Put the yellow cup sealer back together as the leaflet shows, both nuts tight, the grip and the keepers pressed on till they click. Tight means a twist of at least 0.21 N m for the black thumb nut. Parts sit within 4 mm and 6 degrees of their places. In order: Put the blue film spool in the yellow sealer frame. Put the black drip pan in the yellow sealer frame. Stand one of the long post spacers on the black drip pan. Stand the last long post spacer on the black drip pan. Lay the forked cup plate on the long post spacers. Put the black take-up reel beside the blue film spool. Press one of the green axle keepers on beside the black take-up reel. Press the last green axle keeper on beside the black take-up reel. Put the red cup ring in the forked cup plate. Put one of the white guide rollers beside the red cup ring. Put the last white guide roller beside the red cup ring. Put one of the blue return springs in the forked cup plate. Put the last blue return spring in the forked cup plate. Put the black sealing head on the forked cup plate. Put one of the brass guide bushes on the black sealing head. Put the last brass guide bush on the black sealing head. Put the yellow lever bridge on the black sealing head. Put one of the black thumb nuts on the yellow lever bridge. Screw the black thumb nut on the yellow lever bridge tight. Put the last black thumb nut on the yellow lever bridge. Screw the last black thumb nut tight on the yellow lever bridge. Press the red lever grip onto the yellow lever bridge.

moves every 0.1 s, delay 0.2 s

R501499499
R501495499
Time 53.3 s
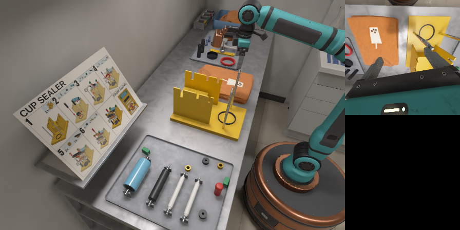C545 R582646487500600500484500401110

R501488499
R496477493500499500500
R490466485500498500500
R479465473500495500500
R468471461500493500500
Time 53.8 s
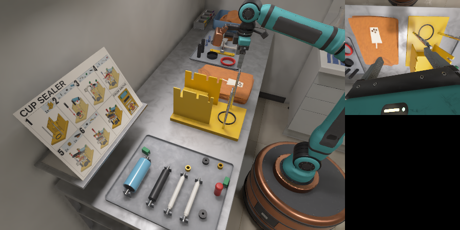C545 R582642486500600500484500401110

R460484453500489500500
R455496449500486500497
R454505448500485500500
R453511448499484500496
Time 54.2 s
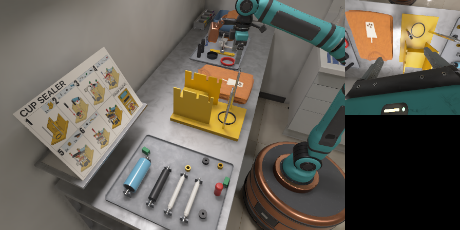C545 R573633476500600500491500400110

R453515449499483501500
R452518450499483501495
R452520451499483501500
R453522452499483500494
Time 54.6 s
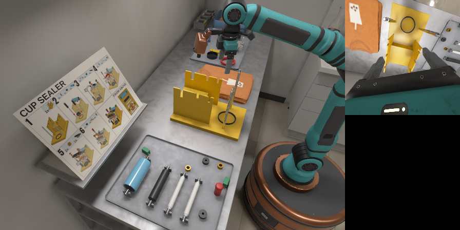C545 R557636459501600501510500400103

R453523453499483500500
R453524453500483500496
R453525453500483501500
R453526453500483501496
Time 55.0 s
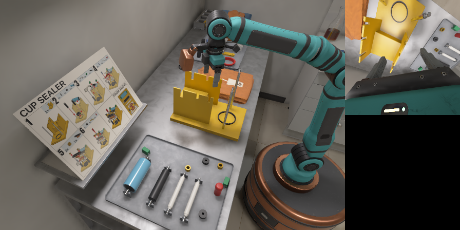C545 R541643443501600500529500404092

R454526454499484501500
R454526454499484500500
R454526454499483500500
R454527455499483500500
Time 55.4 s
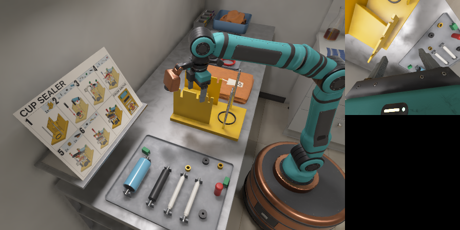C545 R525651428500600501547501412084

R455527455500483501500
R455527455500484501497
R455528455500483501497
R455528455499483500500
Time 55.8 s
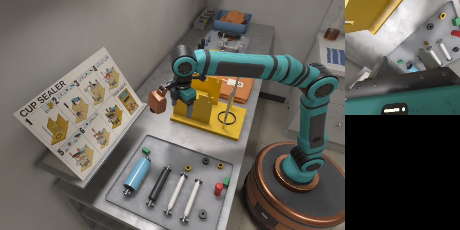C545 R509661412500600500563500422084

R455529455499483500500
R456528455499484500500
R456529455499484500500
R457529455500484500500
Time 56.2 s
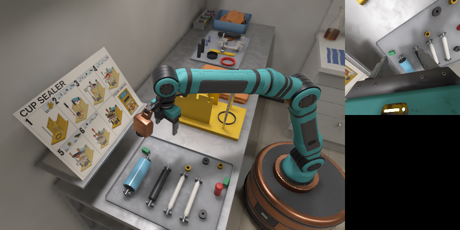C545 R494670397500600500577500436081

R457531456500485500500
R459532455500487501500
R463532459499491501500
R469532464499494500500
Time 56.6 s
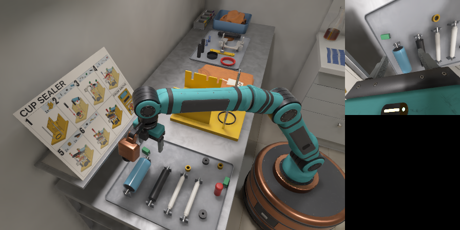C545 R479680382500600500588500452081

R478528474
R487523485
R495514494
R500506499500500501500
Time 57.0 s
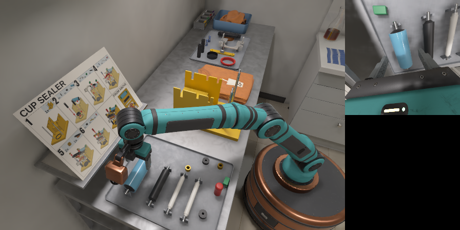C545 R467691369501600500591500459081

hold
hold
R501499500
hold
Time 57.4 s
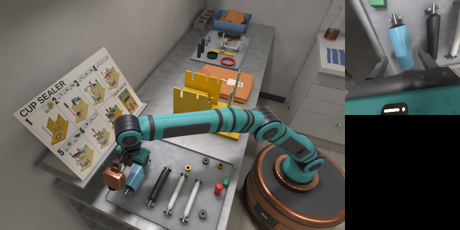C545 R466695368500600500591500460081

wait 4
R502497502
R502496502
hold
hold
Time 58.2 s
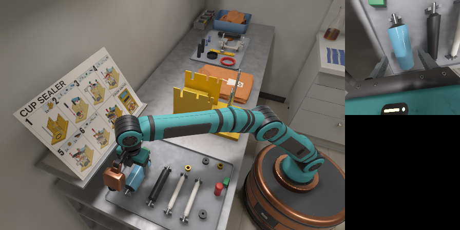C545 R466695367500600500591500460081

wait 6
R502505501
R502513501500499500500
R502525501
R502534501
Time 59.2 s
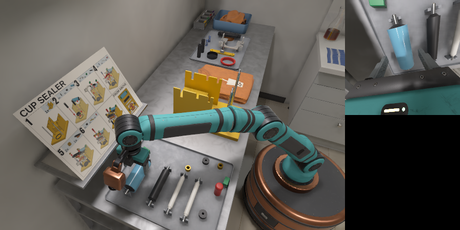C545 R466695368500600500591500460081

R501532500
R501525500
R501513501
R501505501499500500460
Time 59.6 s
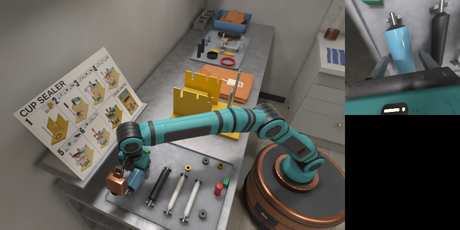C545 R466705368500600500592500460081

R502500501499500500460
R501498501500500500460
R501498501500500500460
R501498501500500500490
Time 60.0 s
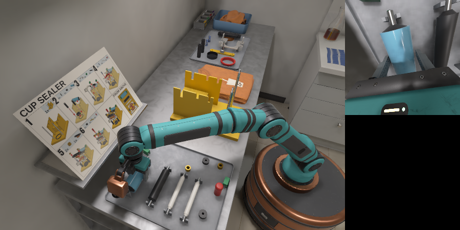C545 R466709368500600500592500460058

R501498501500500500490
R501498501500500500490
hold
R501497501
R502492501
R502484501
R505470504
R509458509
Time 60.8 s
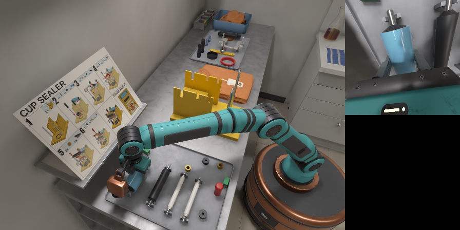C545 R466709368501600500592499460057

R517451521
R526452533
R531455543
R533459549
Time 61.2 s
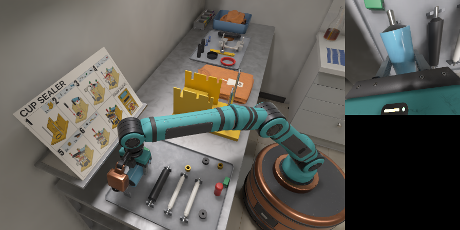C545 R468699370500600500592499461057

R533461551
R532463552
R532464553501501500500
R532464554
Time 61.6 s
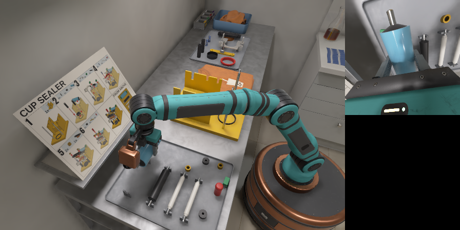C545 R478685385500600499592499461057

R531465555
R530465555500500500500
R530466556
R530467556
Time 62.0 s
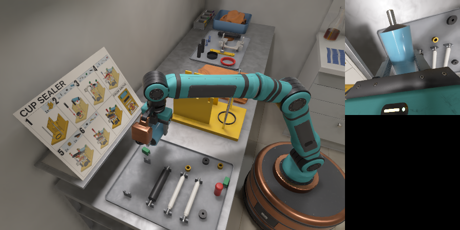C545 R489674403500600500592500460057

R530468557
R529468558
R529470559
R528471559
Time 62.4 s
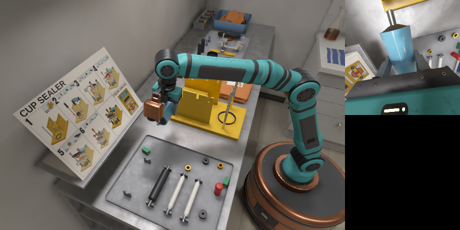C545 R498664421500600500592500460057

R528474560
R528475561
R528480562
R528484562
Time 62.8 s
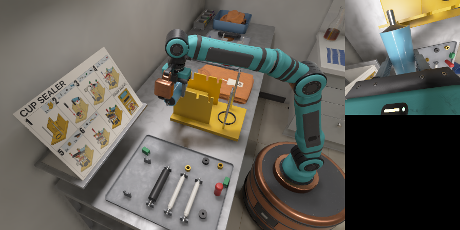C545 R507655440500600500592500460057

R527495561
R525507558
R519521545
R513529530
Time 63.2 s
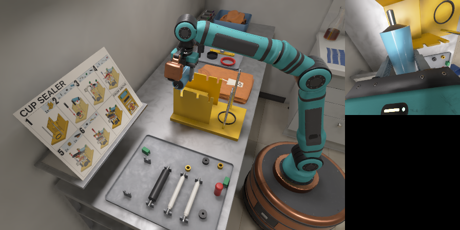C545 R516650461500600500592500460057

R507529515
R504522506
R502511502
R501504500
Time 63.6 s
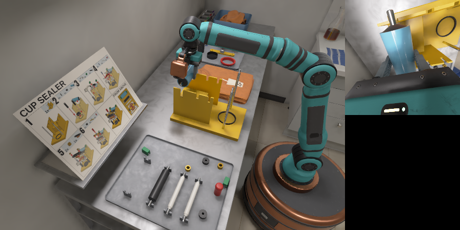C545 R521659473501600500592499460057

hold
hold
hold
hold
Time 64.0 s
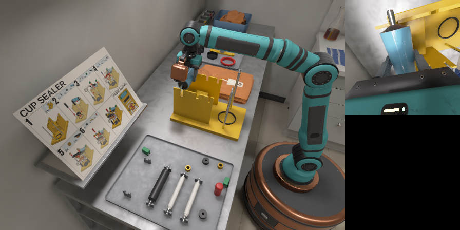C545 R521663474500600500592500460057

hold
hold
hold
R501498498
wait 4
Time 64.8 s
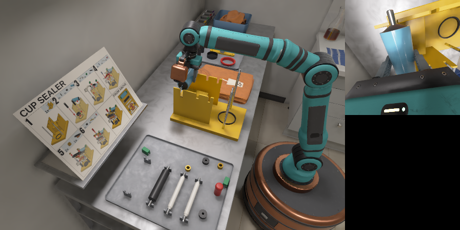C545 R521663473500600500592500460057

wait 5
R500502500
R500506500500500501500
R500512500
R501514499
R501516499
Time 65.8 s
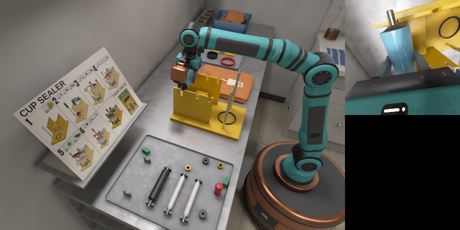C545 R521665473500600500592500460057

R501516499
R501516500
R501516500
R501514500
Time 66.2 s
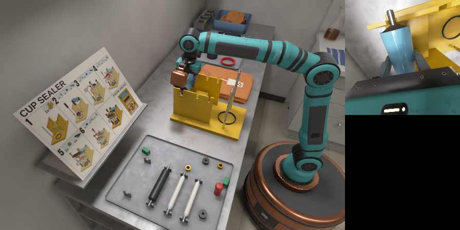C545 R521671473500600500592500460057

R501512500
hold
R501502500
hold
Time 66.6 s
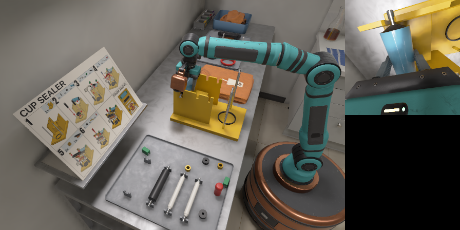C545 R521676473500600500592500460057

hold
R501499499500500500513
R501498499
hold
hold
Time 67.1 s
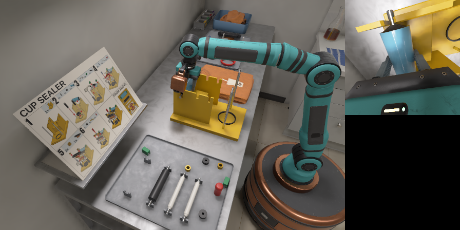C545 R521677473500600500592500460058

R501499500
R501498500
R501492500
R502484500
R502470502
R504459508500501500500
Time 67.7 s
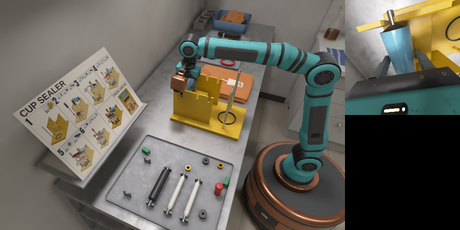C545 R521676473500600500592500460070

R509457523499504501500
R515463539498507501500
R521474552496512502500
R525485559495516503503
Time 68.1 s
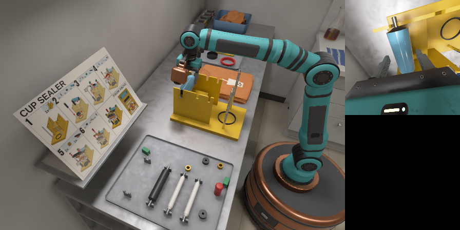C545 R522665476500600500591500459070

R528494561494519504500
R529500562494521505505
R530504561494522505500
R530507561494522506507
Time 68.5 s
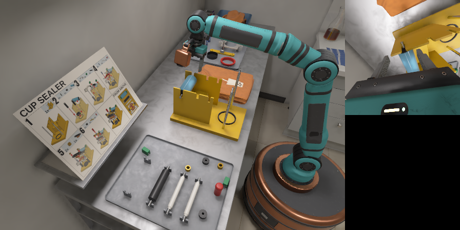C545 R529659494496600494583500445073

R530509561494522506500
R530511560495522506506
R530512560495522507500
R530513559496522507506
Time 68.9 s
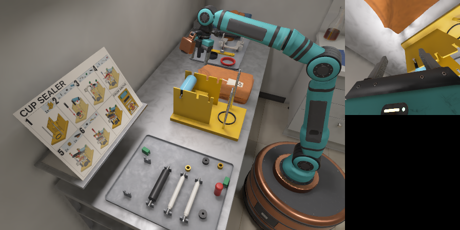C545 R539661515487599489567500426084

R531513560497522508500
R531514559497522508504
R531515560498522508500
R530516560498523508500
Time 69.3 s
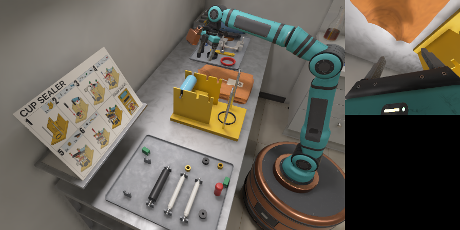C545 R548666535476596487546499411096

R530517560499523508500
R530517560499522508500
R530518561500522508500
R530519561501522509500
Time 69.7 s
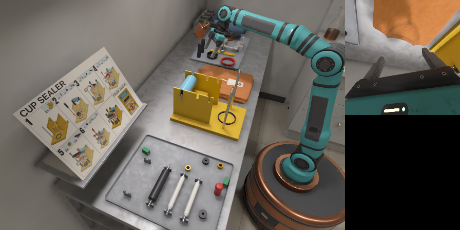C545 R558671556465593492521499402100

R530519561501523509500
R530520561502523509500
R529520562502522508500
R528522562503521508500
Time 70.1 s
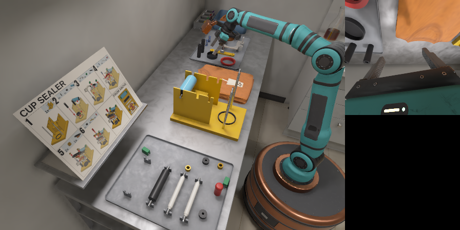C545 R568678576455589501496499400100

R526524561503519507500
R524526559503517506500
R517528553502512504500
R511529544502508502500
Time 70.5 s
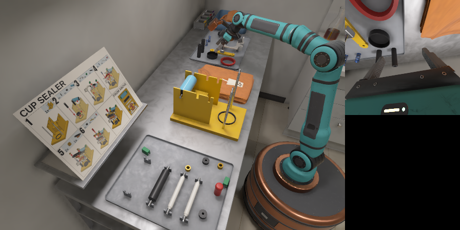C545 R577685597448584515472499404100

R503525529
R498519516
R497510506501501500500
hold
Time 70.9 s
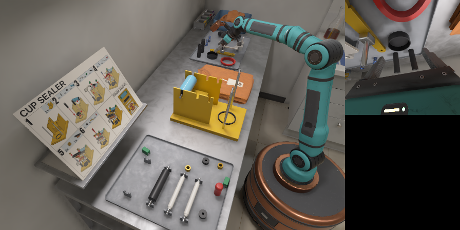C545 R582695613448582522461499408100

hold
hold
hold
hold
hold
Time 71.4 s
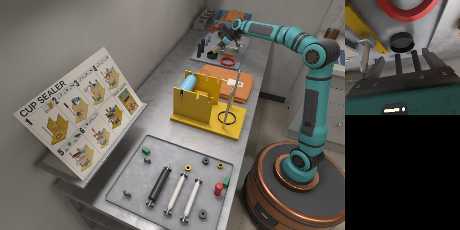C545 R581698615448582523460500408100

hold
R498504500
R494511501
R489522503500500501500
R485529505
R486527505
R489521503
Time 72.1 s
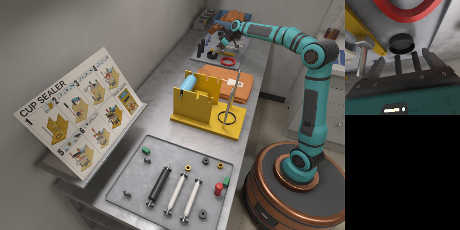C545 R579701615448582523460500408100

R494511501
R497504500500500500460
R499500500500500500460
R500498500500500500460
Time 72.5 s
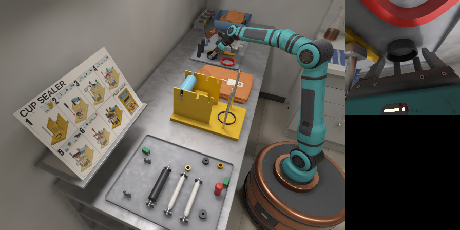C545 R575710617447582523460500408100

R501498499500500500490
R501498499500500500490
R501498499500500500490
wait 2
R501497499
R501492499
R502485497
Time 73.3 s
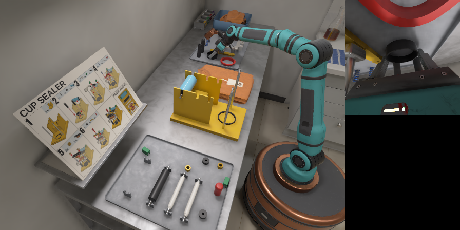C545 R574710617447582523460500408078

R505476489
R510470479
R516468463
R521469450
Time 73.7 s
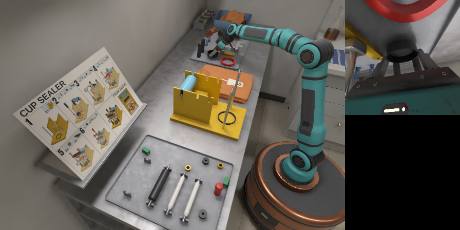C545 R575706616447582523460500408078

R524471441
R524473437
R524475436
R523476435
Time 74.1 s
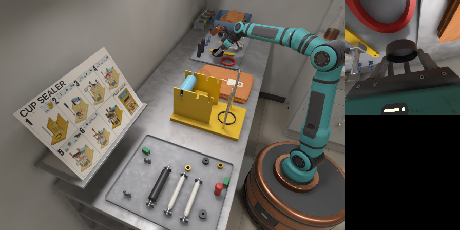C545 R582696600447582523460500408078

R522476435
R521476434
R520476434
R519476434
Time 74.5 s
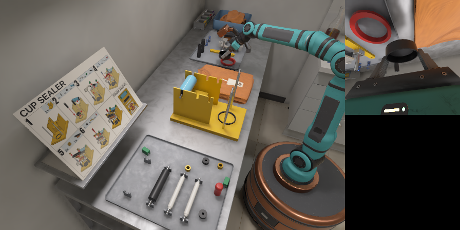C545 R589688578447582523460500408078

R518476434
R517476433
R517477433
R516477432
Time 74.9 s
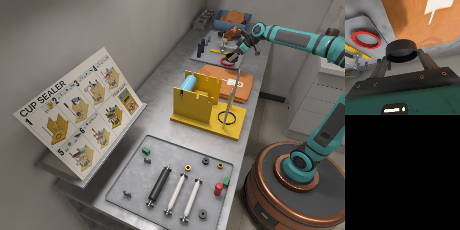C545 R595681557447582523460500408078

R514477433
R513477432
R512478432
R511478432
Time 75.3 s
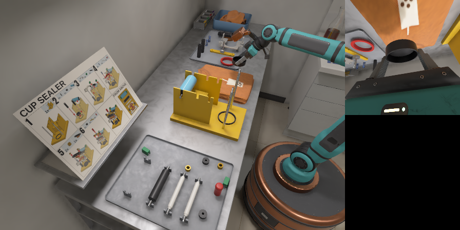C545 R600673535447582523460500408078

R508479431
R507480431
R504481431
R502482431
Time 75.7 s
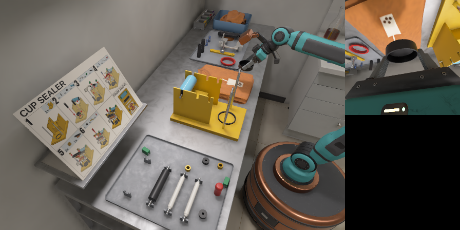C545 R603667512448582523460500409078

R499484431
R496487432
R492490435
R489494437
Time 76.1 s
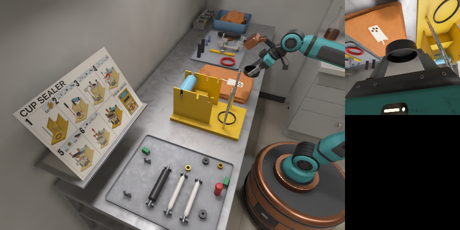C545 R603661489448582524460501409078

R483499440
R477504443
R469513447
R462523453
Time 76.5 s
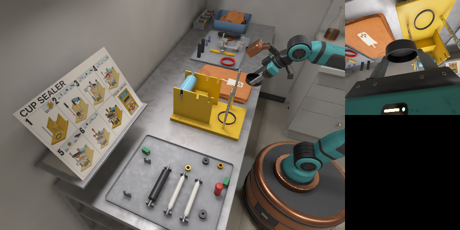C545 R599659468448582524459501409078

R457534462
R455543472
R456552483
R461557492
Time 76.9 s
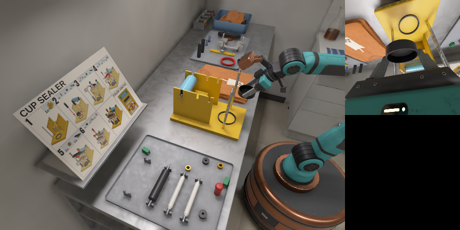C545 R587667454448582524460500409078

R469559498
R478556501
R487547501
R495534501
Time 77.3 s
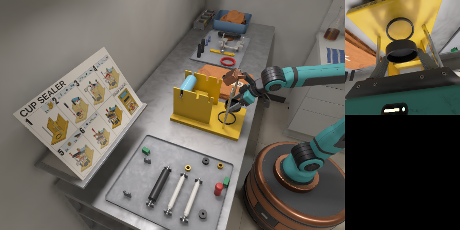C545 R574686451448582523460500408078

R499521500
R501510500
hold
hold
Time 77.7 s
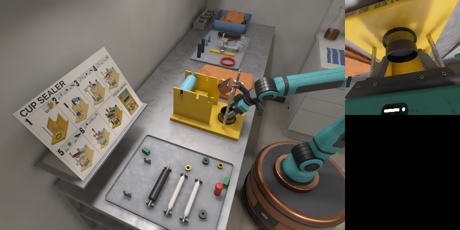C545 R572698451447582523460500408078

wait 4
R500502501
R500506501
R500510501
R501512501
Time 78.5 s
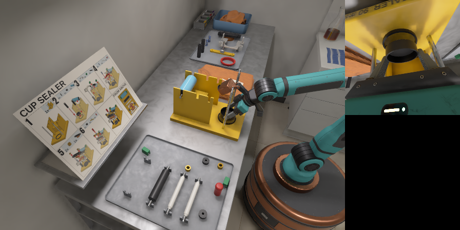C545 R572698451447582523460500408078

R501511500
R501509500
hold
hold
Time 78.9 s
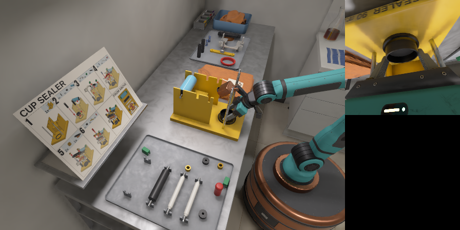C545 R572702452447582523460500408078

R501500500
hold
hold
R501499500500500500512
hold
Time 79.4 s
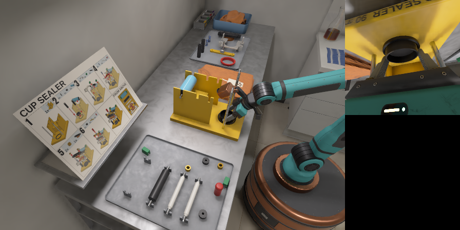C545 R572704452447582523460500408078

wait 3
R501498499
R504492498
R508485497
R512472495
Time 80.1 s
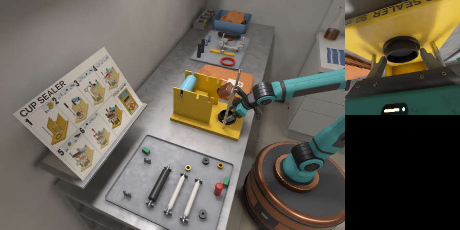C545 R572704452447582523460500408090

R514461494
R516448494
R519439496
R523434501
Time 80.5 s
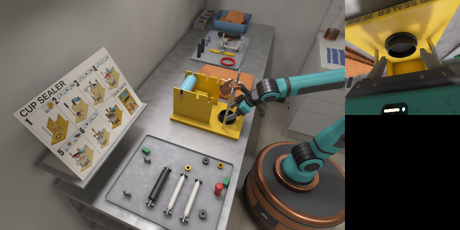C545 R575696450447582523460500408090

R528435508
R532440520500500501500
R534448532501501502497
R534459546502502503500
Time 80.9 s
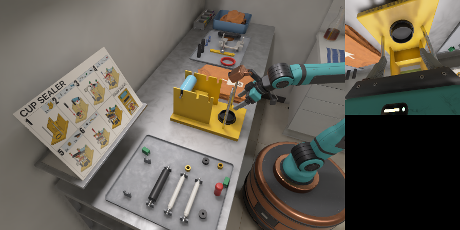C545 R581676450447582523460500408090

R531469556503502504496
R526480562503503505500
R522488564504503506496
R518495567504504507500
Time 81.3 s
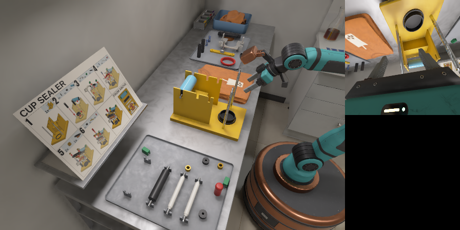C545 R592661463445580524459500409083

R515500569504504507494
R512504571505504508500
R510507573505504508495
R508509574505504508500
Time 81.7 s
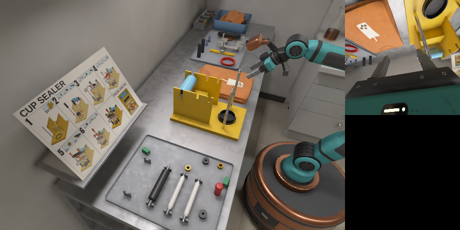C545 R599658485440575528456499410073

R506510575505504507496
R504512576505504507500
R502513576505504507496
R500514576505504508500
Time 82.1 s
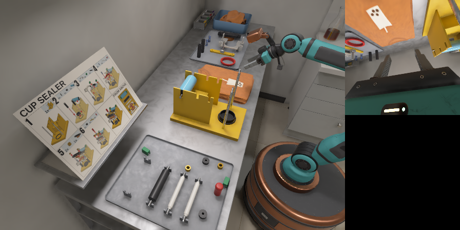C545 R601661508435568534453499412064

R498515575505505508500
R496515574505505508500
R495516574505505507500
R493516574506504507500
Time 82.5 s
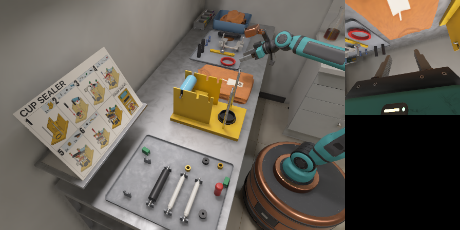C545 R601665533431560539450499413060

R491516573506504507497
R489516572505504507497
R488516571505504507500
R485515571505504507500
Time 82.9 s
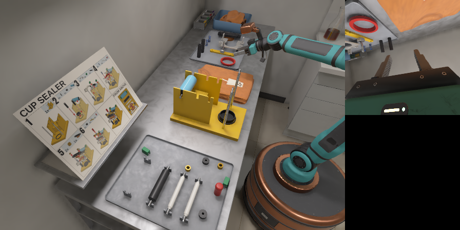C545 R598670557428552546447500415057

R483515570506504507500
R480514569506504508500
R478513568506504508500
R475512566505504507500
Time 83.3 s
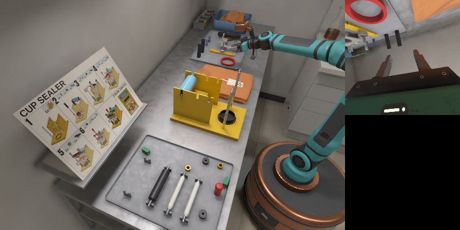C545 R593675581426544551443500418057

R472512565505504507500
R468511563505503506500
R464511561505503506500
R463510554
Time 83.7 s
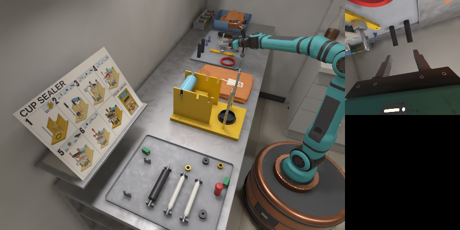C545 R585680604425535556440500420057

R463509546503501503500
R469507533
R476505522
R486502511
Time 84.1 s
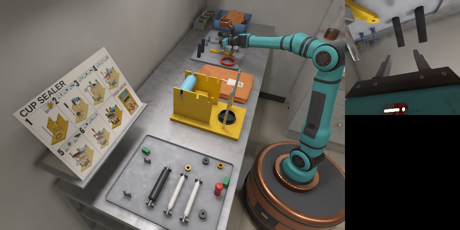C545 R573685623425529559438500422057

R493500504
hold
hold
hold
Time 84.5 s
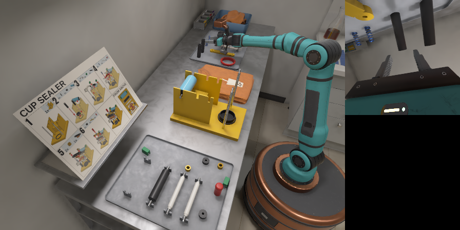C545 R567686629425528560438500421057

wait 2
R496502503
R491506507500501501500
R483512514
R478515518
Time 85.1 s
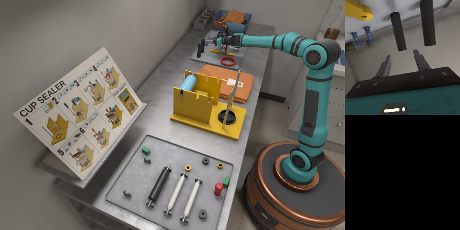C545 R566687629425528560438500421057

R479513517
R483510513500500500500
R490504506
R495501502500500500460
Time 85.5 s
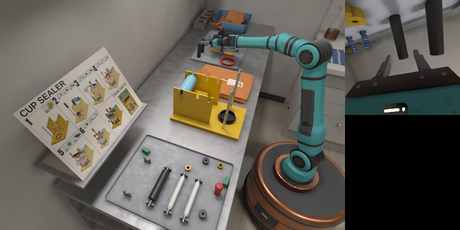C545 R560692635425527560437500422057

R499499500500500500460
R500498499500500500460
R501497499500500500473
hold
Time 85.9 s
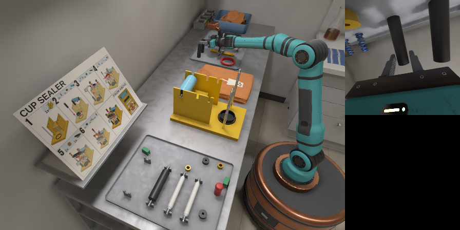C545 R557693636425528560437500422027

hold
R501498499
hold
R500497499
R500492499
R501483499
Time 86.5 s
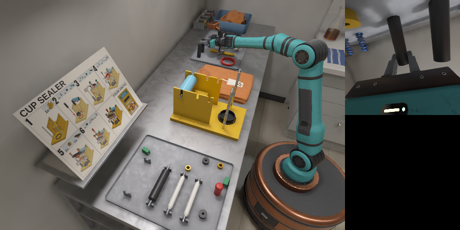C545 R557693637425528560437500422027

R501466498
R501450497
R501437494
R501432489
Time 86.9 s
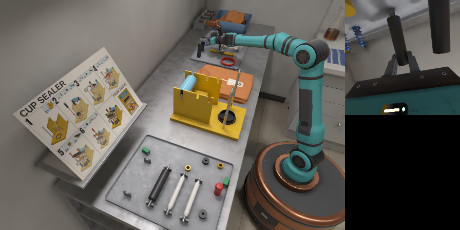C545 R557687637425528560437500422027

R501431482501501500500
R501432475
R502435466501502500500
R503441458
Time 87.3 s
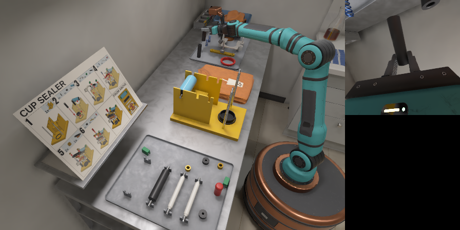C545 R557666633425528560437500422027

R503446451500503501500
R503451445
R504457442500503500500
R504462439500502500500
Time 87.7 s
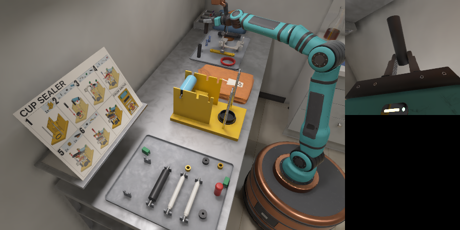C545 R557647619427527562435500424027

R505466436500503500500
R505470434
R505473434500503500500
R505476434
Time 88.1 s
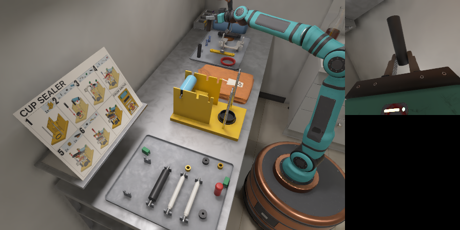C545 R558635599429527565433500426027

R504479435500502500500
R505481436500502500500
R505483437500502500500
R504484436500503500500
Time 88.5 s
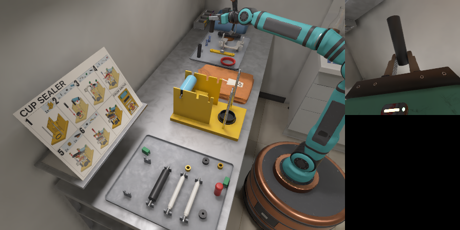C545 R559627578431527567431500428027

R504485434
R504485432500503500500
R505486430
R505487429500502500500
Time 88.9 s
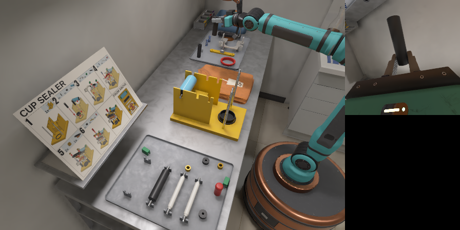C545 R560622557433527569429500430027

R505489429500502500500
R505490429499503500500
R504491429499503500500
R504491429
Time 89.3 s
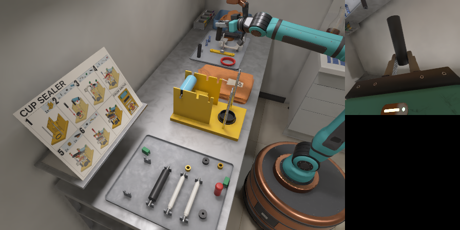C545 R562619533435527571427501432027

R504492429500502500500
R504492429500502500500
R504493429500503500500
R504494430
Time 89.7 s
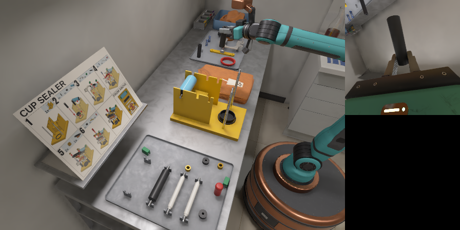C545 R563616510437527573424500434027

R503495430499502500500
R503496429499502500500
R503496429499503500500
R502497429
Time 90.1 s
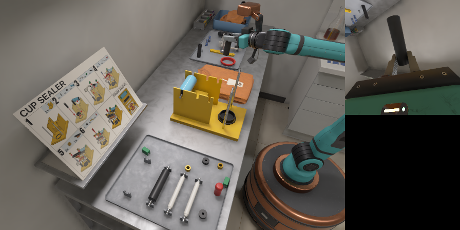C545 R564614486439527575422500437027

R501497429500502500500
R501498428500502499500
R500500428
R499502431
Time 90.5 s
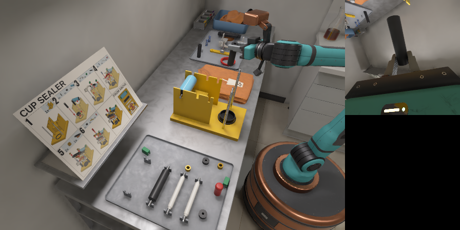C545 R565613463441527576421500439027

R498507439
R498512451499501500500
R499517469
R499517484
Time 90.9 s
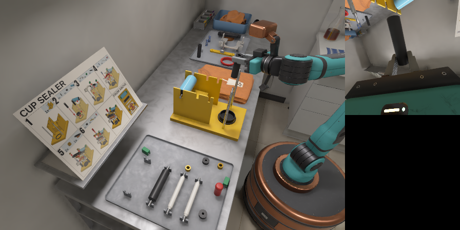C545 R564614441442527577420500440027

R500512495500500499500
R501506499
hold
hold
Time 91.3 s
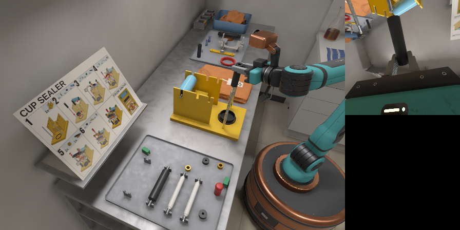C545 R564619435443527577419500441027

hold
hold
hold
hold
hold
R501499501
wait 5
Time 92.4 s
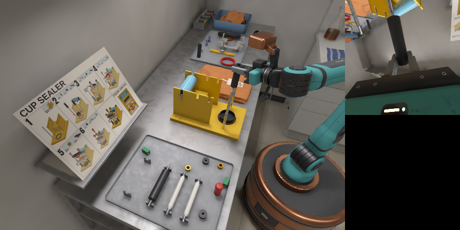C545 R564620435443527577420500441027

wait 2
R501503501
R501508502499500500500
R501514502
R501517501
R501518500
R502518500
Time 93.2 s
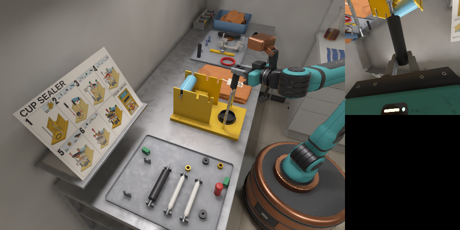C545 R564622436443528577419500441027

R502517500
R502517500
R501526500
R501536500500500499500
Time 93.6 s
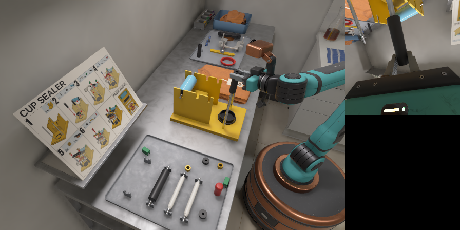C545 R564629436443528577420500441027

R501547500
R501553500
R501556500
R501557500
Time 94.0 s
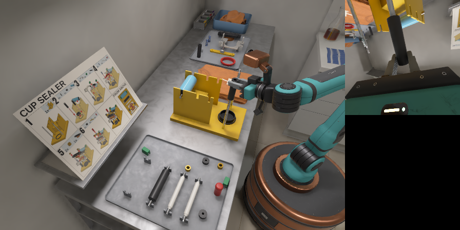C545 R564639436443528577420500441027

R501557500
R501557500
R502557500
R502556500
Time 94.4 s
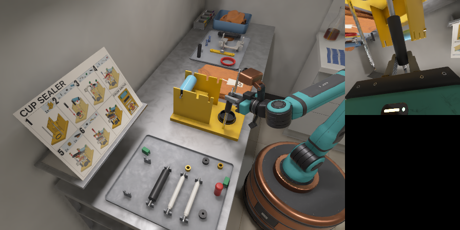C545 R564659436443528577420500441027

R501551500
R501544500
R501532500
R502520500
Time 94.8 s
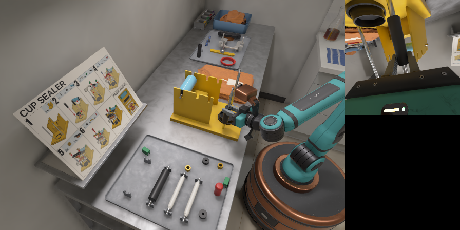C545 R564677436443528577420500441027

R502510500
hold
hold
hold
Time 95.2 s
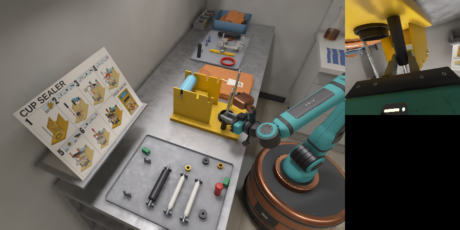C545 R564686436443528577420500441027

R501499500500500500513
hold
R501498500
hold
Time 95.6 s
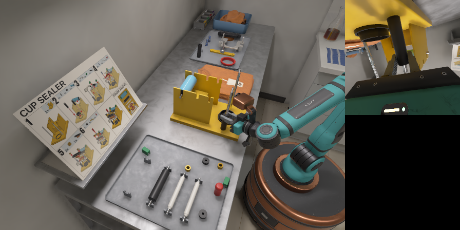C545 R564687436443528577420500441037

hold
R502498500
R505496495
R510492490
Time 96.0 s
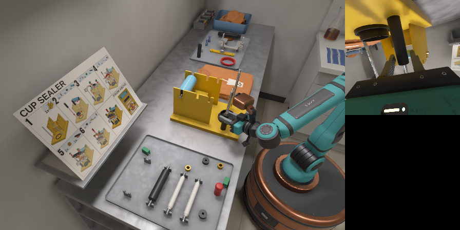C545 R564687435443528577420500441040

R519486482
R529482479
R544482486
R556484499
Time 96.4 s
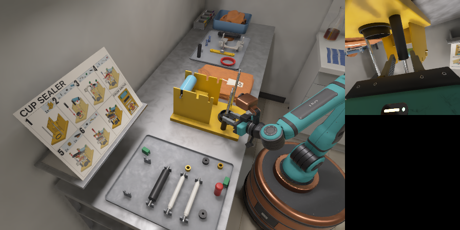C545 R567684431443528577420500440040

R561485517
R560487533
R551488547
R542490557
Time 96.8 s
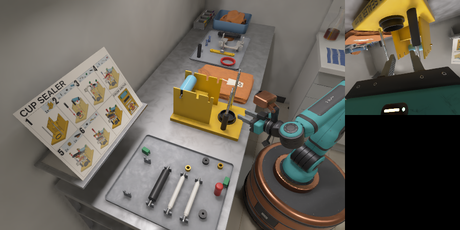C545 R585679432443527577420500440040

R532490562
R524491564500500500504
R516492562
R510493559
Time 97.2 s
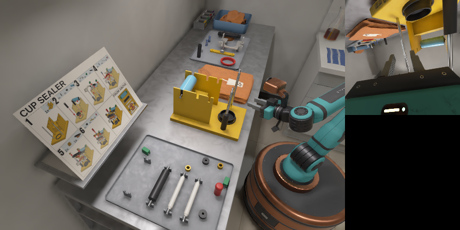C545 R598675450443528577420500440040

R505494557
R502494556501501501500
R499495558501503501505
R496495562501506500500
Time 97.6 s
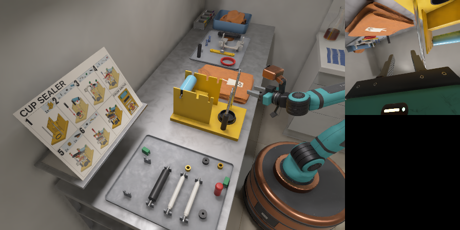C545 R601673470443528577420500440044

R492496566500509500503
R489496569500512500500
R487497571500515500500
R485498572501517500500
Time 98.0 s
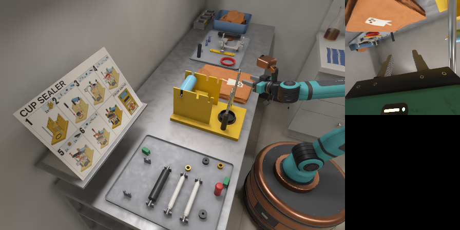C545 R600672491448528581416500446052

R483498573501517500505
R481499572501518500500
R479500571501518500500
R477500570500518500500
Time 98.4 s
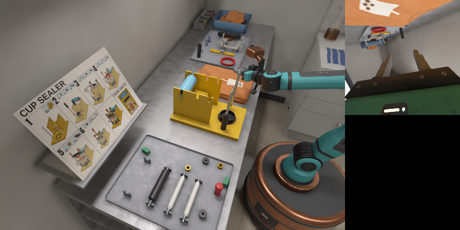C545 R595671514463528589408500462057

R475501569500518500500
R474501568501518500500
R472503566501518500500
R471503565501517500500
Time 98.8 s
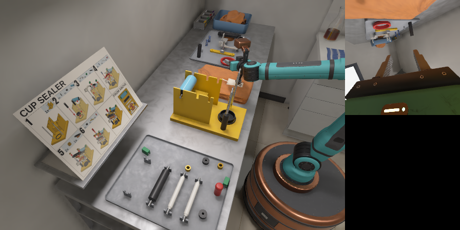C545 R587672537481529594402500481057

R469504564501517500500
R468505563501517500500
R466506562501518500500
R466507560501518500500
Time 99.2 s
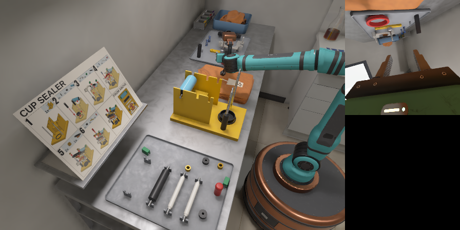C545 R577673559500528596400500500057

R465508559501517500500
R464510557501517500500
R463511556501517500500
R462514555501515500500
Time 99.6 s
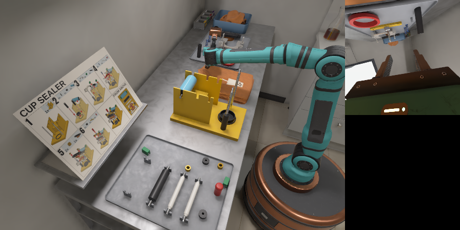C545 R566676579519528594402500520057

R463516552501513500500
R468518548501509500500
R475518540501506500500
R485515529
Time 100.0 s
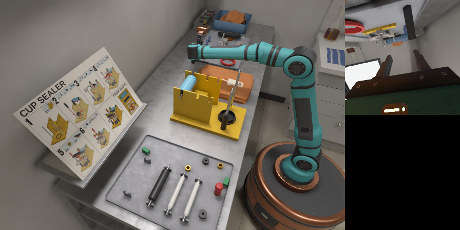C545 R553681598535528589407500537057

R492510518
hold
hold
hold
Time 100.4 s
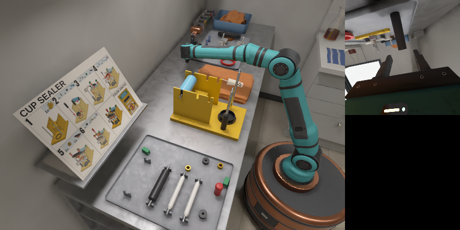C545 R548686608539528588408500540057

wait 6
R501498498
R501497497
hold
hold
hold
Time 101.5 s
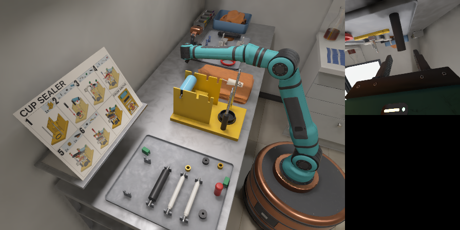C545 R547687608538527588408500540057

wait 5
R503502505
R507506511
R511512521
R514515527
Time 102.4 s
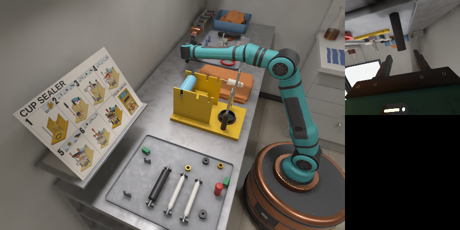C545 R548687609538527588408500540057

R513514525
R510510519
R507505511
R504502505500500500460
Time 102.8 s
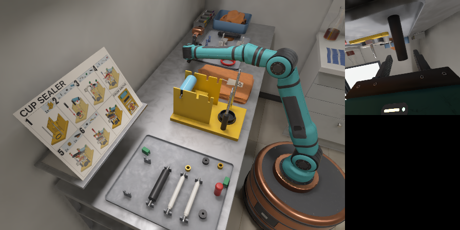C545 R552692617538528588408500540057

R502499501500500500460
R501498499500500500460
R501497499500500500472
hold
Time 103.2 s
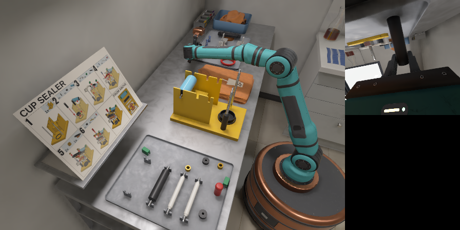C545 R553693619538528588408500540027

hold
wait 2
R500497499
R501491498
R501483498
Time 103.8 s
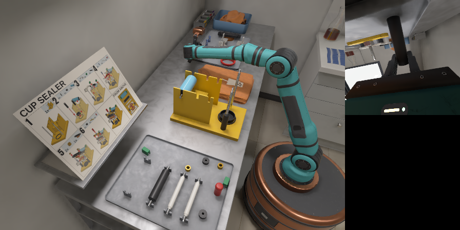C545 R553693619539528588408500540027

R501467497
R502452495500499500500
R503441486500498500500
R506437476500496500500
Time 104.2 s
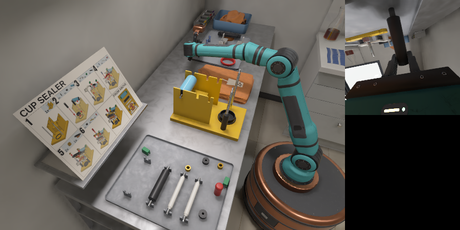C545 R553687619539528588408500540027

R507438466501494501500
R508443458501492501500
R509448452501491500500
R510453447500490500500
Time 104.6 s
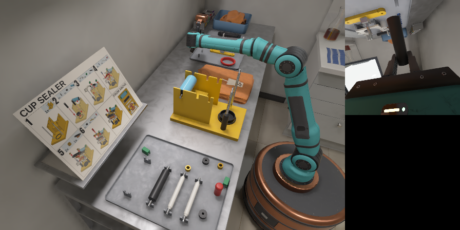C545 R554667611534528590407500536027

R510458444500490500500
R511461441500490500500
R510464439500490500500
R510466438500489500500
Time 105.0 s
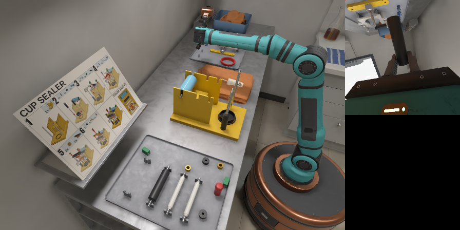C545 R557652594524527593403500525027

R511468437499489501500
R511470436499489500500
R511472435499489500500
R511473434500490500500
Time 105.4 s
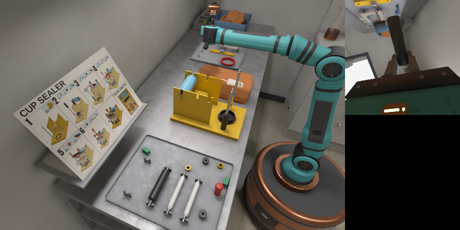C545 R560641574512527595401500513027

R512474434500490501500
R512476433500490501500
R512477433500489500500
R512478433500489500500
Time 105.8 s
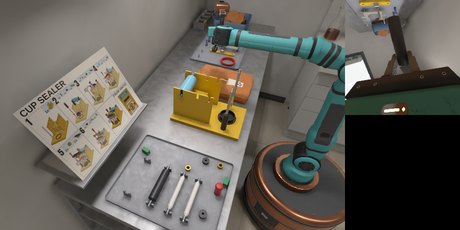C545 R564633552501527596400500501027

R512479433499489500500
R512479433499489500500
R512480433499489500500
R513480433500490500500
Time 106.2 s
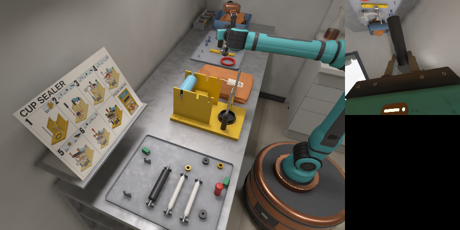C545 R567626530489527596401500489027

R513482432500490500500
R513482432500490500500
R514483432499489500500
R515484433499490500500
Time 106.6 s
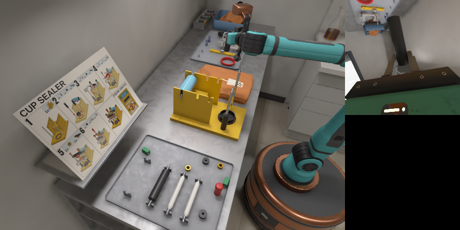C545 R571620507478527594403500477027

R516486434499491500500
R517490436500493500500
R516498446
R514506458
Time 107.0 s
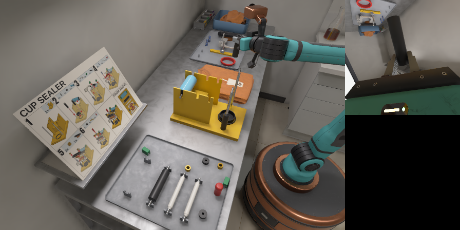C545 R576615485467527591406500466027

R509513475499499500500
R505514488
R502510496
hold
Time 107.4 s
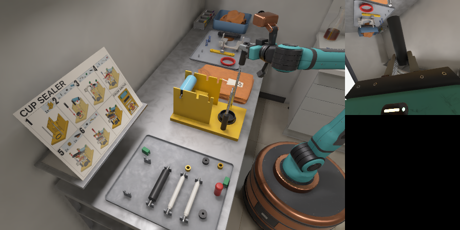C545 R580617472465527590407500463027

hold
R501500500
hold
hold
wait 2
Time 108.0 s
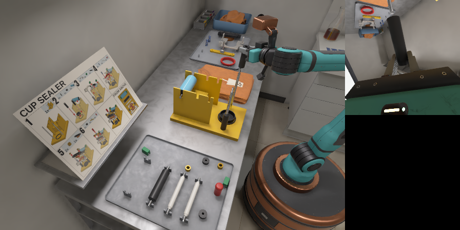C545 R580620471465528589407500463027

hold
hold
R501499500
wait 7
R501504501
R501509502
R501514502
R501517501
R501518500
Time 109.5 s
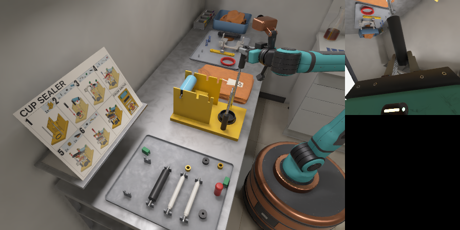C545 R580621472465528589407500463027

R501518500
R501517500
R501517500
R501525500499500500500
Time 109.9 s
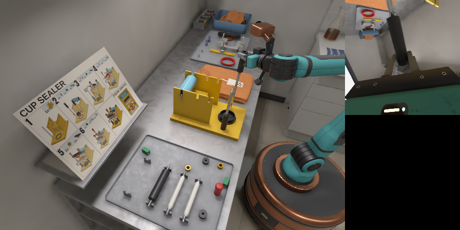C545 R580627472465528589407500463027

R501536500
R501546500
R501553500
R501557500
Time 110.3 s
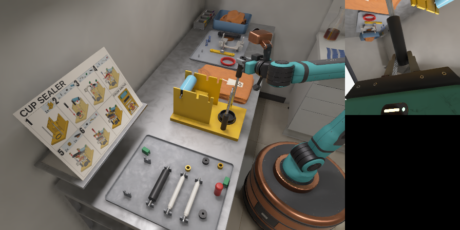C545 R580635472465528589407500463027

R501558500
R501558500
R501558500
R501558500
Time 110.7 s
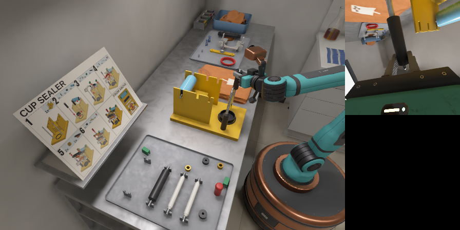C545 R580653472465528589407500463027

R501557500
R501552500
R501544500
R501532500
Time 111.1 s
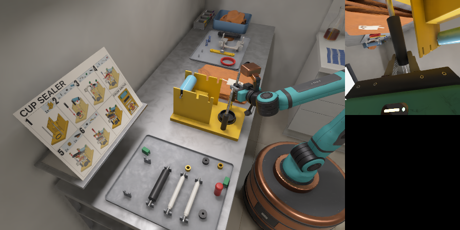C545 R580673472465528589407500463027

R501521500
R501511500
hold
hold
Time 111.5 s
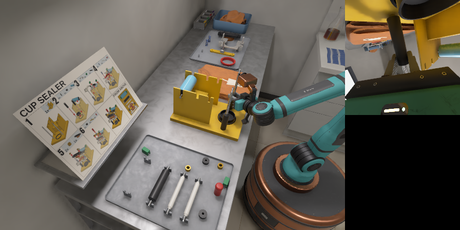C545 R580686472465528589407500463027

hold
R500500501500500500513
hold
R501498501
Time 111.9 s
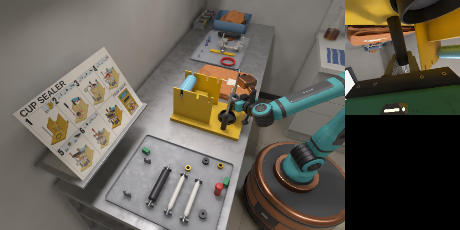C545 R580687472465528589407500463027

hold
hold
R501498499
R503496494
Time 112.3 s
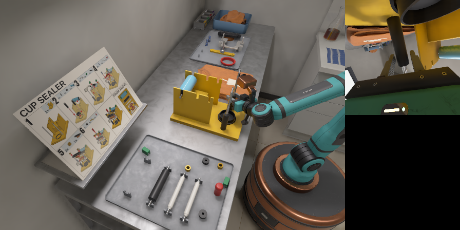C545 R580687472465528589407500463040

R506492488
R508485482
R509478480
R507465482499498500500
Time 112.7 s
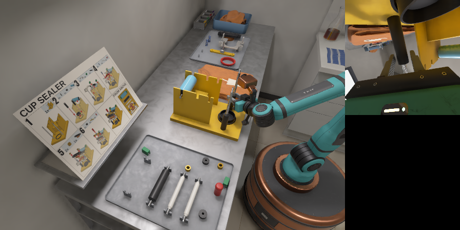C545 R580686470465528589407500463040

R505453486498496499500
R504440491496492498500
R503435494494488497500
R503435499492483496500
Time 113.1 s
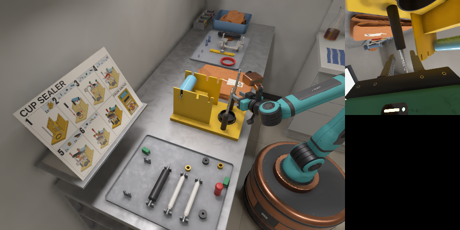C545 R582676464463529588408500462040

R503439503491480495500
R504444508491479494500
R505448513491479494500
R506454519492479494500
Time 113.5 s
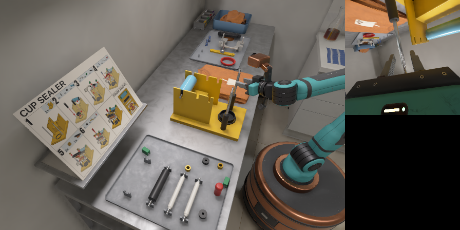C545 R583656464451538579415500447040

R508459524492480494500
R509467527493481494500
R510473528494483494500
R510479529495484495500
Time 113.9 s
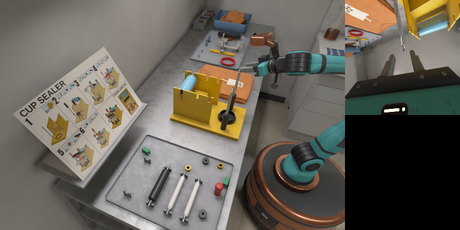C545 R585640469439550561430500429040

R509483530496485495500
R510487531497485494500
R510490532497485493497
R512492535497485493500
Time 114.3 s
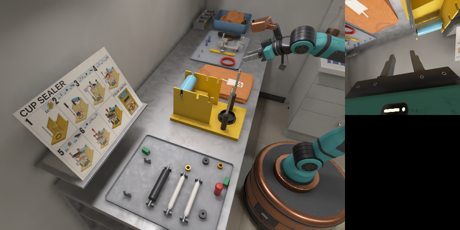C545 R588633479432559545445499417040

R513494537496484492500
R514497540497483492500
R515499543497481491500
R517501546497480490500
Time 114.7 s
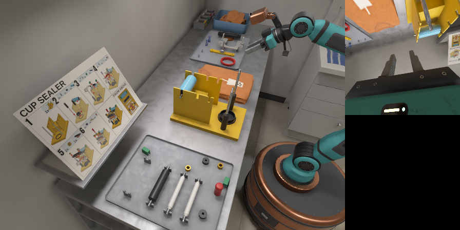C545 R591630490431566530460500408037

R518503548498479489497
R518506549498479488500
R519508550499478488500
R520510550500479488500
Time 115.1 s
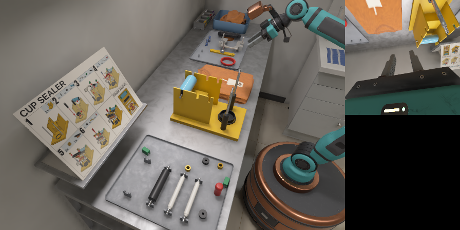C545 R596631505434574512481500402034

R520511550500479488500
R520512549501479488500
R520513549502479487497
R520514549503479487500
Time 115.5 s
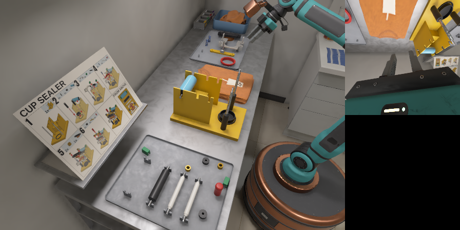C545 R602633521443582497506500400034

R520514549503479487500
R520515550504478488500
R520516550504478488500
R520517550505479488500
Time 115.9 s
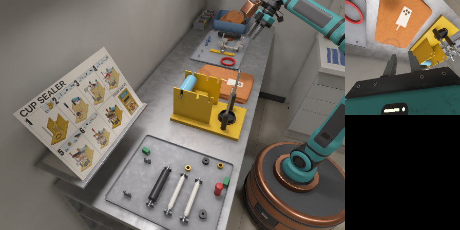C545 R609638538457589487530501405031

R519517549506479489500
R519517550507479489500
R519517550508479490500
R519517551509479490500
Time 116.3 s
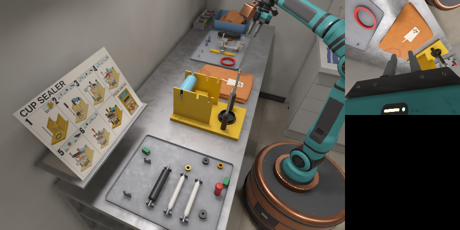C545 R615644555472594483553500415031

R519517551509479490500
R519518551509479491500
R518519553510479491500
R518520556510480492500
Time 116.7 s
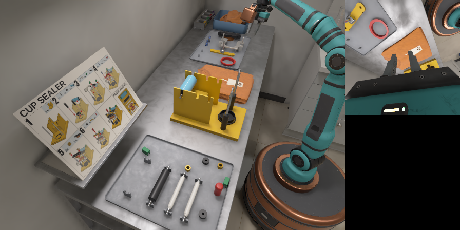C545 R621649572485598486572501431031

R519521560510481493500
R520523562508484495500
R519524564507488496500
R519525564505493497500
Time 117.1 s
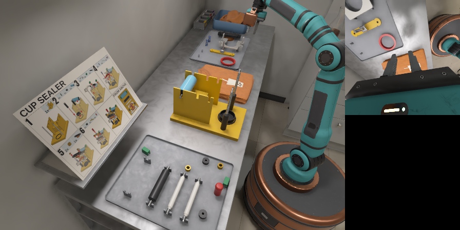C545 R627656591496600494586500449031

R518525564
R517526563
R517526563
R516527562
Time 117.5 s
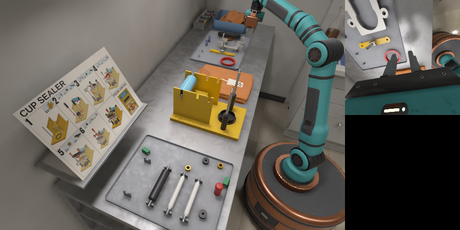C545 R634665612499600499591500459031

R516527562
R513529561
R512530561
R507531555
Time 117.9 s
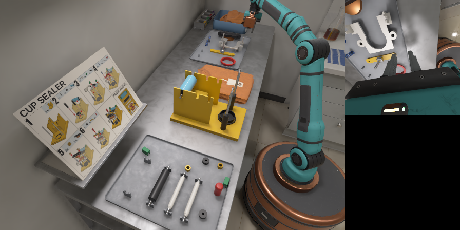C545 R639674633500600499591500459031

R502532547
R498528533
R496522519
R497513507
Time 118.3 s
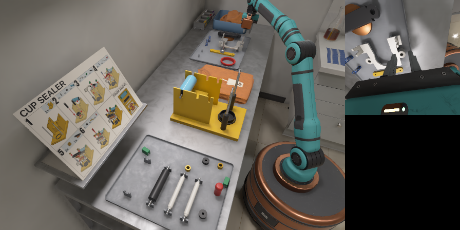C545 R641684653500600499591500459031

hold
hold
hold
hold
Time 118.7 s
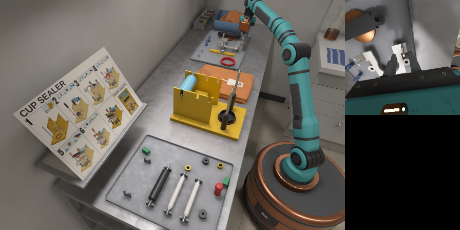C545 R640691658500600500591500459031

hold
hold
hold
hold
hold
R501498498
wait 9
R500504498
R500512498
R501524498
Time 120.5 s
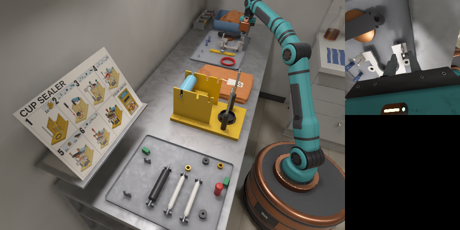C545 R640691657500600500591500459031

R501532498
R501531498
R501523498
R501513498
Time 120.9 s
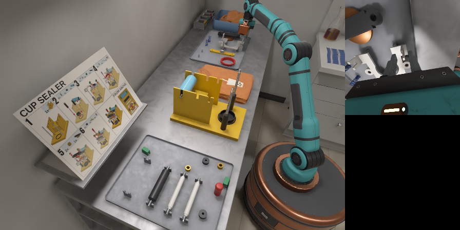C545 R640698657500600500591500459031

R501505498500499500469
hold
R501498499
hold
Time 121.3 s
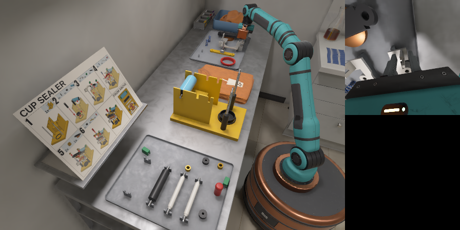C545 R640704657500600500591500459028

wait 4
R500496499
R500491499
R500483498
R499466494500501501500
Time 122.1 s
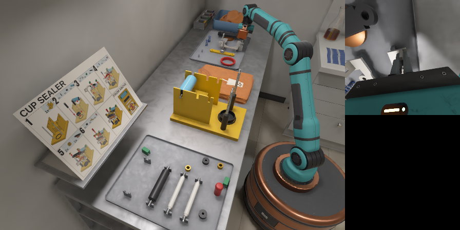C545 R640704657500600500592500460006

R498451488500502502500
R495441476500503502500
R492441463500504502500
R488446452500506502500
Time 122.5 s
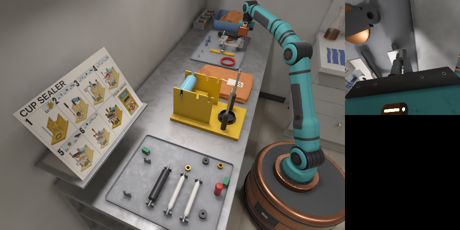C545 R640696656501600500591499459006

R486452445500508502500
R485458440500511502500
R485462437500513502500
R485465435500514502500
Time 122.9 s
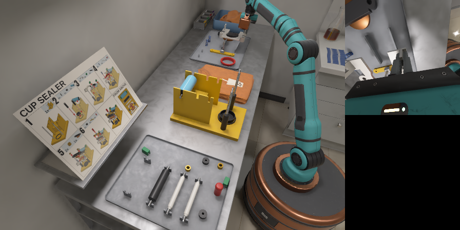C545 R636679642501600500589499453006

R484467435499514502500
R484470434499514502500
R484471433499514502500
R484473432500514502500
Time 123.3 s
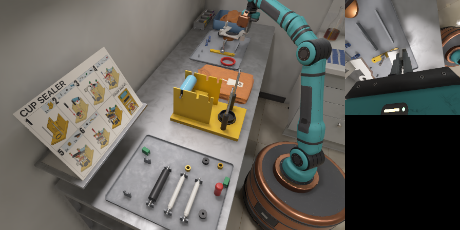C545 R631668622501600500580499440006

R484473432500514502500
R483475432500514502500
R483476432500515502500
R483476432500515503500
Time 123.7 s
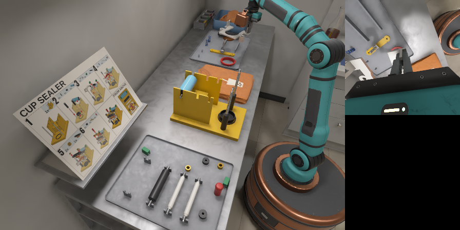C545 R625659600502600500569499428006

R483477431500514503500
R483478431500514502500
R483479431500514502500
R483479431501515502500
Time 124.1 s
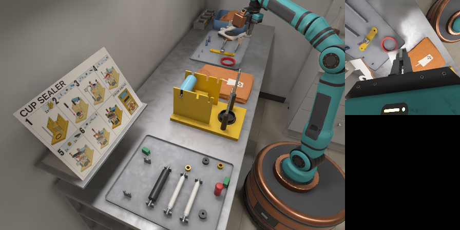C545 R620652577501600500555499417006

R483479431501514502500
R483480430501514502500
R483481430500514502500
R484482430500515502500
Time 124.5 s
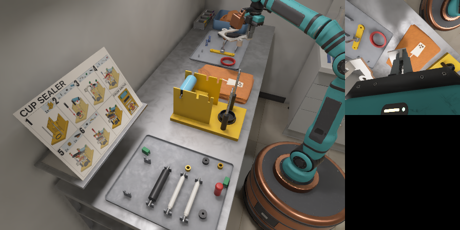C545 R614647555501600500540499408006

R483481431500515502500
R483482431501514502500
R483482430501514502500
R483483430501514502500
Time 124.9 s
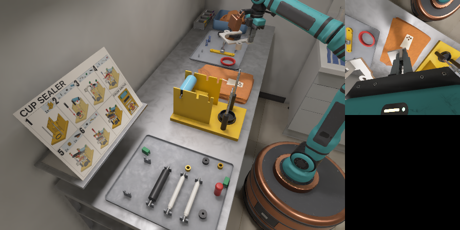C545 R608641532501600499524499403006

R483483430500514502500
R483484430500514502500
R482484430500514502500
R482484430501515502500
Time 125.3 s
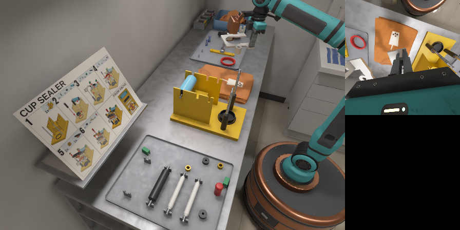C545 R602636509501600500507500400006

R482485430501515502500
R483485430501514501500
R483486430501514501500
R482487430500514501500
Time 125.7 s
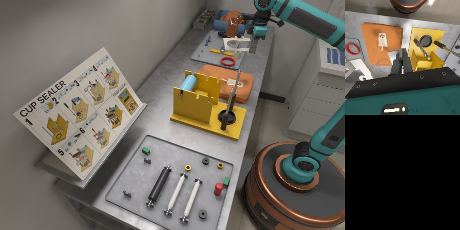C545 R596632486501600500490500401006

R482487430500514502500
R482488430500512502500
R482489430501511501500
R482491430501509501500
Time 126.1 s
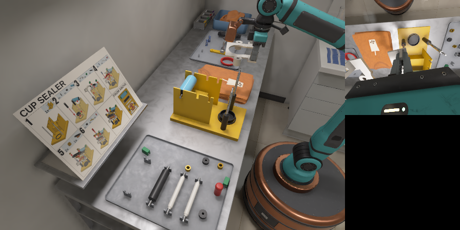C545 R590628463501600499473500404006

R482494431501507501500
R484500439500504501500
R488506450
R492512468
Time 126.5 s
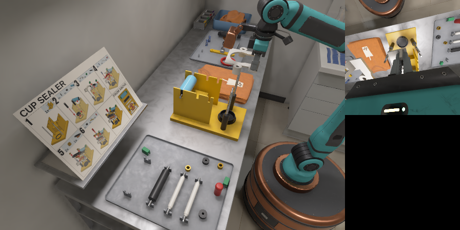C545 R584626439500600500462500408006

R496513484
R499509495
R500504500
hold
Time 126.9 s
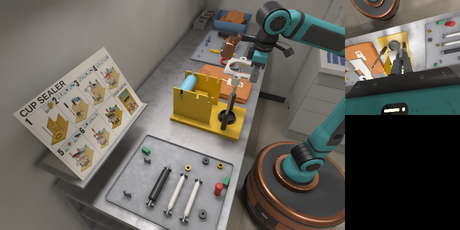C545 R581630426500600499461499408006

R501498501502500500500
R501498500503500500500
hold
hold
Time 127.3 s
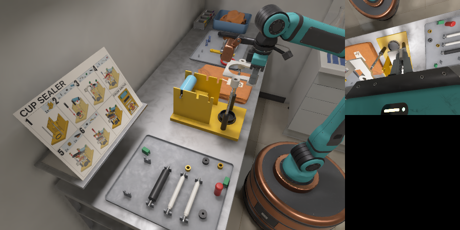C545 R581631426500600498461498408006

hold
R501497501
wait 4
R501498502
hold
hold
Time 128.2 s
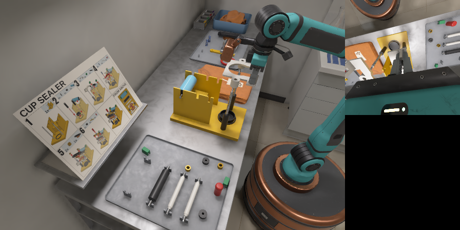C545 R581631426500600500461500408006

hold
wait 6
R501502501502501501500
R501506501
R501511501
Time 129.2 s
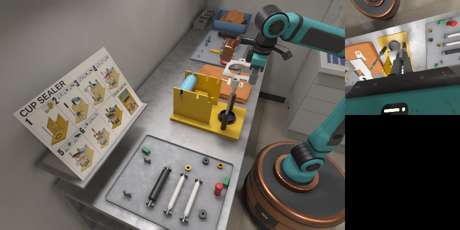C545 R580631426500600500460500408006

R501514501502500500500
R501516501
R502516501
R502515500
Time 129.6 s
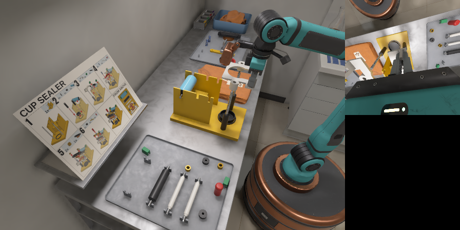C545 R580636426500600500460500408006

R501514500502500501500
R501519500
R501526501
R501537501
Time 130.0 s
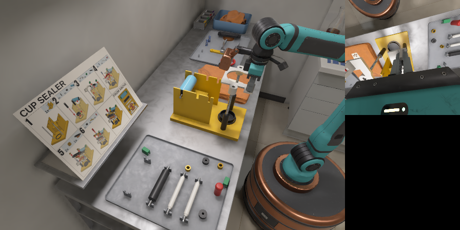C545 R580642426499600500460500408006

R501544501
R502549501
R502549501
R502544501
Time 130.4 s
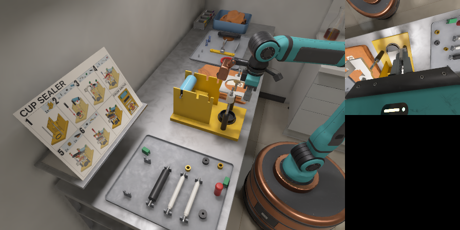C545 R580655426500600500460500408006

R501537501
R501526501
R501516501
R501507501
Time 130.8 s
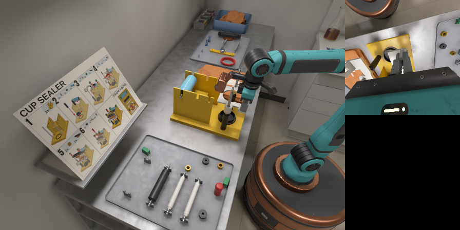C545 R580670426500600500460500408006

hold
hold
hold
R501499501500500500514
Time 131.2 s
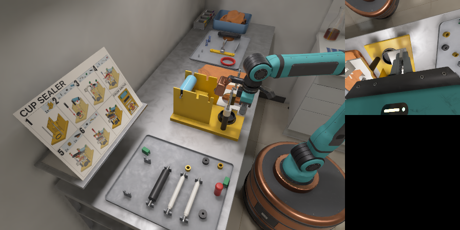C545 R580673426499600500460500408006

R501498501
hold
hold
hold
R501498500
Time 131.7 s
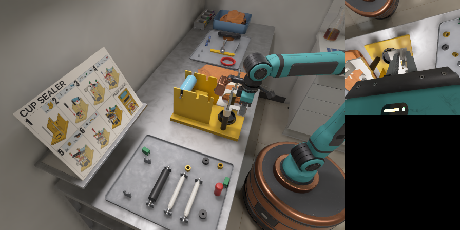C545 R580673427500600500460500408020

R501493500
R501485499
R499471498
R495460495500498500500
R483459486500494500500
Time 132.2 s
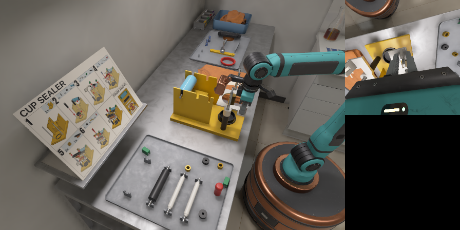C545 R580671427500600500460500408020

R470466476500489500500
R457480467500483500500
R450492462500478500507
R447503459500474500500
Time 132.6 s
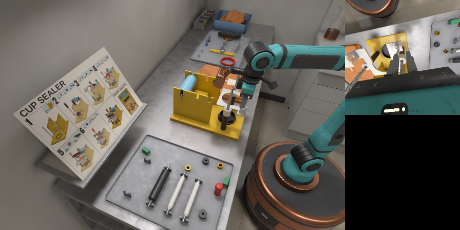C545 R576659423499600501465500406020

R447509458500472500509
R447513458499472500500
R447515459499472500509
R447517460499472500500
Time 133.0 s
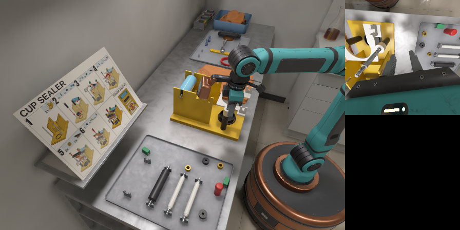C545 R558658410500600501492501400036

R448519460499472500507
R448521460500472500500
R448522461500472500500
R449522461500471501500
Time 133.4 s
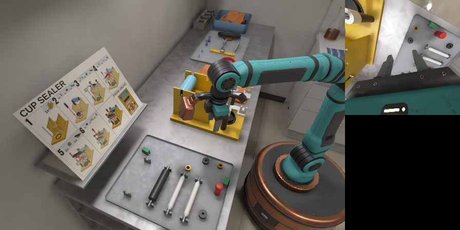C545 R540664396500600500524500403052

R449523461499472501500
R450523461499472500500
R450525462499472500503
R450526462500472500500
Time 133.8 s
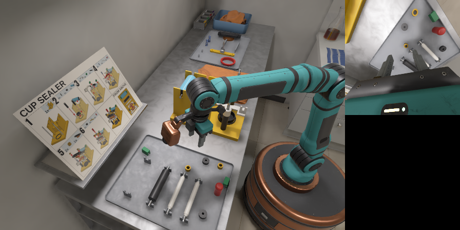C545 R523672383500600501555501416052

R451527463500472500500
R452529463500474500500
R454532465499476500500
R460534470499482501500
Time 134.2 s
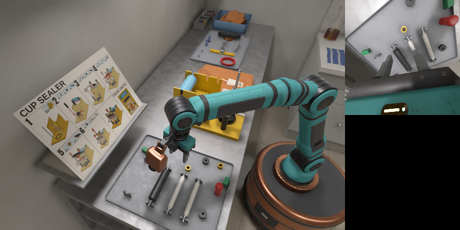C545 R506680370500600501579500438055

R469534477499488501500
R482528486
R491521493
R498511498
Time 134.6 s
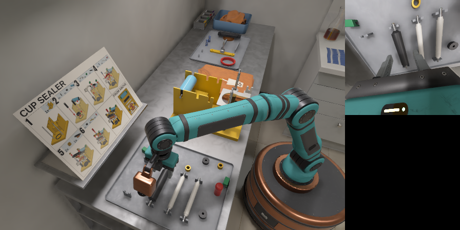C545 R492692359500600500591500458055

R500505500500500500500
hold
hold
hold
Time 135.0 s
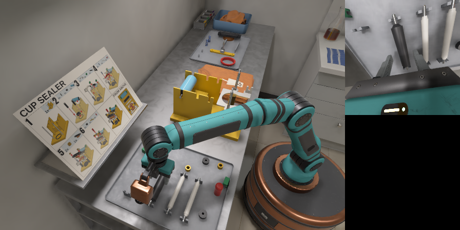C545 R489698357500600500592500460055

hold
hold
hold
hold
R501497501
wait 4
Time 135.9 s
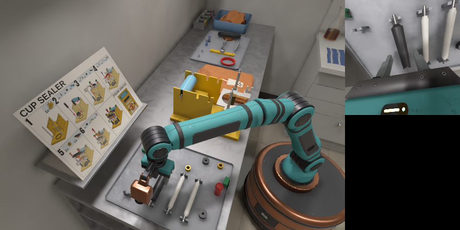C545 R489698357500600500592500460055

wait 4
R501505501
R501513501
R501526501
R501533501
R501532501
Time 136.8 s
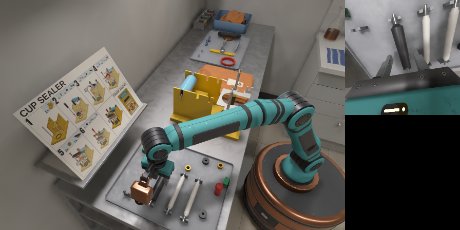C545 R489700357500600500592500460055

R502524501
R501513501
R501505501500500500460
R501500501500500500460
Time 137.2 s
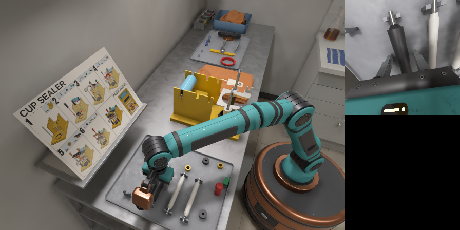C545 R489711358500600500592500460055

R501499501500500500460
R501498501499500500490
R501498501500500500490
R501498501500500500490
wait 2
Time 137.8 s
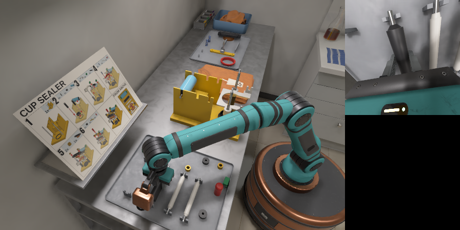C545 R489712358500600500592500460033

R501497500
R501491500
R501482501
R503466505
R505452511
R512445524
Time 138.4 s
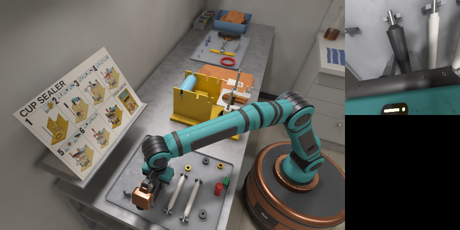C545 R489709358500600500592500460033

R518446537
R525451547
R528455553
R530460556
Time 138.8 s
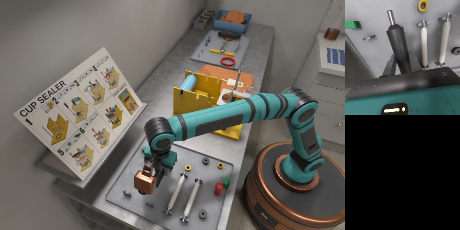C545 R493692366500600500592500460033

R531463557
R532465558
R532466559
R532467559
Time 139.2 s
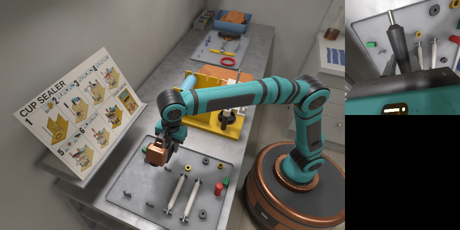C545 R502680384500600500592500460033

R532468560
R532470561
R532470561
R532472562
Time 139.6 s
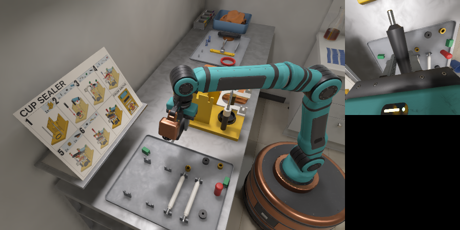C545 R512669403500600500592500460033

R532473562
R532475563
R532477564
R531479565
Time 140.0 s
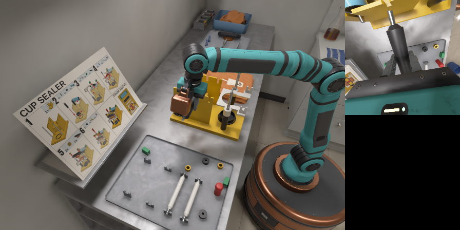C545 R523661424500600500592500460033

R530482566
R529488567
R526496566
R521509557
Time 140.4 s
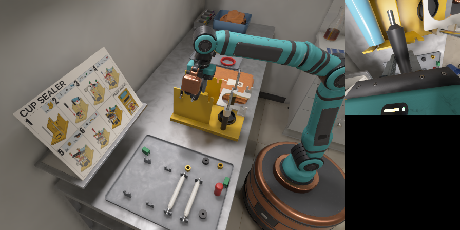C545 R533654445500600500592500460033

R515519545
R508524528
R503521514
R501513505
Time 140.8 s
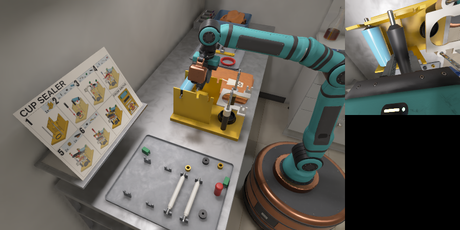C545 R539658463500600500592500460033

hold
hold
hold
hold
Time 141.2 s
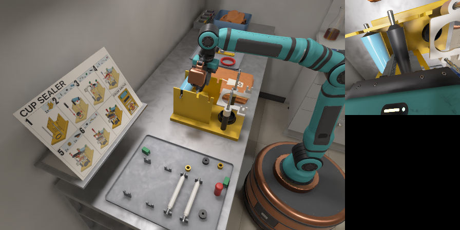C545 R539662466500600500592500460033

hold
hold
hold
R501498499
R501499498
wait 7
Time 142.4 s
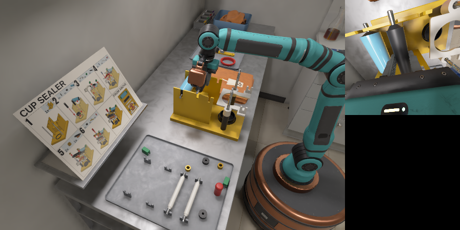C545 R539663465500600500592500460033

hold
R501501500501500500500
R501504500502500500500
R501509500
R501513500502500500500
R501516500
R501517500
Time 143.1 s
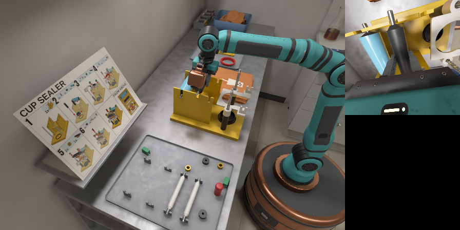C545 R539665465501600502592500460033

R502516500
R501513500
R501507500
hold
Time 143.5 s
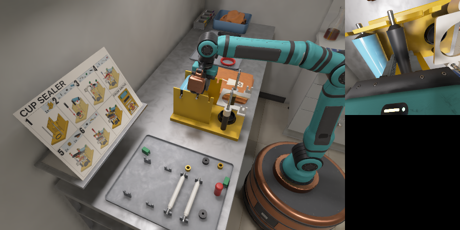C545 R539671466501600503592501460033

R501501500
hold
hold
R501500500501500500513
hold
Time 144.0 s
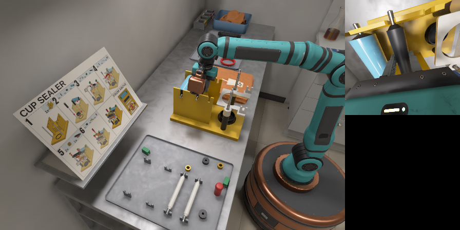C545 R539672465500600502592501460033

R501499500
hold
hold
R501497500
R501491499
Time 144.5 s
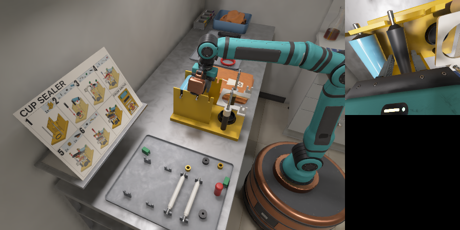C545 R539672466500600502592501460046

R501483499499500500500
R501473496
R501467491
R500469474499500501500
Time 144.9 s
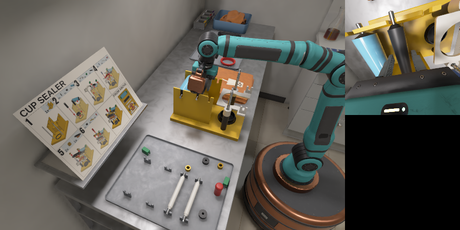C545 R539669465500600502592501460046

R500476456498500501500
R503487440496501502500
R506495432495501502500
R510501429493501503500
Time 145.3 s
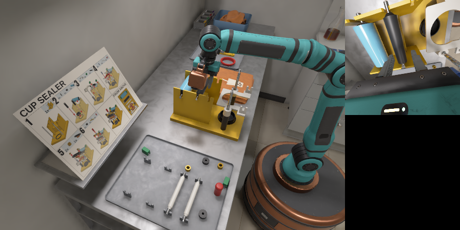C545 R539660456499600501592501460046

R513505428493501503500
R515508428492501503500
R517510429492502503497
R519512430492502503500
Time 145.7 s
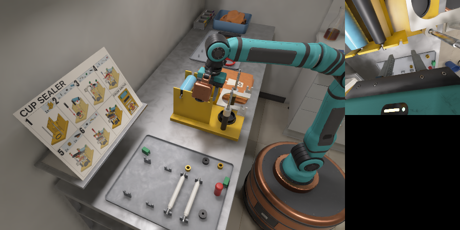C545 R542661433496600494591501458046

R521513431492502503500
R522515432493501503500
R523517433493501504500
R523520434492501504500
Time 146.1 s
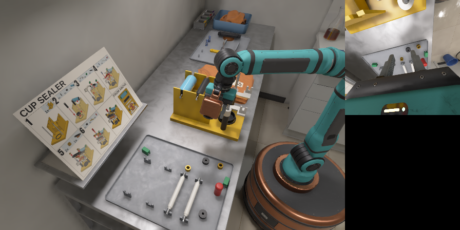C545 R548665410493599487590501456043

R523523435492501503500
R522526437492501503500
R521531439492501503500
R517538443492501503500
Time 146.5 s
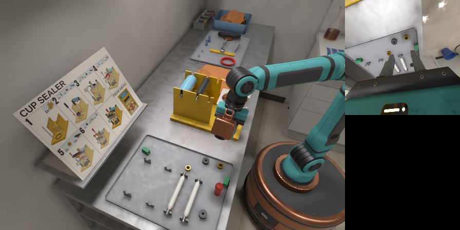C545 R555672388489597479590501455043

R513544449493501503500
R506548461495501502500
R500548473496501502500
R497539485
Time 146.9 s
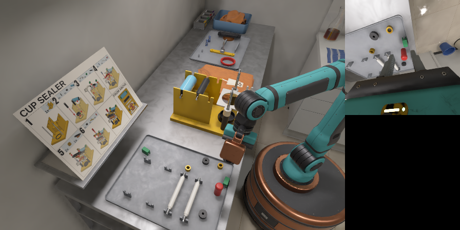C545 R560685369486595472589500454043

R497527493
R499514497
hold
hold
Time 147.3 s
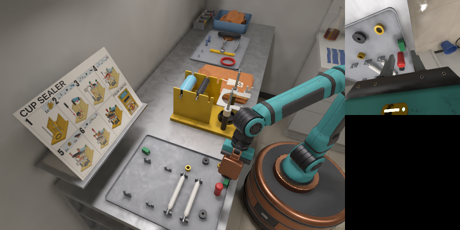C545 R559697364484594470589500454043

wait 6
R501499502
hold
hold
hold
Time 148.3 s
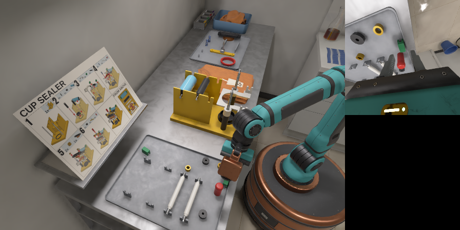C545 R559698363484594470589500454043

R501498501
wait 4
R500505499
R499513498
R498524495
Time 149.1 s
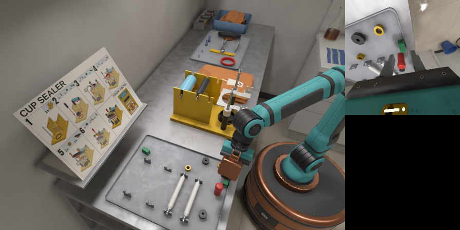C545 R559698364484594470589500454043

R497531493
R497529493
R498522495
R499512497
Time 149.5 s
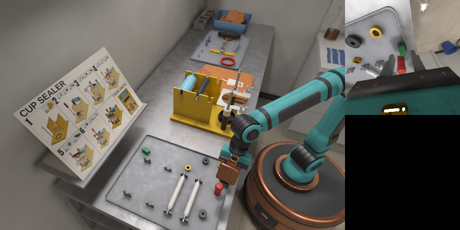C545 R558705362484594470589500454043

R500505499499500500460
R501501500500500500460
R501499500500500500460
R501498501500500500477
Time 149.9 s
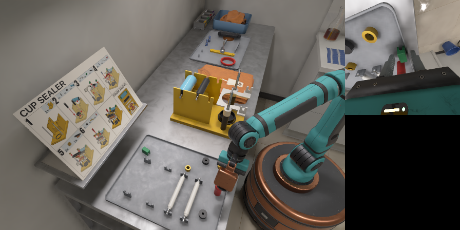C545 R557711361484594470589500454043

hold
hold
hold
hold
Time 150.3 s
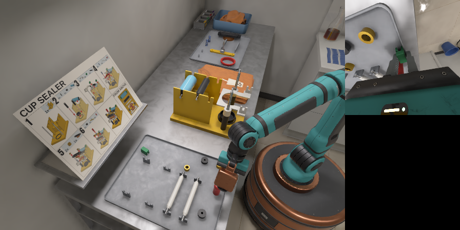C545 R557711361485594469589500455022

R501497501
R500491501
R500483502500502501500
R497467508500503501500
R494453517500505501500
R489445531500509500500
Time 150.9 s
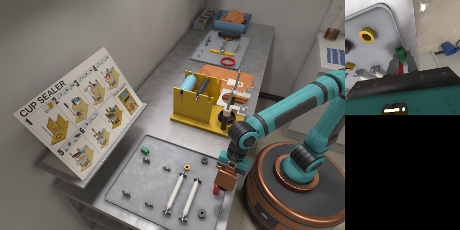C545 R557710361485594470589500454021

R485445542500514500500
R483448552500520500500
R483453557500523500500
R482457561500524500500
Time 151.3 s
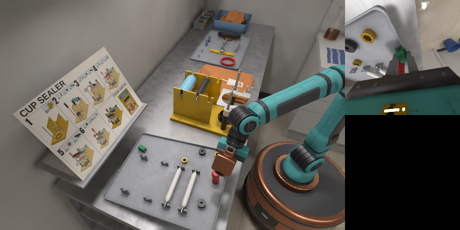C545 R554694368482594471586500448018

R482461563500525500500
R483463565501525500500
R483464566501525500500
R484466567501524500500
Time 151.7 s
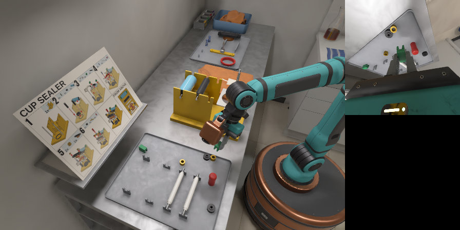C545 R547680387475594476569499428018

R485467568501524500500
R485468569501524501500
R486469569501525501500
R487471570501525500500
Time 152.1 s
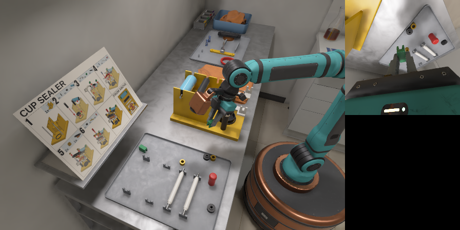C545 R542669409470594483547499411018

R487472570501525500500
R488474571501524500500
R488476572501524500500
R490477573501524500500
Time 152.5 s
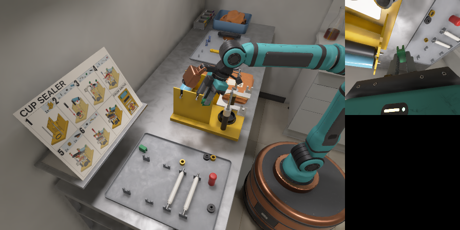C545 R537659432467594493520499402018

R490479573501525500500
R491482574501525500500
R491486574501524500500
R492492575501522500500
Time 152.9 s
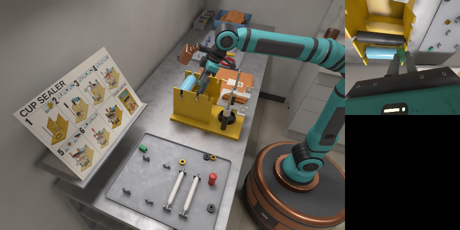C545 R533652455466594502493499400018

R493500572501519500500
R494513561501514500500
R495524547501509500500
R496527528
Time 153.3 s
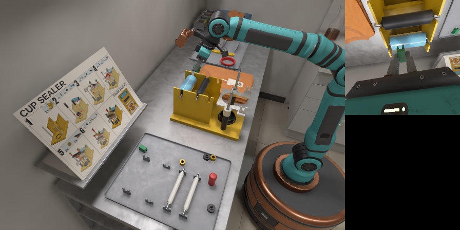C545 R530649480468594510467499405018

R498523514
R500514504
hold
R501501499
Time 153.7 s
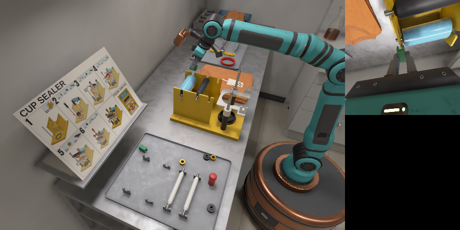C545 R528657492469594513460500408018

hold
hold
hold
hold
hold
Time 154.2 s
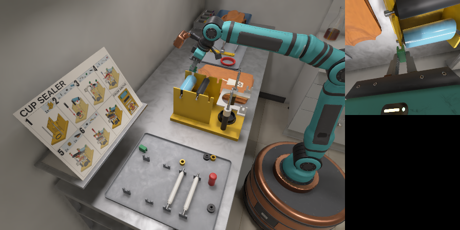C545 R528658492469594514460500408018

hold
R501499498
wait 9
R501499500499500499500
R501499500498500497500
R501499500497500495500
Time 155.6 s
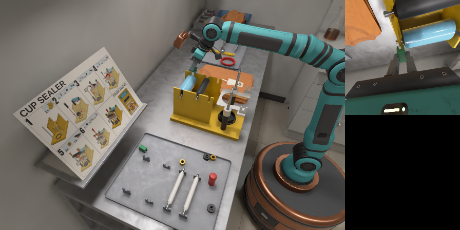C545 R528659492469594514460500408018

R500498499497500493500
R501498499497500493500
R501498499497500493500
R501499500497500493500
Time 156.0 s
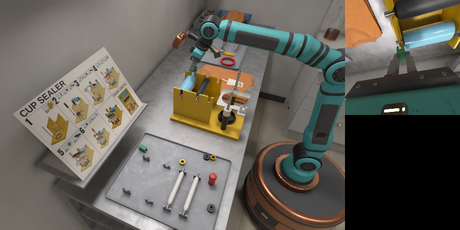C545 R528658492474596511460500408018

R501498500497500494500
hold
hold
hold
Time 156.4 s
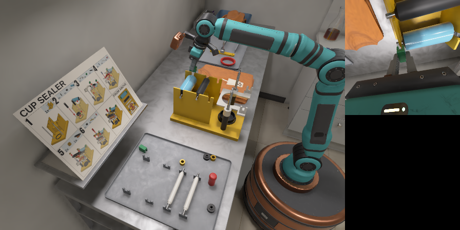C545 R528658492482598507460499408018

hold
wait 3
R501503499
R501508499
R501513499
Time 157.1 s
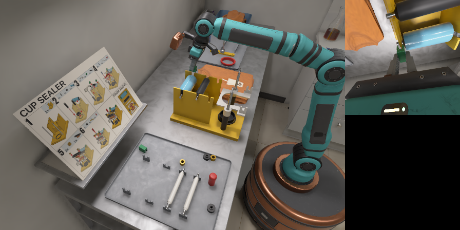C545 R528658492482598507460499408018

R501514499
R500513500
R500511500
R501509500
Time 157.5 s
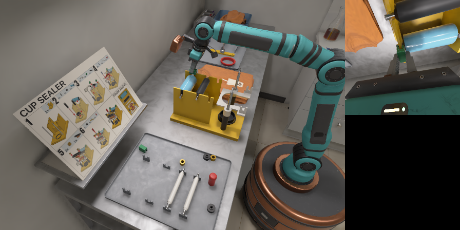C545 R528663492482598507460499408018

R501508499
R500509499
R500508499
R500505500500500499500
R500502500
R501499500
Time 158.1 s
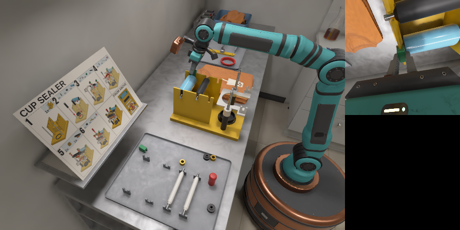C545 R528664492482598507460499408018

R501498500
R501497500
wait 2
R501498499500500500511
hold
R501499499
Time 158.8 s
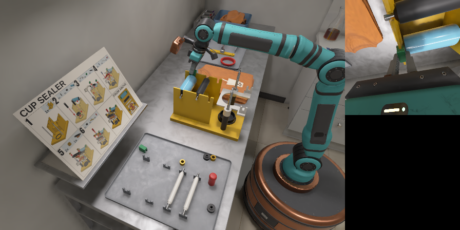C545 R528664492482598507460499408018

hold
hold
R501497500
R502492499
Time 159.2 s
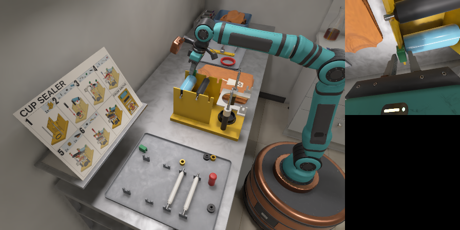C545 R528664492482598507460499408029

R503484498
R504474496
R503467491500498500500
R495471478500492499500
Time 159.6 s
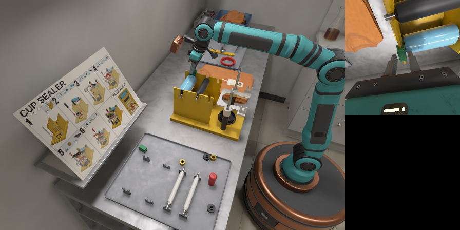C545 R528662492482598507460499408029

R485480464499485497500
R476493452499473495500
R472502447499463493503
R473507445499456492500
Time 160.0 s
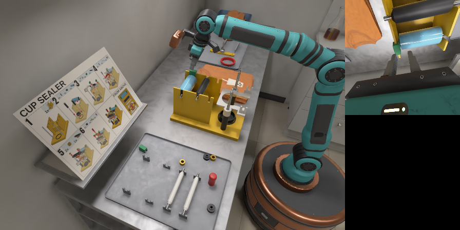C545 R527653486483598506467500406029

R473510447500453491500
R473512448501452492500
R473514450502452492505
R473515450503452492500
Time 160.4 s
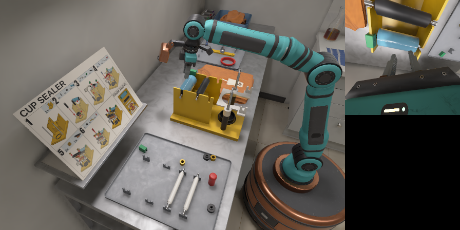C545 R517655469490600499512500401032

R473515451505452492503
R472516452506452493500
R472517453506452494500
R471517454507452495500
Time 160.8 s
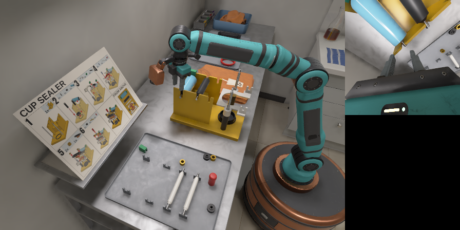C545 R508660452500600501563501422040

R471518455508452496503
R471519455508452498500
R470520455508452499500
R469521456509452501500
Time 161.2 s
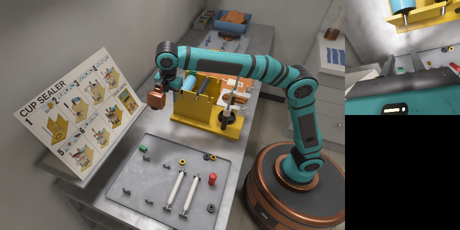C545 R498666437504599511595500467043

R469523456509452502500
R469526457509452503500
R469527458508452504500
R468532460507453505500
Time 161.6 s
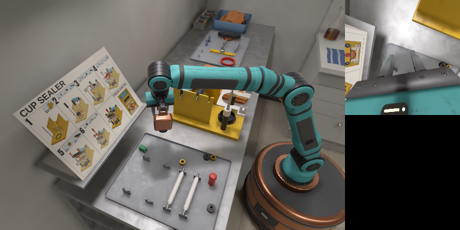C545 R487674422495598521597500523043

R469537462506456505500
R473541470504466505500
R479541478502476504500
R486534489501487502500
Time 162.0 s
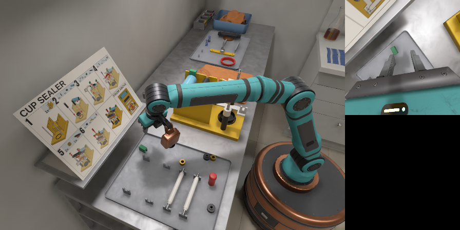C545 R476684408479595522572500570043

R492524496
R497513500
hold
hold
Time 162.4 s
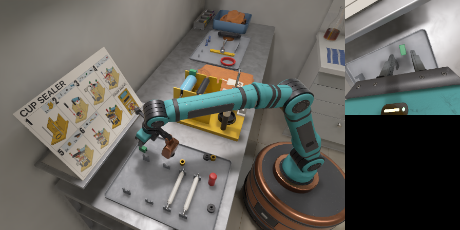C545 R470697402472594519555499583043

hold
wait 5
R501498502
hold
hold
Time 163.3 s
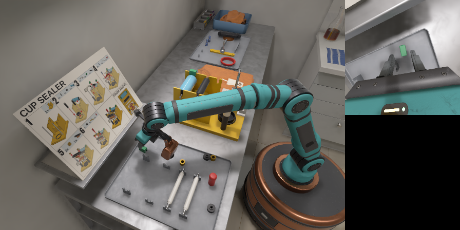C545 R470698402472594519555500584043

hold
R502498501
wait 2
R501498501
hold
R501499501
R500504502
R499511503
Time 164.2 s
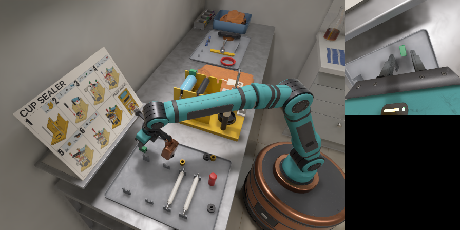C545 R470698403472594519555500584043

R496522504
R494531505
R494530505499501501500
R495524504
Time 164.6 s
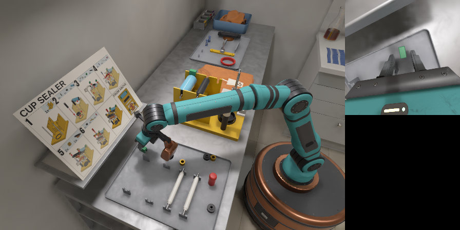C545 R469703403472594519555500584043

R498513503
R499506502500500500460
R500501501500499500460
R501499501500499500469
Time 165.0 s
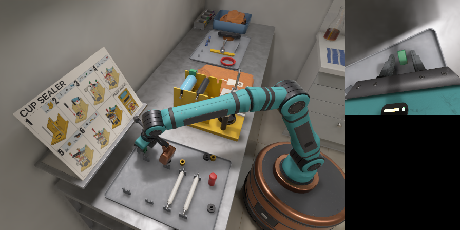C545 R467711404471594519556501583041

R501498501500500500500
hold
hold
R501498500
hold
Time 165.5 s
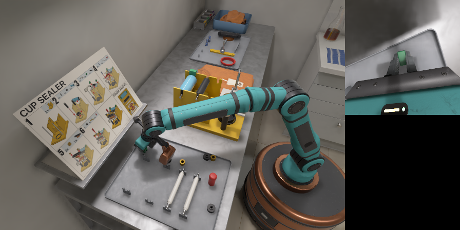C545 R467711405471594519556500583018

hold
R502493501
R502486502
R505472505
R509459510500499500500
R517450518500498500500
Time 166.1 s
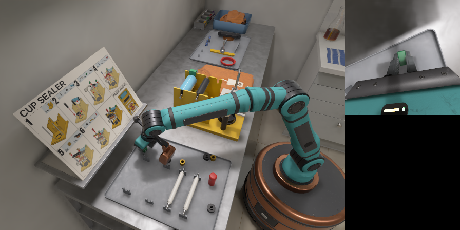C545 R467710405471594519556500583018

R524447527500497500500
R530449534500497500500
R533451538500496500500
R535453539501496500500
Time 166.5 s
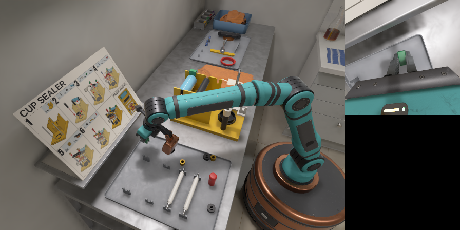C545 R471696409471594518554500584018

R536454540501496500500
R536456541500496500500
R536457541500496500500
R537458542500496500500
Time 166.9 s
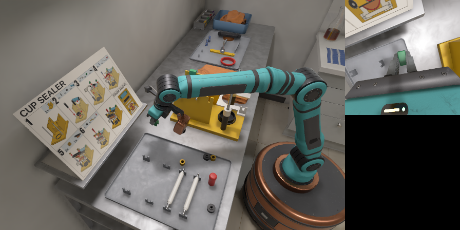C545 R482680422470594517550500587018

R537458542500496500500
R538460543500496500500
R539462544500496500500
R538466543500496500500
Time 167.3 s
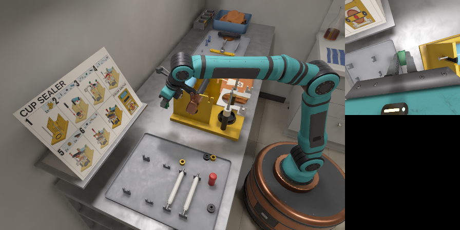C545 R494667435469594515545501589018

R536472541501497500500
R530486534501498500500
R523500525
R515511515
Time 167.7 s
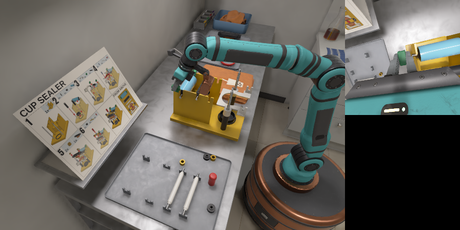C545 R506655450468594514541501591018

R508514507
R504510503
hold
hold
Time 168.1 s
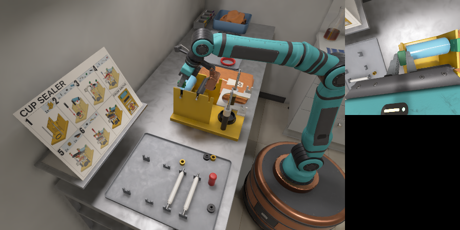C545 R512657456468594514540500592018

R501499500
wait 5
R501499499
hold
hold
hold
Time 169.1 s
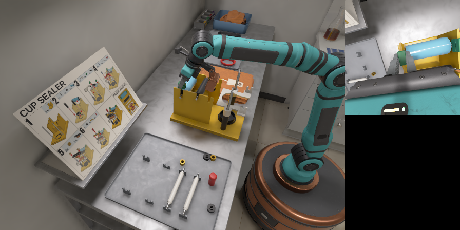C545 R512658456468594514540500591018

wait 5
R501503500500499499500
R501508499
R501514499
R502515500
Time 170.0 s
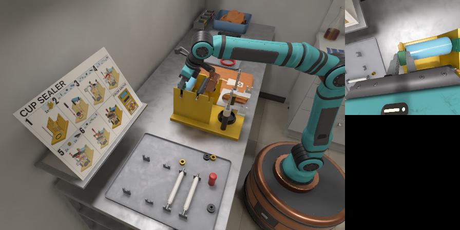C545 R512659456469594514540500592018

R502513500
R502511500
R501509500
R501509500
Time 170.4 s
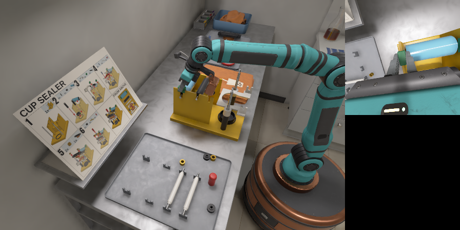C545 R512664456469594514540500592018

hold
hold
R501505500
R501502500
R501499500
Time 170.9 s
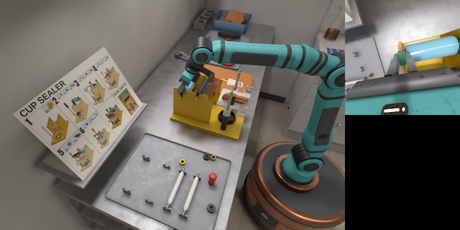C545 R512665456468594514540500592018

R501497500
hold
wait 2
R501498500499500500511
hold
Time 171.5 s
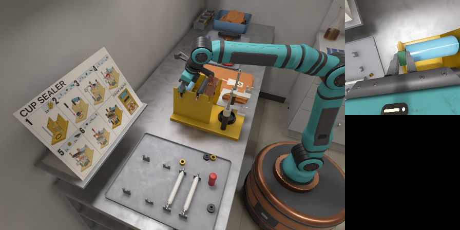C545 R512665456469594514540499592018

hold
hold
hold
R502498500
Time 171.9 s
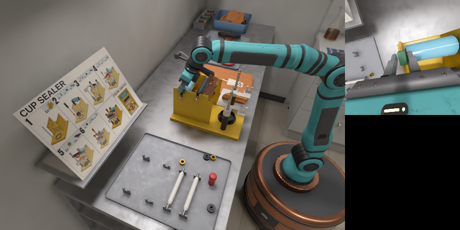C545 R512664456469594513540500592029

R503492499501500500500
R505485499
R510474500
R515468504
R525471518500502500500
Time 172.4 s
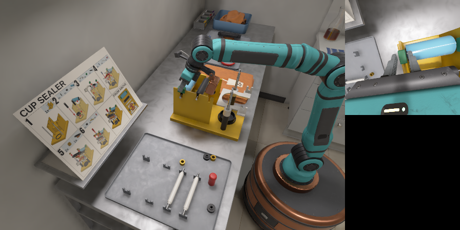C545 R513662456469594514540499592029

R534479533500504499500
R541490548499507499500
R543498555499510498500
R545502558498514497500
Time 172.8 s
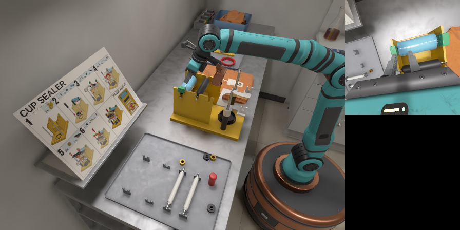C545 R521653462470594515542499591029

R544505559498516496500
R544506559498518496500
R544508559497518496500
R544509559497518496500
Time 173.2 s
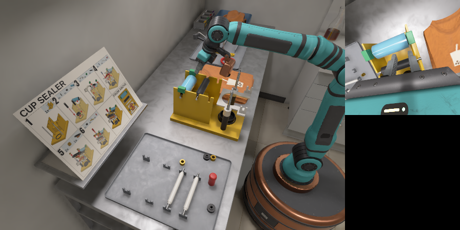C545 R535654482475595517555500583029

R544509559497518496503
R543510559497518496500
R543511559497518496500
R542512559497518496500
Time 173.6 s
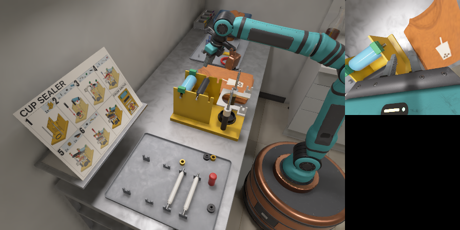C545 R549657501482597517571501570032

R542512559497518497500
R542512559497518497500
R542512558496518497500
R542513558496518497500
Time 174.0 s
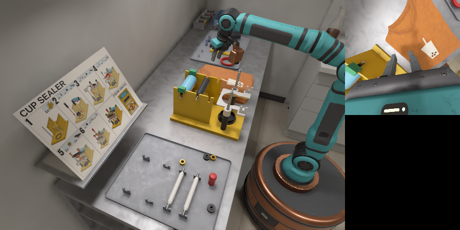C545 R563662521489598516584501555032

R541514558496518498500
R541515558496518498500
R541515557496518498500
R541517557496518498500
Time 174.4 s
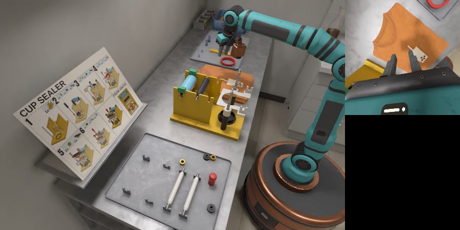C545 R577666541494599512593501537032

R541517557496518498500
R541518556496518499500
R540520556496518499500
R539522555496518499500
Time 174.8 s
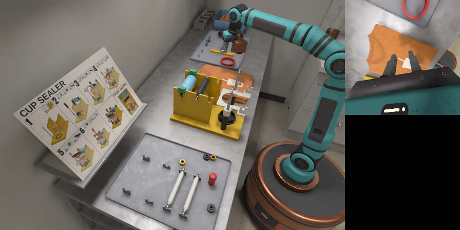C545 R590672560498600507599500517032

R539525554496517499500
R538529553497515500500
R536533550498513500500
R530537541498509500500
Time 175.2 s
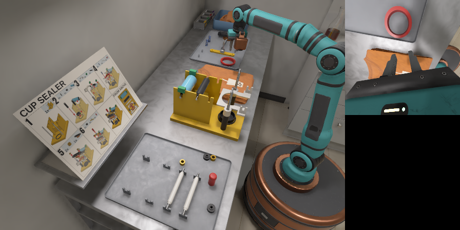C545 R603680578500600502600500496032

R523538531499506500500
R514533518
R508524509
R503513502
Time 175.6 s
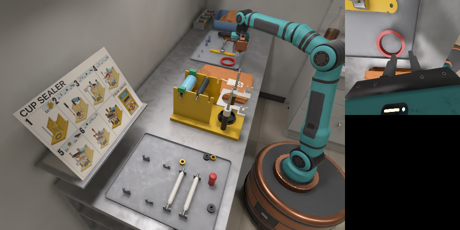C545 R612692592500600500599500486032

hold
R501501499
hold
R501499499
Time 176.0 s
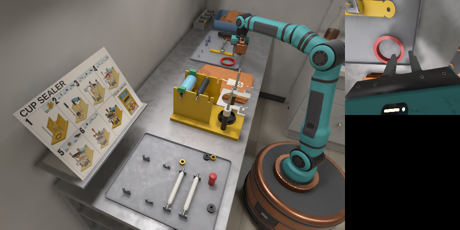C545 R613698594500600500599500485032

hold
hold
hold
hold
R501498498
hold
R500498498
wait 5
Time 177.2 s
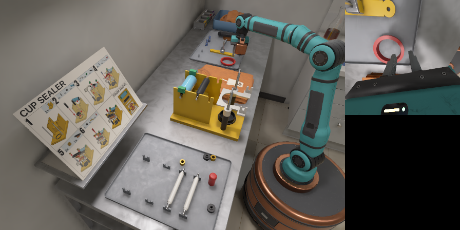C545 R613698593500600500599500485032

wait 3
R501505499
R501513498
R501525498500501500500
R500532499
R501531499
R501524499
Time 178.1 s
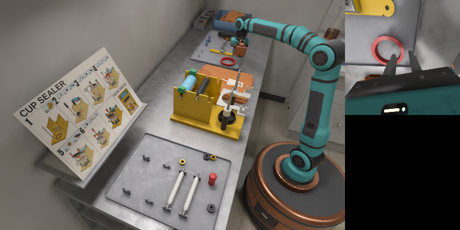C545 R613702593500600500599500485032

R501513498
R500505499500500500468
hold
hold
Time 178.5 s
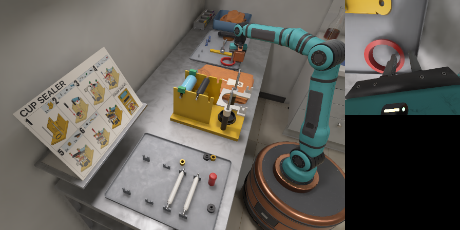C545 R613711593500600500599500485032

R501498499
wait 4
R501498499
R501492499
R500484498
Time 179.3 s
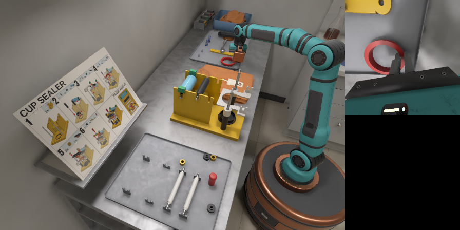C545 R613711593500600500599500485011

R498471489
R496461478
R496455462
R497454451
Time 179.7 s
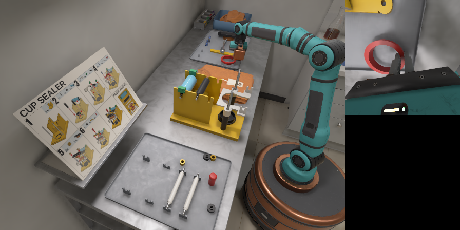C545 R613706592500600500599500485011

R500457443
R502459440
R504461438
R505461438
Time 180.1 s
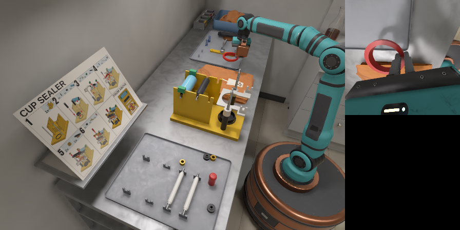C545 R612691576500600500599500485011

R506462437
R507463437
R507464436
R507464436
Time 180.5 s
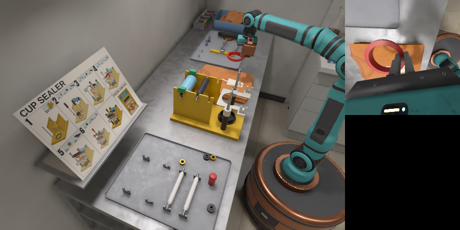C545 R613679556500600500599500485011

R507464436
R507465435
R507466435
R507466435
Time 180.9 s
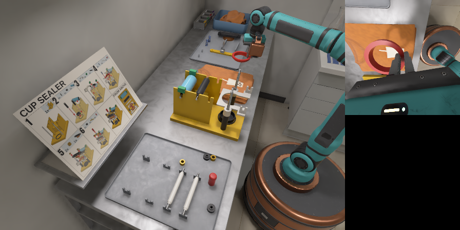C545 R615667535500600500599500485011

R506466435
R505467434
R504468434
R503470433
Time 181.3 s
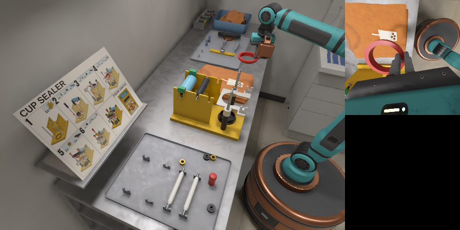C545 R617657513500600501599500485011

R502471433
R500473432
R497475432
R494477431499499501500
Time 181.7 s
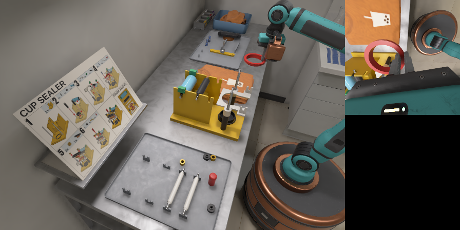C545 R618647491501600501599500485011

R490482431
R485487432
R476497435
R468508440
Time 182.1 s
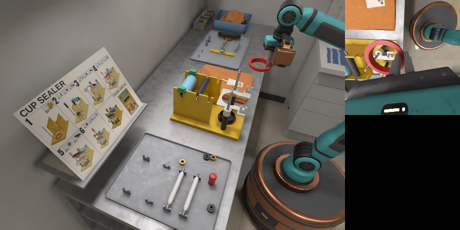C545 R615640469500600501599500485011

R459522452
R454534465
R452544480
R454550492
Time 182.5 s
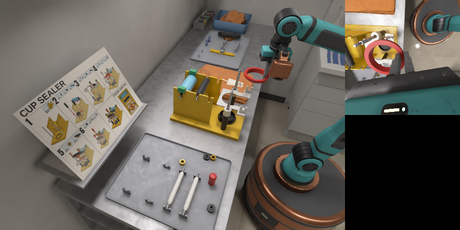C545 R605643450500600501599500485011

R459550500
R466546505
R477536505
R488525504
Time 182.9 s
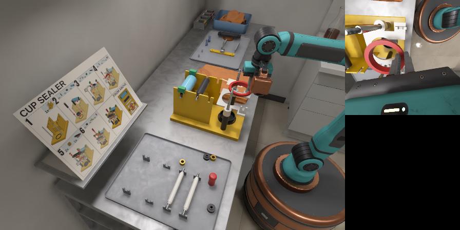C545 R590659447500600500599500485011

R496514502
R499506501
hold
hold
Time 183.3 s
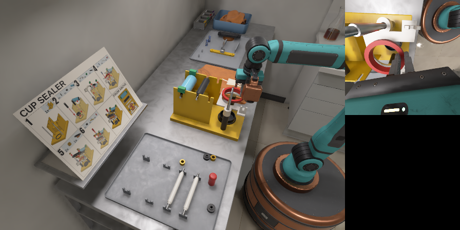C545 R585668449500600500599500485011

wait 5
R501499501
hold
hold
hold
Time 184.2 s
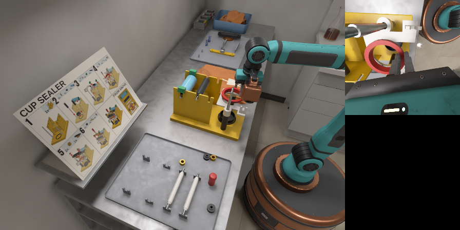C545 R585668449500600500599500485011

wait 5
R501502500
R500505500500501501500
R500509500
R501511500
R501511500501500501500
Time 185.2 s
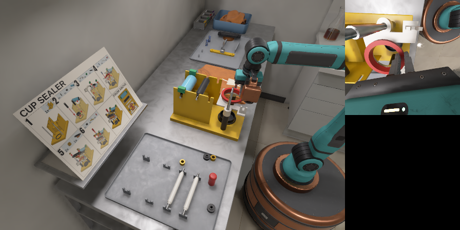C545 R585669449499600500599501485011

R501509500
R501506499
hold
hold
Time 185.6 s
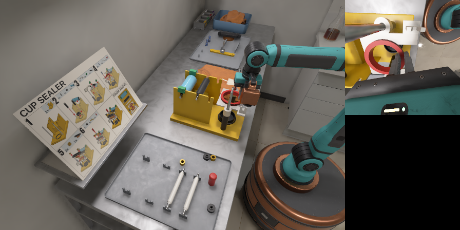C545 R585673449499600501599501485011

hold
R501499500500500500510
hold
hold
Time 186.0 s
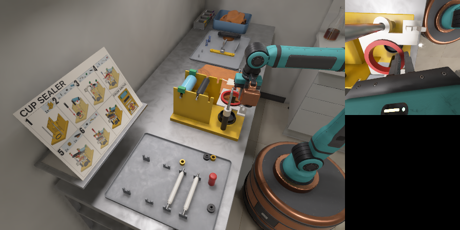C545 R585674449498600501599502485011

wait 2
R501497500
R501492500
R501483499
R502471496
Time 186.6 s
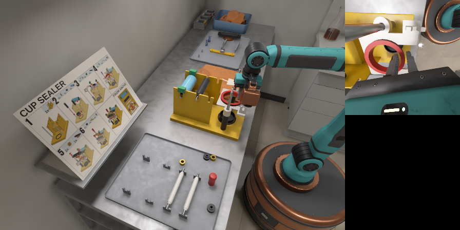C545 R585673449498600501599502485021

R501461489
R499463472500501500500
R496472455500502500500
R491486440500503500500
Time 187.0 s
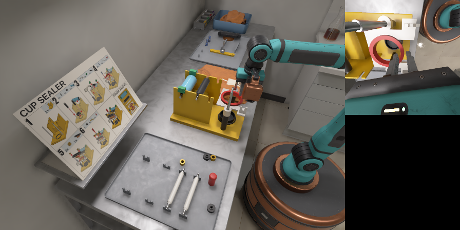C545 R585664447498600501599502485021

R487497433500503500504
R483505430499504500500
R481510430499504500508
R478513431499504500500
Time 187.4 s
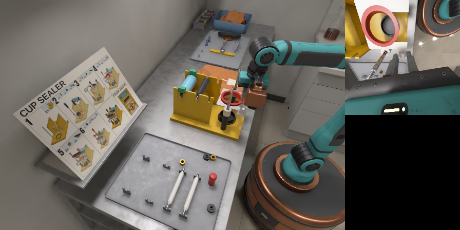C545 R582660428498600501598502481025

R475515432499504500506
R472516433499504500500
R470518435499504500504
R468519436499504500500
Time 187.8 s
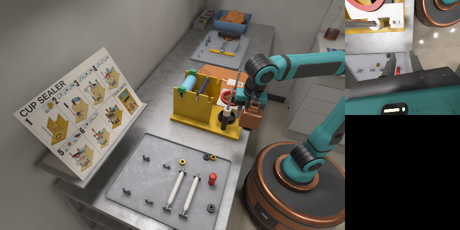C545 R574664405499600501597502477036

R466520438499505500500
R464520440499505500500
R462521442499505500500
R459522444499504500500
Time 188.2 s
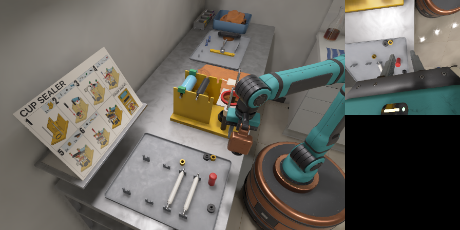C545 R563670384499600501596501472040

R457523446499504500500
R454525450499504500500
R451526454499504500500
R448528459499504500500
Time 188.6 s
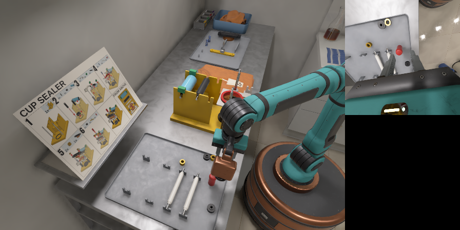C545 R549678365500600501594501467040

R447530465499504500500
R450531474
R457531483
R470527492
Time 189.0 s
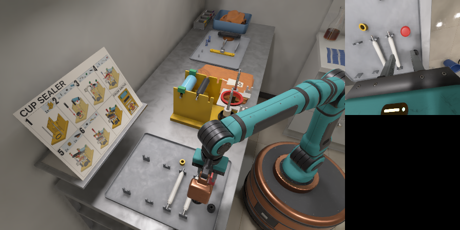C545 R532687352500600501593500462040

R482520498
R493512501
hold
hold
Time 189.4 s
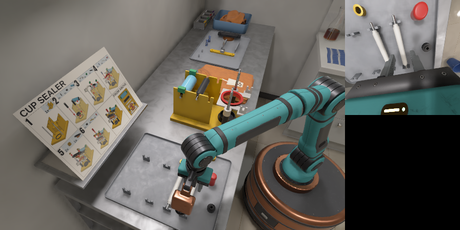C545 R521696349500600500592500462040

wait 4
R501498501
hold
R501497502
R501497502500501500500
hold
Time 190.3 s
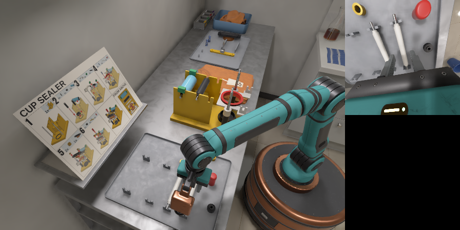C545 R521697349500600500592500462040

hold
hold
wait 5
R501505501
R501513501
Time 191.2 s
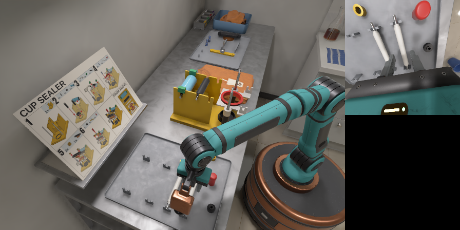C545 R521697349500600500592500461040

R501525501
R501533500500499501500
R501531500
R501524500
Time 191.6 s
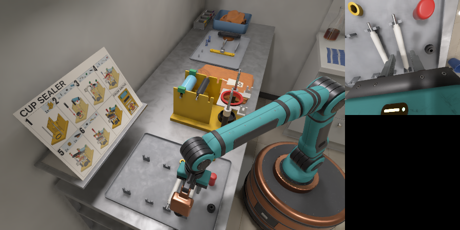C545 R521702349500600500592500461040

R501513501
R501506501499500500460
R501501501
hold
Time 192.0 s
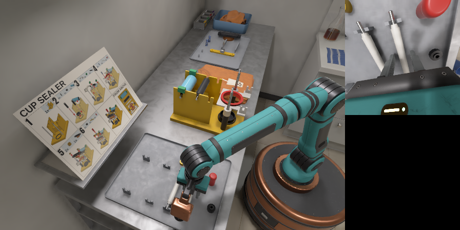C545 R521711349499600500592501462040

R501498501
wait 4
R501497501
R501491501
R502482501
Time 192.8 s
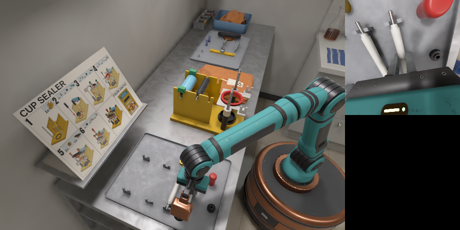C545 R521711349500600500592500462017

R505467503
R508453507
R516444517
R523443528
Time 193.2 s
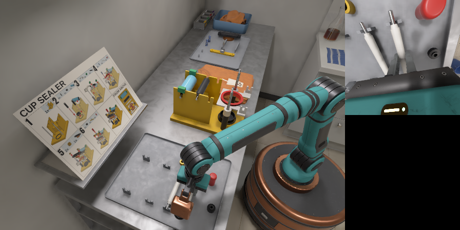C545 R521707349500600500592500462017

R529447538501501500500
R530453546
R529459552
R527464557
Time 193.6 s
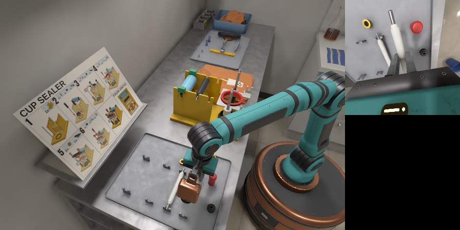C545 R527689357499600499592500462017

R526468560
R524471563
R521473565
R519475566
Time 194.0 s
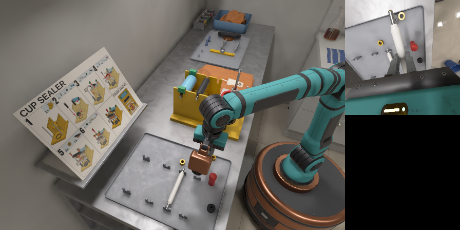C545 R536677375500600500592500461017

R517476567
R516478568
R515480569500501500500
R514481570
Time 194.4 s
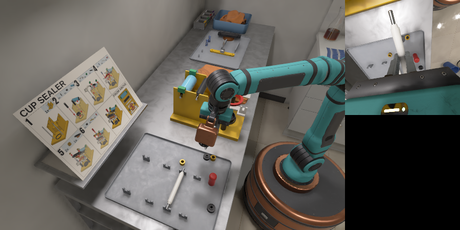C545 R543668396500600500592500461017

R512482570
R511483570
R510484571
R510485571
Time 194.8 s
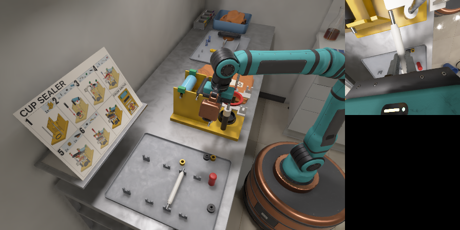C545 R547662419500600499592500460017

R509488571
R509491568
R508500559
R507508547
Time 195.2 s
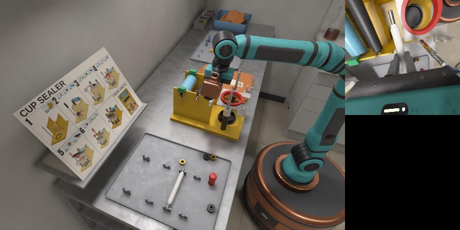C545 R550658442500600499592500460017

R505514530
R503516515
R501511505
hold
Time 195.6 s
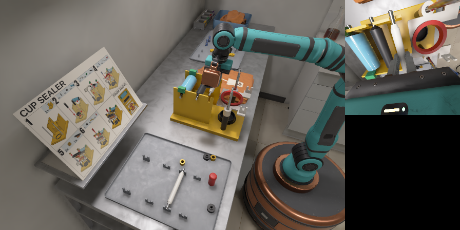C545 R552659459500600499592500460017

hold
hold
hold
hold
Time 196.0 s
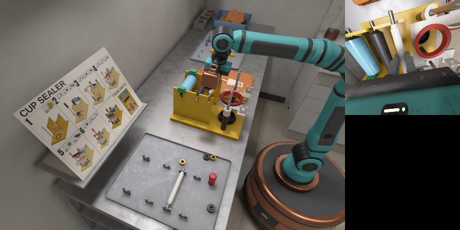C545 R552662460500600500592500460017

hold
hold
hold
R501499499
hold
hold
R501499499
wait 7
R501503500
R501508499
R501512499
R501515499
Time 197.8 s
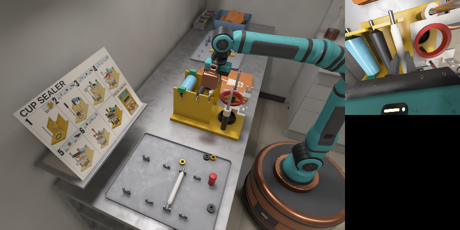C545 R552663460500600500592500460017

R502516500
R501517500
R501514500
R501512500
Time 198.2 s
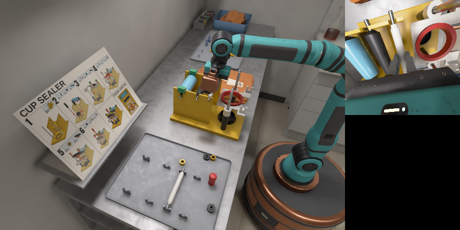C545 R552668460500600500592500460017

R501508500
R501503500
hold
hold
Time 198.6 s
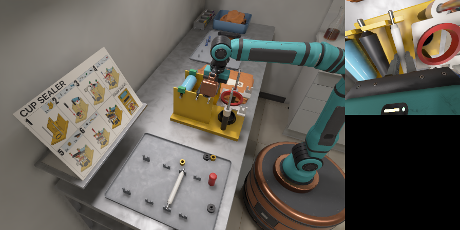C545 R552672460500600500592500460017

R501500500500500500511
hold
R501499500
hold
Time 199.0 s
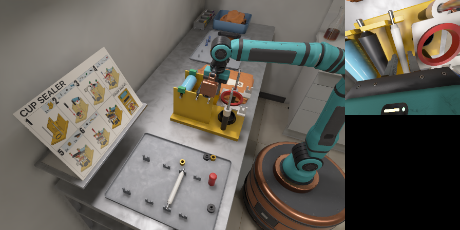C545 R552673460500600500592500460028

hold
R501497499
R501492500
R501484499
R500473498
R498465493
R492468478
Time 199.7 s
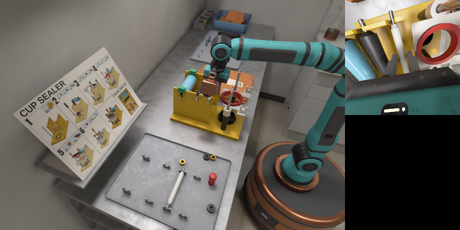C545 R552671460500600500592500460028

R485476462
R478488448
R474496440500500500503
R473503437
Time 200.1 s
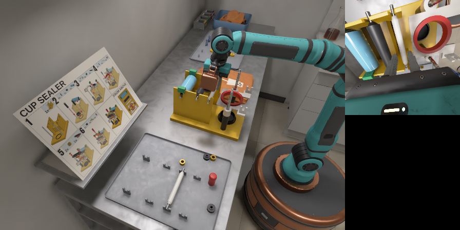C545 R550661454500600500592500460028

R473505436500500500503
R473508436
R473509436499499500504
R473511436
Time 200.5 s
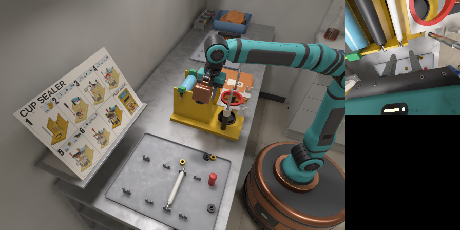C545 R541661434500600501592500460034

R473512436499499501503
R473513437
R474514437
R474516438
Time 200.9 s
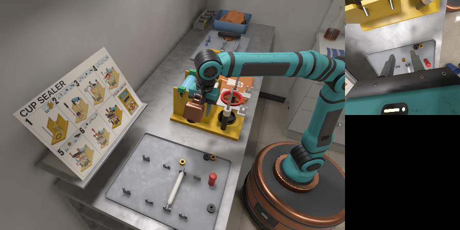C545 R531664413500600500592500461041

R474517438
R474518439
R474520439
R474523440
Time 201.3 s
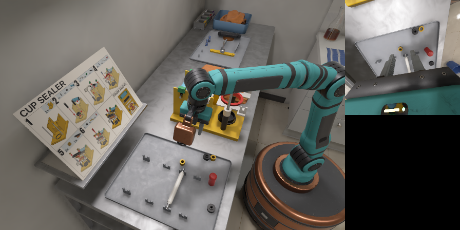C545 R522670392500600501592500461041

R475527442
R476532445
R479536449
R483540459
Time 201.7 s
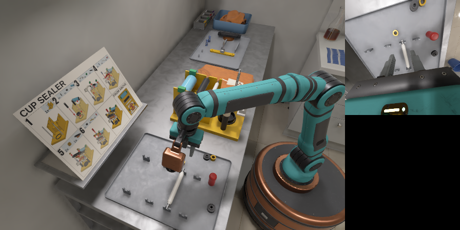C545 R513677372500600501592500461041

R488540471
R494533484
R498524493
R500512498
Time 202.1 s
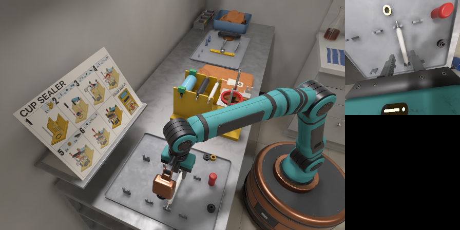C545 R507691357500600500592500461041

R501505500
hold
hold
hold
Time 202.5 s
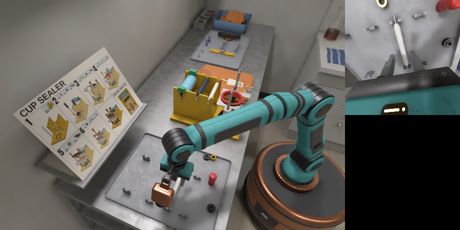C545 R506697355500600500592500461041

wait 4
R501498502
hold
hold
hold
R501498501
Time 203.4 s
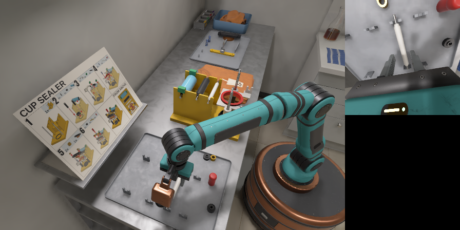C545 R506697355499600500592500461041

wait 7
R501505501500499499500
R502512501
R501524501
R502532500
R502531501
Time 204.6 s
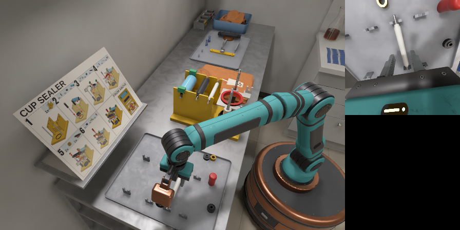C545 R506699355500600500592500462041

R501524500
R501513501
R501505501500500500460
hold
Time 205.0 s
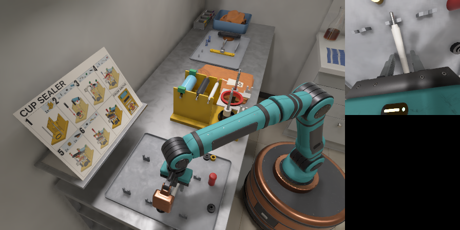C545 R506709355501600500592500462041

hold
R501498501
hold
hold
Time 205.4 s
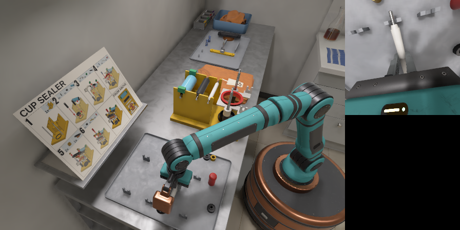C545 R506711355501600500592499462017

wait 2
R501497500
R501492500
R501485501500501501500
R505472503
R511462507
R524456514
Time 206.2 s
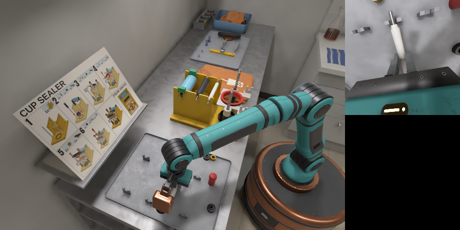C545 R506709355501600500592500462017

R537456522
R546459529
R550461533
R551464536
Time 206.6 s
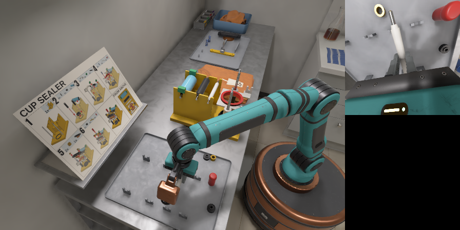C545 R512697358500600500592500461017

R551466538
R550467539
R550468541
R549469542
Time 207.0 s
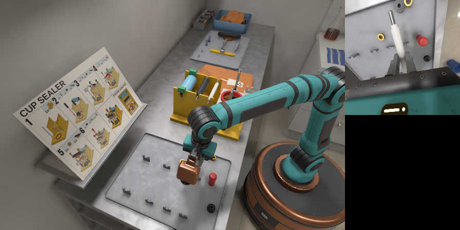C545 R528685370500600500592500461017

R549469543
R548470544
R548470545500501499500
R547471546
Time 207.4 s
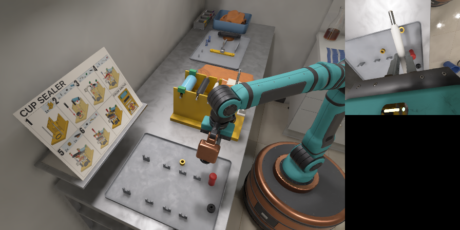C545 R544675383499600500592500461017

R546471547
R545472548
R544474550
R543475551
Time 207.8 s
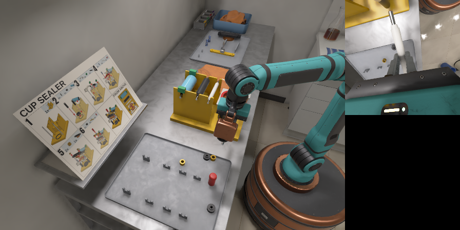C545 R560666398500600500592500461017

R543477553
R541479554
R540483556501501500500
R536490558
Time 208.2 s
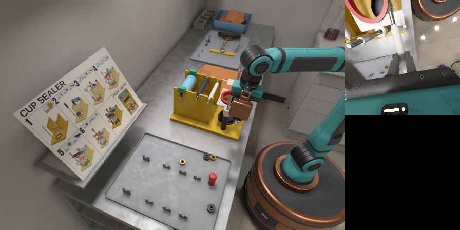C545 R574658415500600499592500461017

R532498559
R521510551
R511521540
R502524524
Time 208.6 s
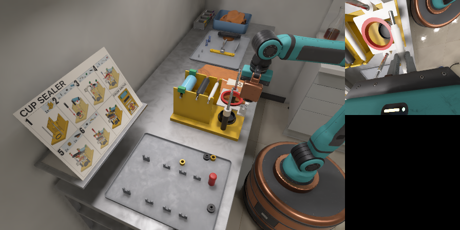C545 R586654434500600499592500460017

R499520512
R500511505
R501505501
hold
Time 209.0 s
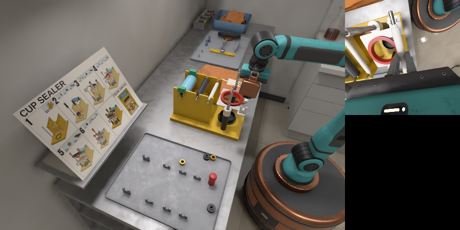C545 R588661444501600500592499460017

hold
hold
hold
hold
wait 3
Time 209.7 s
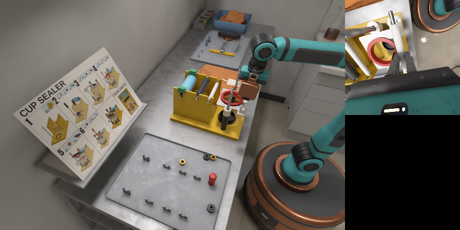C545 R588662444500600500592500460017

R501499499
hold
hold
R501499500
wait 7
R501504500
R501509500500499501500
R501514500
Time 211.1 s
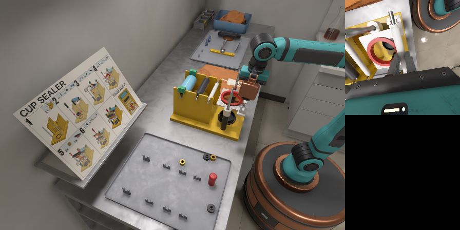C545 R588663444500600500592500460017

R502517500
R501516500
R501514499
R501509499
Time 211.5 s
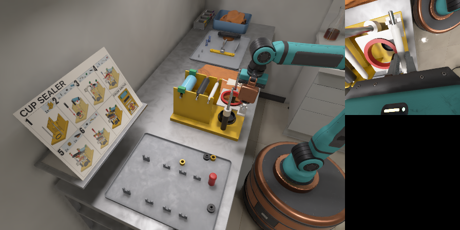C545 R588667444500600500592500461017

hold
hold
hold
R501499500499500500511
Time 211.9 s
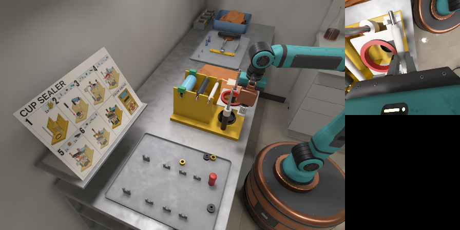C545 R588671444500600500592501461017

hold
hold
hold
hold
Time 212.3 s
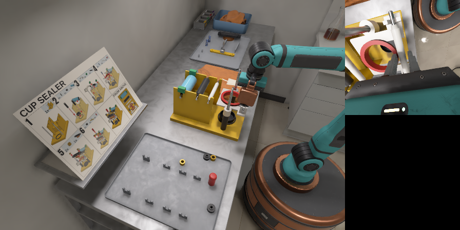C545 R588671444500600500592500461028

R501498500
R501495500501500500500
R501490500
R501482500
R501477500
R501477500
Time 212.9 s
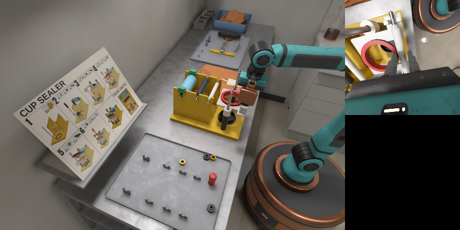C545 R588670444500600500592500461028

R502483500
R501489500
hold
hold
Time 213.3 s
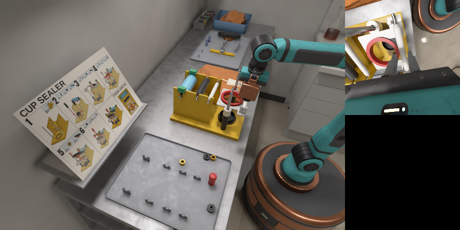C545 R588663444500600500592501461028

hold
B499499500
B494493500
B486481501
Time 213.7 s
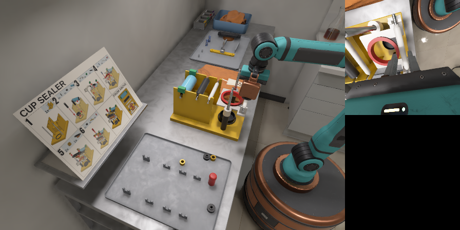C545 R588662444500600501592500461028

B476468501
B470460501
B468459501
B471463501
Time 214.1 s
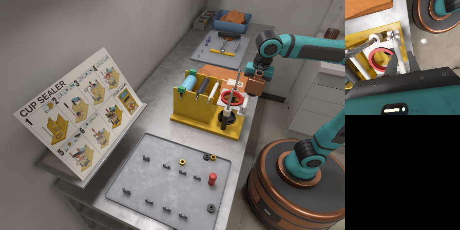C545 R597662452500600501592500461028

B478472501
B488484500
hold
hold
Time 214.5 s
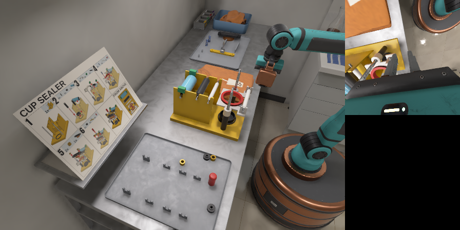C545 R610662464500600500592501461028

hold
hold
R502498500
R501493502
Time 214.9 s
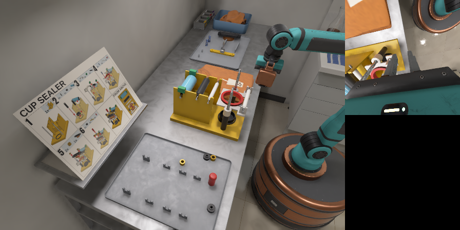C545 R610662464500600500592500461028

R500488507
R499484522500501500500
R498485539499502501500
R496490555498503501500
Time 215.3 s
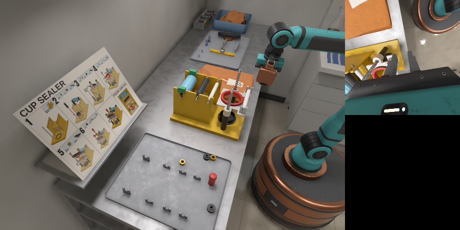C545 R610660466500600500592500461028

R496496564497505501500
R496501568496507502500
R496504569495509502500
R496505569495510503500
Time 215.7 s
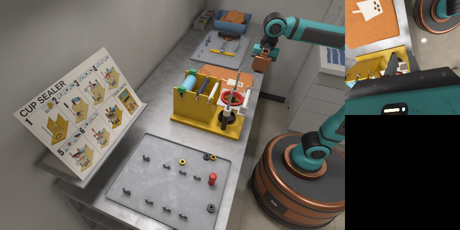C545 R609657483499600497590500457028

R495506569495511504503
R495507569495511504500
R495508569495511504500
R495509569495511504500
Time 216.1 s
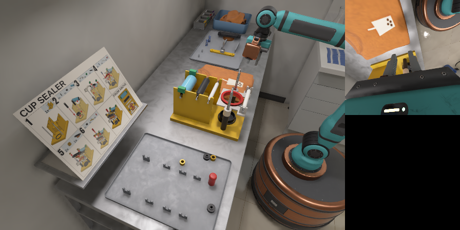C545 R607659506494599491585500447031

R495509569495512504505
R495509568495512505500
R495509568495512505500
R495510568495511505500
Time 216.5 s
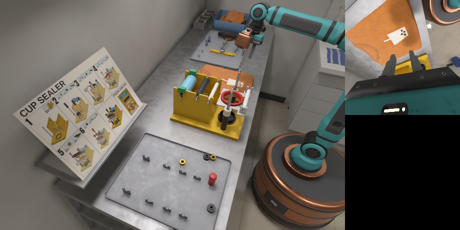C545 R605661529488598485577500437036

R494510568496511505505
R494510568496511506500
R494510568496512506500
R494509568496512506500
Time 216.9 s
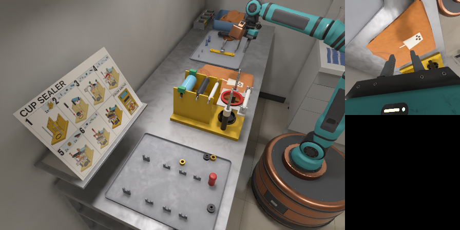C545 R603665552480596481568500427041

R495510568496512506504
R495510568496511506500
R494510568497511506500
R494510568497511506500
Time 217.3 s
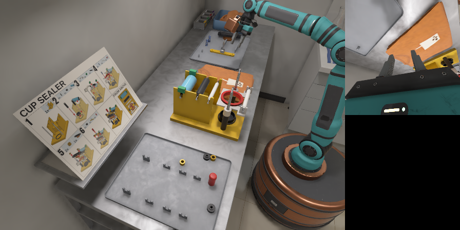C545 R600669575471593479558500418045

R494510568497511507500
R494510568497512507500
R493511568497512507500
R493511568498512507500
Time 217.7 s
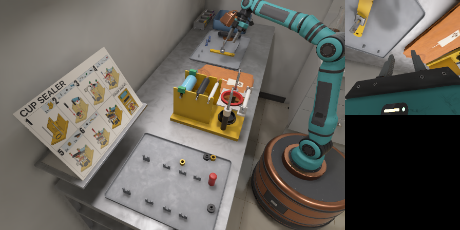C545 R598672598462590479547500412045

R493511568498511507500
R493511568498511507500
R493511569498511507500
R492512568499512508500
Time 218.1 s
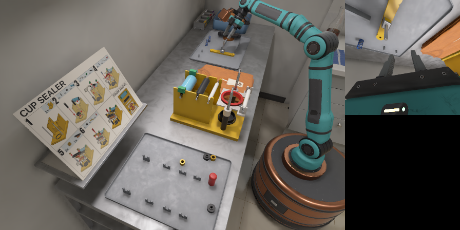C545 R596676621452586482535500406045

R493512568499512508500
R492513568499511508500
R491513568499510507500
R490516567500508506500
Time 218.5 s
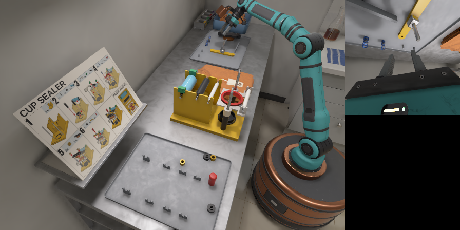C545 R593681644443581487522500403045

R489518564500507505500
R488520557
R487522546500503502500
R487520529
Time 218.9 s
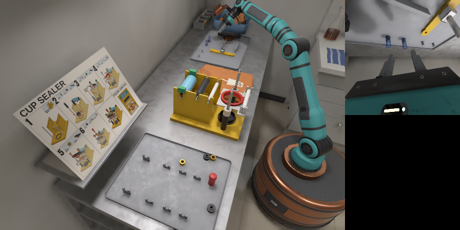C545 R589687666437578491513500401045

R489515514
R493508504501501501500
hold
hold
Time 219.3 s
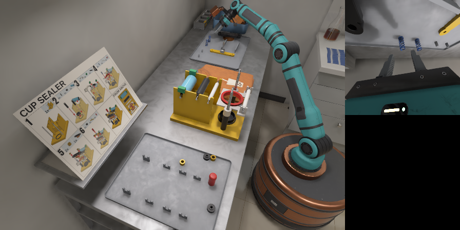C545 R585693677437577492512500401045

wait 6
R501497498
hold
R501497497
hold
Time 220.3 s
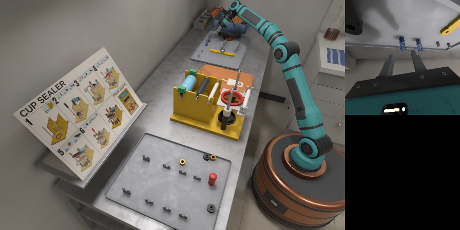C545 R585694677436577493511500401045

hold
hold
hold
hold
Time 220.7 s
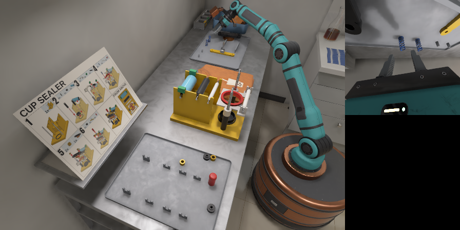C545 R585694676436577493511500401045

R501498499
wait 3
R496503498
R491510497
R484521496
R480528496500499500500
R482527497
R486520497
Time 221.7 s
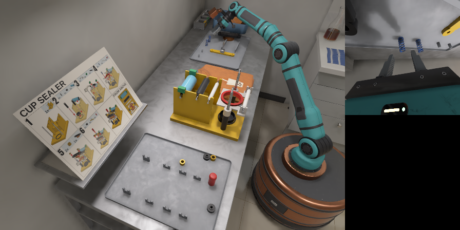C545 R582697676436577493511500401045

R493511498500500500500
R497505498500500500460
R499500499500500500460
R500498499500500500470
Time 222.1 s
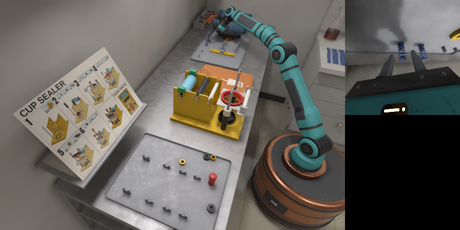C545 R577705675436577492512500401045

hold
hold
hold
hold
hold
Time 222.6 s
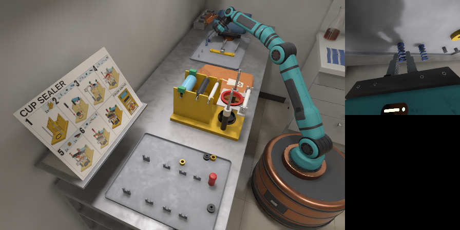C545 R576706675436577492512500401019

R501497499
R501492499
R501483498
R501468496
R502453491
R504445479
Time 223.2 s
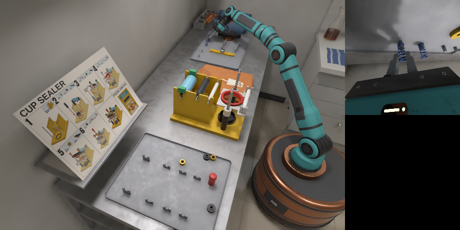C545 R576703675436577492512500401019

R506444465
R506449452
R506454444
R504460440
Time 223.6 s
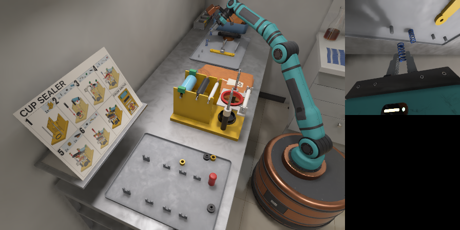C545 R577686668436577492512500401019

R503465437
R502468435
R502470433
R502472433
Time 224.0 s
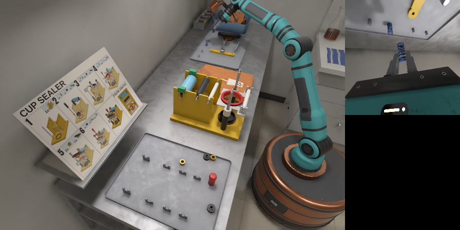C545 R578674649436577492512500401019

R501474432500500500500
R500475432
R499476431
R499477431
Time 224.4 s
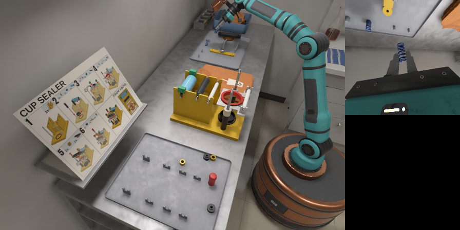C545 R578665627436577493511500401019

R499478431
R499479431
R498479430
R497480430
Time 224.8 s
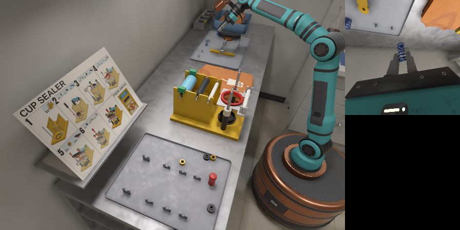C545 R578658604436577493511500401019

R497480430
R497481431
R497481430
R497482430
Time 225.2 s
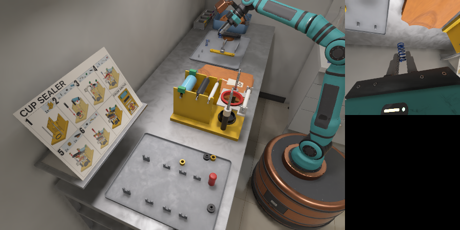C545 R576652581436577493511500401019

R496482430
R496483430
R496483429
R496483429
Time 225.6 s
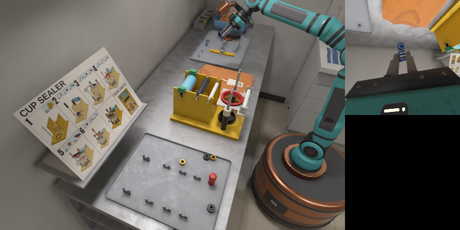C545 R575646559436577493511500401019

R496484430
R496484430
R496484430
R495484430
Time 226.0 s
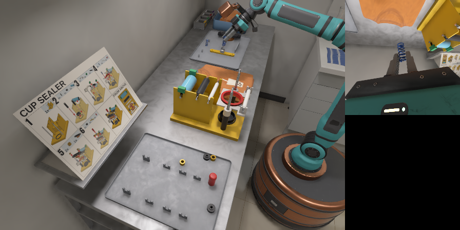C545 R573641535436577493511500401019

R495485429
R495486429
R495486429
R495485430
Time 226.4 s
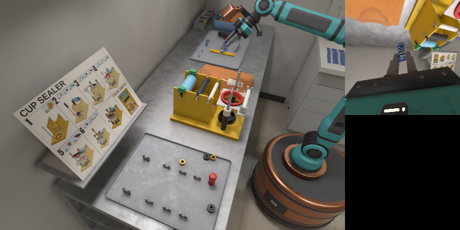C545 R571637512436577493511500401019

R495486430
R494487430
R494487430
R495487429
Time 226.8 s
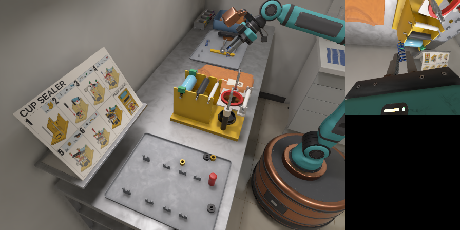C545 R569633489436577493511500401019

R495488430
R495489429
R494491430
R494493430
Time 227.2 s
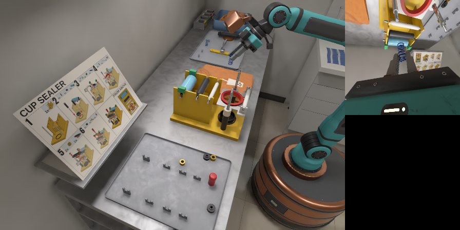C545 R567629466436577493511501401019

R495496431
R496501440
R497507451
R499512469
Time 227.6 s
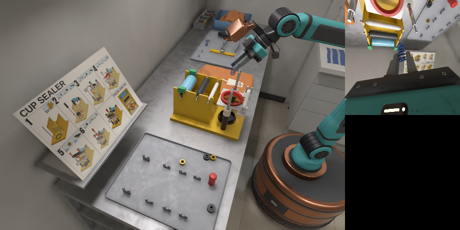C545 R564627443436577493511501401019

R500514484
R501510495
hold
hold
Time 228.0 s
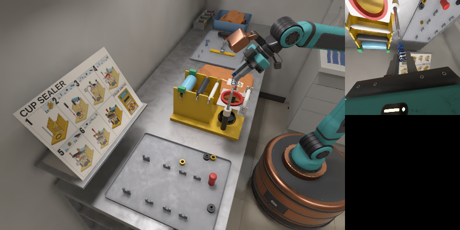C545 R563631432436577493511500401019

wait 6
R502499502
hold
hold
hold
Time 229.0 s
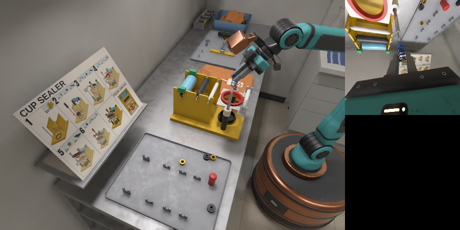C545 R563632432436577493511500401019

hold
hold
R501499500
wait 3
R502503500
R503507500
R503512500500501501500
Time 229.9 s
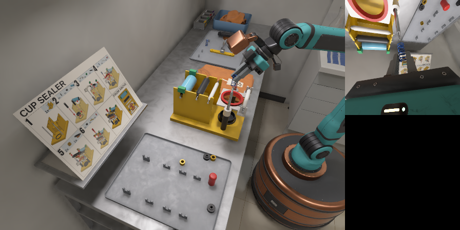C545 R564632433436577493511500401019

R503516500
R502518500
R501518500
R501517500
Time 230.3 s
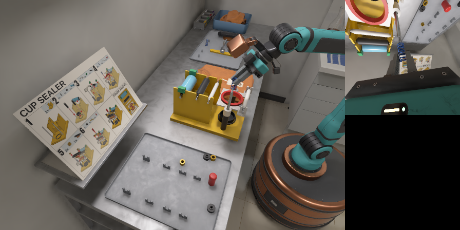C545 R564637433436576493511500401019

R501515500
R502520501
R501528500
R501539500
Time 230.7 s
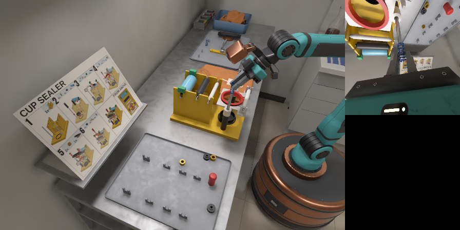C545 R564643433436576493511500401019

R501546500
R501546500
R501541500
R501530500
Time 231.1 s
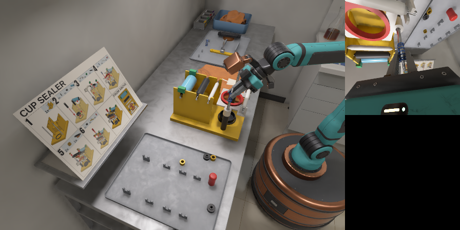C545 R564656433435576493511500401019

R501519500
R501509500
hold
hold
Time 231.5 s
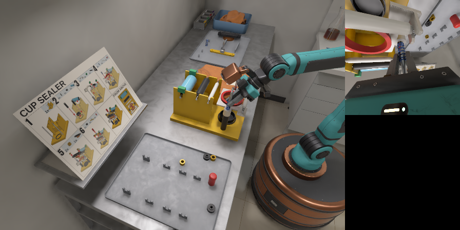C545 R564666433436576493510500401019

hold
R501500500500500499512
hold
R501499500
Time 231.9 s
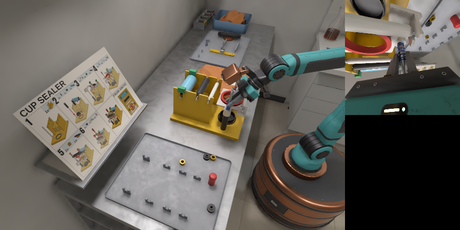C545 R564666433435576493511500401020

hold
hold
R502497501
R505492501
R510485502500500501500
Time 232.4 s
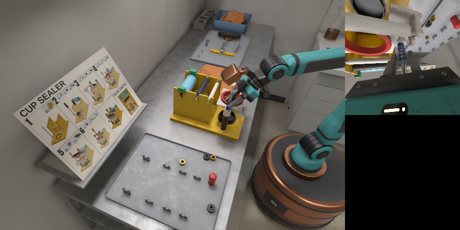C545 R564666432436576493511500401031

R520477504
R529472508
R539476521
R545483536
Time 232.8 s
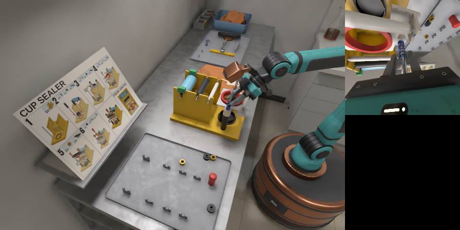C545 R567663433435576493511500401031

R545492550
R540497559
R534501564
R528503568
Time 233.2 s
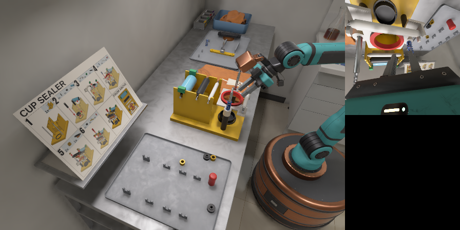C545 R580656443435576493511500401031

R524504570
R521504571501501500503
R518504572
R515504573
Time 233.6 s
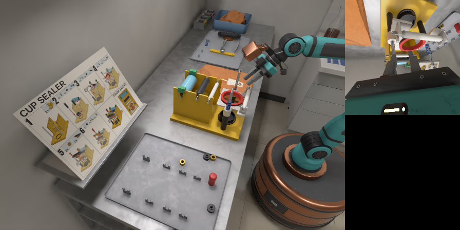C545 R590657465435576493511500401031

R513505573501500499500
R511505574500500499503
R510506574
R508505574
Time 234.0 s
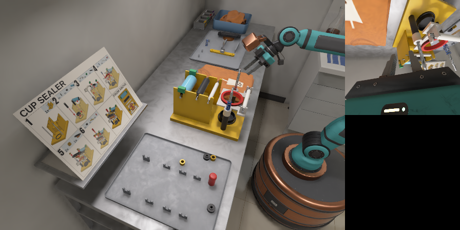C545 R595659488435576493511500401034

R507505574
R505506574501500500504
R504507575
R503506575
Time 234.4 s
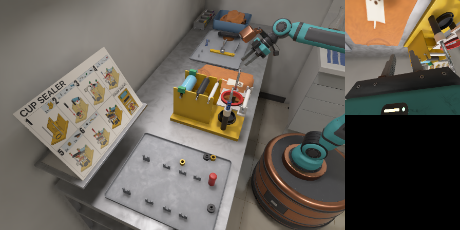C545 R598660512435576492511499401037

R502507575501501499500
R501506574501501499503
R500507574
R500507573
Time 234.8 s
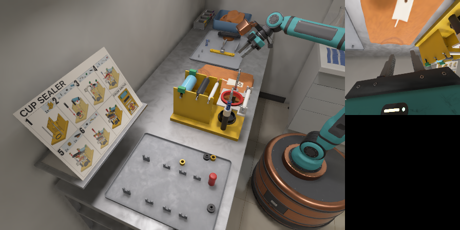C545 R599663537435576492511500401041

R499507573
R498508573
R497508573
R496508572500500500500
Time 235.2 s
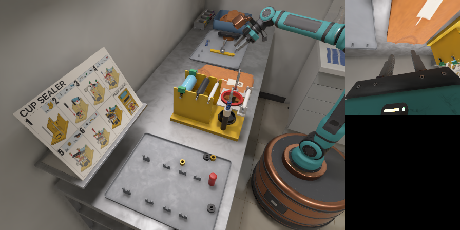C545 R599665561436576493511500401044

R495508571
R494509571
R493510571
R493511571
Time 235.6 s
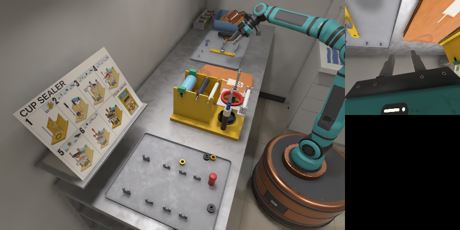C545 R597668586436576493511500401044

R492511571
R491512570
R489513570
R488515569
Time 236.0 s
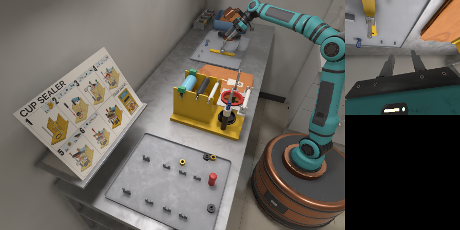C545 R594672610436577492511499401044

R486517568
R484519567501500500500
R481523564
R478527561
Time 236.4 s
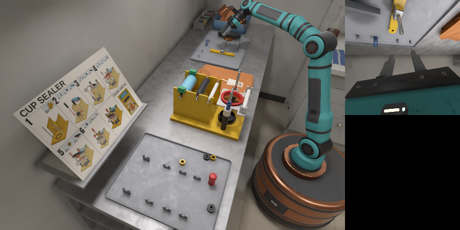C545 R590677634436577493511499401044

R476530551
R475531539
R478526523
R484519511
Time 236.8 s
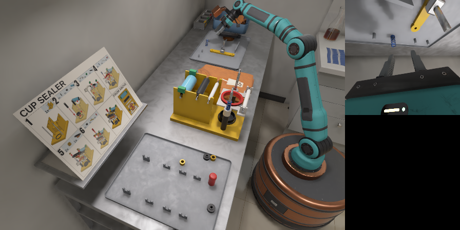C545 R583686654437577493511500401044

R491510503
hold
hold
hold
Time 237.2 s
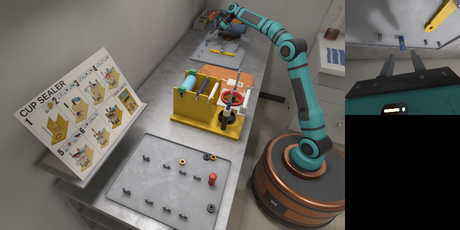C545 R577694661436577493511500401044

hold
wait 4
R501498497
hold
hold
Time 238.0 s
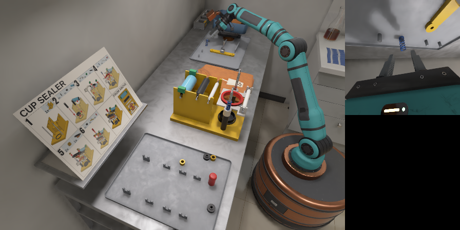C545 R577695661436577493511500401044

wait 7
R497503498
R492509498
R486519497
R482526496
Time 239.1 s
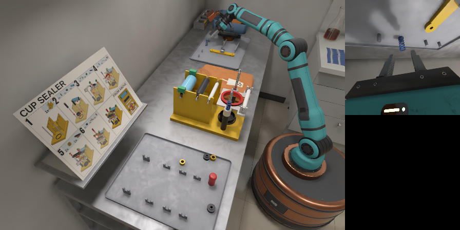C545 R577695660436577493511500401044

R483525497
R487519497
R493511498
R497504498500500500460
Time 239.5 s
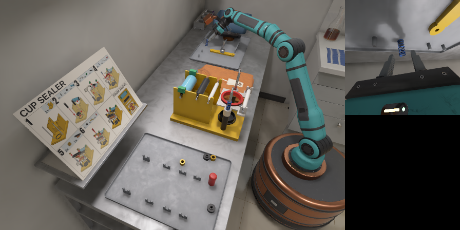C545 R571702659436577493511500401044

R500499499500500500460
R500497499500500500468
hold
hold
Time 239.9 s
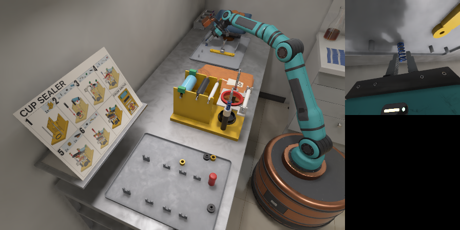C545 R569706659436577493511500401019

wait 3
R501497499
R501492499
R502484498
R502468497
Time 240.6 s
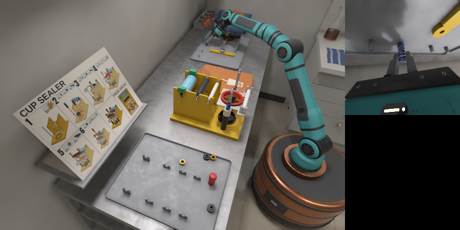C545 R569705659436577493511500401019

R502454493
R502444483
R502441471
R503444458
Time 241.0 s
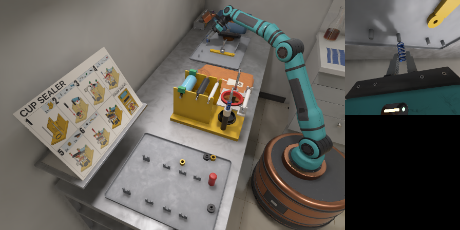C545 R569695658436577493511500401019

R503448450
R504454444
R504458441
R504463438
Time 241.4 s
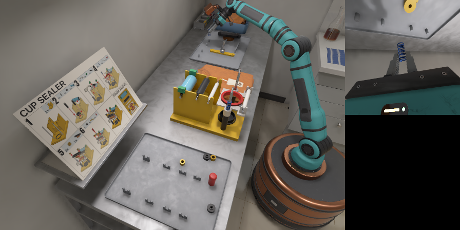C545 R570677645436577493511500401019

R505465437
R505468436
R505469434
R505471434
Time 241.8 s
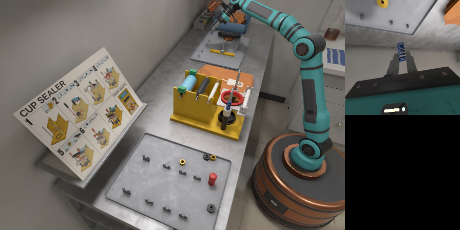C545 R571665625436577493511500401019

R505472433
R505474433
R505475432
R505476431
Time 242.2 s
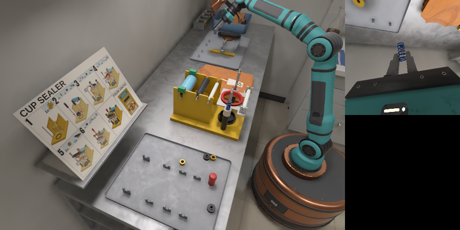C545 R572656603436577493511500401019

R505477431
R505478431
R505478431
R505479431
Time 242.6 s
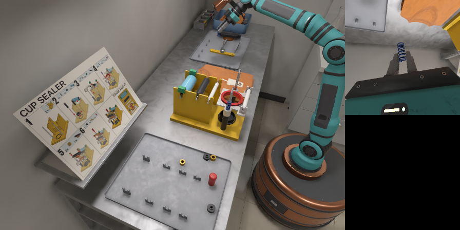C545 R573649581436577493511500401019

R505479431
R505480431
R505481431
R505482431
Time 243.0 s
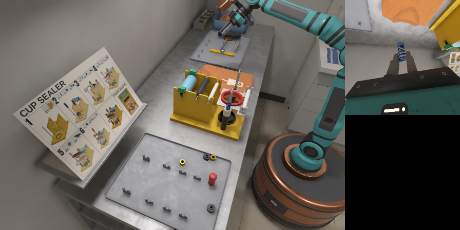C545 R575642558436577493511500401019

R505482430
R505482430
R505483430
R505484430
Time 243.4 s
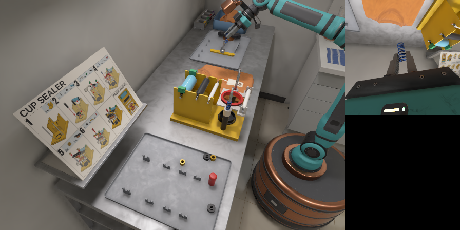C545 R576637536436577493511500401019

R505485430
R505485429
R506485429
R505487430
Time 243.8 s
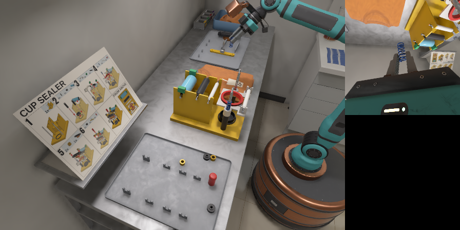C545 R577632513436577493511500401019

R505487430
R505490430
R505493432
R505501441
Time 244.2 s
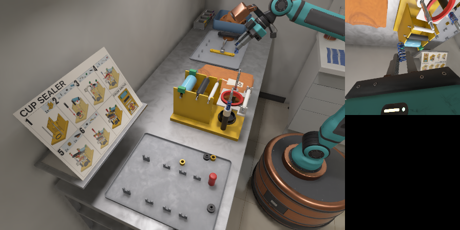C545 R578628489436577494511501401019

R504507452
R503513470
R502514485
R502510495
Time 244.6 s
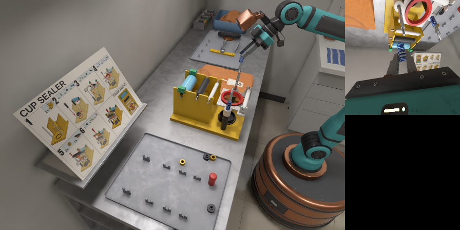C545 R579629470436577494511501401019

R501505499
hold
hold
hold
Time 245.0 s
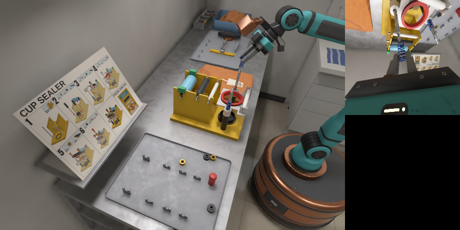C545 R580632468436577493511500401019

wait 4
R502499501
hold
hold
R501499500
hold
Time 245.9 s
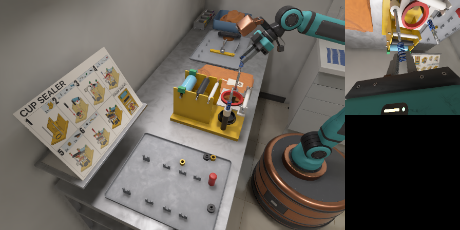C545 R580632468436577493511500401019

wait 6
R501503500500500501500
R501508500
R501513500
R501516500
R501518500
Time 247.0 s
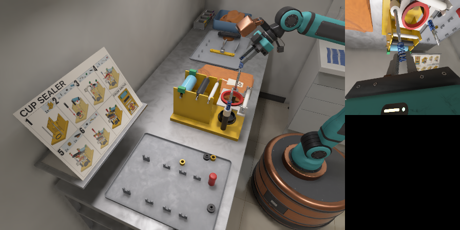C545 R580634468436577493511500401019

R501517500
R501516499
R502515499
R502521499
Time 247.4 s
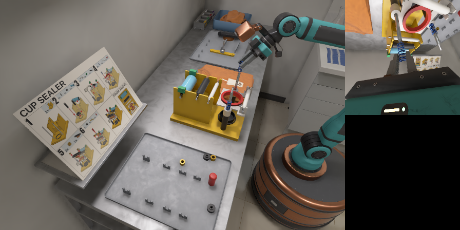C545 R579639468436576493511500401019

R501529500
R501540500
R501546500
R501545500
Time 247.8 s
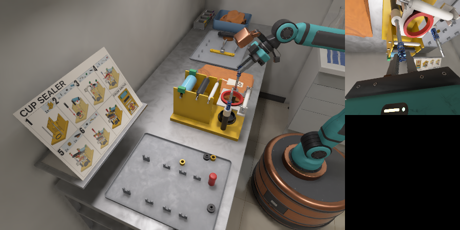C545 R580647468436576493511500401019

R501539500
R501528500
R501518500
R501509500
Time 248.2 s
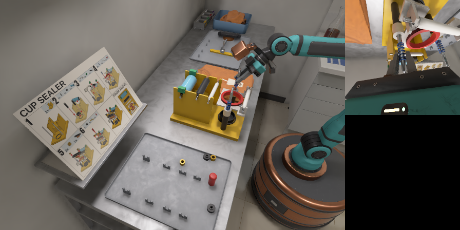C545 R579661468436576493511500401019

hold
hold
hold
hold
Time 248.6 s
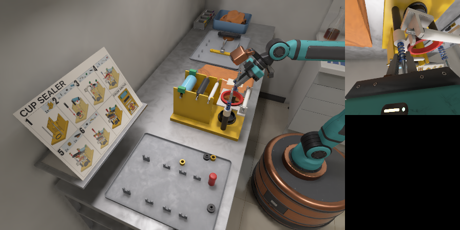C545 R579666468435576493511500401019

R501500500500500500512
hold
R501499500
hold
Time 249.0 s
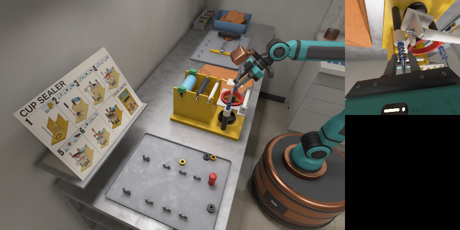C545 R579666468435576493511500401031

hold
R502497500
R505492500
R509486501
R516478505
R520473511
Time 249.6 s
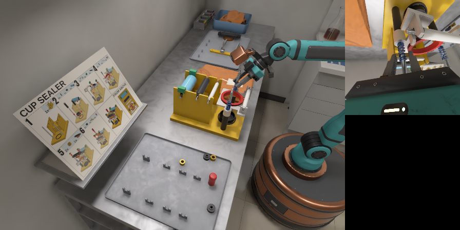C545 R580666468435576493511500401031

R523475528
R523482545500501499500
R521492560500502498500
R519498566501503498500
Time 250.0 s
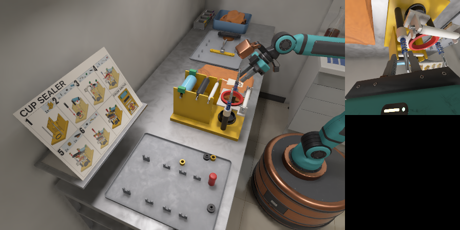C545 R585658472435576493511500401031

R517502570501503497500
R516504572501504497503
R515506572501504496500
R515507572501505496500
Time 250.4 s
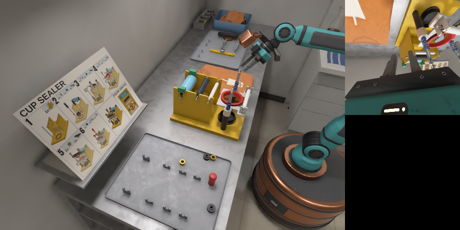C545 R592656492437577494509500400031

R515508572501505496500
R515508573501506496507
R515508573501506496500
R514509572500505496504
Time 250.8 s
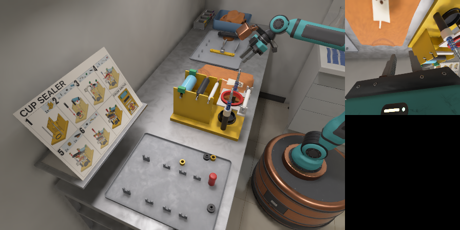C545 R596659516440580497504500400034

R514509572500505496500
R514510572500505496506
R514510572501505496500
R514510572501505496504
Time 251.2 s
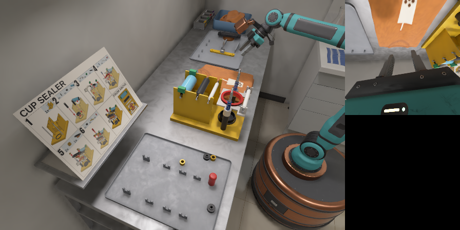C545 R601662540443582500499500400045

R513510572501505495500
R513510572500505495504
R513510572500505496500
R513510571500505496503
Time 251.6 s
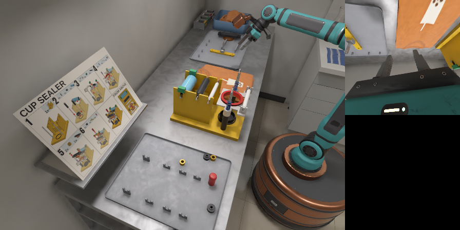C545 R605665564447585503493500400055

R513510571500505496500
R513511570500505496500
R513511571500505496500
R513511570500505496500
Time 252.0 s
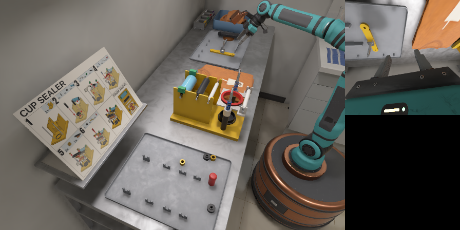C545 R609669588451587505488499401062

R512510570500505496500
R513511570500505496503
R513511570500505496500
R513511570500505496500
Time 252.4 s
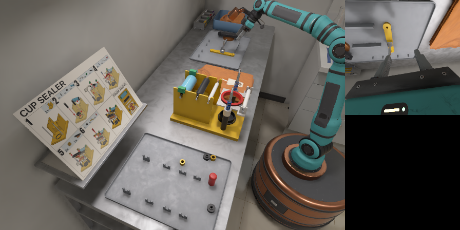C545 R613673612455589507482499402062

R512511569500505496500
R512512569500505497500
R512512569500505497500
R512513570500505497500
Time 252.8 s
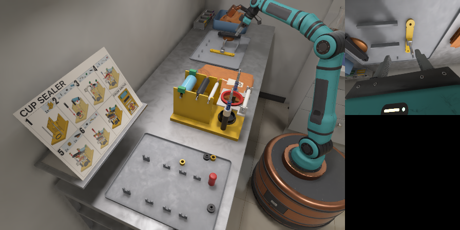C545 R617677635460591509477499403065

R511514569500505496500
R511515569500504497500
R511517568500504497500
R510519566500503498500
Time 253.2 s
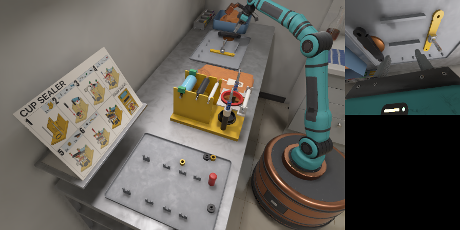C545 R621681659464593510471500404065

R507522559
R504524550500501499500
R501522533
R499518518
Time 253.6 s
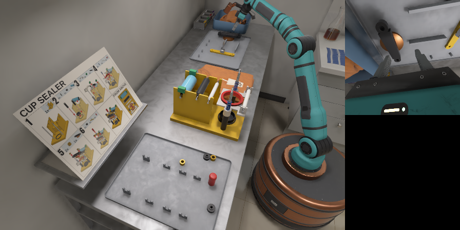C545 R624688681467594511468500405065

hold
R500504501
hold
hold
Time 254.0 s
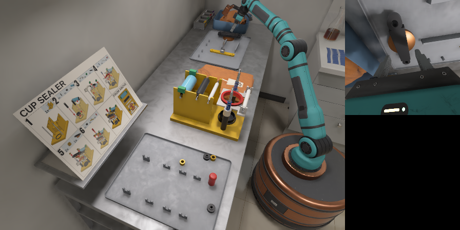C545 R624695690468594511468500405065

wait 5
R500497498
hold
hold
R501498498
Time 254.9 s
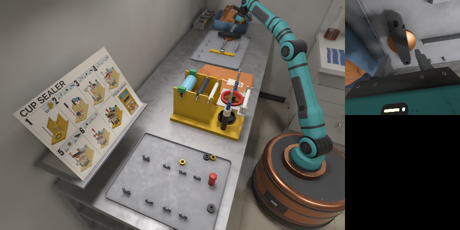C545 R624695690468594511468500405065

hold
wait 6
R499504500
R497512500
R494523501
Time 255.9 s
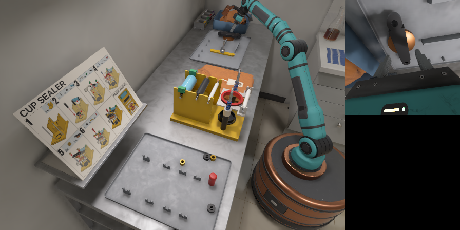C545 R623695690468594511468500405065

R492530502
R492529502
R494523501
R496513500
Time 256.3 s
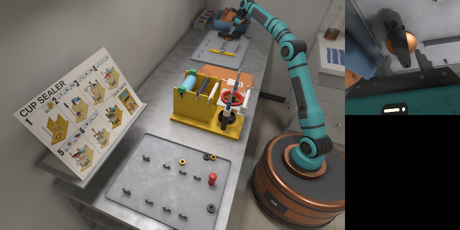C545 R622702691468594511468500405065

R499505499501500501460
R500500499500500501460
R501498499500500500460
R500498499500500500460
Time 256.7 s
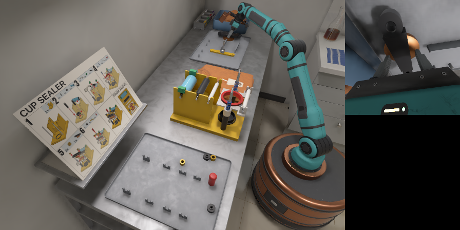C545 R620708691468594511468500405059

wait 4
R501497499
R501491499
R500484497500499500500
R498472488
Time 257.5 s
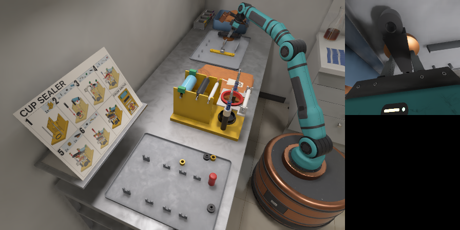C545 R620708691467594511468500405040

R496462475
R494456459501498500500
R491458446500496500500
R490463438500493500500
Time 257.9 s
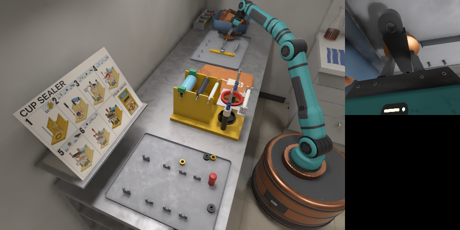C545 R619700687467594511468500405040

R488466434500491500500
R488469432500489500500
R488470431500488500500
R488471431500487501500
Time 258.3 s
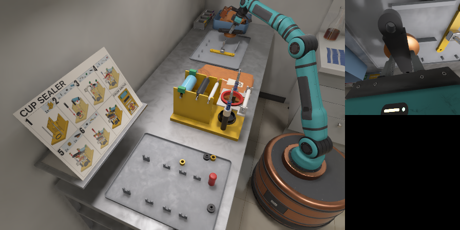C545 R615689667467594508476500403040

R487471431500487501500
R488471431500486500500
R488472431499486500500
R488473431499486500500
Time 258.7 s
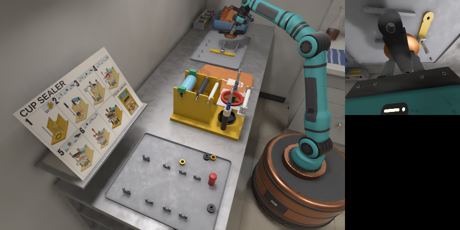C545 R610681644466594504491501400040

R487473430499486500500
R487473430500486500500
R487473430500486500500
R488474431500486501500
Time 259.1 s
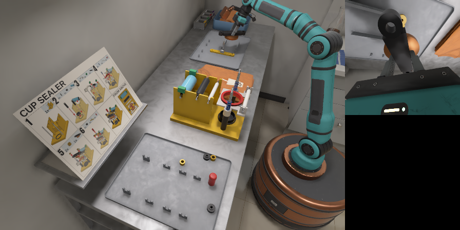C545 R606673622466594498507500400040

R488474430500486501500
R488474430499486500500
R488474430499486500500
R487475430499486500500
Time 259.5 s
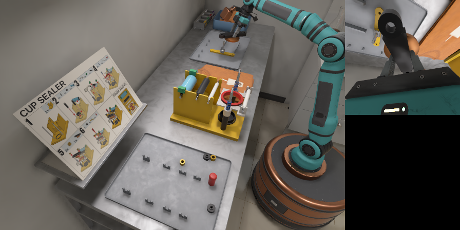C545 R601665599467594493523501403040

R488475430500486500500
R488475430500486500500
R488476430500486500500
R487476430500486501500
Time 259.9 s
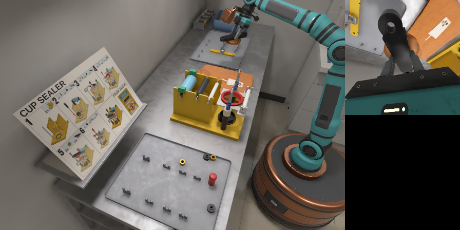C545 R597658576469594487538500407040

R487476430499485501500
R488476430499485501500
R488477430499486500500
R488477430500486500500
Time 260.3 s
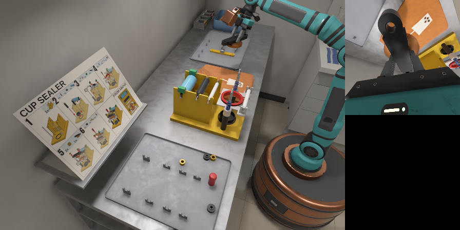C545 R592651553471594483553500415040

R487477430500486500500
R488477429500486500500
R487478429499486500500
R487479429499486501500
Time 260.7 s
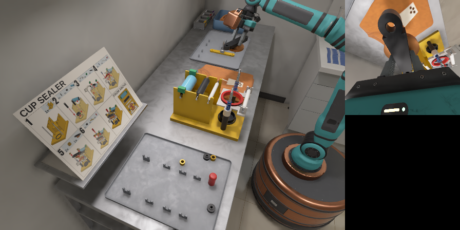C545 R588644530474594478566500425040

R487479429499486501500
R488480429499486501500
R488481429500486500500
R487482429500486500500
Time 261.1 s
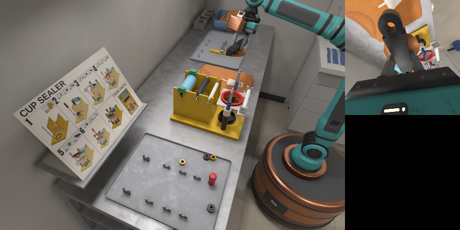C545 R584638507478594474577500436040

R487483428499486500500
R487485428499487500500
R487488428499488500500
R487492428499491500500
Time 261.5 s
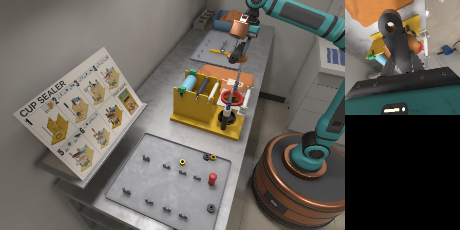C545 R579633483483594471586500449040

R487497430499493501500
R488506439499495501500
R491515452
R494519470
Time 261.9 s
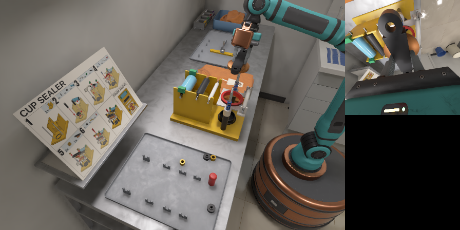C545 R575632460486594470591500458040

R497518485
R499510496
hold
R501499500500500500500
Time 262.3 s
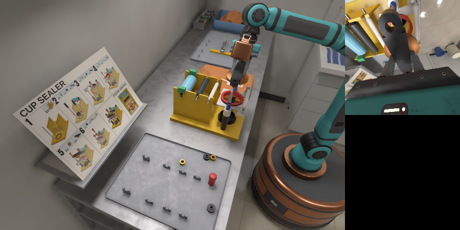C545 R573639450486594469592500460040

hold
hold
hold
hold
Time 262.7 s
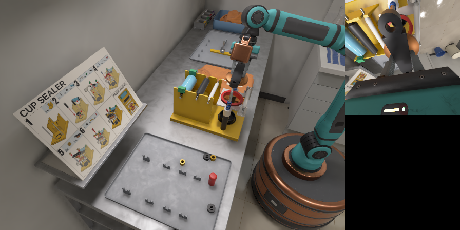C545 R573640450486594469592500460040

hold
R501497501
R501498502
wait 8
R502501500
R503507500
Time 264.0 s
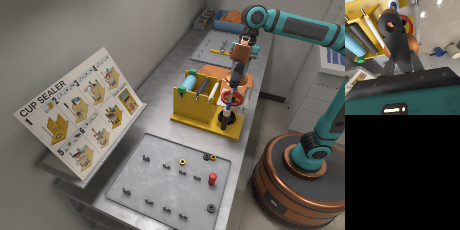C545 R573640450486594469592500460040

R503513500
R502517501499500500500
R501517501
R501516501
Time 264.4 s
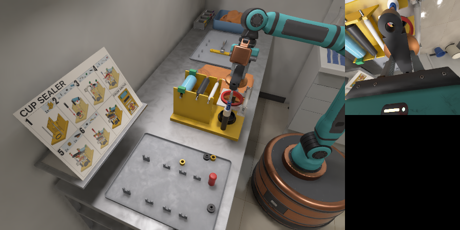C545 R573643450486594469592500460040

R502516500
R502517500
R501523500
R501528500
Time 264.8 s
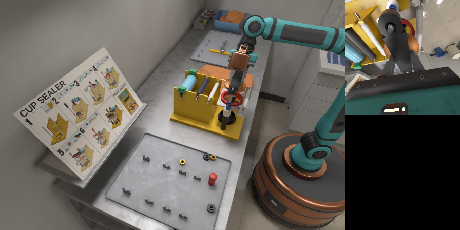C545 R573650450486594468592500460040

R501525500
R502518500
R502508501
hold
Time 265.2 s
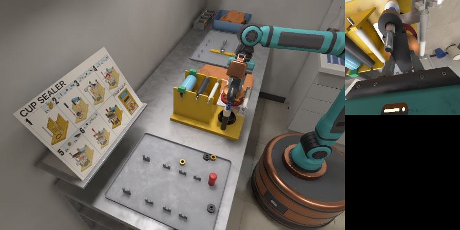C545 R573659450486594468592500460040

hold
R501498500
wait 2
R501499500500500500512
hold
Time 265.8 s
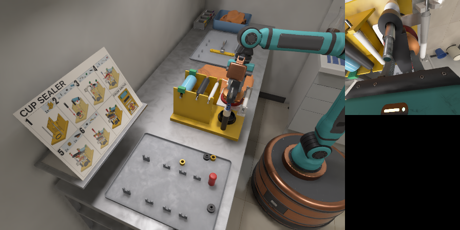C545 R573661450486594468592500460040

R501499500
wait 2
R501498500
R502493502
R503486504
R506475505
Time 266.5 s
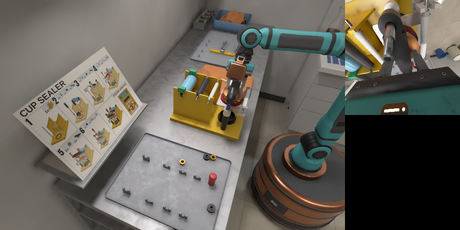C545 R573661450486594468592500460052

R509468503500501500500
R514471490501504500500
R519480474502509499500
R520494457504516498500
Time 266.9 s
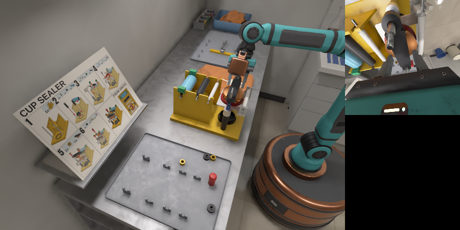C545 R574654451486594468591500460052

R517505446505522497494
R509514440506526496500
R502519439506529495493
R494523440505530495500
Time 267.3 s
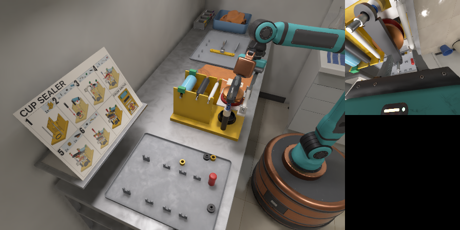C545 R580651440484595474584500446046

R487526442505530494495
R481528445504529494500
R476530448504529494500
R471533452503530493500
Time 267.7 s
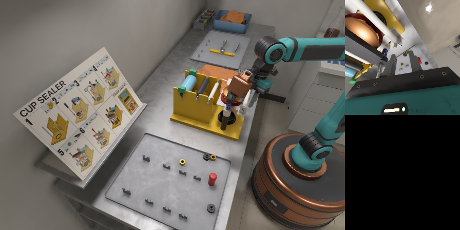C545 R579658420483598487561500421034

R467535457503530493500
R462537462502530493500
R460539468501529493500
R459542474500528493500
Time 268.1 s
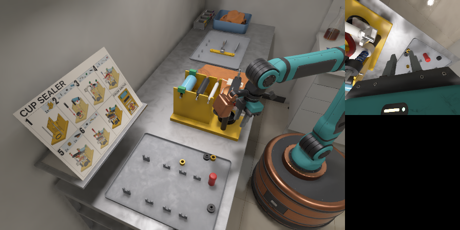C545 R569669403488599496531500405034

R460545481500527493500
R466545488500521494500
R475543493500514496500
R485533497500508498500
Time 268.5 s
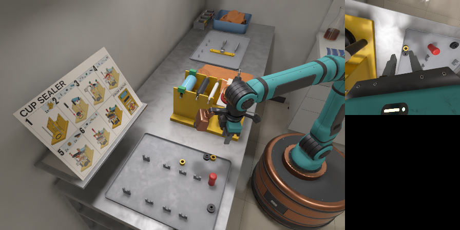C545 R556683394496600500498500400034

R494523499
R499512501
hold
hold
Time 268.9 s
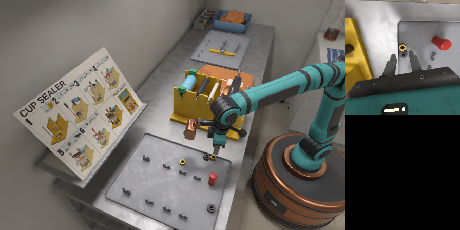C545 R549696392501600500485501401034

hold
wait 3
R501503500
R501509500499500501500
R501518501
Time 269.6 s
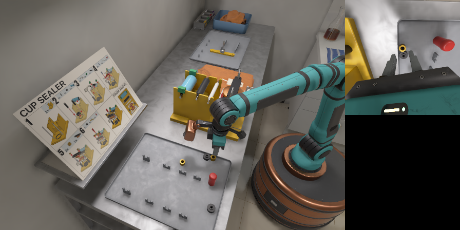C545 R549697392500600500485501401034

R501525501
R501527501
R501524501
R501517501
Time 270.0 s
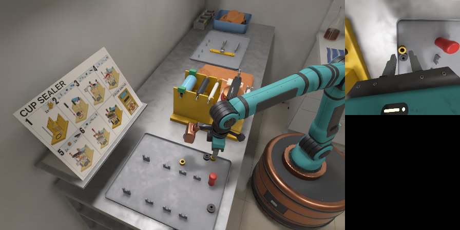C545 R549702392500600500485500401034

R501511501
R501506501
R501503501500499500466
hold
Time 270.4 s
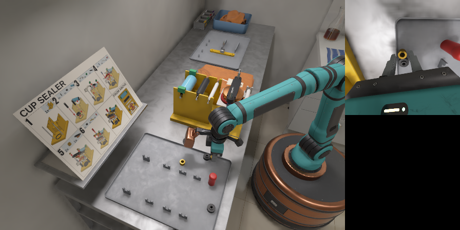C545 R548710392500600500485500401034

R500499501
hold
hold
hold
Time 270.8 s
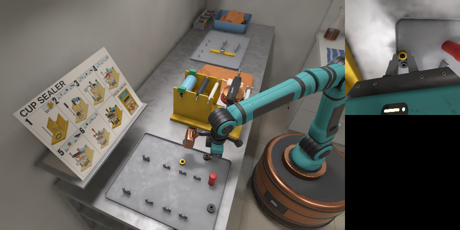C545 R548711392500600500486500401023

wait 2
R501498500
R501493500
R501488500
R501483501
R501483501
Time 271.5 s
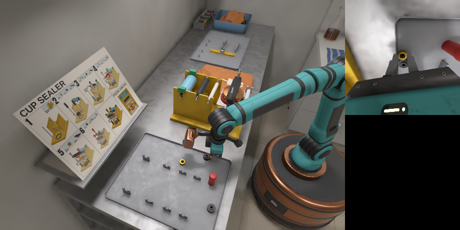C545 R548710392500600500486500401023

R501487501
hold
hold
hold
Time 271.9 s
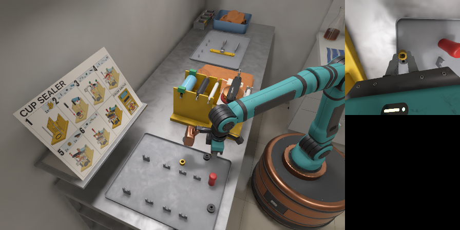C545 R548706392500600500486500401023

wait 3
R501492501
R502483501
R507467501
R513454503
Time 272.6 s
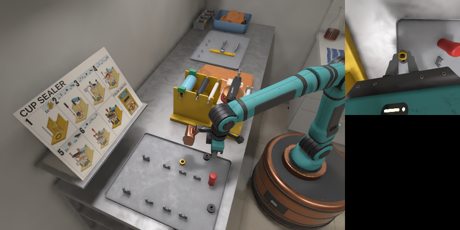C545 R548704392500600500486500401023

R522444508
R530441515
R534442523
R535445529
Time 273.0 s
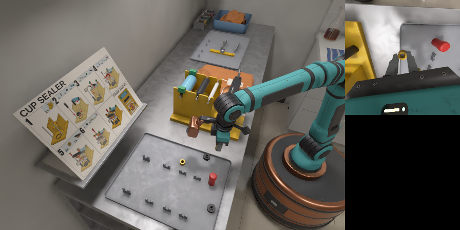C545 R553690393500600500486500401023

R533448536
R532450540
R530451545
R529453547
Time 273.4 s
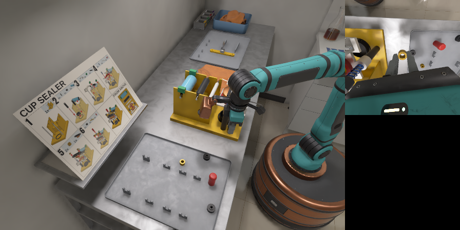C545 R564672403499600499486499401023

R527454551
R525456552
R523458554
R522459555
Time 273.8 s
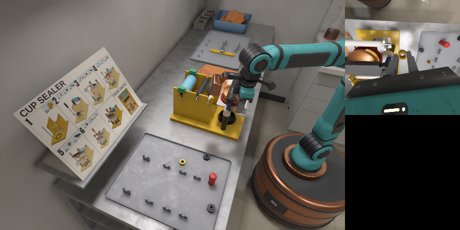C545 R573657418500600499486499401023

R520460557501501500500
R519461558
R517463560
R515465561
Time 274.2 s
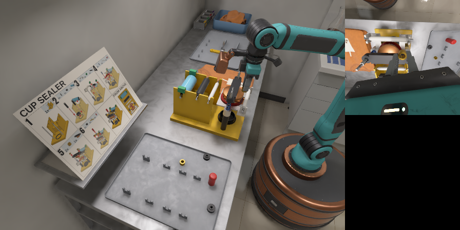C545 R580644436499600499485499401023

R512471561
R507479559
R499494549
R491508537
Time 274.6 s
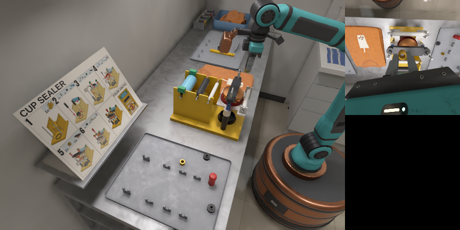C545 R584633456499600499485499401023

R490516522
R493517511
R498511504
R500505501
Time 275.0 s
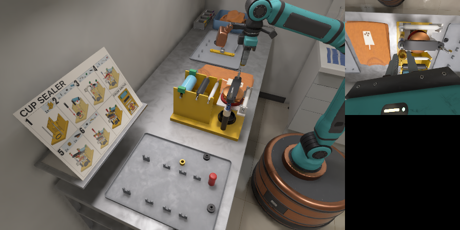C545 R582635468500600500485500401023

hold
hold
hold
hold
hold
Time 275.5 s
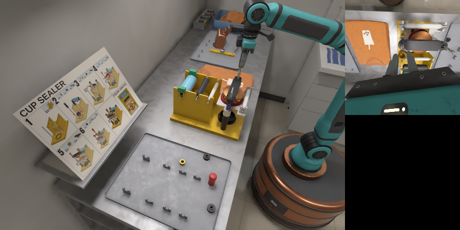C545 R581637469500600500485500401023

R501503499
R501507499500499499500
R501512499
R501515500
R501517500
R501517500
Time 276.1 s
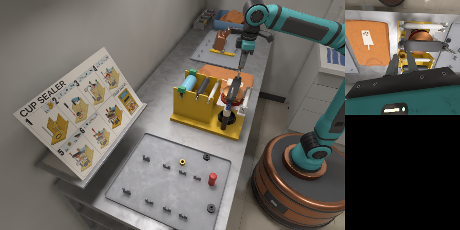C545 R581640468500600500485500401023

R501516500
R501514500
R502516500
R501518500
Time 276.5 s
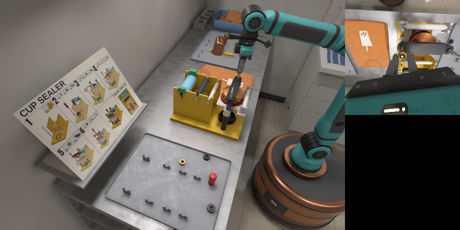C545 R581646468501600500486500401023

R501517500
R501513500
R501507500
R501503500
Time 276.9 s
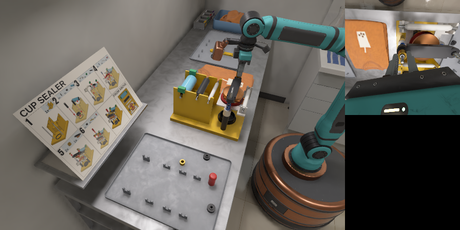C545 R581652468501600500486500401023

hold
hold
R501500500500500500511
R501499500
hold
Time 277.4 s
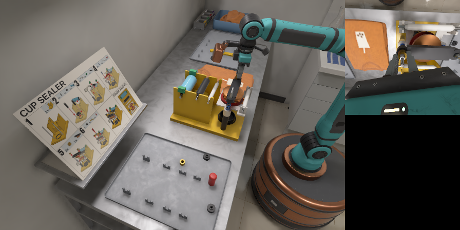C545 R581653468500600500486500401023

hold
hold
R501497500
R501492500
R501484500
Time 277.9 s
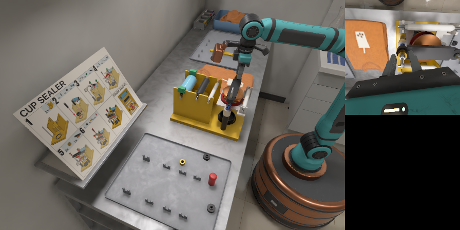C545 R581654468501600500486500401034

R500470498
R497461495
R487463483
R477474471
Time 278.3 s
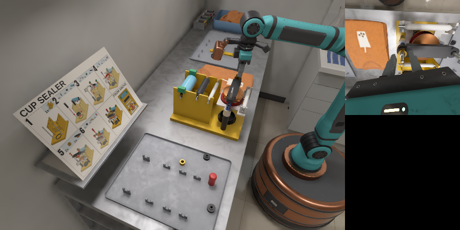C545 R581649468501600500486500401034

R467491459
R461505452500500500503
R459516449
R459522448500500500505
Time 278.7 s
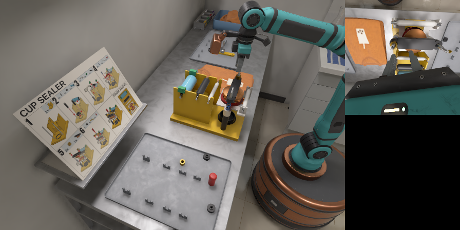C545 R574640461500600500486500401034

R461526449
R461529450499500500503
R461530451
R462532452
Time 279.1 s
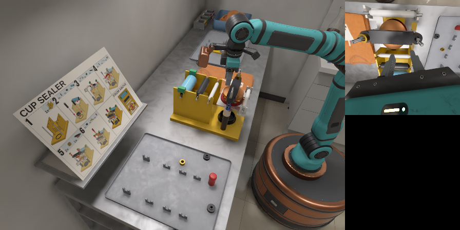C545 R561646444501600501486501401040

R462533453
R462534453500501501503
R462534453
R463535454
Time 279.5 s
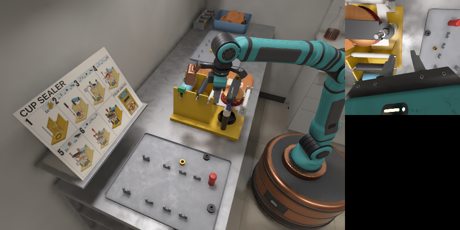C545 R547657428501600500486500401043

R463536454
R464536455
R464538455
R464538456
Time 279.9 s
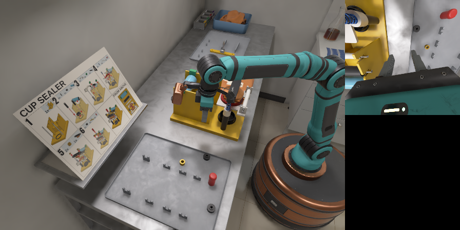C545 R534669412501600501485501401046

R465540457
R467542460
R473542465
R479540473
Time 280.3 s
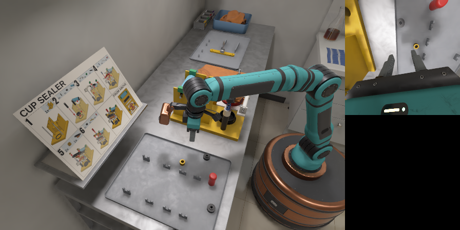C545 R522682397501600501485501401046

R487532484
R494523492
R499513498
hold
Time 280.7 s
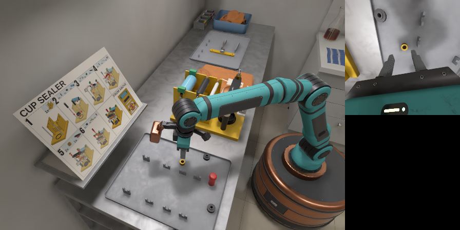C545 R514696387501600501485501401046

hold
hold
hold
hold
hold
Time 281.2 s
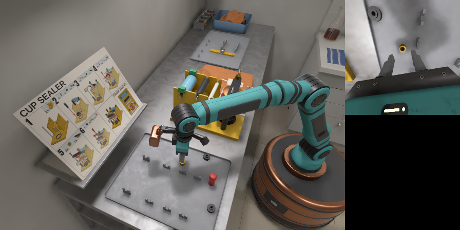C545 R513700386500600500485500401046

hold
hold
R501498501
hold
hold
R501498501
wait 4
R501505501
R501513501
R501524501499500501500
R502532500
R502530500
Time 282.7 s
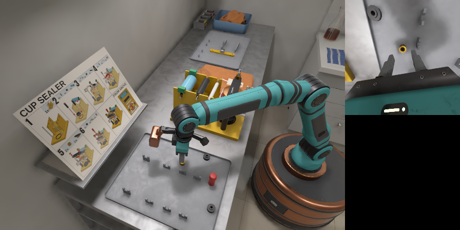C545 R513701386500600500485500401046

R501523500
R501513501
R501505501500500500460
R501501501500500500460
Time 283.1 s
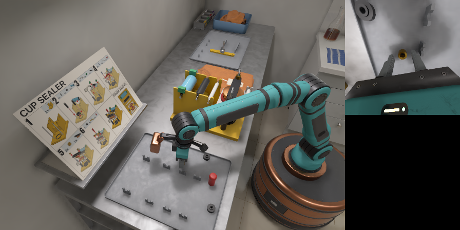C545 R513711386500600500485500401046

R501498501500500500469
hold
hold
hold
hold
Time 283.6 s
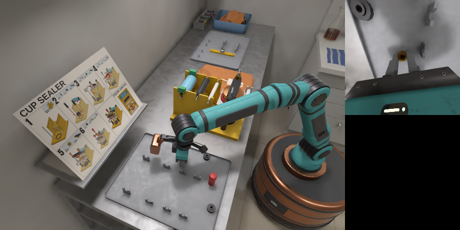C545 R513713386500600500485500401023

hold
R501497500
R501492501
R502484501
R506469505
R510455509
R518446516
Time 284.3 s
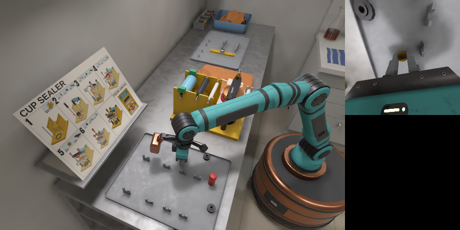C545 R513710386500600500485500401023

R525442522
R531442527
R534443530
R535445531
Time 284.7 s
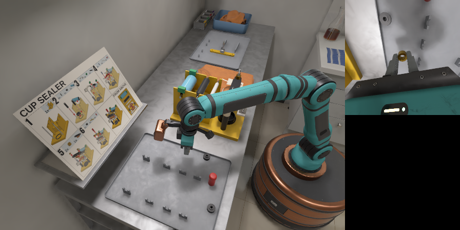C545 R519693391499600500485499401023

R535446532
R536447532
R537448533
R538448533
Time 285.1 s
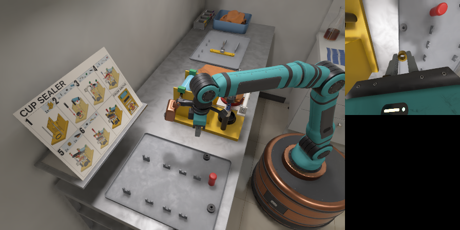C545 R530676401499600499485499401023

R538448534
R538449534
R538450534
R539451535
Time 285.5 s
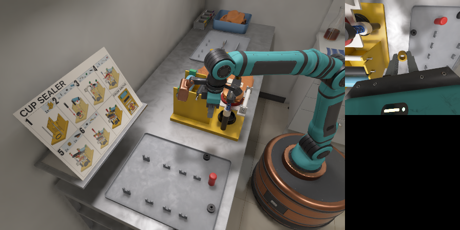C545 R542659412499600499485499401023

R540452535
R539456535
R537463533
R531478527
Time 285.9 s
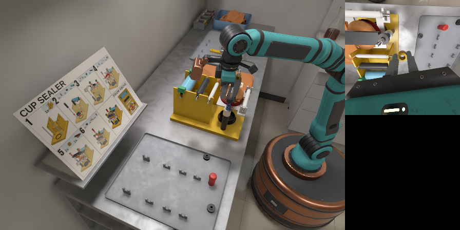C545 R555643423499600499485499401023

R524494521
R515506512
R508511506
R503509503
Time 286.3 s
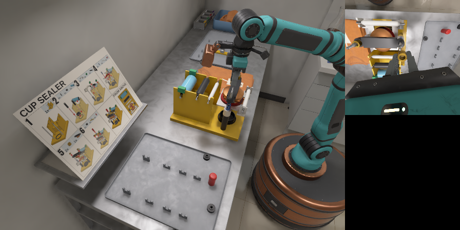C545 R564636432500600499485499401023

hold
hold
hold
R502499500
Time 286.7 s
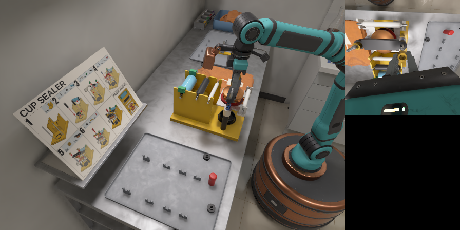C545 R565640433500600500485500401023

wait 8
R501502501
R501507501
R501512501
R501515501
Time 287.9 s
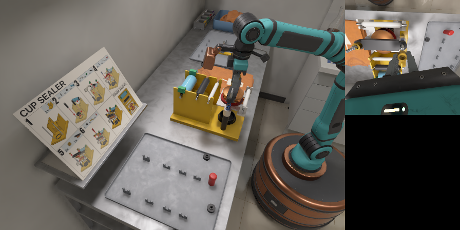C545 R565640433500600500485500401023

R501517501
R501517500
R501515500
R501514500
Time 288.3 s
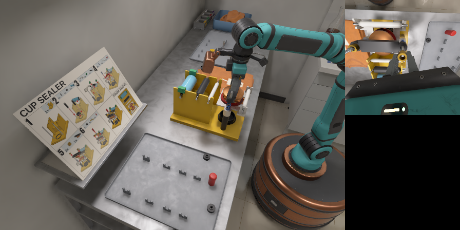C545 R565645433500600500485500401023

R501516501
R501518501
R501516501
R501513501
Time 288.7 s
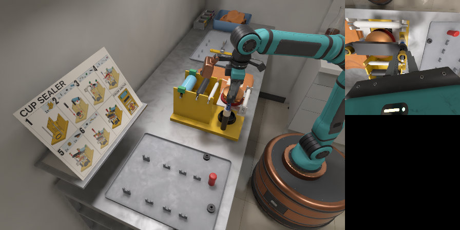C545 R565650433500600500485500401023

hold
R501503501501500500500
hold
hold
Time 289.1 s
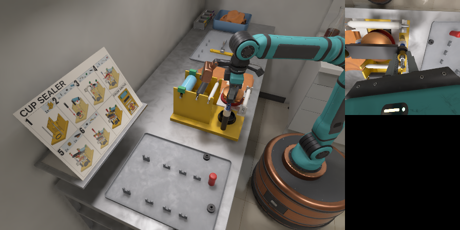C545 R565656433500600500485500401023

hold
R501499501500500500511
hold
hold
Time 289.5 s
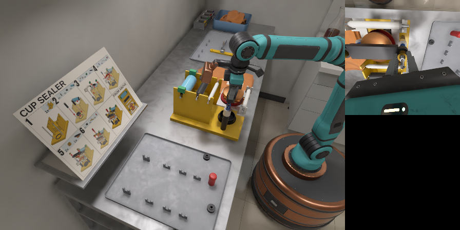C545 R565656433500600500485500401023

hold
R502498500
R502497500
R501491500
R501482501
R501466503
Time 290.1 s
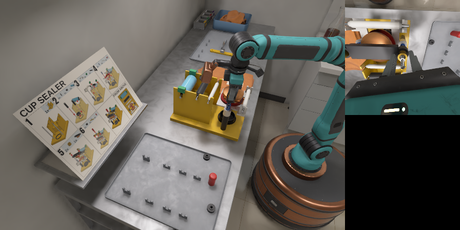C545 R565656433500600500485500401034

R503451507
R505443518500501501500
R507444531500501502500
R510454547501501503500
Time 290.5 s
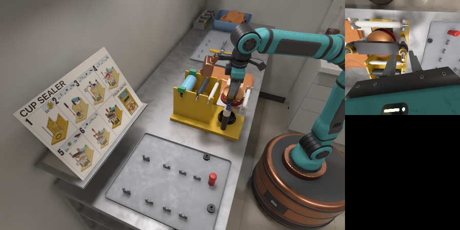C545 R565646434500600500485500401034

R513466559501502504500
R515481567501502505500
R515492570501503506503
R516501571502503507500
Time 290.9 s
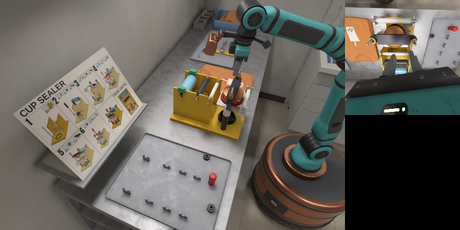C545 R568631446497600501484500401034

R516506571502503507500
R516511571502503507500
R516514570502503507504
R516518569502503507500
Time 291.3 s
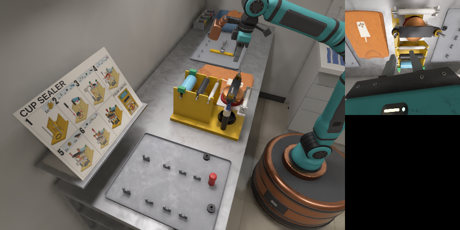C545 R572630470490599502480500402037

R516519568503503507503
R516522568503503507500
R516523568503503506500
R517524567503503506500
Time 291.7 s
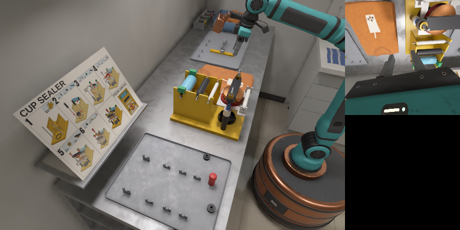C545 R577635493482598503477499403044

R516525567502503506505
R516526566502503507500
R516527566503503507500
R516527566503503507500
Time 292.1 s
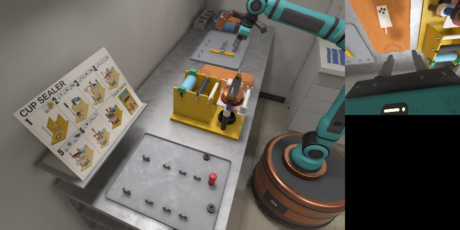C545 R582643515475597506474500403049

R516528565503503506503
R516528565503503506500
R516529565503504506500
R516529565503504507500
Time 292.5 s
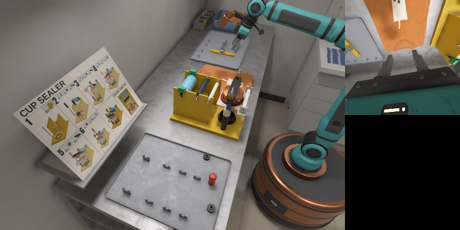C545 R587652537468594509471499404052

R515529565503503507500
R515530565503503507500
R515530565503503506500
R515530564503504506500
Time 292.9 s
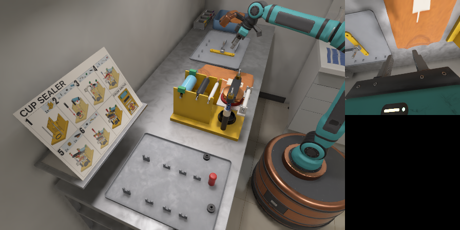C545 R592662559462592513467499406052

R515530564503504506500
R515529564503503506500
R515529565504503506500
R514529565503503506500
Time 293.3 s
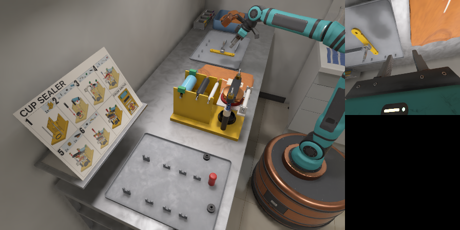C545 R597672580456588516464499407052

R513529564503503506500
R511529564503503505500
R510530563
R506530557502502502500
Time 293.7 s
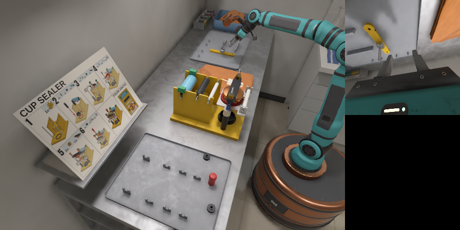C545 R601682602450584520461499408052

R502528549
R497523533
R495517519501500501500
R496510508
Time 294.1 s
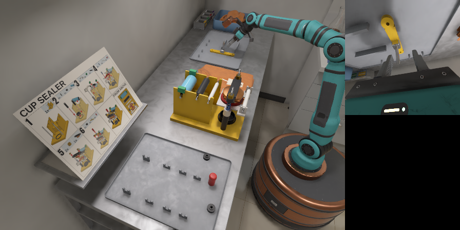C545 R603692622448582523459500409052

hold
hold
hold
hold
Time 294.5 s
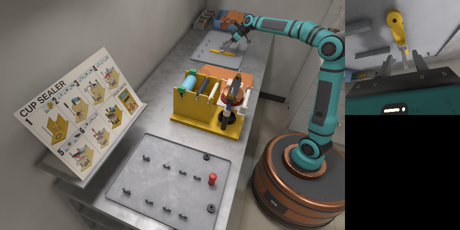C545 R602697627448582523459500409052

hold
hold
hold
hold
R500498497
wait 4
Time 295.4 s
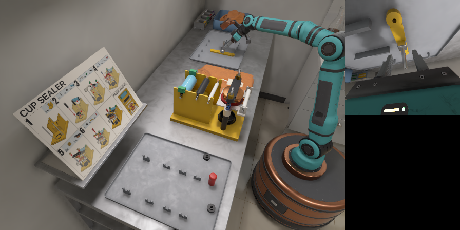C545 R601697627448582523459500409052

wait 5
R498504500
R495511501
R489522504
R486529506
R487527506
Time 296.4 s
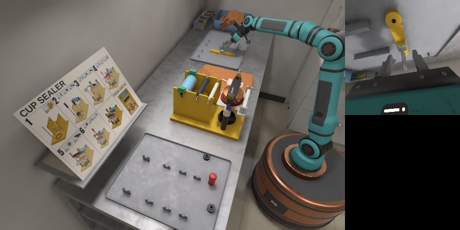C545 R601698627448582523459500409052

R490520504
R494511501
R497505500500500500460
R499500499500500500460
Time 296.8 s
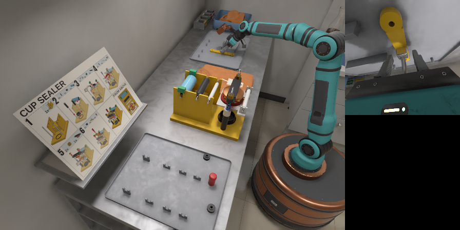C545 R596707629448582523459500409052

R501497499500500500460
R501497499500500500472
hold
hold
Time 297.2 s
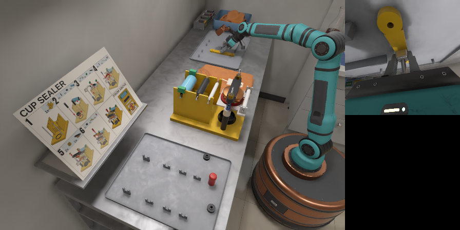C545 R595709629448582523459500409028

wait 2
R501496499
R501490499
R500483497
R499470488
R498460477501498501500
R496454461501495501500
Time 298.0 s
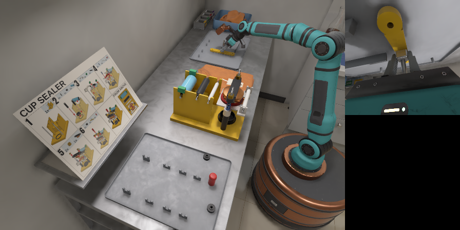C545 R595707629448582523459500409028

R494455449501492500500
R493458440500488500500
R492462436500485500500
R492465434499483501500
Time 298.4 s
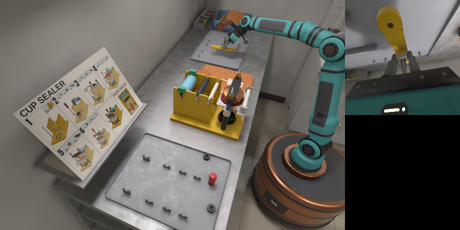C545 R593693617446582521465500406028

R491466433500481501500
R491467432500480500500
R492468431500480500500
R492468431499480500500
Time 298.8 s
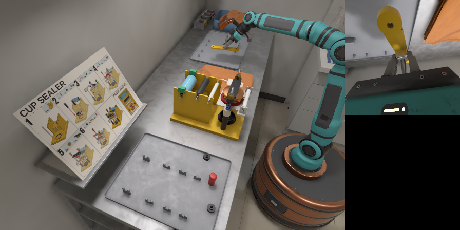C545 R590682595443582510483501401028

R492468431499480501500
R492469431499480500500
R492469431500480501500
R492469431500480500500
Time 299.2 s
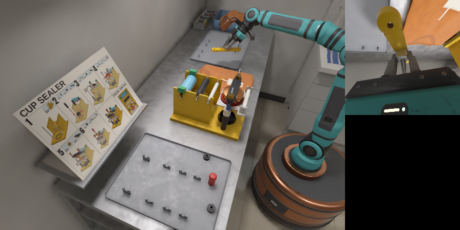C545 R587672573443582497506500400028

R492469430500480501500
R492470431499480500500
R493470430499480500500
R493471430499480500500
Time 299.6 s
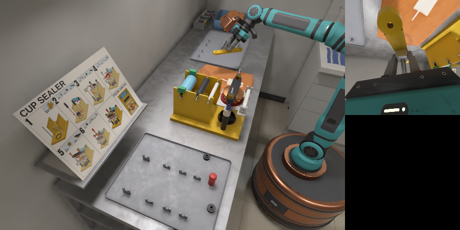C545 R584663550445582484528501404028

R493471430499480501500
R493471430499480501500
R493471431499481501500
R493471431500481500500
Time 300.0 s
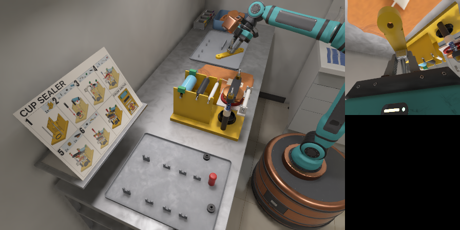C545 R582654527450582472549500413028

R493472431500480500500
R493472430500480500500
R493472430499480500500
R493473430499480500500
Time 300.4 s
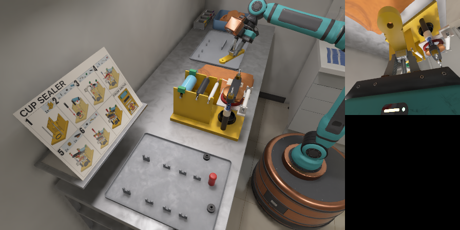C545 R579646505458582462567501426028

R494473431499480501500
R493475431499481501500
R494476430499482500500
R493478430499485500500
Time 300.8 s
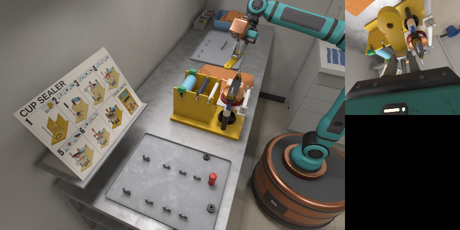C545 R577637482467582454582501443028

R493482432499488500500
R493491441499492500500
R495501453
R497509470
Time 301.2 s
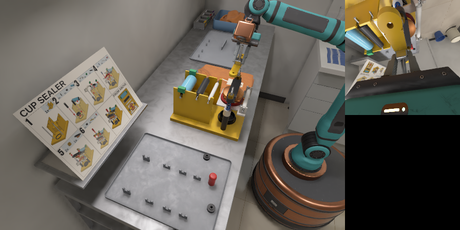C545 R574631459475582449590500457028

R499512485
R500509495
hold
hold
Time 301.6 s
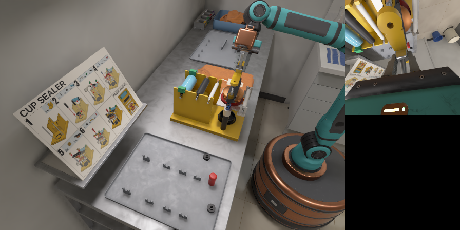C545 R573634449477582448591500460028

hold
R501498500
hold
hold
hold
hold
R501498501
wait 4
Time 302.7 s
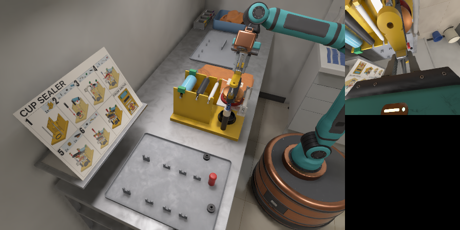C545 R573636449477582448591500460028

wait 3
R502501500499499501500
R503505500
R503509500
R502511500
R502514500
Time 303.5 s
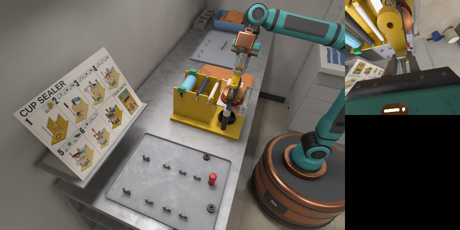C545 R573637449477582447592500460028

R501516500
R501514500
R501510500
R501505501
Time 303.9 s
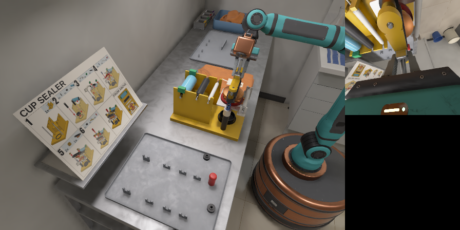C545 R573642449477581447592500460028

hold
hold
R501499500
hold
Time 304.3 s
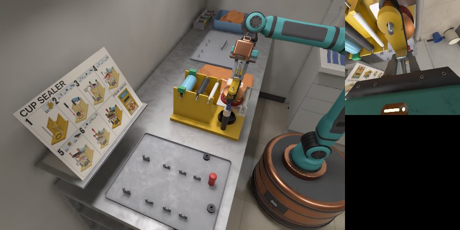C545 R573645449477582448592500460028

hold
R501500499500500501512
R501499499
hold
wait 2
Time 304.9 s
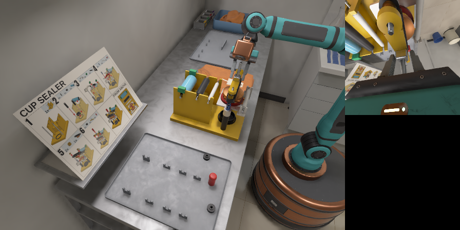C545 R573645449477582448592501460040

R502498501
R503493504
R504486507
R506476510500500499500
R506470510
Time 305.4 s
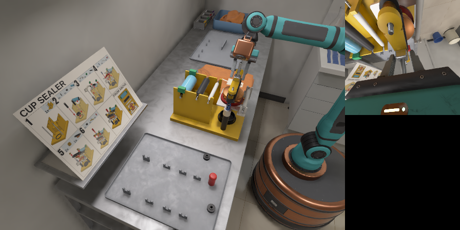C545 R573644450476582447592501460040

R503474498501500499500
R497484481503500499500
R488498462507500497500
R480507451512501495500
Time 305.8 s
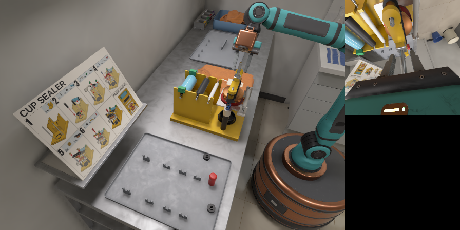C545 R574636452477582448592500460040

R473515445515501493500
R470518444517501493500
R470522445518501493500
R470525446518501493503
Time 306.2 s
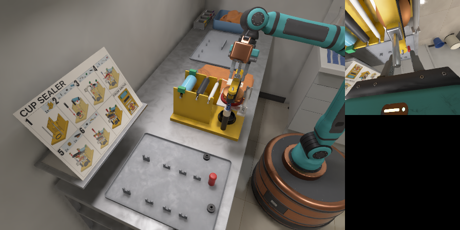C545 R567638436482590460591500459040

R470528448518501492500
R470531450518501492500
R472535452518501492500
R473539454518501492500
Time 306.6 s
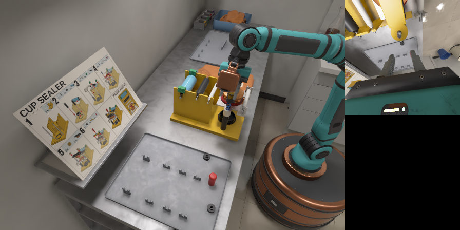C545 R557647418491598480591500458043

R475543457517501492500
R476547461517501491500
R479551465518501491500
R482555470518501491500
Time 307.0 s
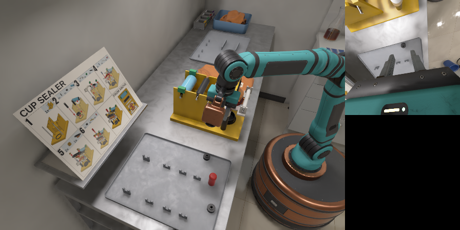C545 R547661403500600501590500457043

R486559475517501492500
R490561481516501493500
R494558488512501494500
R497552493509500496500
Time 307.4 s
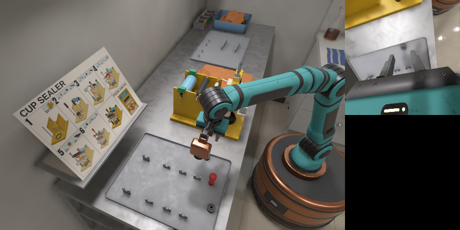C545 R541680393510597521590500456043

R500540498
R501527501
R502514502
hold
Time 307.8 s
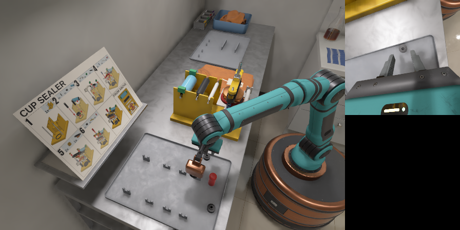C545 R540697390515594531590500456043

R501501501
hold
hold
hold
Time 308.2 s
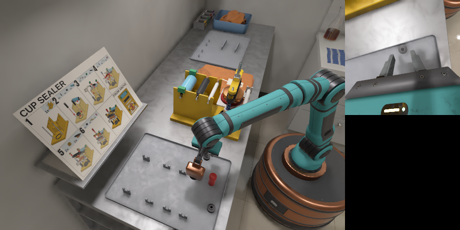C545 R540699391515594531590500456043

hold
hold
hold
R501498501
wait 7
R502504502
R503512504
R505524507500501500500
R506531509
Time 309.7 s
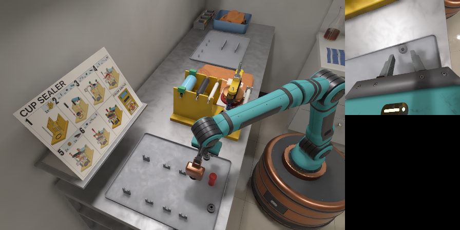C545 R540700391515594531590500456043

R506529509
R504522507
R503512504
R502506503500500500460
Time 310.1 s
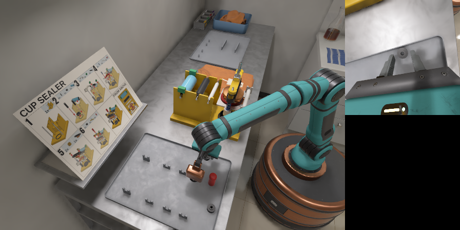C545 R541709393515594531589500455043

R501501501500500500460
R501498501500500500467
hold
hold
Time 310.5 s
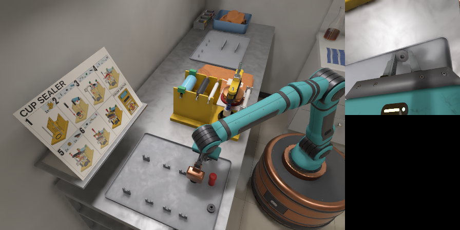C545 R542712394515594531589500455030

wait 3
R501497501
R501492501
R502487500499500501500
R509481495496504502500
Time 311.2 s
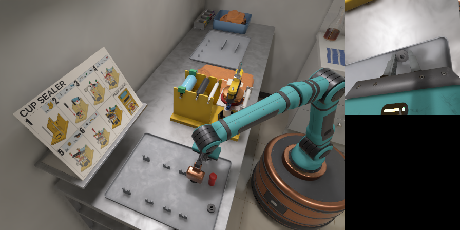C545 R542712394515594531589500455030

R517479489491509505500
R524480483484518511500
R527482479478526516500
R527483477474531521500
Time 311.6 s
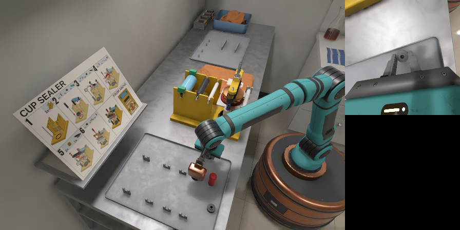C545 R544707392514596525587500450030

R526483476474533525500
R524482477476534528500
R522481478478534530500
R520480480482533532500
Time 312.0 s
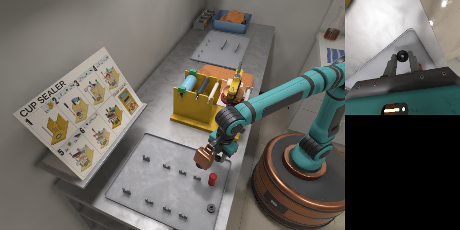C545 R553702384494600497564501423030

R519479482485532532500
R516480484489529530500
R512483485492525526500
R504490488495520522500
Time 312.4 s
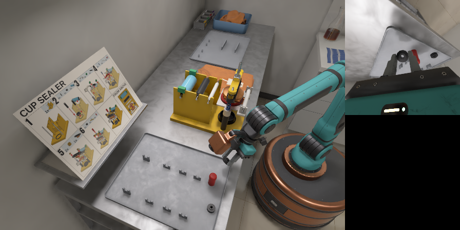C545 R559696377456589487530501405030

R496497492497517519500
R490503497499516518500
R488507501500516517500
R488508504501517518500
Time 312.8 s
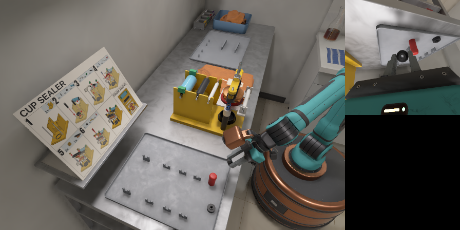C545 R560693374433574496506500400030

R489509506501517518500
R489511507502519520500
R488514508504520521500
R488519508505520521500
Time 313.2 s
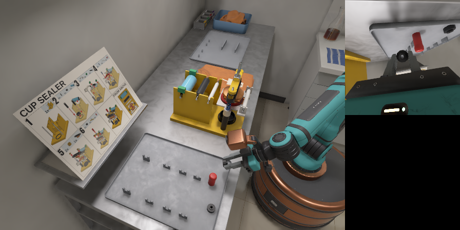C545 R555696375421560511487500401030

R490522508506519520500
R494522505505514515500
R497518503
R500510502
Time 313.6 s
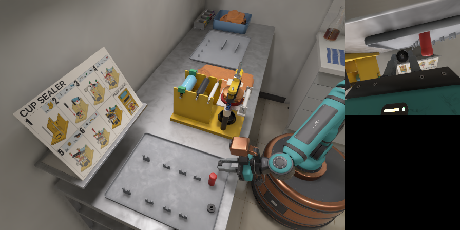C545 R552703377414539532465500406030

R501504502
hold
hold
hold
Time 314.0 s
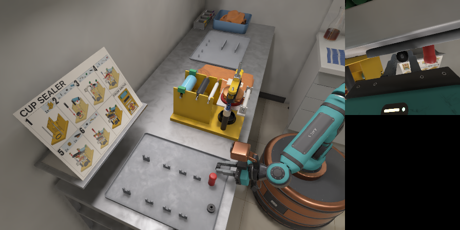C545 R551707378414534537461500408030

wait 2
R501503501500500501500
R501507501
R501509500
R501507500
hold
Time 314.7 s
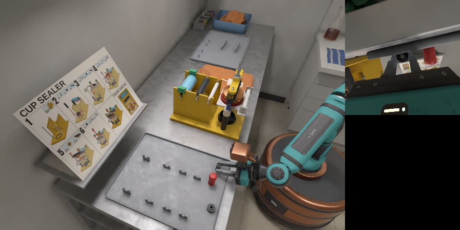C545 R551708378413534537461500408030

R501501501500500500517
hold
R501499501
hold
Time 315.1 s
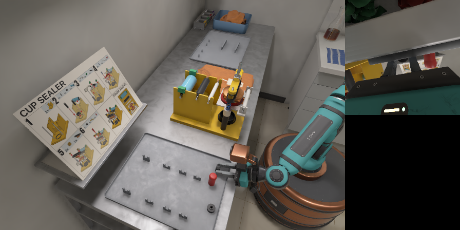C545 R551710378413534537461500408036

hold
hold
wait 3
R501498501499500497500
R501497501497500494500
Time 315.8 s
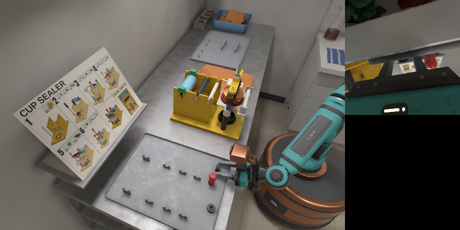C545 R551710378413534537461500408047

R500496501494501487500
R500496501492501482500
R500496501490500476500
R500496501488500473500
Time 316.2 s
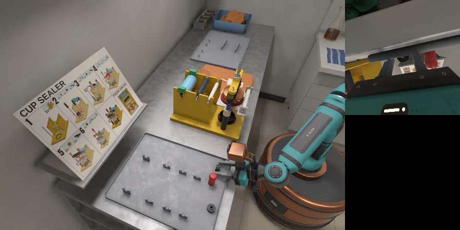C545 R551710378417543536460500408047

R500496501487499472500
R500496500487500472500
R501497500487500471500
R501497500487500471500
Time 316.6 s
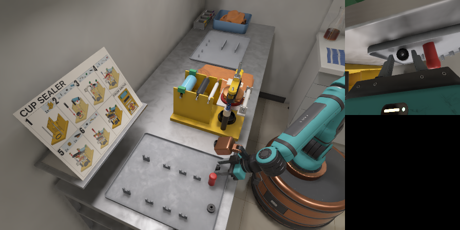C545 R550710378434570529460501408047

R501499500487499471500
R501499500487499471500
R501499500486500471500
R501500500486500471500
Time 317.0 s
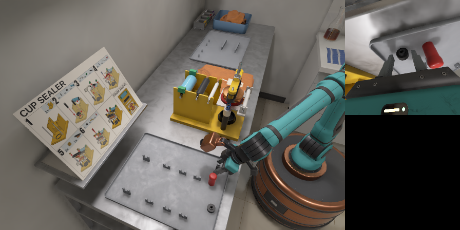C545 R550710378461591517460501408047

R501500500487500471500
R501501500487500471500
R501501500488500471500
R502501500488500471500
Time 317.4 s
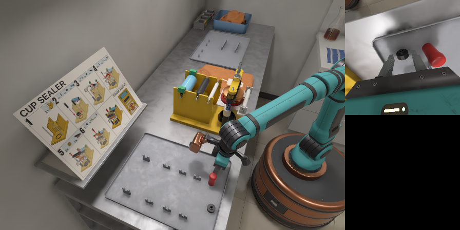C545 R550710378493600503461500408047

R502501501489500473500
R502501501490500476500
R502501501492500482500
R502500501495500488500
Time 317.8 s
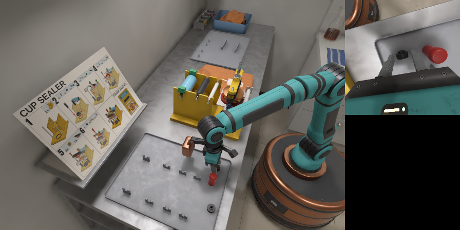C545 R550711378525596489461500408047

R502499501497500493500
R502499501
hold
hold
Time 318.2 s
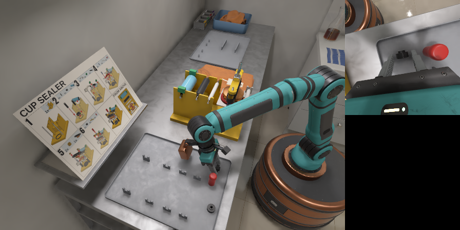C545 R551711378538591483461500408047

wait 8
R501499500
R502501500
hold
R502500500500500500460
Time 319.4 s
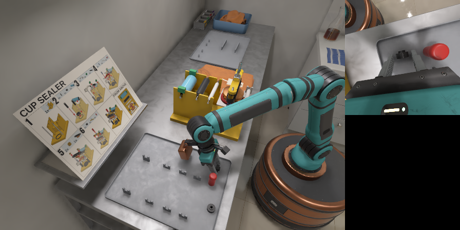C545 R551711378539591483461500408047

R501498501500500500460
R501497501500500500463
hold
hold
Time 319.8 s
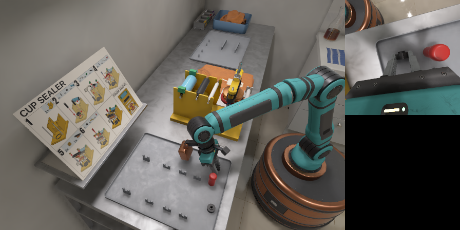C545 R551712378539591483461500408030

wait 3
R501497500
R501492500
R501483502
R505468507501500502500
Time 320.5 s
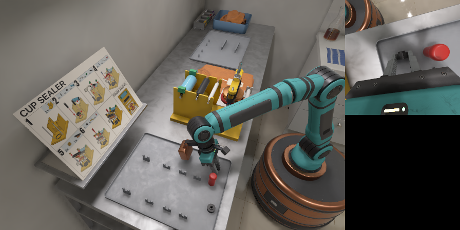C545 R551711378539591483461500408030

R511454514502500506500
R518446524505500512500
R524445534508500519500
R526447541510500524500
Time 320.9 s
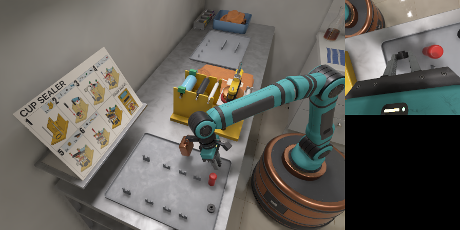C545 R552704379537592484460500408030

R527449545512500527500
R527451549513500528500
R527452550513500529500
R526452552513500529500
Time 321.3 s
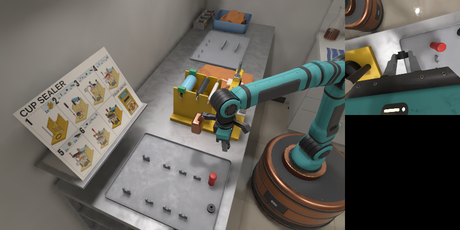C545 R560686391514599493460500408030

R526452553513500530500
R525453554513500530500
R525453555513500530500
R525453556513500529500
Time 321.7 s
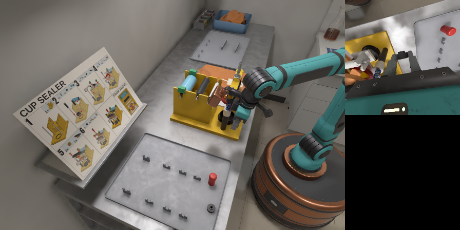C545 R568671408481598508460500408030

R524453557513500529500
R523453558513500529500
R522454559513500529500
R521455561513500529500
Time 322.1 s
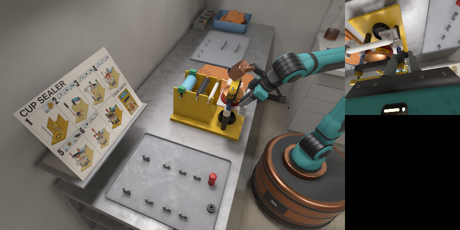C545 R576655426451584521460500408030

R519457562513500529500
R514461564511500525500
R508468564509500520500
R497484557506500513500
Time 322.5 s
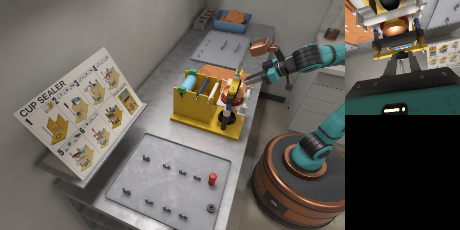C545 R582641446427560531460500408030

R488499546504500508500
R486511529
R489514516
R495510506
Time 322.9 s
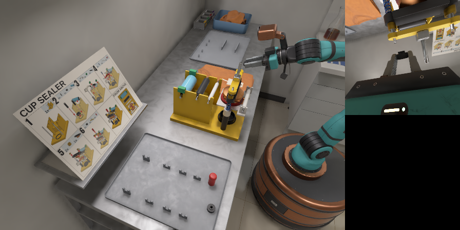C545 R583634465417543535461500408030

hold
hold
hold
hold
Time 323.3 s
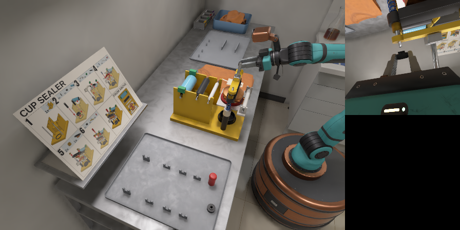C545 R580638469417542536461500408030

hold
hold
hold
hold
R501499499
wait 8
R501502500
R501506500500501500500
R501509500
R501511500
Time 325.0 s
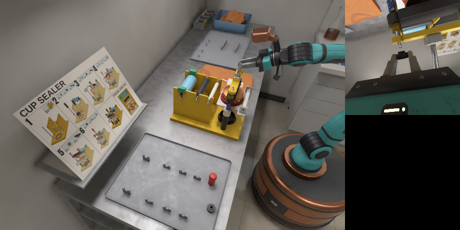C545 R580638469417542536461500408030

R501510500
R501508500
hold
hold
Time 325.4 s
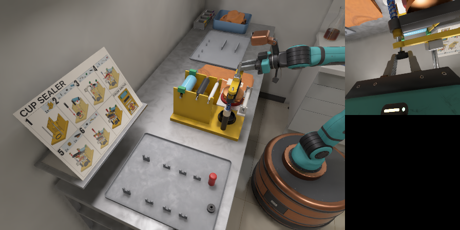C545 R580642469417542536460500408030

hold
R501499500
hold
hold
hold
R501499500500500500516
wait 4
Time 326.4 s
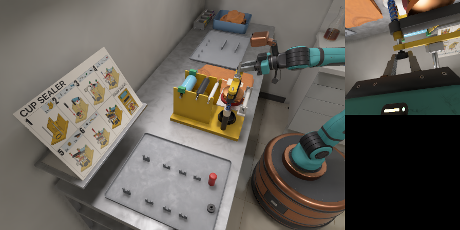C545 R579643469417542536460500408030

hold
hold
R501499499499500498500
R501499500498500497500
R501500500498500495500
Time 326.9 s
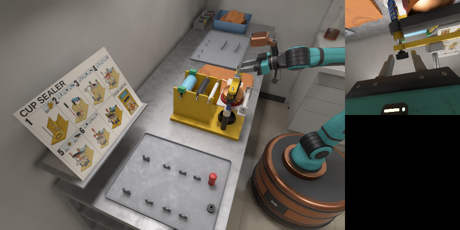C545 R579643469417542536460500408046

R501500500497500493500
R501500500497500492500
R501500500496500491500
R501501500496500491500
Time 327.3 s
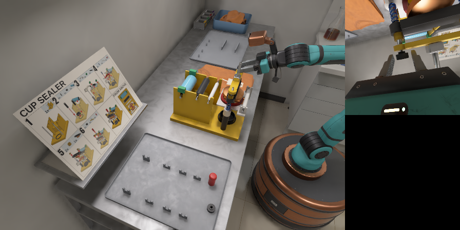C545 R579643469420548535460500408046

R501500500496500491500
R501500500496500491500
R501500500496500491500
R501500500496500491500
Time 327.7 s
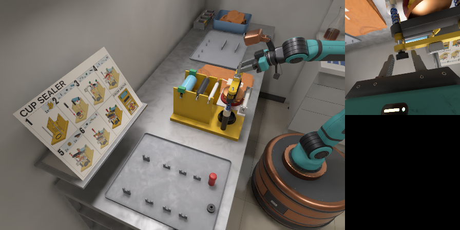C545 R579643469425558533460500408046

R501500499496500491500
R501500499496500491500
R502500499496500491500
R502500500496500491500
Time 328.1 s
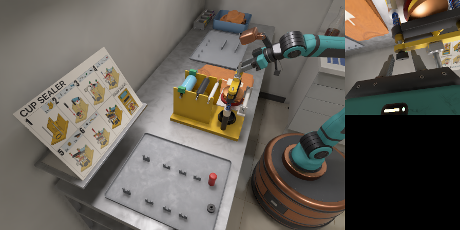C545 R579644469432567530460500408046

R502500500496500491500
R501500500496500491500
R501499500496500491500
R501499499496500491500
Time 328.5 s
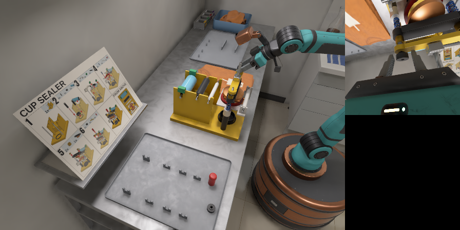C545 R579644469439575526460500408046

R502499499496500491500
R502500499496500491500
R502499500496500491500
R502500500496500490500
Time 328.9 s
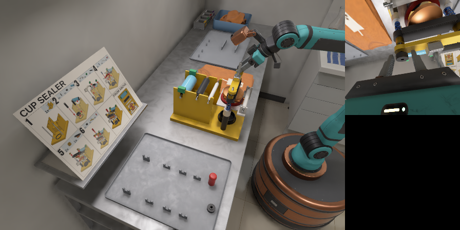C545 R580644469447582523460500408046

R501500500496500490500
R502500500496500491500
R502499500496500491500
R502499500496500491500
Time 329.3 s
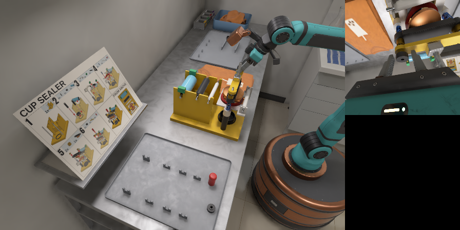C545 R580645469457588519460500408046

R502499500496500491500
R502499499496500491500
R502499500496500491500
R502499500496500491500
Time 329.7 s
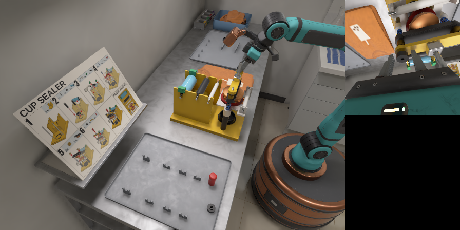C545 R580645469466593515460500408046

R502499500496500491500
R502499499496500490500
R501499499496500490500
R502498499496500491500
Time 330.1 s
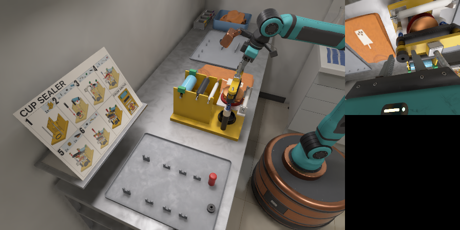C545 R580645469476597510460500408046

R502499500496500491500
R502498500496500491500
R502498500496500491500
R502499500496500491500
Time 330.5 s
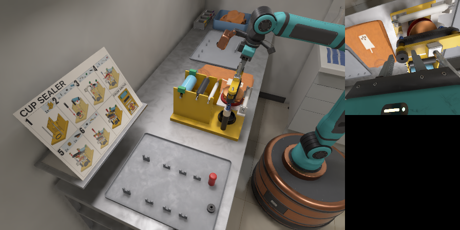C545 R581645469486599506460500408046

R502499499497500492500
R502498499497500493500
R502498499498495495493
R501499500499485497500
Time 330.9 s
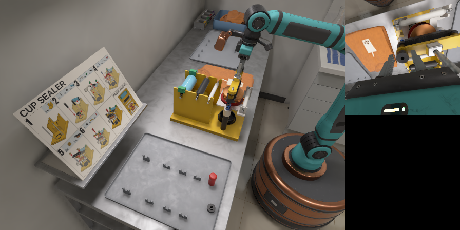C545 R581645469496600501460500408046

R501499500500470499500
R501499500500454500500
R501499500500443500500
R502499500500437500500
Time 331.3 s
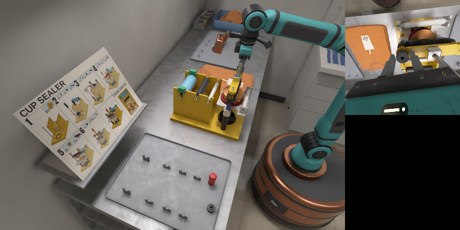C545 R581644469500600500480500402039

R502499500500434500500
R501499500500433500500
R501499500500433500500
R501499500500433500500
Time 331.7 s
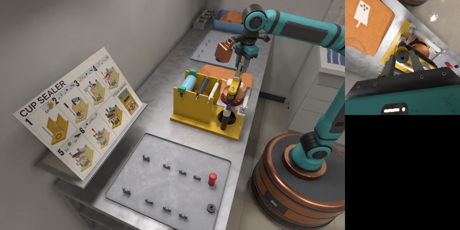C545 R581644468500600500550500413039

R501499500500433500500
R501498500500433500500
R501499500500434500500
R501499500500434500500
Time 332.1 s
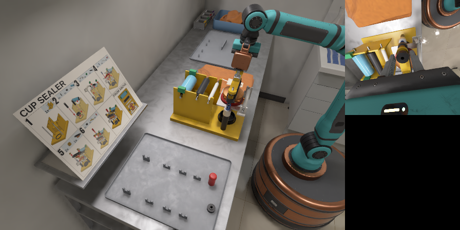C545 R581644468500600500596500473039

R501499500500434500500
R501499500501433500500
R501499500501437500500
R501499500501446500500
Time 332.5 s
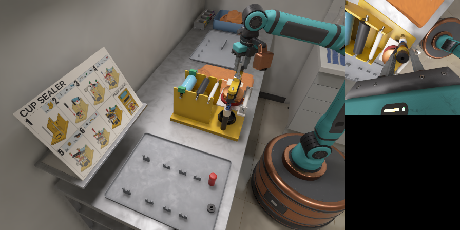C545 R581644469499600500588501547039

R501499500500459499500
R501499500500476499500
R501499500500489500500
hold
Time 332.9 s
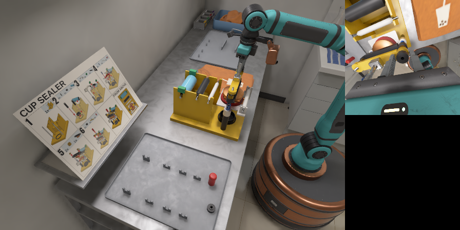C545 R581644469500600500546500589039

hold
hold
R501499500500500500461
hold
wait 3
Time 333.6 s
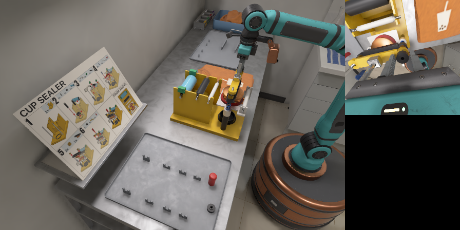C545 R581645469500600500541500591039

hold
R501499500500501500500
R501499500500510500500
R501500500500523500500
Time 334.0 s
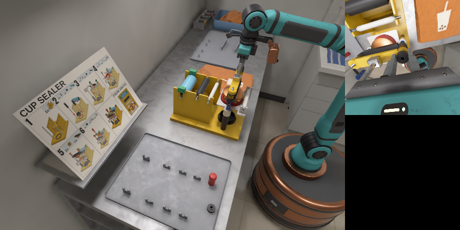C545 R581645469500600500541500591030

R501500500500540500500
R501500500500554500500
R501500500500564500500
R501500500500568500500
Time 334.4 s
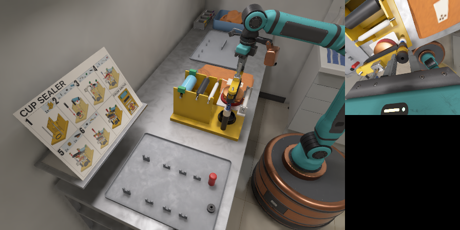C545 R581645469500600500566500575030

R501500500500569500500
R501500499500569500500
R501500499499569500500
R501500499499569500500
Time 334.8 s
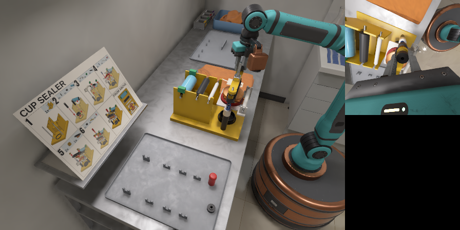C545 R581645469500600500600500508030

R501500500499570500500
R501500500500570500500
R501500500500570500500
R501500500500569501500
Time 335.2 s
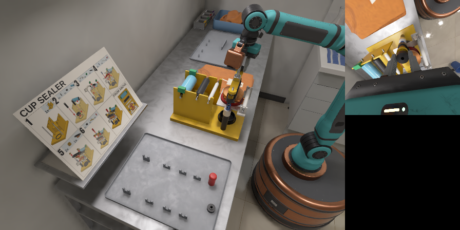C545 R581645469500600500575500434030

R500500500500569501500
R500500500500569501500
R500500500500570501500
R500500500500570501500
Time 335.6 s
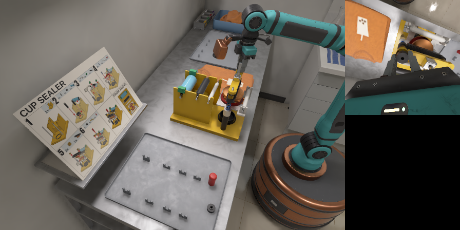C545 R581645469500600500504500400030

R500500500500570501500
R500500500500569501500
R500500500500569501500
R500500500500569501500
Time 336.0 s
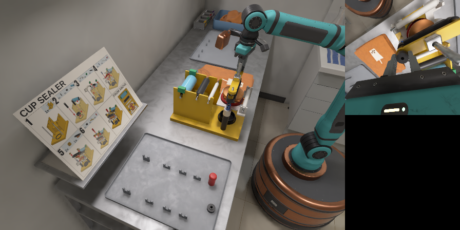C545 R581645468500600500431500428030

R501500500500570501500
R501500500500570501500
R501500500500570501500
R501500500500569500500
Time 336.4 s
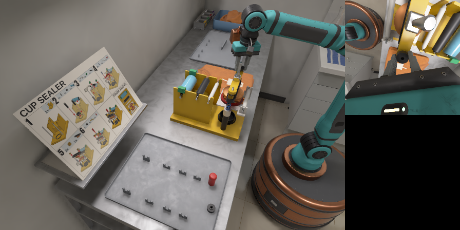C545 R581645468500600500400500500030

R501500500500569500500
R501500500500569500500
R501500500500562500500
R501500500500551500500
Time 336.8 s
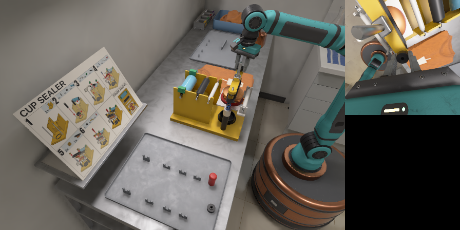C545 R581645468500600500431500572030

R501500500500534500500
R501500500500517500510
R501499500500497500500
R501498500500479500500
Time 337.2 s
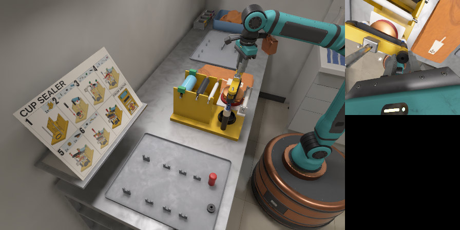C545 R581645468500600500479500598031

R502497500500460500500
R502498500500445500500
R501499500500435501500
R501499500500431501500
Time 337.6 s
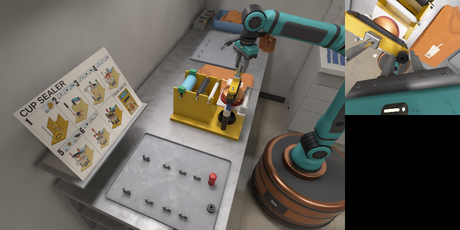C545 R581645468500600500454500589040

R501499500500430501500
R502499500501430500500
R501499500501430500500
R501499500501430501500
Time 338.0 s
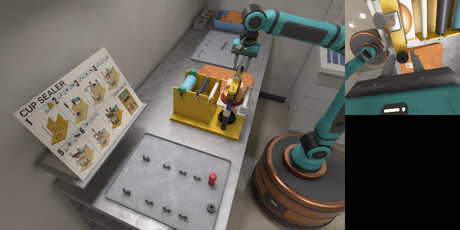C545 R581645469500600499405500530040

R501499500500430501500
R502499500500430501500
R502498500500431500500
R501498500500431500500
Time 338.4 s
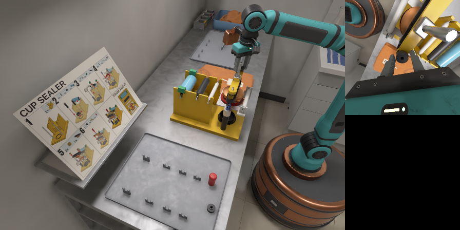C545 R581645469500600500412500452040

R501499500500430500500
R501499500500430500500
R501499500500430500500
R501499500500430500500
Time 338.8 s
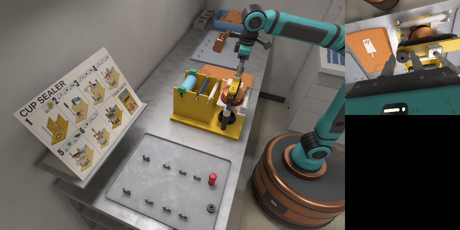C545 R581645469500600500474500403040

R501499500500430500500
R501499500500430500500
R501499500499430500500
R501499500499431500500
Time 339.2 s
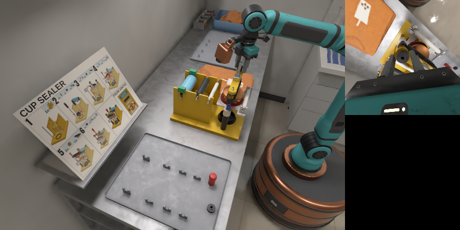C545 R581645469500600501552500415040

R501499500500431500500
R501499500500430500500
R502499500500430500500
R501499500500430500500
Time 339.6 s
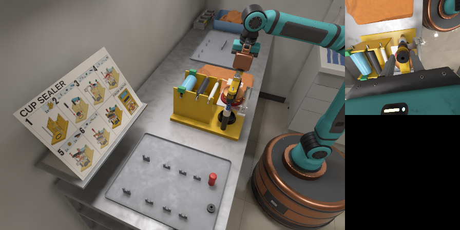C545 R581645469500600500598500479040

R501499500500430500500
R501498500500431500500
R501498500501439500500
R501499500501449500500
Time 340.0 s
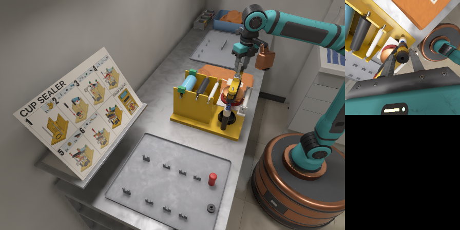C545 R581645469499600500583501556040

R501499500501466500500
hold
hold
hold
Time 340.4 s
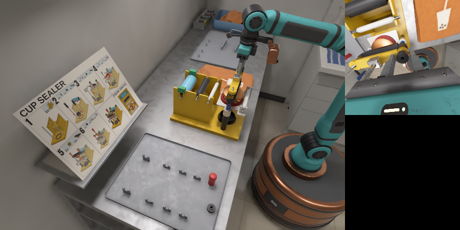C545 R581645469499600500541500591040

hold
R501499500500500500460
hold
hold
hold
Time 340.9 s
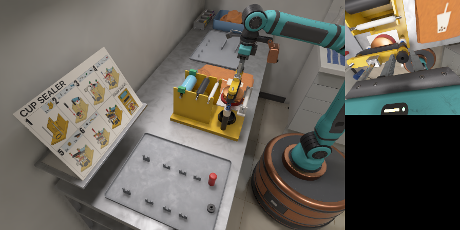C545 R581645469500600500538500592037

R501499500500501500500
R501499500500510500500
R501499500500523500500
R501499500499540500500
R501499500499554500500
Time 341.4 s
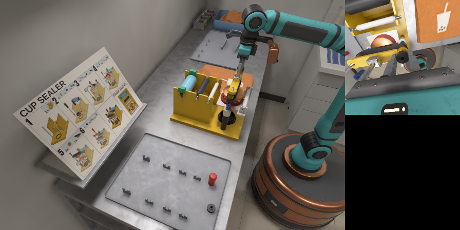C545 R581645469500600500540500591030

R501499500499564500500
R501499500500568500500
R501499499500570500500
R501499499500570501500
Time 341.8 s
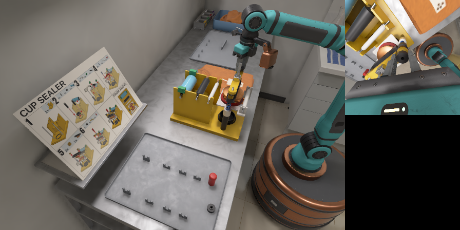C545 R581645469500600500582500557030

R501499499500570501500
R501499499500570501500
R501499499500570501500
R501499500500570501500
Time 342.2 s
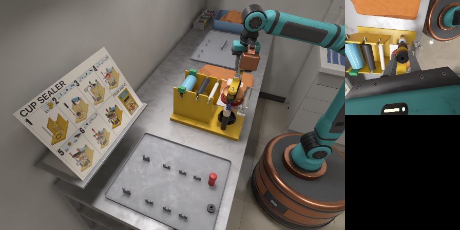C545 R581645469500600500598500480030

R501499500500570501500
R500499500500570501500
R500499500500570501500
R500499500500569501500
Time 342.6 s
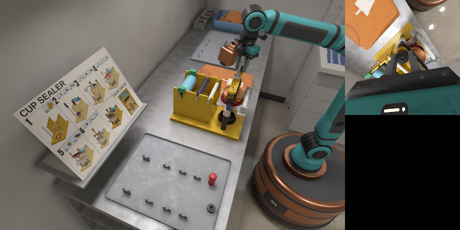C545 R581645469500600500553500415030

R500499500500569500500
R500499500500570500500
R500499500500570500500
R500499500501570500500
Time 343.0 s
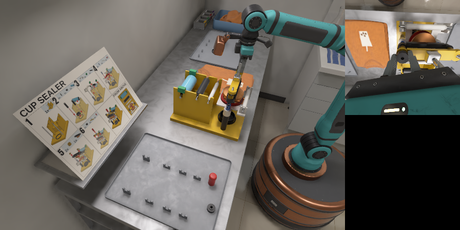C545 R581645468500600500476500403030

R500499500501570500500
R500499500501570500500
R501499500501570500500
R501499501500570500500
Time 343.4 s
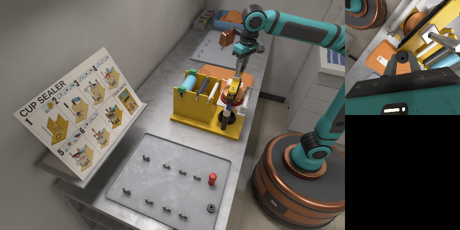C545 R581645468500600499413500451030

R501499501500570500500
R501499501500570500500
R501499500500570500500
R501499500500569500500
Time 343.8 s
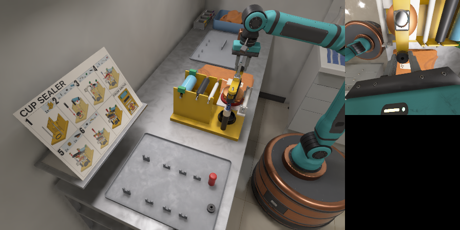C545 R581645468500600500404500529030

R501499500500562500500
R501499500500551500500
R501499500500534500500
R501499500500517500510
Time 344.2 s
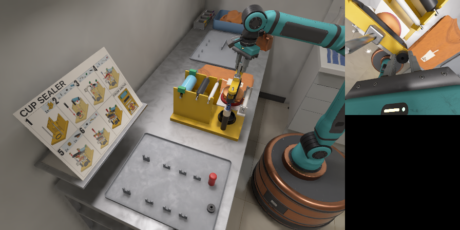C545 R581645468500600500454500589030

R501499500500497500509
R501499500500479500500
R502499500500460500500
R502499500500445500500
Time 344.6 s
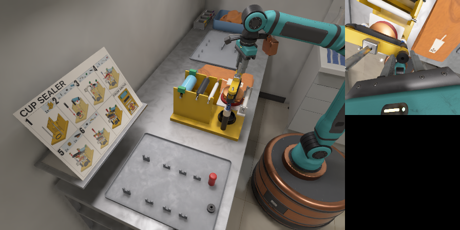C545 R581645468500600500479500598039

R502499500500435500500
R501499500500431500500
R501499500500430500500
R501499500500430500500
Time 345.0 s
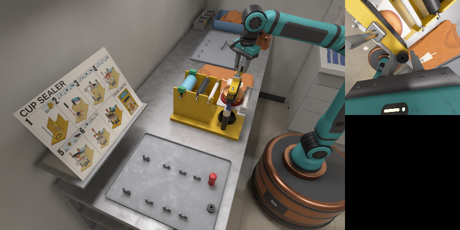C545 R581645469500600500431500573039

R501498500500430501500
R501498500500430501500
R501499500500430501500
R502499500501431501500
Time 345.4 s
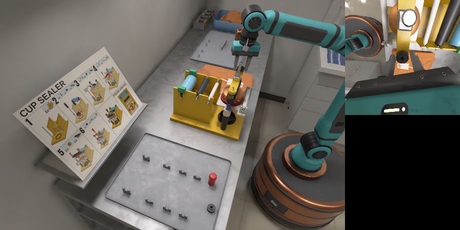C545 R581645469500600500400500500039

R501499500501431501500
R502499500500430500500
R501499500500430500500
R501499500500430500500
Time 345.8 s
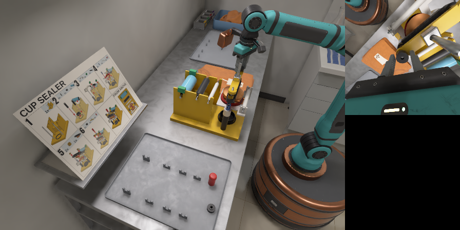C545 R581645469500600500431500428039

R501499500500430500500
R501499500500430500500
R501499500500430500500
R501499500500430500500
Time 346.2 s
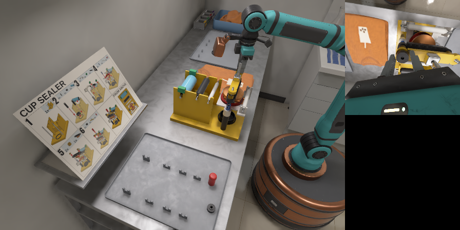C545 R581645469500600500504500400039

R501498500500431500500
R501498500500431500500
R501499500500430500500
R501499500500430500500
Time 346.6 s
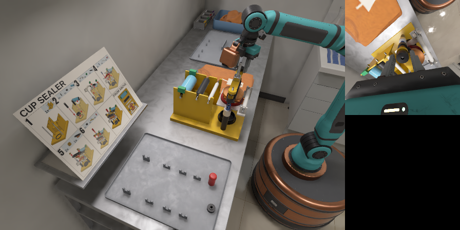C545 R581645469500600501575500434039

R501499500500430500500
R501499500500430499500
R501499500500430499500
R501499500500431499500
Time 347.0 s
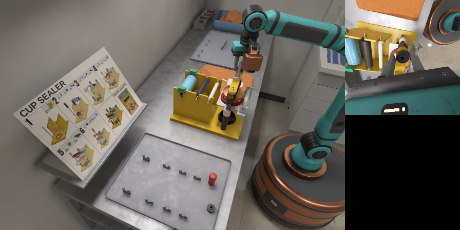C545 R581645469499600500600501509039

R501499500500439500500
R502499500500449500500
R502499500500466500500
hold
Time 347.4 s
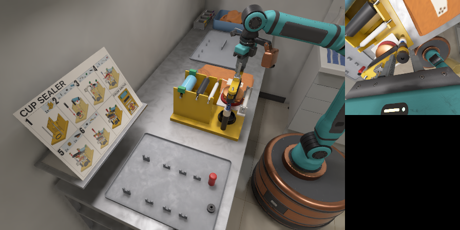C545 R581645469500600500564500577039

hold
hold
hold
R501499500500500500461
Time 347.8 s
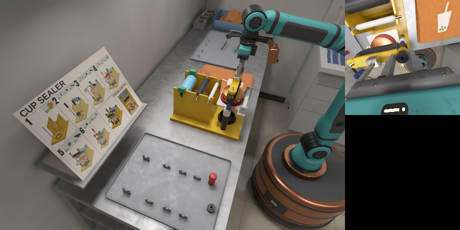C545 R581645469500600500538500592039

hold
hold
hold
R501499500500501500500
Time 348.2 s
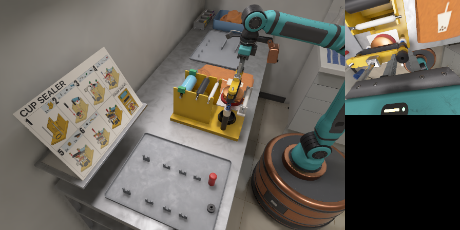C545 R581645469500600500538500592031

R501499500500510500500
R501499500500523500500
R501499500500540500500
R501499500500555500500
R501499500500564500500
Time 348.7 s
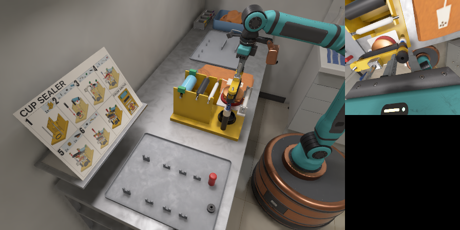C545 R581645469500600500552500586031

R501499500500568500500
R501499500500569500500
R501499500500570500500
R501499500500570500500
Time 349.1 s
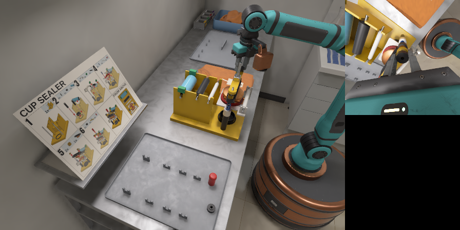C545 R581645469500600500595500530031

R501499500500570500500
R501499500500570500500
R501499500500570500500
R501499500500570500500
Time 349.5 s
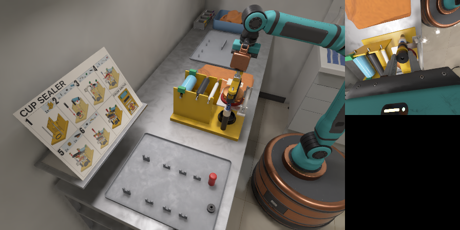C545 R581645469500600500587500452031

R501499500499570500500
R501499500499570500500
R501499500500570500500
R501499500500570500500
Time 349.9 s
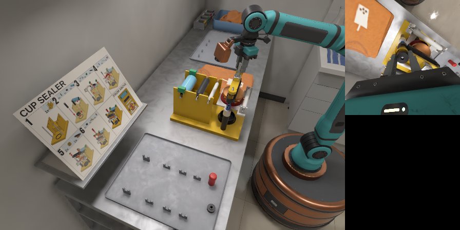C545 R581645469500600500525500403031

R501499500500570500500
R501499500500570501500
R501499500500570501500
R501499500500570500500
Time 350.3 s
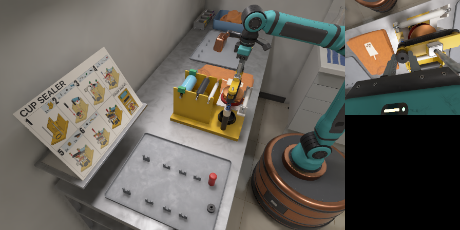C545 R581645469500600500447500415031

R501499500500569500500
R501499500500569500500
R501499500500570500500
R501499500500570500500
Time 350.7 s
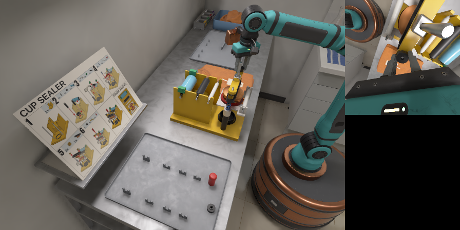C545 R581645469500600500402500479031

R501499500500570500500
R501499500500570500500
R501499500500569500500
R501499500500562500500
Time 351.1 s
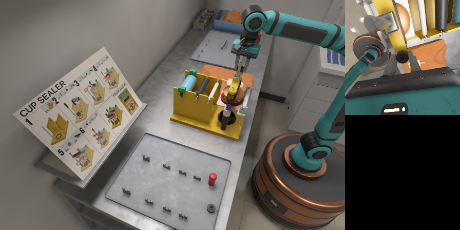C545 R581645469500600500418500557031

R501499500500551500500
R501499500500534500500
R501499500500517500510
R501499500500497500509
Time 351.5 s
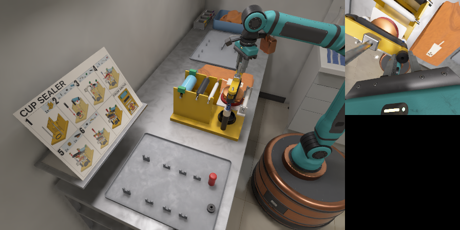C545 R581645469500600500472500596031

R501499500500481500500
R501498500500463500500
R501498500500449501500
R501499500500440501500
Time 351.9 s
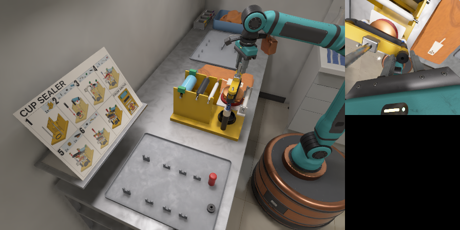C545 R581645469500600500469500595040

R501499500500437500500
R501499500501436500500
R501499500501436500500
R502499500500435501500
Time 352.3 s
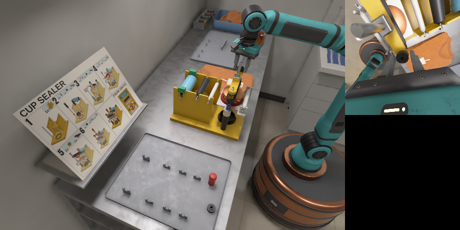C545 R581645469500600500416500555040

R502499500500435501500
R501499500500436501500
R501499500500436500500
R501499500500436500500
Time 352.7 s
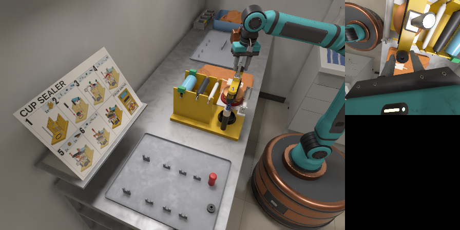C545 R581645469500600500401500483040

R501498500500436500500
R502498500500443501500
R502499499500453501500
R501499500500469501500
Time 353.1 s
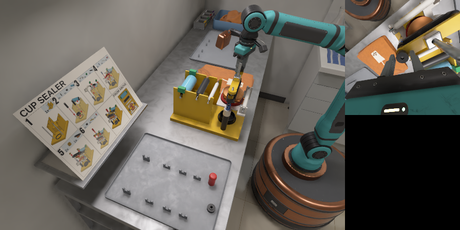C545 R581645469500600500439500421040

R501499500
R501499500500494500500
hold
hold
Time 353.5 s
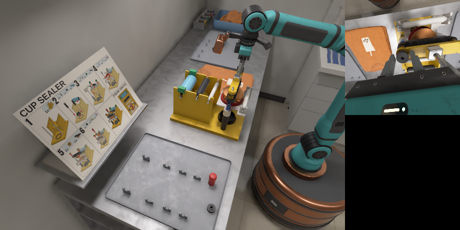C545 R581645469500600500470500405040

hold
R501499500500500500460
hold
hold
hold
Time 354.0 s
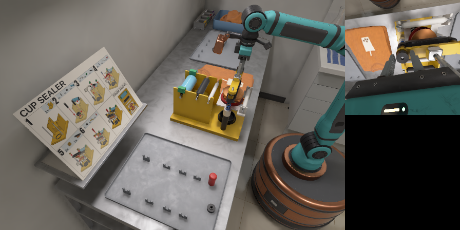C545 R581645469500600500470500405034

R501499500500504500500
R501499500500515500500
R501499500500529500500
R501499500500544500500
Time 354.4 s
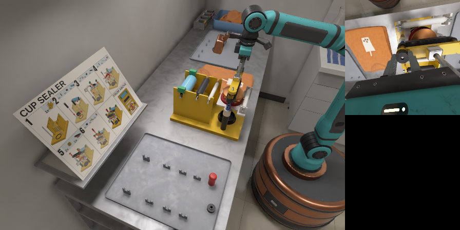C545 R581645469500600500468500405030

R501499500500554500500
R501499500500561500500
R501499500500563500500
R501499500500564500500
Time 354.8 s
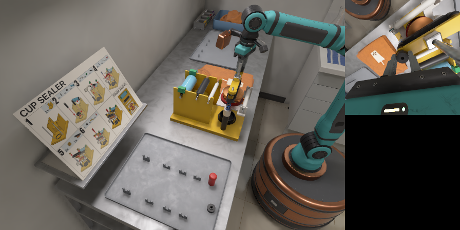C545 R581645469500600500426500432030

R501499500500564500500
R501499500500564500500
R501499500500563500500
R501499500500563500500
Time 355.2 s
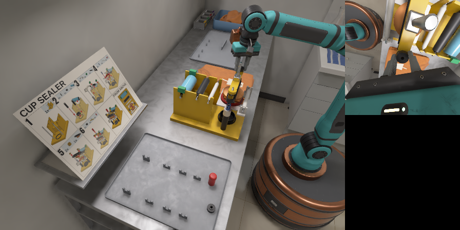C545 R581645469500600500400500500030

R501499500500560500500
R501499500500552500500
R501499500500540500500
R501499500500524500500
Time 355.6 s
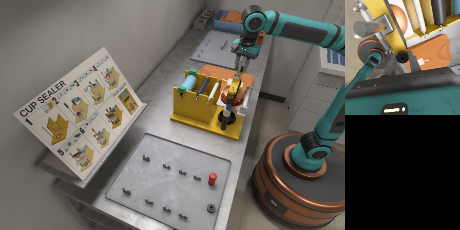C545 R581645469500600500424500565030

hold
hold
hold
hold
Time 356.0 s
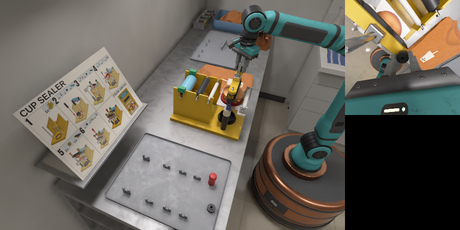C545 R581645469500600500443500582031

hold
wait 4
R501498500500501501510
R501498500500501501509
hold
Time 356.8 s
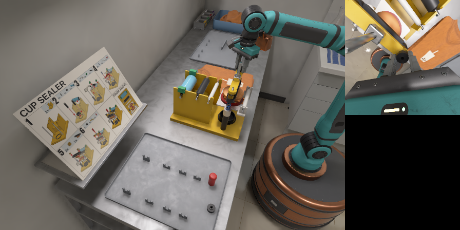C545 R581645469500600500444500583031

R501498500
hold
R501497500
R502492500
R502485499500499499500
R503476497
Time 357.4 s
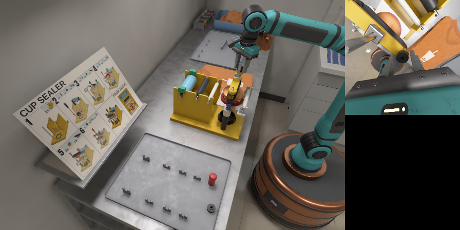C545 R581645469500600500445500583040

R504471492500498500500
R509476477500497501500
R513487461499495501500
R515501445498490502500
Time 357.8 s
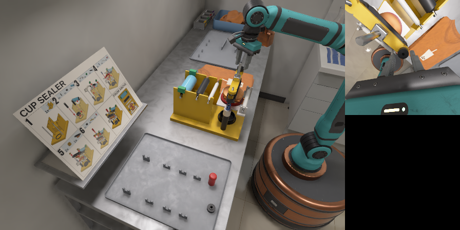C545 R581639468500600500444500583040

R513510436497485503500
R510516432497479504500
R507520431496476504500
R503521430495474504500
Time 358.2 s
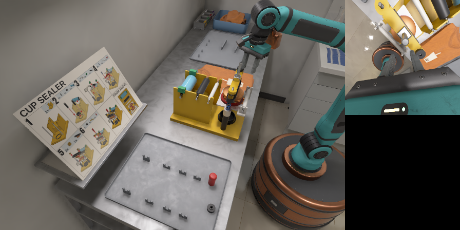C545 R585637452498600499436500577040

R500523430494473503503
R497524430494473503500
R494525431494473503500
R492525431494473503500
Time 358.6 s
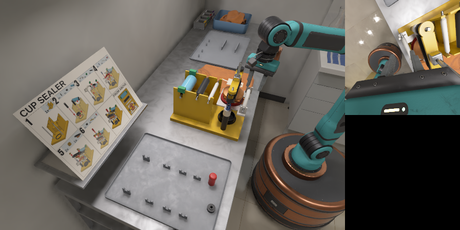C545 R587644429495600493417500556042

R489526432493473502500
R487526432493473501500
R484526433493473501503
R482527435493473501500
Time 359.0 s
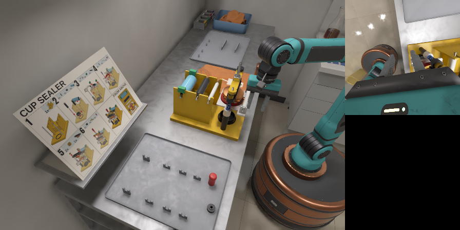C545 R584653406496599486404500528043

R479527436493473501500
R476527438493473500500
R473528439493473499500
R471529442493473498500
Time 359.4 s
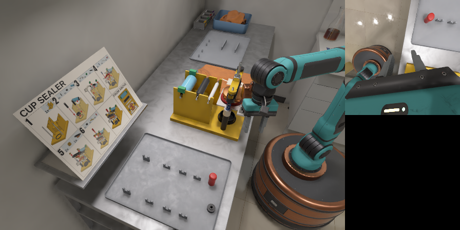C545 R578662385501598478400500497046

R468529444493473498500
R465529447493473498500
R462530450493473498500
R459531454494474497500
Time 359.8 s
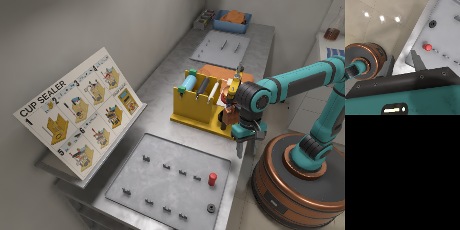C545 R569671365510596473406501467046

R456531458494474497500
R453533463495477497500
R452534468496480497500
R455535477497486498500
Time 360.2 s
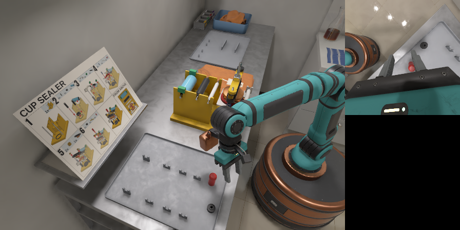C545 R555682349522593472421500439046

R462534484498491498500
R475528491499495499500
R487521495
R496512498
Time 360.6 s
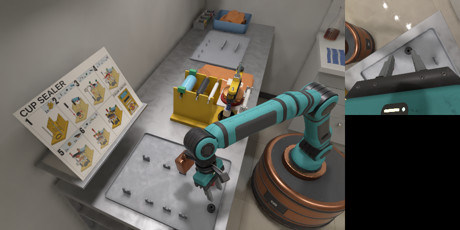C545 R539694339530592474434500425046

hold
hold
hold
hold
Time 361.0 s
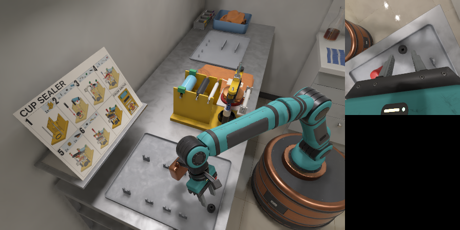C545 R536700338531591474435500424046

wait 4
R501497501
R501497502
hold
hold
hold
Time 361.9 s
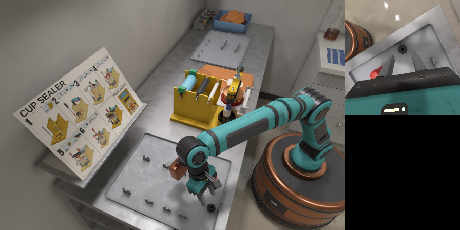C545 R536699338531591474435500424046

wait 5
R503505499499500500500
R505512497
R508523495
R509531493
R509529494
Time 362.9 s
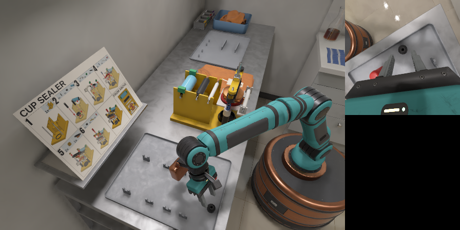C545 R536701338531591474435500424046

R507523495
R505512498
R503505499500500501460
R502500500500500500460
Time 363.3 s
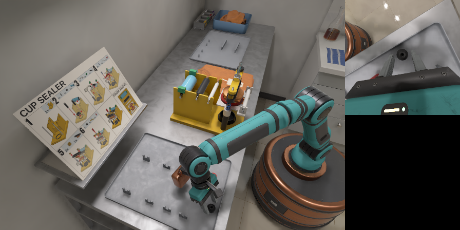C545 R539711335531591473435500424046

R501498500500500500460
hold
R501498501
hold
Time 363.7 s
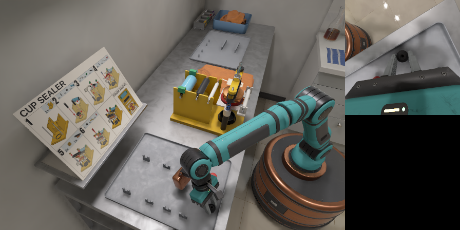C545 R539712335531591473435500424030

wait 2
R501497501
R501492501
R501487502501500502500
R500486503506499508500
R500490503512497515500
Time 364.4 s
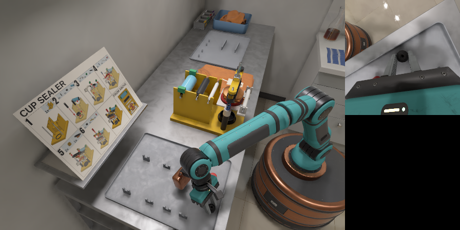C545 R539712335531591473435500424030

R499494503519496524500
R498497503524494530500
R497498504526494534500
R496497504526494536500
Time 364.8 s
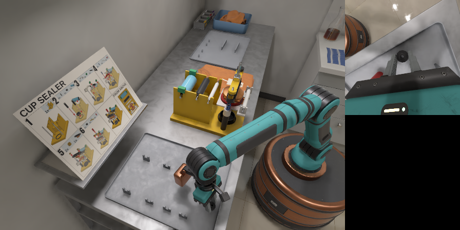C545 R539709336519597484437500422030

R496496503525494536500
R497495502524494535500
R497495501521494532500
R498495501518494528500
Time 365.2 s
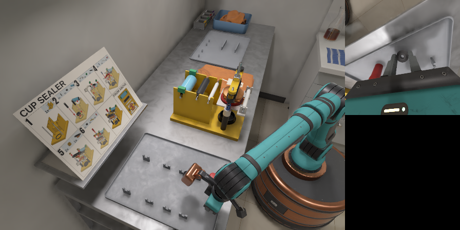C545 R537709337481597514442500418030

R499495501514495523500
R500495501511496519500
R500495500509497516500
R500496500508498515500
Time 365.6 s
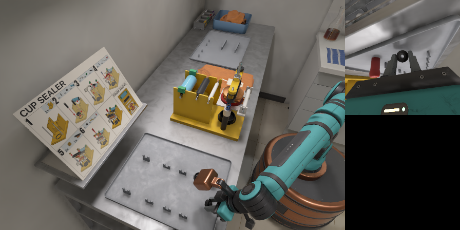C545 R536708338450581531448500415030

R499497500508498514500
R500497500508498514500
R500497501508498514500
R500496501508498514500
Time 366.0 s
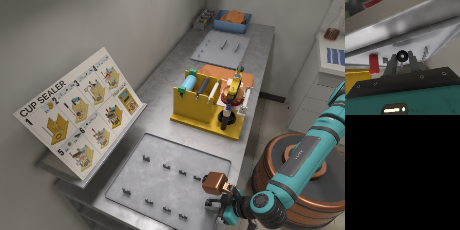C545 R536707337435567537450500413030

R500496501507497514500
R501497500507497514500
R501500500506498511500
R501502500504499508500
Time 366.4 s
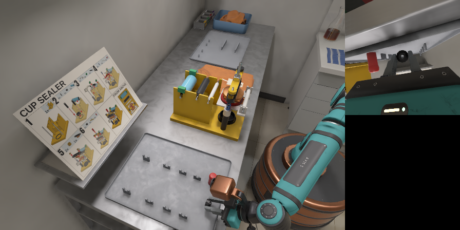C545 R535706338425552541452500412030

R500502501502499505500
hold
R501499501
hold
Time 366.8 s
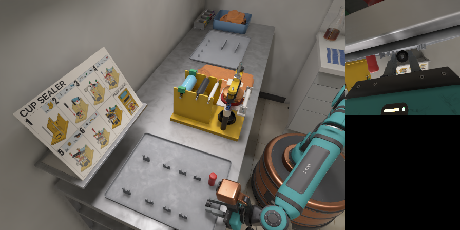C545 R535707337419541542454500411030

hold
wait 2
R501502501
R501506501
R501508501
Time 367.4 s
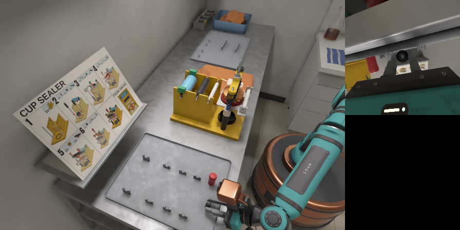C545 R535707337419541541455500411030

R501507501
R501504501
R501501501500501500517
hold
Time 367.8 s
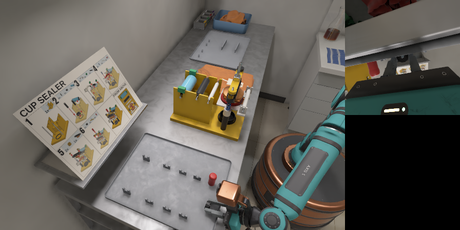C545 R535710337419541541455500411030

hold
R501498500500500500500
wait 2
R501498501
hold
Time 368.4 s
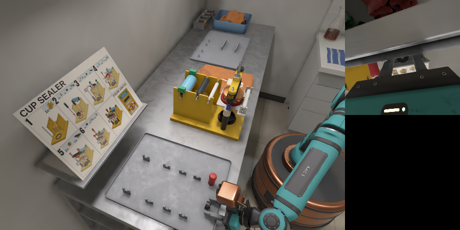C545 R535711337419541542454500411047

hold
R501497501499500497500
R501497501497500493500
R500496501493500486500
R500496502489500480500
R500495502487500475500
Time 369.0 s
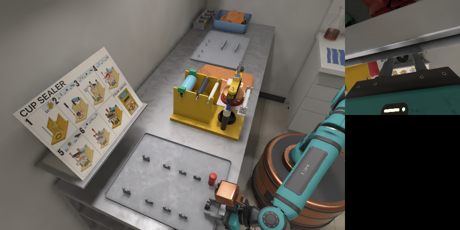C545 R535710337421545541454500411047

R501495501485500472500
R501496500484500471500
R501497500484500471500
R501498500484500471500
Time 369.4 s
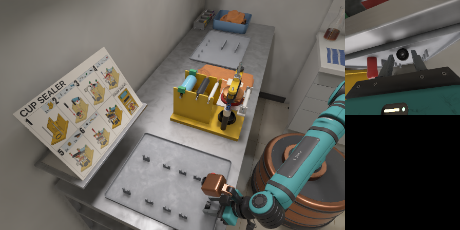C545 R535710338438571533453501411047

R501498500484500470500
R501498500484499470500
R501498500484499470500
R501500500484500470500
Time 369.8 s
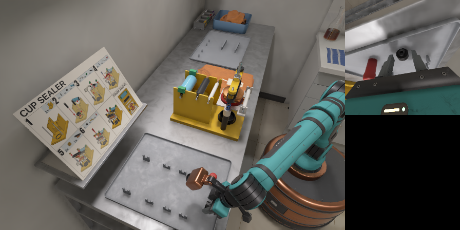C545 R535710338466592518453500412047

R501500501484500470500
R501501501484500470500
R502501501485500470500
R502501500486500472500
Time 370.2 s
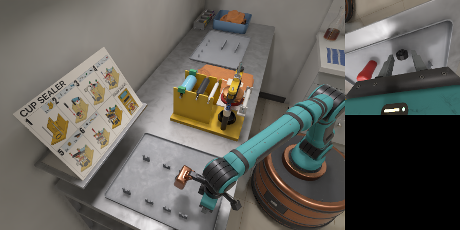C545 R535710338499600501454500411047

R502501501487500475500
R502500501490500481500
R502500502494500487500
R502500501497500492500
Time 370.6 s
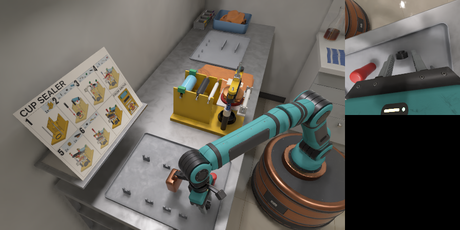C545 R535711337529594485454500411047

hold
hold
hold
hold
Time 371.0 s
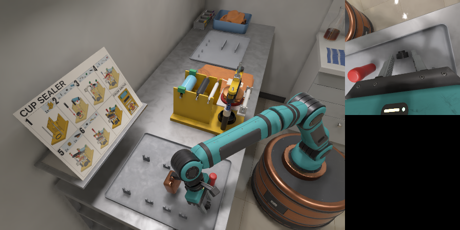C545 R535711337538591481454500411047

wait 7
R501499501
R501500501499500501500
hold
R501500501499500501460
R501499500500500500460
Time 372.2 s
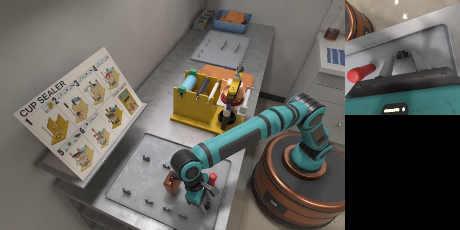C545 R535712337538591481454500411047

R501498500500500500460
hold
hold
R501498501500500500469
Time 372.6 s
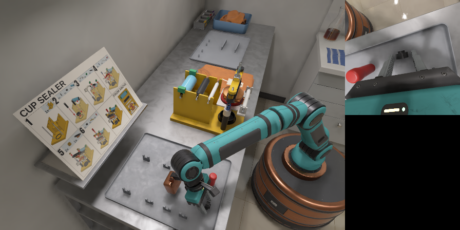C545 R535712337537591480454500411041

R501498501
hold
R501497501
R501491501
R502483503
R504468510501500502500
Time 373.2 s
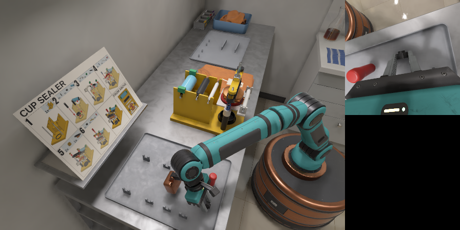C545 R535712337538591481454500411030

R507455519503500505500
R511448532506499511500
R514448543509498517500
R516450551511497523500
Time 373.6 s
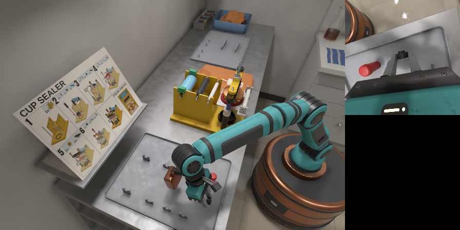C545 R536704340536592482454500411030

R516452555512497526500
R516453557513497528500
R516454558514498528500
R516454559514497529500
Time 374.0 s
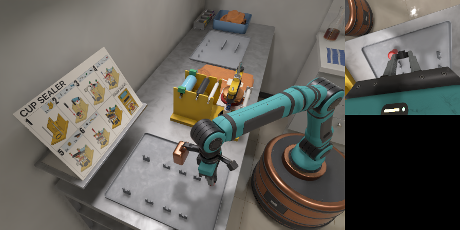C545 R541687355515599492456500410030

R516454559513497529500
R517453560513497529500
R517453560513498529500
R518453560513498529500
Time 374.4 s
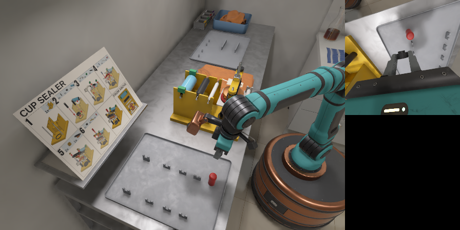C545 R545673374483598507459500409030

R518454560512497529500
R519454560512497529500
R519454560512497529500
R520454560512497529500
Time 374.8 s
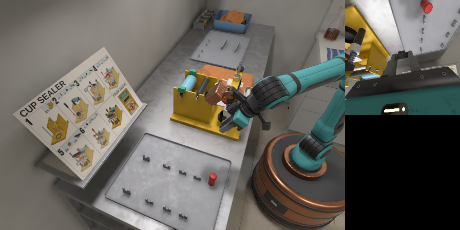C545 R551658394452586520462500408030

R520455560511497529500
R521458560510498526500
R522464558508498523500
R520478550506499516500
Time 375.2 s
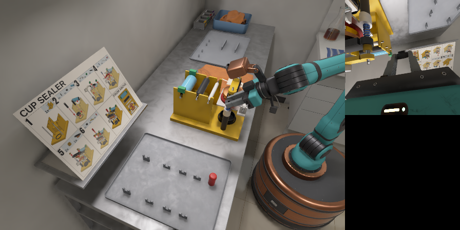C545 R557643413427563527465500406030

R516493539504499510500
R510506524
R506512512
R503510505
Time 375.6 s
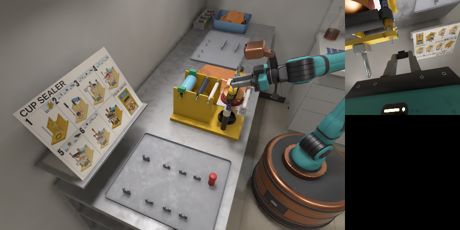C545 R563634431415544530467500406030

hold
hold
hold
hold
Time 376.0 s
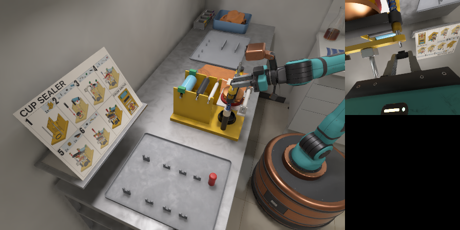C545 R564638434415542530467500406030

hold
hold
hold
hold
R501499499
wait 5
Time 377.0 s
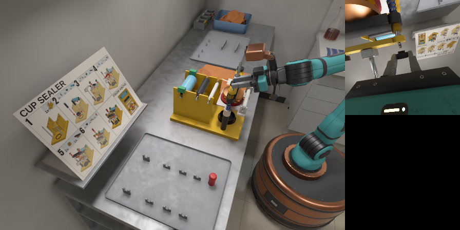C545 R564638433415542530467500406030

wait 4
R502504501
R502510501
R502513501500500501500
R501512501
R501508501
hold
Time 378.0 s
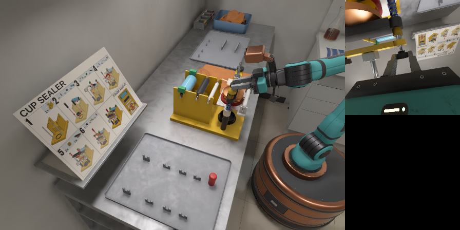C545 R564641433414542530467500406030

hold
hold
R501499501
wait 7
R501499501500500500516
hold
hold
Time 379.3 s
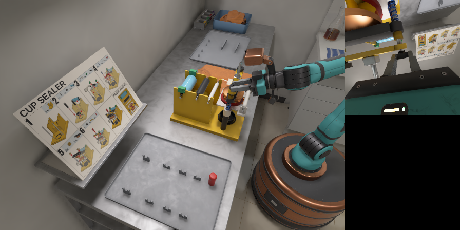C545 R564642433414542530467500406030

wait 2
R502499500499500499500
R502500500499500497500
R501500500498500495500
R501500500498500493500
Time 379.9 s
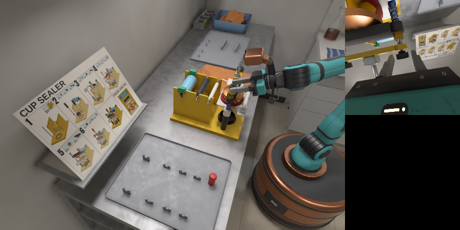C545 R564643434414542530467500406046

R501500500497500492500
R501500500497500491500
R501500500497500491500
R501500501497500490500
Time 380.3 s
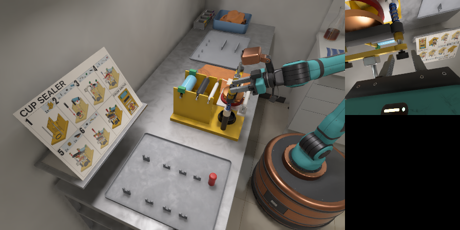C545 R564643433418549529467500406046

R501500501497500490500
R501500501496500491500
R501500500496500491500
R501500500496500491500
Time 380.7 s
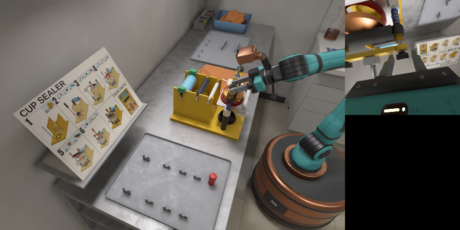C545 R564643434423558527467500406046

R501500500497500490500
R502500500497500490500
R502499500497500491500
R502500500497500491500
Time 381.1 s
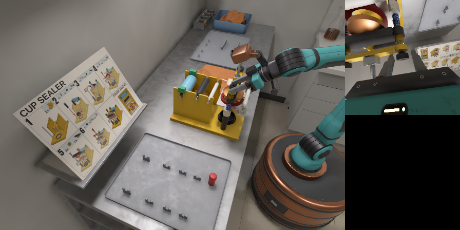C545 R564644433430567524467500406046

R501500500497500491500
R501500500497500490500
R502499500496500491500
R502499500496500491500
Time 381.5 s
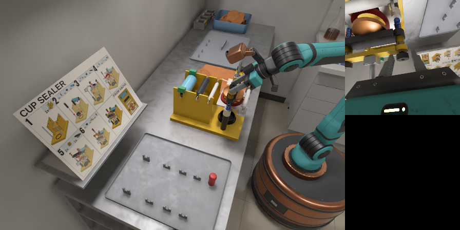C545 R564644433438575522467500406046

R502499500496500491500
R502499500497500490500
R502499500497500490500
R502500500497500490500
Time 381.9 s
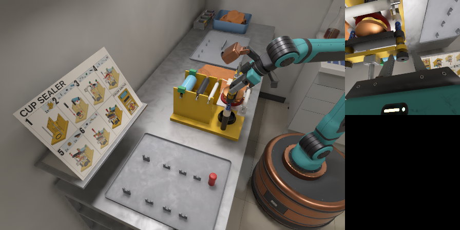C545 R564645433446582518467500406046

R501500501497500491500
R502499501497500491500
R502499501497500491500
R502499500496500490500
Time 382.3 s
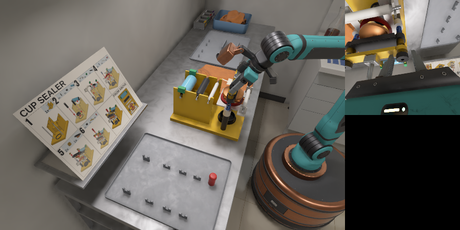C545 R564645433456589515467500406046

R502499500496500490500
R502498500497500491500
R502499500497500491500
R502499500497500491500
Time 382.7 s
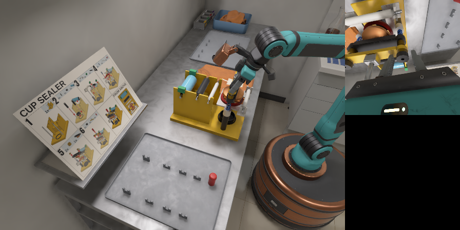C545 R565645433466593512467500406046

R502499501496500490500
R502499501497500490500
R502499500497500490500
R502498500497500491500
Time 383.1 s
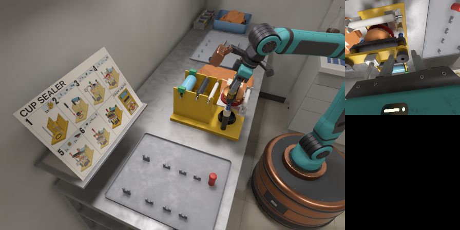C545 R565645433476597508467500406046

R502498500496500491500
R502498501496500491500
R502499501497500491500
R502499500497500491500
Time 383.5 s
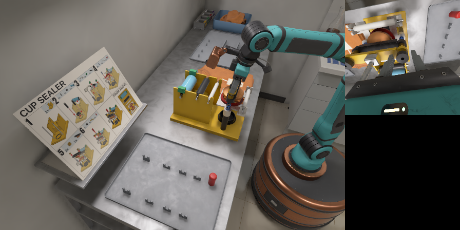C545 R565645433487599504467500406046

R502499500498500493500
R502498500498497494493
R502498501499487496500
R501498501500473498500
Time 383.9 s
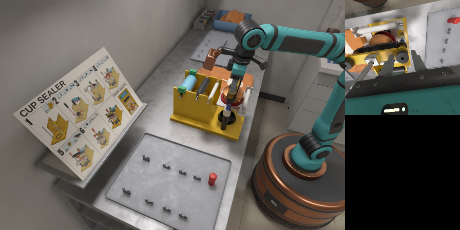C545 R565645433497600501467500406046

R501499501500455499500
R502499500500442500500
R502499500500434500500
R501499500500431500500
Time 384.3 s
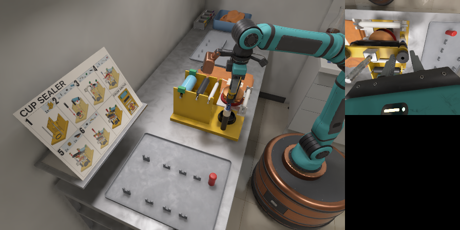C545 R566644433500600500492500400039

R501499501500430500500
R501499501500429500500
R501499501499429500500
R501499501499430500500
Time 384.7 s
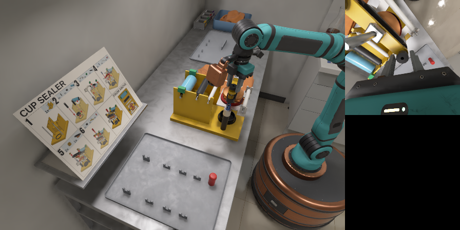C545 R566645433500600501565500424039

R501499501500430500500
R501499501500430500500
R502498500500430500500
R501498500500430500500
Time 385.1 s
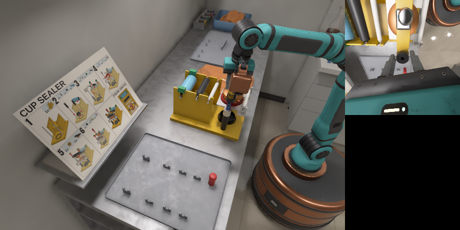C545 R566645433500600500600500495039

R501499501500430500500
R501499501501432500500
R501499501501441500500
R501499500501453500500
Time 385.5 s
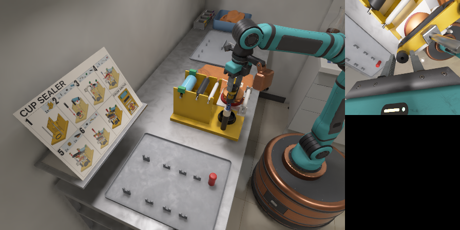C545 R566644433499600500572501569039

R501499500500471500500
hold
hold
R502498501
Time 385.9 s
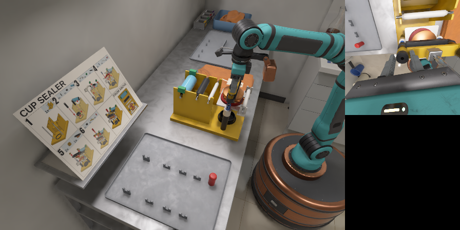C545 R565645433500600500522500598039

hold
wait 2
R501499501500500500461
hold
hold
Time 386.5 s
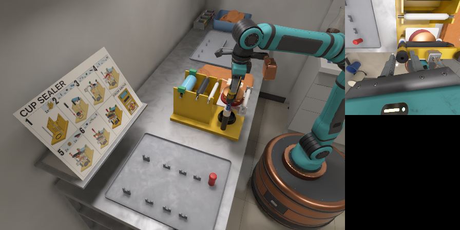C545 R566644433500600500518500598039

hold
R501499501500503500500
R501500501500514500500
R501500501500528500500
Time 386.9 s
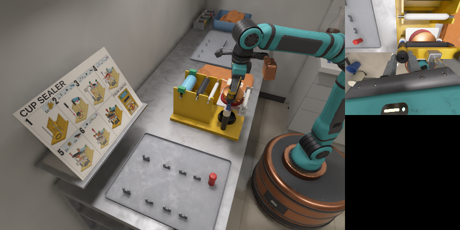C545 R566645433500600500518500598031

R501501501500545500500
R501501501500557500500
R501501501500565500500
R501501501500569500500
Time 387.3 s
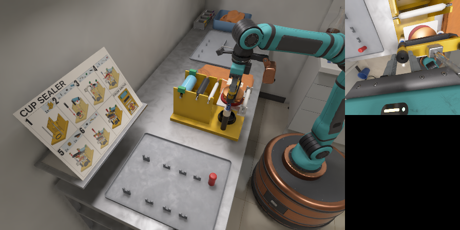C545 R566645433500600500543500590031

R501501501500570500500
R501501501499570500500
R501501501499570500500
R501501501499570500500
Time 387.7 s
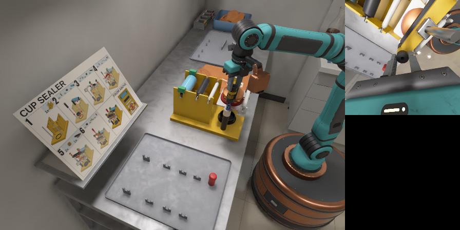C545 R566645433500600500594500535031

R501501501500570500500
R501501501500570500500
R502501501500570500500
R502501501500570500500
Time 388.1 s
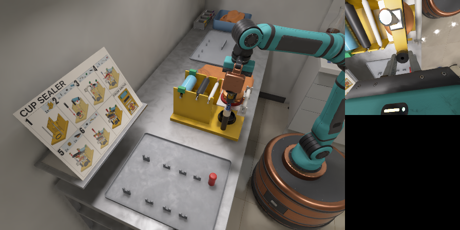C545 R566645433500600500590500457031

R502501501500570500500
R502501501500570500500
R502501501500570500500
R502501501500570500500
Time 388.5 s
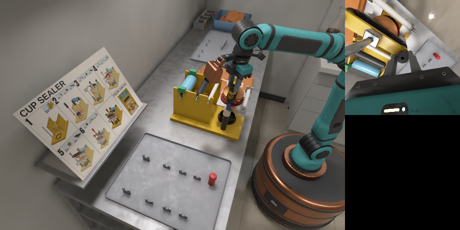C545 R566645433500600500532500405031

R502501501500570500500
R502501501500570500500
R502501501500570500500
R501501501500570500500
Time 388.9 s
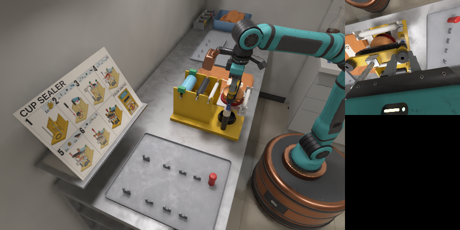C545 R566645433500600500454500411031

R501501501500570500500
R501501501500570500500
R501501501500570500500
R501501501500570500500
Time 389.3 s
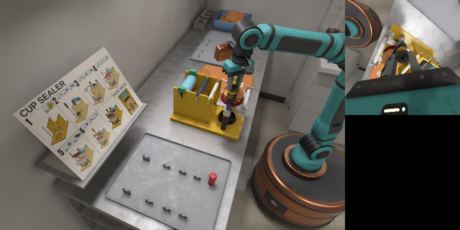C545 R566645433500600500404500472031

R501501501500570500500
R501501501500568500500
R501501501500559500500
R501500501500547500500
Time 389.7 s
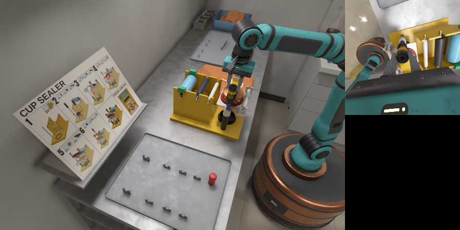C545 R566645433500600500413500550031

R501501501500529500500
R501500501500512500510
R501500501500491500509
R501499501500474500500
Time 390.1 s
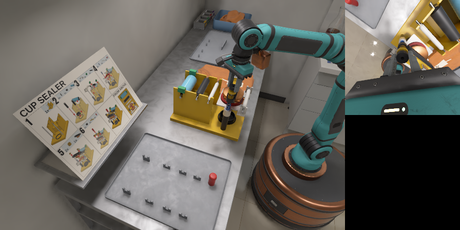C545 R566645433500600500455500589031

R502497500500455501500
R502497500500442501500
R502498500500434500500
R501499501500431500500
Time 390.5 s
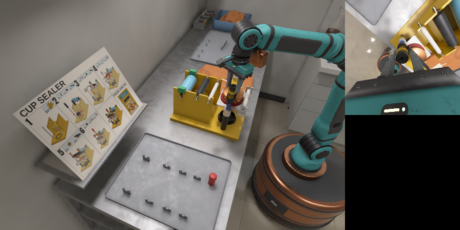C545 R565645433500600500437500577040

R501499501500430500500
R501499501500430501500
R502499500500430501500
R502499500500430501500
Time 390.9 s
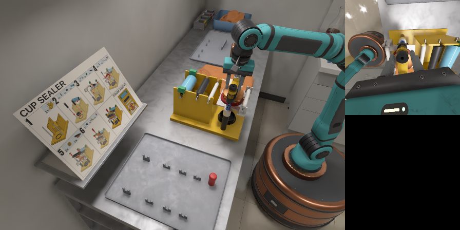C545 R565645433500600500401500511040

R501499500500430500500
R501498501500431500500
R501498501500431500500
R502498501500430501500
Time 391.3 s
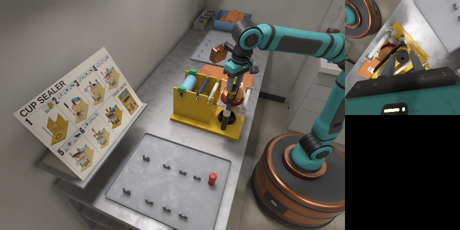C545 R566645433500600500424500435040

R502499501500430501500
R501499501500430501500
R501499501500430500500
R501499501500430500500
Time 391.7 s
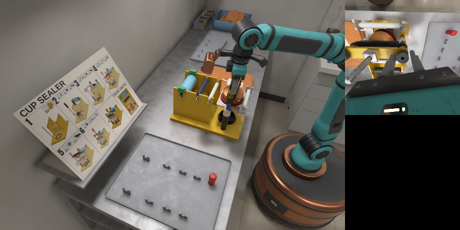C545 R566645433500600500494500400040

R501499500500430500500
R501499500500431500500
R501498500500431500500
R501499501500430500500
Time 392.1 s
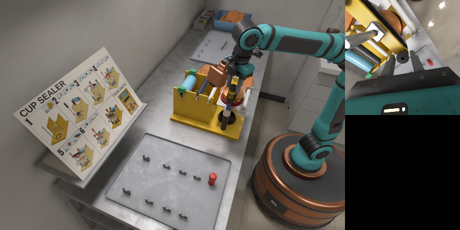C545 R566645433500600500568501427040

R501499501500430499500
R502499501500430499500
R501499501500430499500
R501498501500430500500
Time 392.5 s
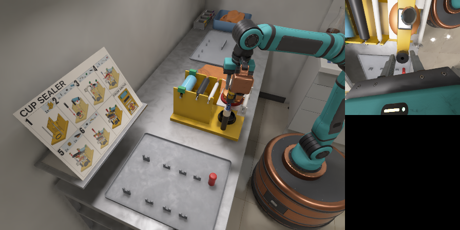C545 R566645433499600500600501499040

R501498501500430500500
R501498500500433500500
R502499500500442500500
R501499500500454500500
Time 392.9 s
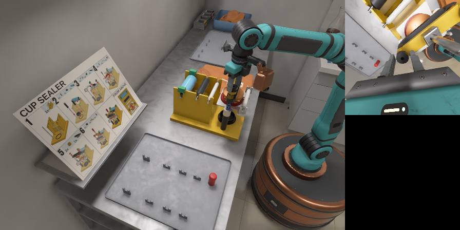C545 R566645433500600500570500572040

R501499501500471500500
R501499501
hold
hold
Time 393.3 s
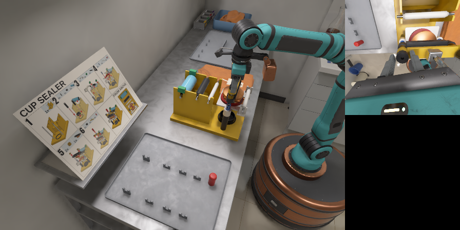C545 R566645433500600499519501598040

hold
R501498500500500500460
hold
hold
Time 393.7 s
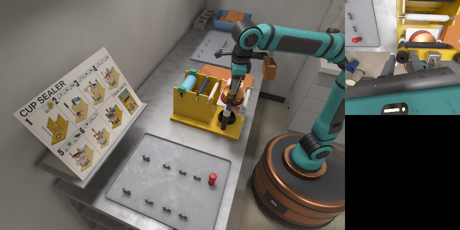C545 R566645433500600500515500599040

R501499501
hold
R501499501500508500500
R501499501500520500500
R501499501500537500500
R501499501500552500500
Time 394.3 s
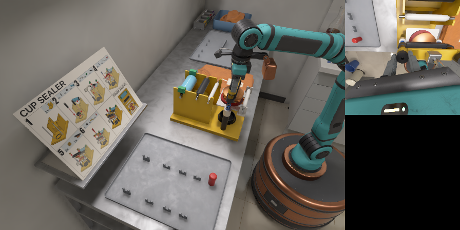C545 R566645433500600500516500599030

R501499501500563500500
R501499501500568500500
R501499501500569500500
R501499501500570500500
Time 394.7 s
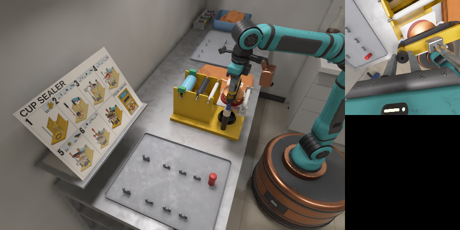C545 R566645433500600500563500577030

R501499501500570500500
R501499501500570500500
R501499501500570500500
R501499501500570500500
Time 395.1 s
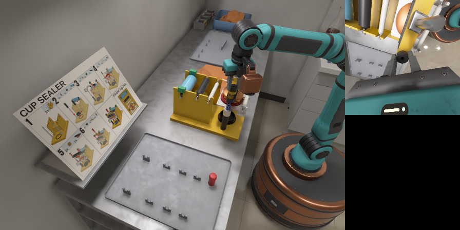C545 R566645433500600500600500508030

R501499501500570500500
R501499501500570500500
R501499501500570500500
R501499501500570500500
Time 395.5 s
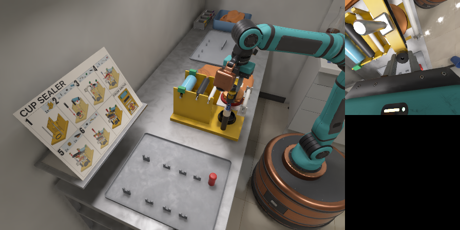C545 R566645433500600500574500433030

R501499501500570500500
R501499501500570500500
R501499501500570500500
R501499501500570500500
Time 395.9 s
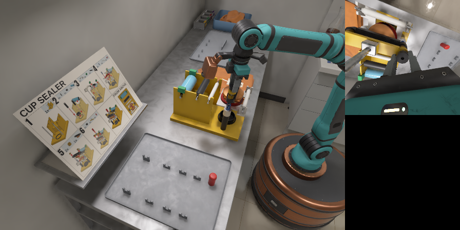C545 R566645433500600500503500400030

R501499501500570500500
R501499501500570500500
R501499501500570500500
R501499501500570500500
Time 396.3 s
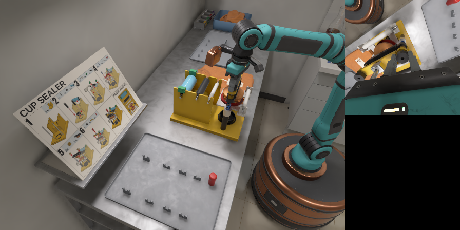C545 R566645433500600500429500429030

R501499501500570500500
R501499501500569500500
R501499501500569501500
R501499501500570501500
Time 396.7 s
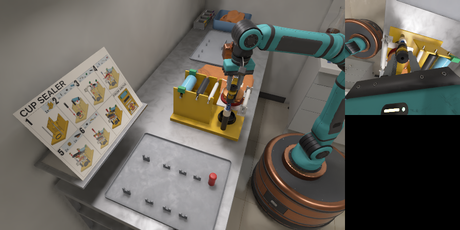C545 R566645433500600500400500502030

R501499501500564501500
R501499501500554501500
R501499501500537501500
R501499501500520501510
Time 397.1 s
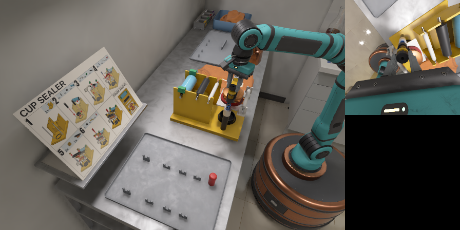C545 R566645433500600500432500573030

R501499501500501501509
R502499501500483501500
R502498501500464500500
R502498501500447500500
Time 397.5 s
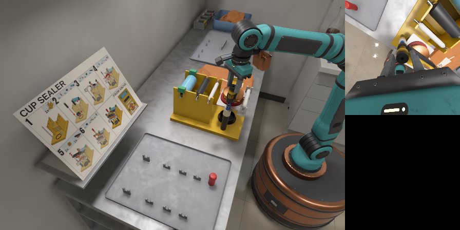C545 R565645433500600500457500590039

R501498500500437500500
R501499500500432500500
R501499500500431500500
R501499501500430501500
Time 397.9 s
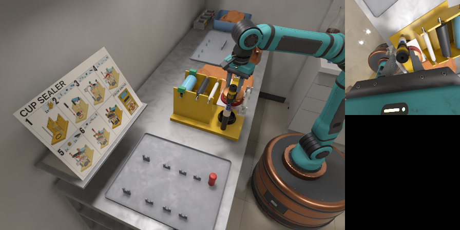C545 R566645433500600500418500558039

R501499501500430501500
R502499501500430501500
R502499500500430501500
R501499500500430501500
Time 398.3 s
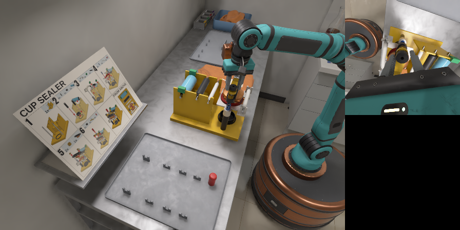C545 R565645433500600500402500481039

R501498501500430501500
R501498501500430500500
R502498501500430500500
R501499500500430500500
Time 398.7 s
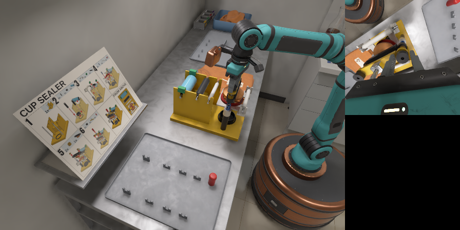C545 R566645433500600500446500416039

R501499501500431501500
R501499501500431501500
R502499501500430500500
R502499501500430500500
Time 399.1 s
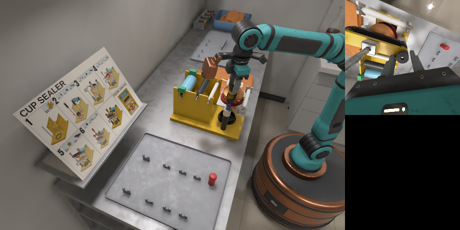C545 R566645433500600500524500403039

R501499500500430500500
R501498501500430500500
R501498501500430500500
R501498501500430500500
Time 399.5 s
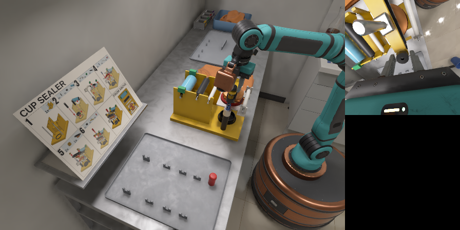C545 R566645433500600500587500450039

R501499500500431499500
R501499500500431499500
R501499500500430500500
R501499501500430500500
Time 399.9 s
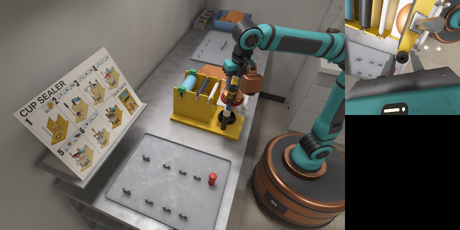C545 R566645433499600500596501528039

R502499501500436500500
R501499501501447500500
R501499501501463500500
R501498500500480500500
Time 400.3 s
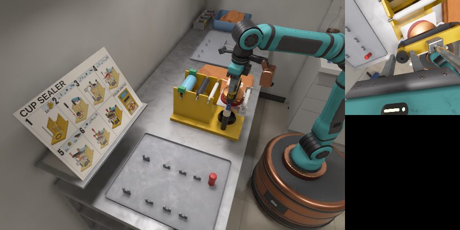C545 R566645433500600500547501588039

R501498500500492500500
hold
hold
R502499501
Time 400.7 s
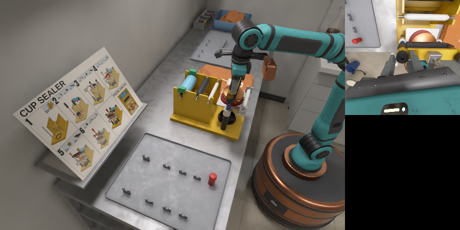C545 R566645433500600500516500599039

R502499501500500500461
hold
hold
hold
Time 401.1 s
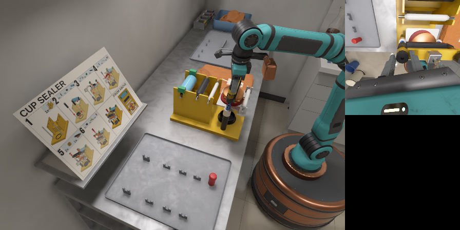C545 R566645433500600500516500599031

R501499501500503500500
R501499501500513500500
R501499501500528500500
R501499501500545500500
R501499501500558500500
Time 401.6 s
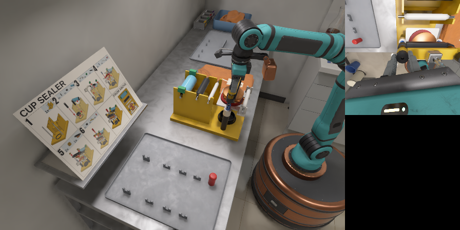C545 R566645433500600500520500598030

R501499501500565500500
R501499501500568500500
R501499501500569500500
R501499501500570500500
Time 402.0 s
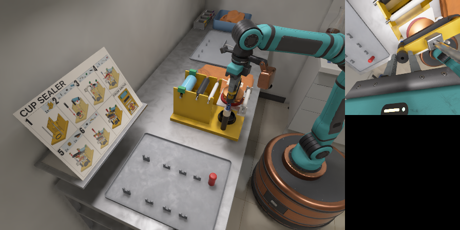C545 R566645433500600500571500570030

R501499501500570500500
R501499501500570500500
R501499501500570500500
R501499501500570500500
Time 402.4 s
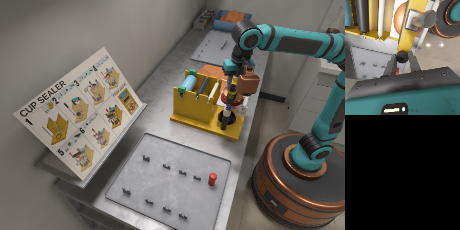C545 R566645433500600500600500498030

R502499501500570500500
R502499501500570500500
R502499501500570500500
R502499501500570501500
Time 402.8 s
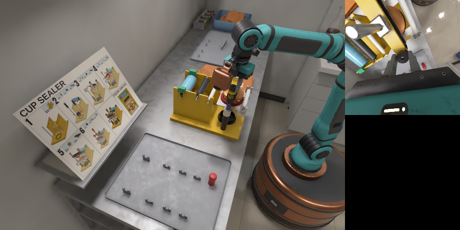C545 R566645433500600500567500426030

R502499501500570501500
R502499501500570501500
R502499501500570500500
R502499501500569500500
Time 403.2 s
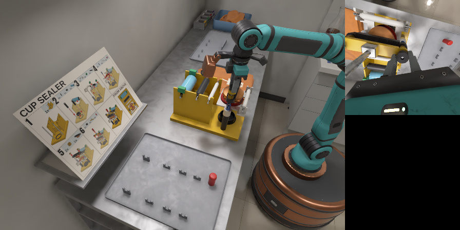C545 R566645433500600500493500400030

R501499501500569500500
R501499501500570500500
R501499501500570500500
R501499501500570500500
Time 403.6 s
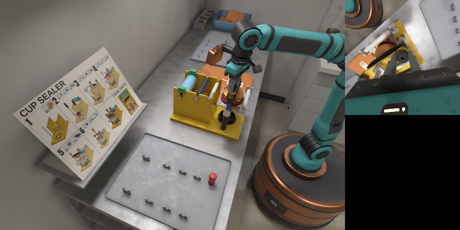C545 R566645433500600500423500436030

R501499501500570500500
R501499501500570500500
R501499501500570500500
R501499501500567500500
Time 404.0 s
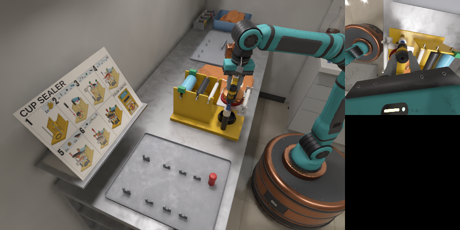C545 R566645433500600500401500512030

R501499501500559500500
R501499501500546500500
R501499501500529500500
R501499501500511500510
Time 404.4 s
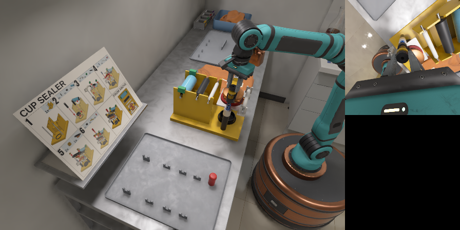C545 R566645433500600500437500578030

R501499501500492500500
R501499501500475500500
R502498500500458500500
R502498500500446500500
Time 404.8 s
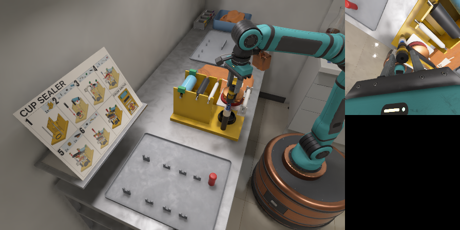C545 R565645433500600500455500589040

R502499500500439501500
R501499501500437501500
R501499501500436501500
R501498501500435500500
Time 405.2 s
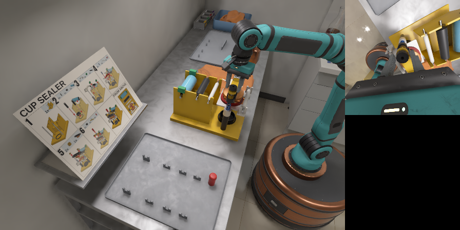C545 R566645433500600500415500553040

R501499500500435500500
R502499500500435500500
R502499500500435501500
R502499501500436501500
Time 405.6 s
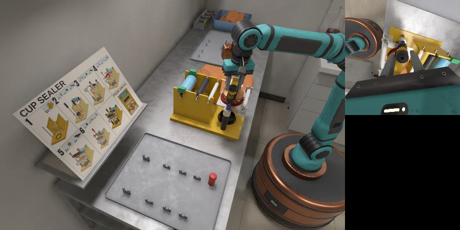C545 R565645433500600500402500481040

R501498501500436501500
R501499501500438501500
R501499501500445500500
R501499501500457500500
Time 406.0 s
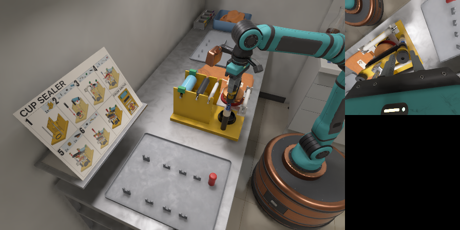C545 R566645433500600500441500419040

R501498501500474500500
hold
hold
hold
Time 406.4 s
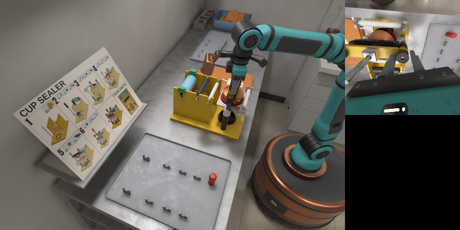C545 R566645433500600500491500400040

hold
R501499500500500500460
hold
hold
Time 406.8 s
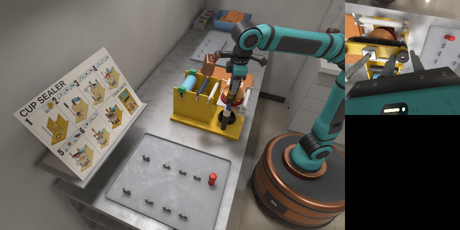C545 R566645433500600500494500400040

hold
R502499501500502500500
R502499501500512500500
R502499501500525500500
R502499501500541500500
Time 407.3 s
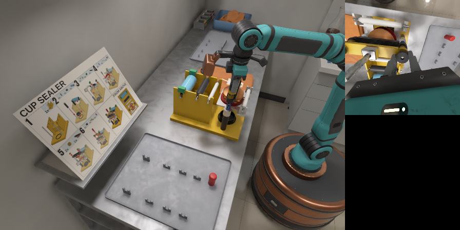C545 R566645433500600500493500400030

R502499501500553500500
R502499501500560500500
R502499501500563500500
R501499501500564500500
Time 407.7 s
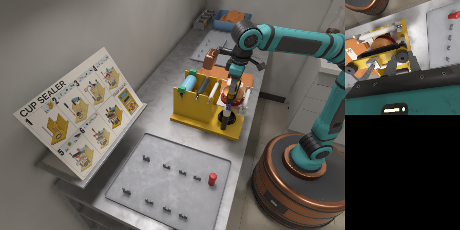C545 R566645433500600500449500414030

R501499501500565500500
R501499501500565500500
R501499501500564500500
R501499501500564500500
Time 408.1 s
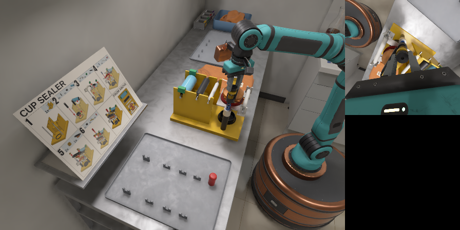C545 R566645433500600500404500472030

R501499501500562500500
R501499501500554500500
R501499501500542500500
R501499501500526500500
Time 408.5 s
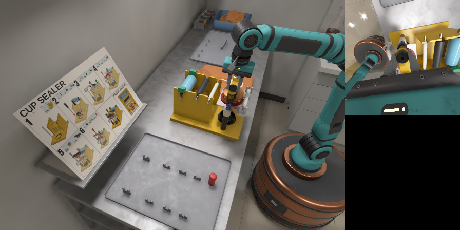C545 R566645433500600500409500542030

hold
hold
hold
R501499501500502500500
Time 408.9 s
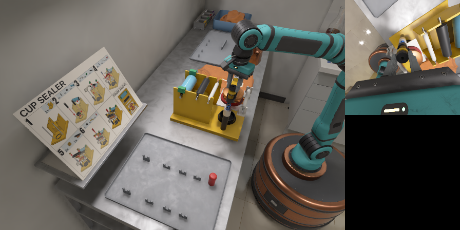C545 R566645433500600500425500566030

hold
R501499501500502500510
hold
R501498501
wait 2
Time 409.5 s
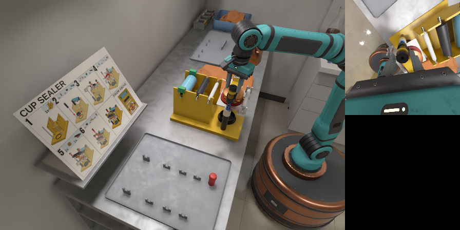C545 R565645433500600500426500567040

hold
hold
R502495500
R502489500500499500500
R501479499500498500500
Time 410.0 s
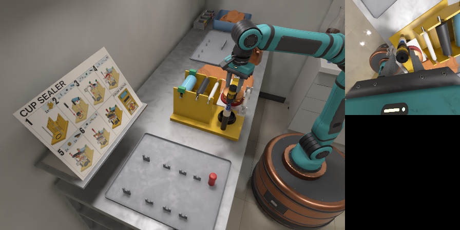C545 R566645433500600500426500568040

R500470498
R499471489500497500500
R496482477501494500500
R493499462502488499500
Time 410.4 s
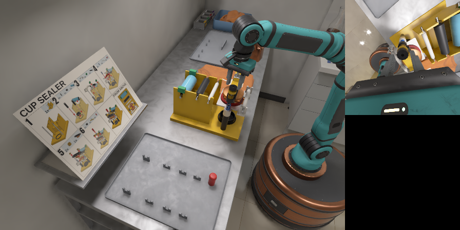C545 R565640433501600500425500567040

R490515451504480497504
R489525446506474496500
R489531444507471496509
R488534444507469497500
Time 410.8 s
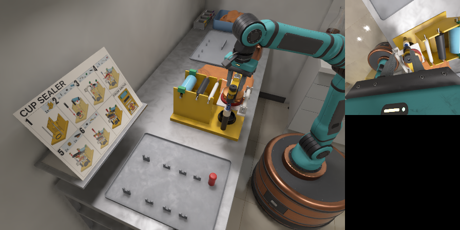C545 R563638422502600502418500557041

R489535445507469498504
R488536446507469499500
R488537447507469499500
R487538447508469500500
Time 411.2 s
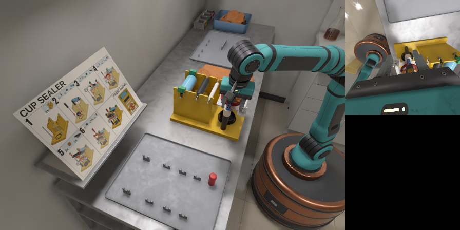C545 R559649403503599512403500526054

R487539448508468501500
R486539448508468502500
R486540449507469502500
R485542450507470503500
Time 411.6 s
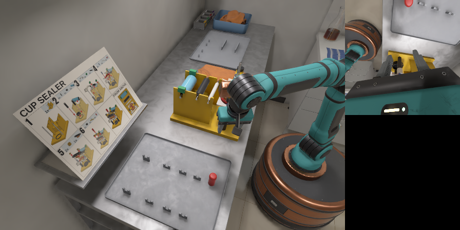C545 R554662385498598522401500490054

R485545452506470503500
R486544459505475504500
R488544470503481503500
R491537482502489502500
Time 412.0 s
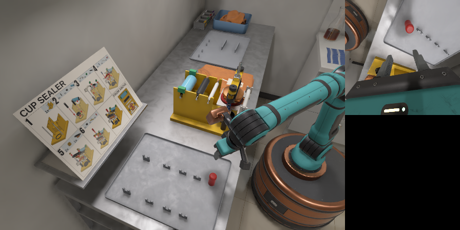C545 R549676368487595527410501456054

R494528493
R497517499
R499507501499500501500
hold
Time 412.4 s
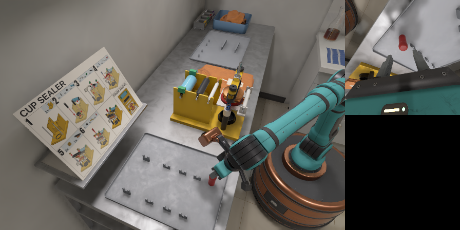C545 R545690360480594528419501441054

R501499501
hold
hold
R501498501
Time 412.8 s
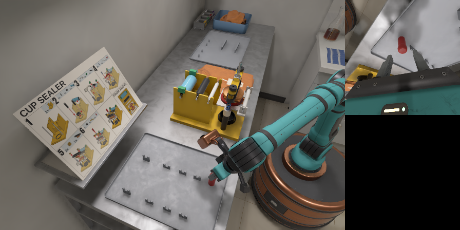C545 R545692360480594528419500441054

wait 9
R500505502
R498512504
R496523506500499500500
R495530508
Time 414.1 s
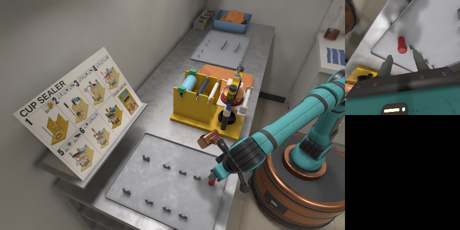C545 R545692360480594527419500441054

R496528508
R497521507
R499512504
R500505503500500500460
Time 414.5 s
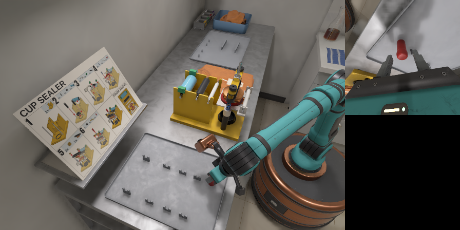C545 R543701362480594527420500440054

R501501501500500500460
R501498501500500500460
R501498501500500500490
R501498501500500500490
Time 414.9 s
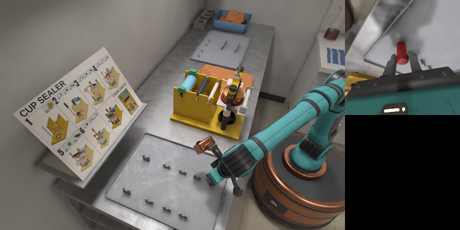C545 R542705363480594527420500440030

R501498501500500500490
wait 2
R501497501
R501492501
R502484502
R504468507
R506454515500501501500
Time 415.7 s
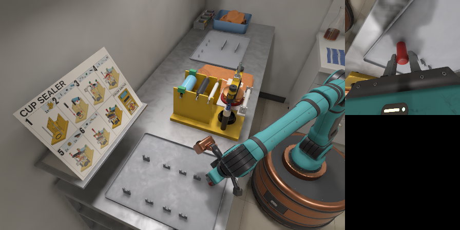C545 R542704363480594528420500440030

R509444526
R513442535
R515442541500500500500
R517444545
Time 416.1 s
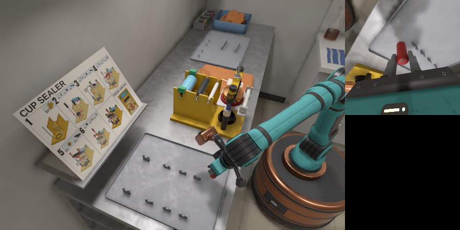C545 R543692367480594528419500441030

R517446547
R518446547
R518447548
R518447548
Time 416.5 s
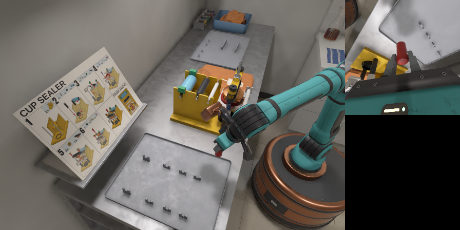C545 R548673381480594527420500441030

R518448549
R518448550
R518448550
R518448550
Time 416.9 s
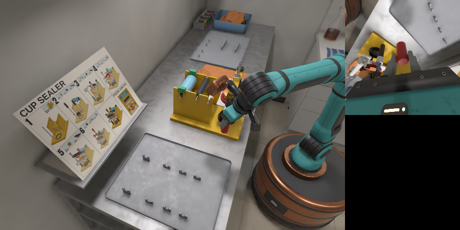C545 R554656397480594527420500441030

R518449550
R519449551
R519450551
R519450552
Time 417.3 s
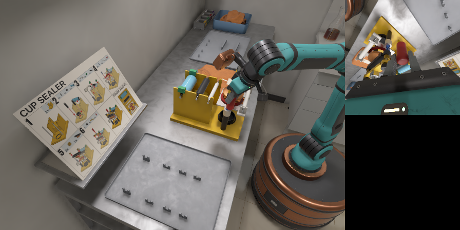C545 R559639413480594527420500441030

R519451552
R519452553
R519456552
R519461550
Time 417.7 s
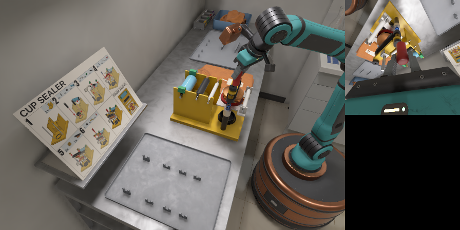C545 R565623430479594527420500441030

R517475543
R514489534
R509503521
R504510511
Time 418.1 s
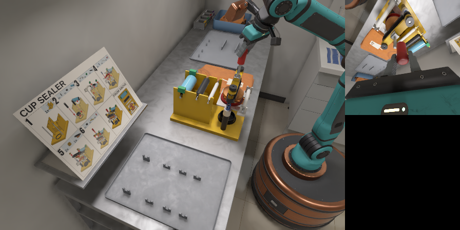C545 R571611446480594527420500441030

R502510504
hold
hold
hold
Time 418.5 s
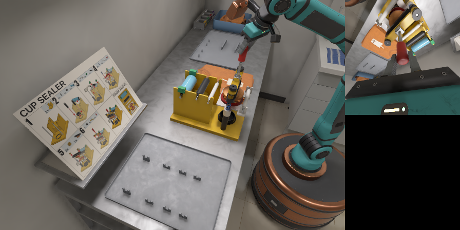C545 R573613452480594528420500441030

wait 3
R501503500
R500508500
R500513500
R501515500
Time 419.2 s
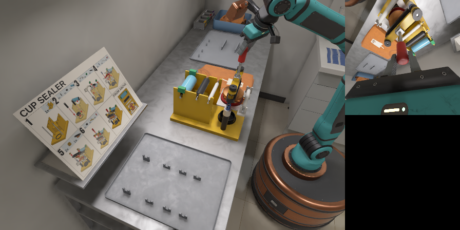C545 R573613452480594528419500441030

R501517500
R501517500
R501518500
R501517500
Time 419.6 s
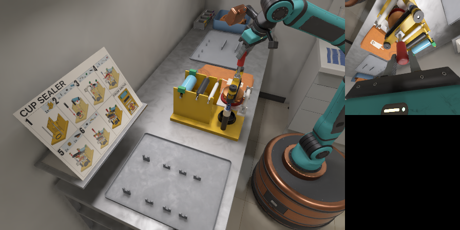C545 R573618452480594528420500441030

R501515500
R501511500
R501509500
R501510500
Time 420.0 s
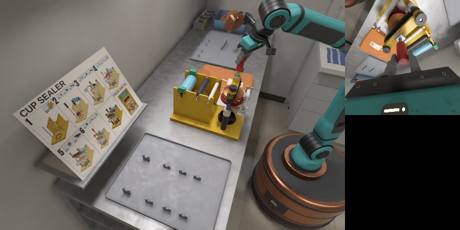C545 R573624452480594528419500441030

R500510501
hold
R500506500500500499500
R500502500
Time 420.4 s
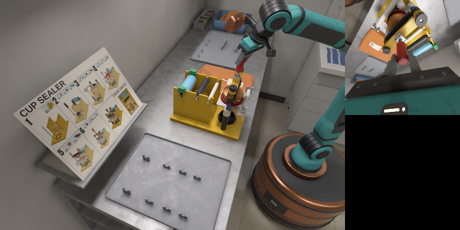C545 R573625452479594528419499441030

R500500500
R500497500
hold
hold
hold
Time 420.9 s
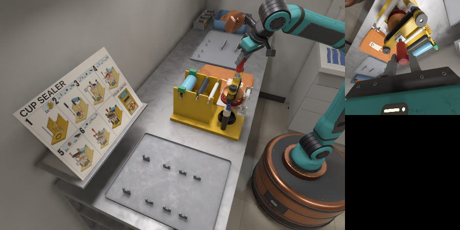C545 R573625452479594528419500441030

R501498500500500500513
hold
hold
hold
hold
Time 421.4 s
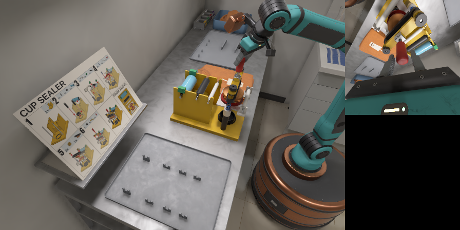C545 R572625452479594528419500441043

hold
R503494500
R505487498
R508474494
R513465490500500500536
R526466484
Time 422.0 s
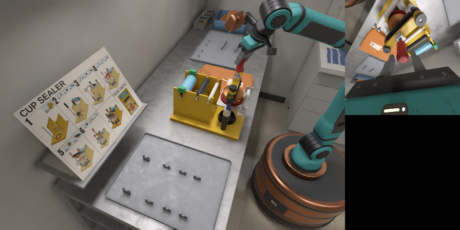C545 R573623451479594528419500441043

R539472480500500500534
R547482479
R545489480
R535495485
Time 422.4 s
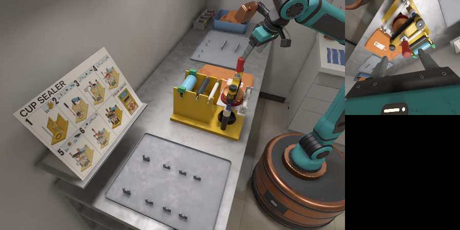C545 R582612446479594528419500441080

R524497490
R514499495
hold
hold
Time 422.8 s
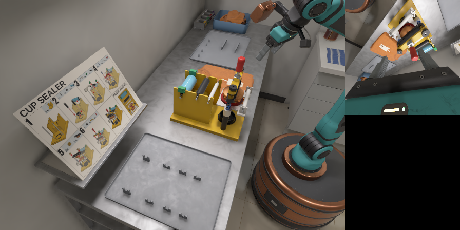C545 R593611441479594528419500441080

hold
hold
hold
hold
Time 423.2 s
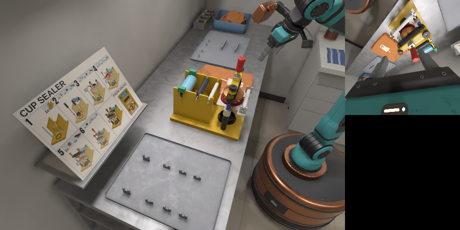C545 R594611440479594528419500441080

hold
hold
hold
hold
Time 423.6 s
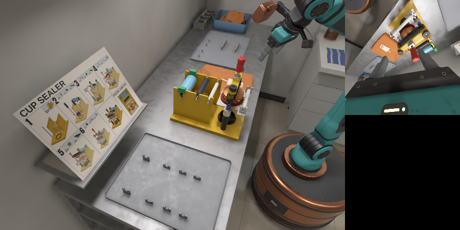C545 R594611440479594528419500441080

done
